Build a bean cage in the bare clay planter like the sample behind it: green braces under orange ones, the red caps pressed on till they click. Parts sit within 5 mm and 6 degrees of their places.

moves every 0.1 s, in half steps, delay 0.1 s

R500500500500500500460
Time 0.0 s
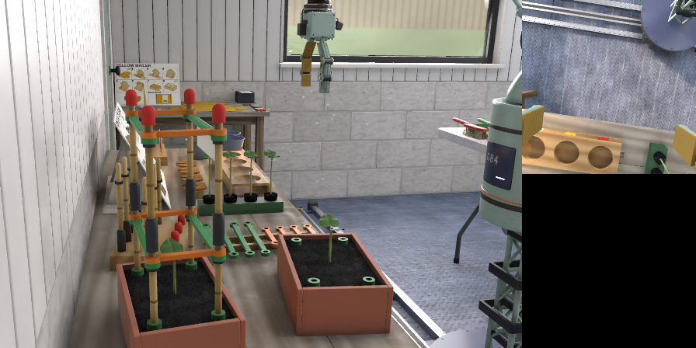C515 R548552711500600500521500402176e612373680

R492494492500500500460
R482486479500500500460
R464484457501500502460
R443486433499500503460
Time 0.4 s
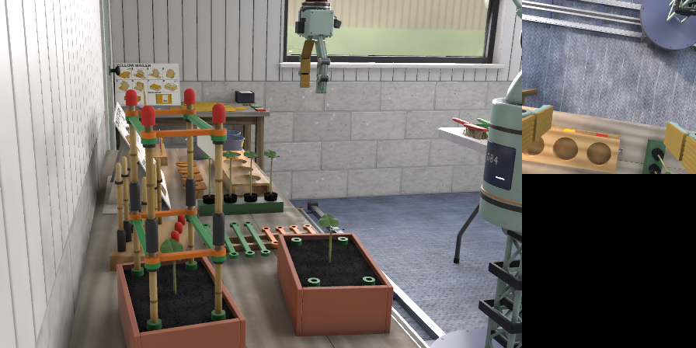C515 R544549706499600500520500402143e611372676

R430492419499500503460
R427496416500500504460
R430498417498502505460
R428500418496502506460
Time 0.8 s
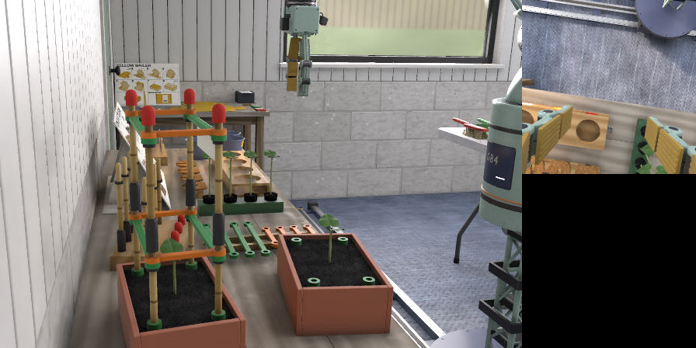C515 R528548687498600501520501402096e604374666

R428504418495500509460
R427504416495500509460
R429502415497500508461
R427504416497500508500
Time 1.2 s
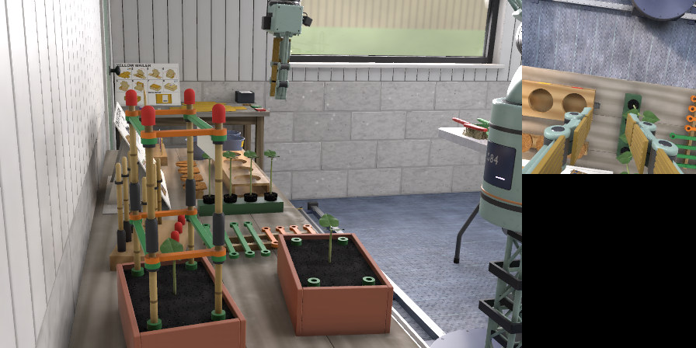C515 R513548669494600500519501402038e597378656

R427506416495500509500
R428506418495500509500
R428508418497502508500
R425506417498502510500
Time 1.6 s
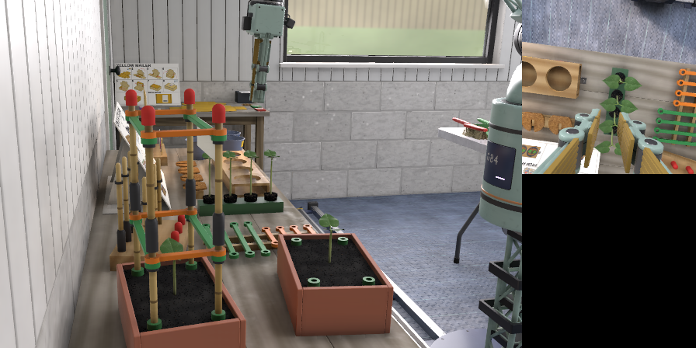C515 R497550650491600499518501402028e589383646

R426508419496500511500
R426510419496500511500
R424512419
R424512419497500508500
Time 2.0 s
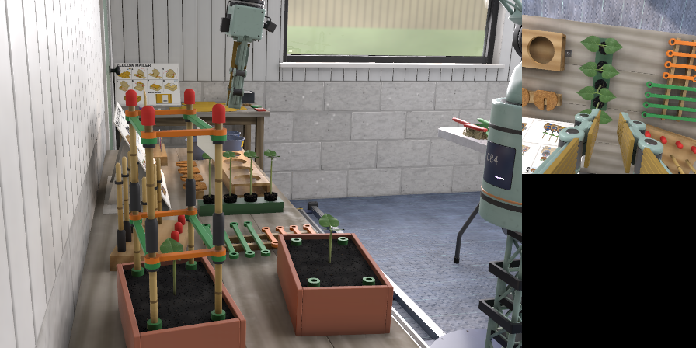C515 R481551632487599498518501402028e581390636

R423514422498500510500
R423516422498500510500
R423520422497502508500
R422524425497502508500
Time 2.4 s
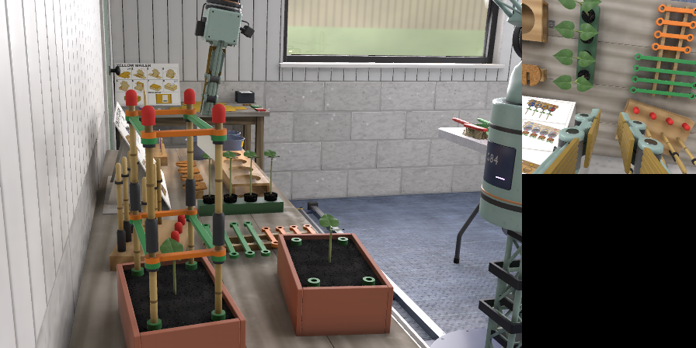C515 R465555615484599498517501401028e573401626

R421526427498500510500
R420532430497500508500
R424538435
R432544442
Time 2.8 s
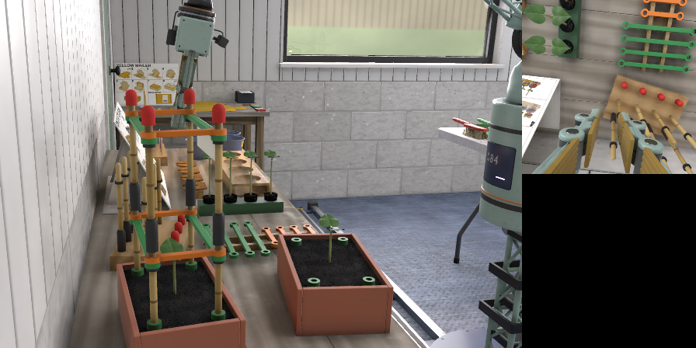C515 R448561599482598498516500401028e562416617

R451544458
R473540479
R491526495
hold
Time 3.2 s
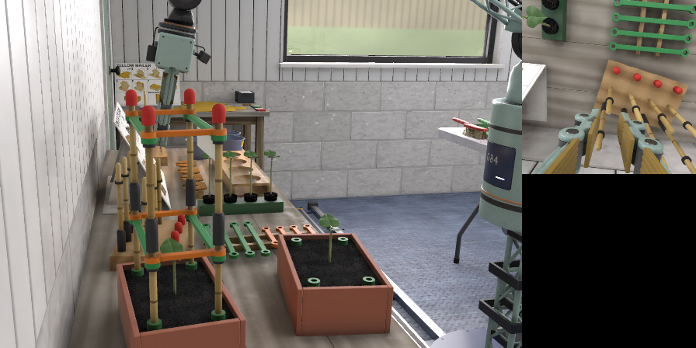C515 R441569592481598497516500401028e557425613

hold
R499500503499500503500
R499502503
R498502501
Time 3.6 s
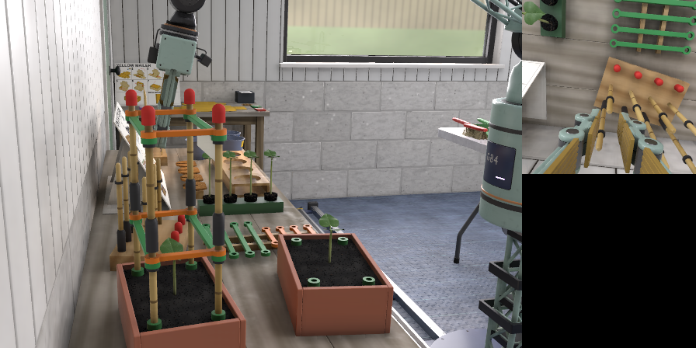C515 R441569593480598497516500401028e557424614

R494504501
R491514499
R496526500
R500542500
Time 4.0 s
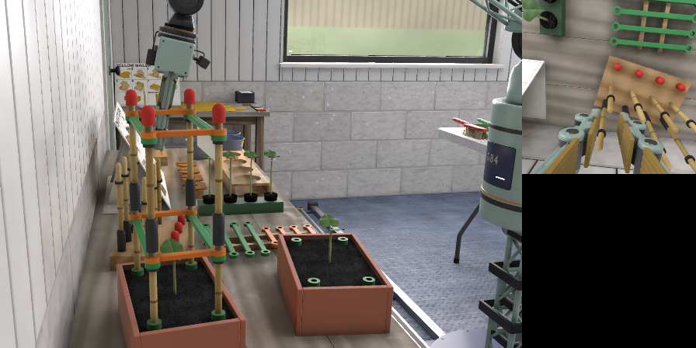C515 R440572593480598497516500401028e556427614

R501556502
R500556500
R500544500501500502472
R500526500
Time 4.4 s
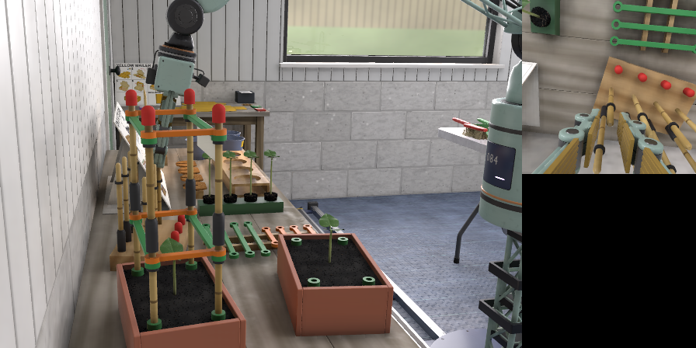C515 R440583593480598497516500401028e553433613

R500512500
R500504500
hold
hold
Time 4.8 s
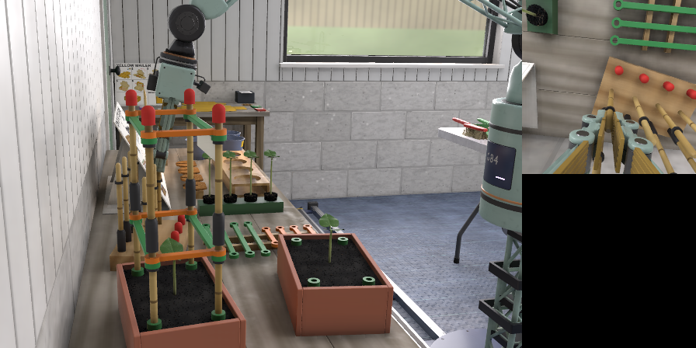C515 R440585593479598497516500401010e552434613

hold
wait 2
R500482500
R500462500
R502440499
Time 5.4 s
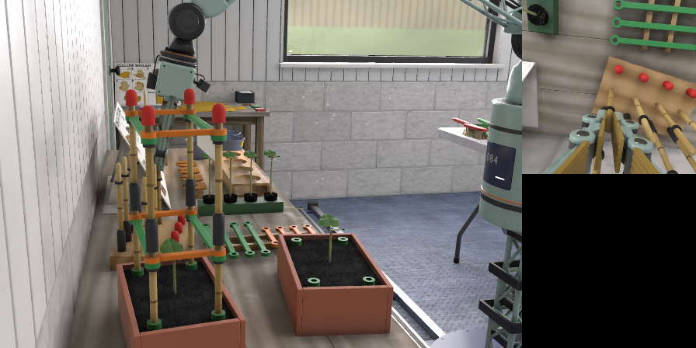C515 R440581593479598497516500401009e554431613

R503432497
R516440482499500498500
R535452465
R553464445
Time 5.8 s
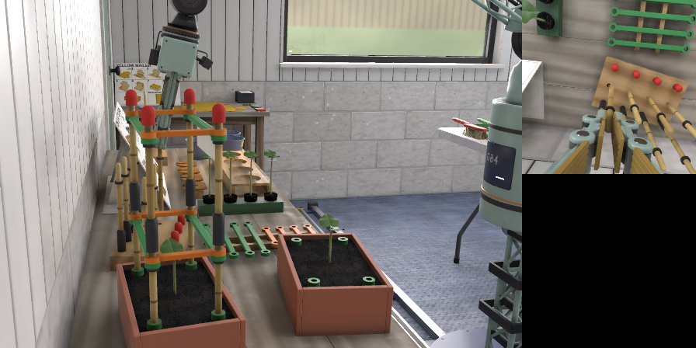C515 R444568589479598496516500401009e559422612

R566464430
R571466426
R573470425
R571472426
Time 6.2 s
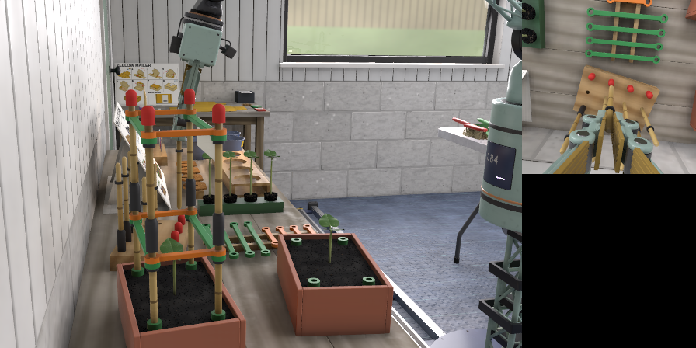C515 R459561574477597497516500401009e570409603

R571472426
R573472425
R573474425
R571474426
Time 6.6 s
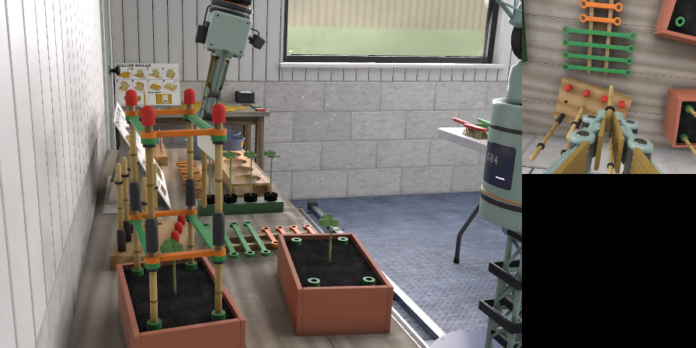C515 R475555558478597497516500401009e581400595

R573476425
R573478425
R573478425
R572478424
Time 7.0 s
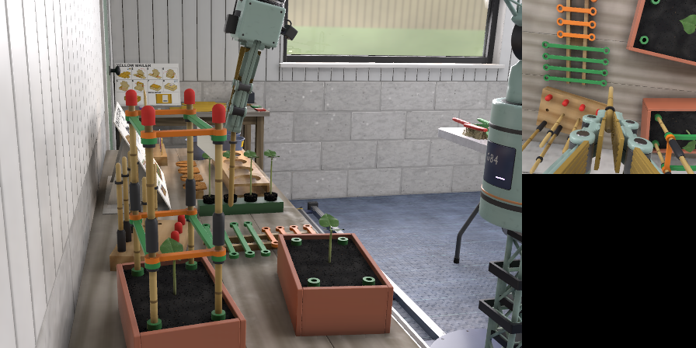C515 R491549541478597497516500401009e592393586

R574480425
R573480425
R574482425
R574484425
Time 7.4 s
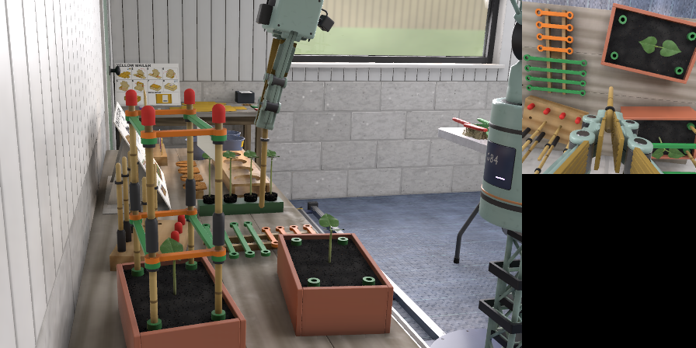C515 R508545525478598497516500401009e602388578

R575484427
R575486427
R574490425
R575492427
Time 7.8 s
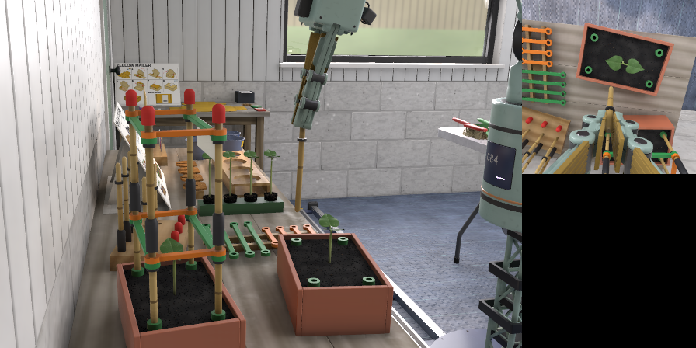C515 R524542509478598497516500401009e613385570

R576496428
R576508428
R573522432
R564536440
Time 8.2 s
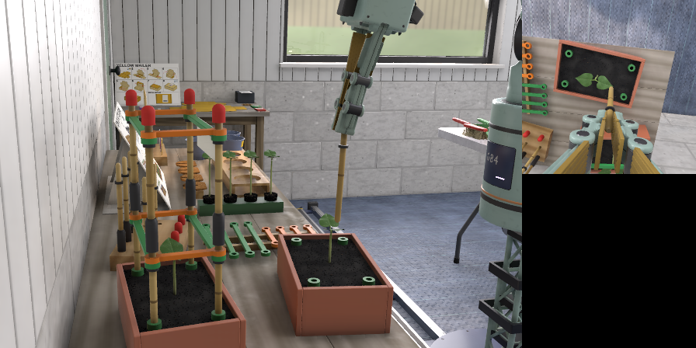C515 R541544493479598497516501401009e621385561

R551548452
R535564465
R520570481
R509556492
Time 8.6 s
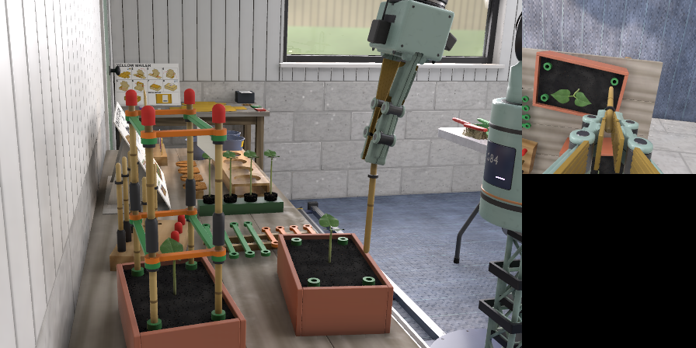C515 R550557485479598498516501401009e622391552

R504538498
R500518500
hold
R501500502
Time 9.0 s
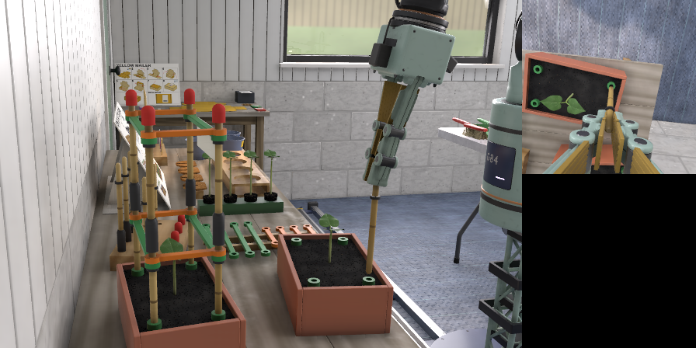C515 R550562485479598497516500401009e620393550

hold
hold
R500504500
R500512500
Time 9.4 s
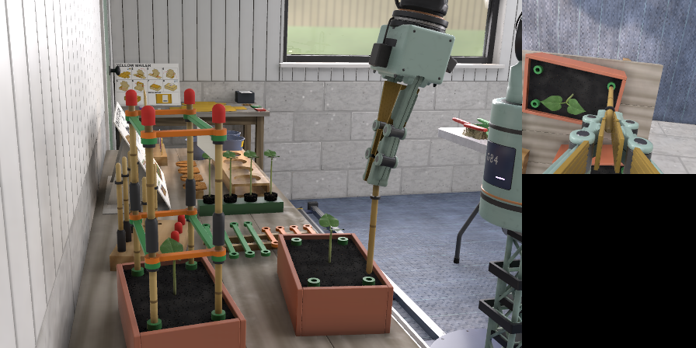C515 R550562485479598497516500401009e620393550

R500522500
R500530500
R500540500
R500546500
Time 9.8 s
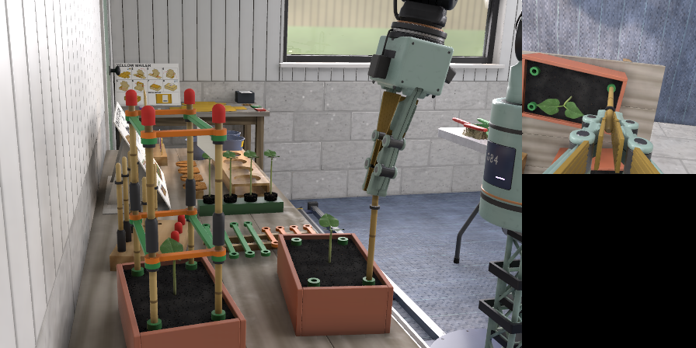C515 R550569485480598497516500401009e618397547

R500546500
R501540502
R501528502
R503518501
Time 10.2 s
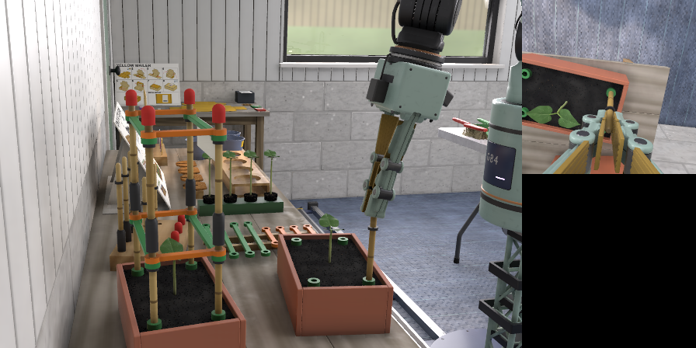C515 R550577485479598496516500401009e615402544

R502510499
hold
hold
R500500500500500500518
hold
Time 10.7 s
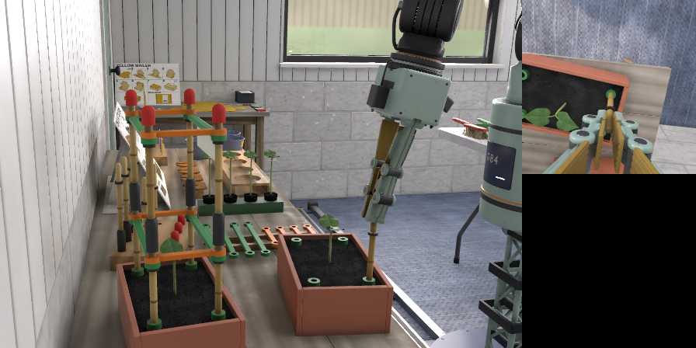C515 R550578485479598497516500401009e615403544

hold
hold
hold
hold
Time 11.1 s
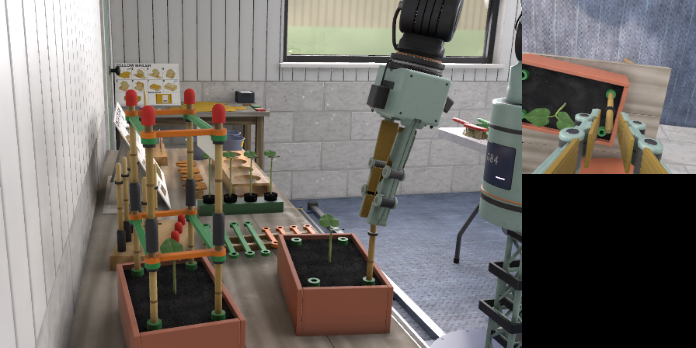C515 R550578485479598497516500401028e615403544

R500476500
R497452503
R489438509
R471442514
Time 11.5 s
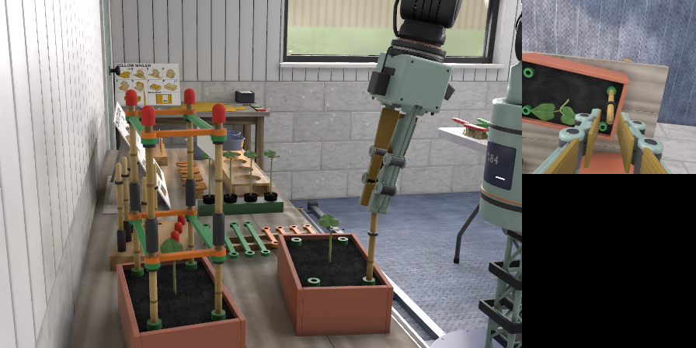C515 R549570486479598496516500401028e617397548

R450454526501502497500
R431466536
R415482545500504500500
R408492548
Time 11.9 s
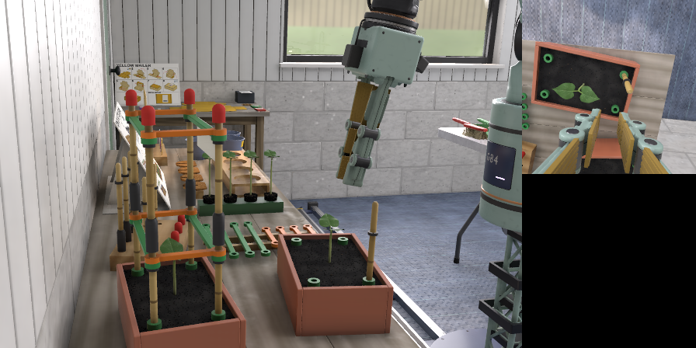C515 R535562493480598497514500401028e611396555

R408500550501504502500
R406506549501506502500
R408508548501506502500
R408508550501506502500
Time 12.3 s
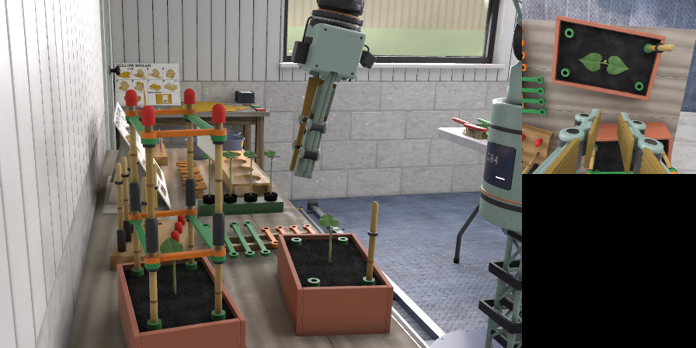C515 R515562504481598498511500401028e599401561

R409508552
R406508551500504504500
R406506551500506504500
R409504552500506504500
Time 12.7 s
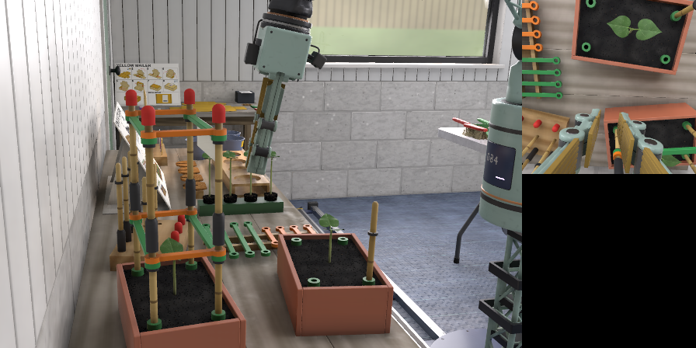C515 R494564515481598498507500400028e588408568

R410502554500506504500
R410502554502506504500
R410500554502504504500
R410500554500504504500
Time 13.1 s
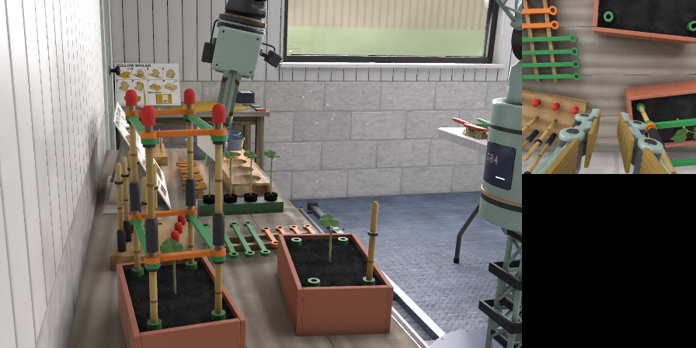C515 R474564527481598500504500400028e577416574

R411496556500504504500
R413496555500504504500
R411498556500506504500
R413502555
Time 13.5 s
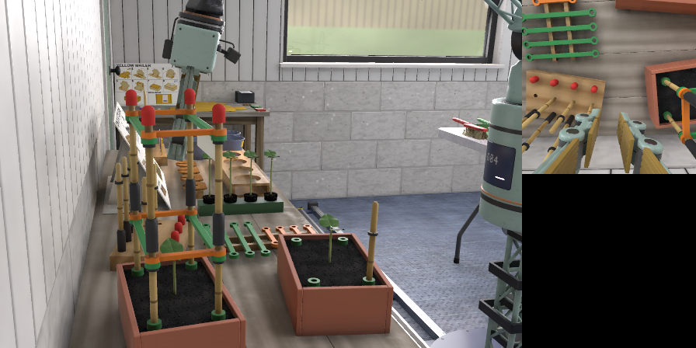C515 R455563539481598500500500400028e567426582

R421510549
R433518542502502504500
R460524524
R482526508
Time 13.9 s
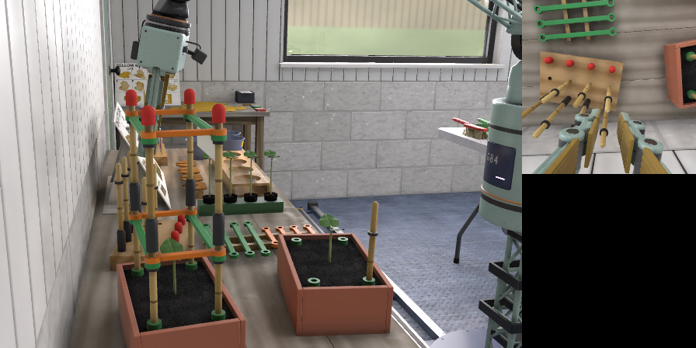C515 R440566547481598500499500400028e558438586

R496516502500500504500
hold
hold
hold
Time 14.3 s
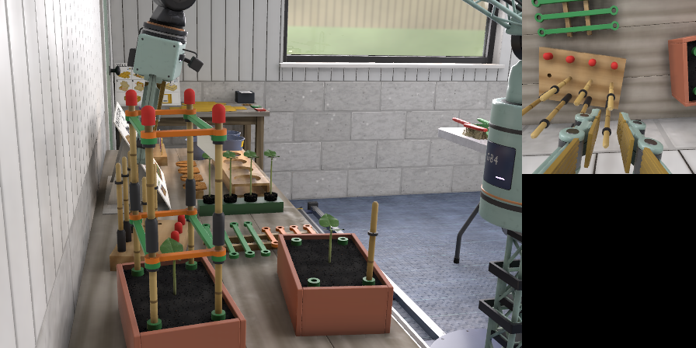C515 R440568548480598500499500400028e558438586

hold
hold
R500514500
R500534500
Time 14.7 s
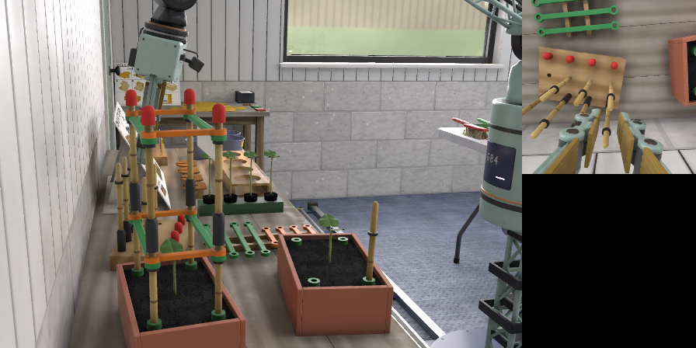C515 R440569548479598500499500400028e558438586

R499556498
R500566500
R500558500
R500542500499500503472
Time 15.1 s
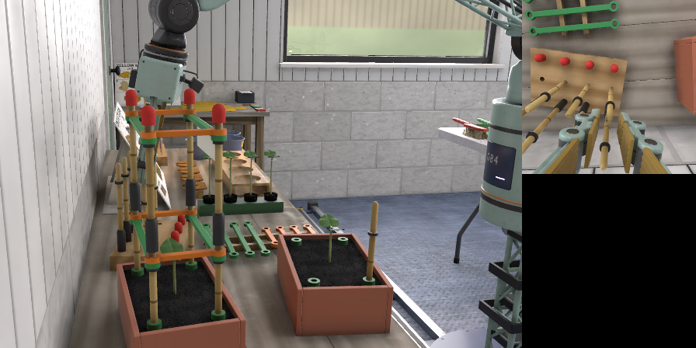C515 R440582548480598500499500400028e555445585

R500522500
R500510500
R500502500500500500500
hold
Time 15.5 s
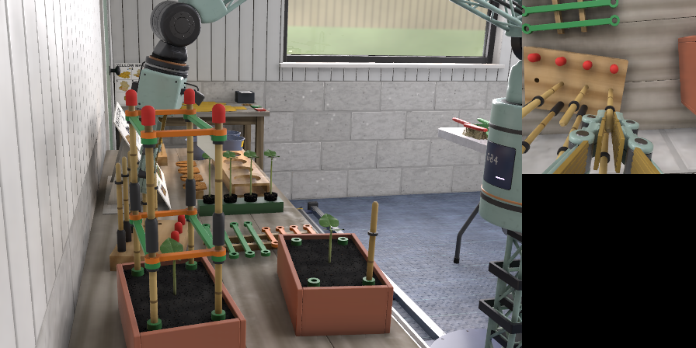C515 R440585548479598500499500400010e554447585

hold
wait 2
R500482500
R500462500
R501440502
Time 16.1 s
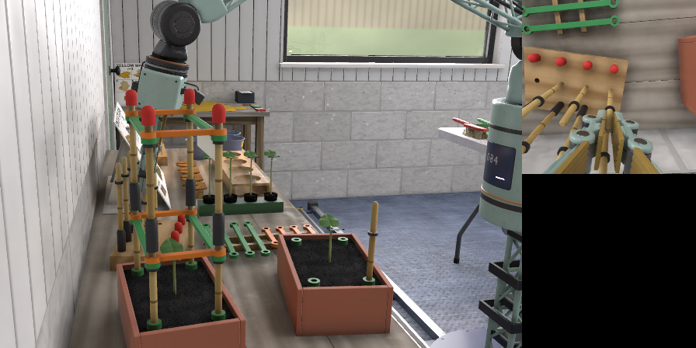C515 R440583547479598500499500400009e556444585

R504434498
R520442485
R539456470
R561472454
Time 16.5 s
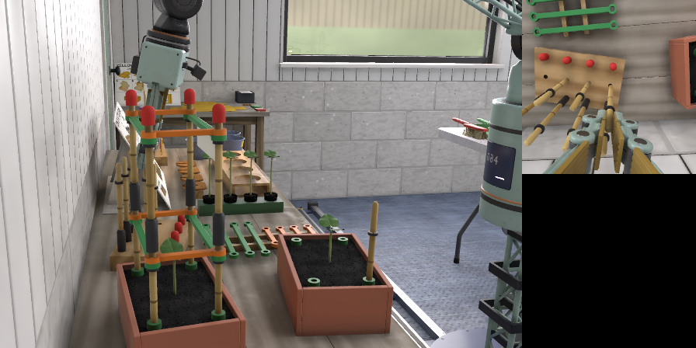C515 R443570546479598499499499400009e561434585

R579480445
R584486438
R584492438
R584492438
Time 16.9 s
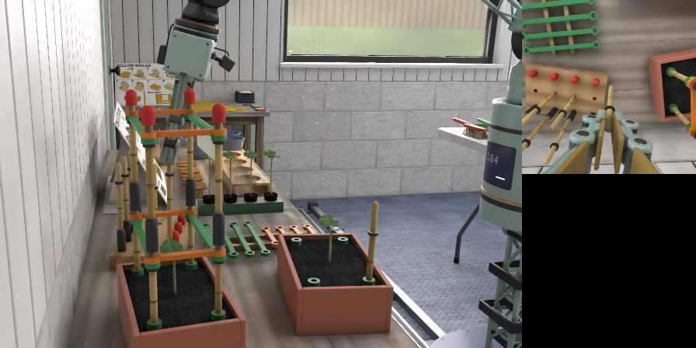C515 R460566533477597500499500400009e571422577

R584490438
R582490437
R582490437
R582488437
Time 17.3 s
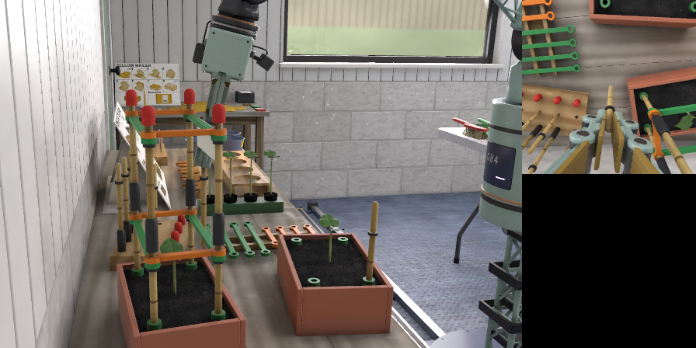C515 R478564520477597500499500400009e582414569

R582486437
R581486435
R581486435
R581484435
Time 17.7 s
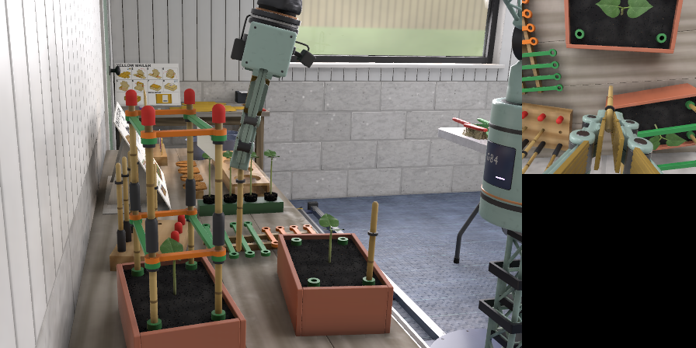C515 R496561506478597500499500400009e593407561

R579484436
R580486433
R579494436
R569500442
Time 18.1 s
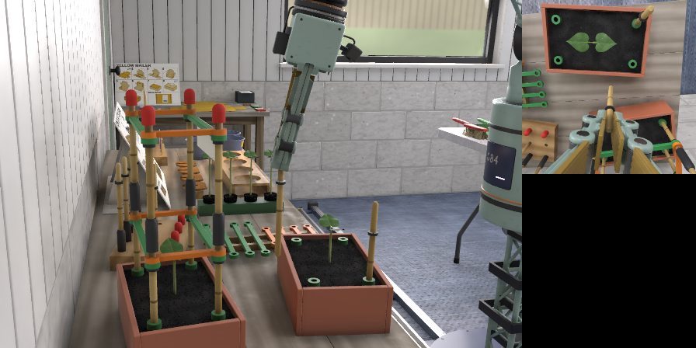C515 R514558492478598500499500400009e604403554

R558508453
R536518472
R515522489
R501514497
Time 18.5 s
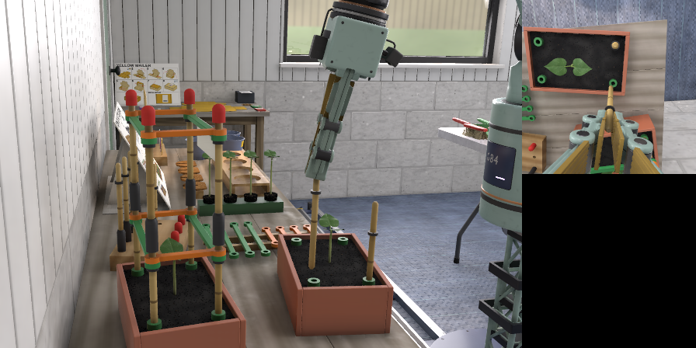C515 R525560483478598501499501400009e608404549

R500506500
hold
R500500500
hold
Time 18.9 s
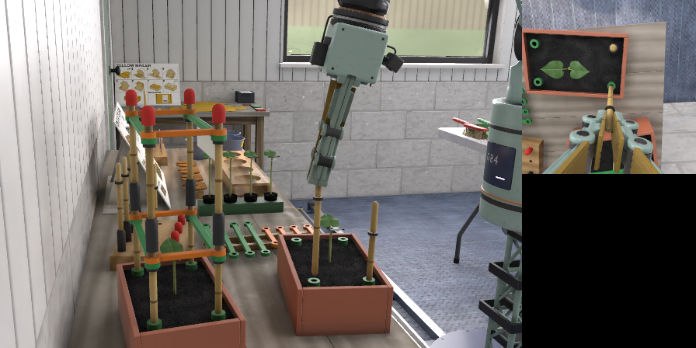C515 R525562483479598500499500400009e607405549

R497504499
R497512499
R497524499
R500532500
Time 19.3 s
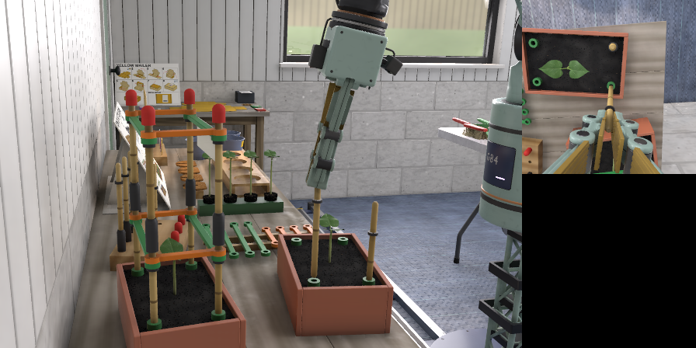C515 R525564483479598500499500400009e606406548

R500540500
R500544500
R500544500
R500542500
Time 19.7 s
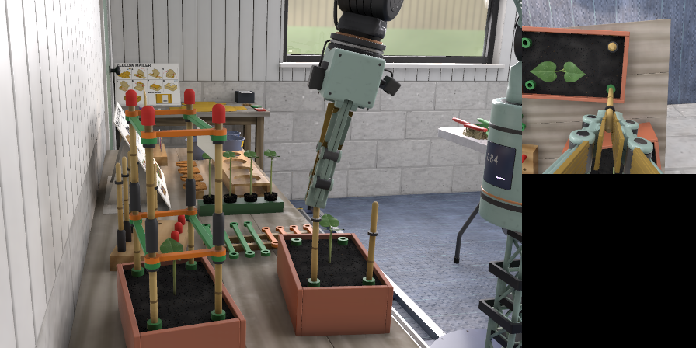C515 R525574483479598501499500400009e603411545

R500530500
R500518500
hold
hold
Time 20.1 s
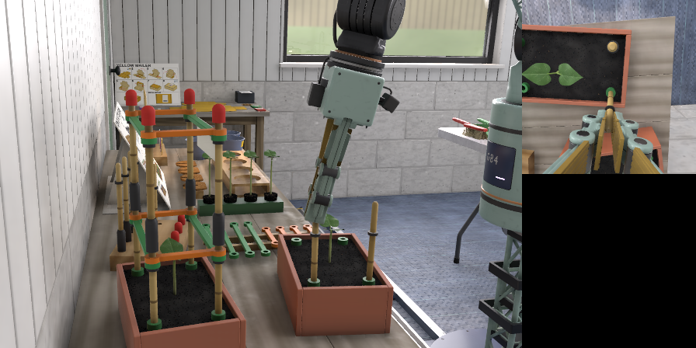C515 R525578483479598500499500400009e602414544

R500504500
hold
R500504500500500500518
R500502500
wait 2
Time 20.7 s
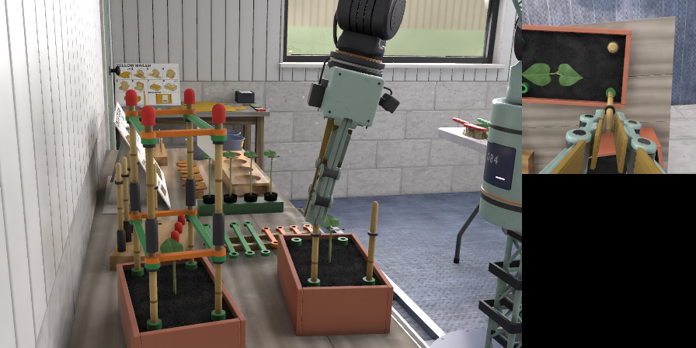C515 R525578483479598500499500400028e602414544

hold
hold
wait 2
R500476500
R499452503
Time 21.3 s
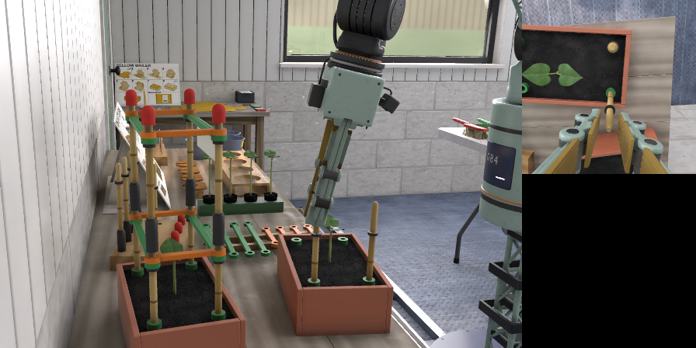C515 R525577483479598500499500400028e603413544

R486438513
R465440526
R443456544
R427470557
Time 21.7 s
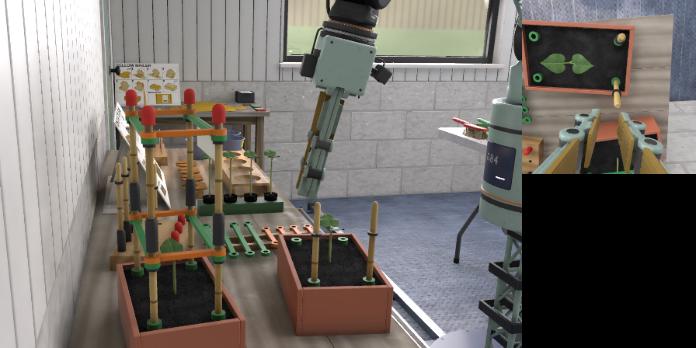C515 R518564488479598500499500400028e602407551

R421486564
R422494568
R423496570
R424496572
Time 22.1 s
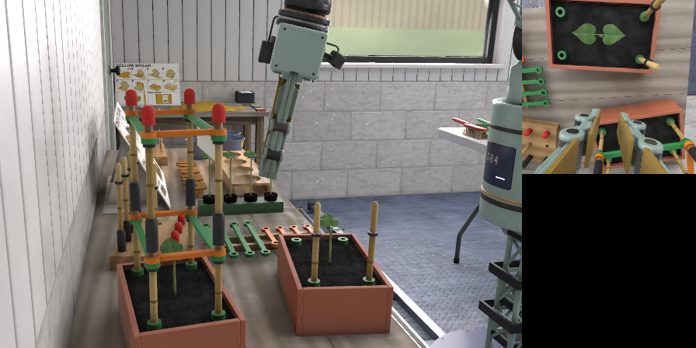C515 R500562503480598500499500400028e593408561

R427498573
R427500573
R427500573
R427500573
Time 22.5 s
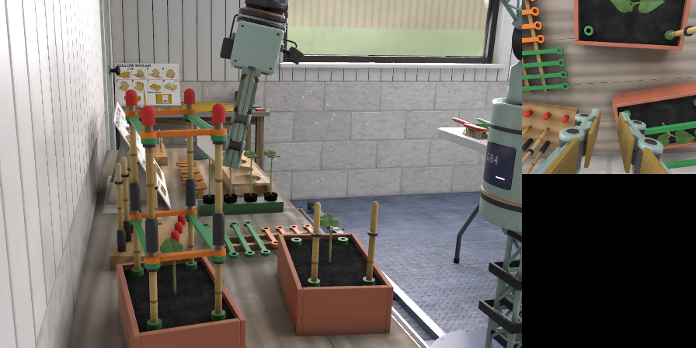C515 R484562519480598500499500400028e583411570

R427498573
R429502572
R429502574
R427502573
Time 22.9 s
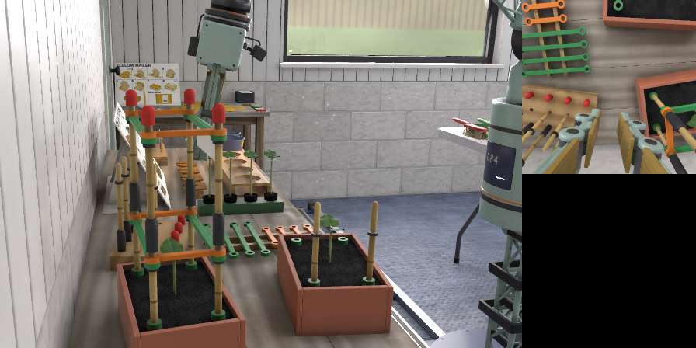C515 R468562535480598500499500400028e574416579

R427502575
R427506575
R427508573
R429510572
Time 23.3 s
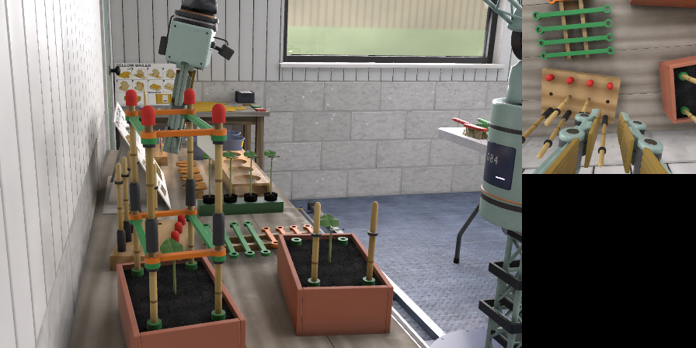C515 R451562551480598500499500400028e565424589

R438516564
R448520552
R468522531
R486522513
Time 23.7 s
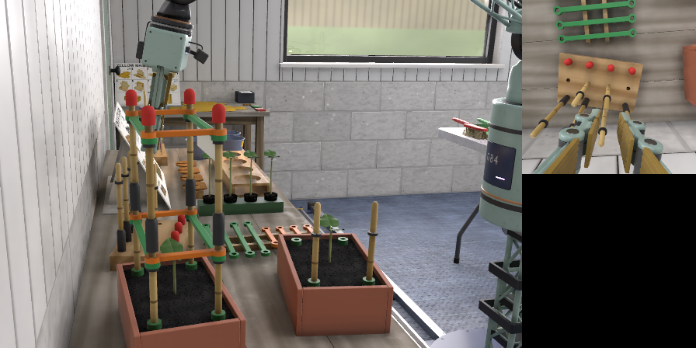C515 R440566562481598500499499400028e558432595

R499514503
hold
R500498500
hold
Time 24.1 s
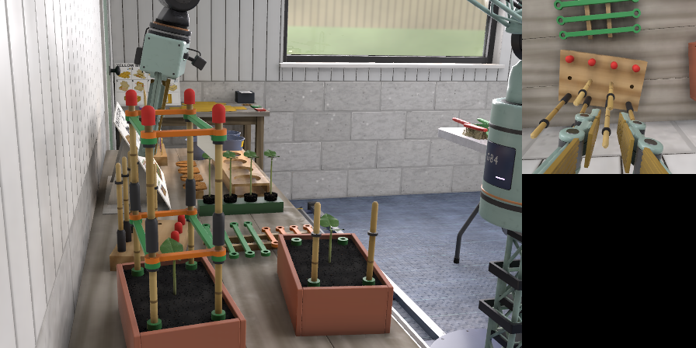C515 R440568563479598500499500400028e558432595

R500504500
R500516500
R500532500
R499554498
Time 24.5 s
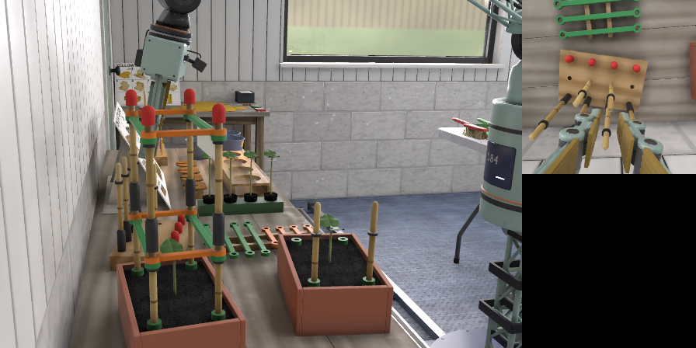C515 R440572563479598500499500400028e557434595

R499564498
R500560500
R500544500500500500473
R503520501
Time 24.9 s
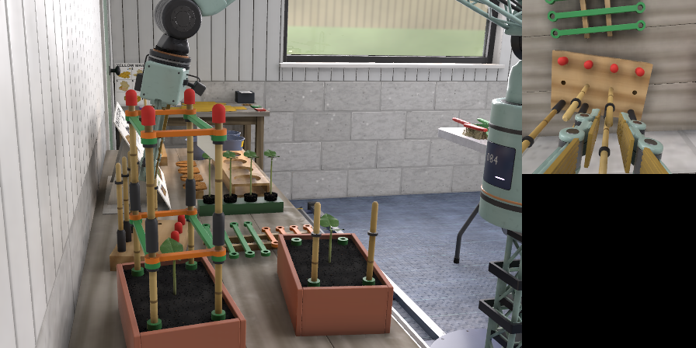C515 R440584562480598500499500400028e554441594

R500510500
R500502500
hold
hold
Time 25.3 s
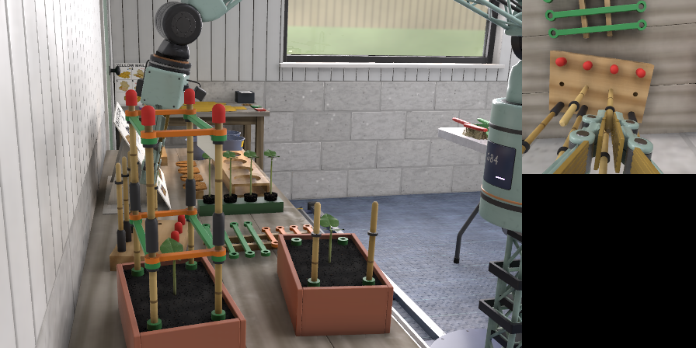C515 R440585562480598500499500400009e554442593

hold
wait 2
R500482500
R500462500
R500440500
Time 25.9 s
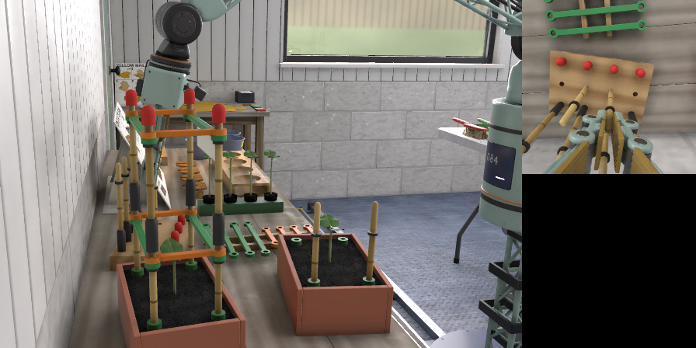C515 R440583562479598500499500400009e555439594

R504434500
R525440493
R551454487
R576470480
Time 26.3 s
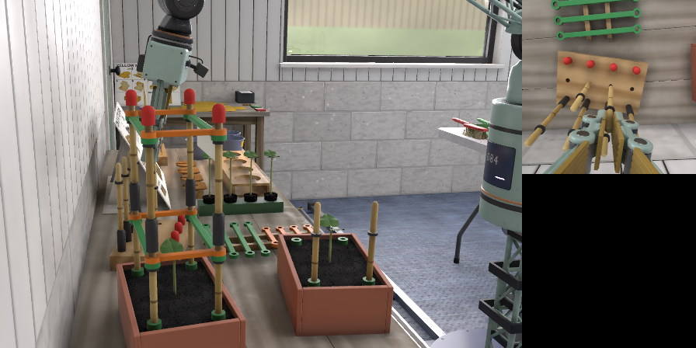C515 R444569562479598500499500400009e561427594

R595478477
R602482474
R604488473
R604490473
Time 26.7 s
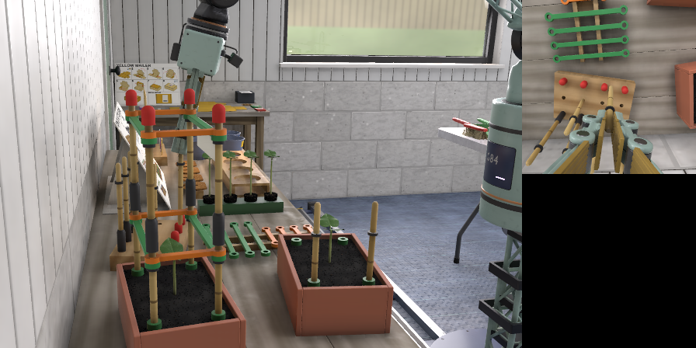C515 R464565557477597500499499400009e573410591

R602490474
R604490473
R604490473
R603488471
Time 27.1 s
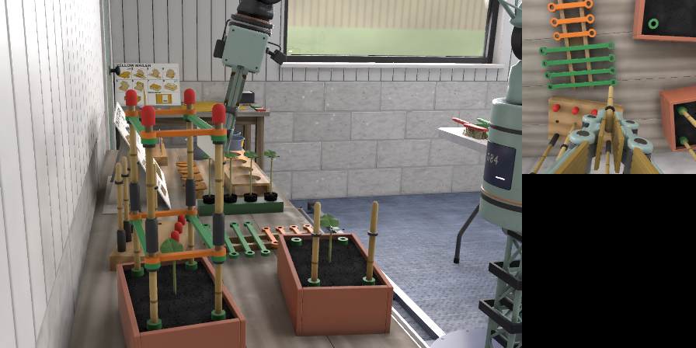C515 R487563551477597500499500400009e586398587

R601488472
R601490472
R603488471
R602488469
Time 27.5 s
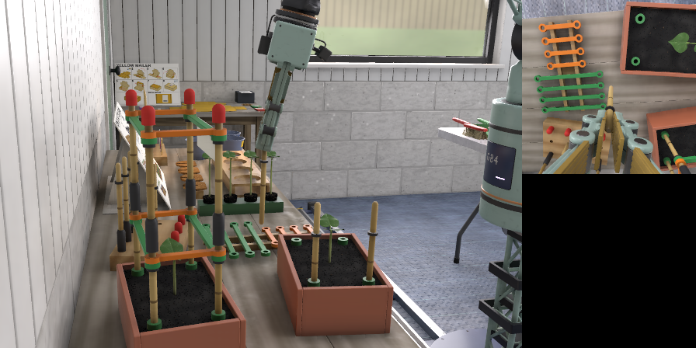C515 R510560545477597500499500400009e599388583

R602488469
R600490470
R600494470
R591504474
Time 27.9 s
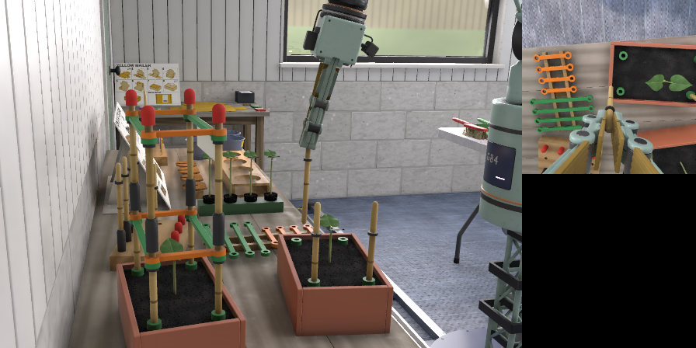C515 R532557539477597500499500400009e612381579

R575512477
R546520487
R519524494
R503518497
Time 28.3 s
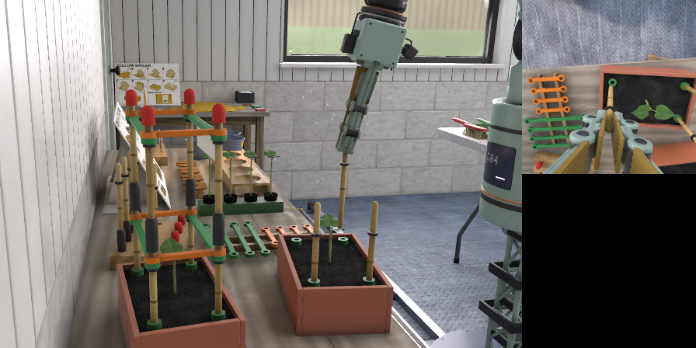C515 R546560535478598501499500400009e616380575

hold
hold
hold
R497504499
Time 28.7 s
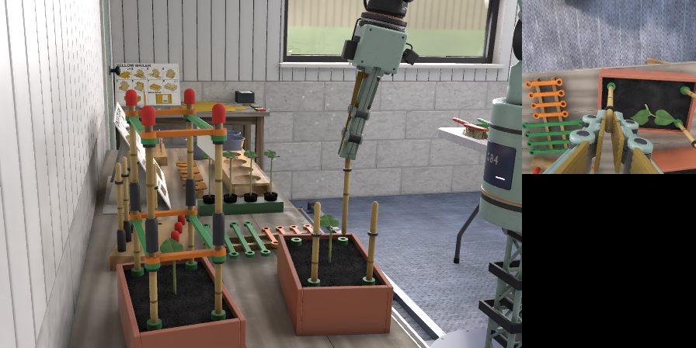C515 R546562535480598500499500400009e615381575

R497510499
R497522499
R500532500
R500540500
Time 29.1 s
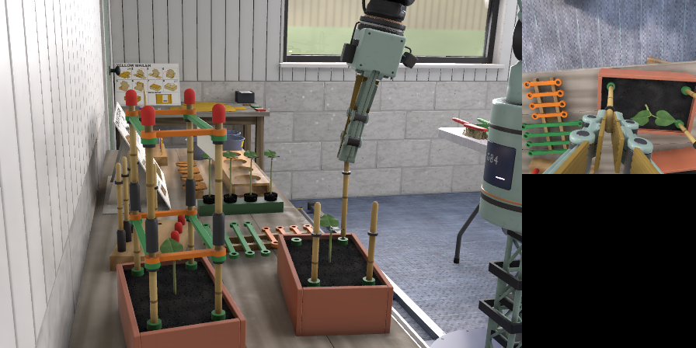C515 R546565535480598500499500400009e612383573

R500546500
R500544500
R500540500
R500528500
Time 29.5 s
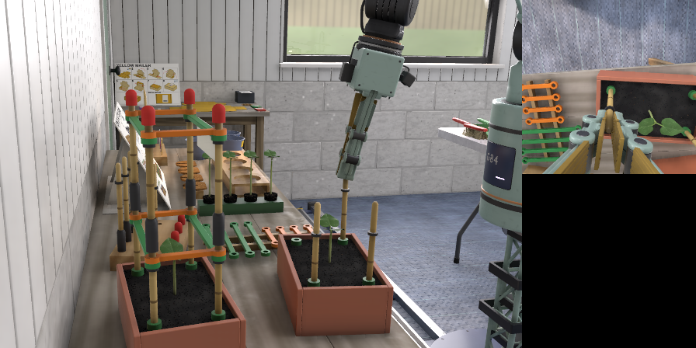C515 R546575535480598501499500400009e607389569

R500518500
hold
R500506500
hold
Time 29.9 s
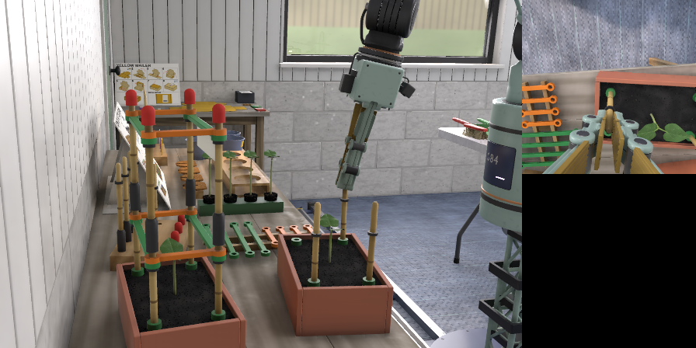C515 R546578535479598500499500400009e606391568

hold
R500502500500500500518
hold
hold
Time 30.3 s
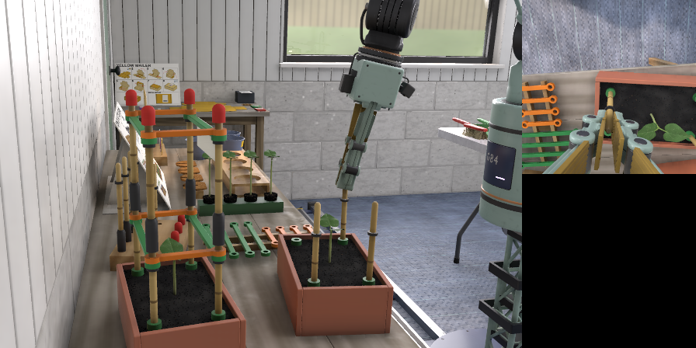C515 R546578535479598500499500400017e606391568

hold
hold
hold
R500476500
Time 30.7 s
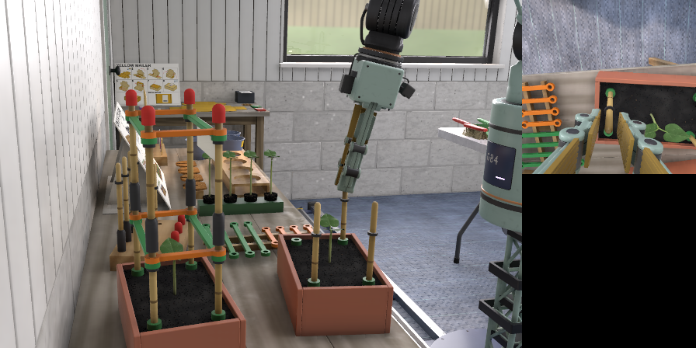C515 R546578535479598500499500400028e606391568

R496454502
R479444507
R452452514
R423466522
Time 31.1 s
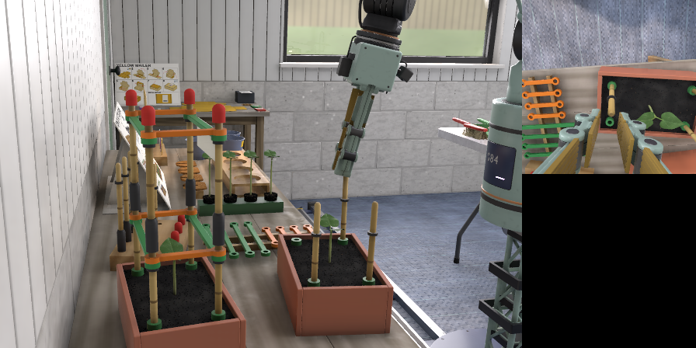C515 R541568536479598500499500400028e609385574

R402478529
R392490531
R392494531
R394496532
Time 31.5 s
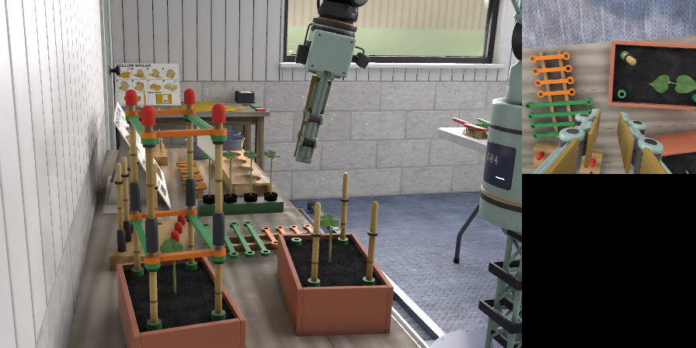C515 R518564542481598500499500400028e599390581

R394498537
R395498539
R394496541
R397498544
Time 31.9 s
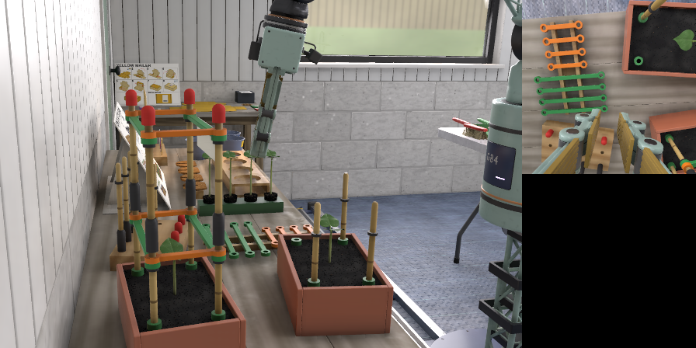C515 R495563550481598500499500400028e587397587

R399498548
R399498550
R399498550
R398500550
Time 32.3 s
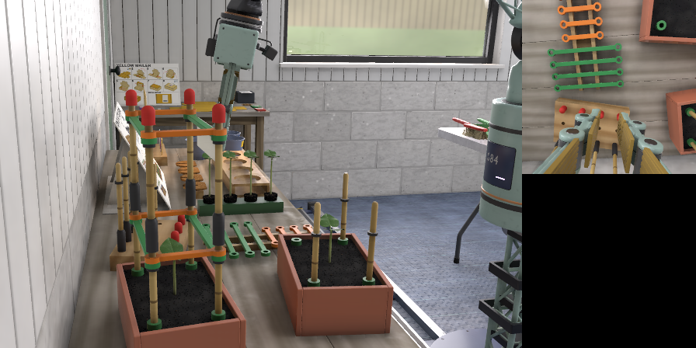C515 R473563560481598500499500400028e576406593

R401500553
R401502553
R403506552
R410512549
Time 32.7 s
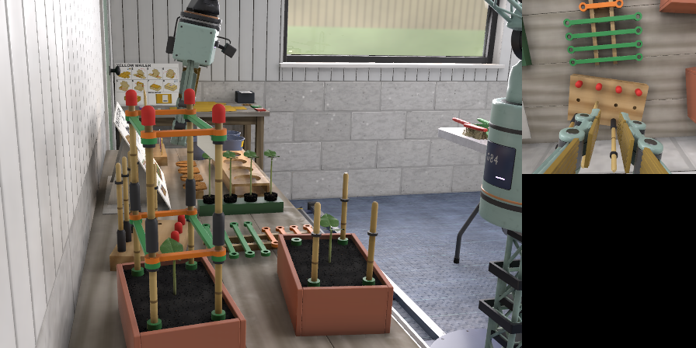C515 R452563572482598500499500400028e564419600

R424518541
R452526525
R478528509
R494518502
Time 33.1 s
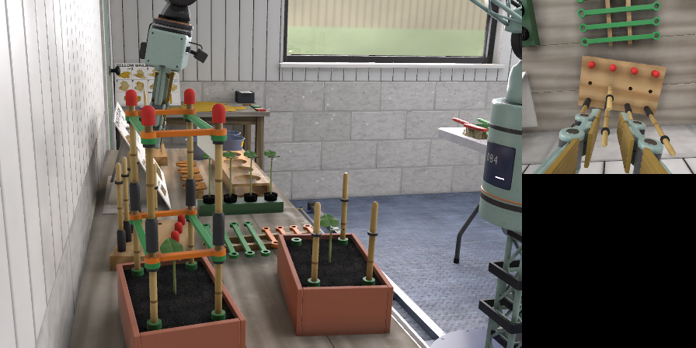C515 R440568577481598500499500400028e557429604

hold
hold
hold
R500516500
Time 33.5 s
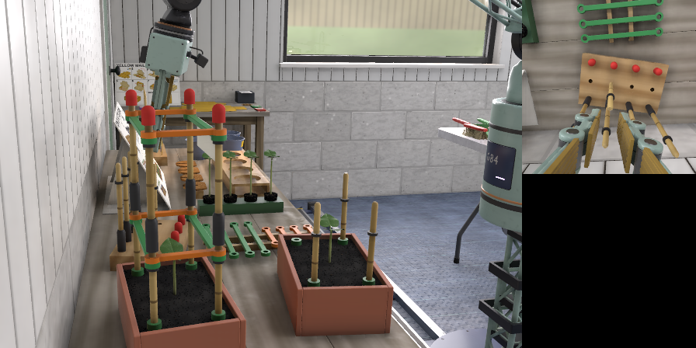C515 R440568578479598500499500400028e557428604

R500532500
R499556498
R500566500
R500560500
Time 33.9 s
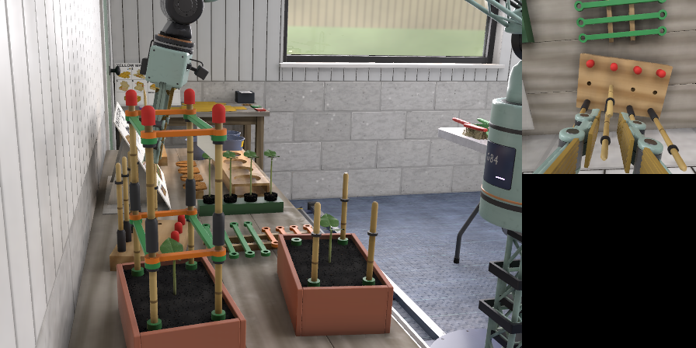C515 R440579577480598500499500400028e554434603

R500542500501500502472
R502522499
R499510498
R498502501498500501500
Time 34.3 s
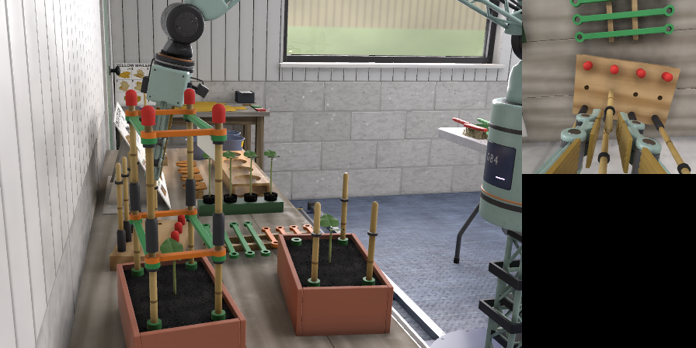C515 R440585577479598501499501400012e553438602

R500498500
hold
hold
R500500500
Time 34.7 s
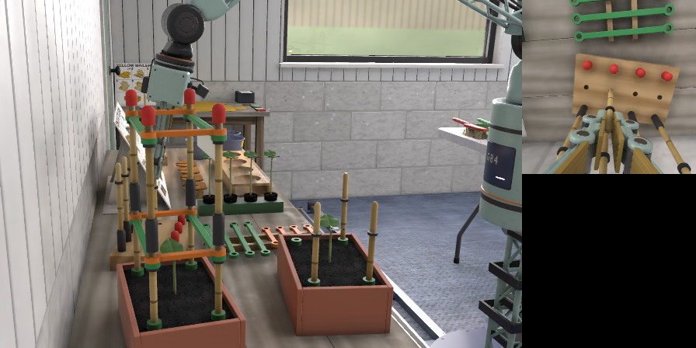C515 R440585577479598500499500400009e553437602

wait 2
R500482500
R500462500
R500440500
R504434498
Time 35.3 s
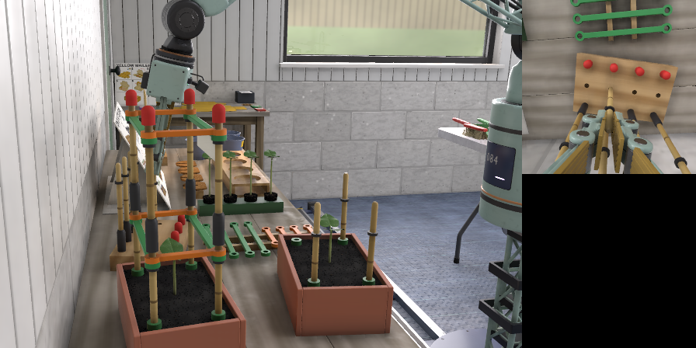C515 R440579577479598500499500400009e555433603

R519438490501500497500
R541452478
R562470462
R582480452
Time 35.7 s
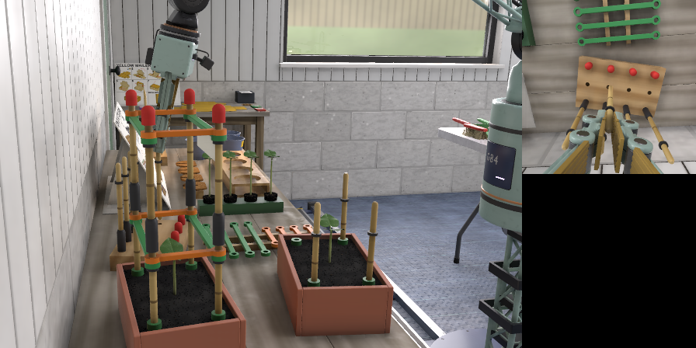C515 R446568574478598500499500400009e562421601

R589486449
R589488449
R587488450
R590488451
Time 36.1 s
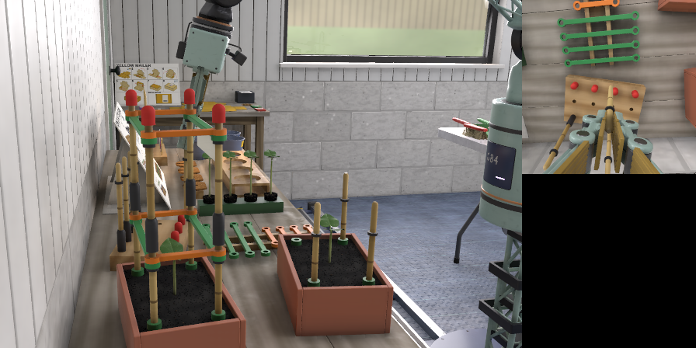C515 R465564563477597500499500400009e574408594

R588488451
R588486451
R587484450
R587484450
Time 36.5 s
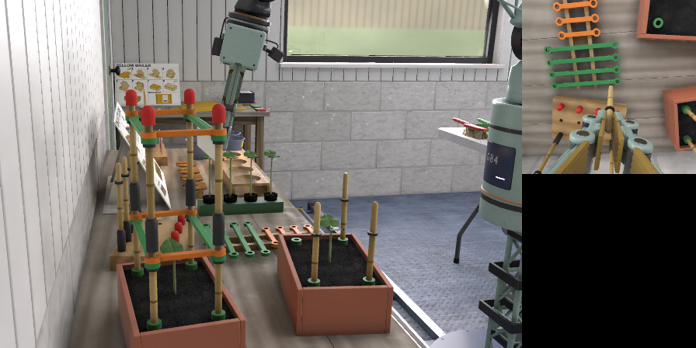C515 R485561553477597500499500400009e585398588

R588486451
R588488451
R588490451
R586494452
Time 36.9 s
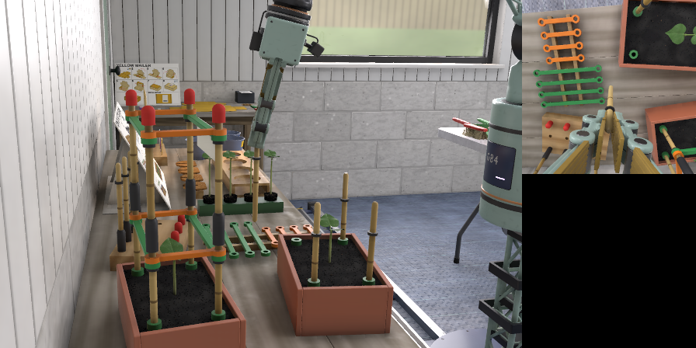C515 R505558542478597500499500400009e597391582

R577500456
R563508464
R538520477
R516522491
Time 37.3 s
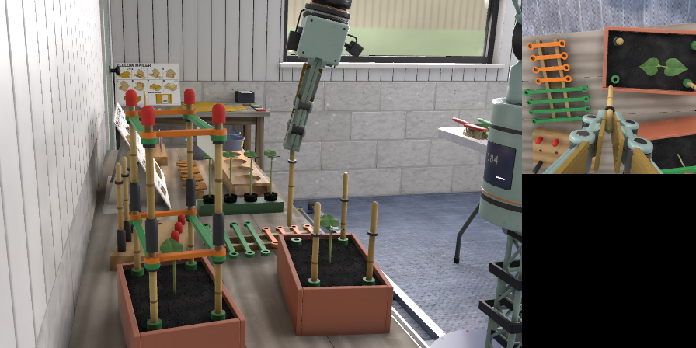C515 R521559533478598501499500400009e603388576

R502516499
hold
hold
hold
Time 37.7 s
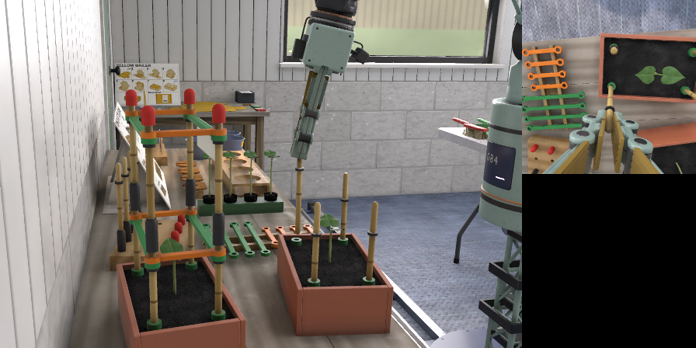C515 R522561533479598500499500400009e602389576

R497506499
R495512498
R497522499
R500532500
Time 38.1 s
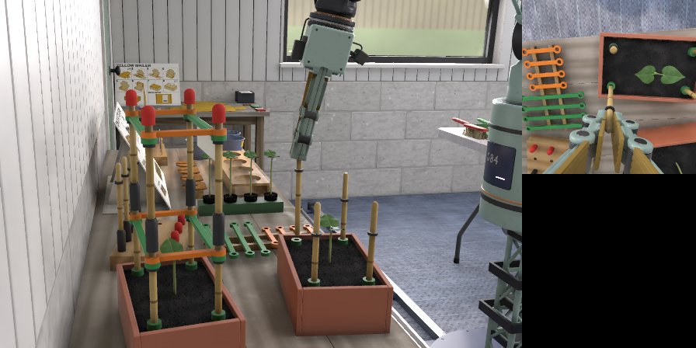C515 R521563533480598500499500400009e601391575

R500540500499500503500
R500546500
R500544500
R500540500
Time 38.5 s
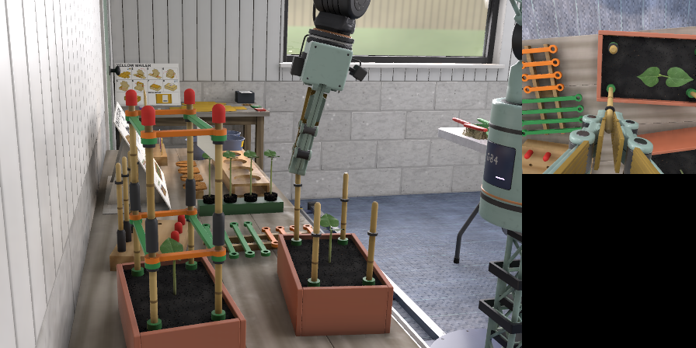C515 R521572533479598500499500400009e597396572

R500528500
R500518500
R500510500
hold
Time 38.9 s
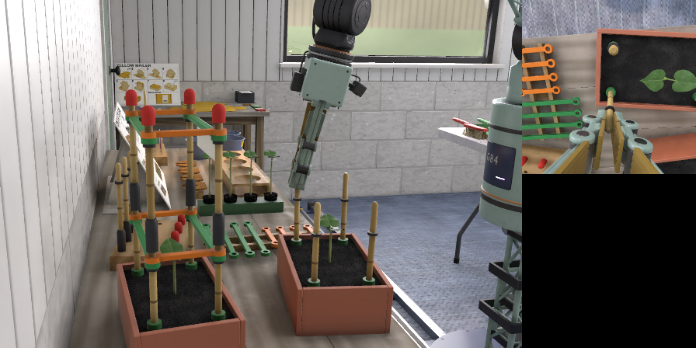C515 R521578533479598500499500400009e595399571

hold
R500502500500500500518
R500500500
hold
hold
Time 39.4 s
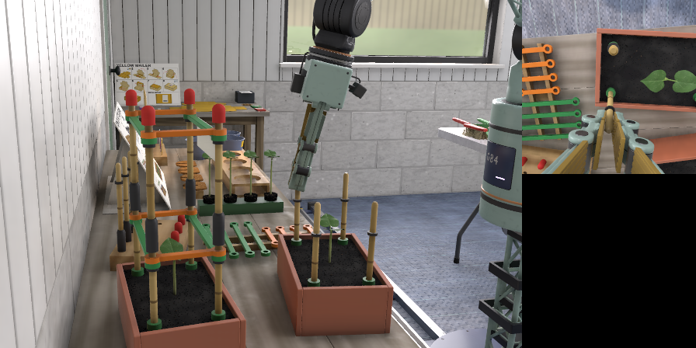C515 R521578533479598500499500400024e595399571

hold
hold
R500476500
R496456500
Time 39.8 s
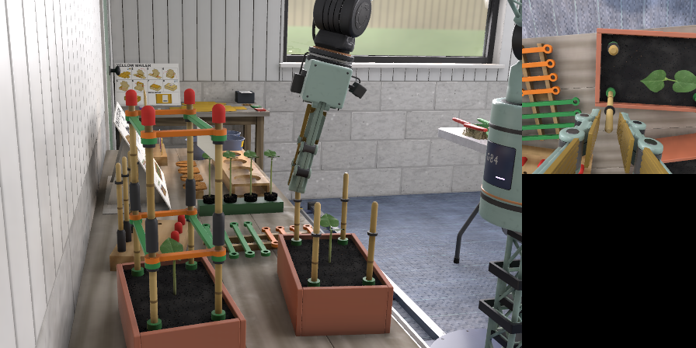C515 R521577533479598500499500400028e596398571

R481458502501506497500
R458482503500514496500
R437504505499524492500
R429514507498530490494
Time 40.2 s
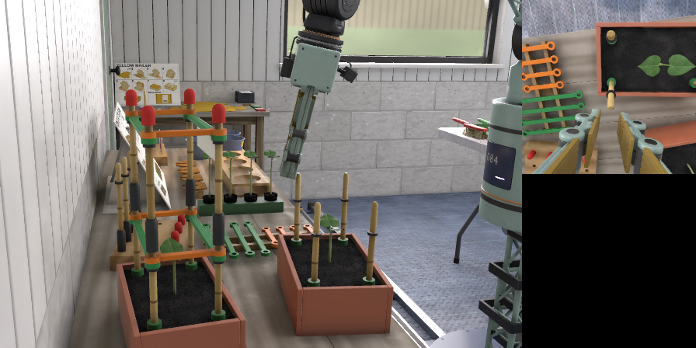C515 R513571533482598502489500401028e593399574

R427522503498534490500
R433526505498534490500
R438524507497534493500
R437528510495536493500
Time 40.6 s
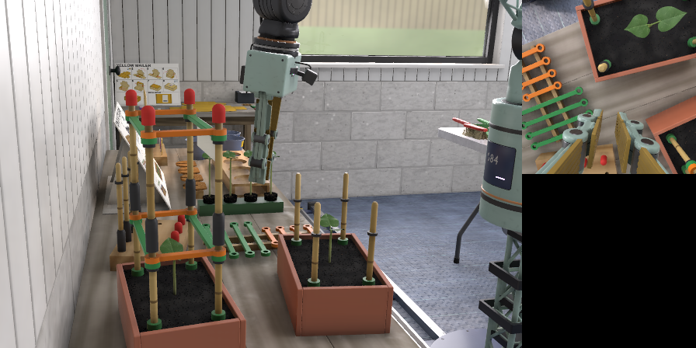C515 R498576534492600504463501407022e581412574

R443530514493536494500
R445534519494534496500
R448536526495534498500
R452538531495534498500
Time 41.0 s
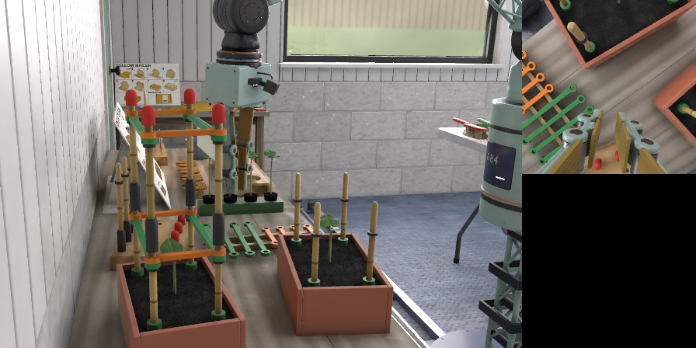C515 R486583538499600503439501421022e570425577

R461542541495534498500
R468544546496536500500
R473544553497536503500
R479544557499536503500
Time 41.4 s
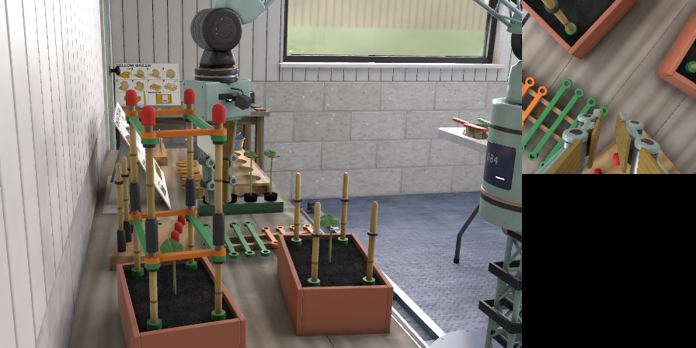C515 R478592548501600500420501440022e562433583

R487546560501536502500
R490548563501536502500
R493554570501536502500
R492558573501534502500
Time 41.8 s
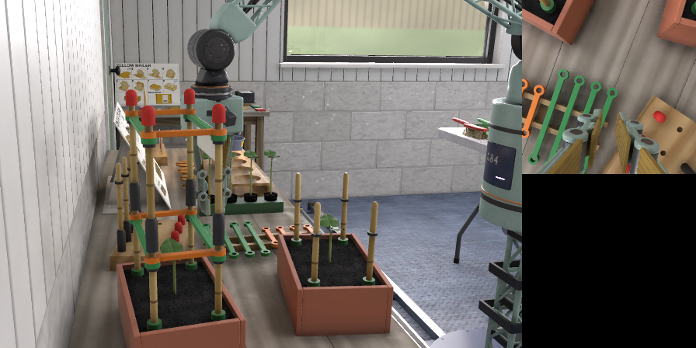C515 R475603562501600500406501465022e556438591

R492562569501526502500
R495562559501518502500
R496552537
R498536516501502502500
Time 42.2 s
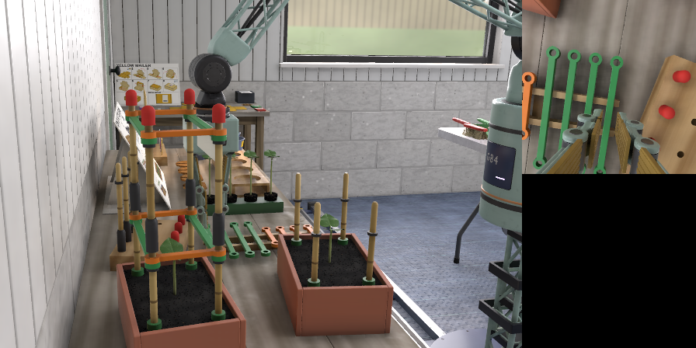C515 R474616575501600499402501479022e551446598

R499518503
hold
hold
hold
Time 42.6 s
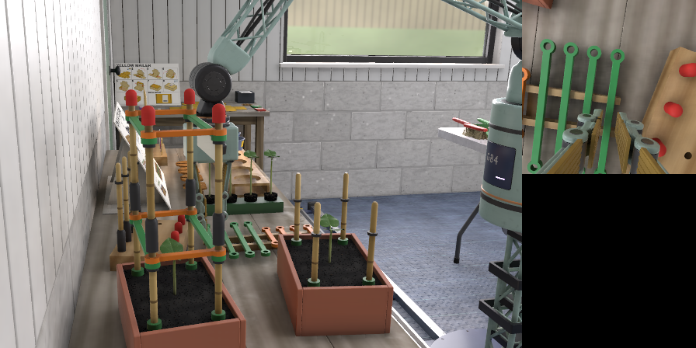C515 R473618575500600500402500479022e550447597

hold
R501512502
R501524502
R500532500
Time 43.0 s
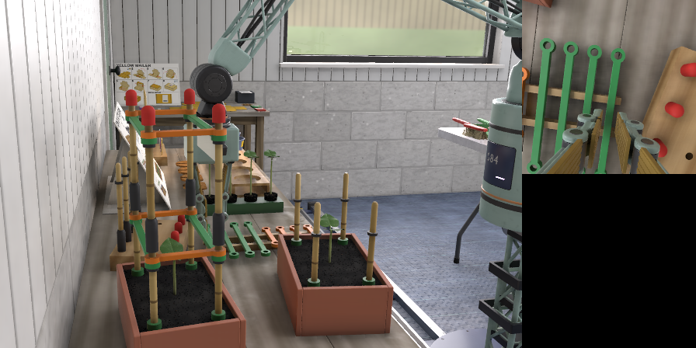C515 R474621575500600500402500479022e549449597

R500528500501502502478
R500520500
R502510499500500500500
hold
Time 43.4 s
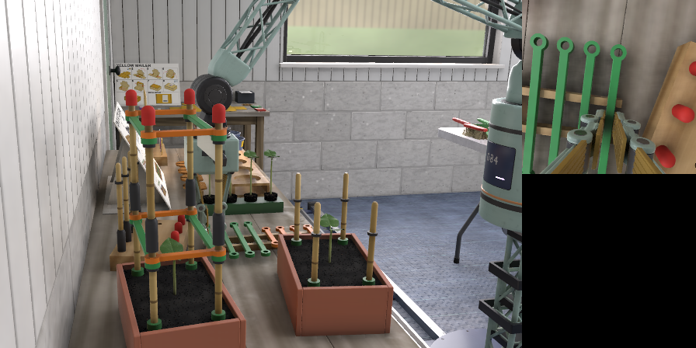C515 R474625575500600500402500480011e548452597

R500500500
hold
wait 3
R500482500
R501464497
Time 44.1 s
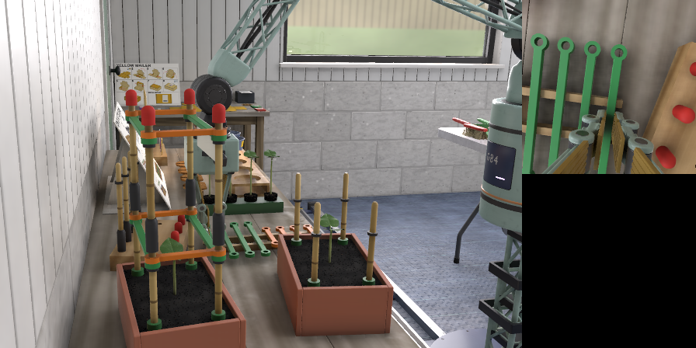C515 R474625575500600500402500480011e549451597

R511442485
R522434469
R532424454502502499500
R539424444
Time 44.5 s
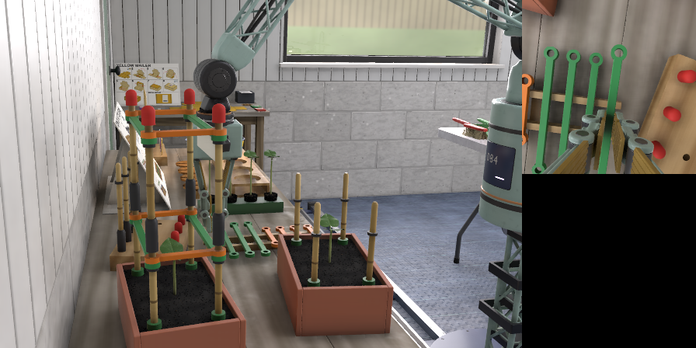C515 R477612571499600500402499480011e555438594

R544426440501502497500
R544426440500504496500
R543428438
R545430437500502496500
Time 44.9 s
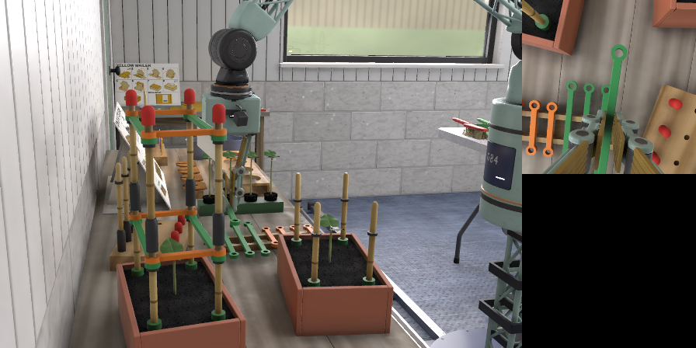C515 R486596558498600500402498482011e565424587

R547432436500504496500
R549432436
R553436436498502496500
R558440438499504498500
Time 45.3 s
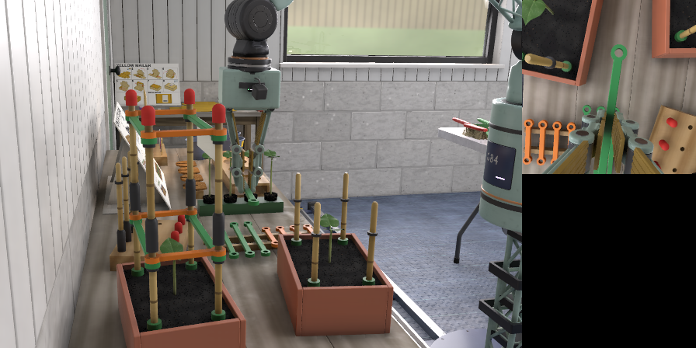C515 R497581544499600501401499485011e576413580

R563444438499504498500
R567450439500504496500
R573456441500504496500
R577464441
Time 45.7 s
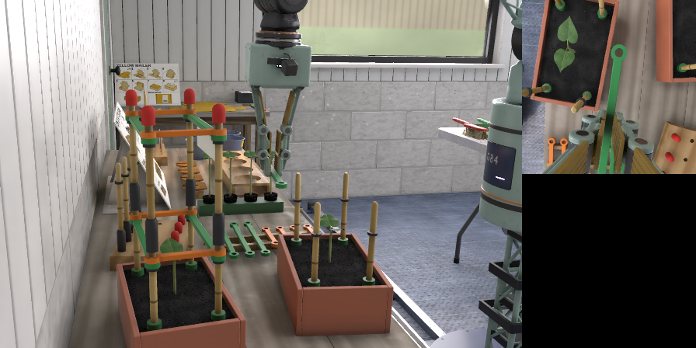C515 R512569531499600500401499488011e589403574

R583474445499504498500
R588482447
R592488450500504496500
R591496453
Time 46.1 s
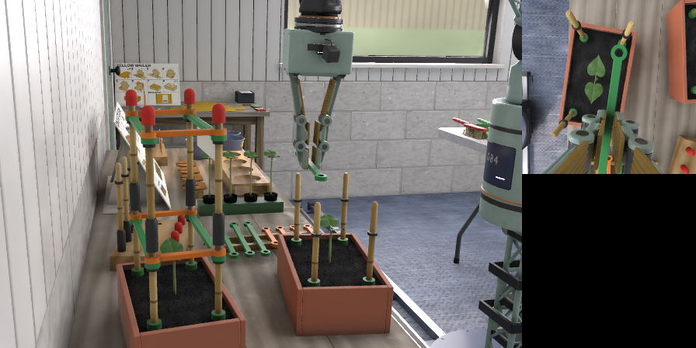C515 R530563519498600500400498491011e601395568

R581506456498502496500
R568514465
R542524480
R516526491
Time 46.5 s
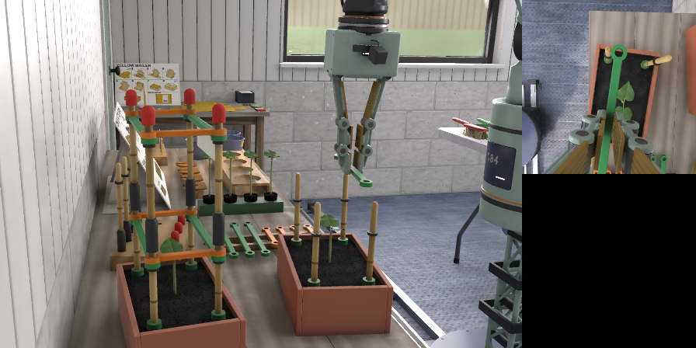C515 R547565510498600500400498492011e608393562

R501518497
R500506500
hold
hold
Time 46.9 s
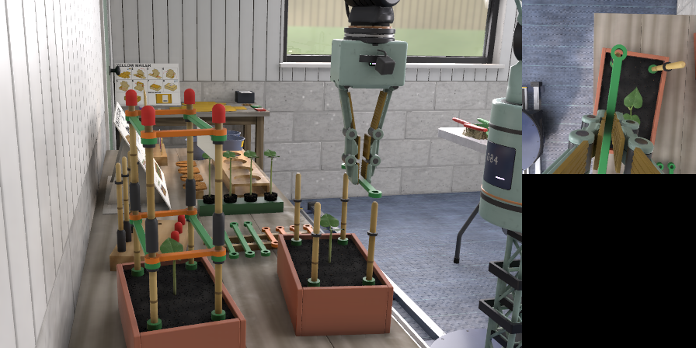C515 R548568510500600500400500492011e607395561

R500504500
R500510500
R500522500
R500532500
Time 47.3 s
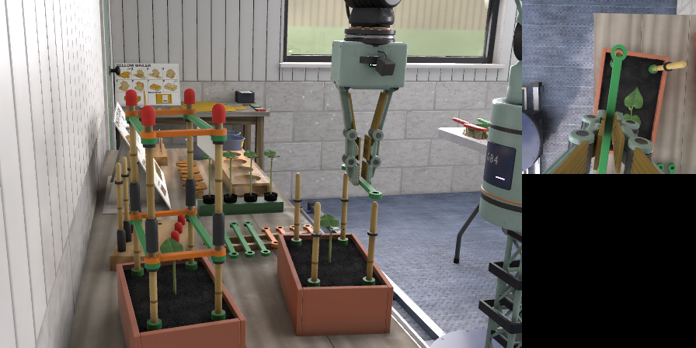C515 R548570510500600500400500492011e606396561

R499540498
R500546500
R500544500
R500538500
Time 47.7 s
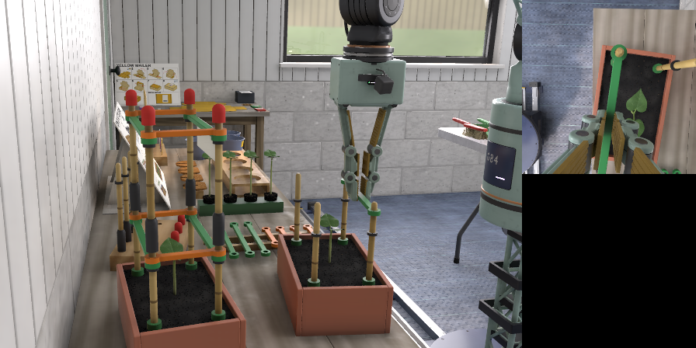C515 R548579510500600500400500492011e602402557

R502528499
R500520500
hold
hold
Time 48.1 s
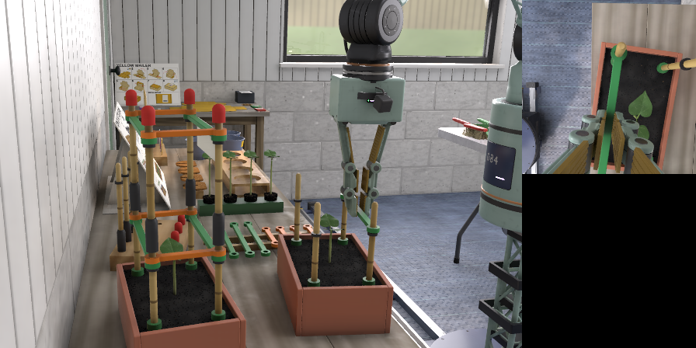C515 R548585510500600500400500492011e600404556

hold
R500500500500500500511
hold
hold
hold
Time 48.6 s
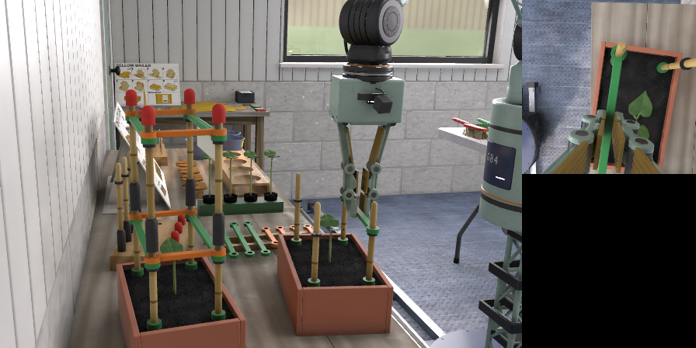C515 R548584510500600500400500492021e601404556

hold
hold
R500484500
R496468502
R475460508500498500500
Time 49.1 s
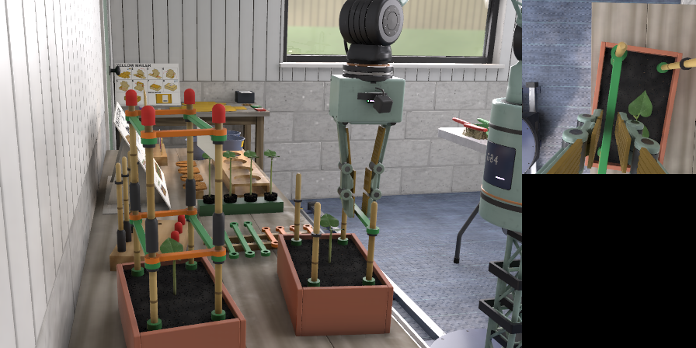C515 R548582510500600500400500492022e602402557

R448462516
R421472525501498497500
R407480531
R398492535500496500500
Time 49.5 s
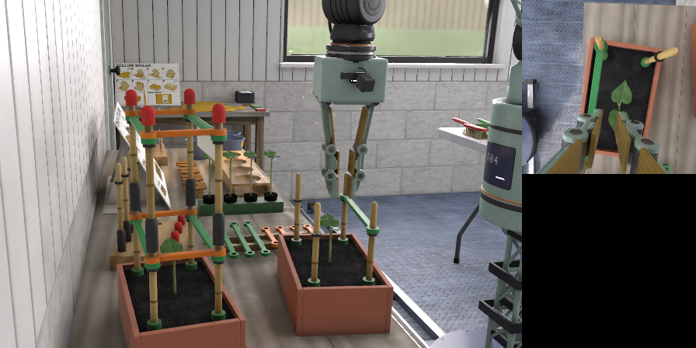C515 R535574514500600500400500491022e596403563

R397496538
R401506544499496503500
R408518555501494502500
R417530566
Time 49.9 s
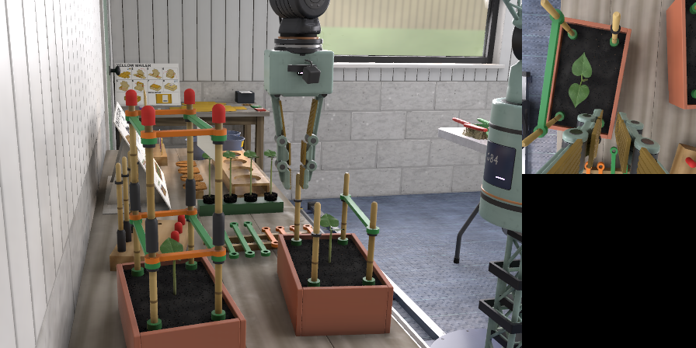C515 R513575523502600500401502488022e583411570

R429538572500496504500
R439548576500496504500
R448552581500496504500
R457558583500496504500
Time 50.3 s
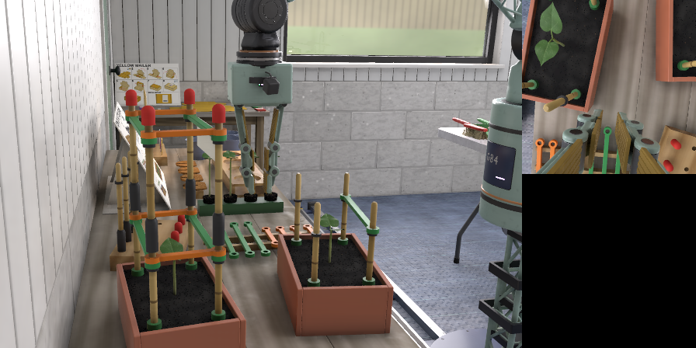C515 R498583538502600500401502484022e572419579

R464562585500496504500
R469564585502496504500
R471568584502496504500
R474566581502496504500
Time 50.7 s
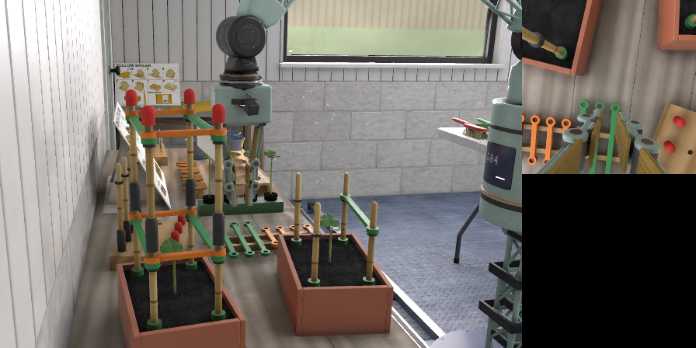C515 R490597557501600500402501481022e563427588

R473568579
R474568572
R480566561501498502500
R488552538
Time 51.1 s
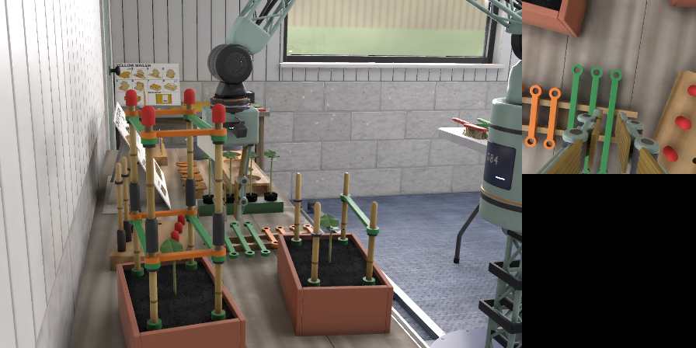C515 R484612573501600499402501480022e554438597

R496538515
R499518503
hold
hold
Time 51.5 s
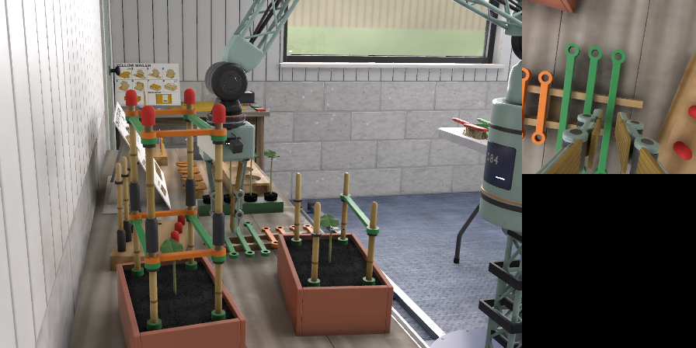C515 R483619577501600500402501479022e552441598

hold
R502512499
R503524501500502500500
R500532500
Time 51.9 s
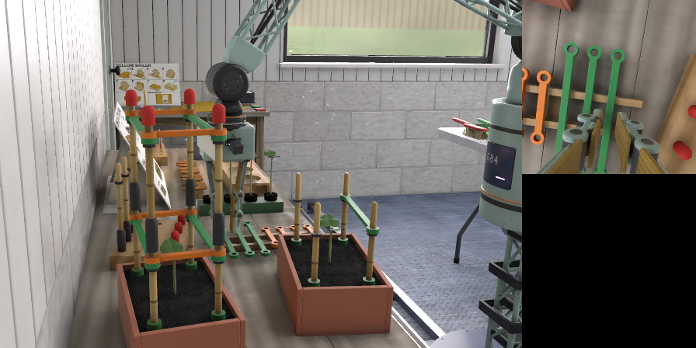C515 R483620577500600500402500479022e552443597

R498528501500500500478
R500518500
R500510500
hold
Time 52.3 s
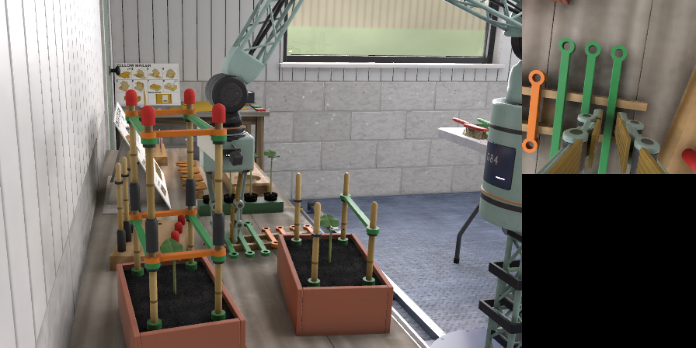C515 R483625577501600500402501480012e550447597

hold
hold
hold
R500484500
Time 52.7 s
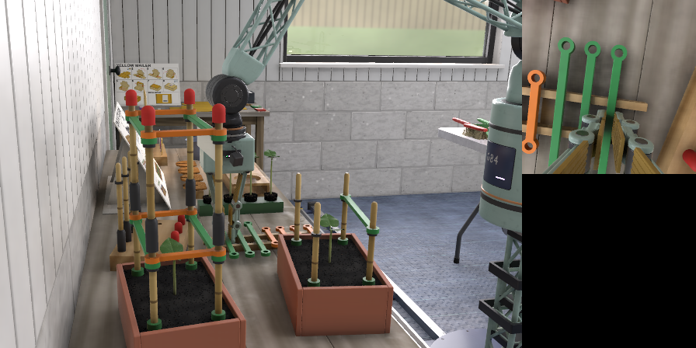C515 R483625577500600500402500480011e550446597

R501464497
R510442483
R519432464502502499500
R527426445
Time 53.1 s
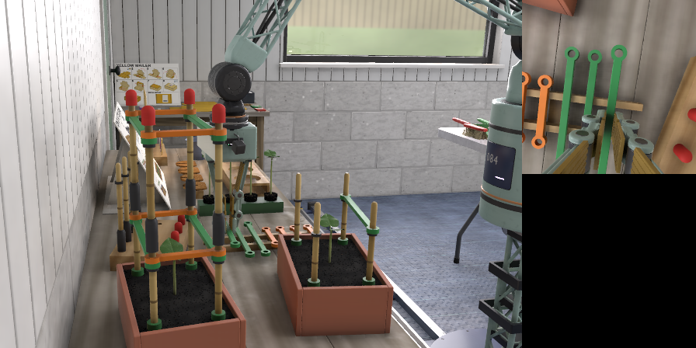C515 R485614573499600500402499480011e555437595

R532426432501502497500
R535432429501504497500
R536432426499504498500
R538434425498504496500
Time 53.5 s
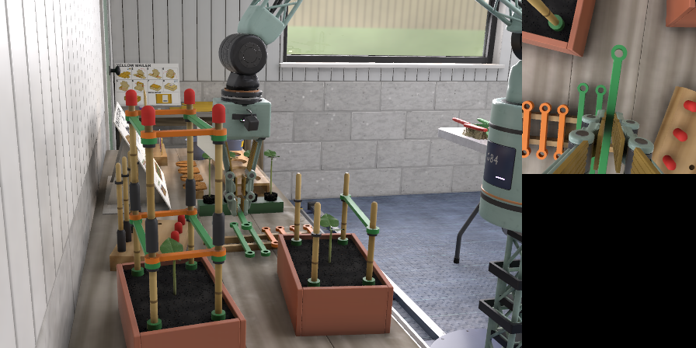C515 R492598558498600500401499483011e565425587

R540438426498504496500
R539440424498504496500
R541440424499506498500
R543442423501506497500
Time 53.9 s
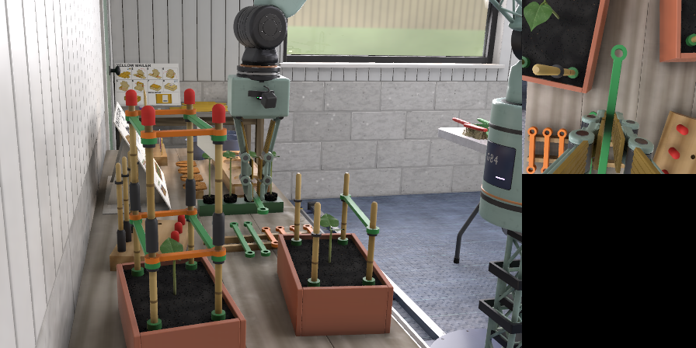C515 R501585542499600500401499487011e575415579

R545444422499504498500
R548446423498504496500
R550446424498504496500
R549450422499504498500
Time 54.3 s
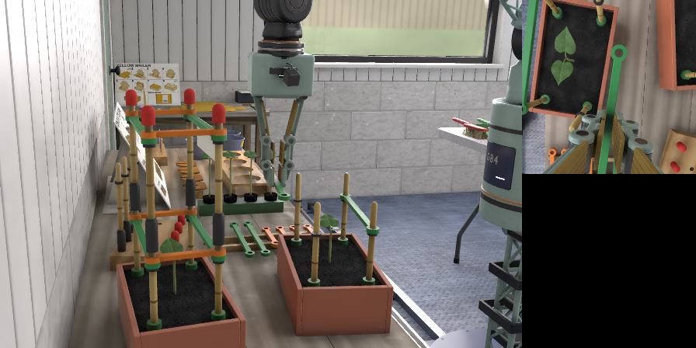C515 R512572525499600500400499490011e586408571

R549456422499504498500
R543470432
R535486446
R521506467
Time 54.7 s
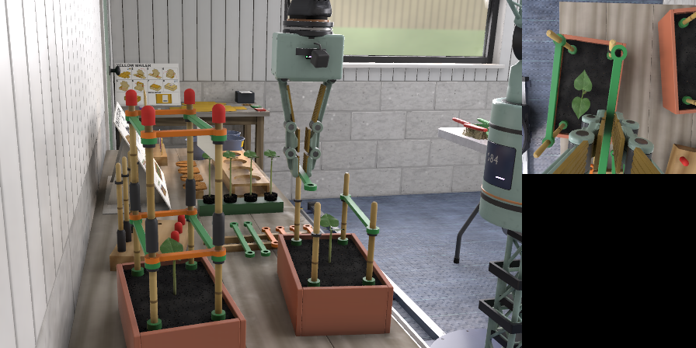C515 R522565510499600501400499492011e594404563

R510518487
R501516497497502499500
hold
hold
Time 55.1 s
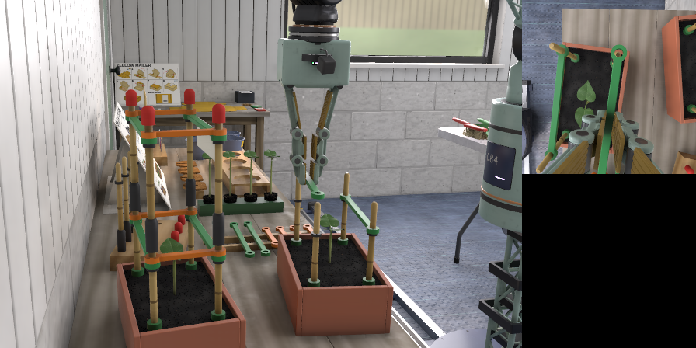C515 R523568508500600500400500493011e594406562

hold
R500506500500498500500
R500510500
R500522500
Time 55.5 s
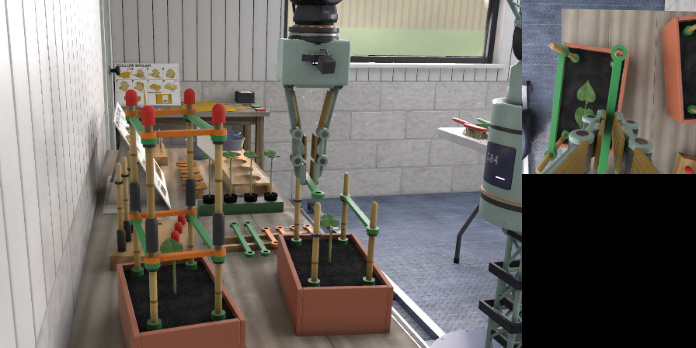C515 R523569508500600500400500492011e594406562

R500530500
R500540500
R500544500
R500546500
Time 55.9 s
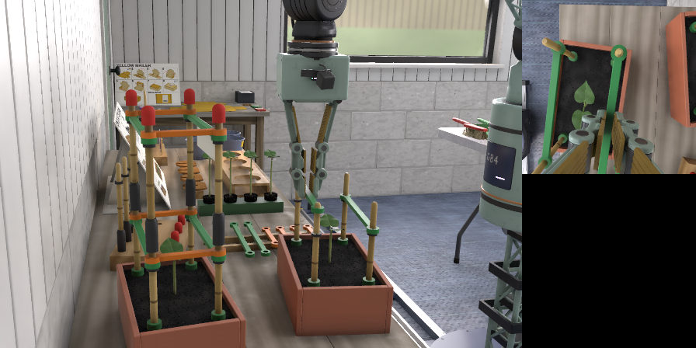C515 R523577508500600500400500492011e591411560

R500540500
R500528500
R500518500
R500508500
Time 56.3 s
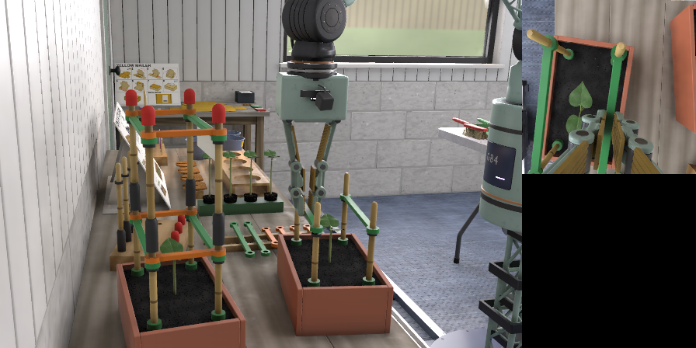C515 R523584508500600500400500492011e588415558

hold
hold
R500500500500500500511
hold
hold
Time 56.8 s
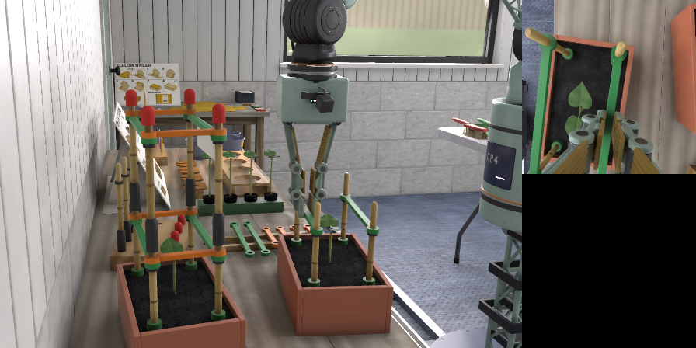C515 R523584508500600500400500492017e589415558

hold
hold
hold
R500484500
R499466503
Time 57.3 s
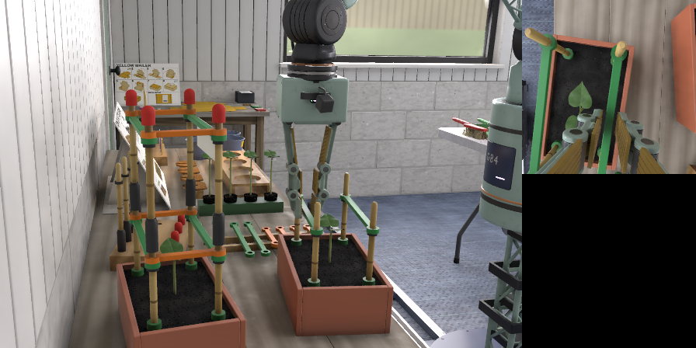C515 R523583508500600500400500492022e589414558

R496446521
R493438544500498500500
R488436568
R485446582501496497500
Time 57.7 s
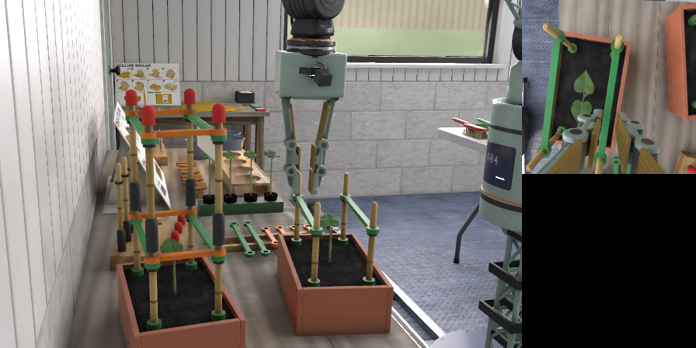C515 R521570517499600499400499491022e592404567

R488468588
R495486589502496499500
R504508592502496499500
R512524595504496498500
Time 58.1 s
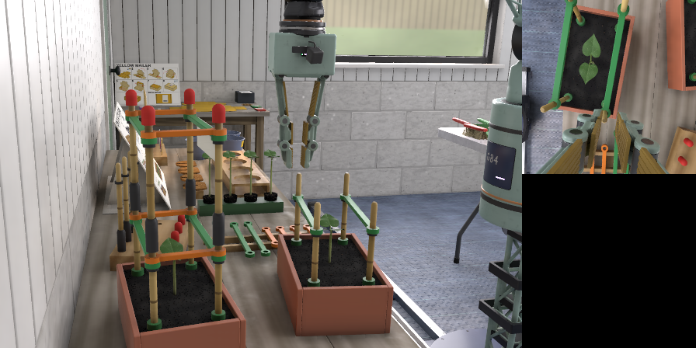C515 R520566537499600499401499488022e591397579

R518540592504496498500
R524548587502496499500
R527556584502496499500
R528560581504496498500
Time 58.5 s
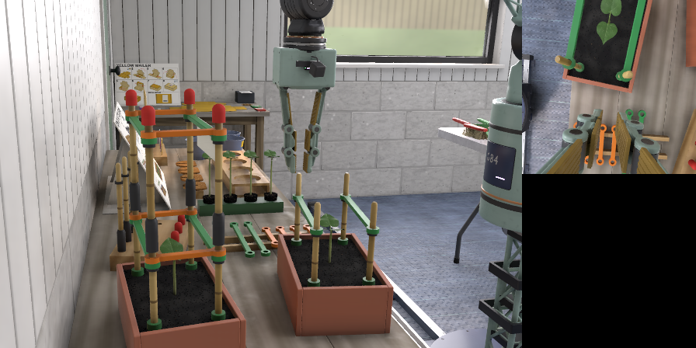C515 R525577556500600499401500484022e587397588

R530562576504496498500
R530566574503496501500
R529570572503496501500
R530572570502496499500
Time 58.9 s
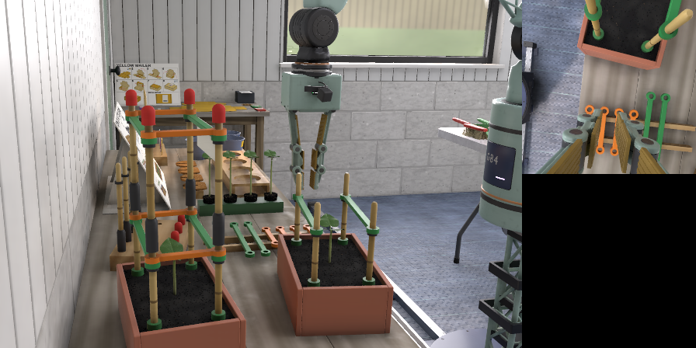C515 R531592573500600499402499481022e580401593

R528576564
R523580560502498499500
R520580546
R514574533
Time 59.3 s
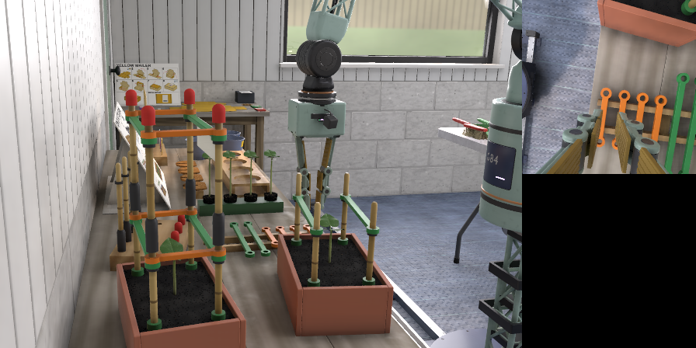C515 R536609586501600499402500479022e570412598

R508556518
R503538507
R500518500
hold
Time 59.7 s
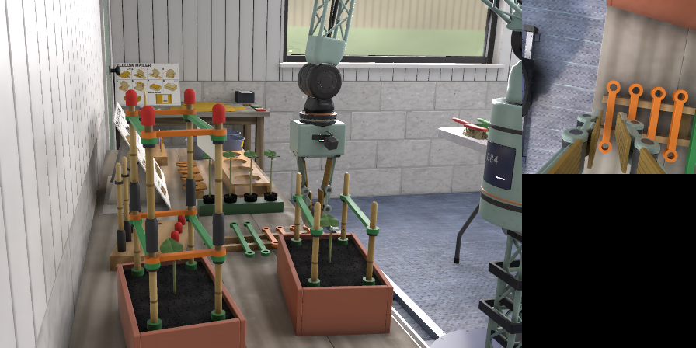C515 R537619588501600500402501479022e564420597

R500498500501500502500
hold
hold
R501512502
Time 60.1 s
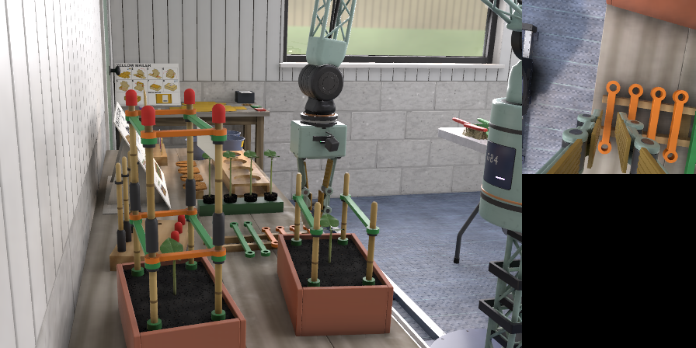C515 R537619588500600500402500479022e565419597

R501524502
R500530500
R500528500500500500478
R500520500
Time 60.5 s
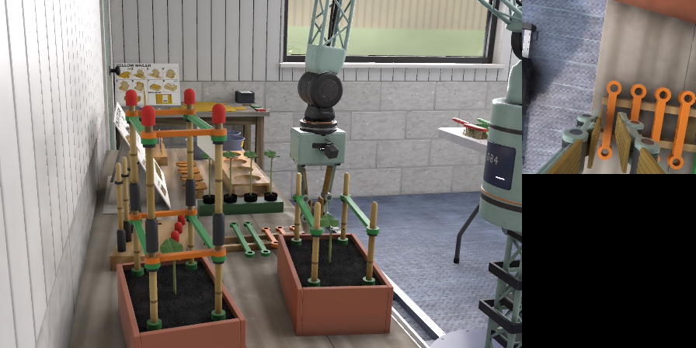C515 R537624588500600500402500479022e562425596

hold
R500500500
hold
R500502500
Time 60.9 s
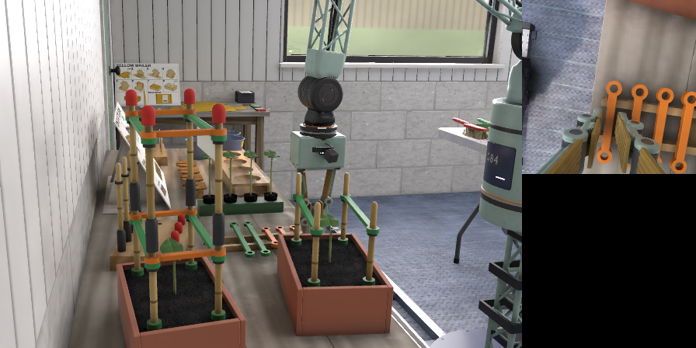C515 R537625588500600500402500479018e561425596

hold
hold
hold
R500482500
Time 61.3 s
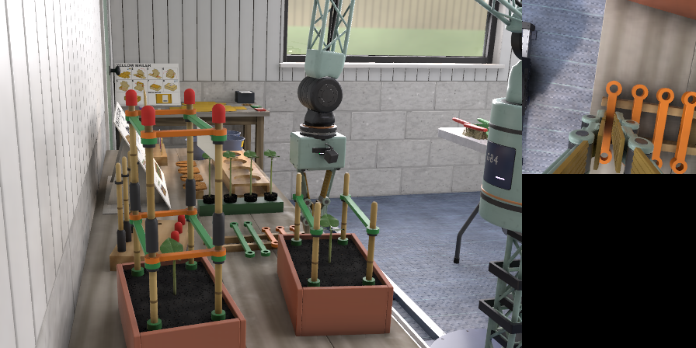C515 R537625588500600500402500479011e561426596

R503464497
R515450478500496500500
R525446457500490500500
R536442437502480499500
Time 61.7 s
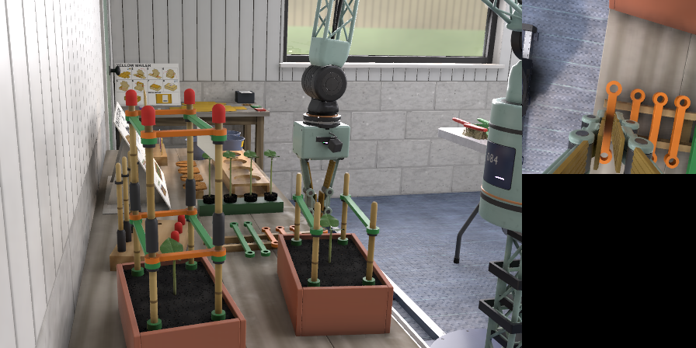C515 R540616584499600500403499476011e568416594

R546442424501474497500
R550448418501470497500
R549450416498466496500
R550452418498464496500
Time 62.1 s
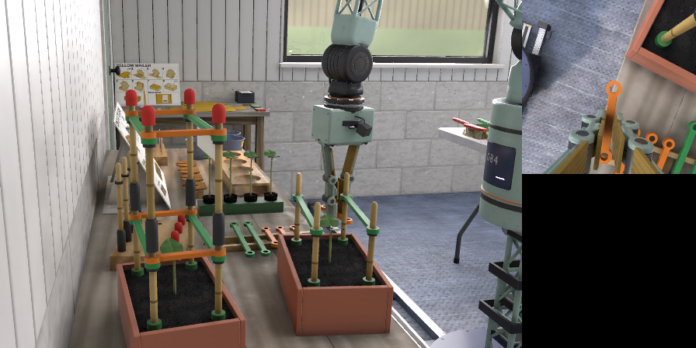C515 R550603566499600501411499455011e582406581

R548454419498464496500
R545454418498464496500
R541454417498464496500
R534456416498462496500
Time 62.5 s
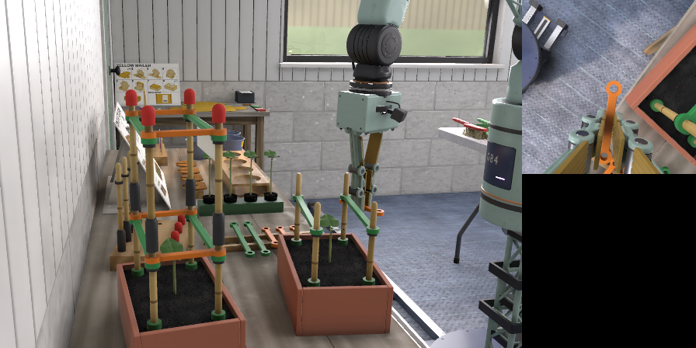C515 R561593548499600501427500432011e596398571

R527456417499462498500
R518454414499464498500
R510454411497464497500
R496456410497464497500
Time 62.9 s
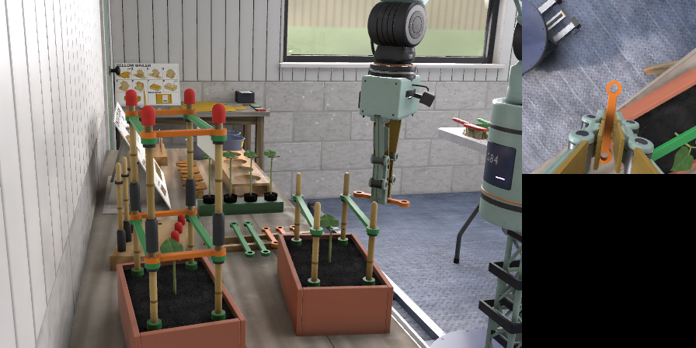C515 R565583530499600501449501414011e607393564

R484458411497462497500
R471458412497464499500
R458462416497464499500
R446464419497464499500
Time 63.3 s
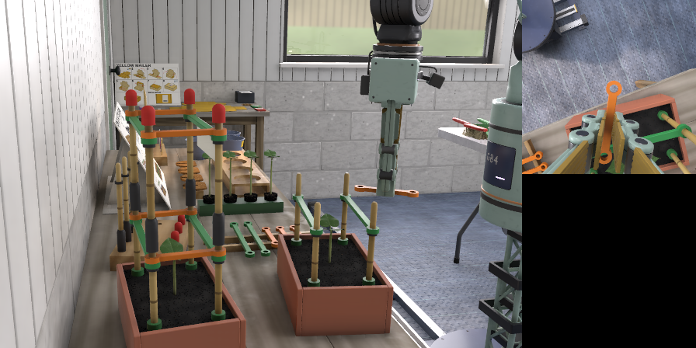C515 R560573511500600501475502403011e611394558

R433468420496464502500
R429470420496466502500
R428474422496470502500
R434484428497478503500
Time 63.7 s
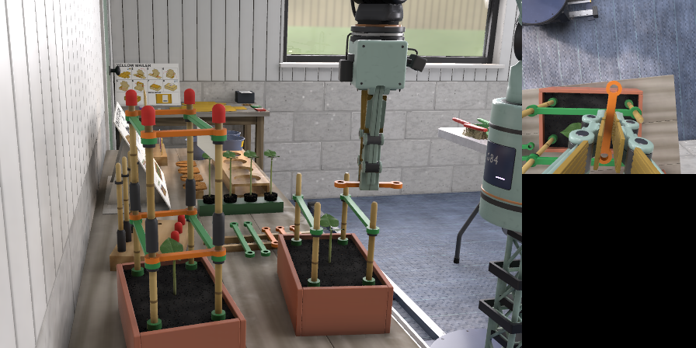C515 R545566493501600501501501400011e607402553

R444496441497486503500
R465512463
R482522484
R494516496
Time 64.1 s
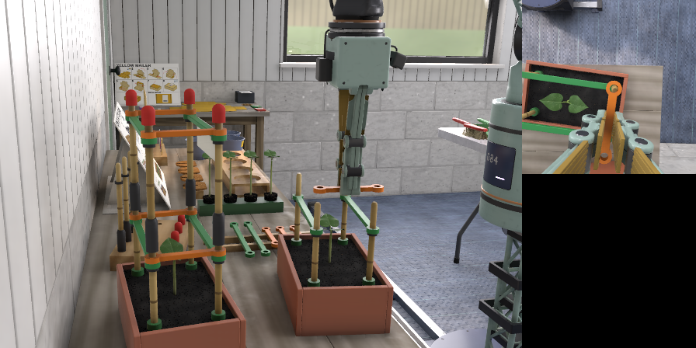C515 R538567484501600501508501400011e603409548

hold
hold
hold
R500508500
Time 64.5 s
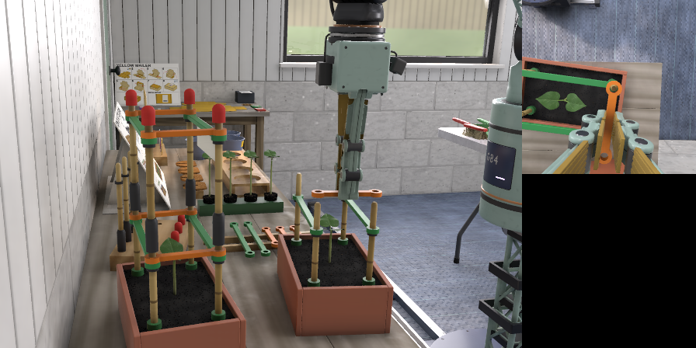C515 R537568484500600500507500400011e603409548

R499514498
R499524498
R500532500
R500546500
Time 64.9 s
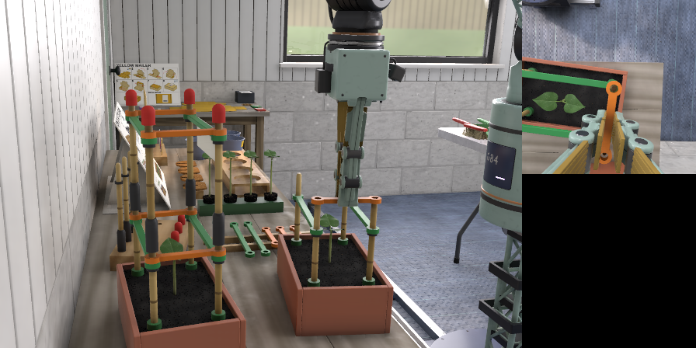C515 R537573484500600501507501400011e601412547

R501552502
R501546502
R500530500
R500512500
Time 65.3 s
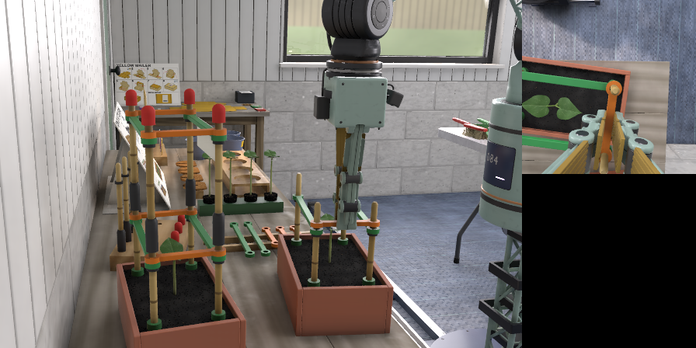C515 R537582484500600500507500400011e599417544

hold
hold
hold
R500502500500502500511
hold
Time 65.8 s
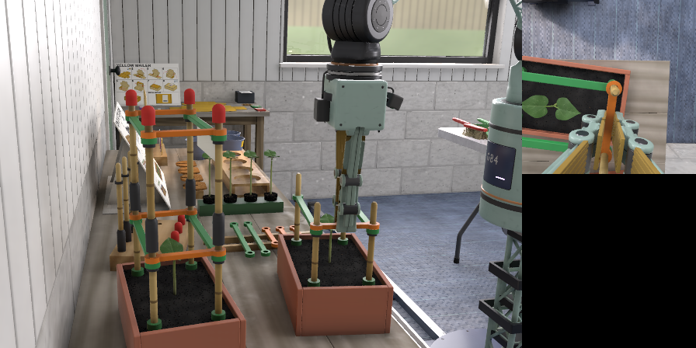C515 R537582484500600500507500400011e599417544

hold
hold
hold
hold
R500484500
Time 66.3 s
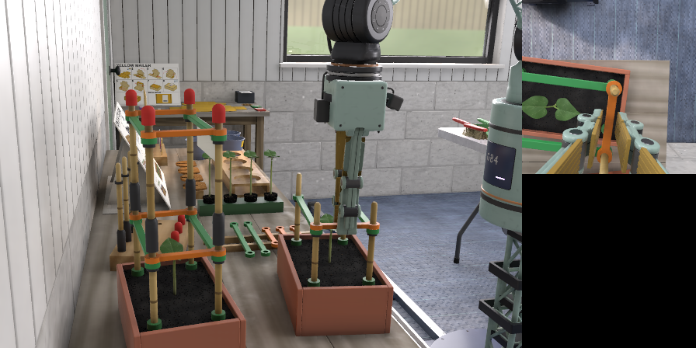C515 R537583484500600500506500400022e599417544

R500468504
R498458527500504500500
R496458552500512500500
R495464576500524500500
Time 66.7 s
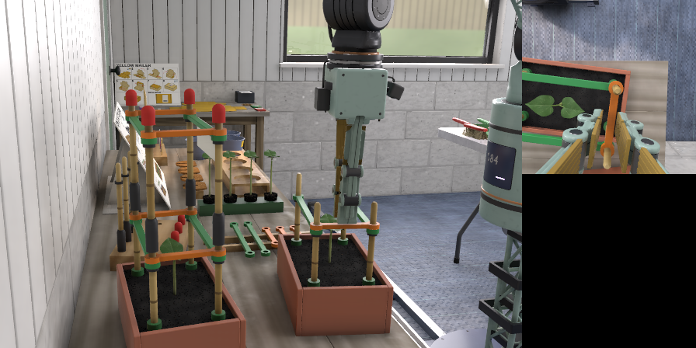C515 R537576488499600500504500400022e600410549

R493470590500532500500
R493480595501534497500
R495486591503536497500
R495492585504536498500
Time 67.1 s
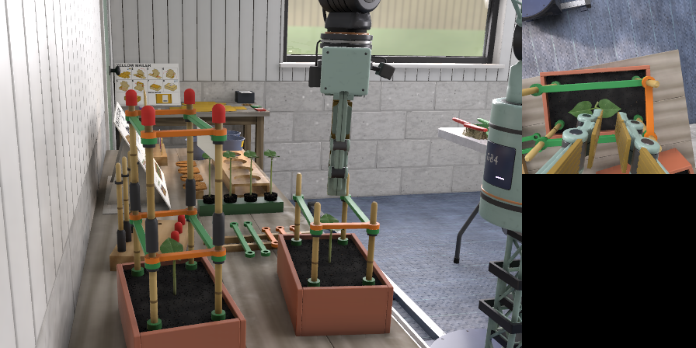C515 R535570507499600499480499402022e600400562

R493500581504536498500
R493508579504536498500
R494514579504536498500
R495520576502536499500
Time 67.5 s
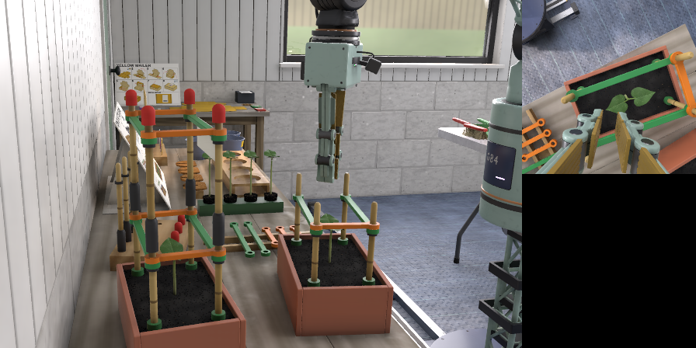C515 R534571525500600499454499411022e597396571

R495526574502536499500
R493532575502536499500
R493536575502534499500
R493542575502534499500
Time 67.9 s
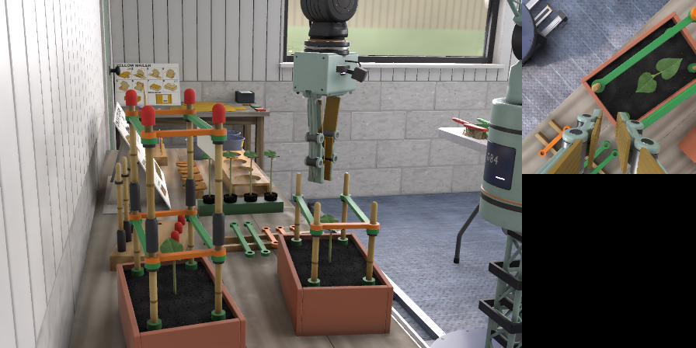C515 R533577542500600499431499428022e591397579

R493548575503536501500
R494556577503536501500
R494560577503534501500
R493566579503534501500
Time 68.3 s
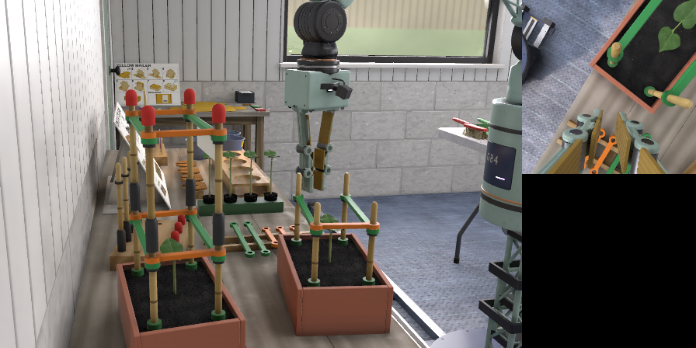C515 R531588559500600499414500449022e583402586

R493570579502534499500
R493572579501532502500
R494572577501528502500
R496570567503518501500
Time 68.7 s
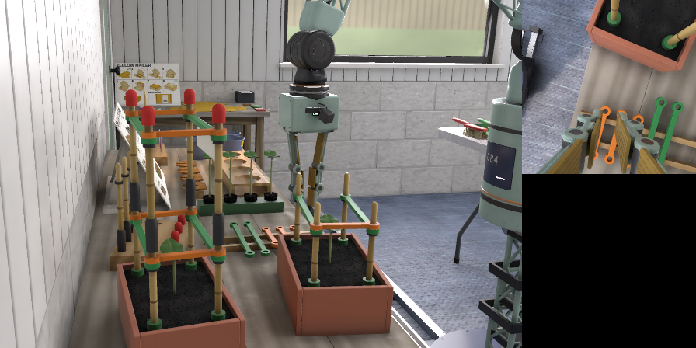C515 R529604576501600499404500472022e571412594

R494566557503510501500
R497554534
R500536515
R500516504
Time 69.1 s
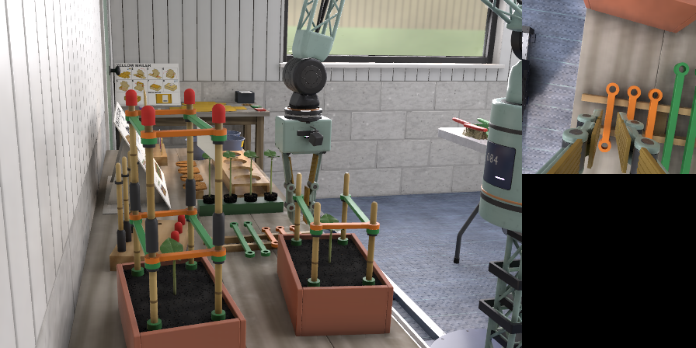C515 R528617586501600499402501479022e563421598

hold
hold
hold
R500514500500502500500
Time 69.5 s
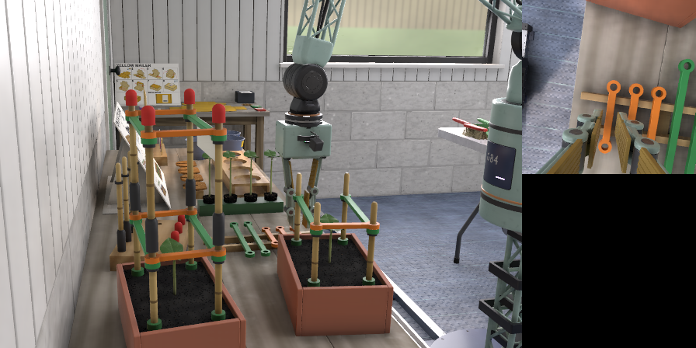C515 R528618586500600500402500479022e563422598

R500524500
R500532500
R500528500501500502478
R500518500
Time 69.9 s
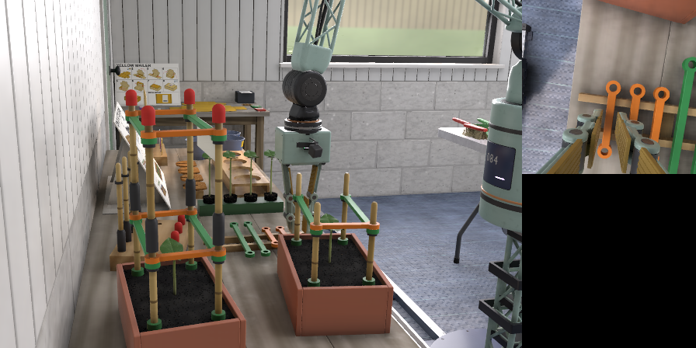C515 R528624587500600500402500480022e560427597

R500510500
R500502500
hold
hold
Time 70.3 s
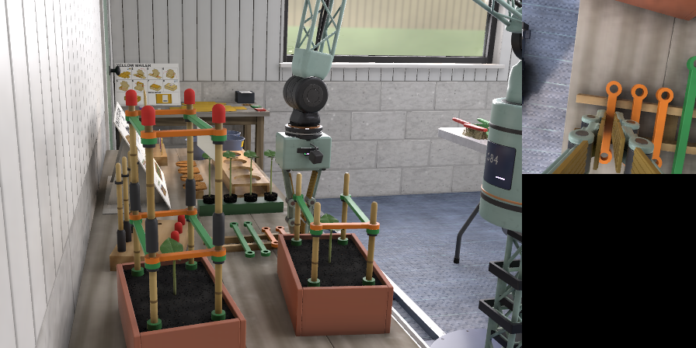C515 R528625586500600500402500480011e560428596

hold
hold
R500484500
R501462497499498498500
R502438484499490498500
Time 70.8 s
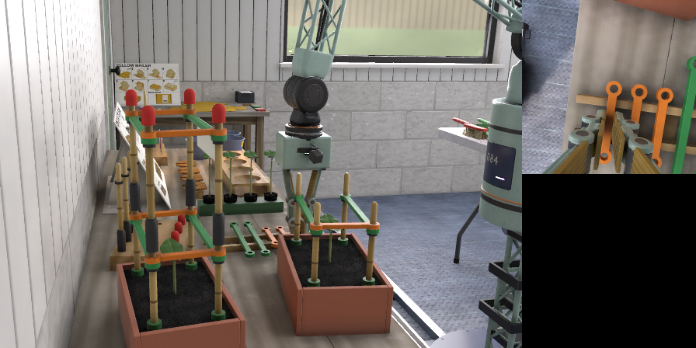C515 R528623586500600500402500480011e562424597

R499424468500480500500
R501424456502472499500
R499434452501466497500
R498444455501464497500
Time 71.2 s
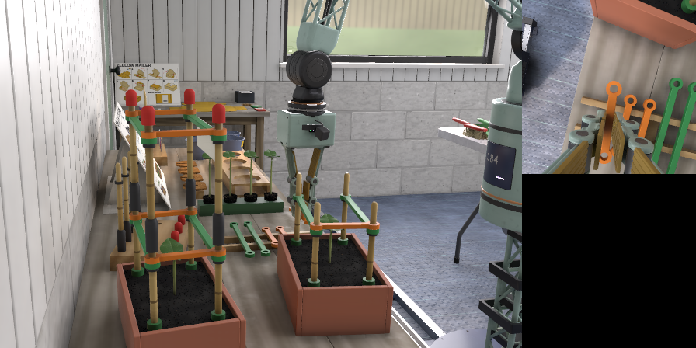C515 R528607579499600500407499464011e571412593

R501448456499464498500
R502450458499464498500
R501454461499464498500
R501456461500464500500
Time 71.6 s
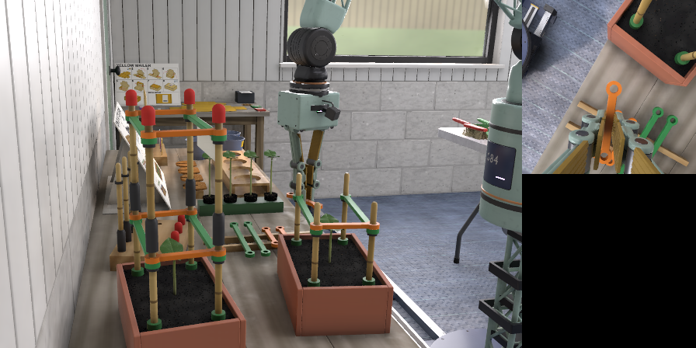C515 R528596570500600501421500439011e579405589

R502458460500464500500
R503460462499464498500
R503460462499464498500
R503462462499464498500
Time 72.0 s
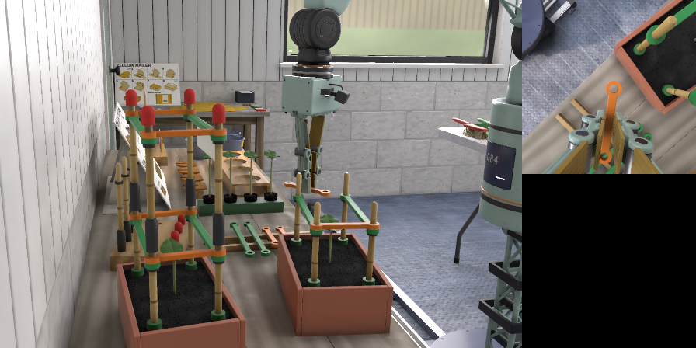C515 R529586561500600501441500419011e585400586

R503462462500464500500
R505462461500464500500
R507464460498464501500
R508464457497464499500
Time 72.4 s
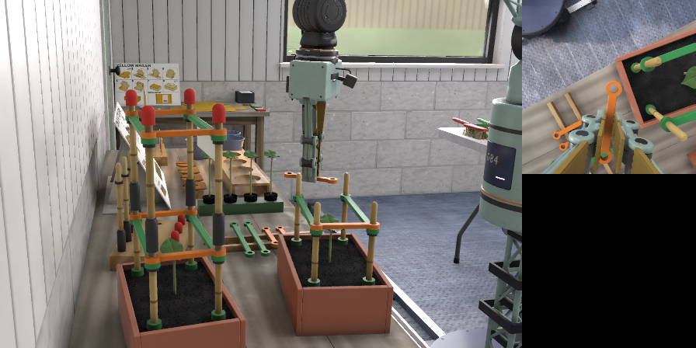C515 R530578552499600501466501406011e591395583

R507462456499464498500
R506460454499464498500
R509464450500466500500
R509470450500472500500
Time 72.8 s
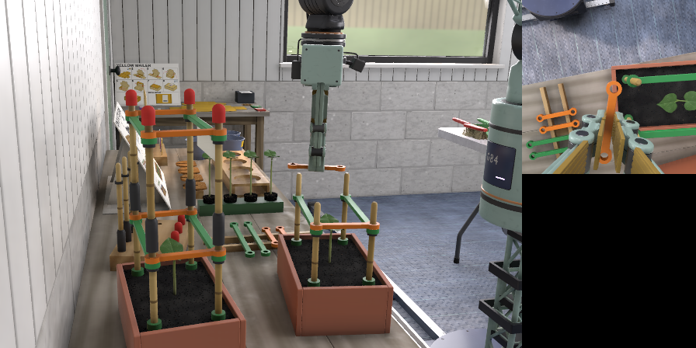C515 R532569542499600500493500400011e597392579

R507478451500478500500
R506500467499486498500
R503516486
R501516497
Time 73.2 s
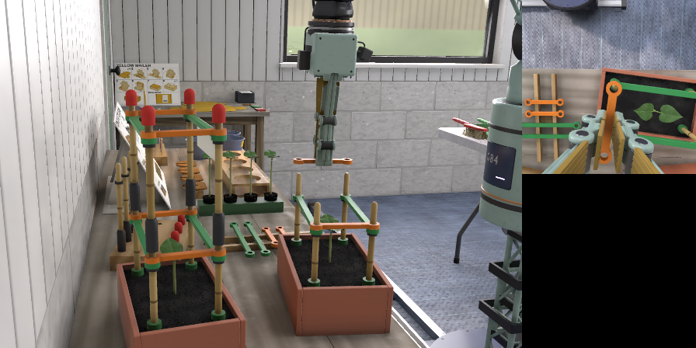C515 R534567534499600501508501400011e598393575

hold
hold
hold
R499506498
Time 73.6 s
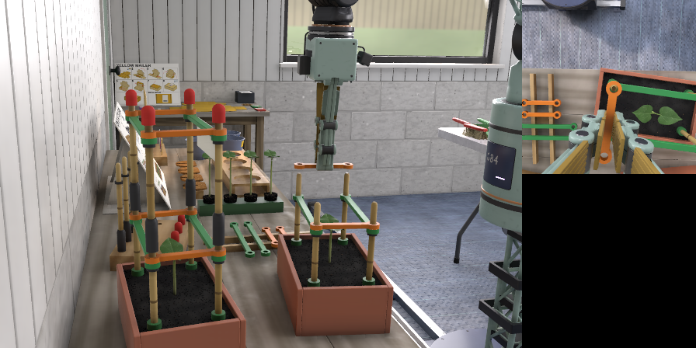C515 R534568534499600500508500400011e598393576

R499512498
R497524499
R500532500
R500546500
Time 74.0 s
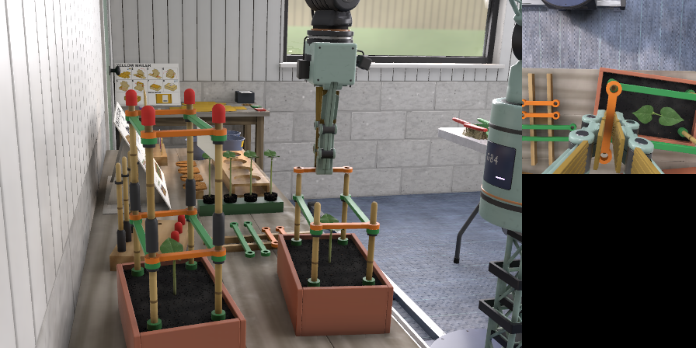C515 R533572534500600500508500400011e596396574

R501552502
R500546500
R500530500
R500512500
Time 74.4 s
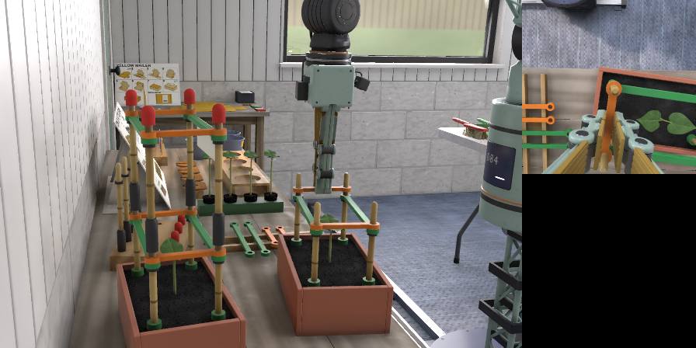C515 R534582534500600501508501400011e591402571

hold
hold
hold
R500502500500500500517
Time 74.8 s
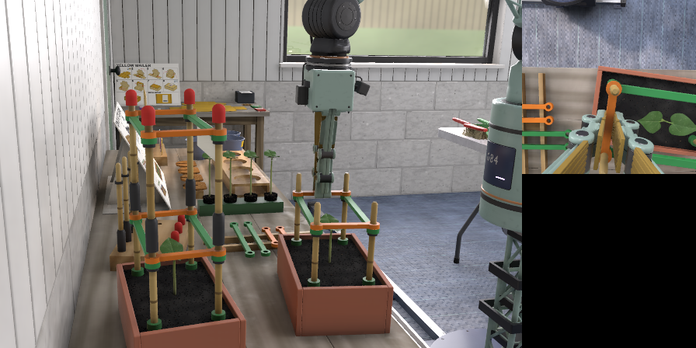C515 R533582534500600500508500400011e591402571

hold
hold
hold
hold
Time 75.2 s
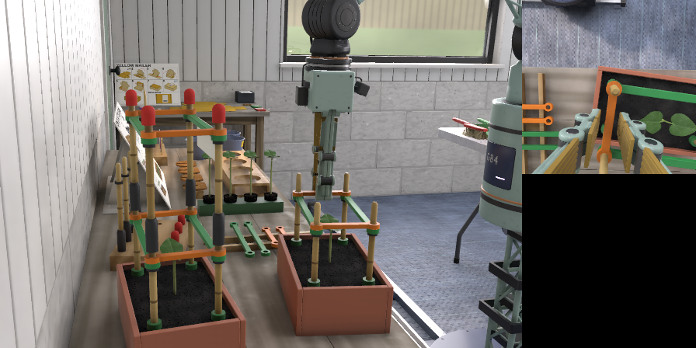C515 R533583534500600500508500400028e591402571

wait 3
R500484500
R498466501
R489442500
R471432499501502502500
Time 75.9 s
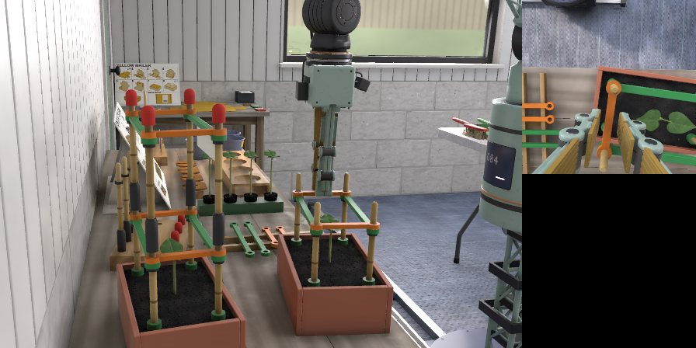C515 R533577534499600500508500400028e594398573

R443442498501502502500
R418462496499502503500
R396486497500502504500
R391498499501502506500
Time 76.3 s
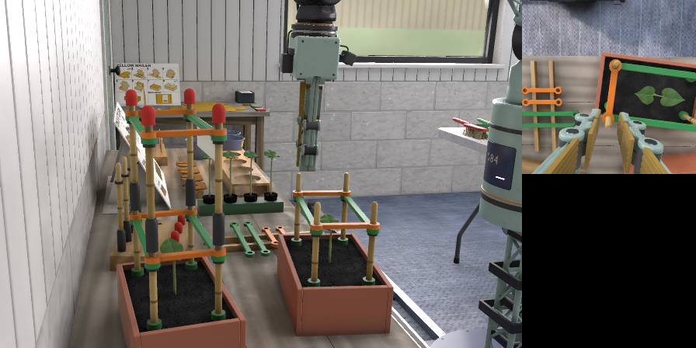C515 R519566533498600500506500400028e591399577

R389502504499502509500
R387502509498504512500
R389496515498504512500
R387496516498502512500
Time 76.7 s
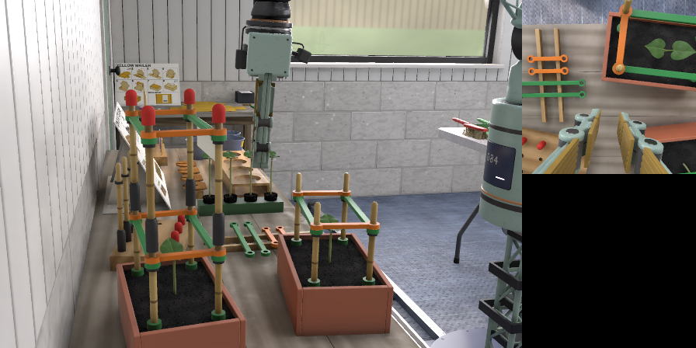C515 R495566534494600500504500400028e580409578

R389494519499502513500
R391492520499504513500
R390492523499504513500
R389494526499502513500
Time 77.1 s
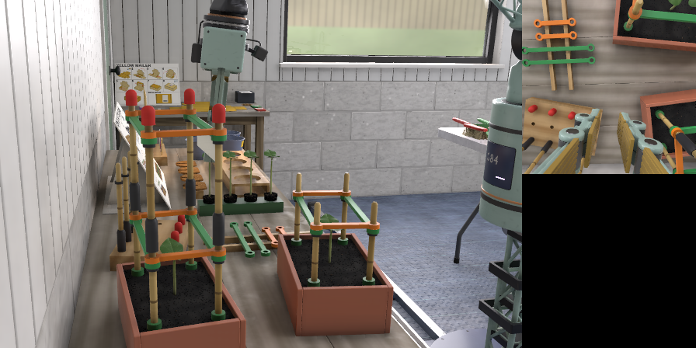C515 R471564538489599500502500400028e571420581

R389492526499502513500
R389494526500504511500
R389496526500504511500
R391500525500502511500
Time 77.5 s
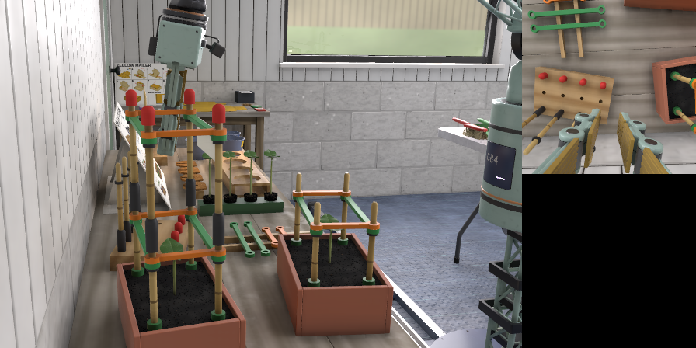C515 R447562543484599500500500400028e560435585

R401506523
R415514519
R445524513499502507500
R474526505
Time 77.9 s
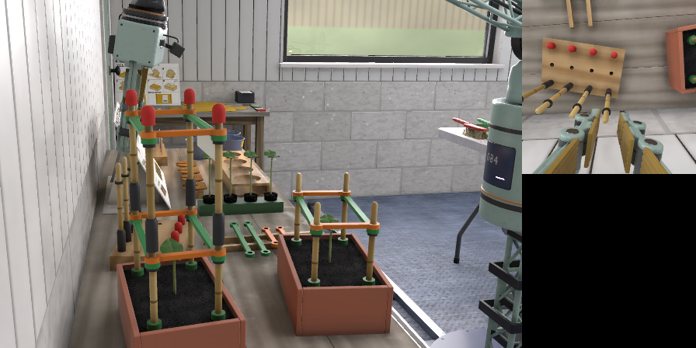C515 R428563547482598500499500400028e551454587

R490516502
hold
hold
hold
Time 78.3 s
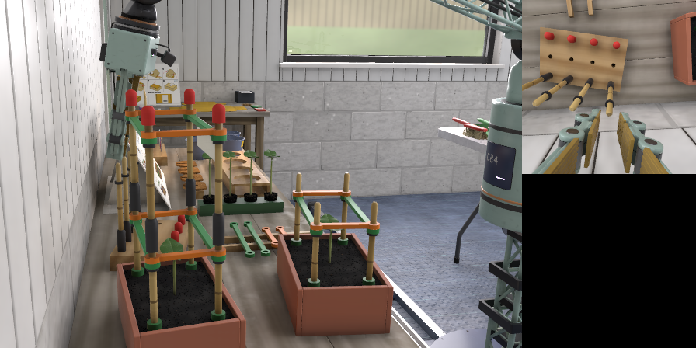C515 R426566548480598500499500400028e551454587

R500524500
R500544500
R500556500
R500548500501500502472
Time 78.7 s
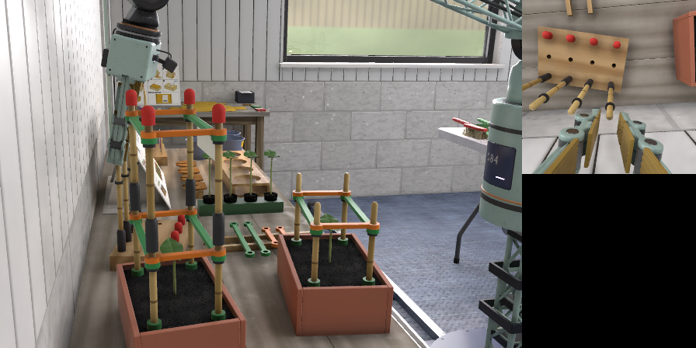C515 R426572548480598500499500400028e550458586

R500528500
R499512498
R500502500
hold
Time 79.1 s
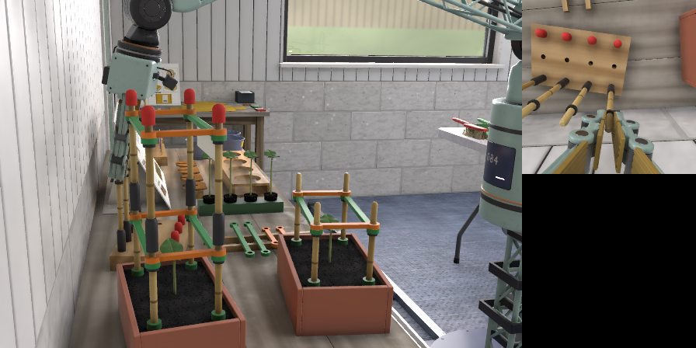C515 R426578548479598501499500400010e549459586

hold
hold
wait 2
R500484500
R500466500
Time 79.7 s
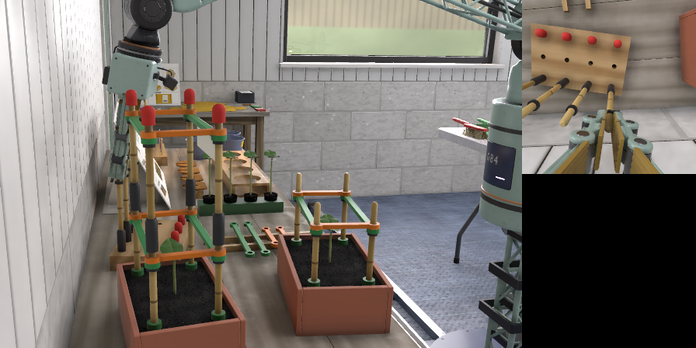C515 R426577548479598500499500400009e550458586

R500446500
R503440497
R523442488
R544450477
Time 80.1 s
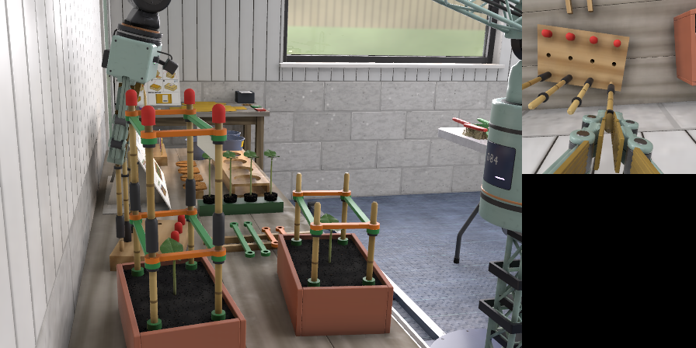C515 R427566547479598500499500400009e553450586

R567454463
R581456455
R589460453
R591464453
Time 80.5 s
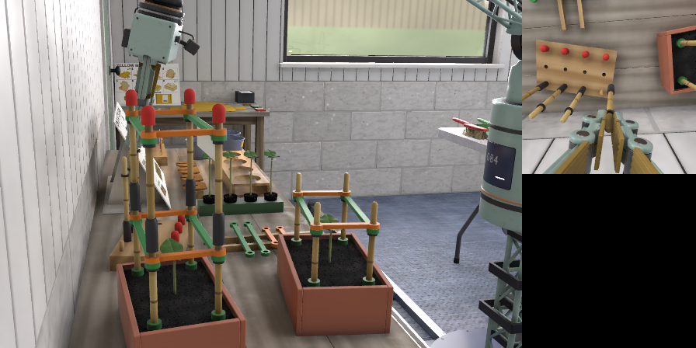C515 R442556539477597500499500400009e565429582

R588468451
R588468451
R591468453
R591468453
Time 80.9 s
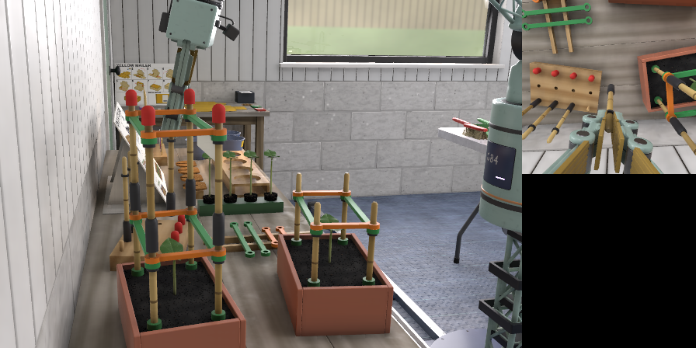C515 R462549529477597500499500400009e578414577

R590468451
R588470451
R588470451
R591470453
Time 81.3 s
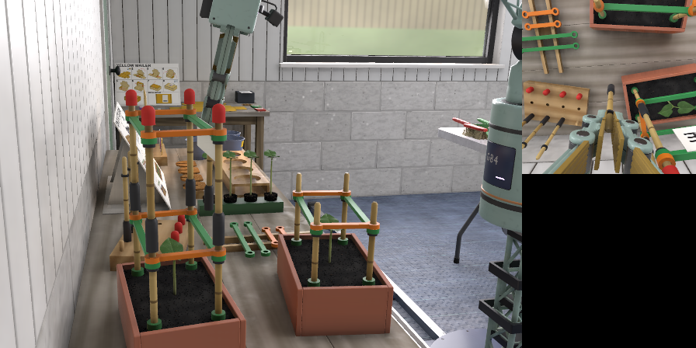C515 R482542518477597500499500400009e591402572

R591468453
R591468453
R589470453
R589470453
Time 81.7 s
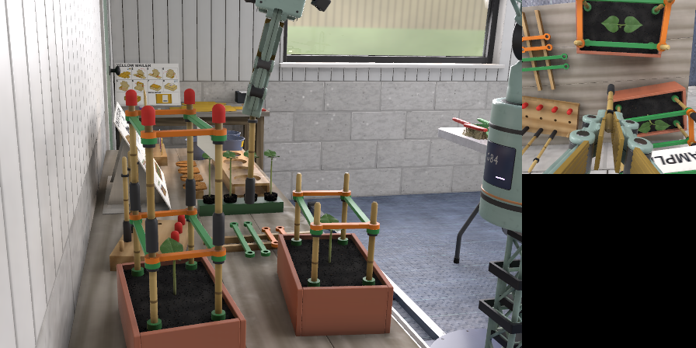C515 R502535508477597500499500400009e604392569

R591468453
R591468453
R591468453
R591470454
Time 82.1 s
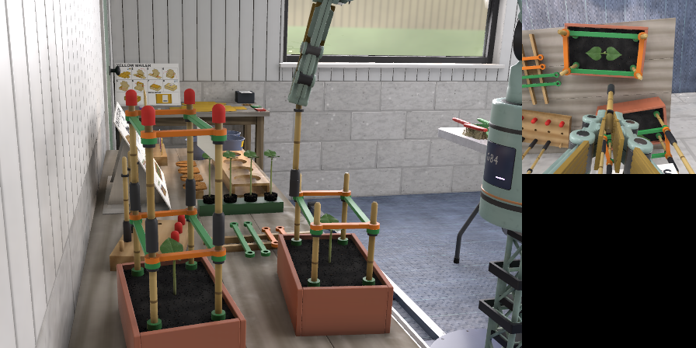C515 R522528498477597500499500400009e618384566

R591472454
R590478455
R580486457
R566498465
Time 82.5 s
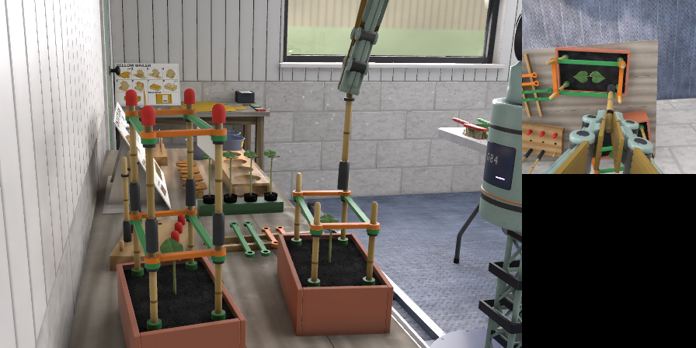C515 R542523489477597500499500400009e630379564

R539512479
R517518488
R503514497
hold
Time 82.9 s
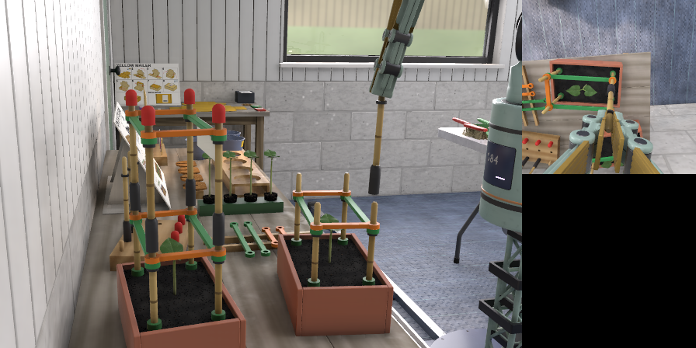C515 R550525485478598501499501400009e631379561

hold
hold
R499506498
R499512498
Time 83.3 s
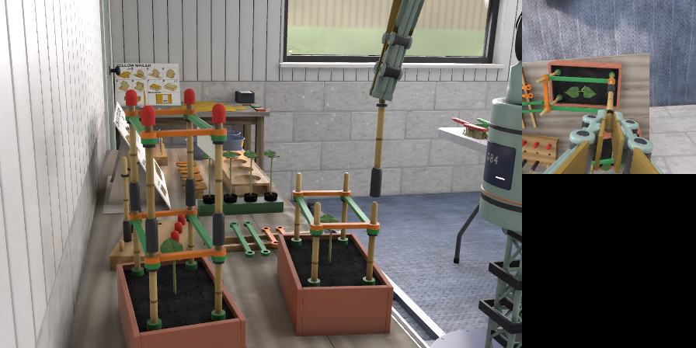C515 R550525485479598500499500400009e631379561

R500522500
R501530502
R500534500
R499534498
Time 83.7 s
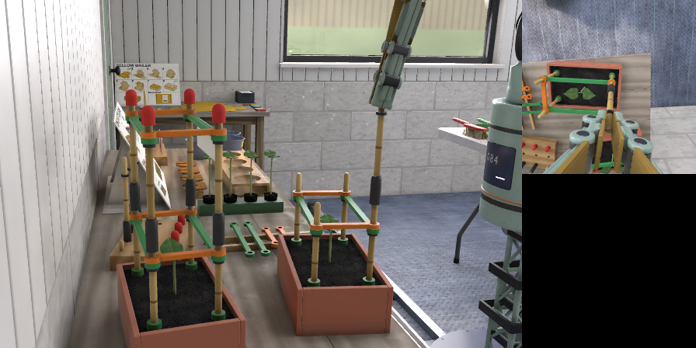C515 R550531485479598501499500400009e629381559

R500526500
R500516500
R500506500
hold
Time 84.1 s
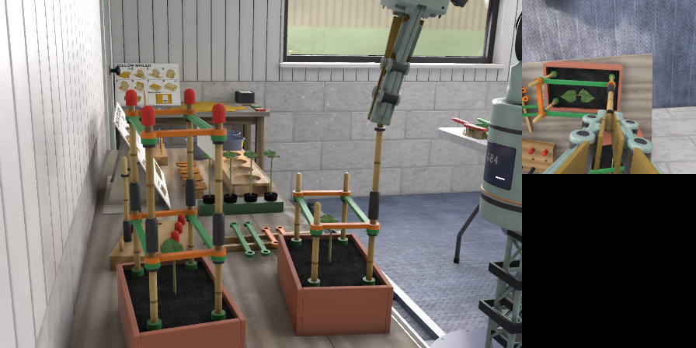C515 R550536485479598500499500400009e628383558

hold
R500502500500500500519
hold
hold
hold
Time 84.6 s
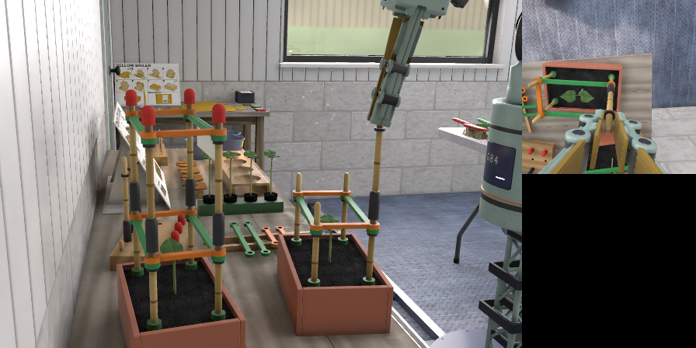C515 R550536485479598500499500400029e628383558

hold
hold
hold
hold
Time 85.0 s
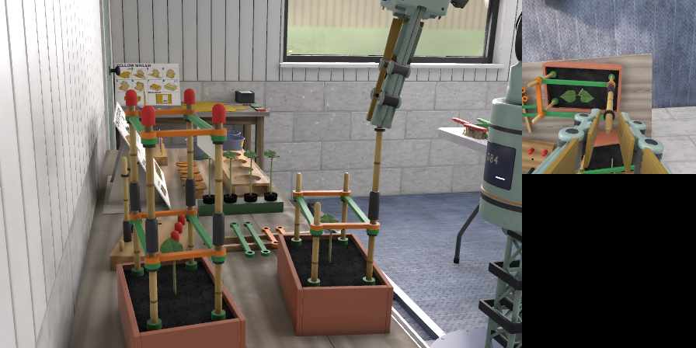C515 R550536485479598500499500400029e628383558

hold
hold
R500476500
R498452501
R488442507
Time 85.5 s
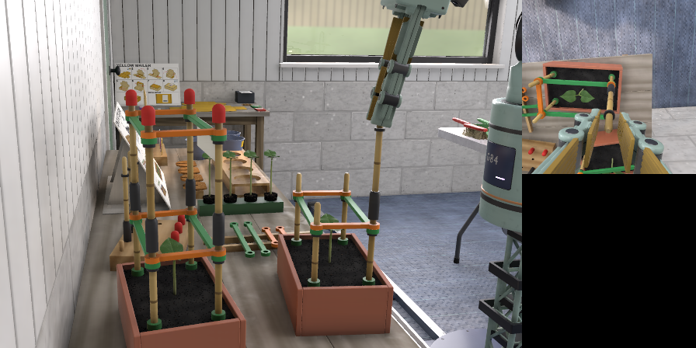C515 R550532485479598500499500400029e630381560

R474448515
R451468528
R433484537
R417504544
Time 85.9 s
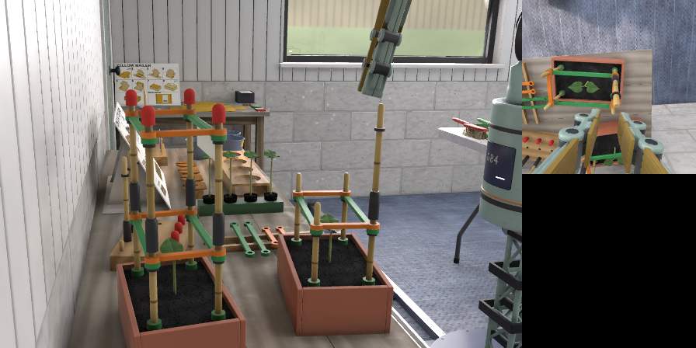C515 R542523489479598500499500400029e627379565

R411516551
R411522551
R411526551
R411532551
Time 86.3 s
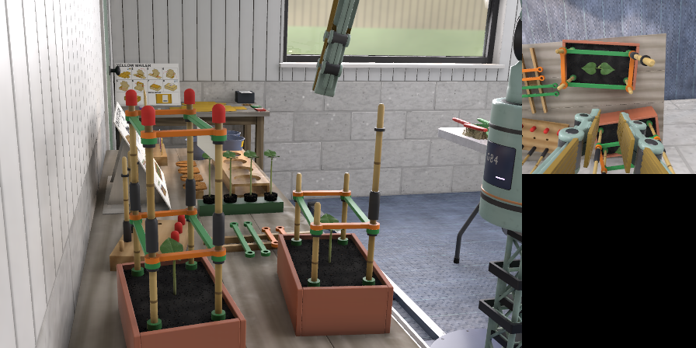C515 R523526500480598500499500400029e614385568

R410534549
R413536550
R413534550
R414534552
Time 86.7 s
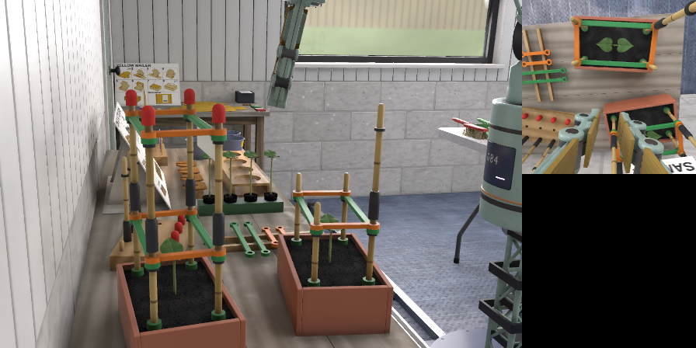C515 R503534511481598501499500400029e601393571

R414534552
R414534552
R414532552
R414532554
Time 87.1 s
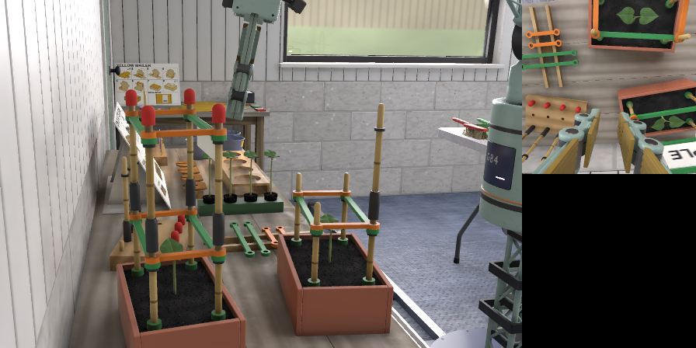C515 R484541522481598501499500400029e588403576

R413532557
R413530557
R415528556
R416528558
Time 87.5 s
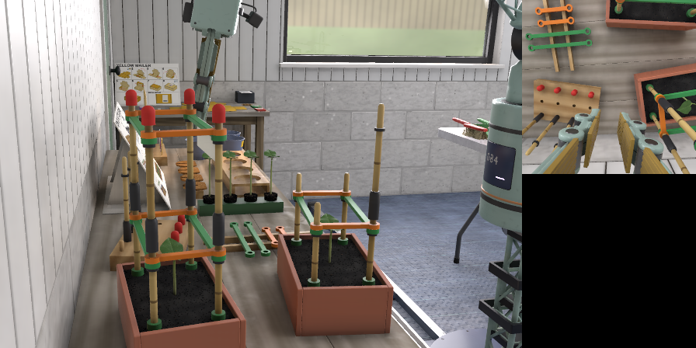C515 R465547534481598501499500400029e575414582

R417530560
R416528562
R416528562
R418530561
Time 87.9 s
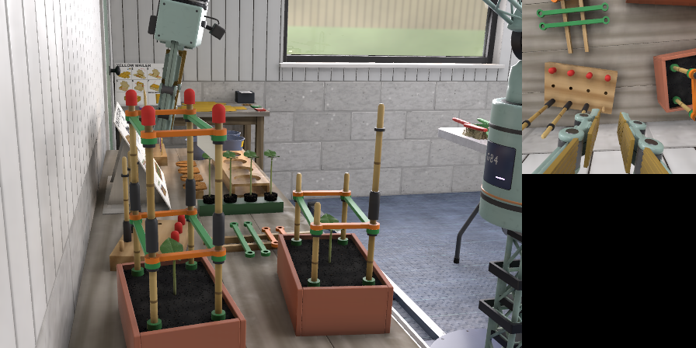C515 R447553547481598500499500400029e563427588

R419532561
R427536553
R436540545500500504500
R460538528
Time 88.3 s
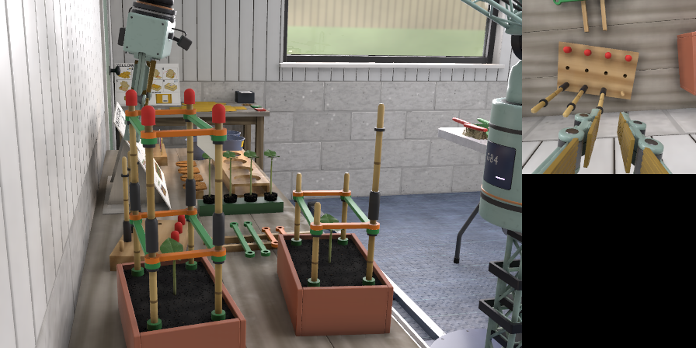C515 R430561560481598500499500400029e552444595

R481532512
R496516500
hold
hold
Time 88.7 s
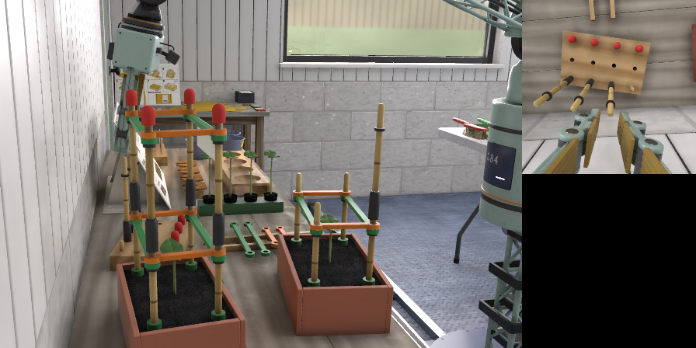C515 R426566563480598500499500400029e551447595

hold
R502522499
R502544499
R500556500
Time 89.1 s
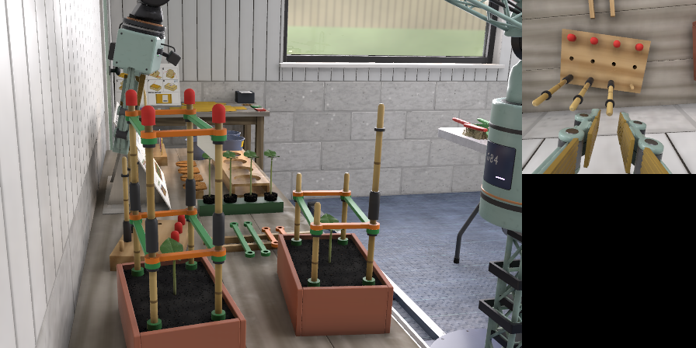C515 R426569563479598500499500400029e550448595

R500548500500500500472
R500528500
R497512499
R500500500
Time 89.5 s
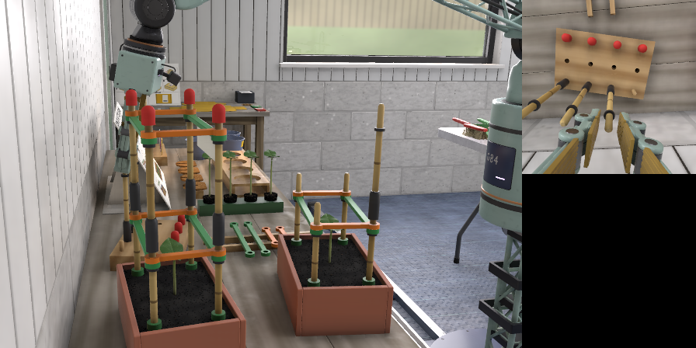C515 R426578562480598500499500400018e549452595

hold
hold
hold
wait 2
R500484500
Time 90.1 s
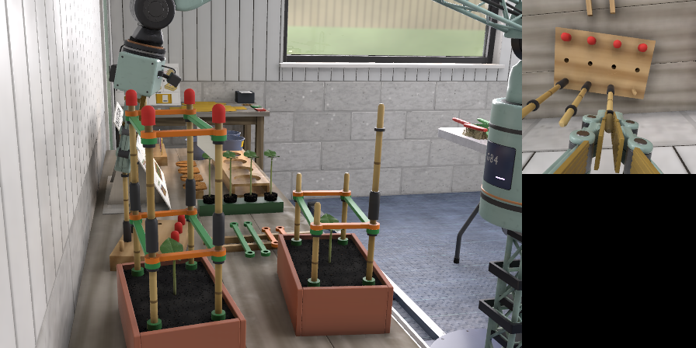C515 R426578563479598500499500400009e549452595

R500466500
R500446500
R503440497
R520442485
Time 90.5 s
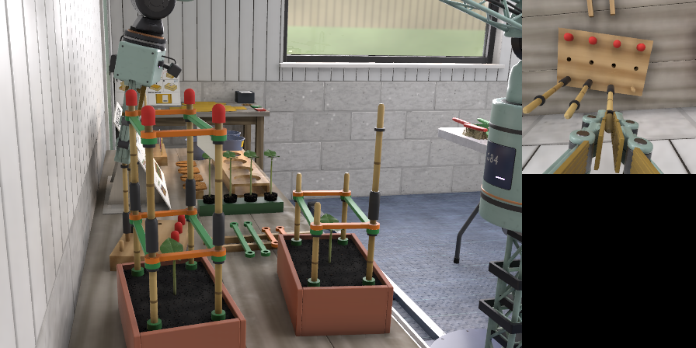C515 R426569562479598500499500400009e551446595

R539444470
R558452453
R571456443
R578458438
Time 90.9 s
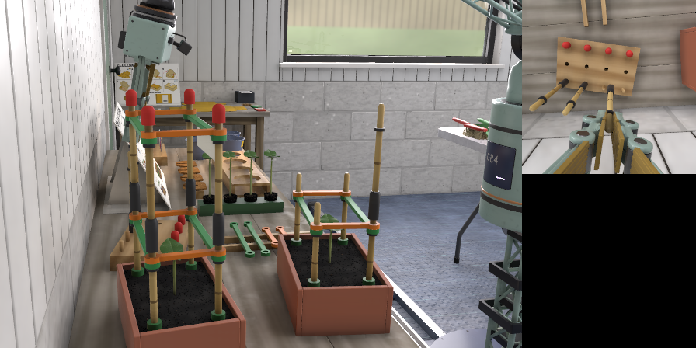C515 R436558555478598500499500400009e560431591

R578460438
R577464436
R577466436
R579466436
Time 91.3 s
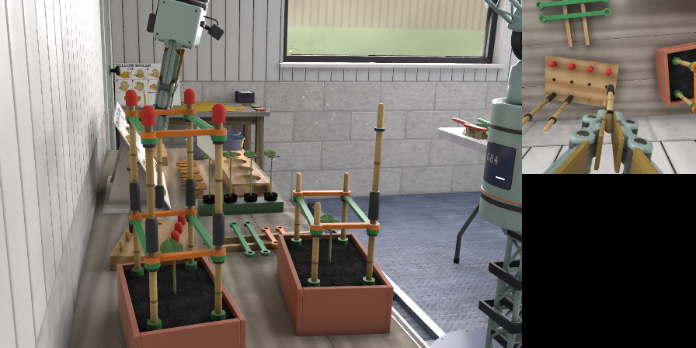C515 R453549541477597500499500400009e572416584

R579466436
R577466436
R576466435
R578468434
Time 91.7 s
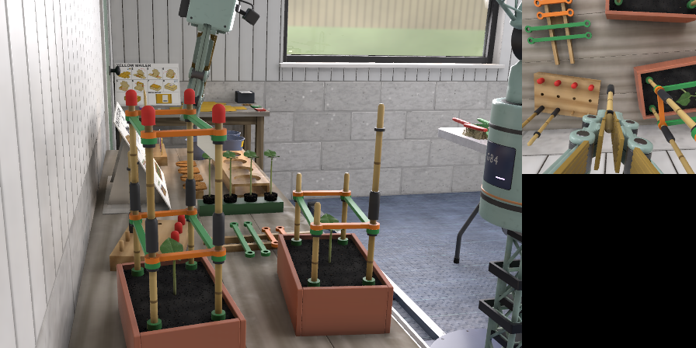C515 R471542527478597500499500400009e584406577

R578466434
R576466435
R577468436
R576468435
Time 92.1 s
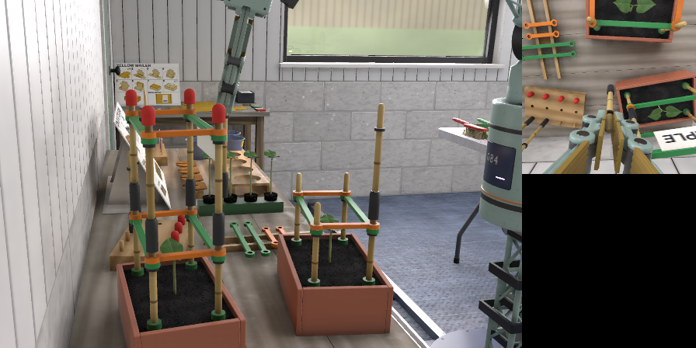C515 R488534513478598500499500400009e596398571

R576466435
R578468434
R578470434
R578472432
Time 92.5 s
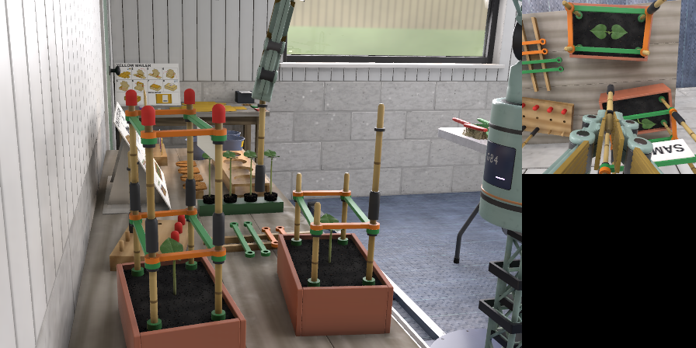C515 R506527499478598500499500400009e607392565

R576474433
R569484442
R556496454
R533510471
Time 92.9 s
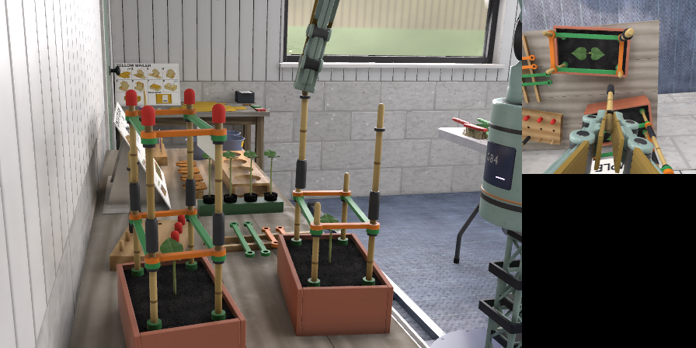C515 R522523486478598501499500400009e616389560

R514520487
R503516497
hold
hold
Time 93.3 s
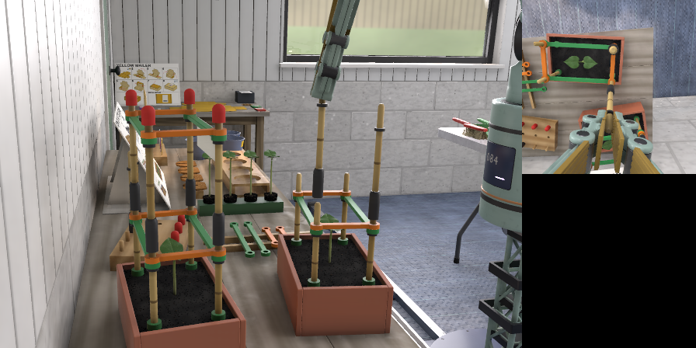C515 R525526483479598501499500400009e616390558

hold
R500506500
R499512498
R499522498
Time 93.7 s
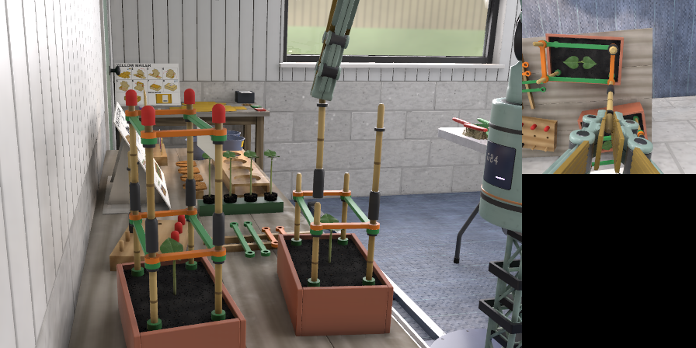C515 R525526483479598500499500400009e616390558

R500530500
R500534500
R500532500
R500526500
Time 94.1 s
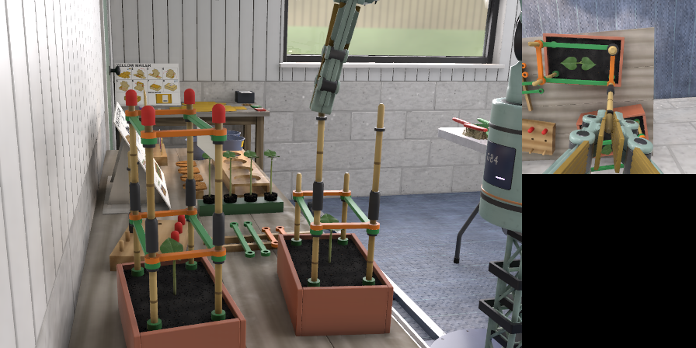C515 R525533483480598500499500400009e614393556

R500516500
R500508500
hold
hold
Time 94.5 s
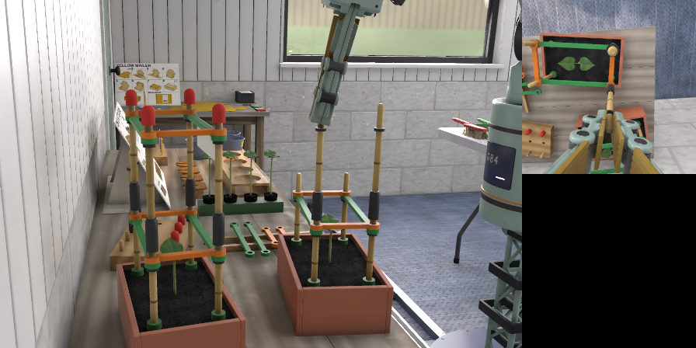C515 R525536483479598500499500400009e614393556

R500504500500500500518
R500502500
hold
hold
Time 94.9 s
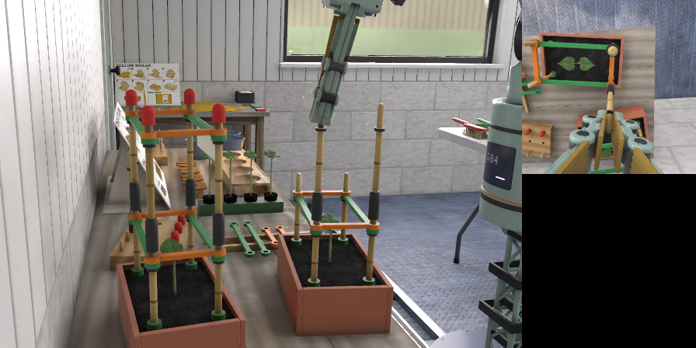C515 R525536483479598500499500400016e614393556

hold
hold
hold
hold
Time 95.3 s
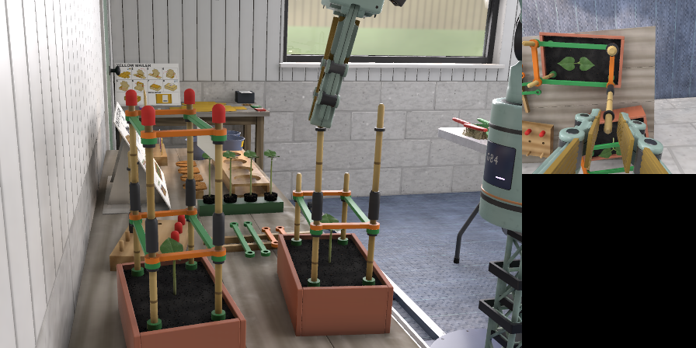C515 R525536483479598500499500400028e614393556

hold
R500476500
R496454502
R485442511
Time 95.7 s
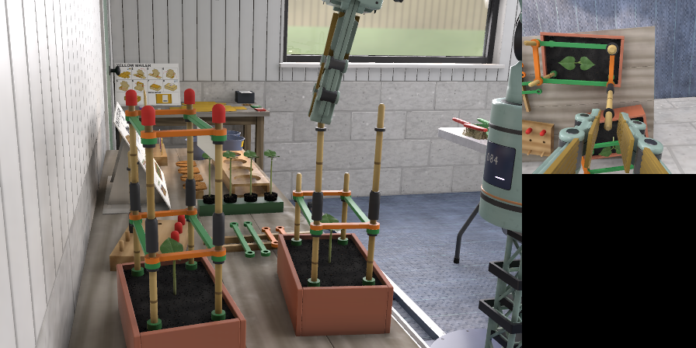C515 R525531483479598500499500400028e615392557

R466448521
R440470537
R424494550
R414516559
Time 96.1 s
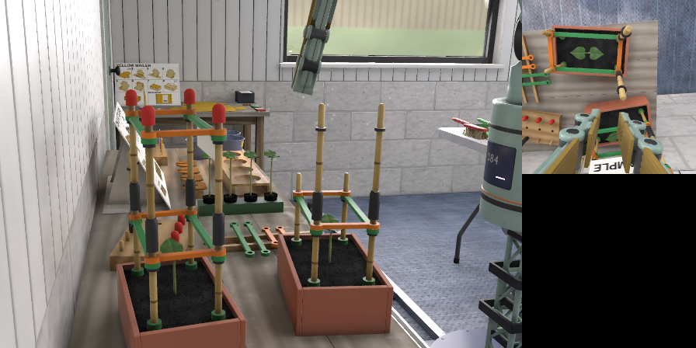C515 R513524490480598500499500400028e610392562

R417522566
R423524570
R424528572
R424528572
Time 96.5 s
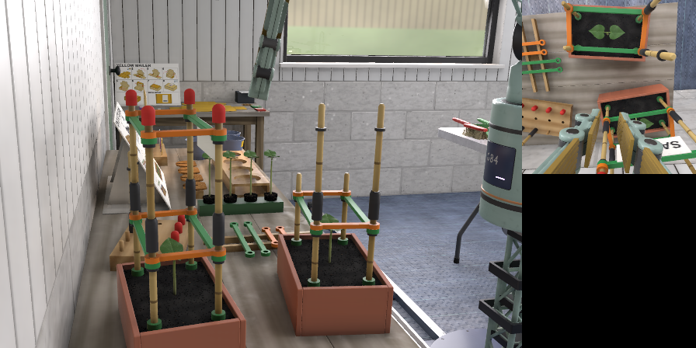C515 R495529505481598500499500400028e599397568

R429528572
R429530574
R429530574
R429528574
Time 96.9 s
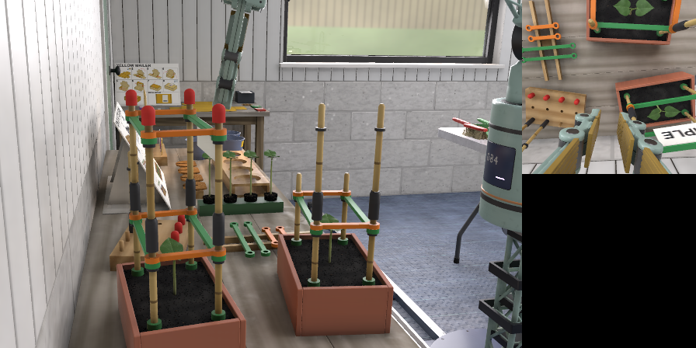C515 R479535521480598500499500400028e588402576

R431532573
R431532573
R430530576
R430530576
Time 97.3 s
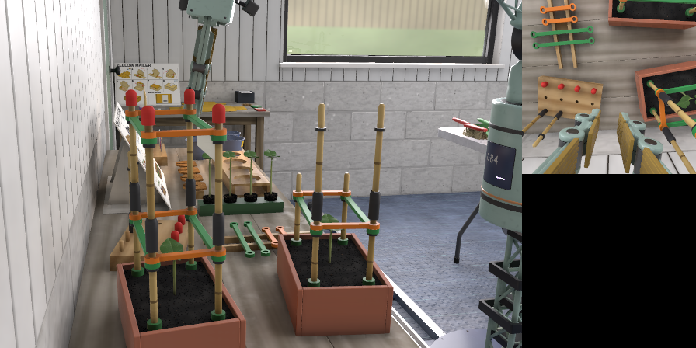C515 R464542537481598500499500400028e577410583

R432532575
R432534575
R432534575
R432534575
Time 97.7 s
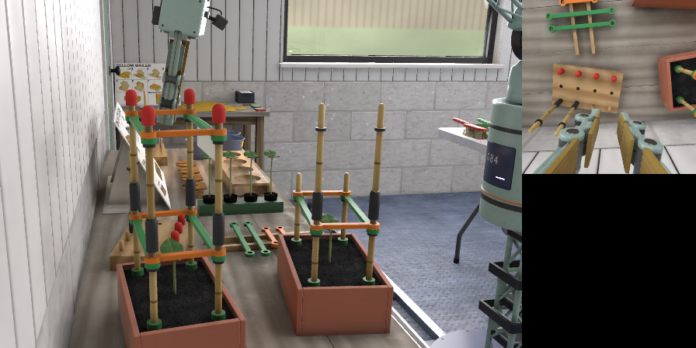C515 R449549554481598500499500400028e567419592

R432536575
R432540575
R434540570
R440542563
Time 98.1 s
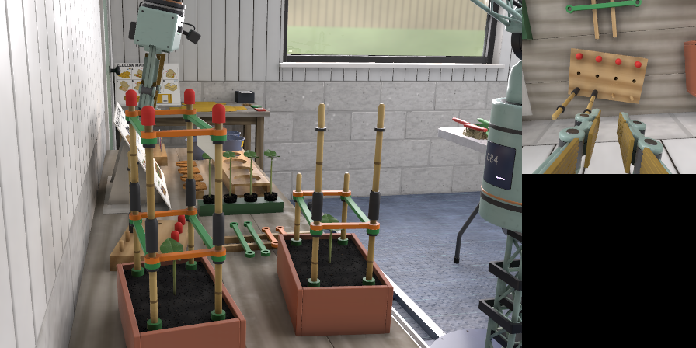C515 R434557570481598500499500400028e556432600

R451542554
R470538532
R486528513
R496516502
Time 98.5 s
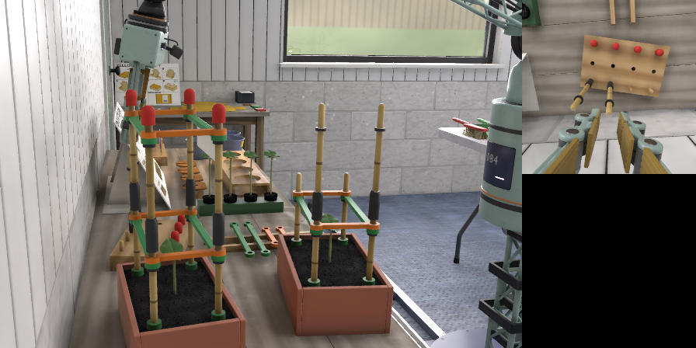C515 R426565578481598500499499400028e550442604

hold
R501498497
hold
hold
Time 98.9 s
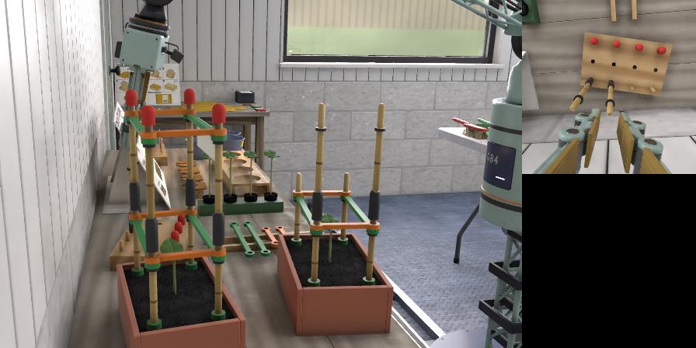C515 R426566578479598500499500400028e551441604

hold
R500522500
R500544500
R500556500
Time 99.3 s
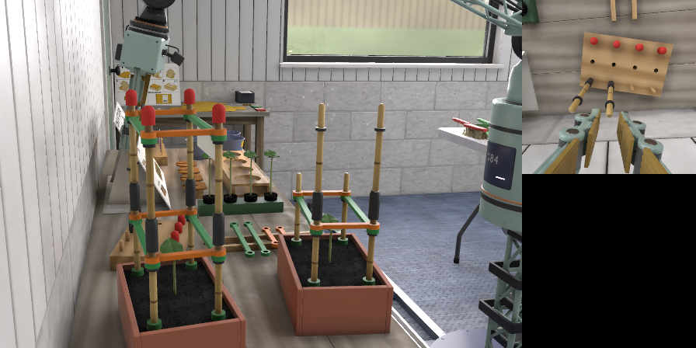C515 R426571578480598500499500400028e550443604

R500546500500500500473
R500528500
R500514500
hold
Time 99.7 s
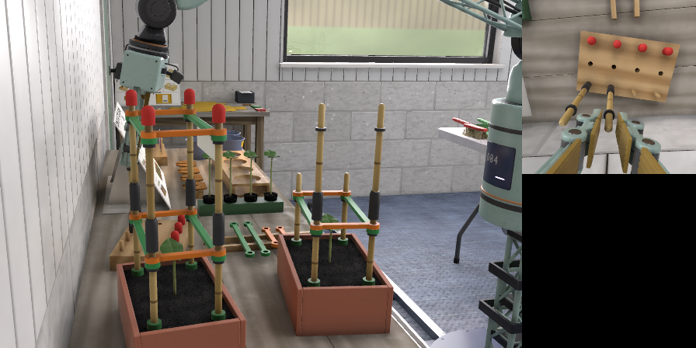C515 R426578578480598500499500400011e548447603

R500498500
hold
hold
hold
hold
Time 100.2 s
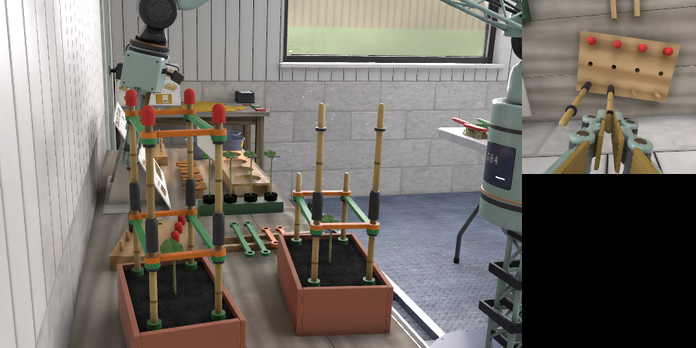C515 R426578578480598500499500400009e548447603

R500484500
R500466500
R500446500
R504440498
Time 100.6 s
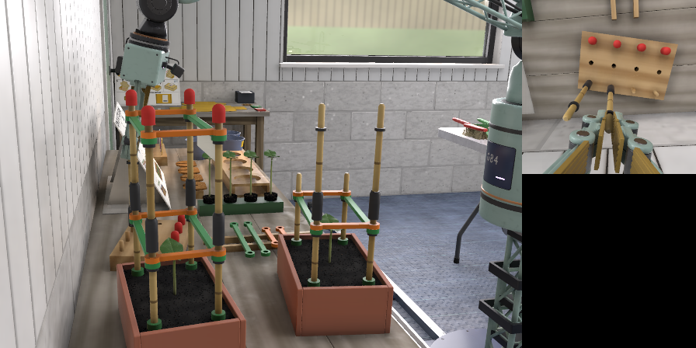C515 R426571578479598500499500400009e550443604

R525442492
R547444482
R570450475
R587454469
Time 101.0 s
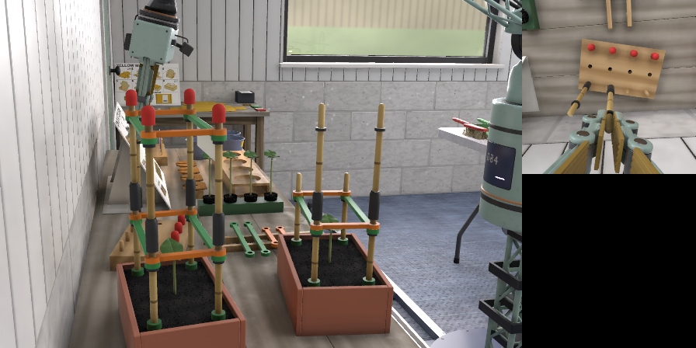C515 R436559574478598500499499400009e558427602

R594456466
R594458464
R594462464
R595466464
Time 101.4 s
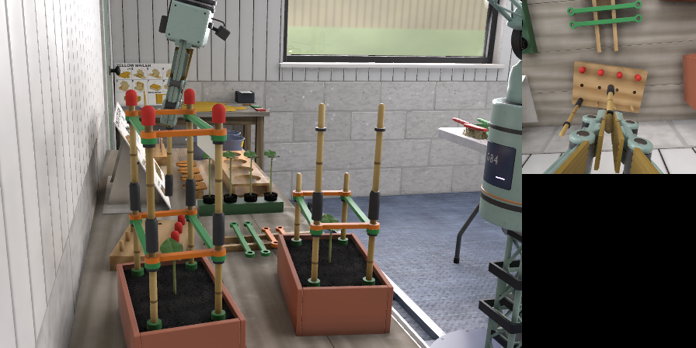C515 R456550567477597500499500400009e573408599

R596464465
R596464465
R594466464
R594468464
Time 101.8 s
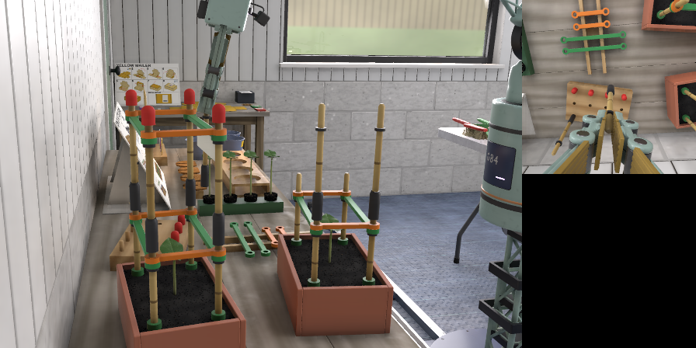C515 R478542559477597500499500400009e587393596

R594466464
R596466465
R595466464
R595468464
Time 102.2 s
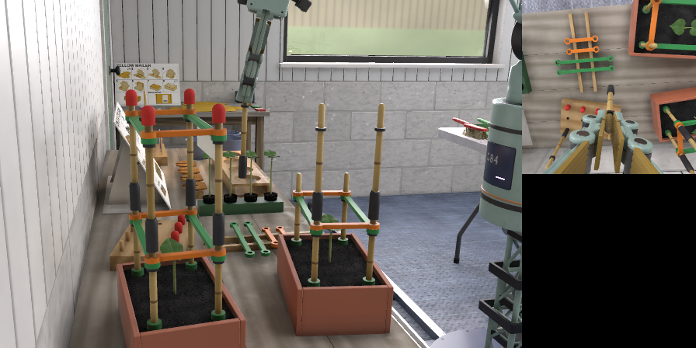C515 R499535552477597500499500400009e602381594

R595468464
R594468464
R595470464
R595470464
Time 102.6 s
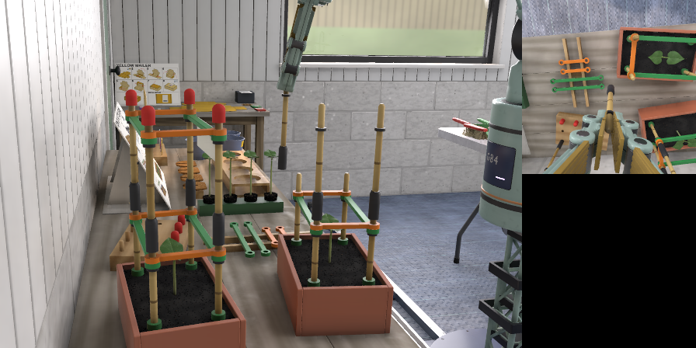C515 R520528544478597500499500400009e618372592

R595472464
R595476464
R586486467
R570496475
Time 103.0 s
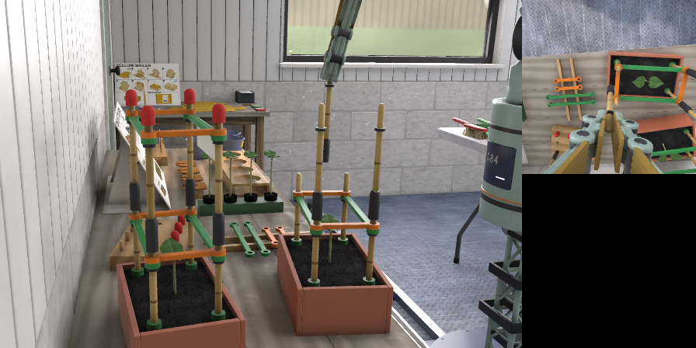C515 R541523537477597500499500400009e632364591

R540510483
R516520491
R503516497
hold
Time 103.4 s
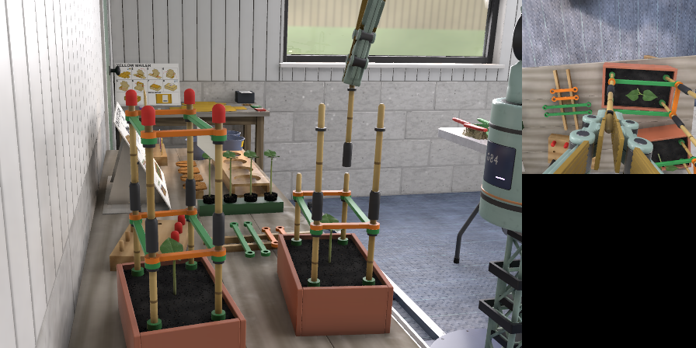C515 R546526535480598501499500400009e633365590

R500498500
hold
hold
hold
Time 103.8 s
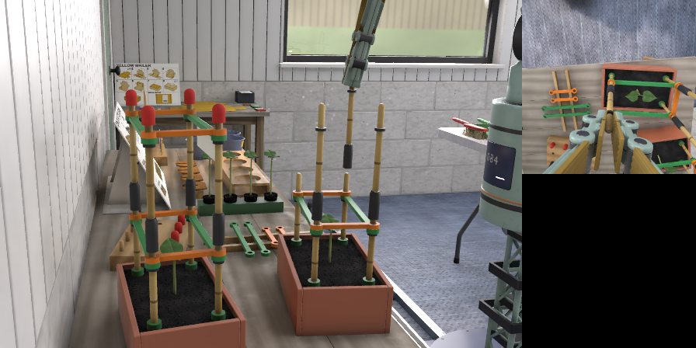C515 R546525535480598500499500400009e633365590

R500504500
R500512500
R499522498
R500530500
R500536500
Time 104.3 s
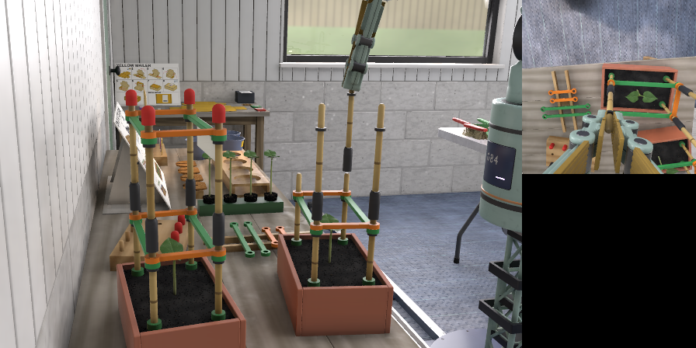C515 R546529535480598500499500400009e631366588

R500534500
R500526500
R501516502
R501508502
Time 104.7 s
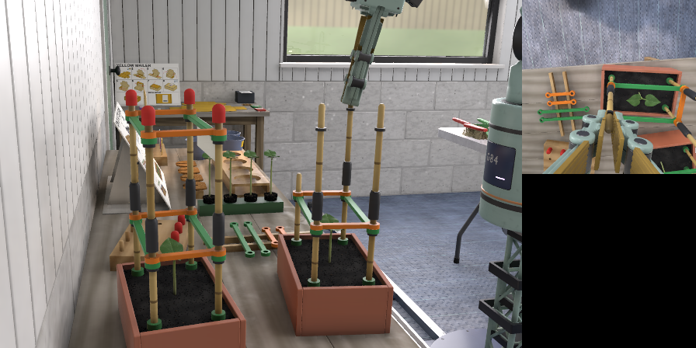C515 R546535535480598500499500400009e628368586

hold
hold
hold
R500502500500500500518
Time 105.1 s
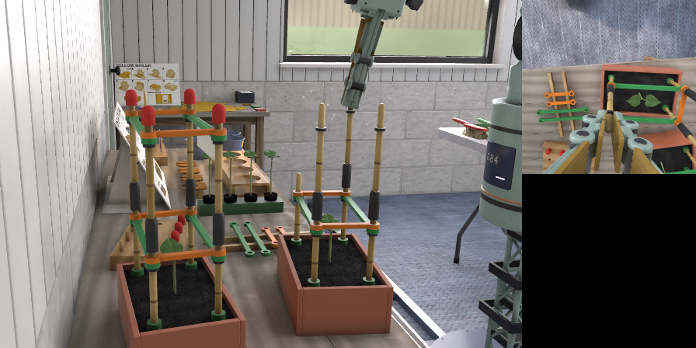C515 R546536535480598500499500400009e628368586

R500500500
hold
hold
hold
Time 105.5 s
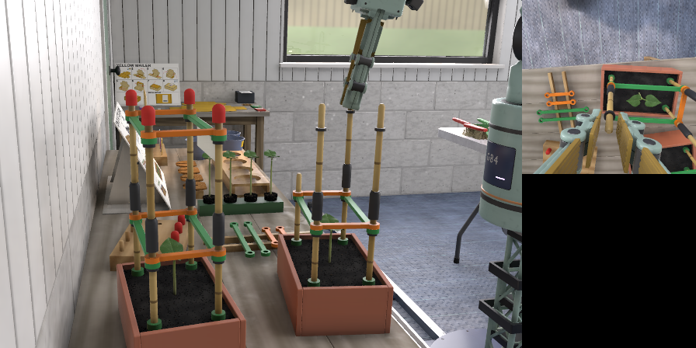C515 R546536535479598500499500400028e628368586

hold
hold
hold
R500476500
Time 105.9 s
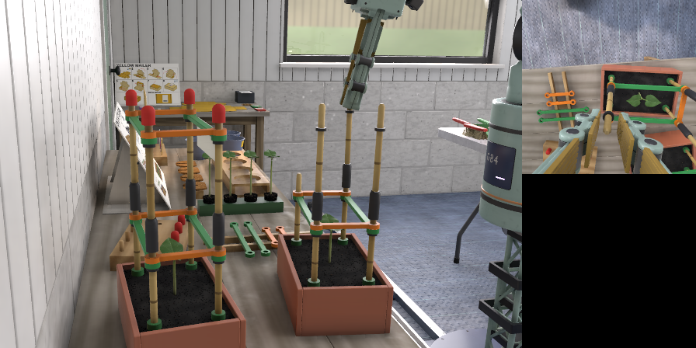C515 R546536535479598500499500400028e628368586

R496454500
R476446506
R447456509
R418474518
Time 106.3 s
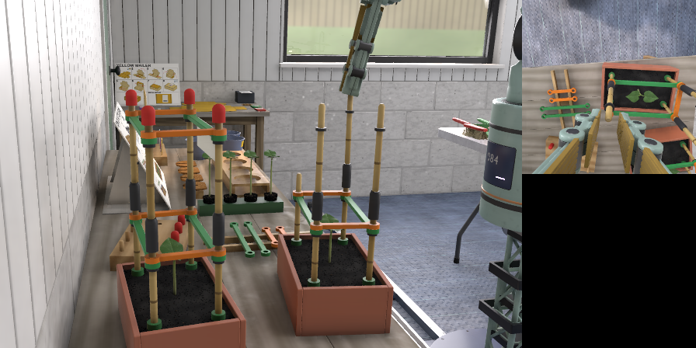C515 R543526535479598500499500400028e630366590

R402490525
R394506532
R395518540
R398524546
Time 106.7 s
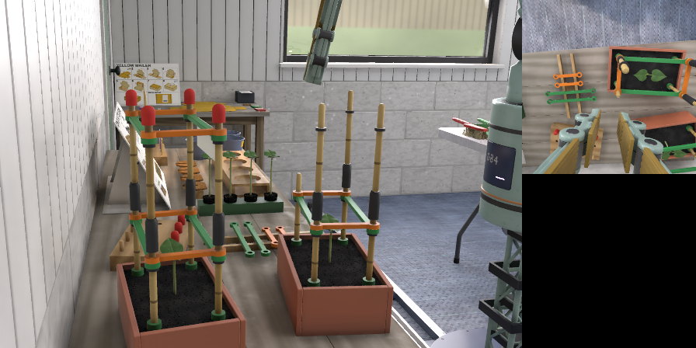C515 R522525541481598500499500400028e616373592

R401528549
R402532551
R402532551
R403534552
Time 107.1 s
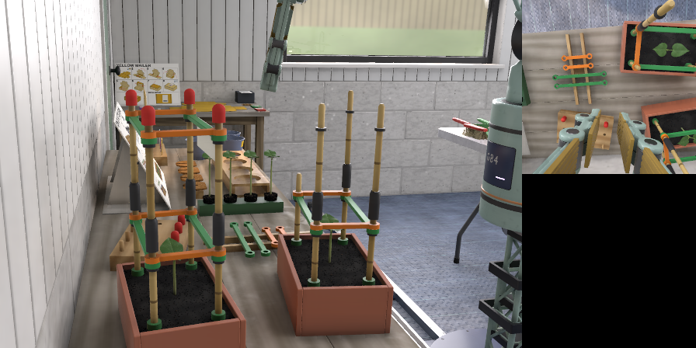C515 R500531551482598500499500400028e601382595

R405534554
R406536555
R405538554
R407538553
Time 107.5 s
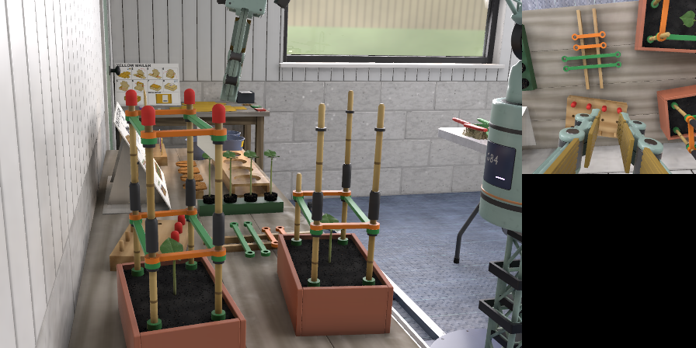C515 R480538562482598500499500400028e586393599

R406538555
R406540555
R408540555
R408542555
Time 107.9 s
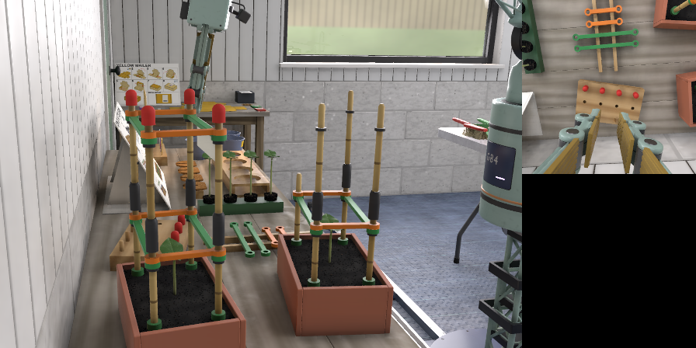C515 R459546574482598500499500400028e572407604

R406542555501500506500
R408546555
R411546551
R418548546
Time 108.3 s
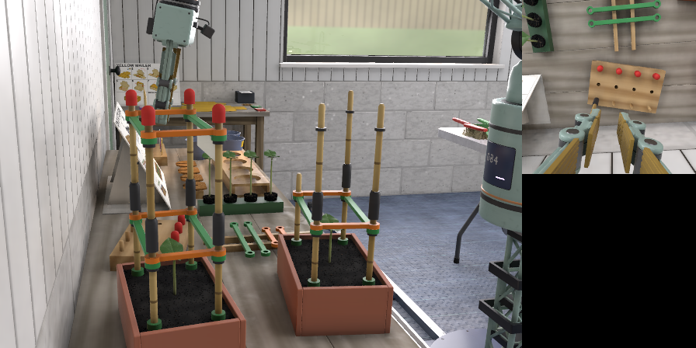C515 R440555585482598500499500400028e558425609

R429548541
R454544529
R480534513
R493518505
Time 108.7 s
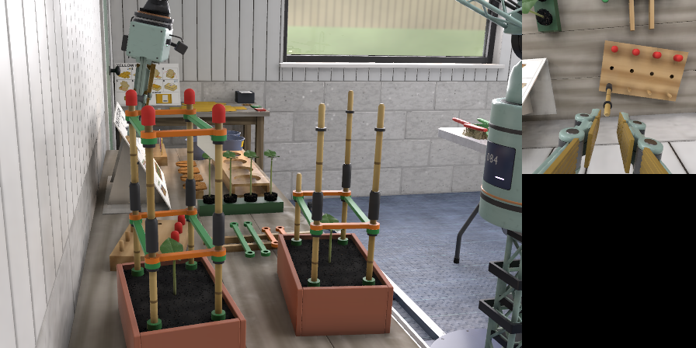C515 R427565592482598500499500400028e550438613

hold
hold
hold
R500524500
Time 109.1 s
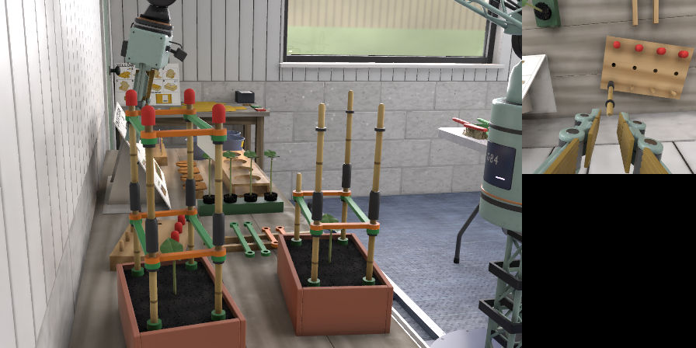C515 R427566593479598500499500400028e551437613

R500544500
R497556499
R500548500500500500472
R502532499
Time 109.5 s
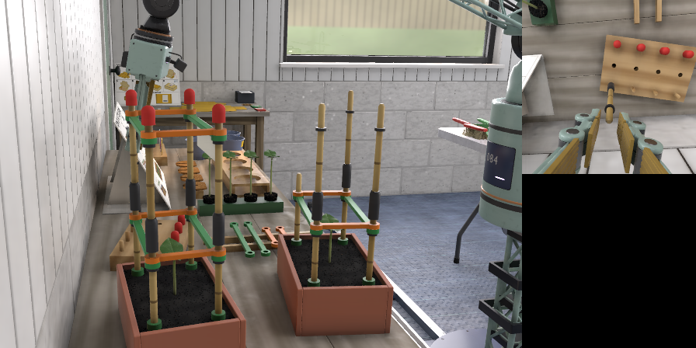C515 R426575593480598500499500400028e548443612

R500514500
hold
hold
hold
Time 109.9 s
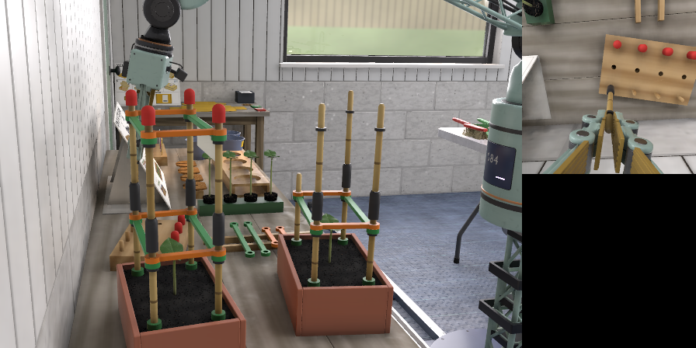C515 R426578593480598500499500400009e548443612

hold
hold
hold
R500484500
R500466500
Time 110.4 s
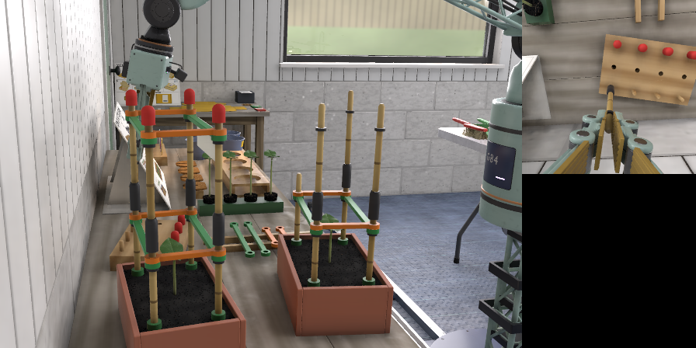C515 R427578593480598500499500400009e548442612

R500446500
R504438498
R521440489
R541444474
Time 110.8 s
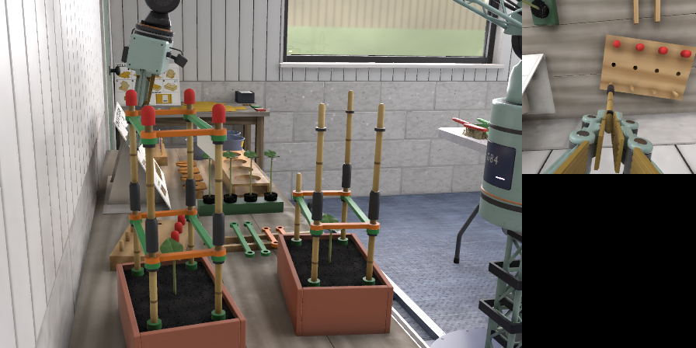C515 R427566592479598500499500400009e552434612

R561450461
R577456452
R584460447
R584462447
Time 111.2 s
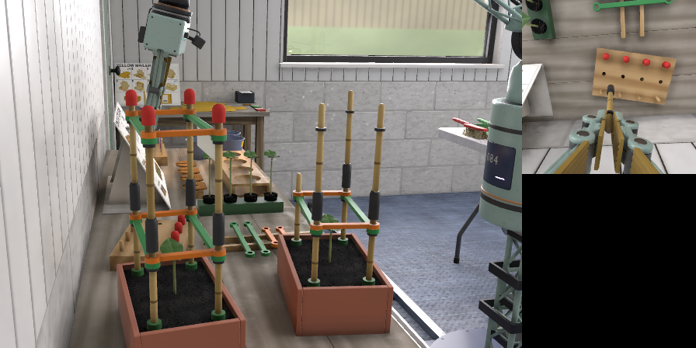C515 R442555583477597500499500400009e564416607

R584466447
R585464449
R584464447
R583464445
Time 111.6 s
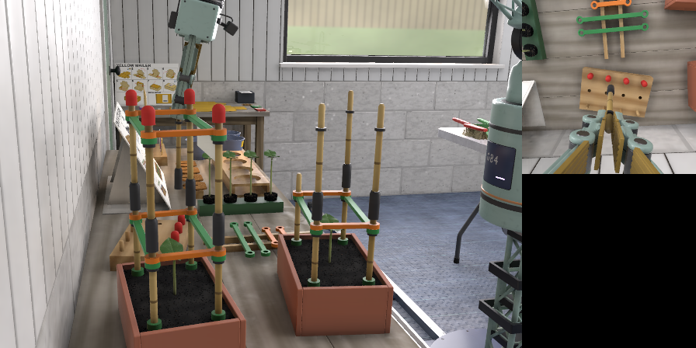C515 R460547572477597500499500400009e577401601

R581464446
R582462448
R584462447
R583462445
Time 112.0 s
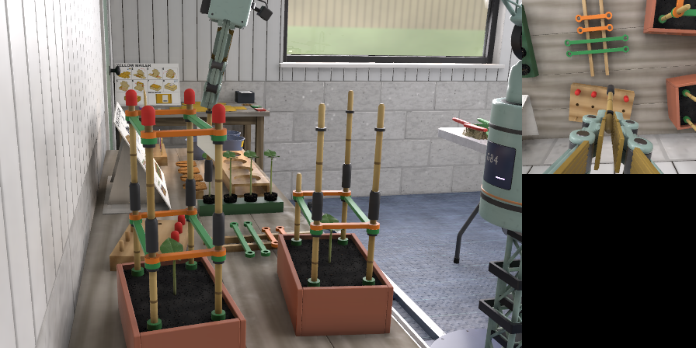C515 R479539561478597500499500400009e591390596

R581462446
R581462446
R581462446
R581464446
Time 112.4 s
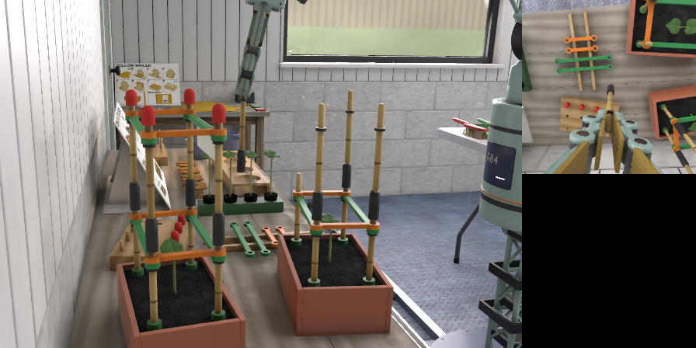C515 R497531549478597500499500400009e604380592

R581466446
R581470446
R572480450
R559492460
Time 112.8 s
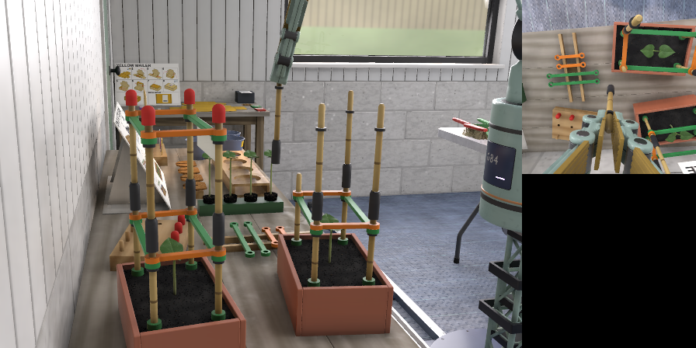C515 R515524537478597500499500400009e617373589

R535508476
R515518489
R500514496
hold
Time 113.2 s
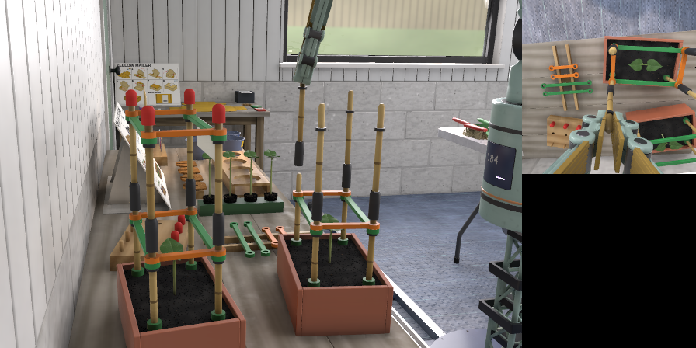C515 R522525533479598501499500400009e618373587

hold
hold
R500506500
R500512500
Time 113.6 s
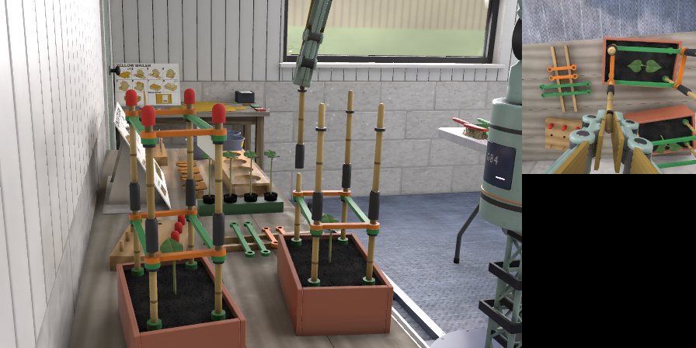C515 R522525533480598500499500400009e618374587

R499522498
R499530498
R500534500
R500532500
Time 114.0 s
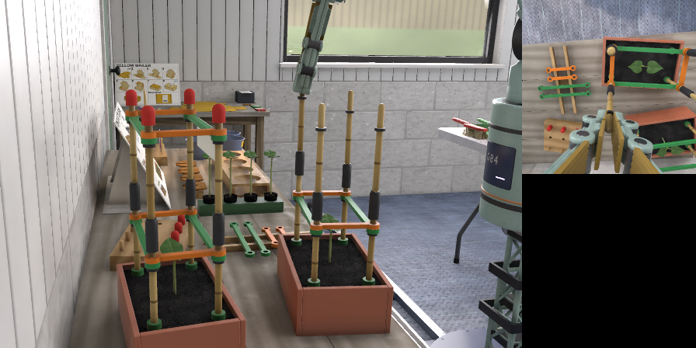C515 R521531533480598500499500400009e615376585

R501526502
R500518500
R500508500
hold
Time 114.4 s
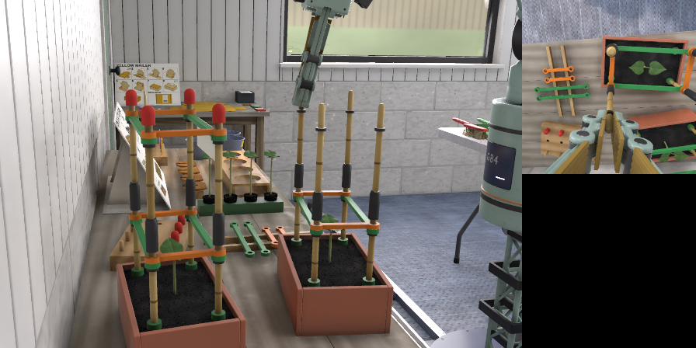C515 R521536533480598500499500400009e614377584

hold
R500502500500500500518
hold
hold
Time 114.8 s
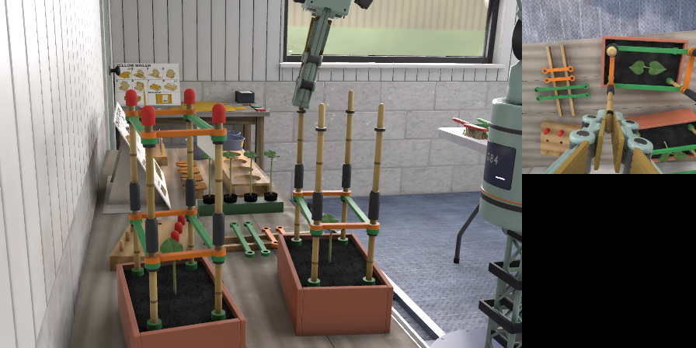C515 R521536533479598500499500400009e614377584

R500500500
hold
hold
hold
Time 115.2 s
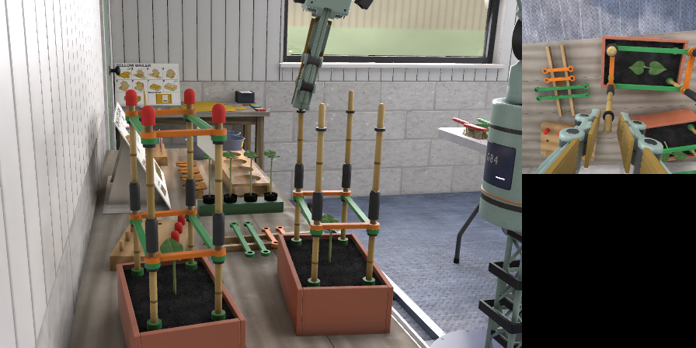C515 R522536533479598500499500400028e614377584

hold
hold
hold
R500478500
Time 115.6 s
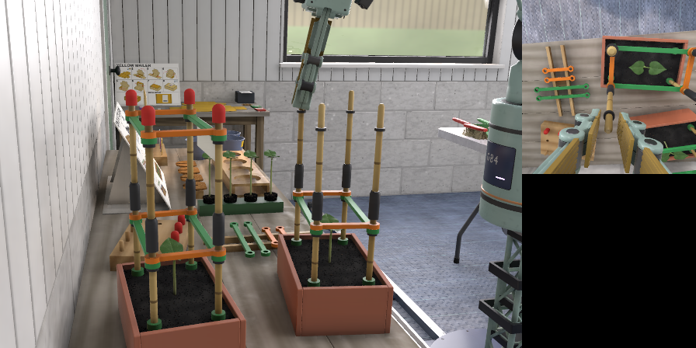C515 R521536533479598500499500400028e614377584

R498456501
R491452504500502500500
R477472503501506497500
R457510505499514494500
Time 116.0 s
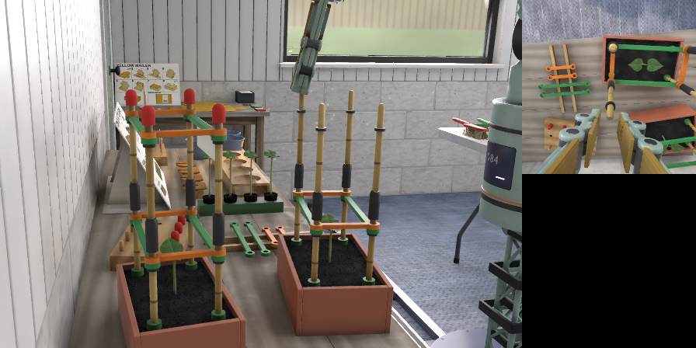C515 R519527533480598501497500400028e616375586

R441544510499524492494
R434568513499530492500
R435578510499532492500
R439580511497534493500
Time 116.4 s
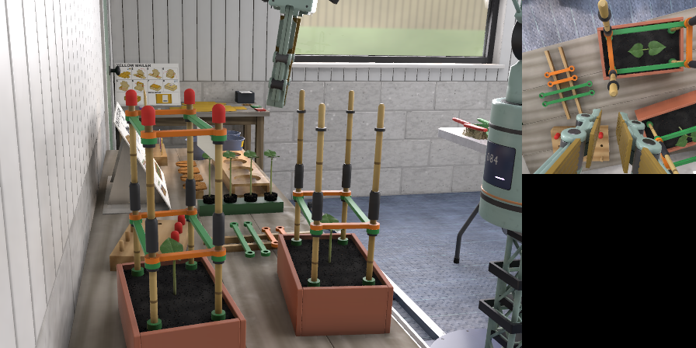C515 R506539535488599503476500403022e599388582

R441582510497534493500
R447580514496534495500
R450580515494534496500
R452584520494534496500
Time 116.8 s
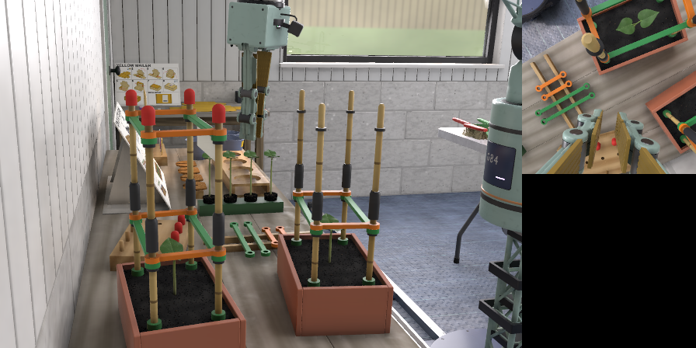C515 R494557538496600504451501413022e583405580

R455586526494532496500
R461588532495532498500
R468588538496534500500
R478586546496534502500
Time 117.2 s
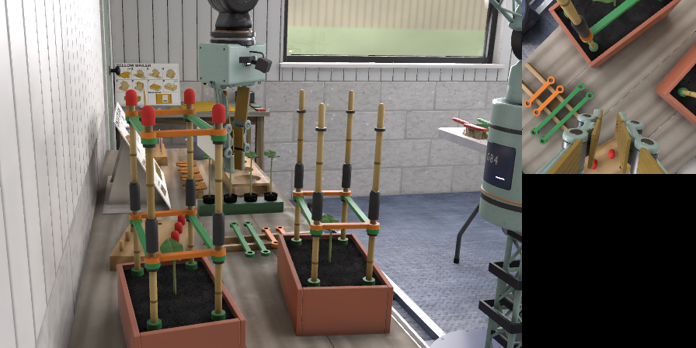C515 R485576545501600502431502428022e570420582

R488580553497534503500
R500572556498536505500
R510566559500536504500
R518560562499534503500
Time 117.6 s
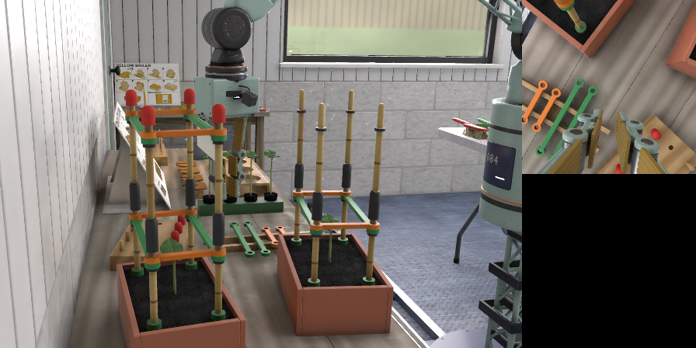C515 R484593557501600500414501449022e564427588

R521558565501534502500
R525560568501534502500
R525566568500532500500
R521568560500524500500
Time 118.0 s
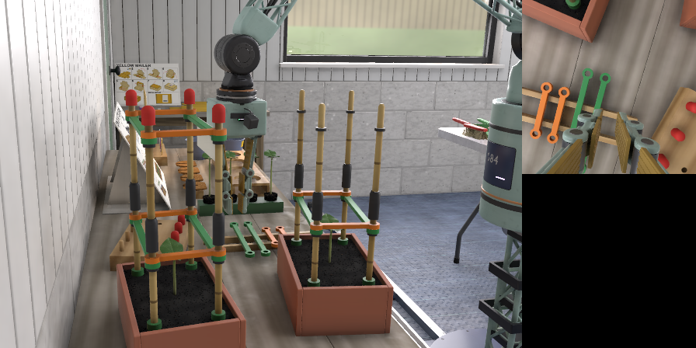C515 R489607571500600499404500473022e559430595

R517564549502514499500
R511550530
R506534513
R502516504501500502500
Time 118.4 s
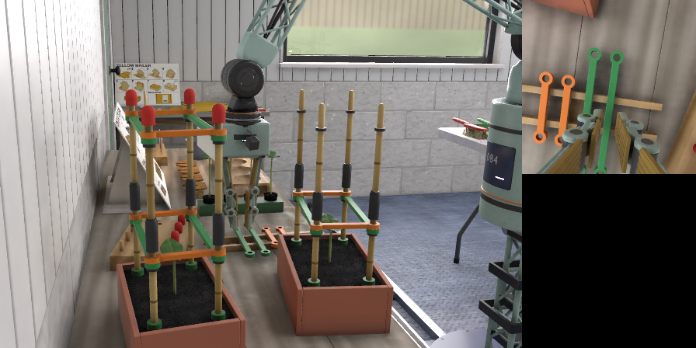C515 R492618579501600500402501479022e555436598

hold
R500500500
hold
hold
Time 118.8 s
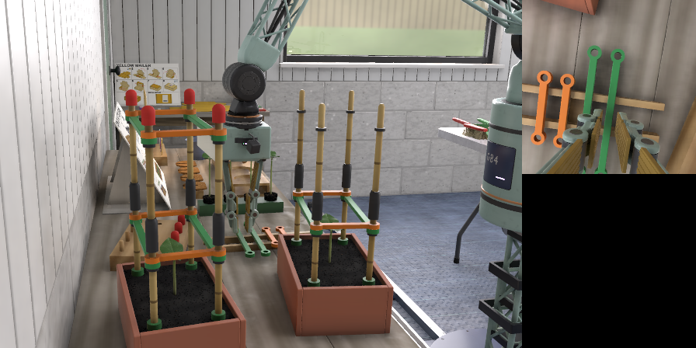C515 R492618579500600500402500479022e555436598

hold
R500512500
R500524500
R500532500
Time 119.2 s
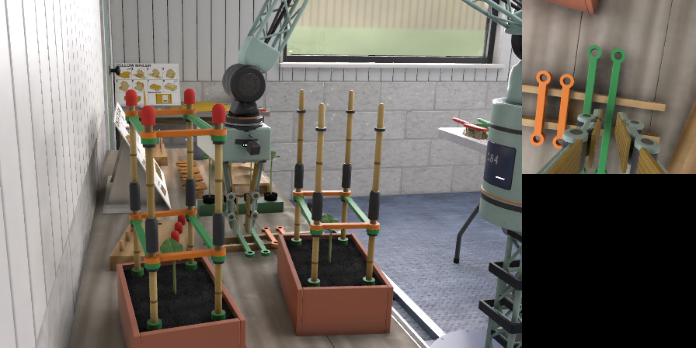C515 R492621579500600500402500479022e554438597

R500528500500500500478
R500518500
R500510500
hold
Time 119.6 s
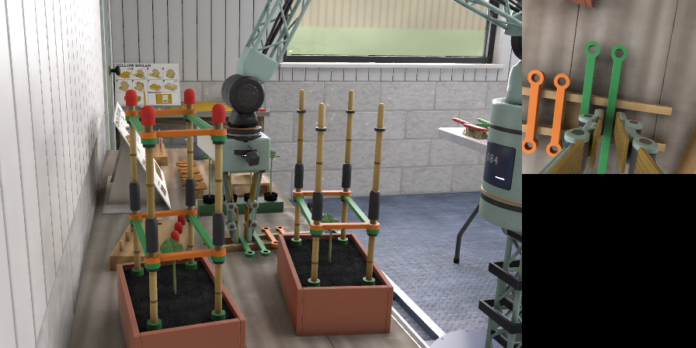C515 R492626579500600500402500479011e553441597

hold
hold
hold
R500484500
R500462500
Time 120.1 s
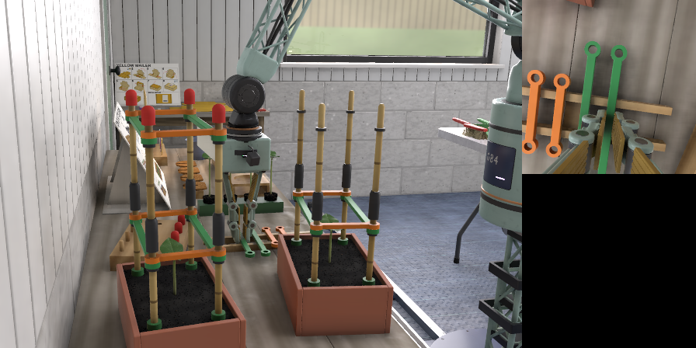C515 R492625579500600500402500479011e553440597

R501430497
R502408495
R504394489
R504394485501502497500
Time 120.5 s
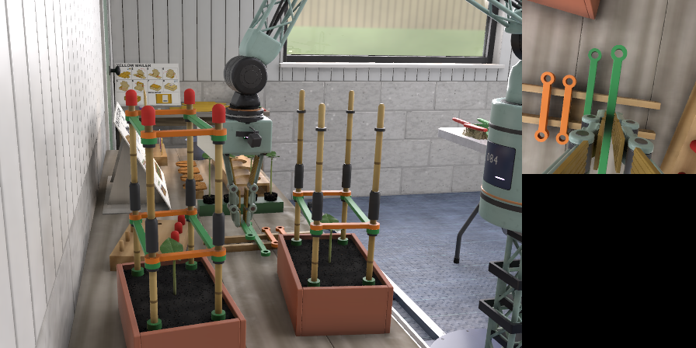C515 R492609578499600499402499479011e560426598

R503398477
R505398472
R508400464
R511402460501502497500
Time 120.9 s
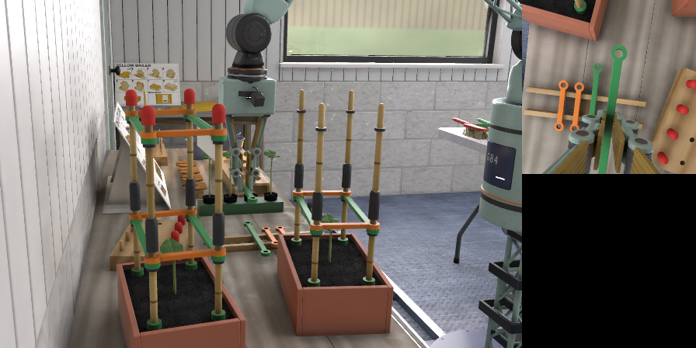C515 R493586573499600500402499480011e570411597

R511406454
R513408449501502497500
R515410444501502497500
R516414436499504498500
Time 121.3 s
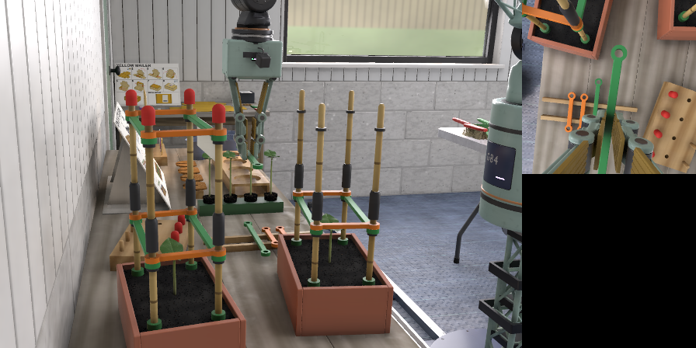C515 R496565563499600500402499482011e581401594

R517418434
R518420431498502496500
R522424430498502496500
R526426428499504498500
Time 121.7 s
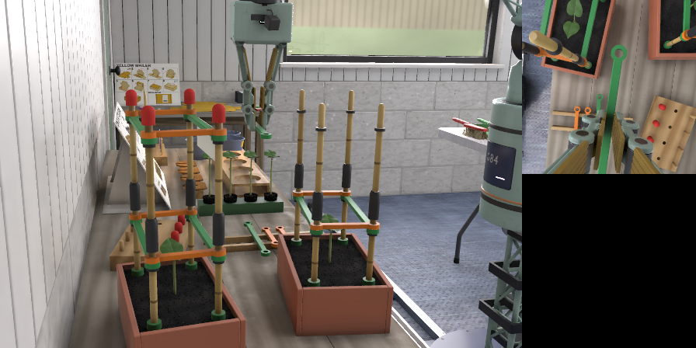C515 R501547548499600500401499484011e590394589

R532430428
R537432430499504498500
R546436430
R554442433499502498500
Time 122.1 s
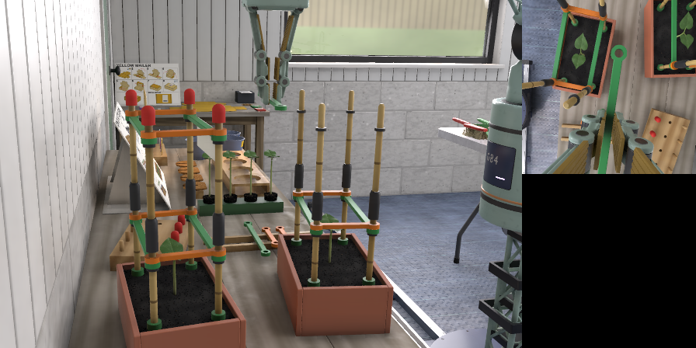C515 R509532533499600500401499487011e600388583

R564448436499504498500
R574458438
R582470443499504498500
R588480451
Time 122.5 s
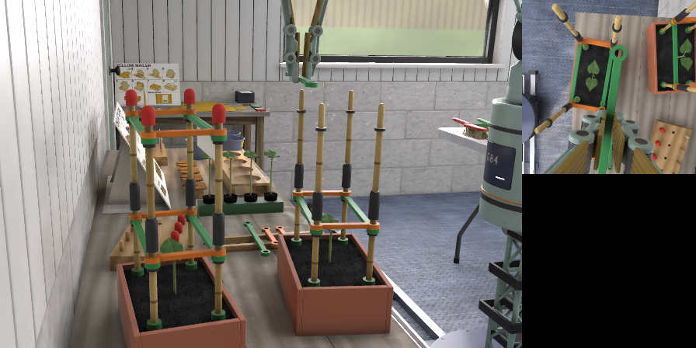C515 R524521519499600500401499489011e612381579

R591488454498504496500
R594494455
R585504459
R571512467
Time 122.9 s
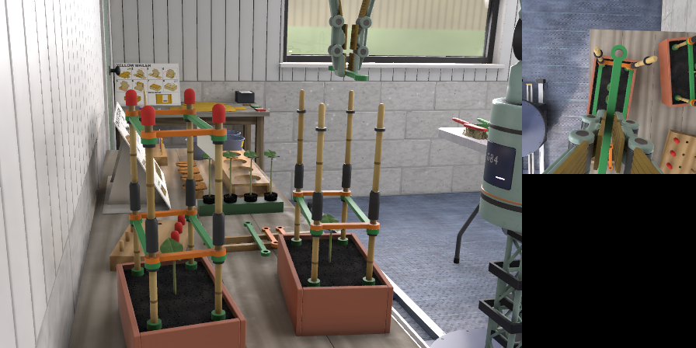C515 R544519509498600500400498492011e624375576

R543522479500502496500
R518524492
R502518499
hold
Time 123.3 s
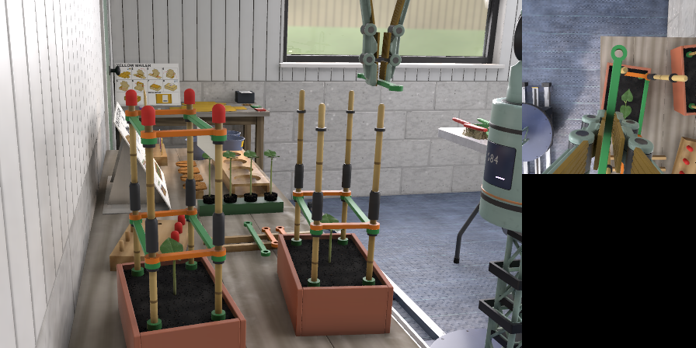C515 R552523505500600501400500493011e625376573

R500498500498500501500
hold
hold
R492502508
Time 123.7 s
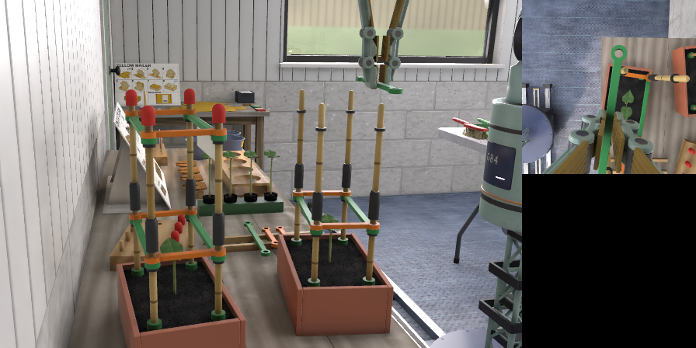C515 R552523505500600500400500493011e625376573

R487506516
R484508520
R486510517
R490510513
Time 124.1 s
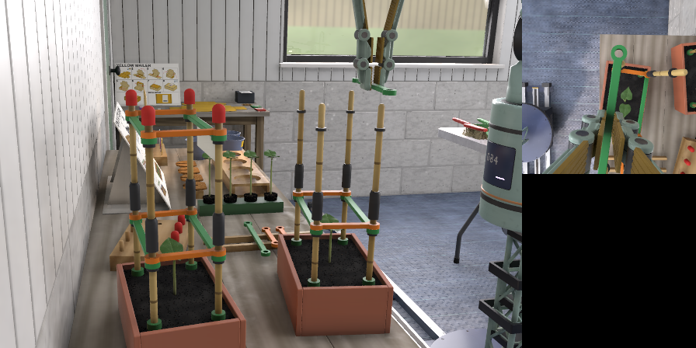C515 R549524508500600500400500493011e623376575

R492514508
R495524504
R498536501
R500544500
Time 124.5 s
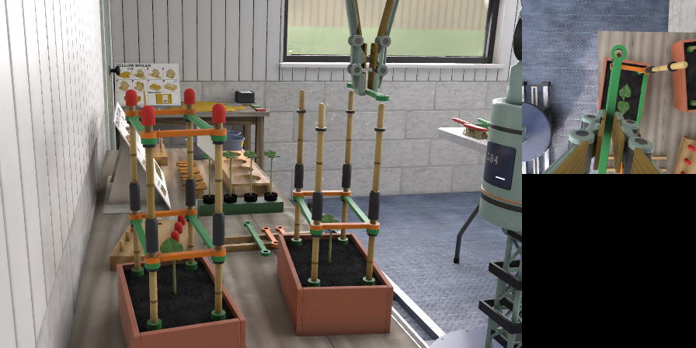C515 R548529510500600500400500493011e620378574

R502544499
R500534500
R501524502
R501512502
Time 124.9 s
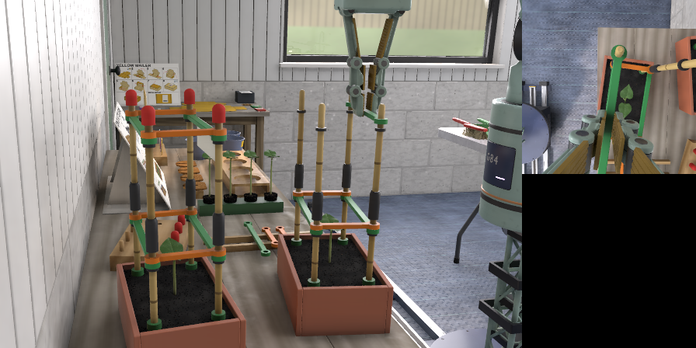C515 R548537510500600500400500493011e618381571

hold
hold
hold
R500500500500500500511
hold
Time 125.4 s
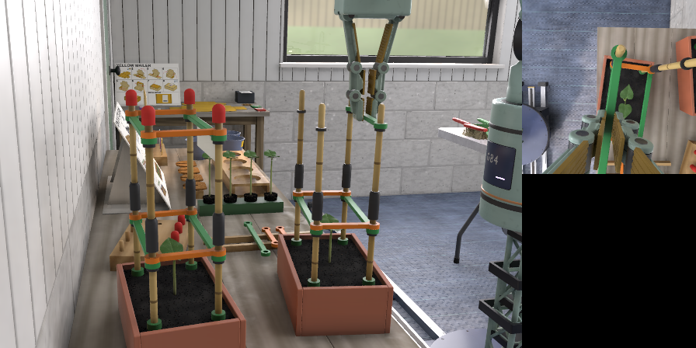C515 R548538510500600500400500493011e618381571

hold
hold
hold
hold
hold
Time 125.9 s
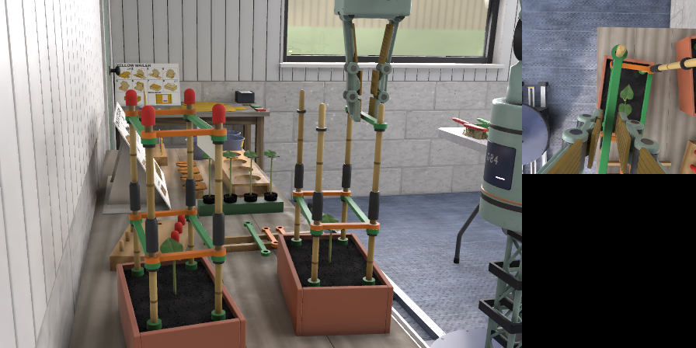C515 R548538510500600500400500493022e618381571

hold
R500484500
R496468500
R480460504
R456468510
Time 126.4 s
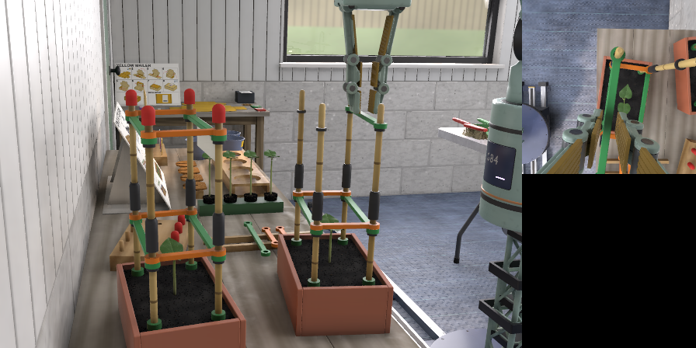C515 R546532510499600500400499493022e619379573

R426482516502498499500
R408498518502496499500
R399512519500496500500
R403518522498496501500
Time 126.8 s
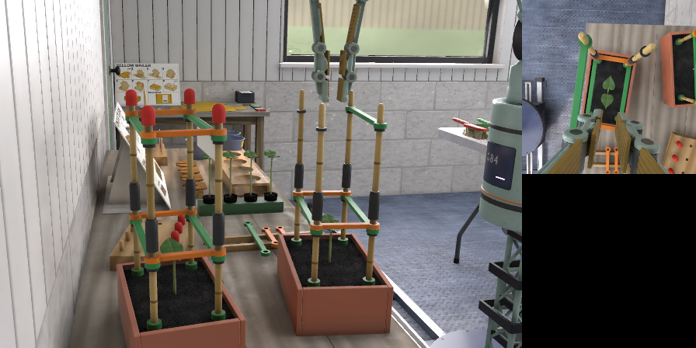C515 R528531514501600501400501490022e608386574

R412526529499496503500
R422540536
R434550544500498504500
R443558550500496504500
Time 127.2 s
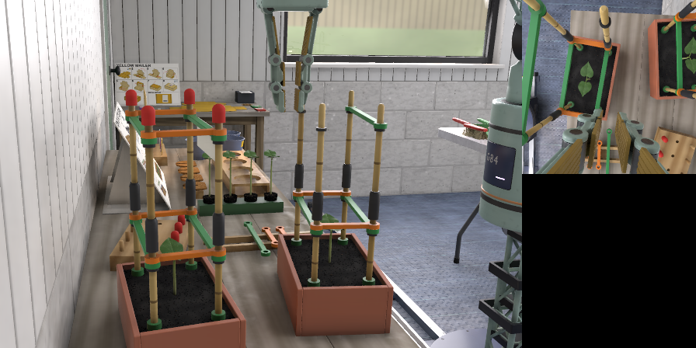C515 R511538521502600500401502488022e596395576

R455568556
R461576562500496504500
R474580567
R483582568499496503500
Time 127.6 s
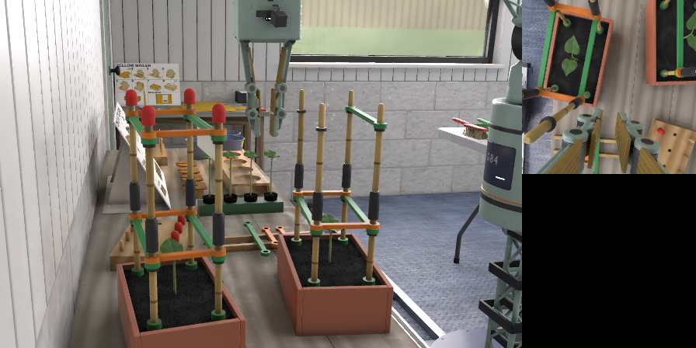C515 R502554534501600500401501485022e586402580

R490582567
R493582566501498502500
R498580566502498504500
R500584567501496502500
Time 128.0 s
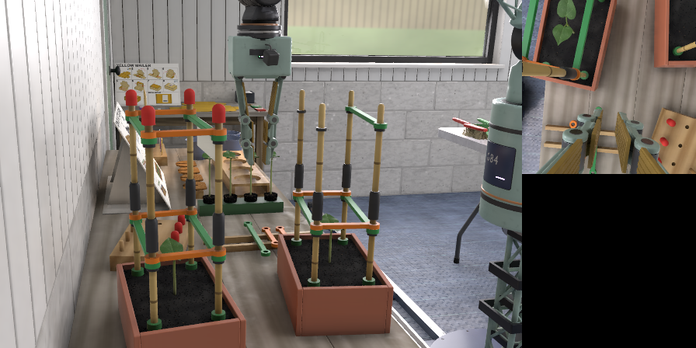C515 R500573549501600500401501483022e578408585

R500580567501496502500
R502582566
R503582564501498502500
R502582565
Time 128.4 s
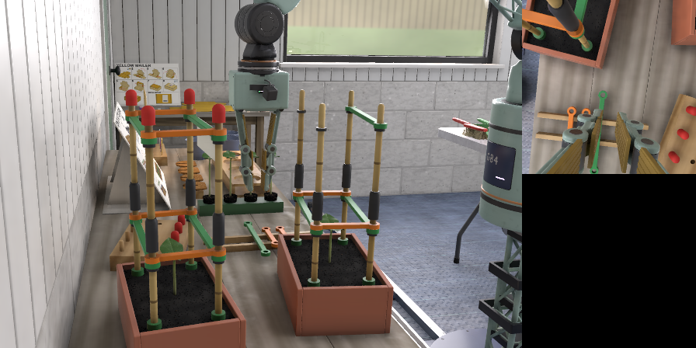C515 R500591563501600499402500481022e570415591

R502584565503498501500
R502584560
R501580554501498502500
R503574547
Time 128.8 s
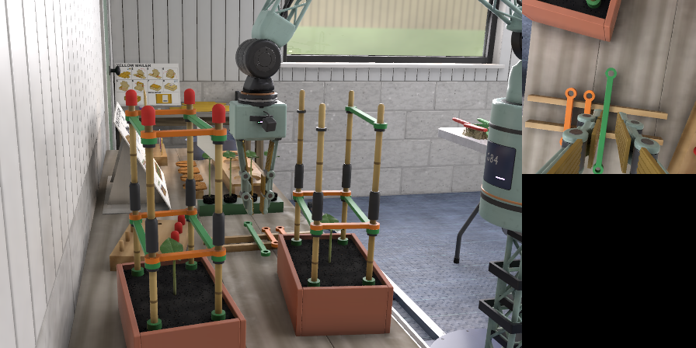C515 R501610577501600500402501479022e561426596

R502554530
R501536513
R499516503
R500506500
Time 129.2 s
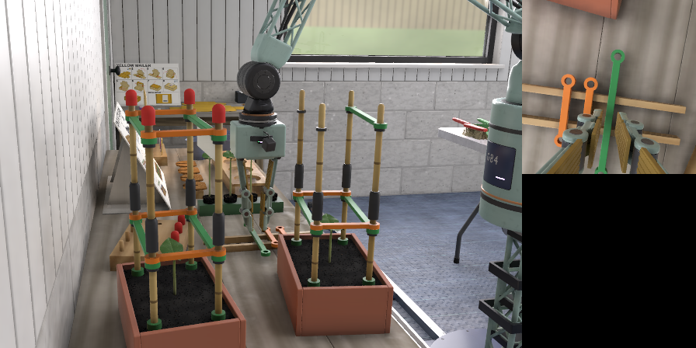C515 R501619581501600500402500479022e557432598

hold
hold
R500512500
R500524500
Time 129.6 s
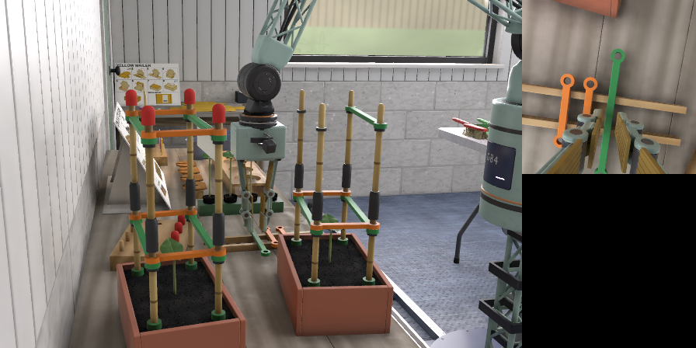C515 R501619581500600500402500479022e557432598

R500530500
R500528500500500500478
R500518500
R500510500
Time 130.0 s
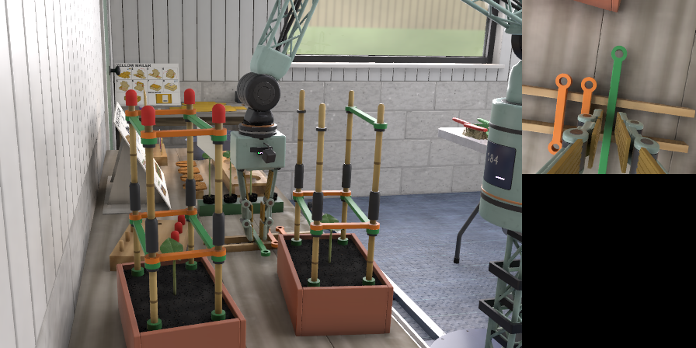C515 R501625581501600500402501479012e555437597

R500502500
hold
hold
hold
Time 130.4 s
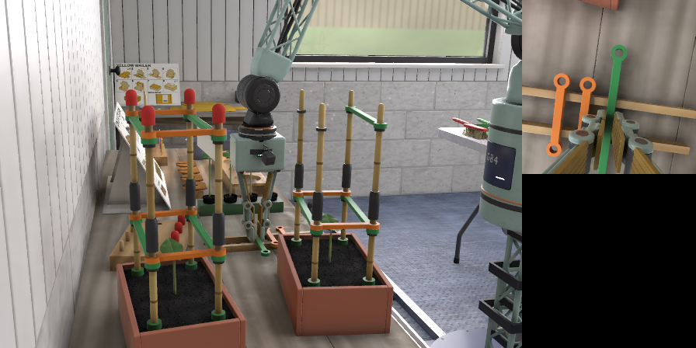C515 R501625581500600500402500479011e555437597

hold
hold
R500484500
R501464497
R500438485
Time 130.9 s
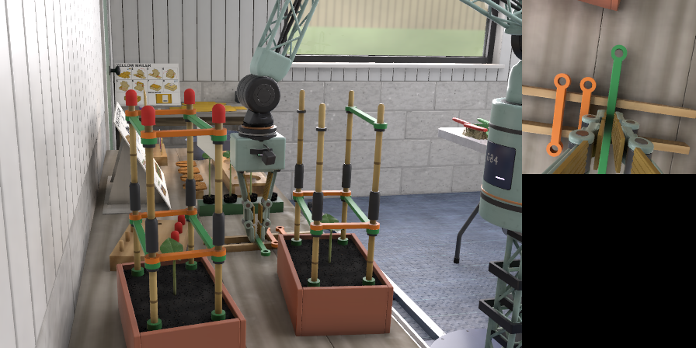C515 R501623581500600500402500479011e556434597

R500422470500502500500
R498410455
R500408448502502499500
R498410444501502497500
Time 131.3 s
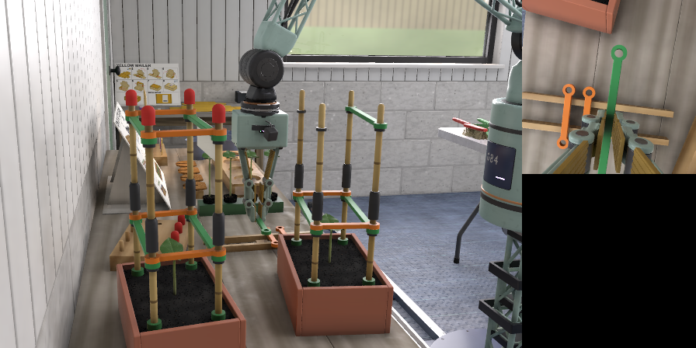C515 R501606573499600500402499480011e565421594

R497408442501502497500
R497408442499502498500
R499412442499502498500
R499410442499504498500
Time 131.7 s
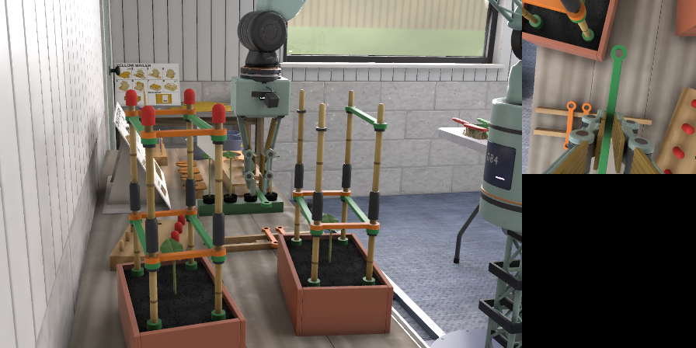C515 R501585561499600500402499482011e574410589

R498412440
R500412439499502498500
R504412438499504498500
R506412439499504498500
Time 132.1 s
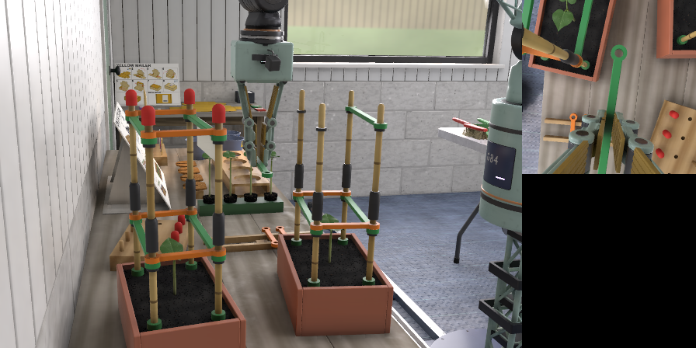C515 R501566548499600500401499485011e583402585

R508414438
R514416435499504498500
R517418434
R524420433499504498500
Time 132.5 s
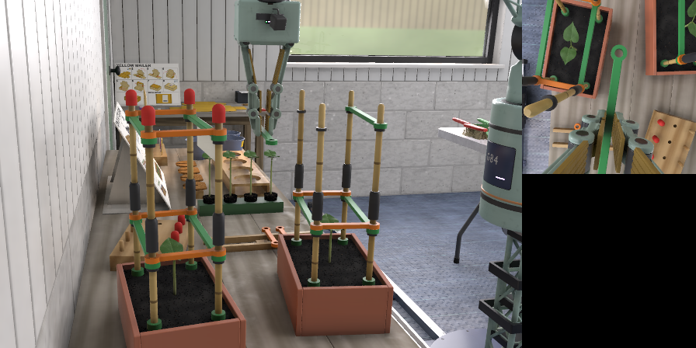C515 R504546534499600500401499488011e591396581

R531424435499504498500
R542430434
R552438432499502498500
R558444432499504498500
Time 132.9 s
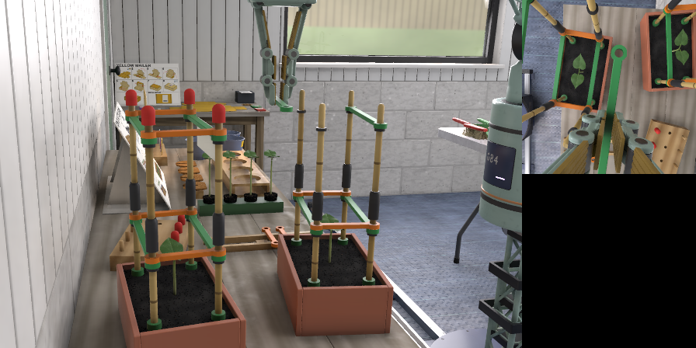C515 R512530519499600500401499490011e601390576

R561450435499504498500
R556466443499502498500
R548482454
R529506470
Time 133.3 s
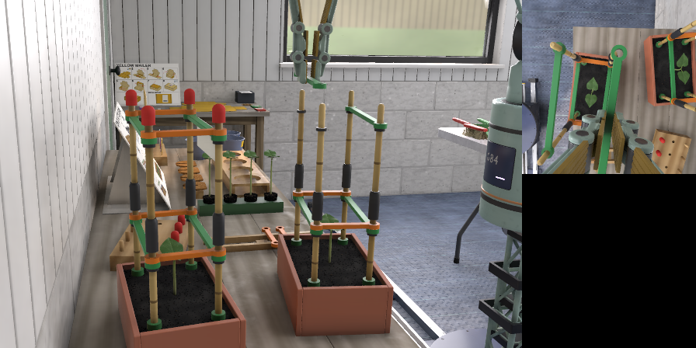C515 R525521506499600501400499492011e610386571

R512518486
R501516497
hold
hold
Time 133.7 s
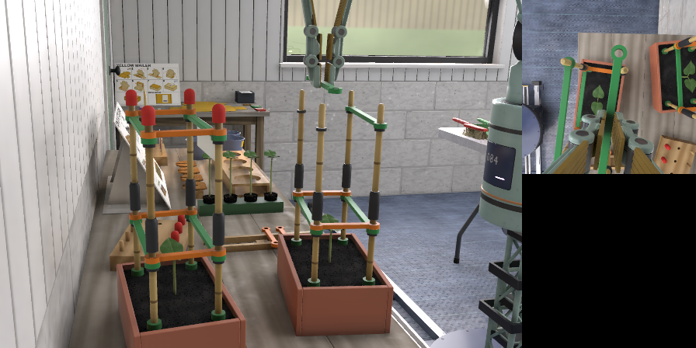C515 R527523503500600501400500492011e610387570

R500500500
R500502500
R494504507
R487504514500502500500
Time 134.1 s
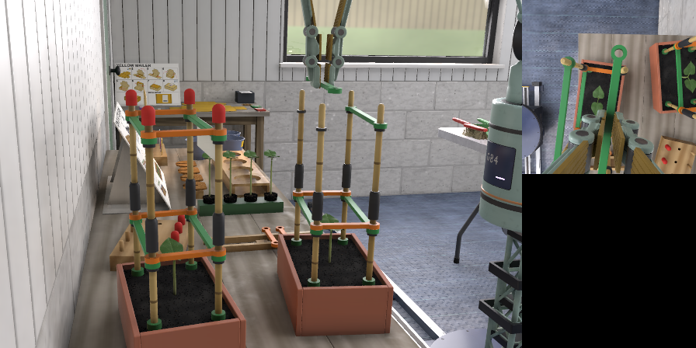C515 R527523503500600500400500492011e609387570

R484506518
R486508517
R490512513
R493514509
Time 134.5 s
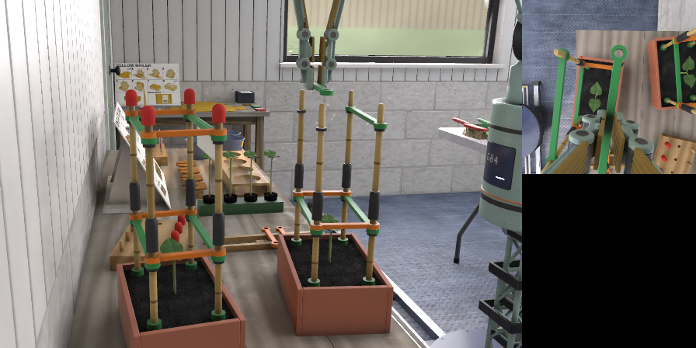C515 R524525507500600500400500493011e607388572

R495522504
R498534501
R500544500
R500546500
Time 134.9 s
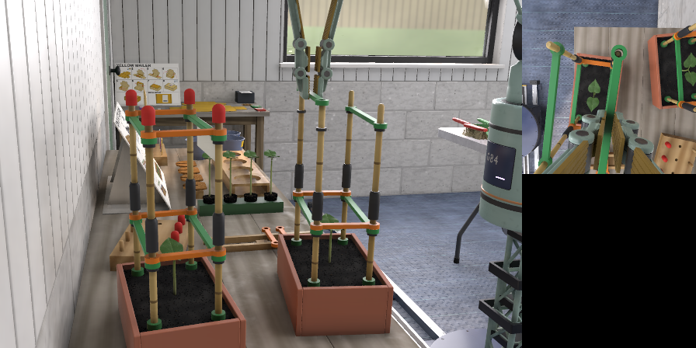C515 R523531508500600500400500493011e605390570

R500536500
R500524500
hold
R501502502
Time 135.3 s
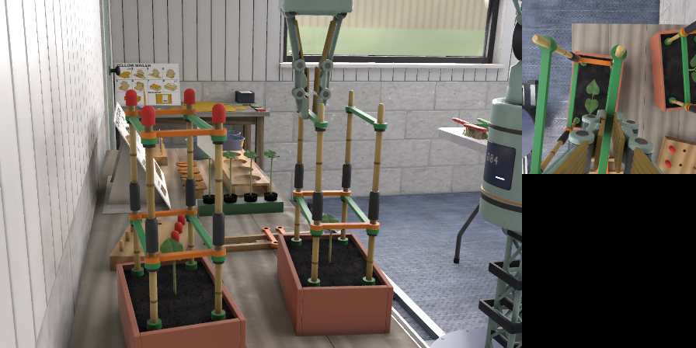C515 R523538508500600500400500493011e603392569

hold
hold
R499502498502500499511
hold
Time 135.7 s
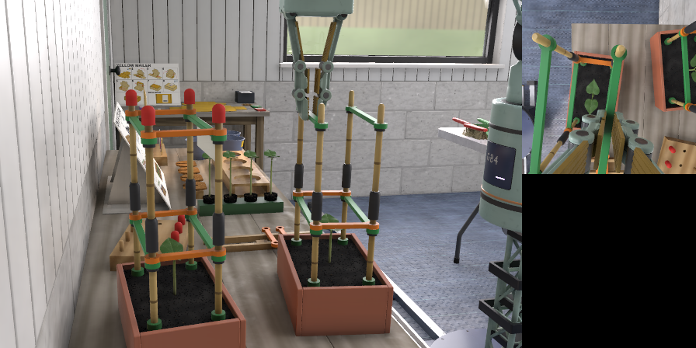C515 R523538508500600500400500493011e603392569

R500500500
hold
hold
hold
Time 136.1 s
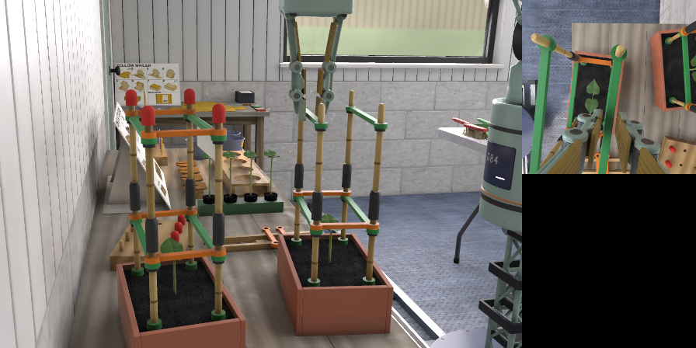C515 R523538508500600501400500493022e603393569

R500484500
R496468502
R480458513
R458458524500498500500
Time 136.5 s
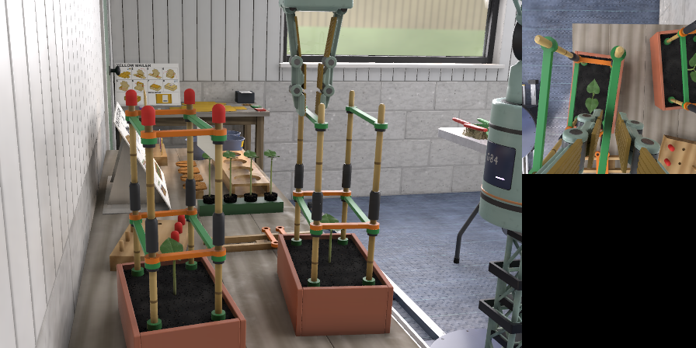C515 R522533508500600501400500493022e604391571

R440472537
R432488544500496500500
R440512554
R458530564500498500500
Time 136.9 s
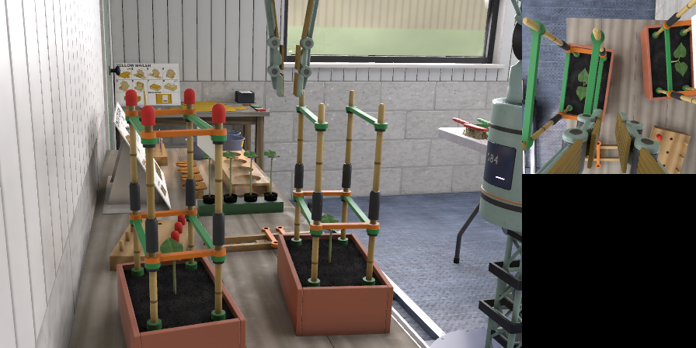C515 R509528517500600500400500491022e597393576

R476550571499496503500
R489566576501496502500
R503572577501496502500
R509576577501496502500
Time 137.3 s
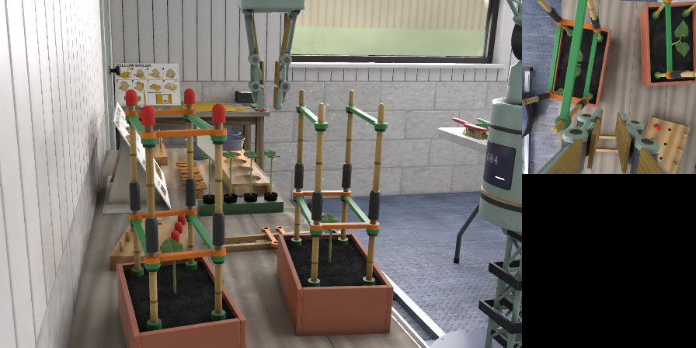C515 R505540533501600500401501488022e592395583

R515576576501496502500
R518576573501496502500
R519576570501496502500
R522578571502496499500
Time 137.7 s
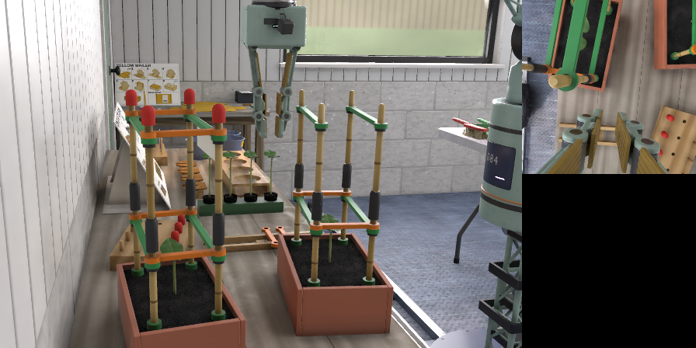C515 R508558549500600499401500485022e588396589

R523578569502496499500
R522582567
R522584567503498501500
R521584565503496501500
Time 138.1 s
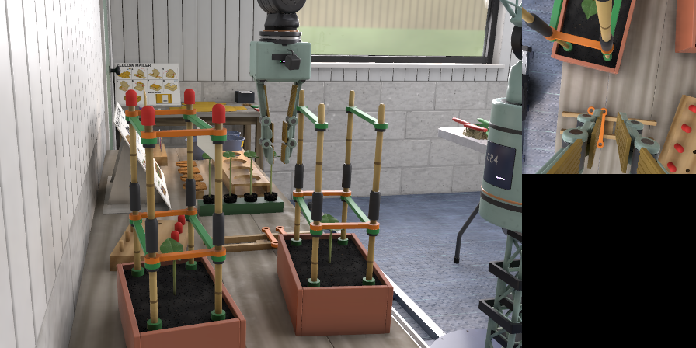C515 R512576564500600500402500483022e581401594

R521584560
R518588558500498500500
R518592551
R515594546503498501500
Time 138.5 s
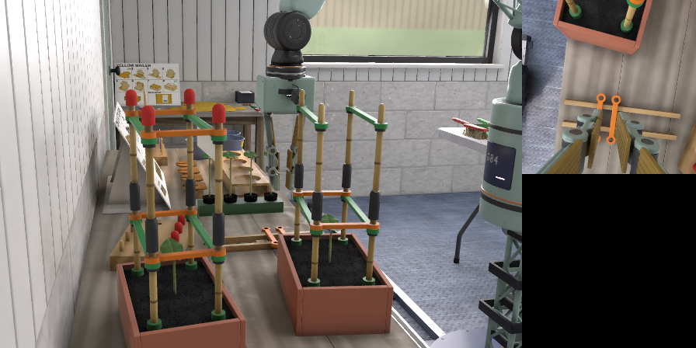C515 R517595577500600499402500480022e571410598

R512592534503498501500
R508586523
R504564514
R502540504
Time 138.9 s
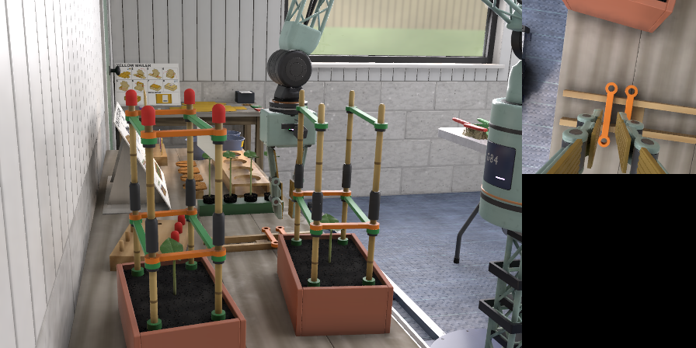C515 R519615584501600500402501479022e562423598

R501516502
R500504500
hold
hold
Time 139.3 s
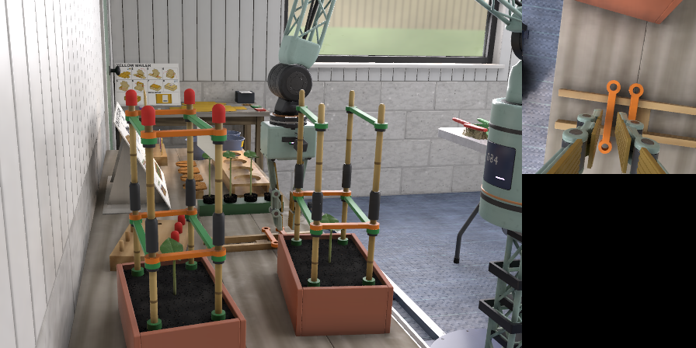C515 R519618585500600500402500479022e561424598

R500512500
R500524500
R498532501
R500530500500500500478
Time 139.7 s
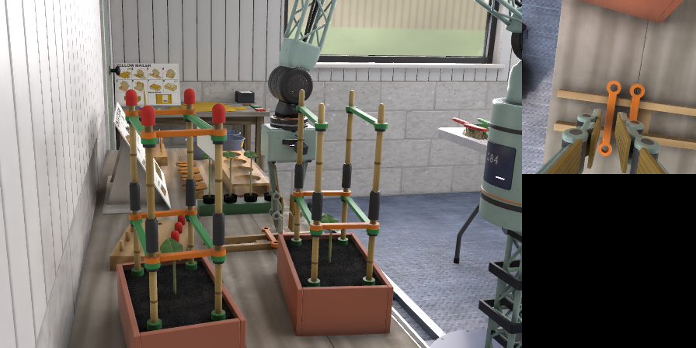C515 R519622584500600500402500479022e559428597

R500518500
R500508500
hold
hold
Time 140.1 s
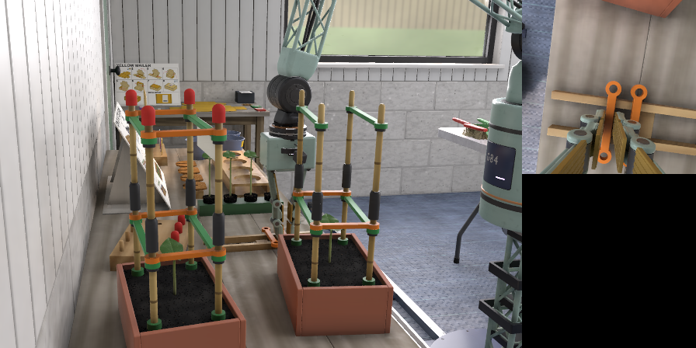C515 R519625584500600500402500479011e558430597

hold
hold
R500484500
R499462498
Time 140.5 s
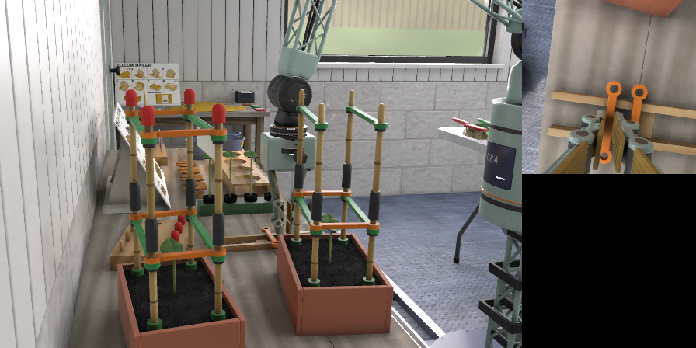C515 R519624584500600500402500479011e559429597

R496432491
R491412480500496500500
R486404467501490497500
R481404456501486497500
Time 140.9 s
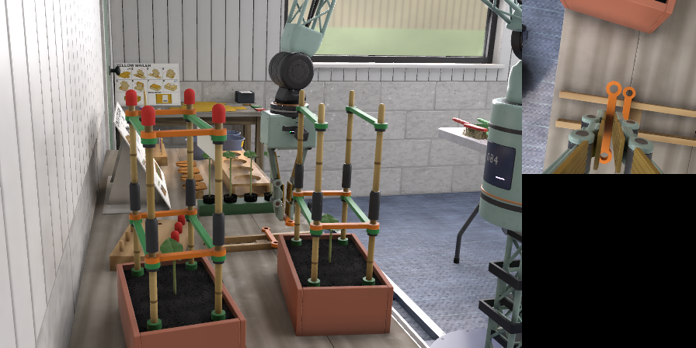C515 R517606580499600500403499476011e567416597

R475408447501482497500
R473412442499478498500
R471414436499476498500
R469418433499474498500
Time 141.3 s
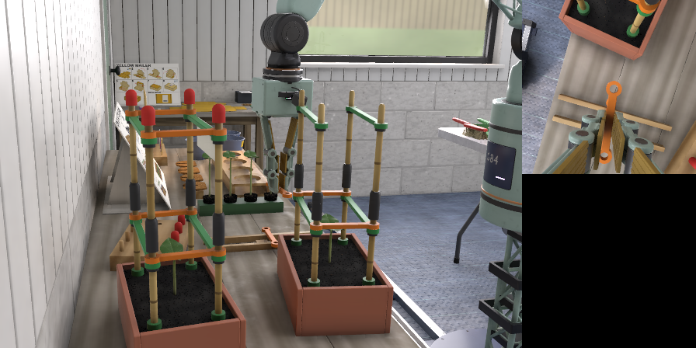C515 R512587568500600500408500461011e576406593

R468418431500472500500
R467422429500470500500
R469422426498468501500
R469424426498468501500
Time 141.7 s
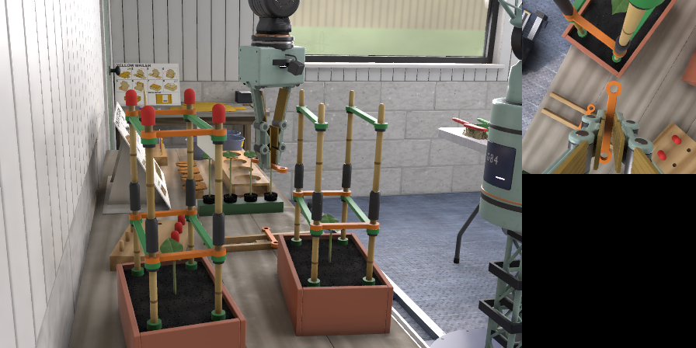C515 R505569553500600501419500441011e582402587

R472424425498468501500
R476426423499468498500
R483426420499466498500
R489428418498466501500
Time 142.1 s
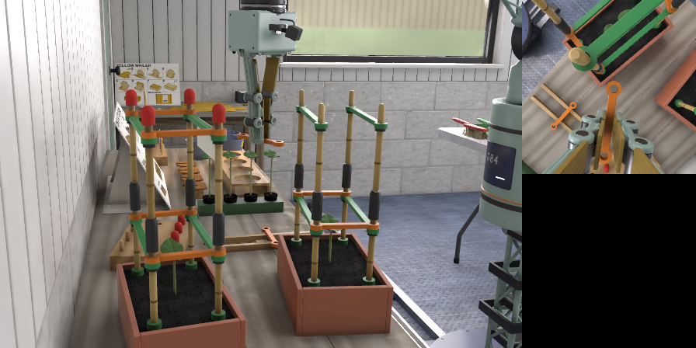C515 R500552536500600501436501423011e586401581

R500428418498466501500
R508430416498466501500
R519438418498466501500
R532444421500466500500
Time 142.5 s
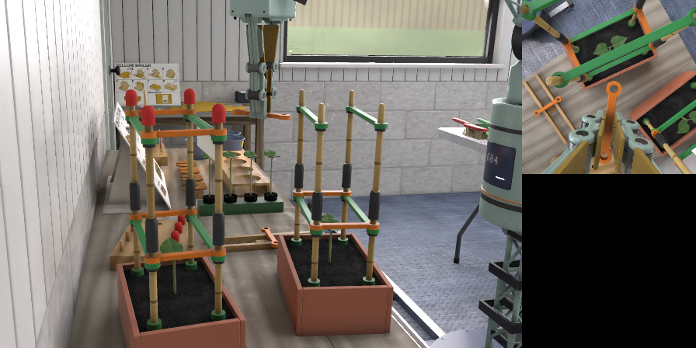C515 R502537518499600501458500409011e592399574

R544450425500466500500
R554456427499466498500
R569466431499466498500
R578472432499466498500
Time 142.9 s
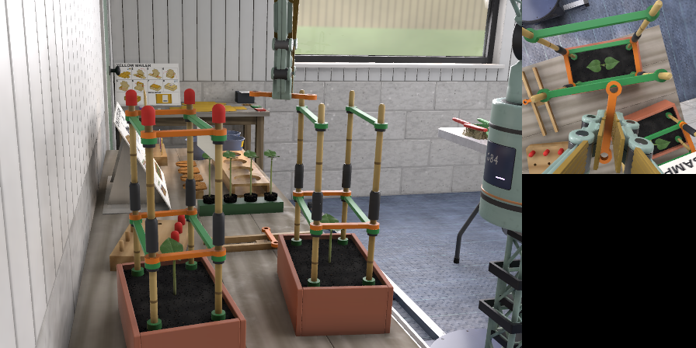C515 R514527502499600501483501401011e601395567

R584474432499466498500
R582478432499470498500
R574488440498478496500
R561498450498488496500
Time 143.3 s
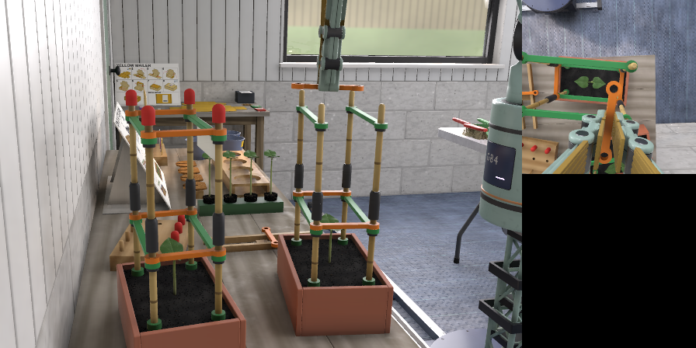C515 R532522488498600501505501400011e613390562

R537512469498496496500
R518522486
R504516498
hold
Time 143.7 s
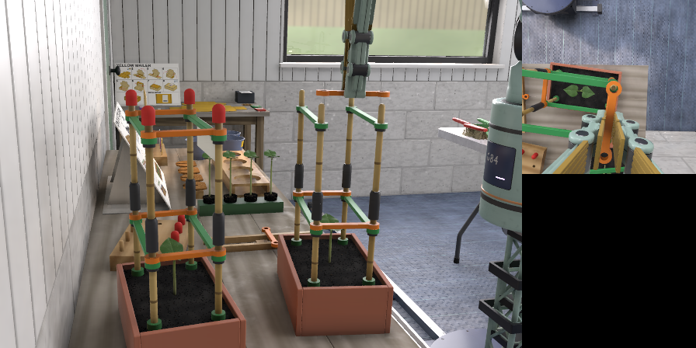C515 R537525484499600500507500400011e614391559

hold
R500500500
R500502500
R499506498
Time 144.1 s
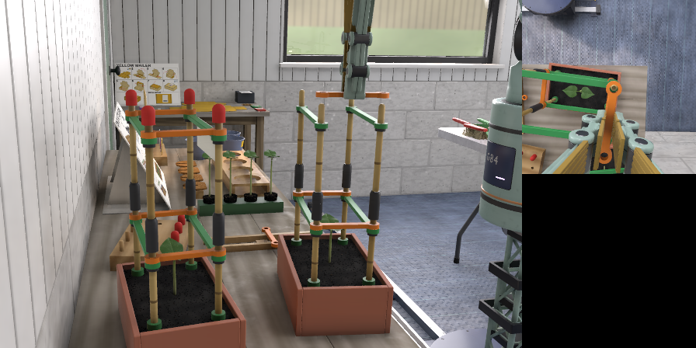C515 R537525484499600500507500400011e614391559

R499514498
R502524499
R502530499
R500534500
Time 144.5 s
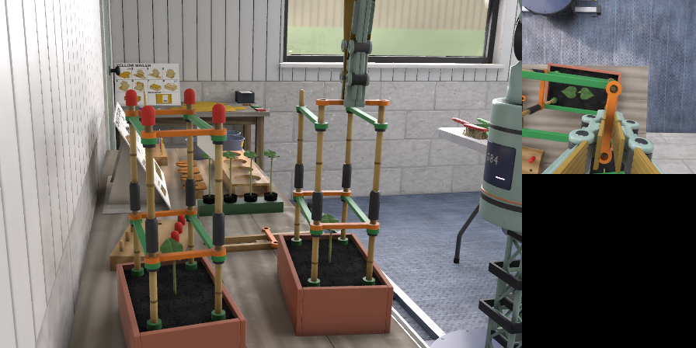C515 R538530484500600500507500400011e613392558

R498534501
R500528500
R500518500
R501508502
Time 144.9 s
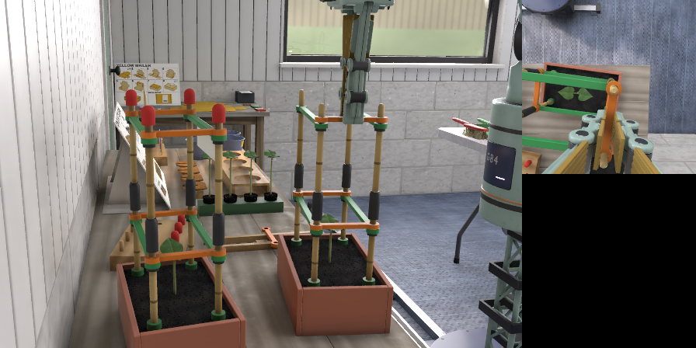C515 R537536484500600500507500400011e612395556

R501504502
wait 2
R500504500500498500511
hold
R500502500
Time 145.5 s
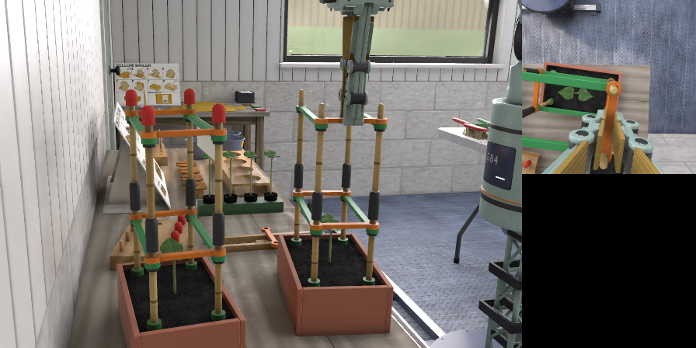C515 R537536484500600500508500400011e611395557

hold
hold
hold
hold
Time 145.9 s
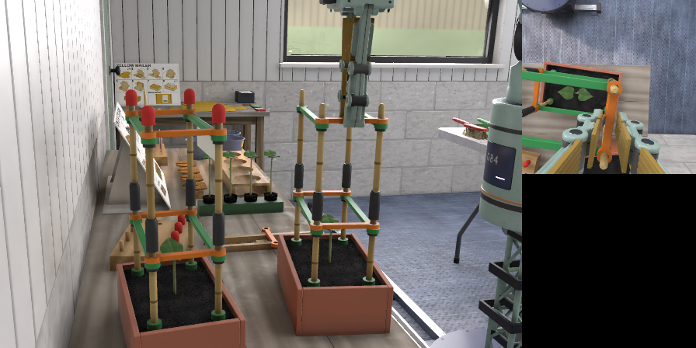C515 R537536484500600500508500400022e611395557

hold
R500484500
R498468501
R494448507500502500500
R483442516500504500500
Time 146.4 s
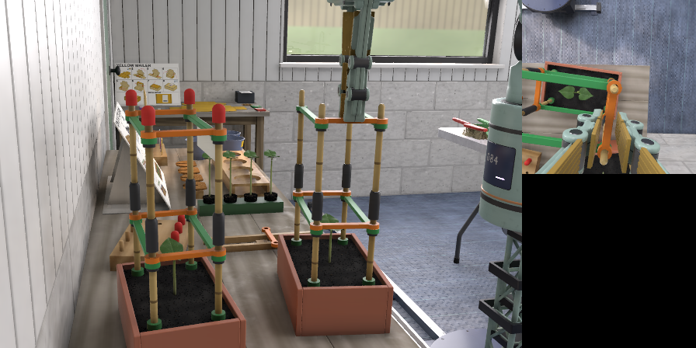C515 R537531484499600500508500400022e613392559

R468454533500512500500
R453480548500520500500
R437510562501526497500
R430530569501532497500
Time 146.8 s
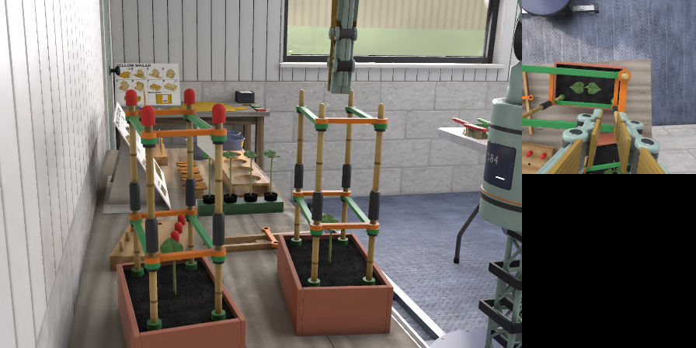C515 R529524492499600500497500400022e609391565

R430542571500534500500
R434548570501536502500
R440552569501536502500
R445558569501536502500
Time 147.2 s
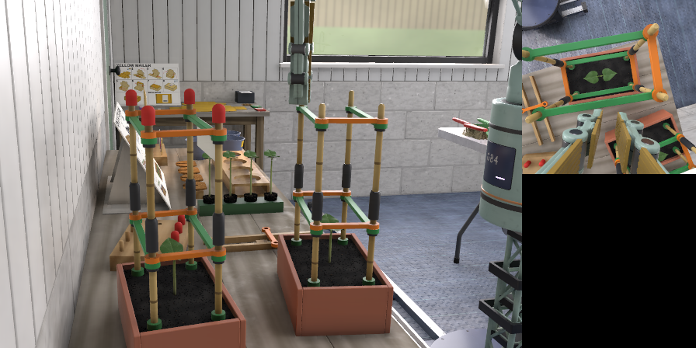C515 R514533508501600500470500405022e598396570

R453558572501536502500
R461562576502536504500
R469566576502536504500
R479564579501536502500
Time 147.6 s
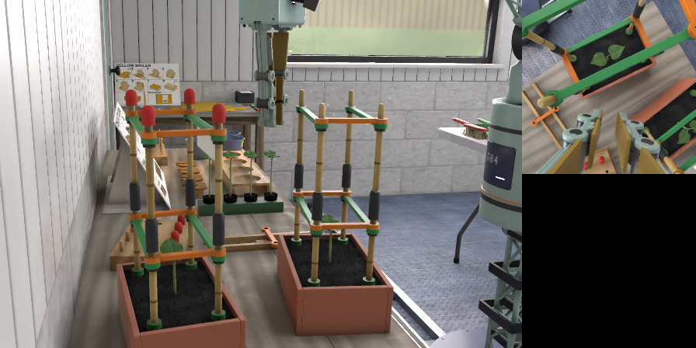C515 R504547524501600500445500416022e589401577

R486568580501534502500
R493572579501534502500
R502570580501534502500
R505570578501534502500
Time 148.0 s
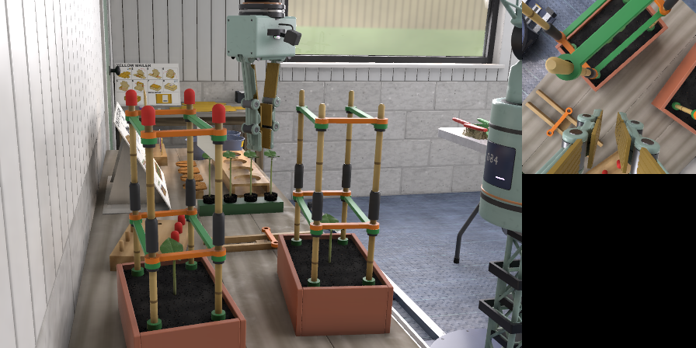C515 R501562541501600499425500434022e582404584

R512570578503532501500
R518572577503532501500
R519574575503530501500
R519576575501528502500
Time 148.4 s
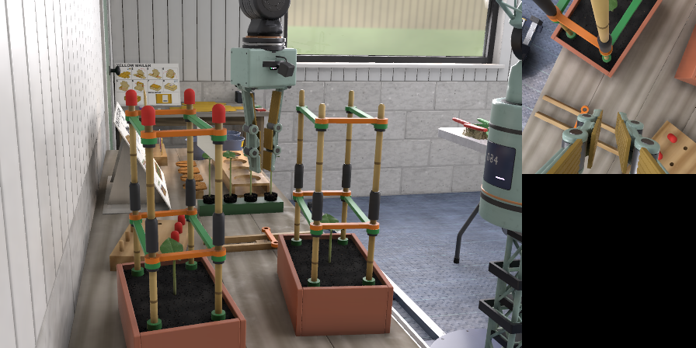C515 R504578558500600499410500455022e576407590

R517578571501526502500
R518580568503524501500
R517584560502520499500
R515588555502516499500
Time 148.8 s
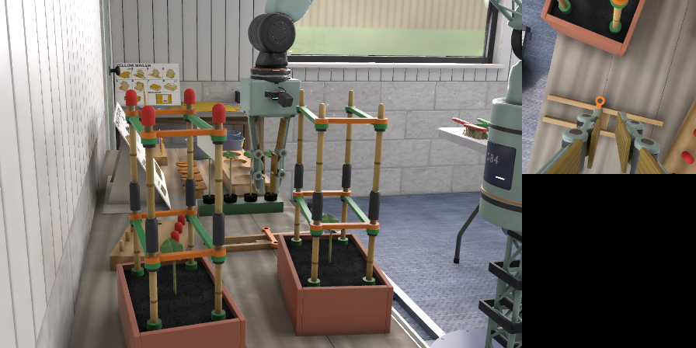C515 R508596574500600500404500474022e568415596

R512588543
R508584529501502502500
R503562516
R502538506
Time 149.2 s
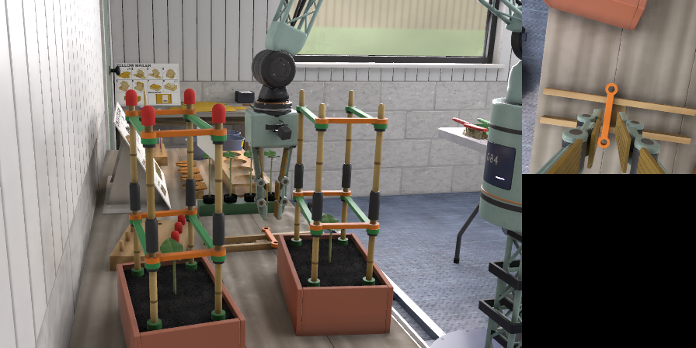C515 R510615582501600500402501479022e560426598

R500516500
R500506500
hold
hold
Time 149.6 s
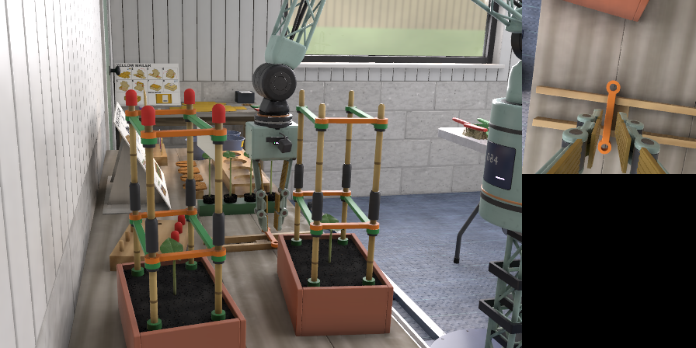C515 R510618583500600500402500479022e559428598

R500512500500502500500
R500524500
R500532500
R500528500501500502478
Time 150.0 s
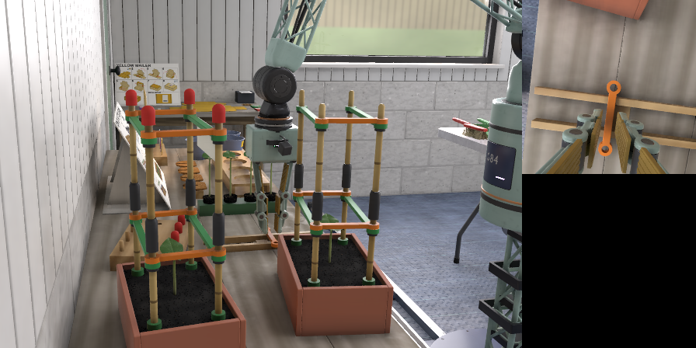C515 R510622583500600500402500480022e558431597

R500518500
R500508500500500500500
R500502500
hold
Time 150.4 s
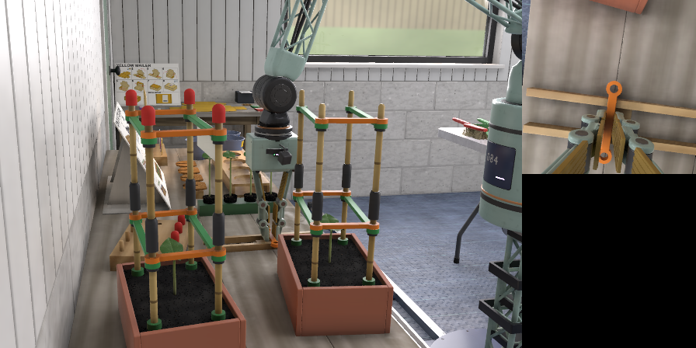C515 R510625583500600500402500480011e557433597

hold
hold
hold
R500484500
R502462499
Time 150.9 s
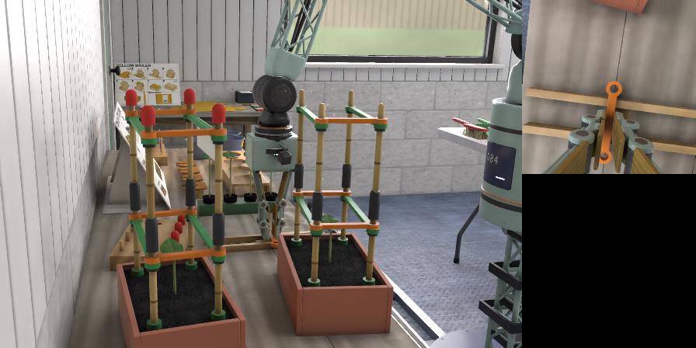C515 R510624583500600500402500480011e557432597

R511436491500494500500
R520420481500486500500
R527408471501478497500
R530406468501472497500
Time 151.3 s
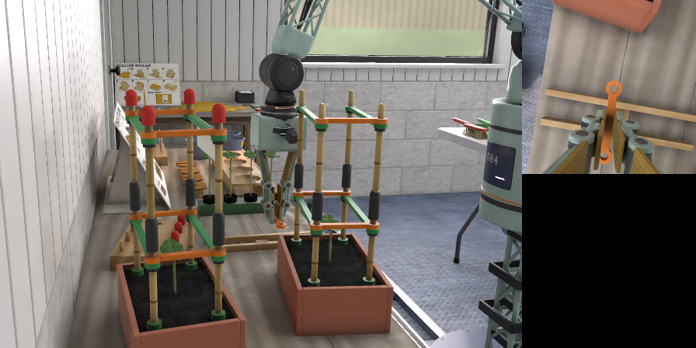C515 R514607579498600500405498470011e566418596

R532410467501468497500
R532412467500464496500
R530416468500464496500
R528420469502466495500
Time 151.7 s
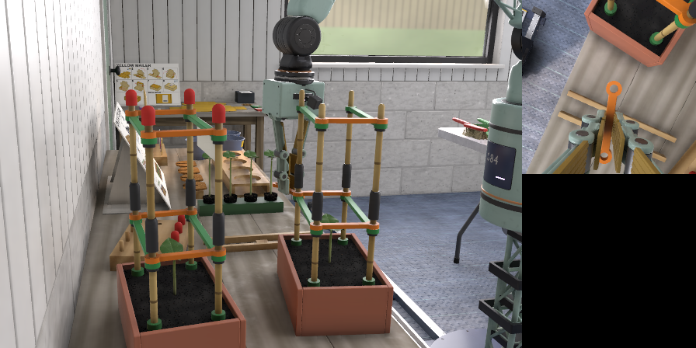C515 R521588572498600500416498447011e579402594

R528422469501464497500
R526424469501464497500
R527426471500464496500
R524428470500466496500
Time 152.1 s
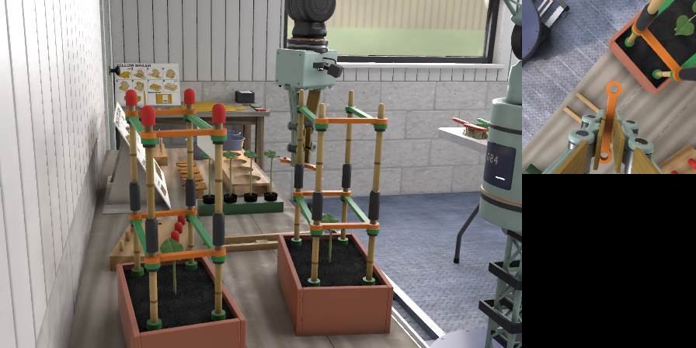C515 R527571565499600500433499426011e591391593

R523428468501466497500
R523426466499464498500
R521426467499464498500
R519428464501466497500
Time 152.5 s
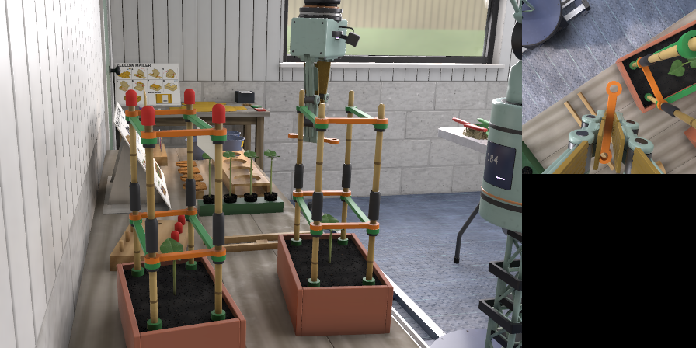C515 R532554558498600500456499410011e603381593

R518428460501466497500
R515426459501464497500
R510424457499464498500
R504428453499466498500
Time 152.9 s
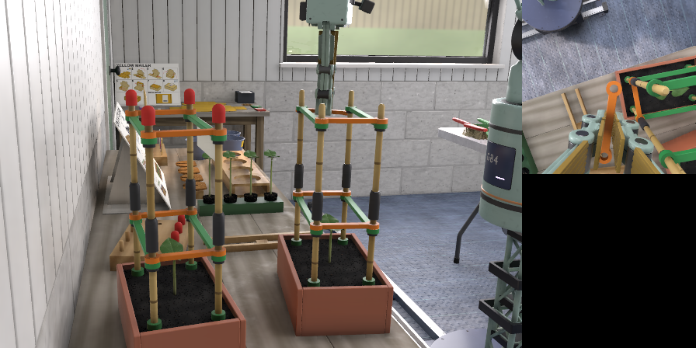C515 R536538549499600500481500402011e613374592

R497432447499466498500
R492438445501466497500
R489452448499474498500
R489472455499486498500
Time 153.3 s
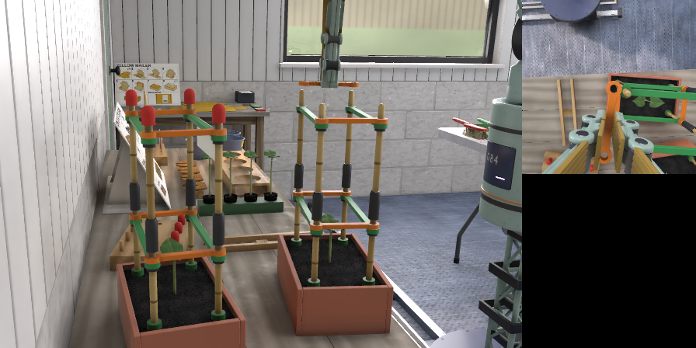C515 R535524537499600501505501400011e617373589

R493498473
R495518489
R497518499
hold
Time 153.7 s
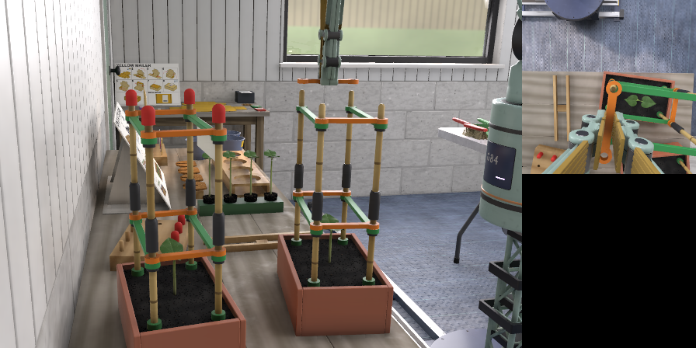C515 R534526534500600501507501400011e616375587

hold
R500504500
R500512500500498500500
R499524498
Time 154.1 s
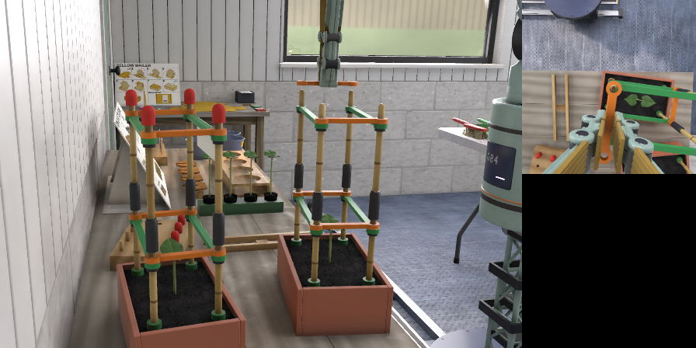C515 R534527534500600500508500400011e615375587

R500530500
R500534500
R500534500
R499528498
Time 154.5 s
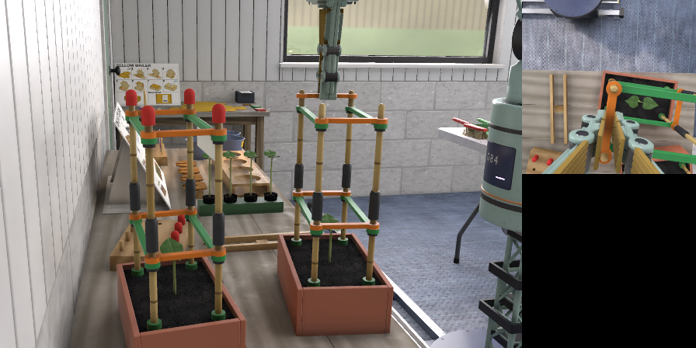C515 R534534534500600500508500400011e612378585

R500518500
R503508501
hold
hold
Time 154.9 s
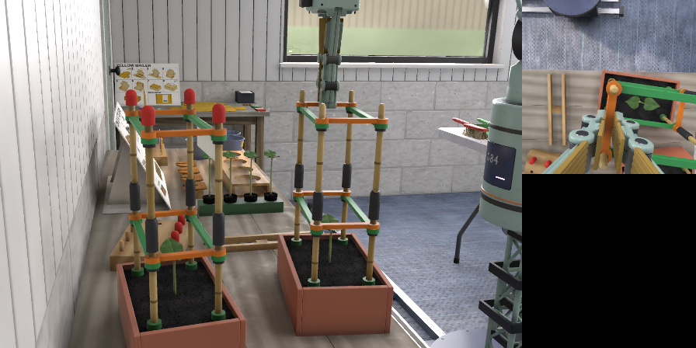C515 R534536534500600500508500400011e612378585

hold
R500502500500500500525
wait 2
R500500500
hold
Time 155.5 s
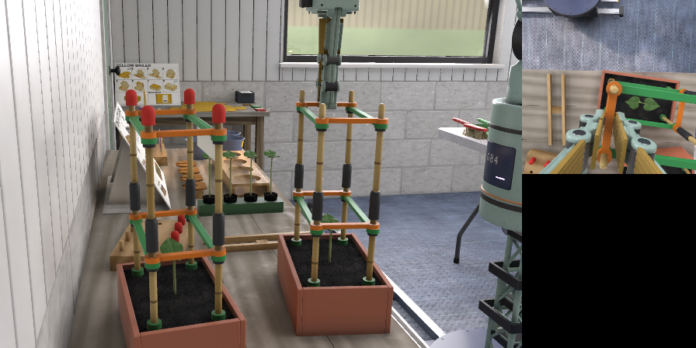C515 R534536534500600500508500400030e611378585

hold
hold
hold
R500484500
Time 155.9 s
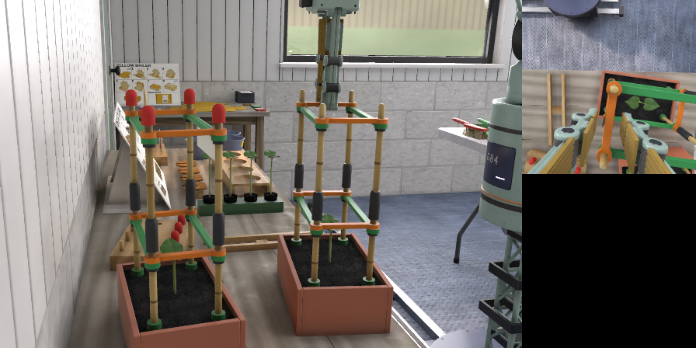C515 R534536534500600500508500400036e612378585

R496468500
R484454498
R462454499
R433472496500502500500
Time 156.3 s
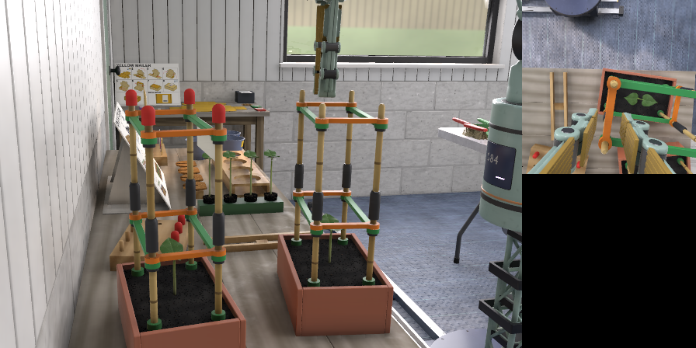C515 R530527533499600500508500400036e613377587

R409496495500504500500
R394520495
R394534495500502500500
R397546498501504502500
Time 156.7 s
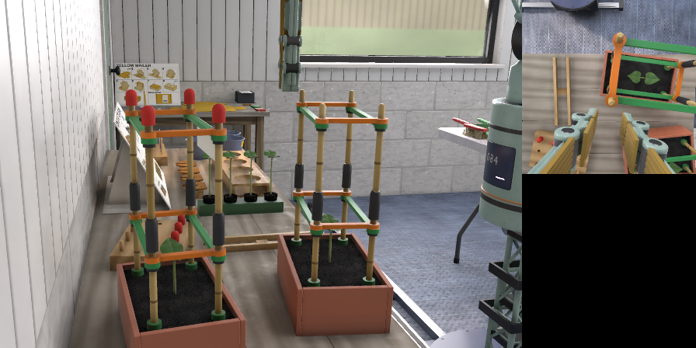C515 R509529532501600500506500400036e598389584

R401558503499504503500
R410570508498504505500
R417576514498504505500
R426582514
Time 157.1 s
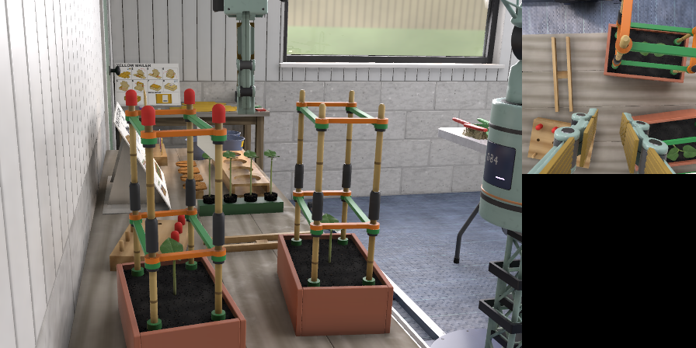C515 R489543533502600501503501400036e582406581

R429588517500502504500
R435592521
R440596521498502505500
R445598524498504505500
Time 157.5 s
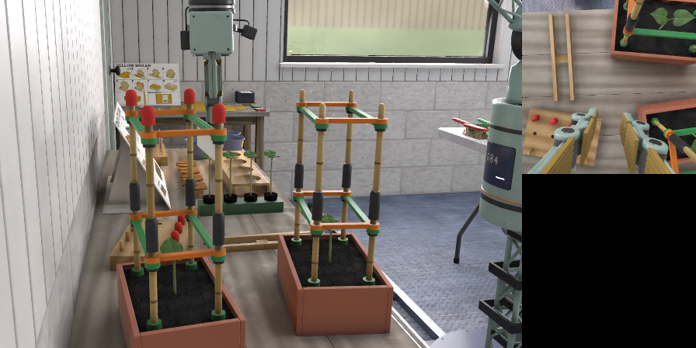C515 R475562537502600501502501400036e568424581

R447596525
R447598525
R449600524
R452602525500502504500
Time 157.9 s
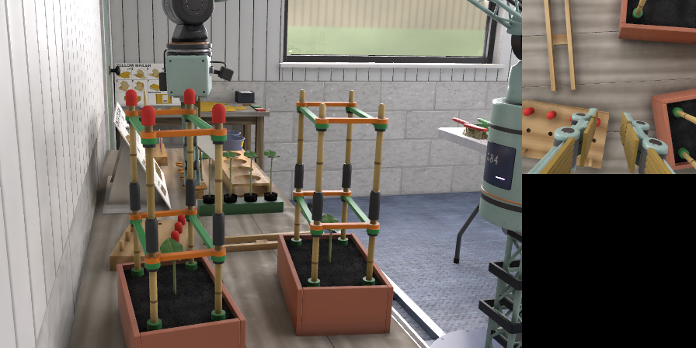C515 R464583542502600500501500400036e558442582

R454600524
R457596521498502505500
R464588518
R479568511
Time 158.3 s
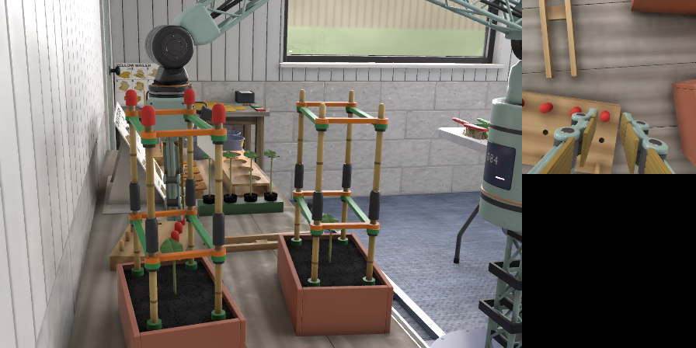C515 R455603547502600500499500400036e550462584

R489546505
R496520502
R498508501
hold
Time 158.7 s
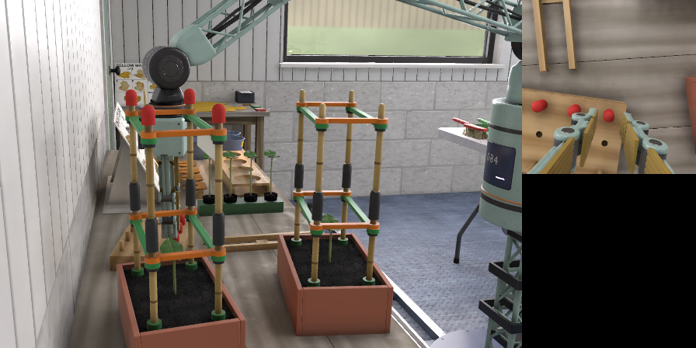C515 R453609547501600500499500400036e548466584

R500500500501500502500
hold
R502504499
R500518500
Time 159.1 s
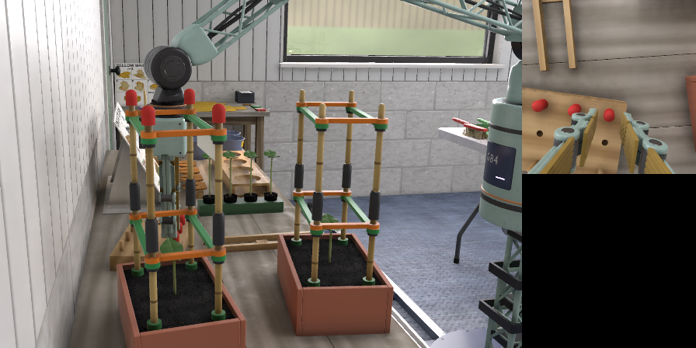C515 R453609547500600500499500400036e549465584

R500534500
R500542500
R500538500500500500464
R500526500
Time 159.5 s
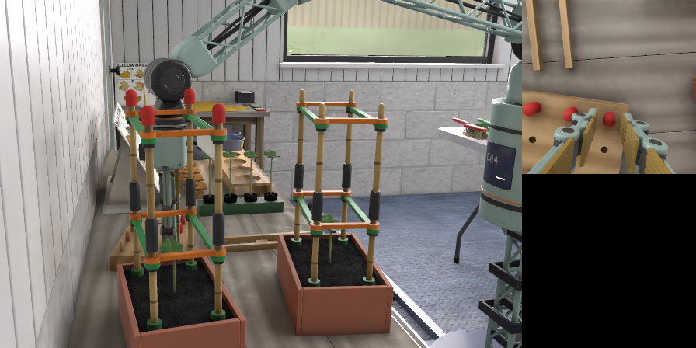C515 R453617547501600500499500400035e547471583

R500512500
hold
hold
hold
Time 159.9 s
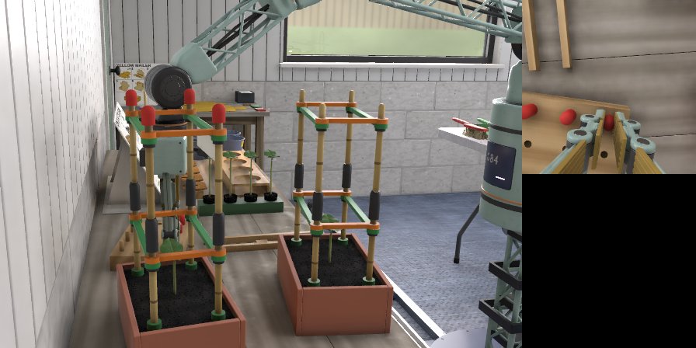C515 R453619547500600500499500400014e547472583

hold
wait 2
R500486500
R501470497
R514446487
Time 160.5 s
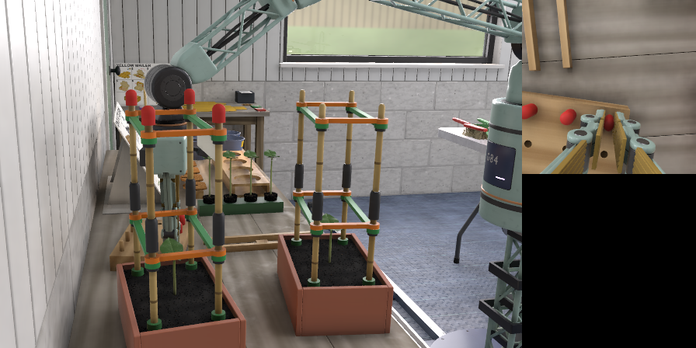C515 R453617547500600500499500400014e548469583

R531432476
R544418466
R552414458
R556414454
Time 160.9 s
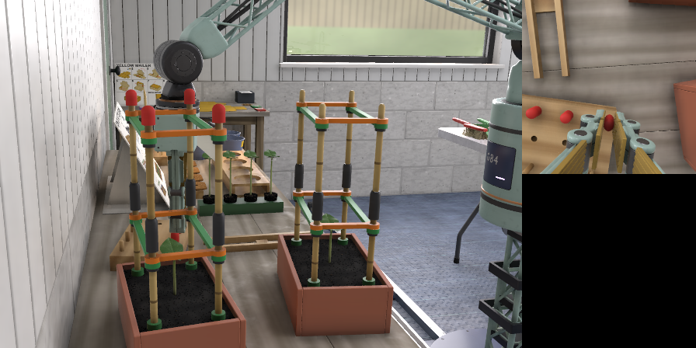C515 R460601541498600500499500400014e555450580

R556416454
R556416454
R558418451
R558418453
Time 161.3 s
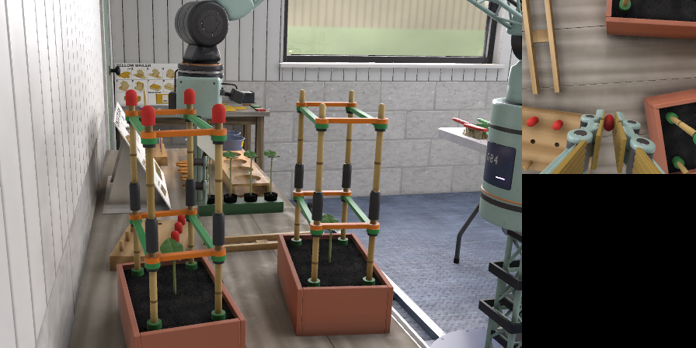C515 R473582531498600500499500400014e566433575

R558418451
R558420453
R560420453
R562420452
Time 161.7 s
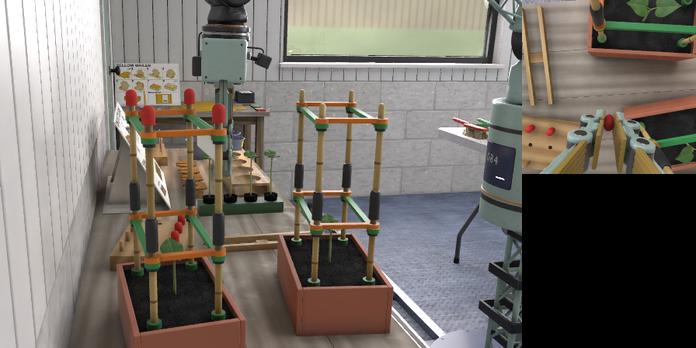C515 R486564521498600500499500400014e577418571

R564422451
R564424451
R566426452
R571428452
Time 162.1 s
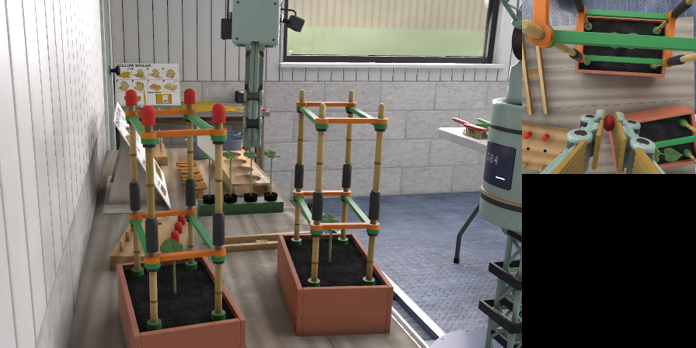C515 R500547510498600500499500400014e590406568

R573430451
R575434451
R580440453
R585446455
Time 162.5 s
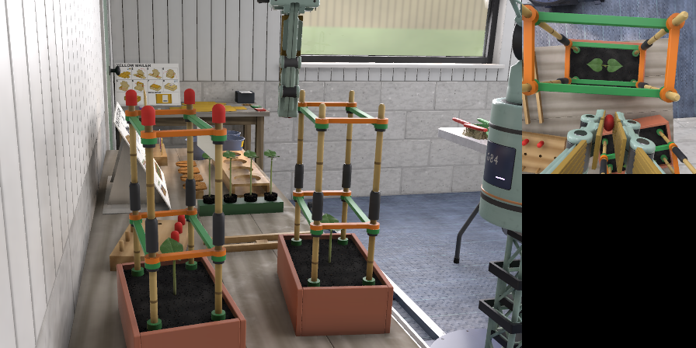C515 R517532500498600500499500400014e603395565

R590452455
R594460455
R594468455
R586480461
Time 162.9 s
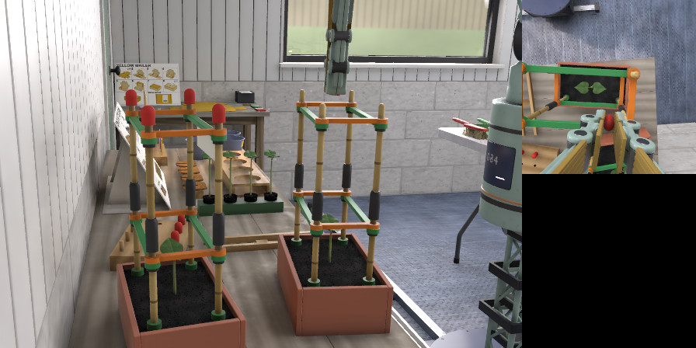C515 R537522491498600500499500400014e617386564

R571494467
R543510479
R518522492
R504520498
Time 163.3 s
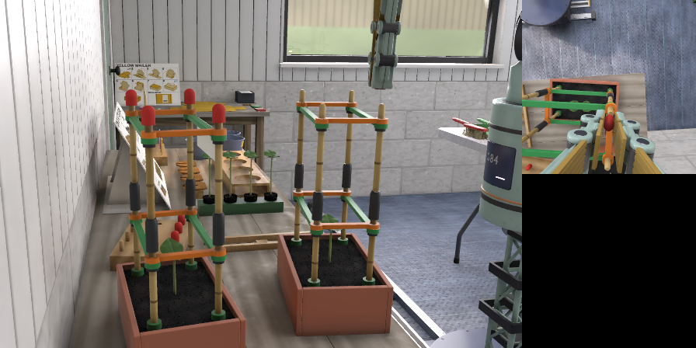C515 R550522485499600501499501400014e622384561

R500506500
hold
hold
R502506499
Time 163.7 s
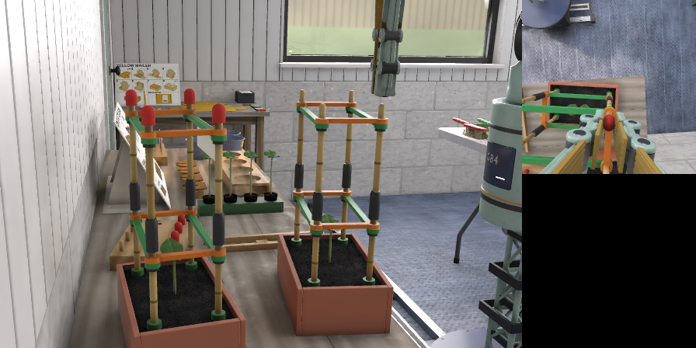C515 R550524485500600500499500400016e622384561

R502512499
R501522497
R499528498
R498532501
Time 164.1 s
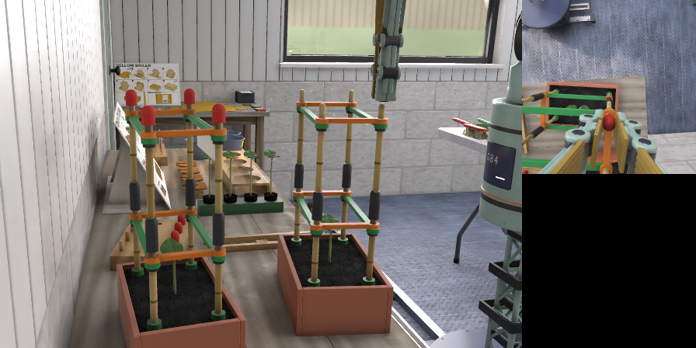C515 R550527485500600500499500400017e621386560

R498532501
R500520500
R500516500
hold
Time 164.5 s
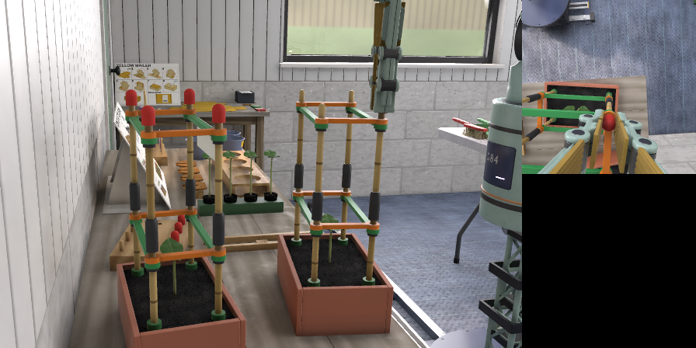C515 R550530485500600500499500400018e620387559

hold
R500502500
R500490500
R501490502
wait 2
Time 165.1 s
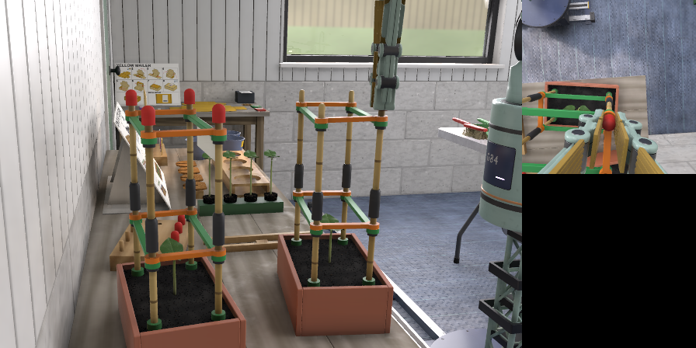C515 R550529485500600500499500400018e620386560

hold
hold
R500506500
R500510500500500500518
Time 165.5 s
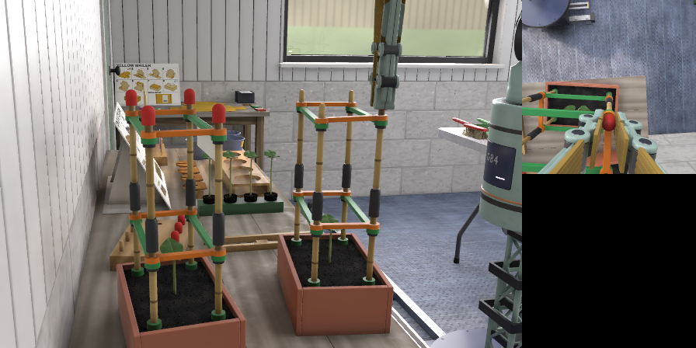C515 R550529485500600500499500400018e620386559

hold
hold
hold
hold
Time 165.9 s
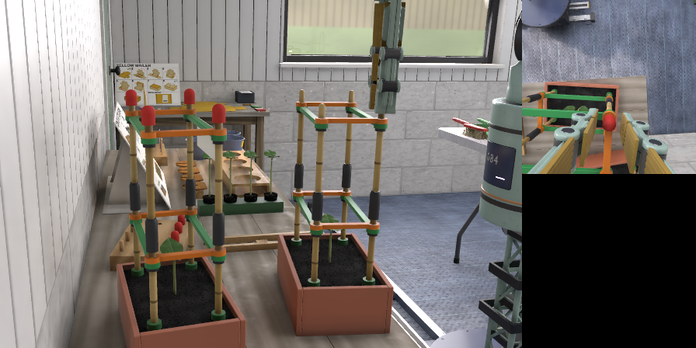C515 R550530485500600500499500400036e620387559

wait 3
R500484500
R498468501
R488456507
R472456516500502500500
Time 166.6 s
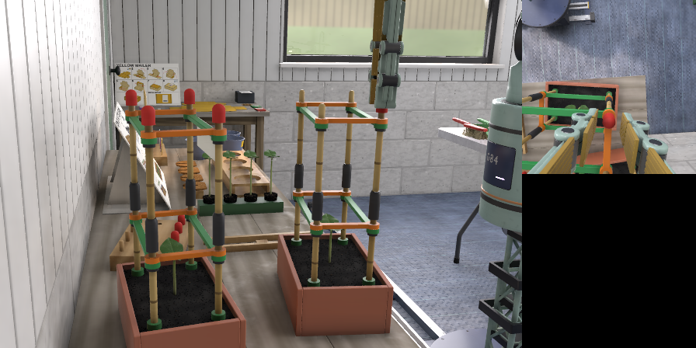C515 R550525485500600500499500400036e621385561

R451472532500506500500
R433494546499508498500
R418518552499510498500
R413530555500512500500
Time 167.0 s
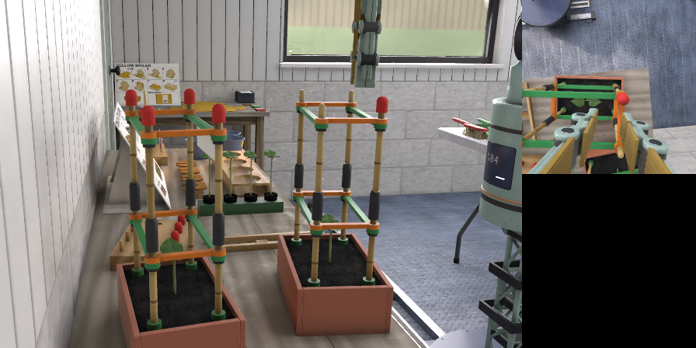C515 R537521493500600500495500400036e614387566

R415536556501512502500
R417542555501512502500
R420548556501512502500
R423552555502512504500
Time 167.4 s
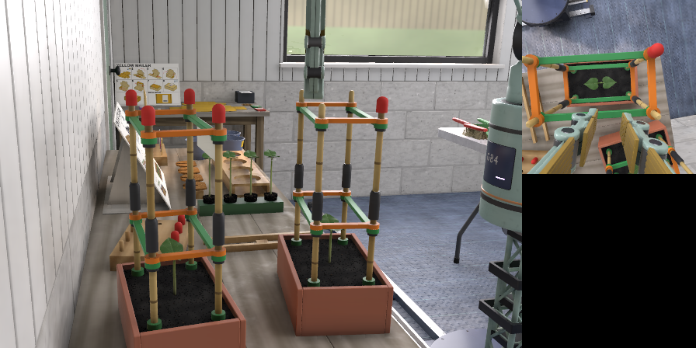C515 R519529505502600500485500401036e601394570

R428556555502514504500
R429558557500514504500
R431564558500512504500
R432564555500512504500
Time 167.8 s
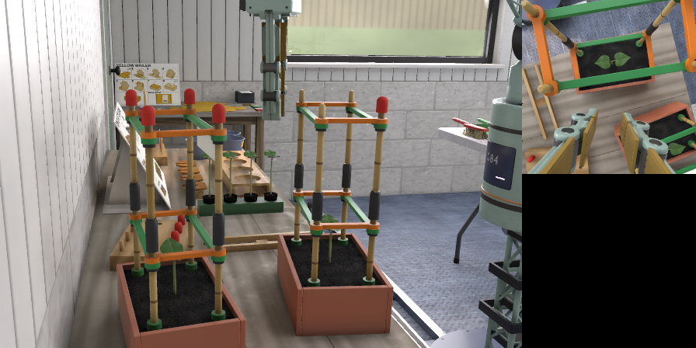C515 R503542517502600500475500403036e588404574

R436566554502512504500
R437570555502512504500
R439572555500512504500
R440572554500512504500
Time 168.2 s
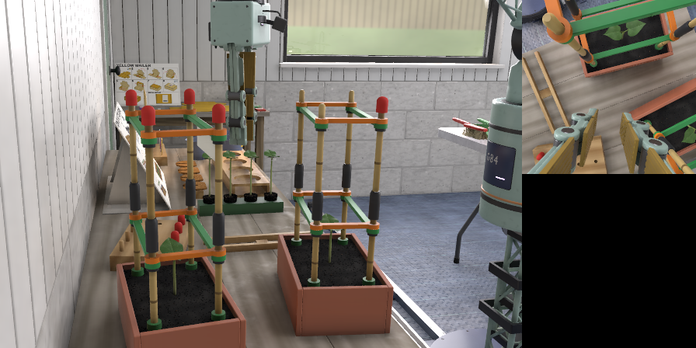C515 R488556529502600500467501406036e576415578

R443572555500512504500
R442574553500512504500
R445576554502510504500
R445576554502510504500
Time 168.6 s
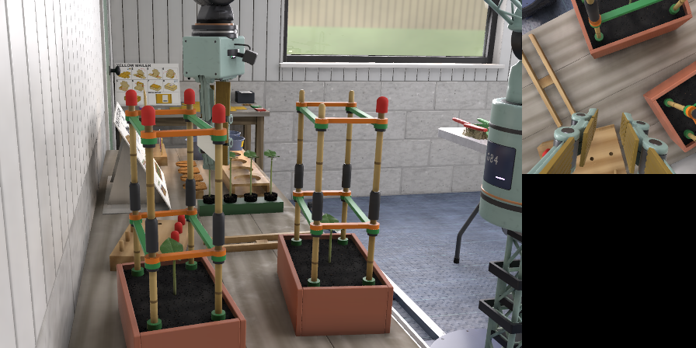C515 R475572541502600500458501409036e565428583

R447578553500510504500
R446578551500508504500
R447580549500508504500
R449580548500508504500
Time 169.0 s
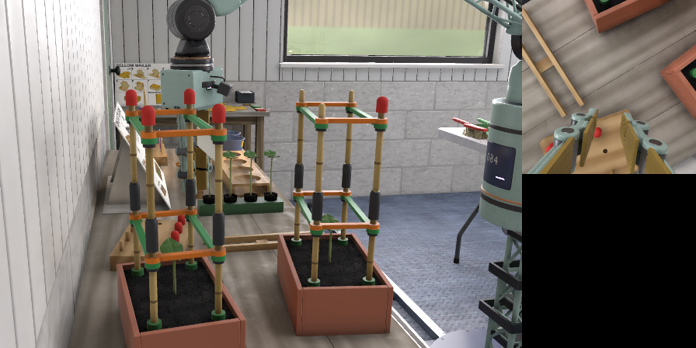C515 R463589553502600500452501412036e554444588

R454578546
R462572538500502504500
R475558522
R489540509
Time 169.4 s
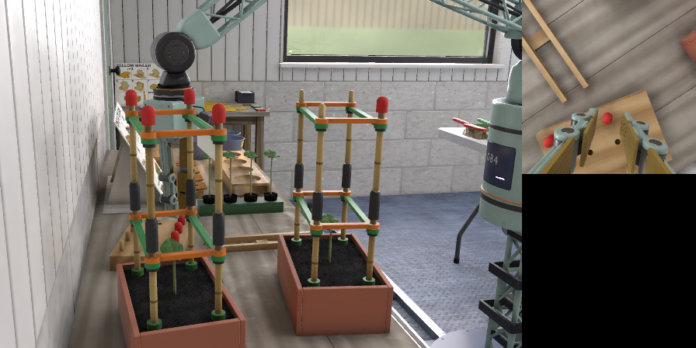C515 R454605562502600500449501414036e547459593

R498518501
hold
hold
hold
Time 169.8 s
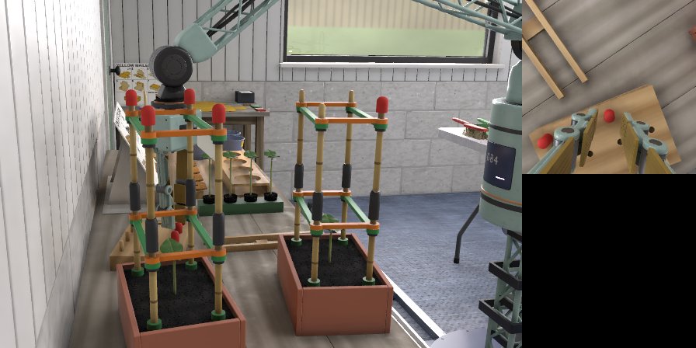C515 R453609562501600500449500414036e547459592

R500518500
R500534500
R498544501
R497538499501500502464
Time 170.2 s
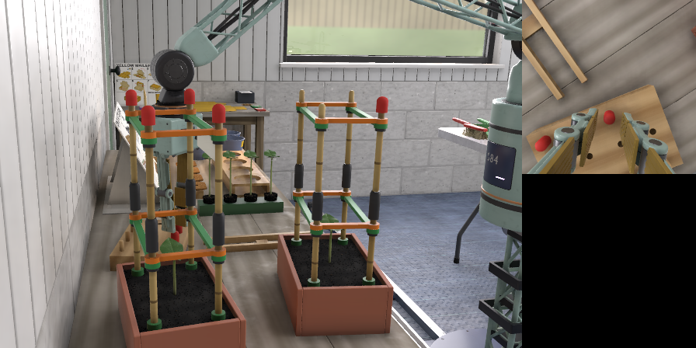C515 R453614562501600500449500414036e546464592

R500524500
R502512499
hold
hold
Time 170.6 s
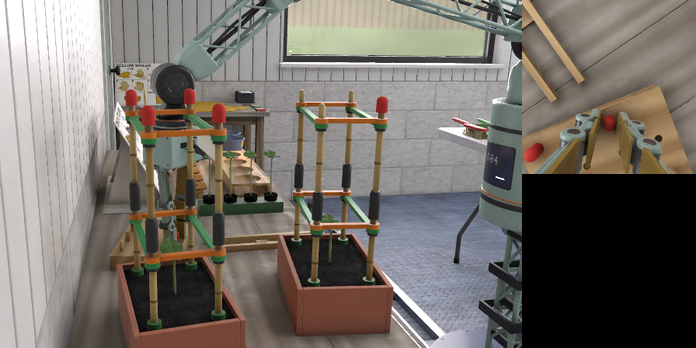C515 R454619562500600500449500414017e546466592

hold
hold
hold
hold
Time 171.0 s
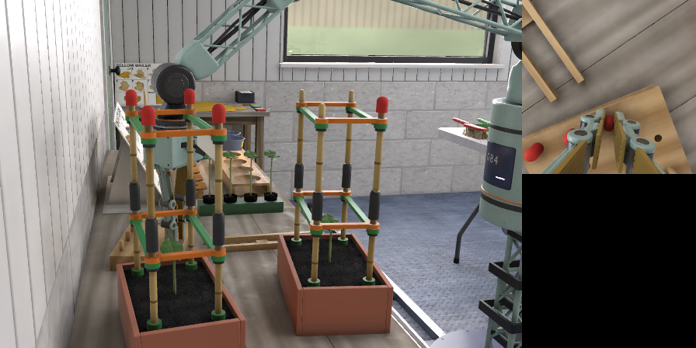C515 R453618562500600500449500414013e546466592

R500486500
R501470497
R513448486
R525434472
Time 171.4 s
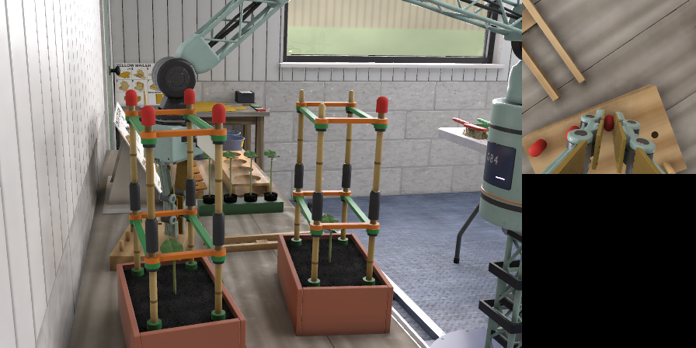C515 R454613561499600500449499414013e547460591

R537422458501500497500
R544422451
R549426446
R553424445
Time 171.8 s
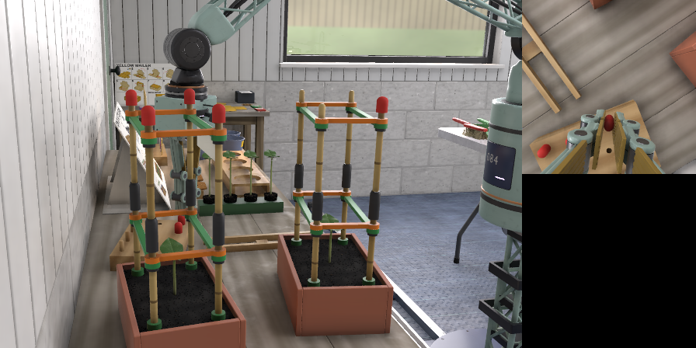C515 R464596551498600500449499414013e556443586

R552426443
R550428444
R551428441
R551428441
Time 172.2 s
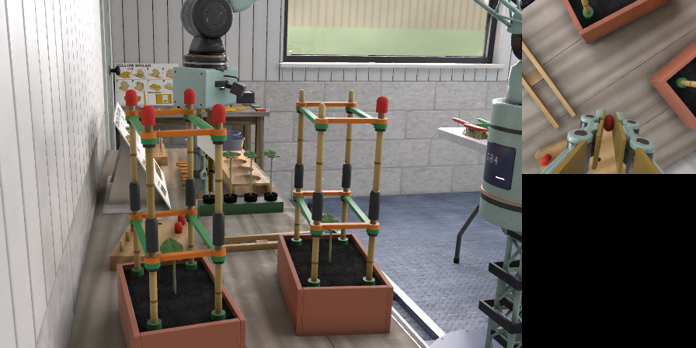C515 R475579539499600500449499414013e565429580

R551430441
R552432443
R553432440
R553432440
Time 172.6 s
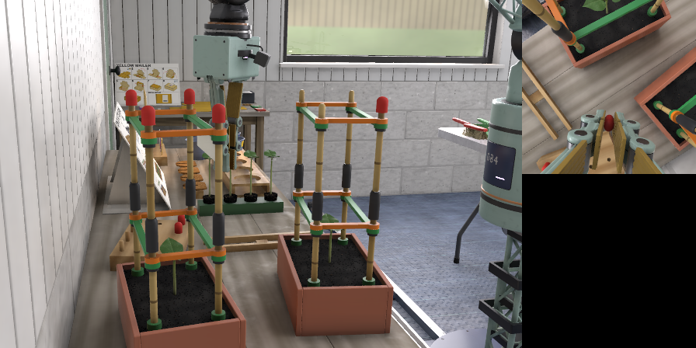C515 R486564526499600500449499414013e576417574

R552432439
R554432438
R554434438
R552434439
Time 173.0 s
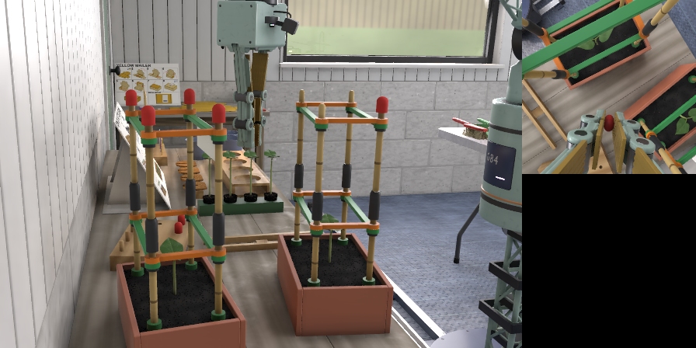C515 R498549513499600500449499414013e587408569

R554434438
R553434436
R555436435
R553438436
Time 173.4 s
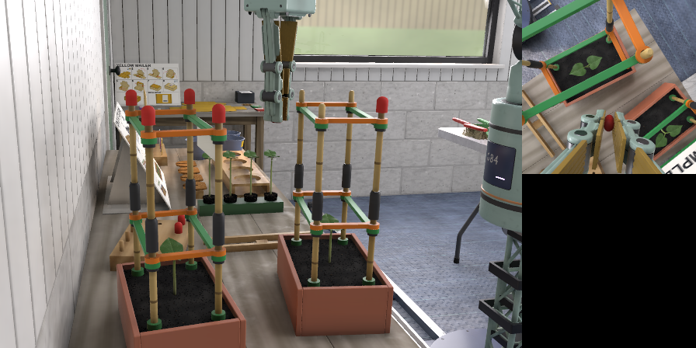C515 R510535499499600500449500414013e597401564

R556440437
R554446438
R546458445
R537476458
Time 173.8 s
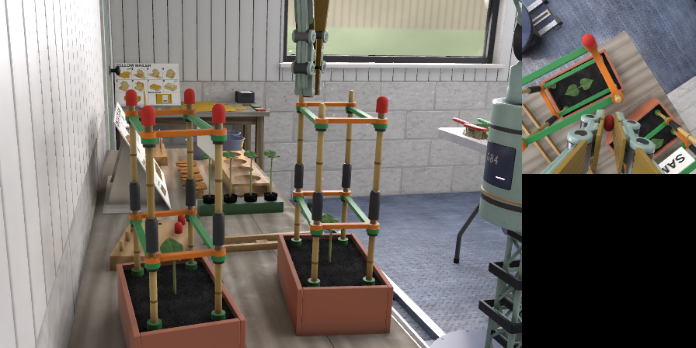C515 R522522486499600500449500414013e606397560

R520500476499500498500
R509514490
R503514497
hold
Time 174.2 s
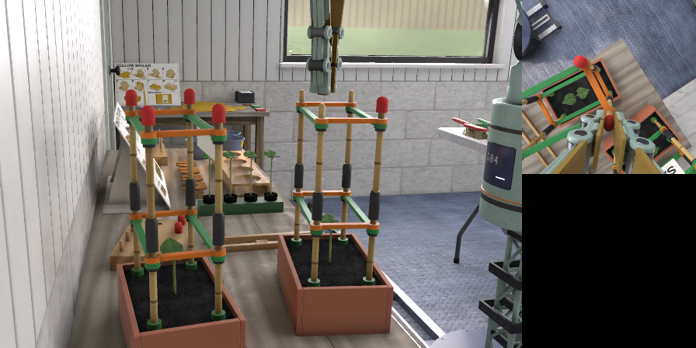C515 R525524483500600501449500414014e607398558

hold
hold
R499506498
R499512498
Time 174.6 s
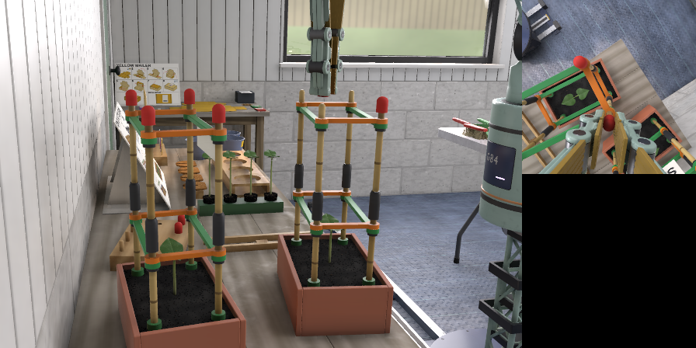C515 R525524483500600500449500414016e606398558

R499522498
R500530500
R500534500
R501530502
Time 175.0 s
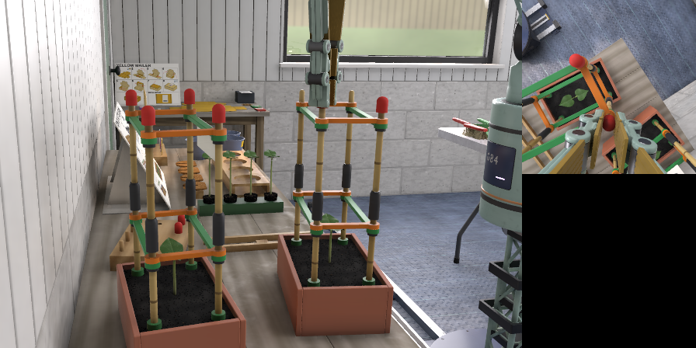C515 R525530483500600500449500414017e605400556

R501518502
hold
hold
hold
R500504500
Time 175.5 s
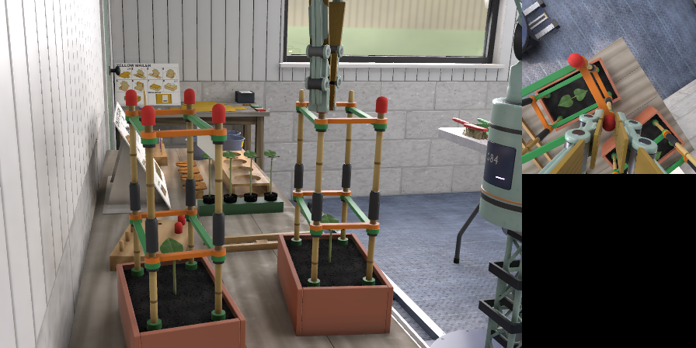C515 R525530483500600500449500414017e605400556

R500492500
R500490500
hold
hold
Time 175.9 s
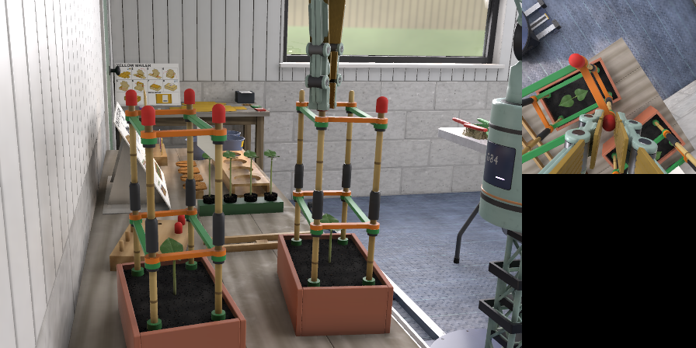C515 R525529483500600500449500414017e606399557

hold
R500498500
R500502500
R500508500
R500510500500500500519
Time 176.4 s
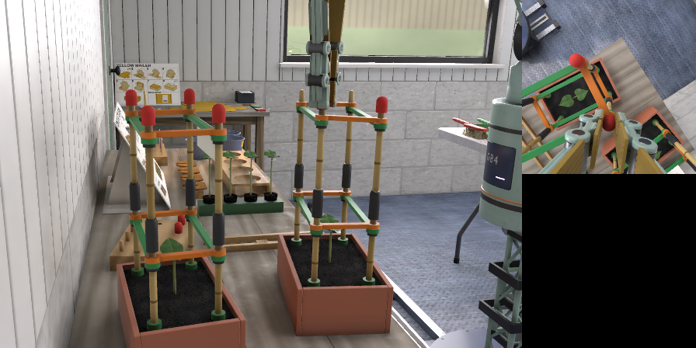C515 R525529483500600500449500414017e605399557

R500504500
hold
hold
hold
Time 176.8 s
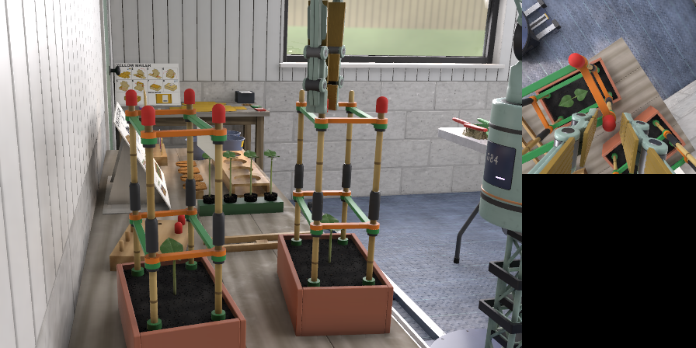C515 R525530483500600500449500414037e605400556

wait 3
R500484500
R498468501
R489460511
R478468525
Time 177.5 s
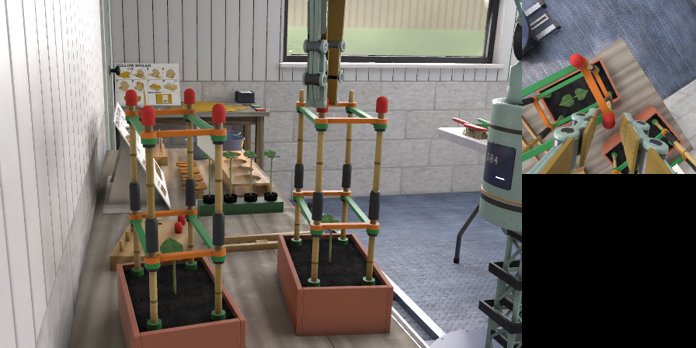C515 R525525483500600500449500414037e606398558

R458494544
R441518560
R431542569
R433550568
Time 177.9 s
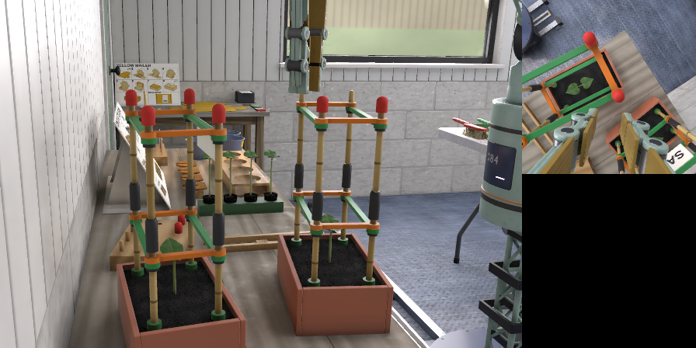C515 R514526494500600500449500414037e599400564

R435554567
R435560567
R436562569
R438562568
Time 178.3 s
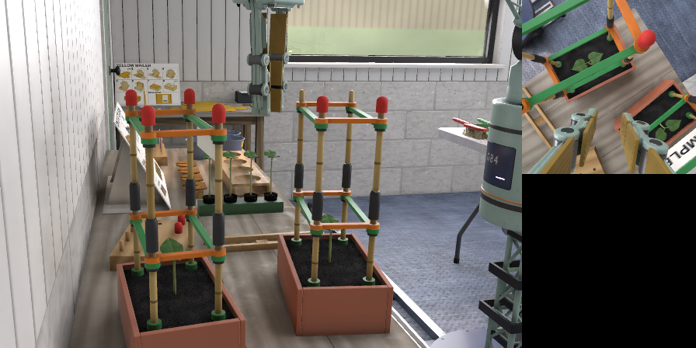C515 R500538508501600500449501414037e587407569

R440562567
R442564568
R445564569
R447564570
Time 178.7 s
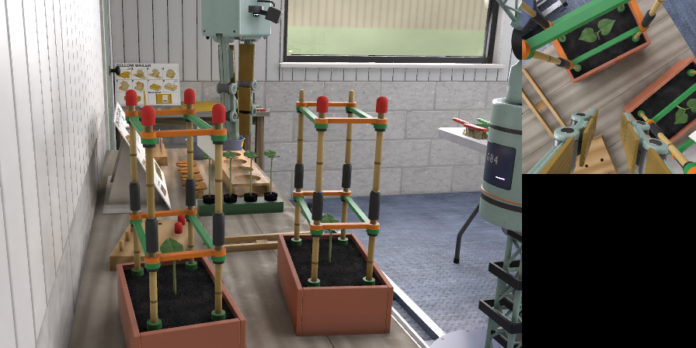C515 R486552523501600500449501414037e577416575

R447566570
R450568571
R451568573
R453568574
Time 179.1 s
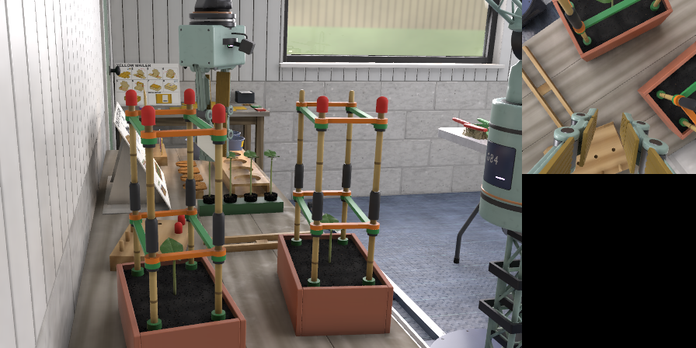C515 R475567539501600500449501414037e566426583

R457568573
R460570574
R460570574
R460572574
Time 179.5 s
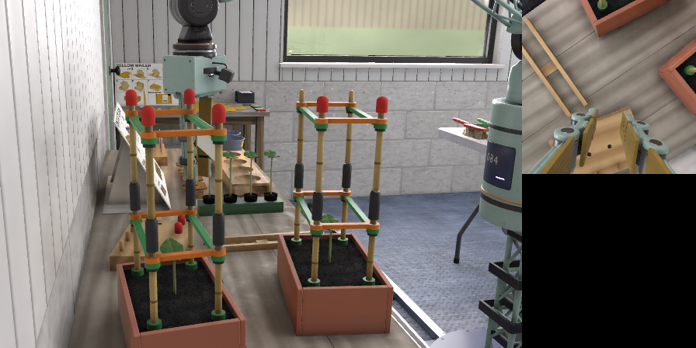C515 R465582555501600500449501414037e557436591

R462574573
R465574570
R467572564
R472570556
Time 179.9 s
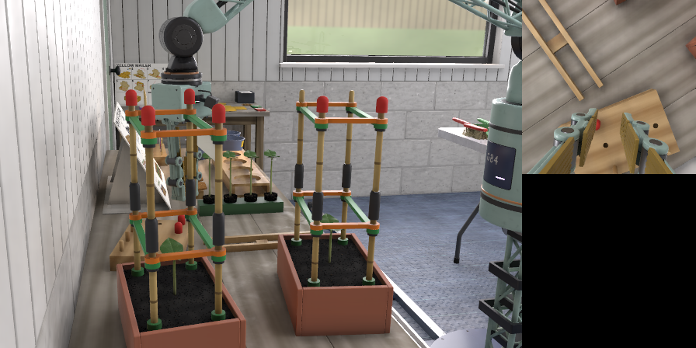C515 R457598571501600500449501414037e549449599

R482556534
R492538512
R499518503
hold
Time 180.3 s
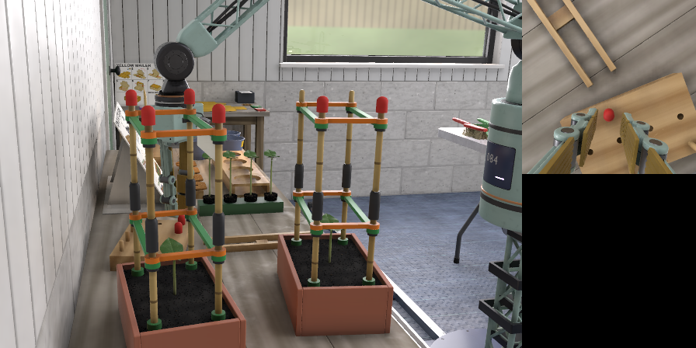C515 R453609577501600500449500414037e546456601

hold
hold
R499518498
R500534500
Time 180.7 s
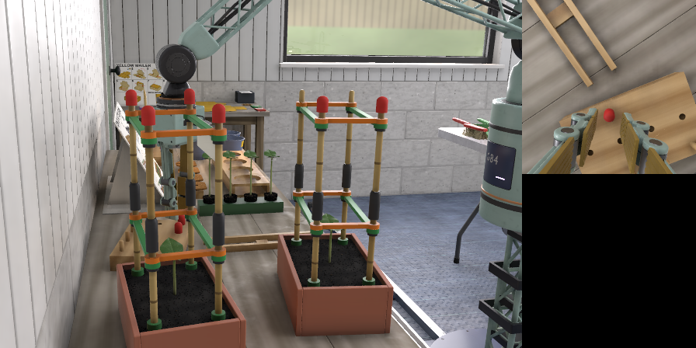C515 R453609577500600500449500414037e546456601

R500544500
R500538500500500500464
R500524500
R500512500
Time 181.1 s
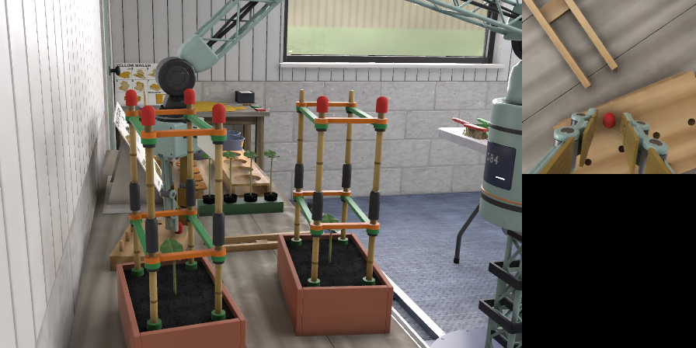C515 R454618577501600500449501414036e544462601

hold
hold
hold
hold
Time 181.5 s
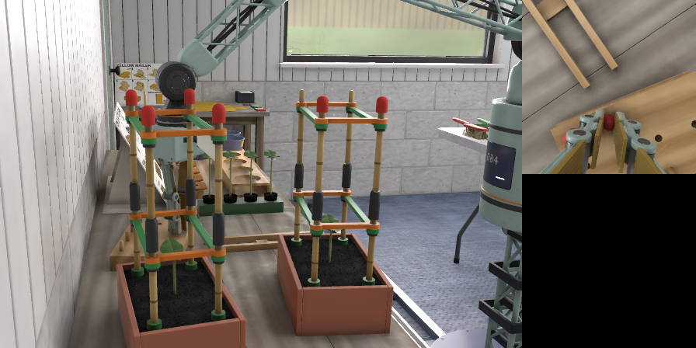C515 R454619577500600500449500414014e544462601

hold
hold
R500486500
R504470498
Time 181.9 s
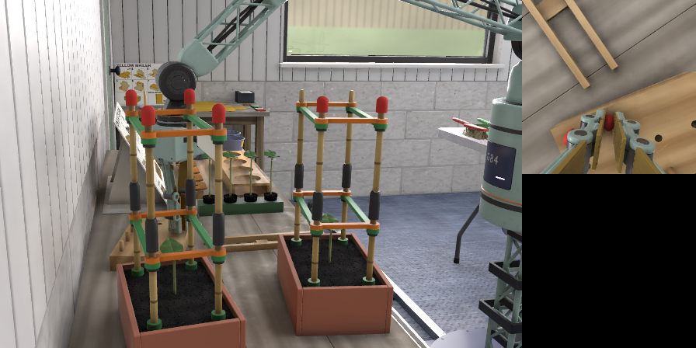C515 R453618577500600500449500414013e544461601

R519444494
R538430488
R558418484
R568416480
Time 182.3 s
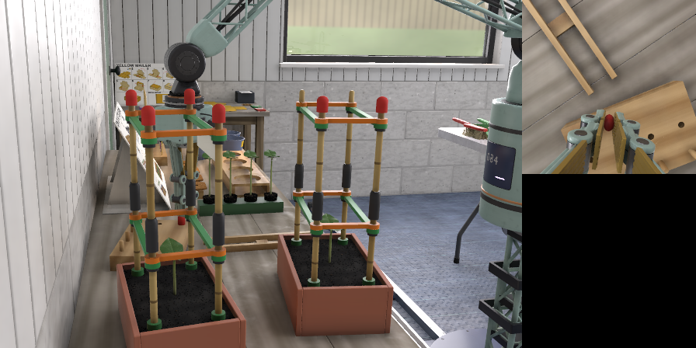C515 R461603575498600500449499414013e551444600

R573418477
R576420479
R576424479
R577424476
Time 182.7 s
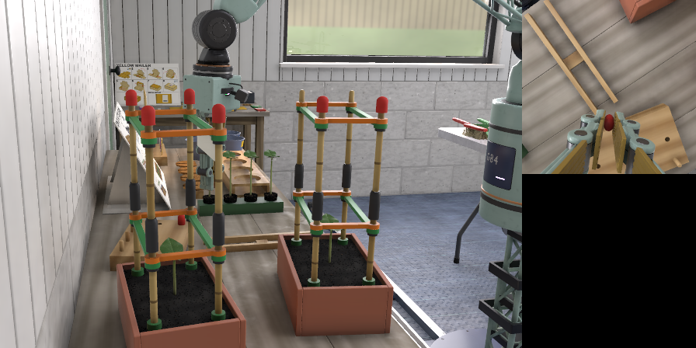C515 R477586571498600500449499414013e563422597

R575424472
R575424472
R576424470
R575426466
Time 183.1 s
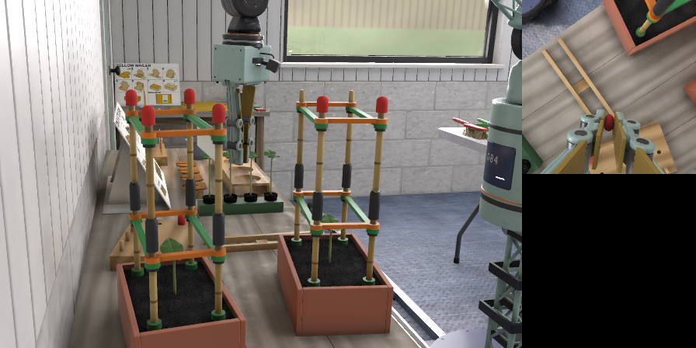C515 R494569565498600500449499414013e577404595

R574426464
R573426462
R574426460
R573428458
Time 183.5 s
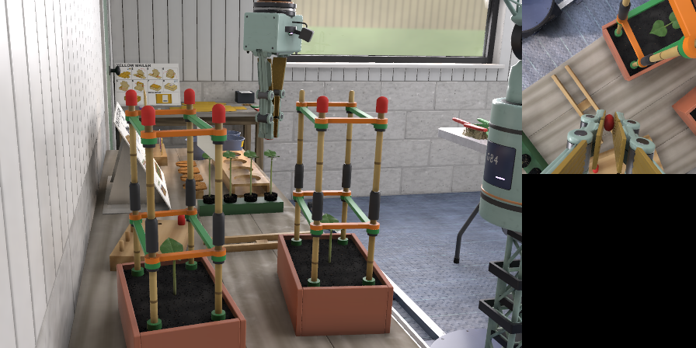C515 R510553557498600500449499414013e592389593

R573428456
R570430455
R572430454
R571430452
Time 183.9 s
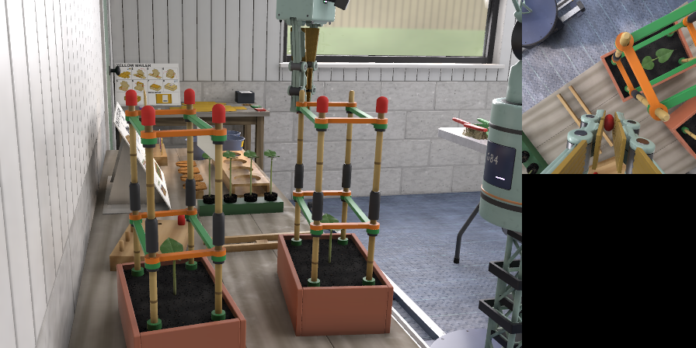C515 R526537547498600500449499414013e608378591

R573432451
R571438452
R563450458
R550466465
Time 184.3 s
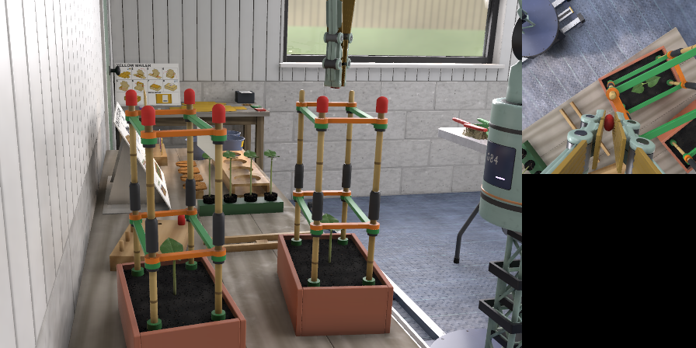C515 R542523538498600501449500414013e622369591

R530494478
R513512490
R503514497
hold
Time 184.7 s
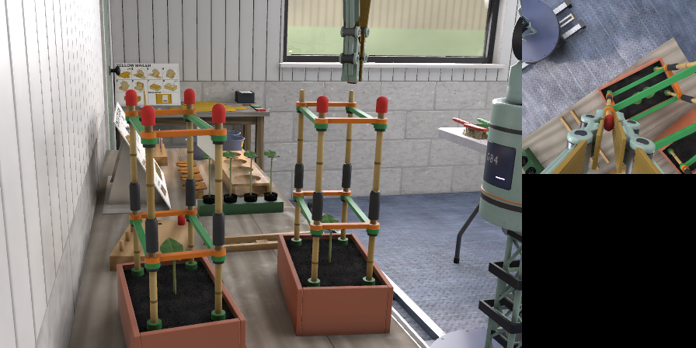C515 R546524535500600501449501414014e624369589

hold
hold
R500506500
R500512500
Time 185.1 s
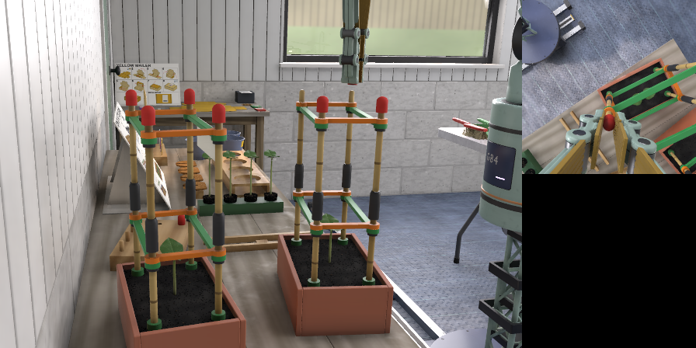C515 R546524535500600500449500414016e624369589

R500522500
R502530499
R500534500
R499532498
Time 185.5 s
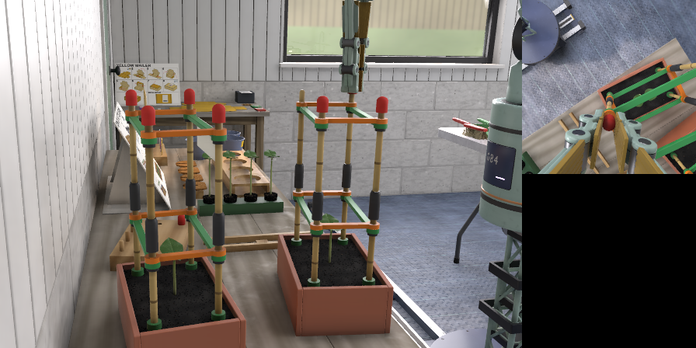C515 R546530535500600500449501414017e621371587

R500518500
R500518500
R500518500500500500500
hold
hold
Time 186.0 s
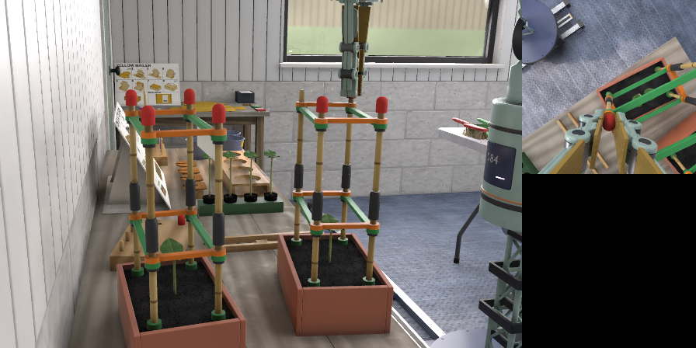C515 R546530535500600500449500414017e621371587

R501508502
R501494502
R501490502
R500492500
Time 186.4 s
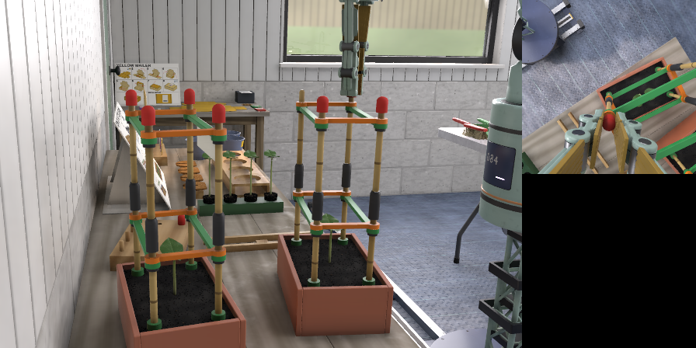C515 R546529535500600500449500414017e622371588

hold
hold
hold
R500504500
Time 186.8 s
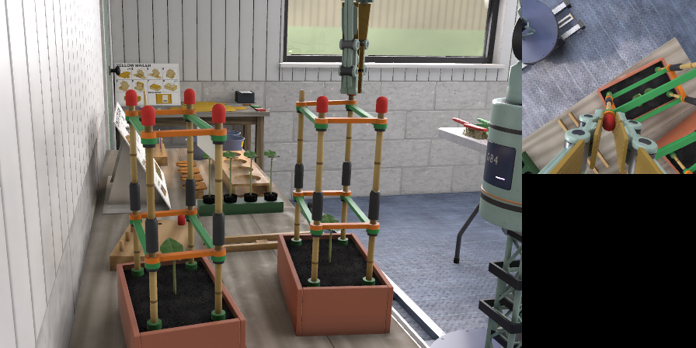C515 R546529535500600500449500414017e622371588

R500510500500500500519
hold
hold
hold
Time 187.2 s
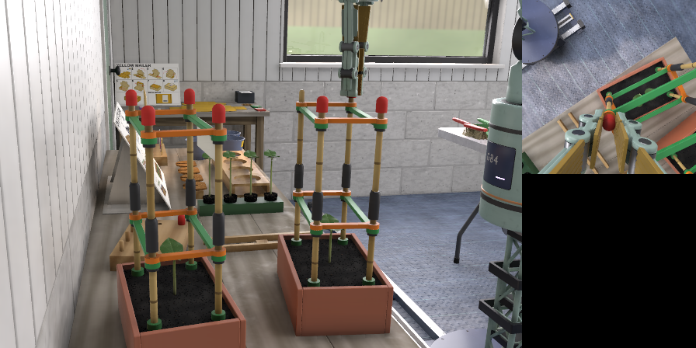C515 R546530535500600500449500414027e621371588

hold
hold
hold
hold
R500484500
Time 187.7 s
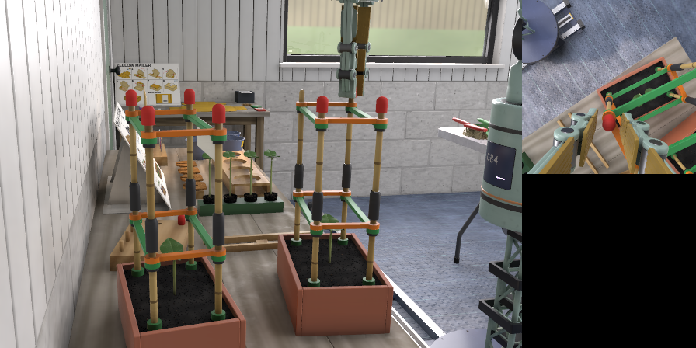C515 R546530535500600500449500414037e621371588

R498470501
R483468512
R462480523
R435506536
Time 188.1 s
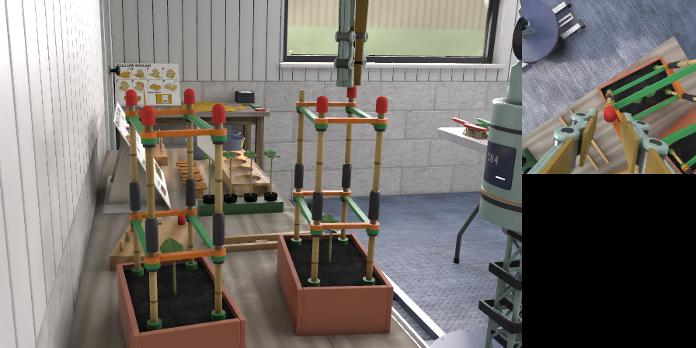C515 R542524537500600500449500414037e622370590

R420530547
R410546549
R412550549
R416552549
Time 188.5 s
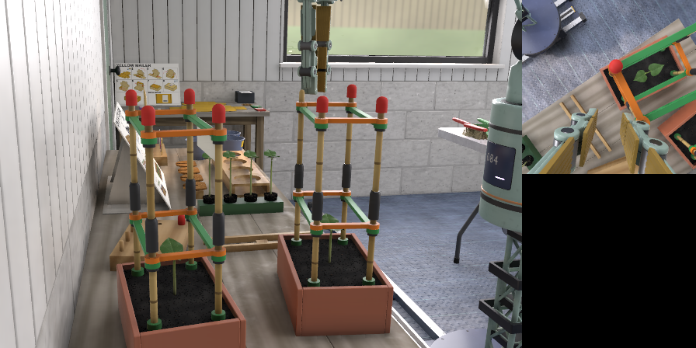C515 R524532547502600500449501414037e607379592

R417558551
R419562550
R421564549
R423568548
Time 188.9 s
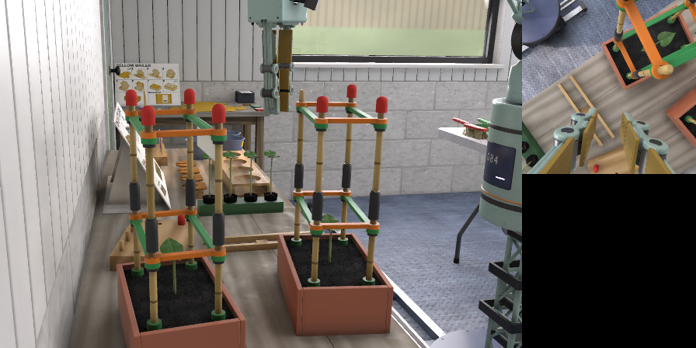C515 R506545558502600500449501414037e591390595

R425570547
R428570546
R429572548
R431574547
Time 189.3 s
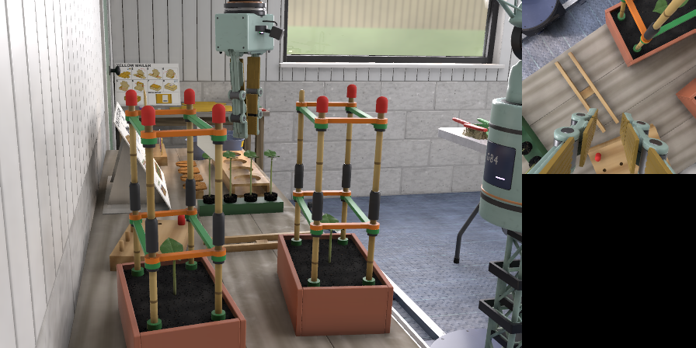C515 R490561568502600500449501414037e576404599

R431576547
R433576546
R433578546
R432580544
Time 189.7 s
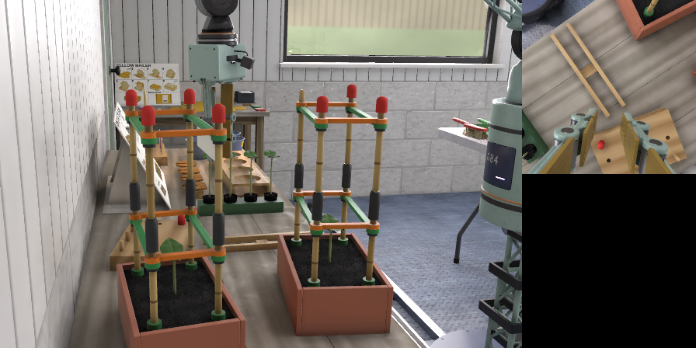C515 R475577578502600500449501414037e563420603

R434580544
R436580545
R438582544
R444582537
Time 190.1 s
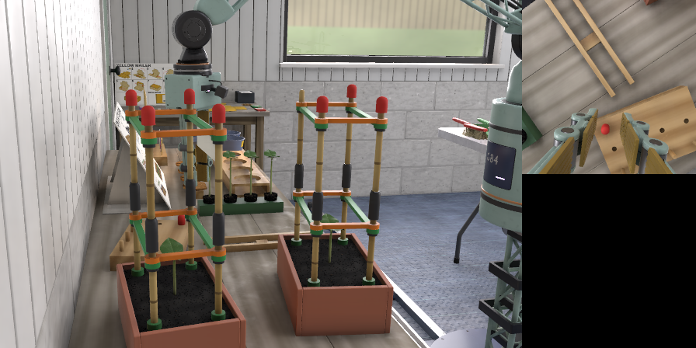C515 R461595588503600500449501414037e551439608

R452578531
R471560519
R486542508
R496518500
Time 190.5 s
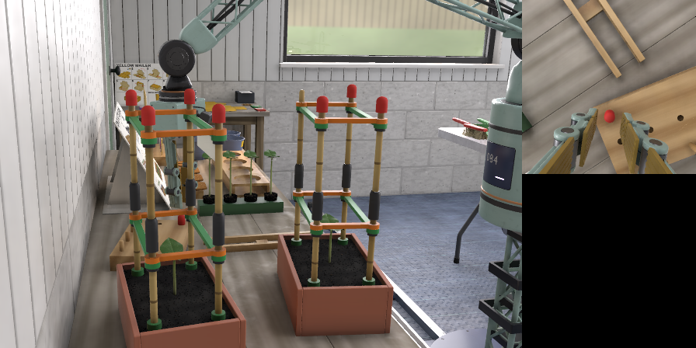C515 R454608592502600500449501414037e545453610

hold
hold
R500500500
hold
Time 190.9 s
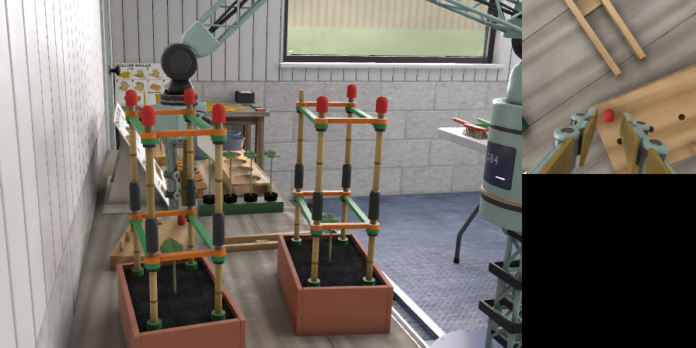C515 R454609592500600500449500414037e545452610

hold
R500516500
R500534500
R500544500
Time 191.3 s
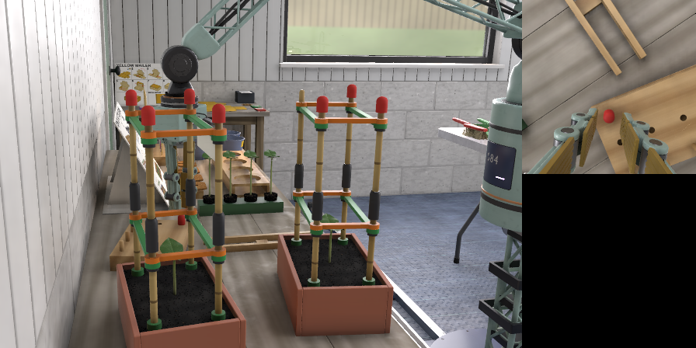C515 R454613592500600500449500414037e544454610

R500540500500500500464
R500524500
R500510500
hold
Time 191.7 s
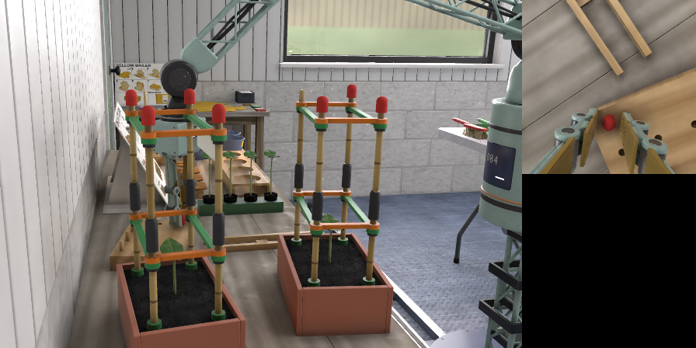C515 R454618592501600500449500414024e543459610

hold
hold
hold
hold
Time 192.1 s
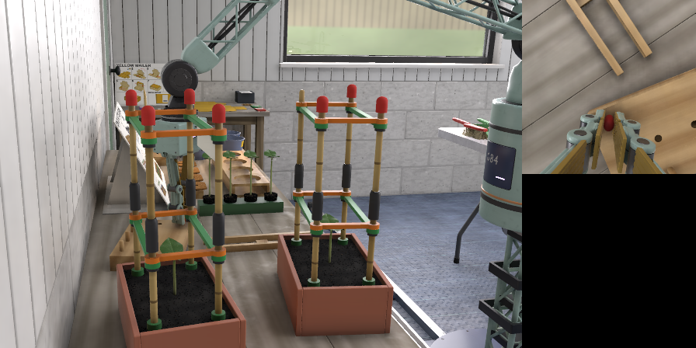C515 R454618592500600500449500414013e543459610

hold
R500486500
R501470497
R512446488
R526430474
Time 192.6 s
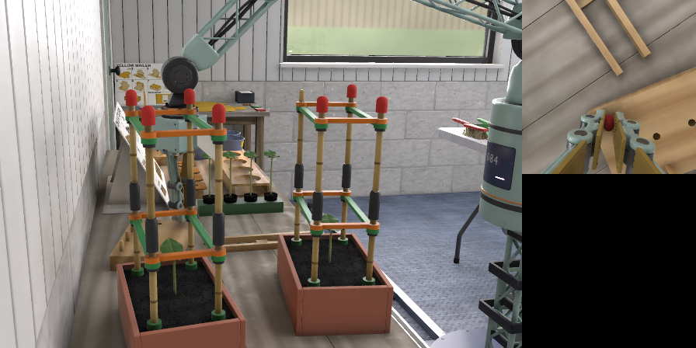C515 R454614592500600500449500414013e545453609

R538422462
R546420454
R549424451
R550422450
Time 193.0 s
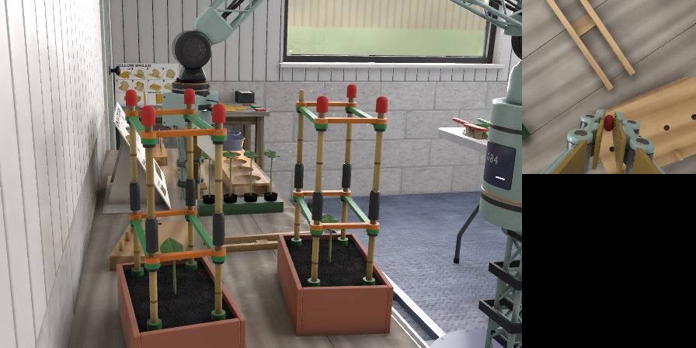C515 R463597583498600500449499414013e554435604

R552424448
R552426449
R552426449
R552424449
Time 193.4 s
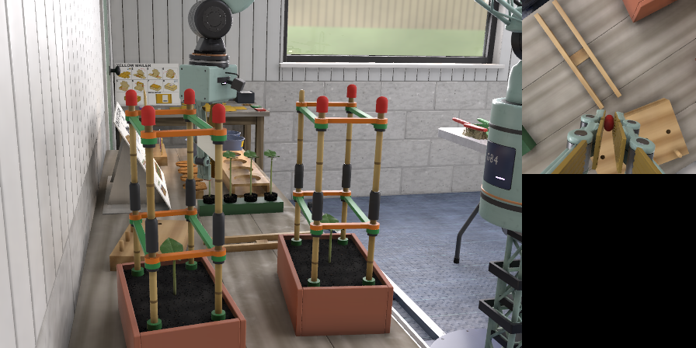C515 R474580573498600500449499414013e564419598

R554424449
R553426451
R556426452
R556424452
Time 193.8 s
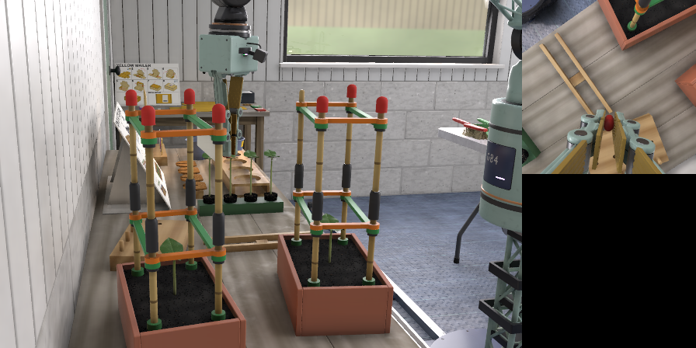C515 R486564562498600500449499414013e577405594

R556426452
R554426453
R554426453
R556426452
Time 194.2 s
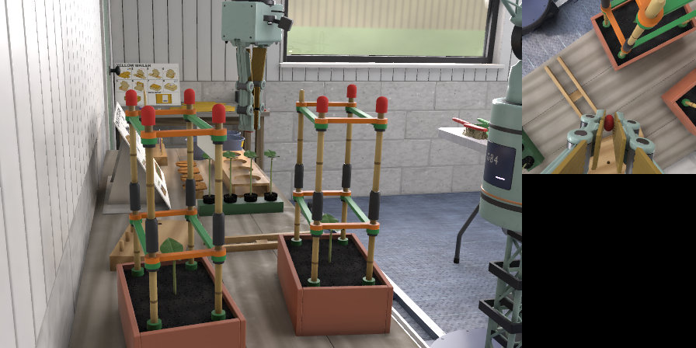C515 R498547552498600500449499414013e589393591

R558426451
R556426452
R556428452
R556436452
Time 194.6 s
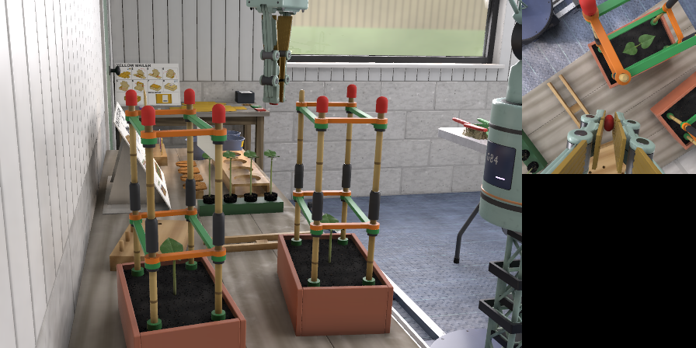C515 R511531541499600500449499414013e602383589

R547450458
R538468466
R523494482
R509512492
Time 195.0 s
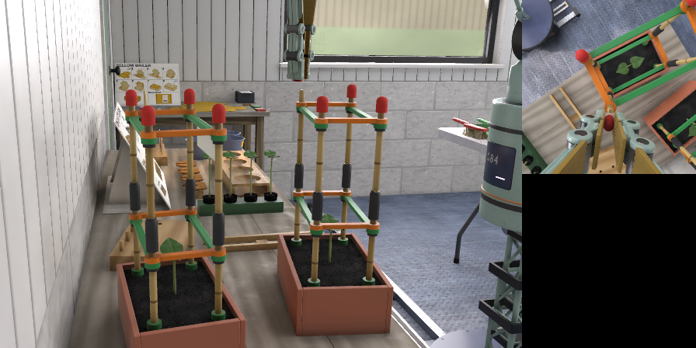C515 R521521533499600500449500414014e609379587

R501514497
hold
hold
R500506500
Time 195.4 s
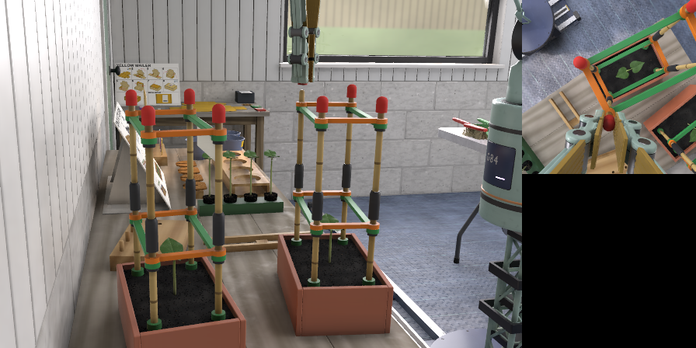C515 R521523533500600500449500414016e608380586

R500512500
R500522500
R500528500
R499534498
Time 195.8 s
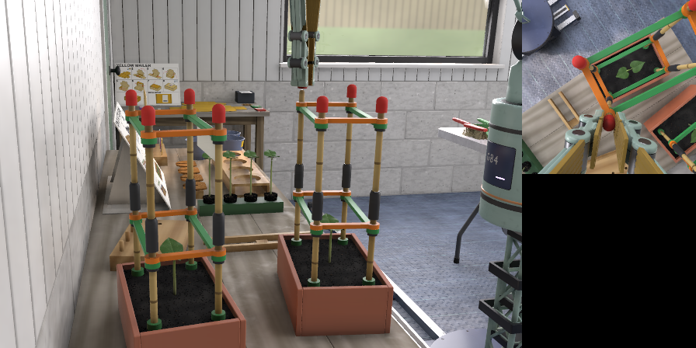C515 R521527533501600500449501414017e607381585

R500530500
R502520499
hold
R500520500500500500500
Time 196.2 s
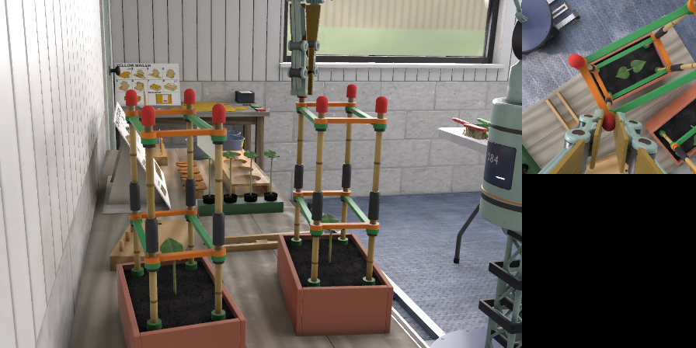C515 R521530533500600500449500414017e606382585

R501520502
hold
R503516501
R503504501
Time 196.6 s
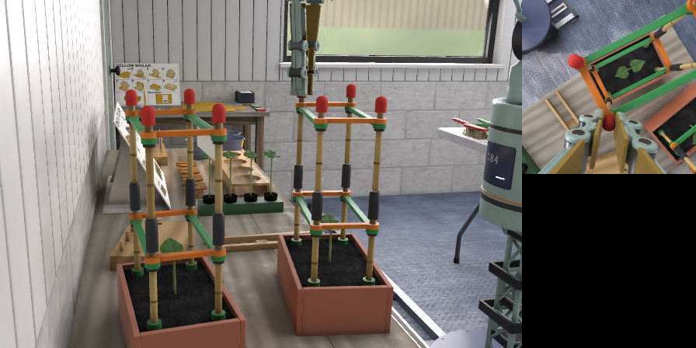C515 R521530533500600500449499414017e606382585

R500490500
R500488500
hold
hold
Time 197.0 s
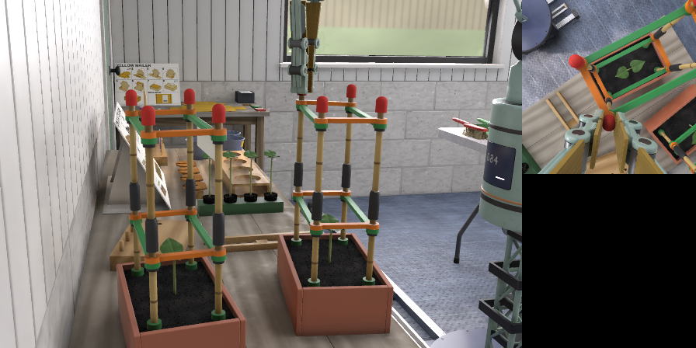C515 R521528533500600500449500414017e607381585

hold
hold
R500506500
R500512500500500500519
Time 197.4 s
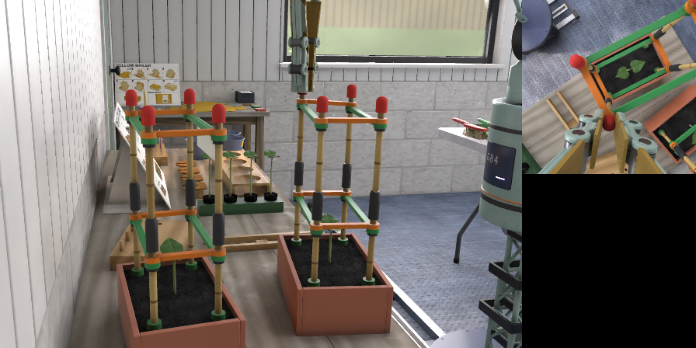C515 R521529533500600500449500414017e607381585

hold
hold
hold
R500500500
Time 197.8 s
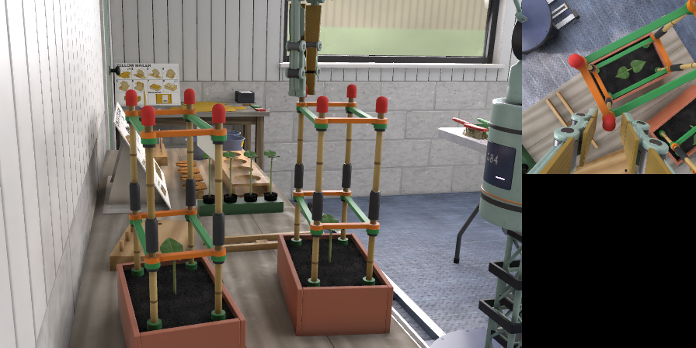C515 R521530533500600500449500414037e606382585

hold
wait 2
R500484500
R503466501500500500514
R518444512
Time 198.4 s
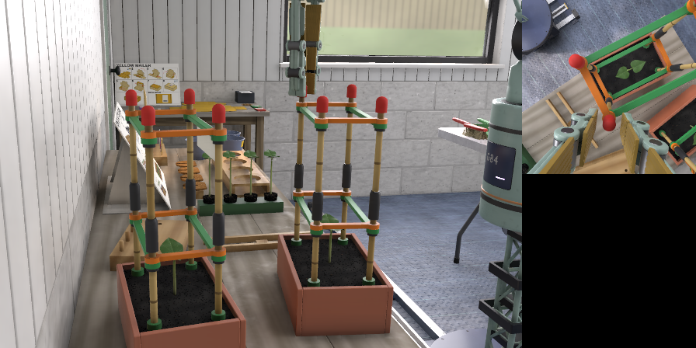C515 R521527533500600500449500414037e608380586

R535434522
R555434533
R567440539
R565450540
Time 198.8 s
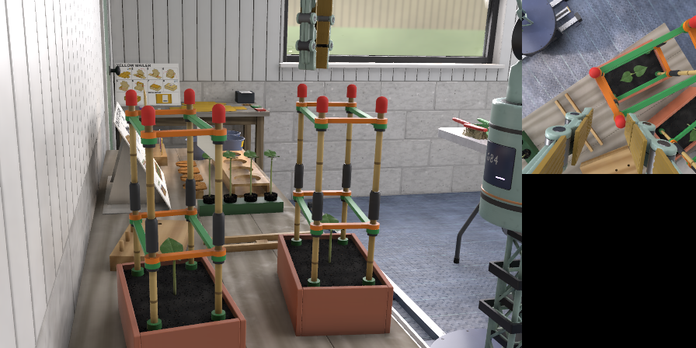C515 R530514538499600499449499414051e621369594

R559456536
R543470525
R529482516
R512494508
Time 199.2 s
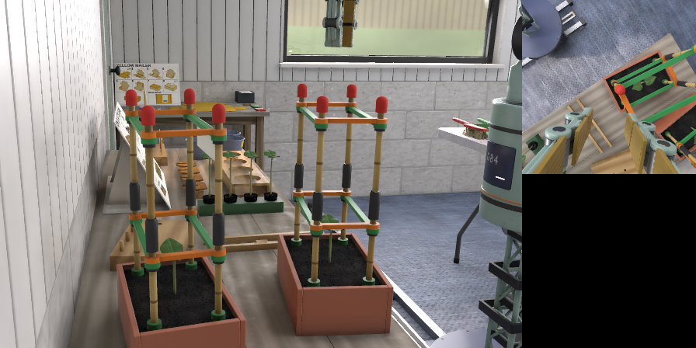C515 R542505545498600499449498414051e631362600

R503500503
hold
hold
hold
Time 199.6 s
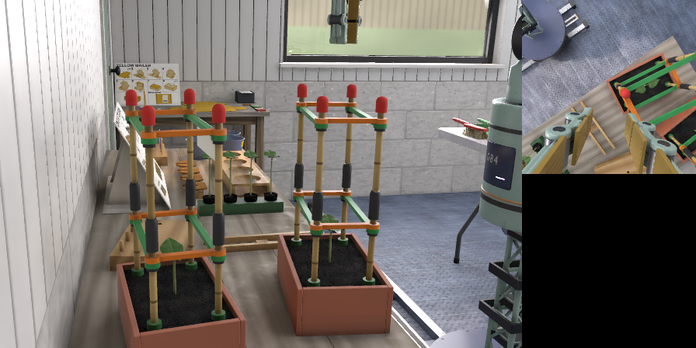C515 R543505546500600500449500414051e631362600

hold
hold
hold
hold
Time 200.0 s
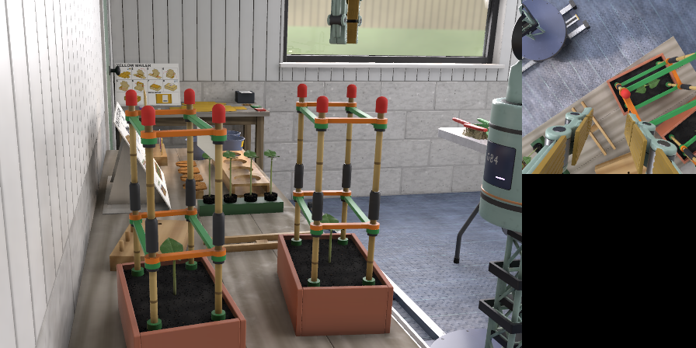C515 R543505546500600500449500414051e631362600

hold
hold
hold
hold
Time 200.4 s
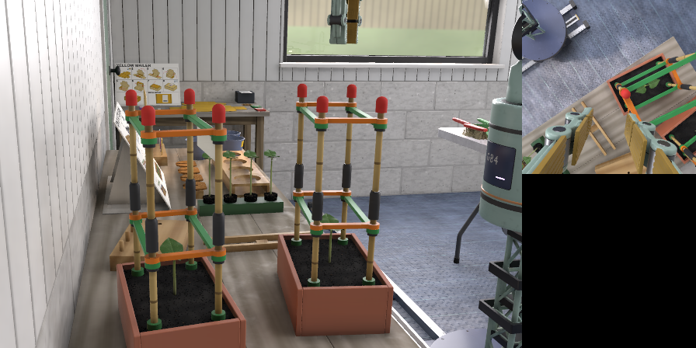C515 R543505546500600500449500414051e631362600

hold
hold
hold
hold
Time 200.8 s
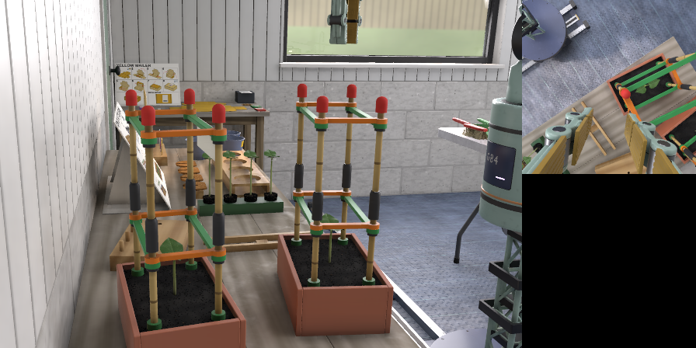C515 R543505546500600500449500414051e631362600

done
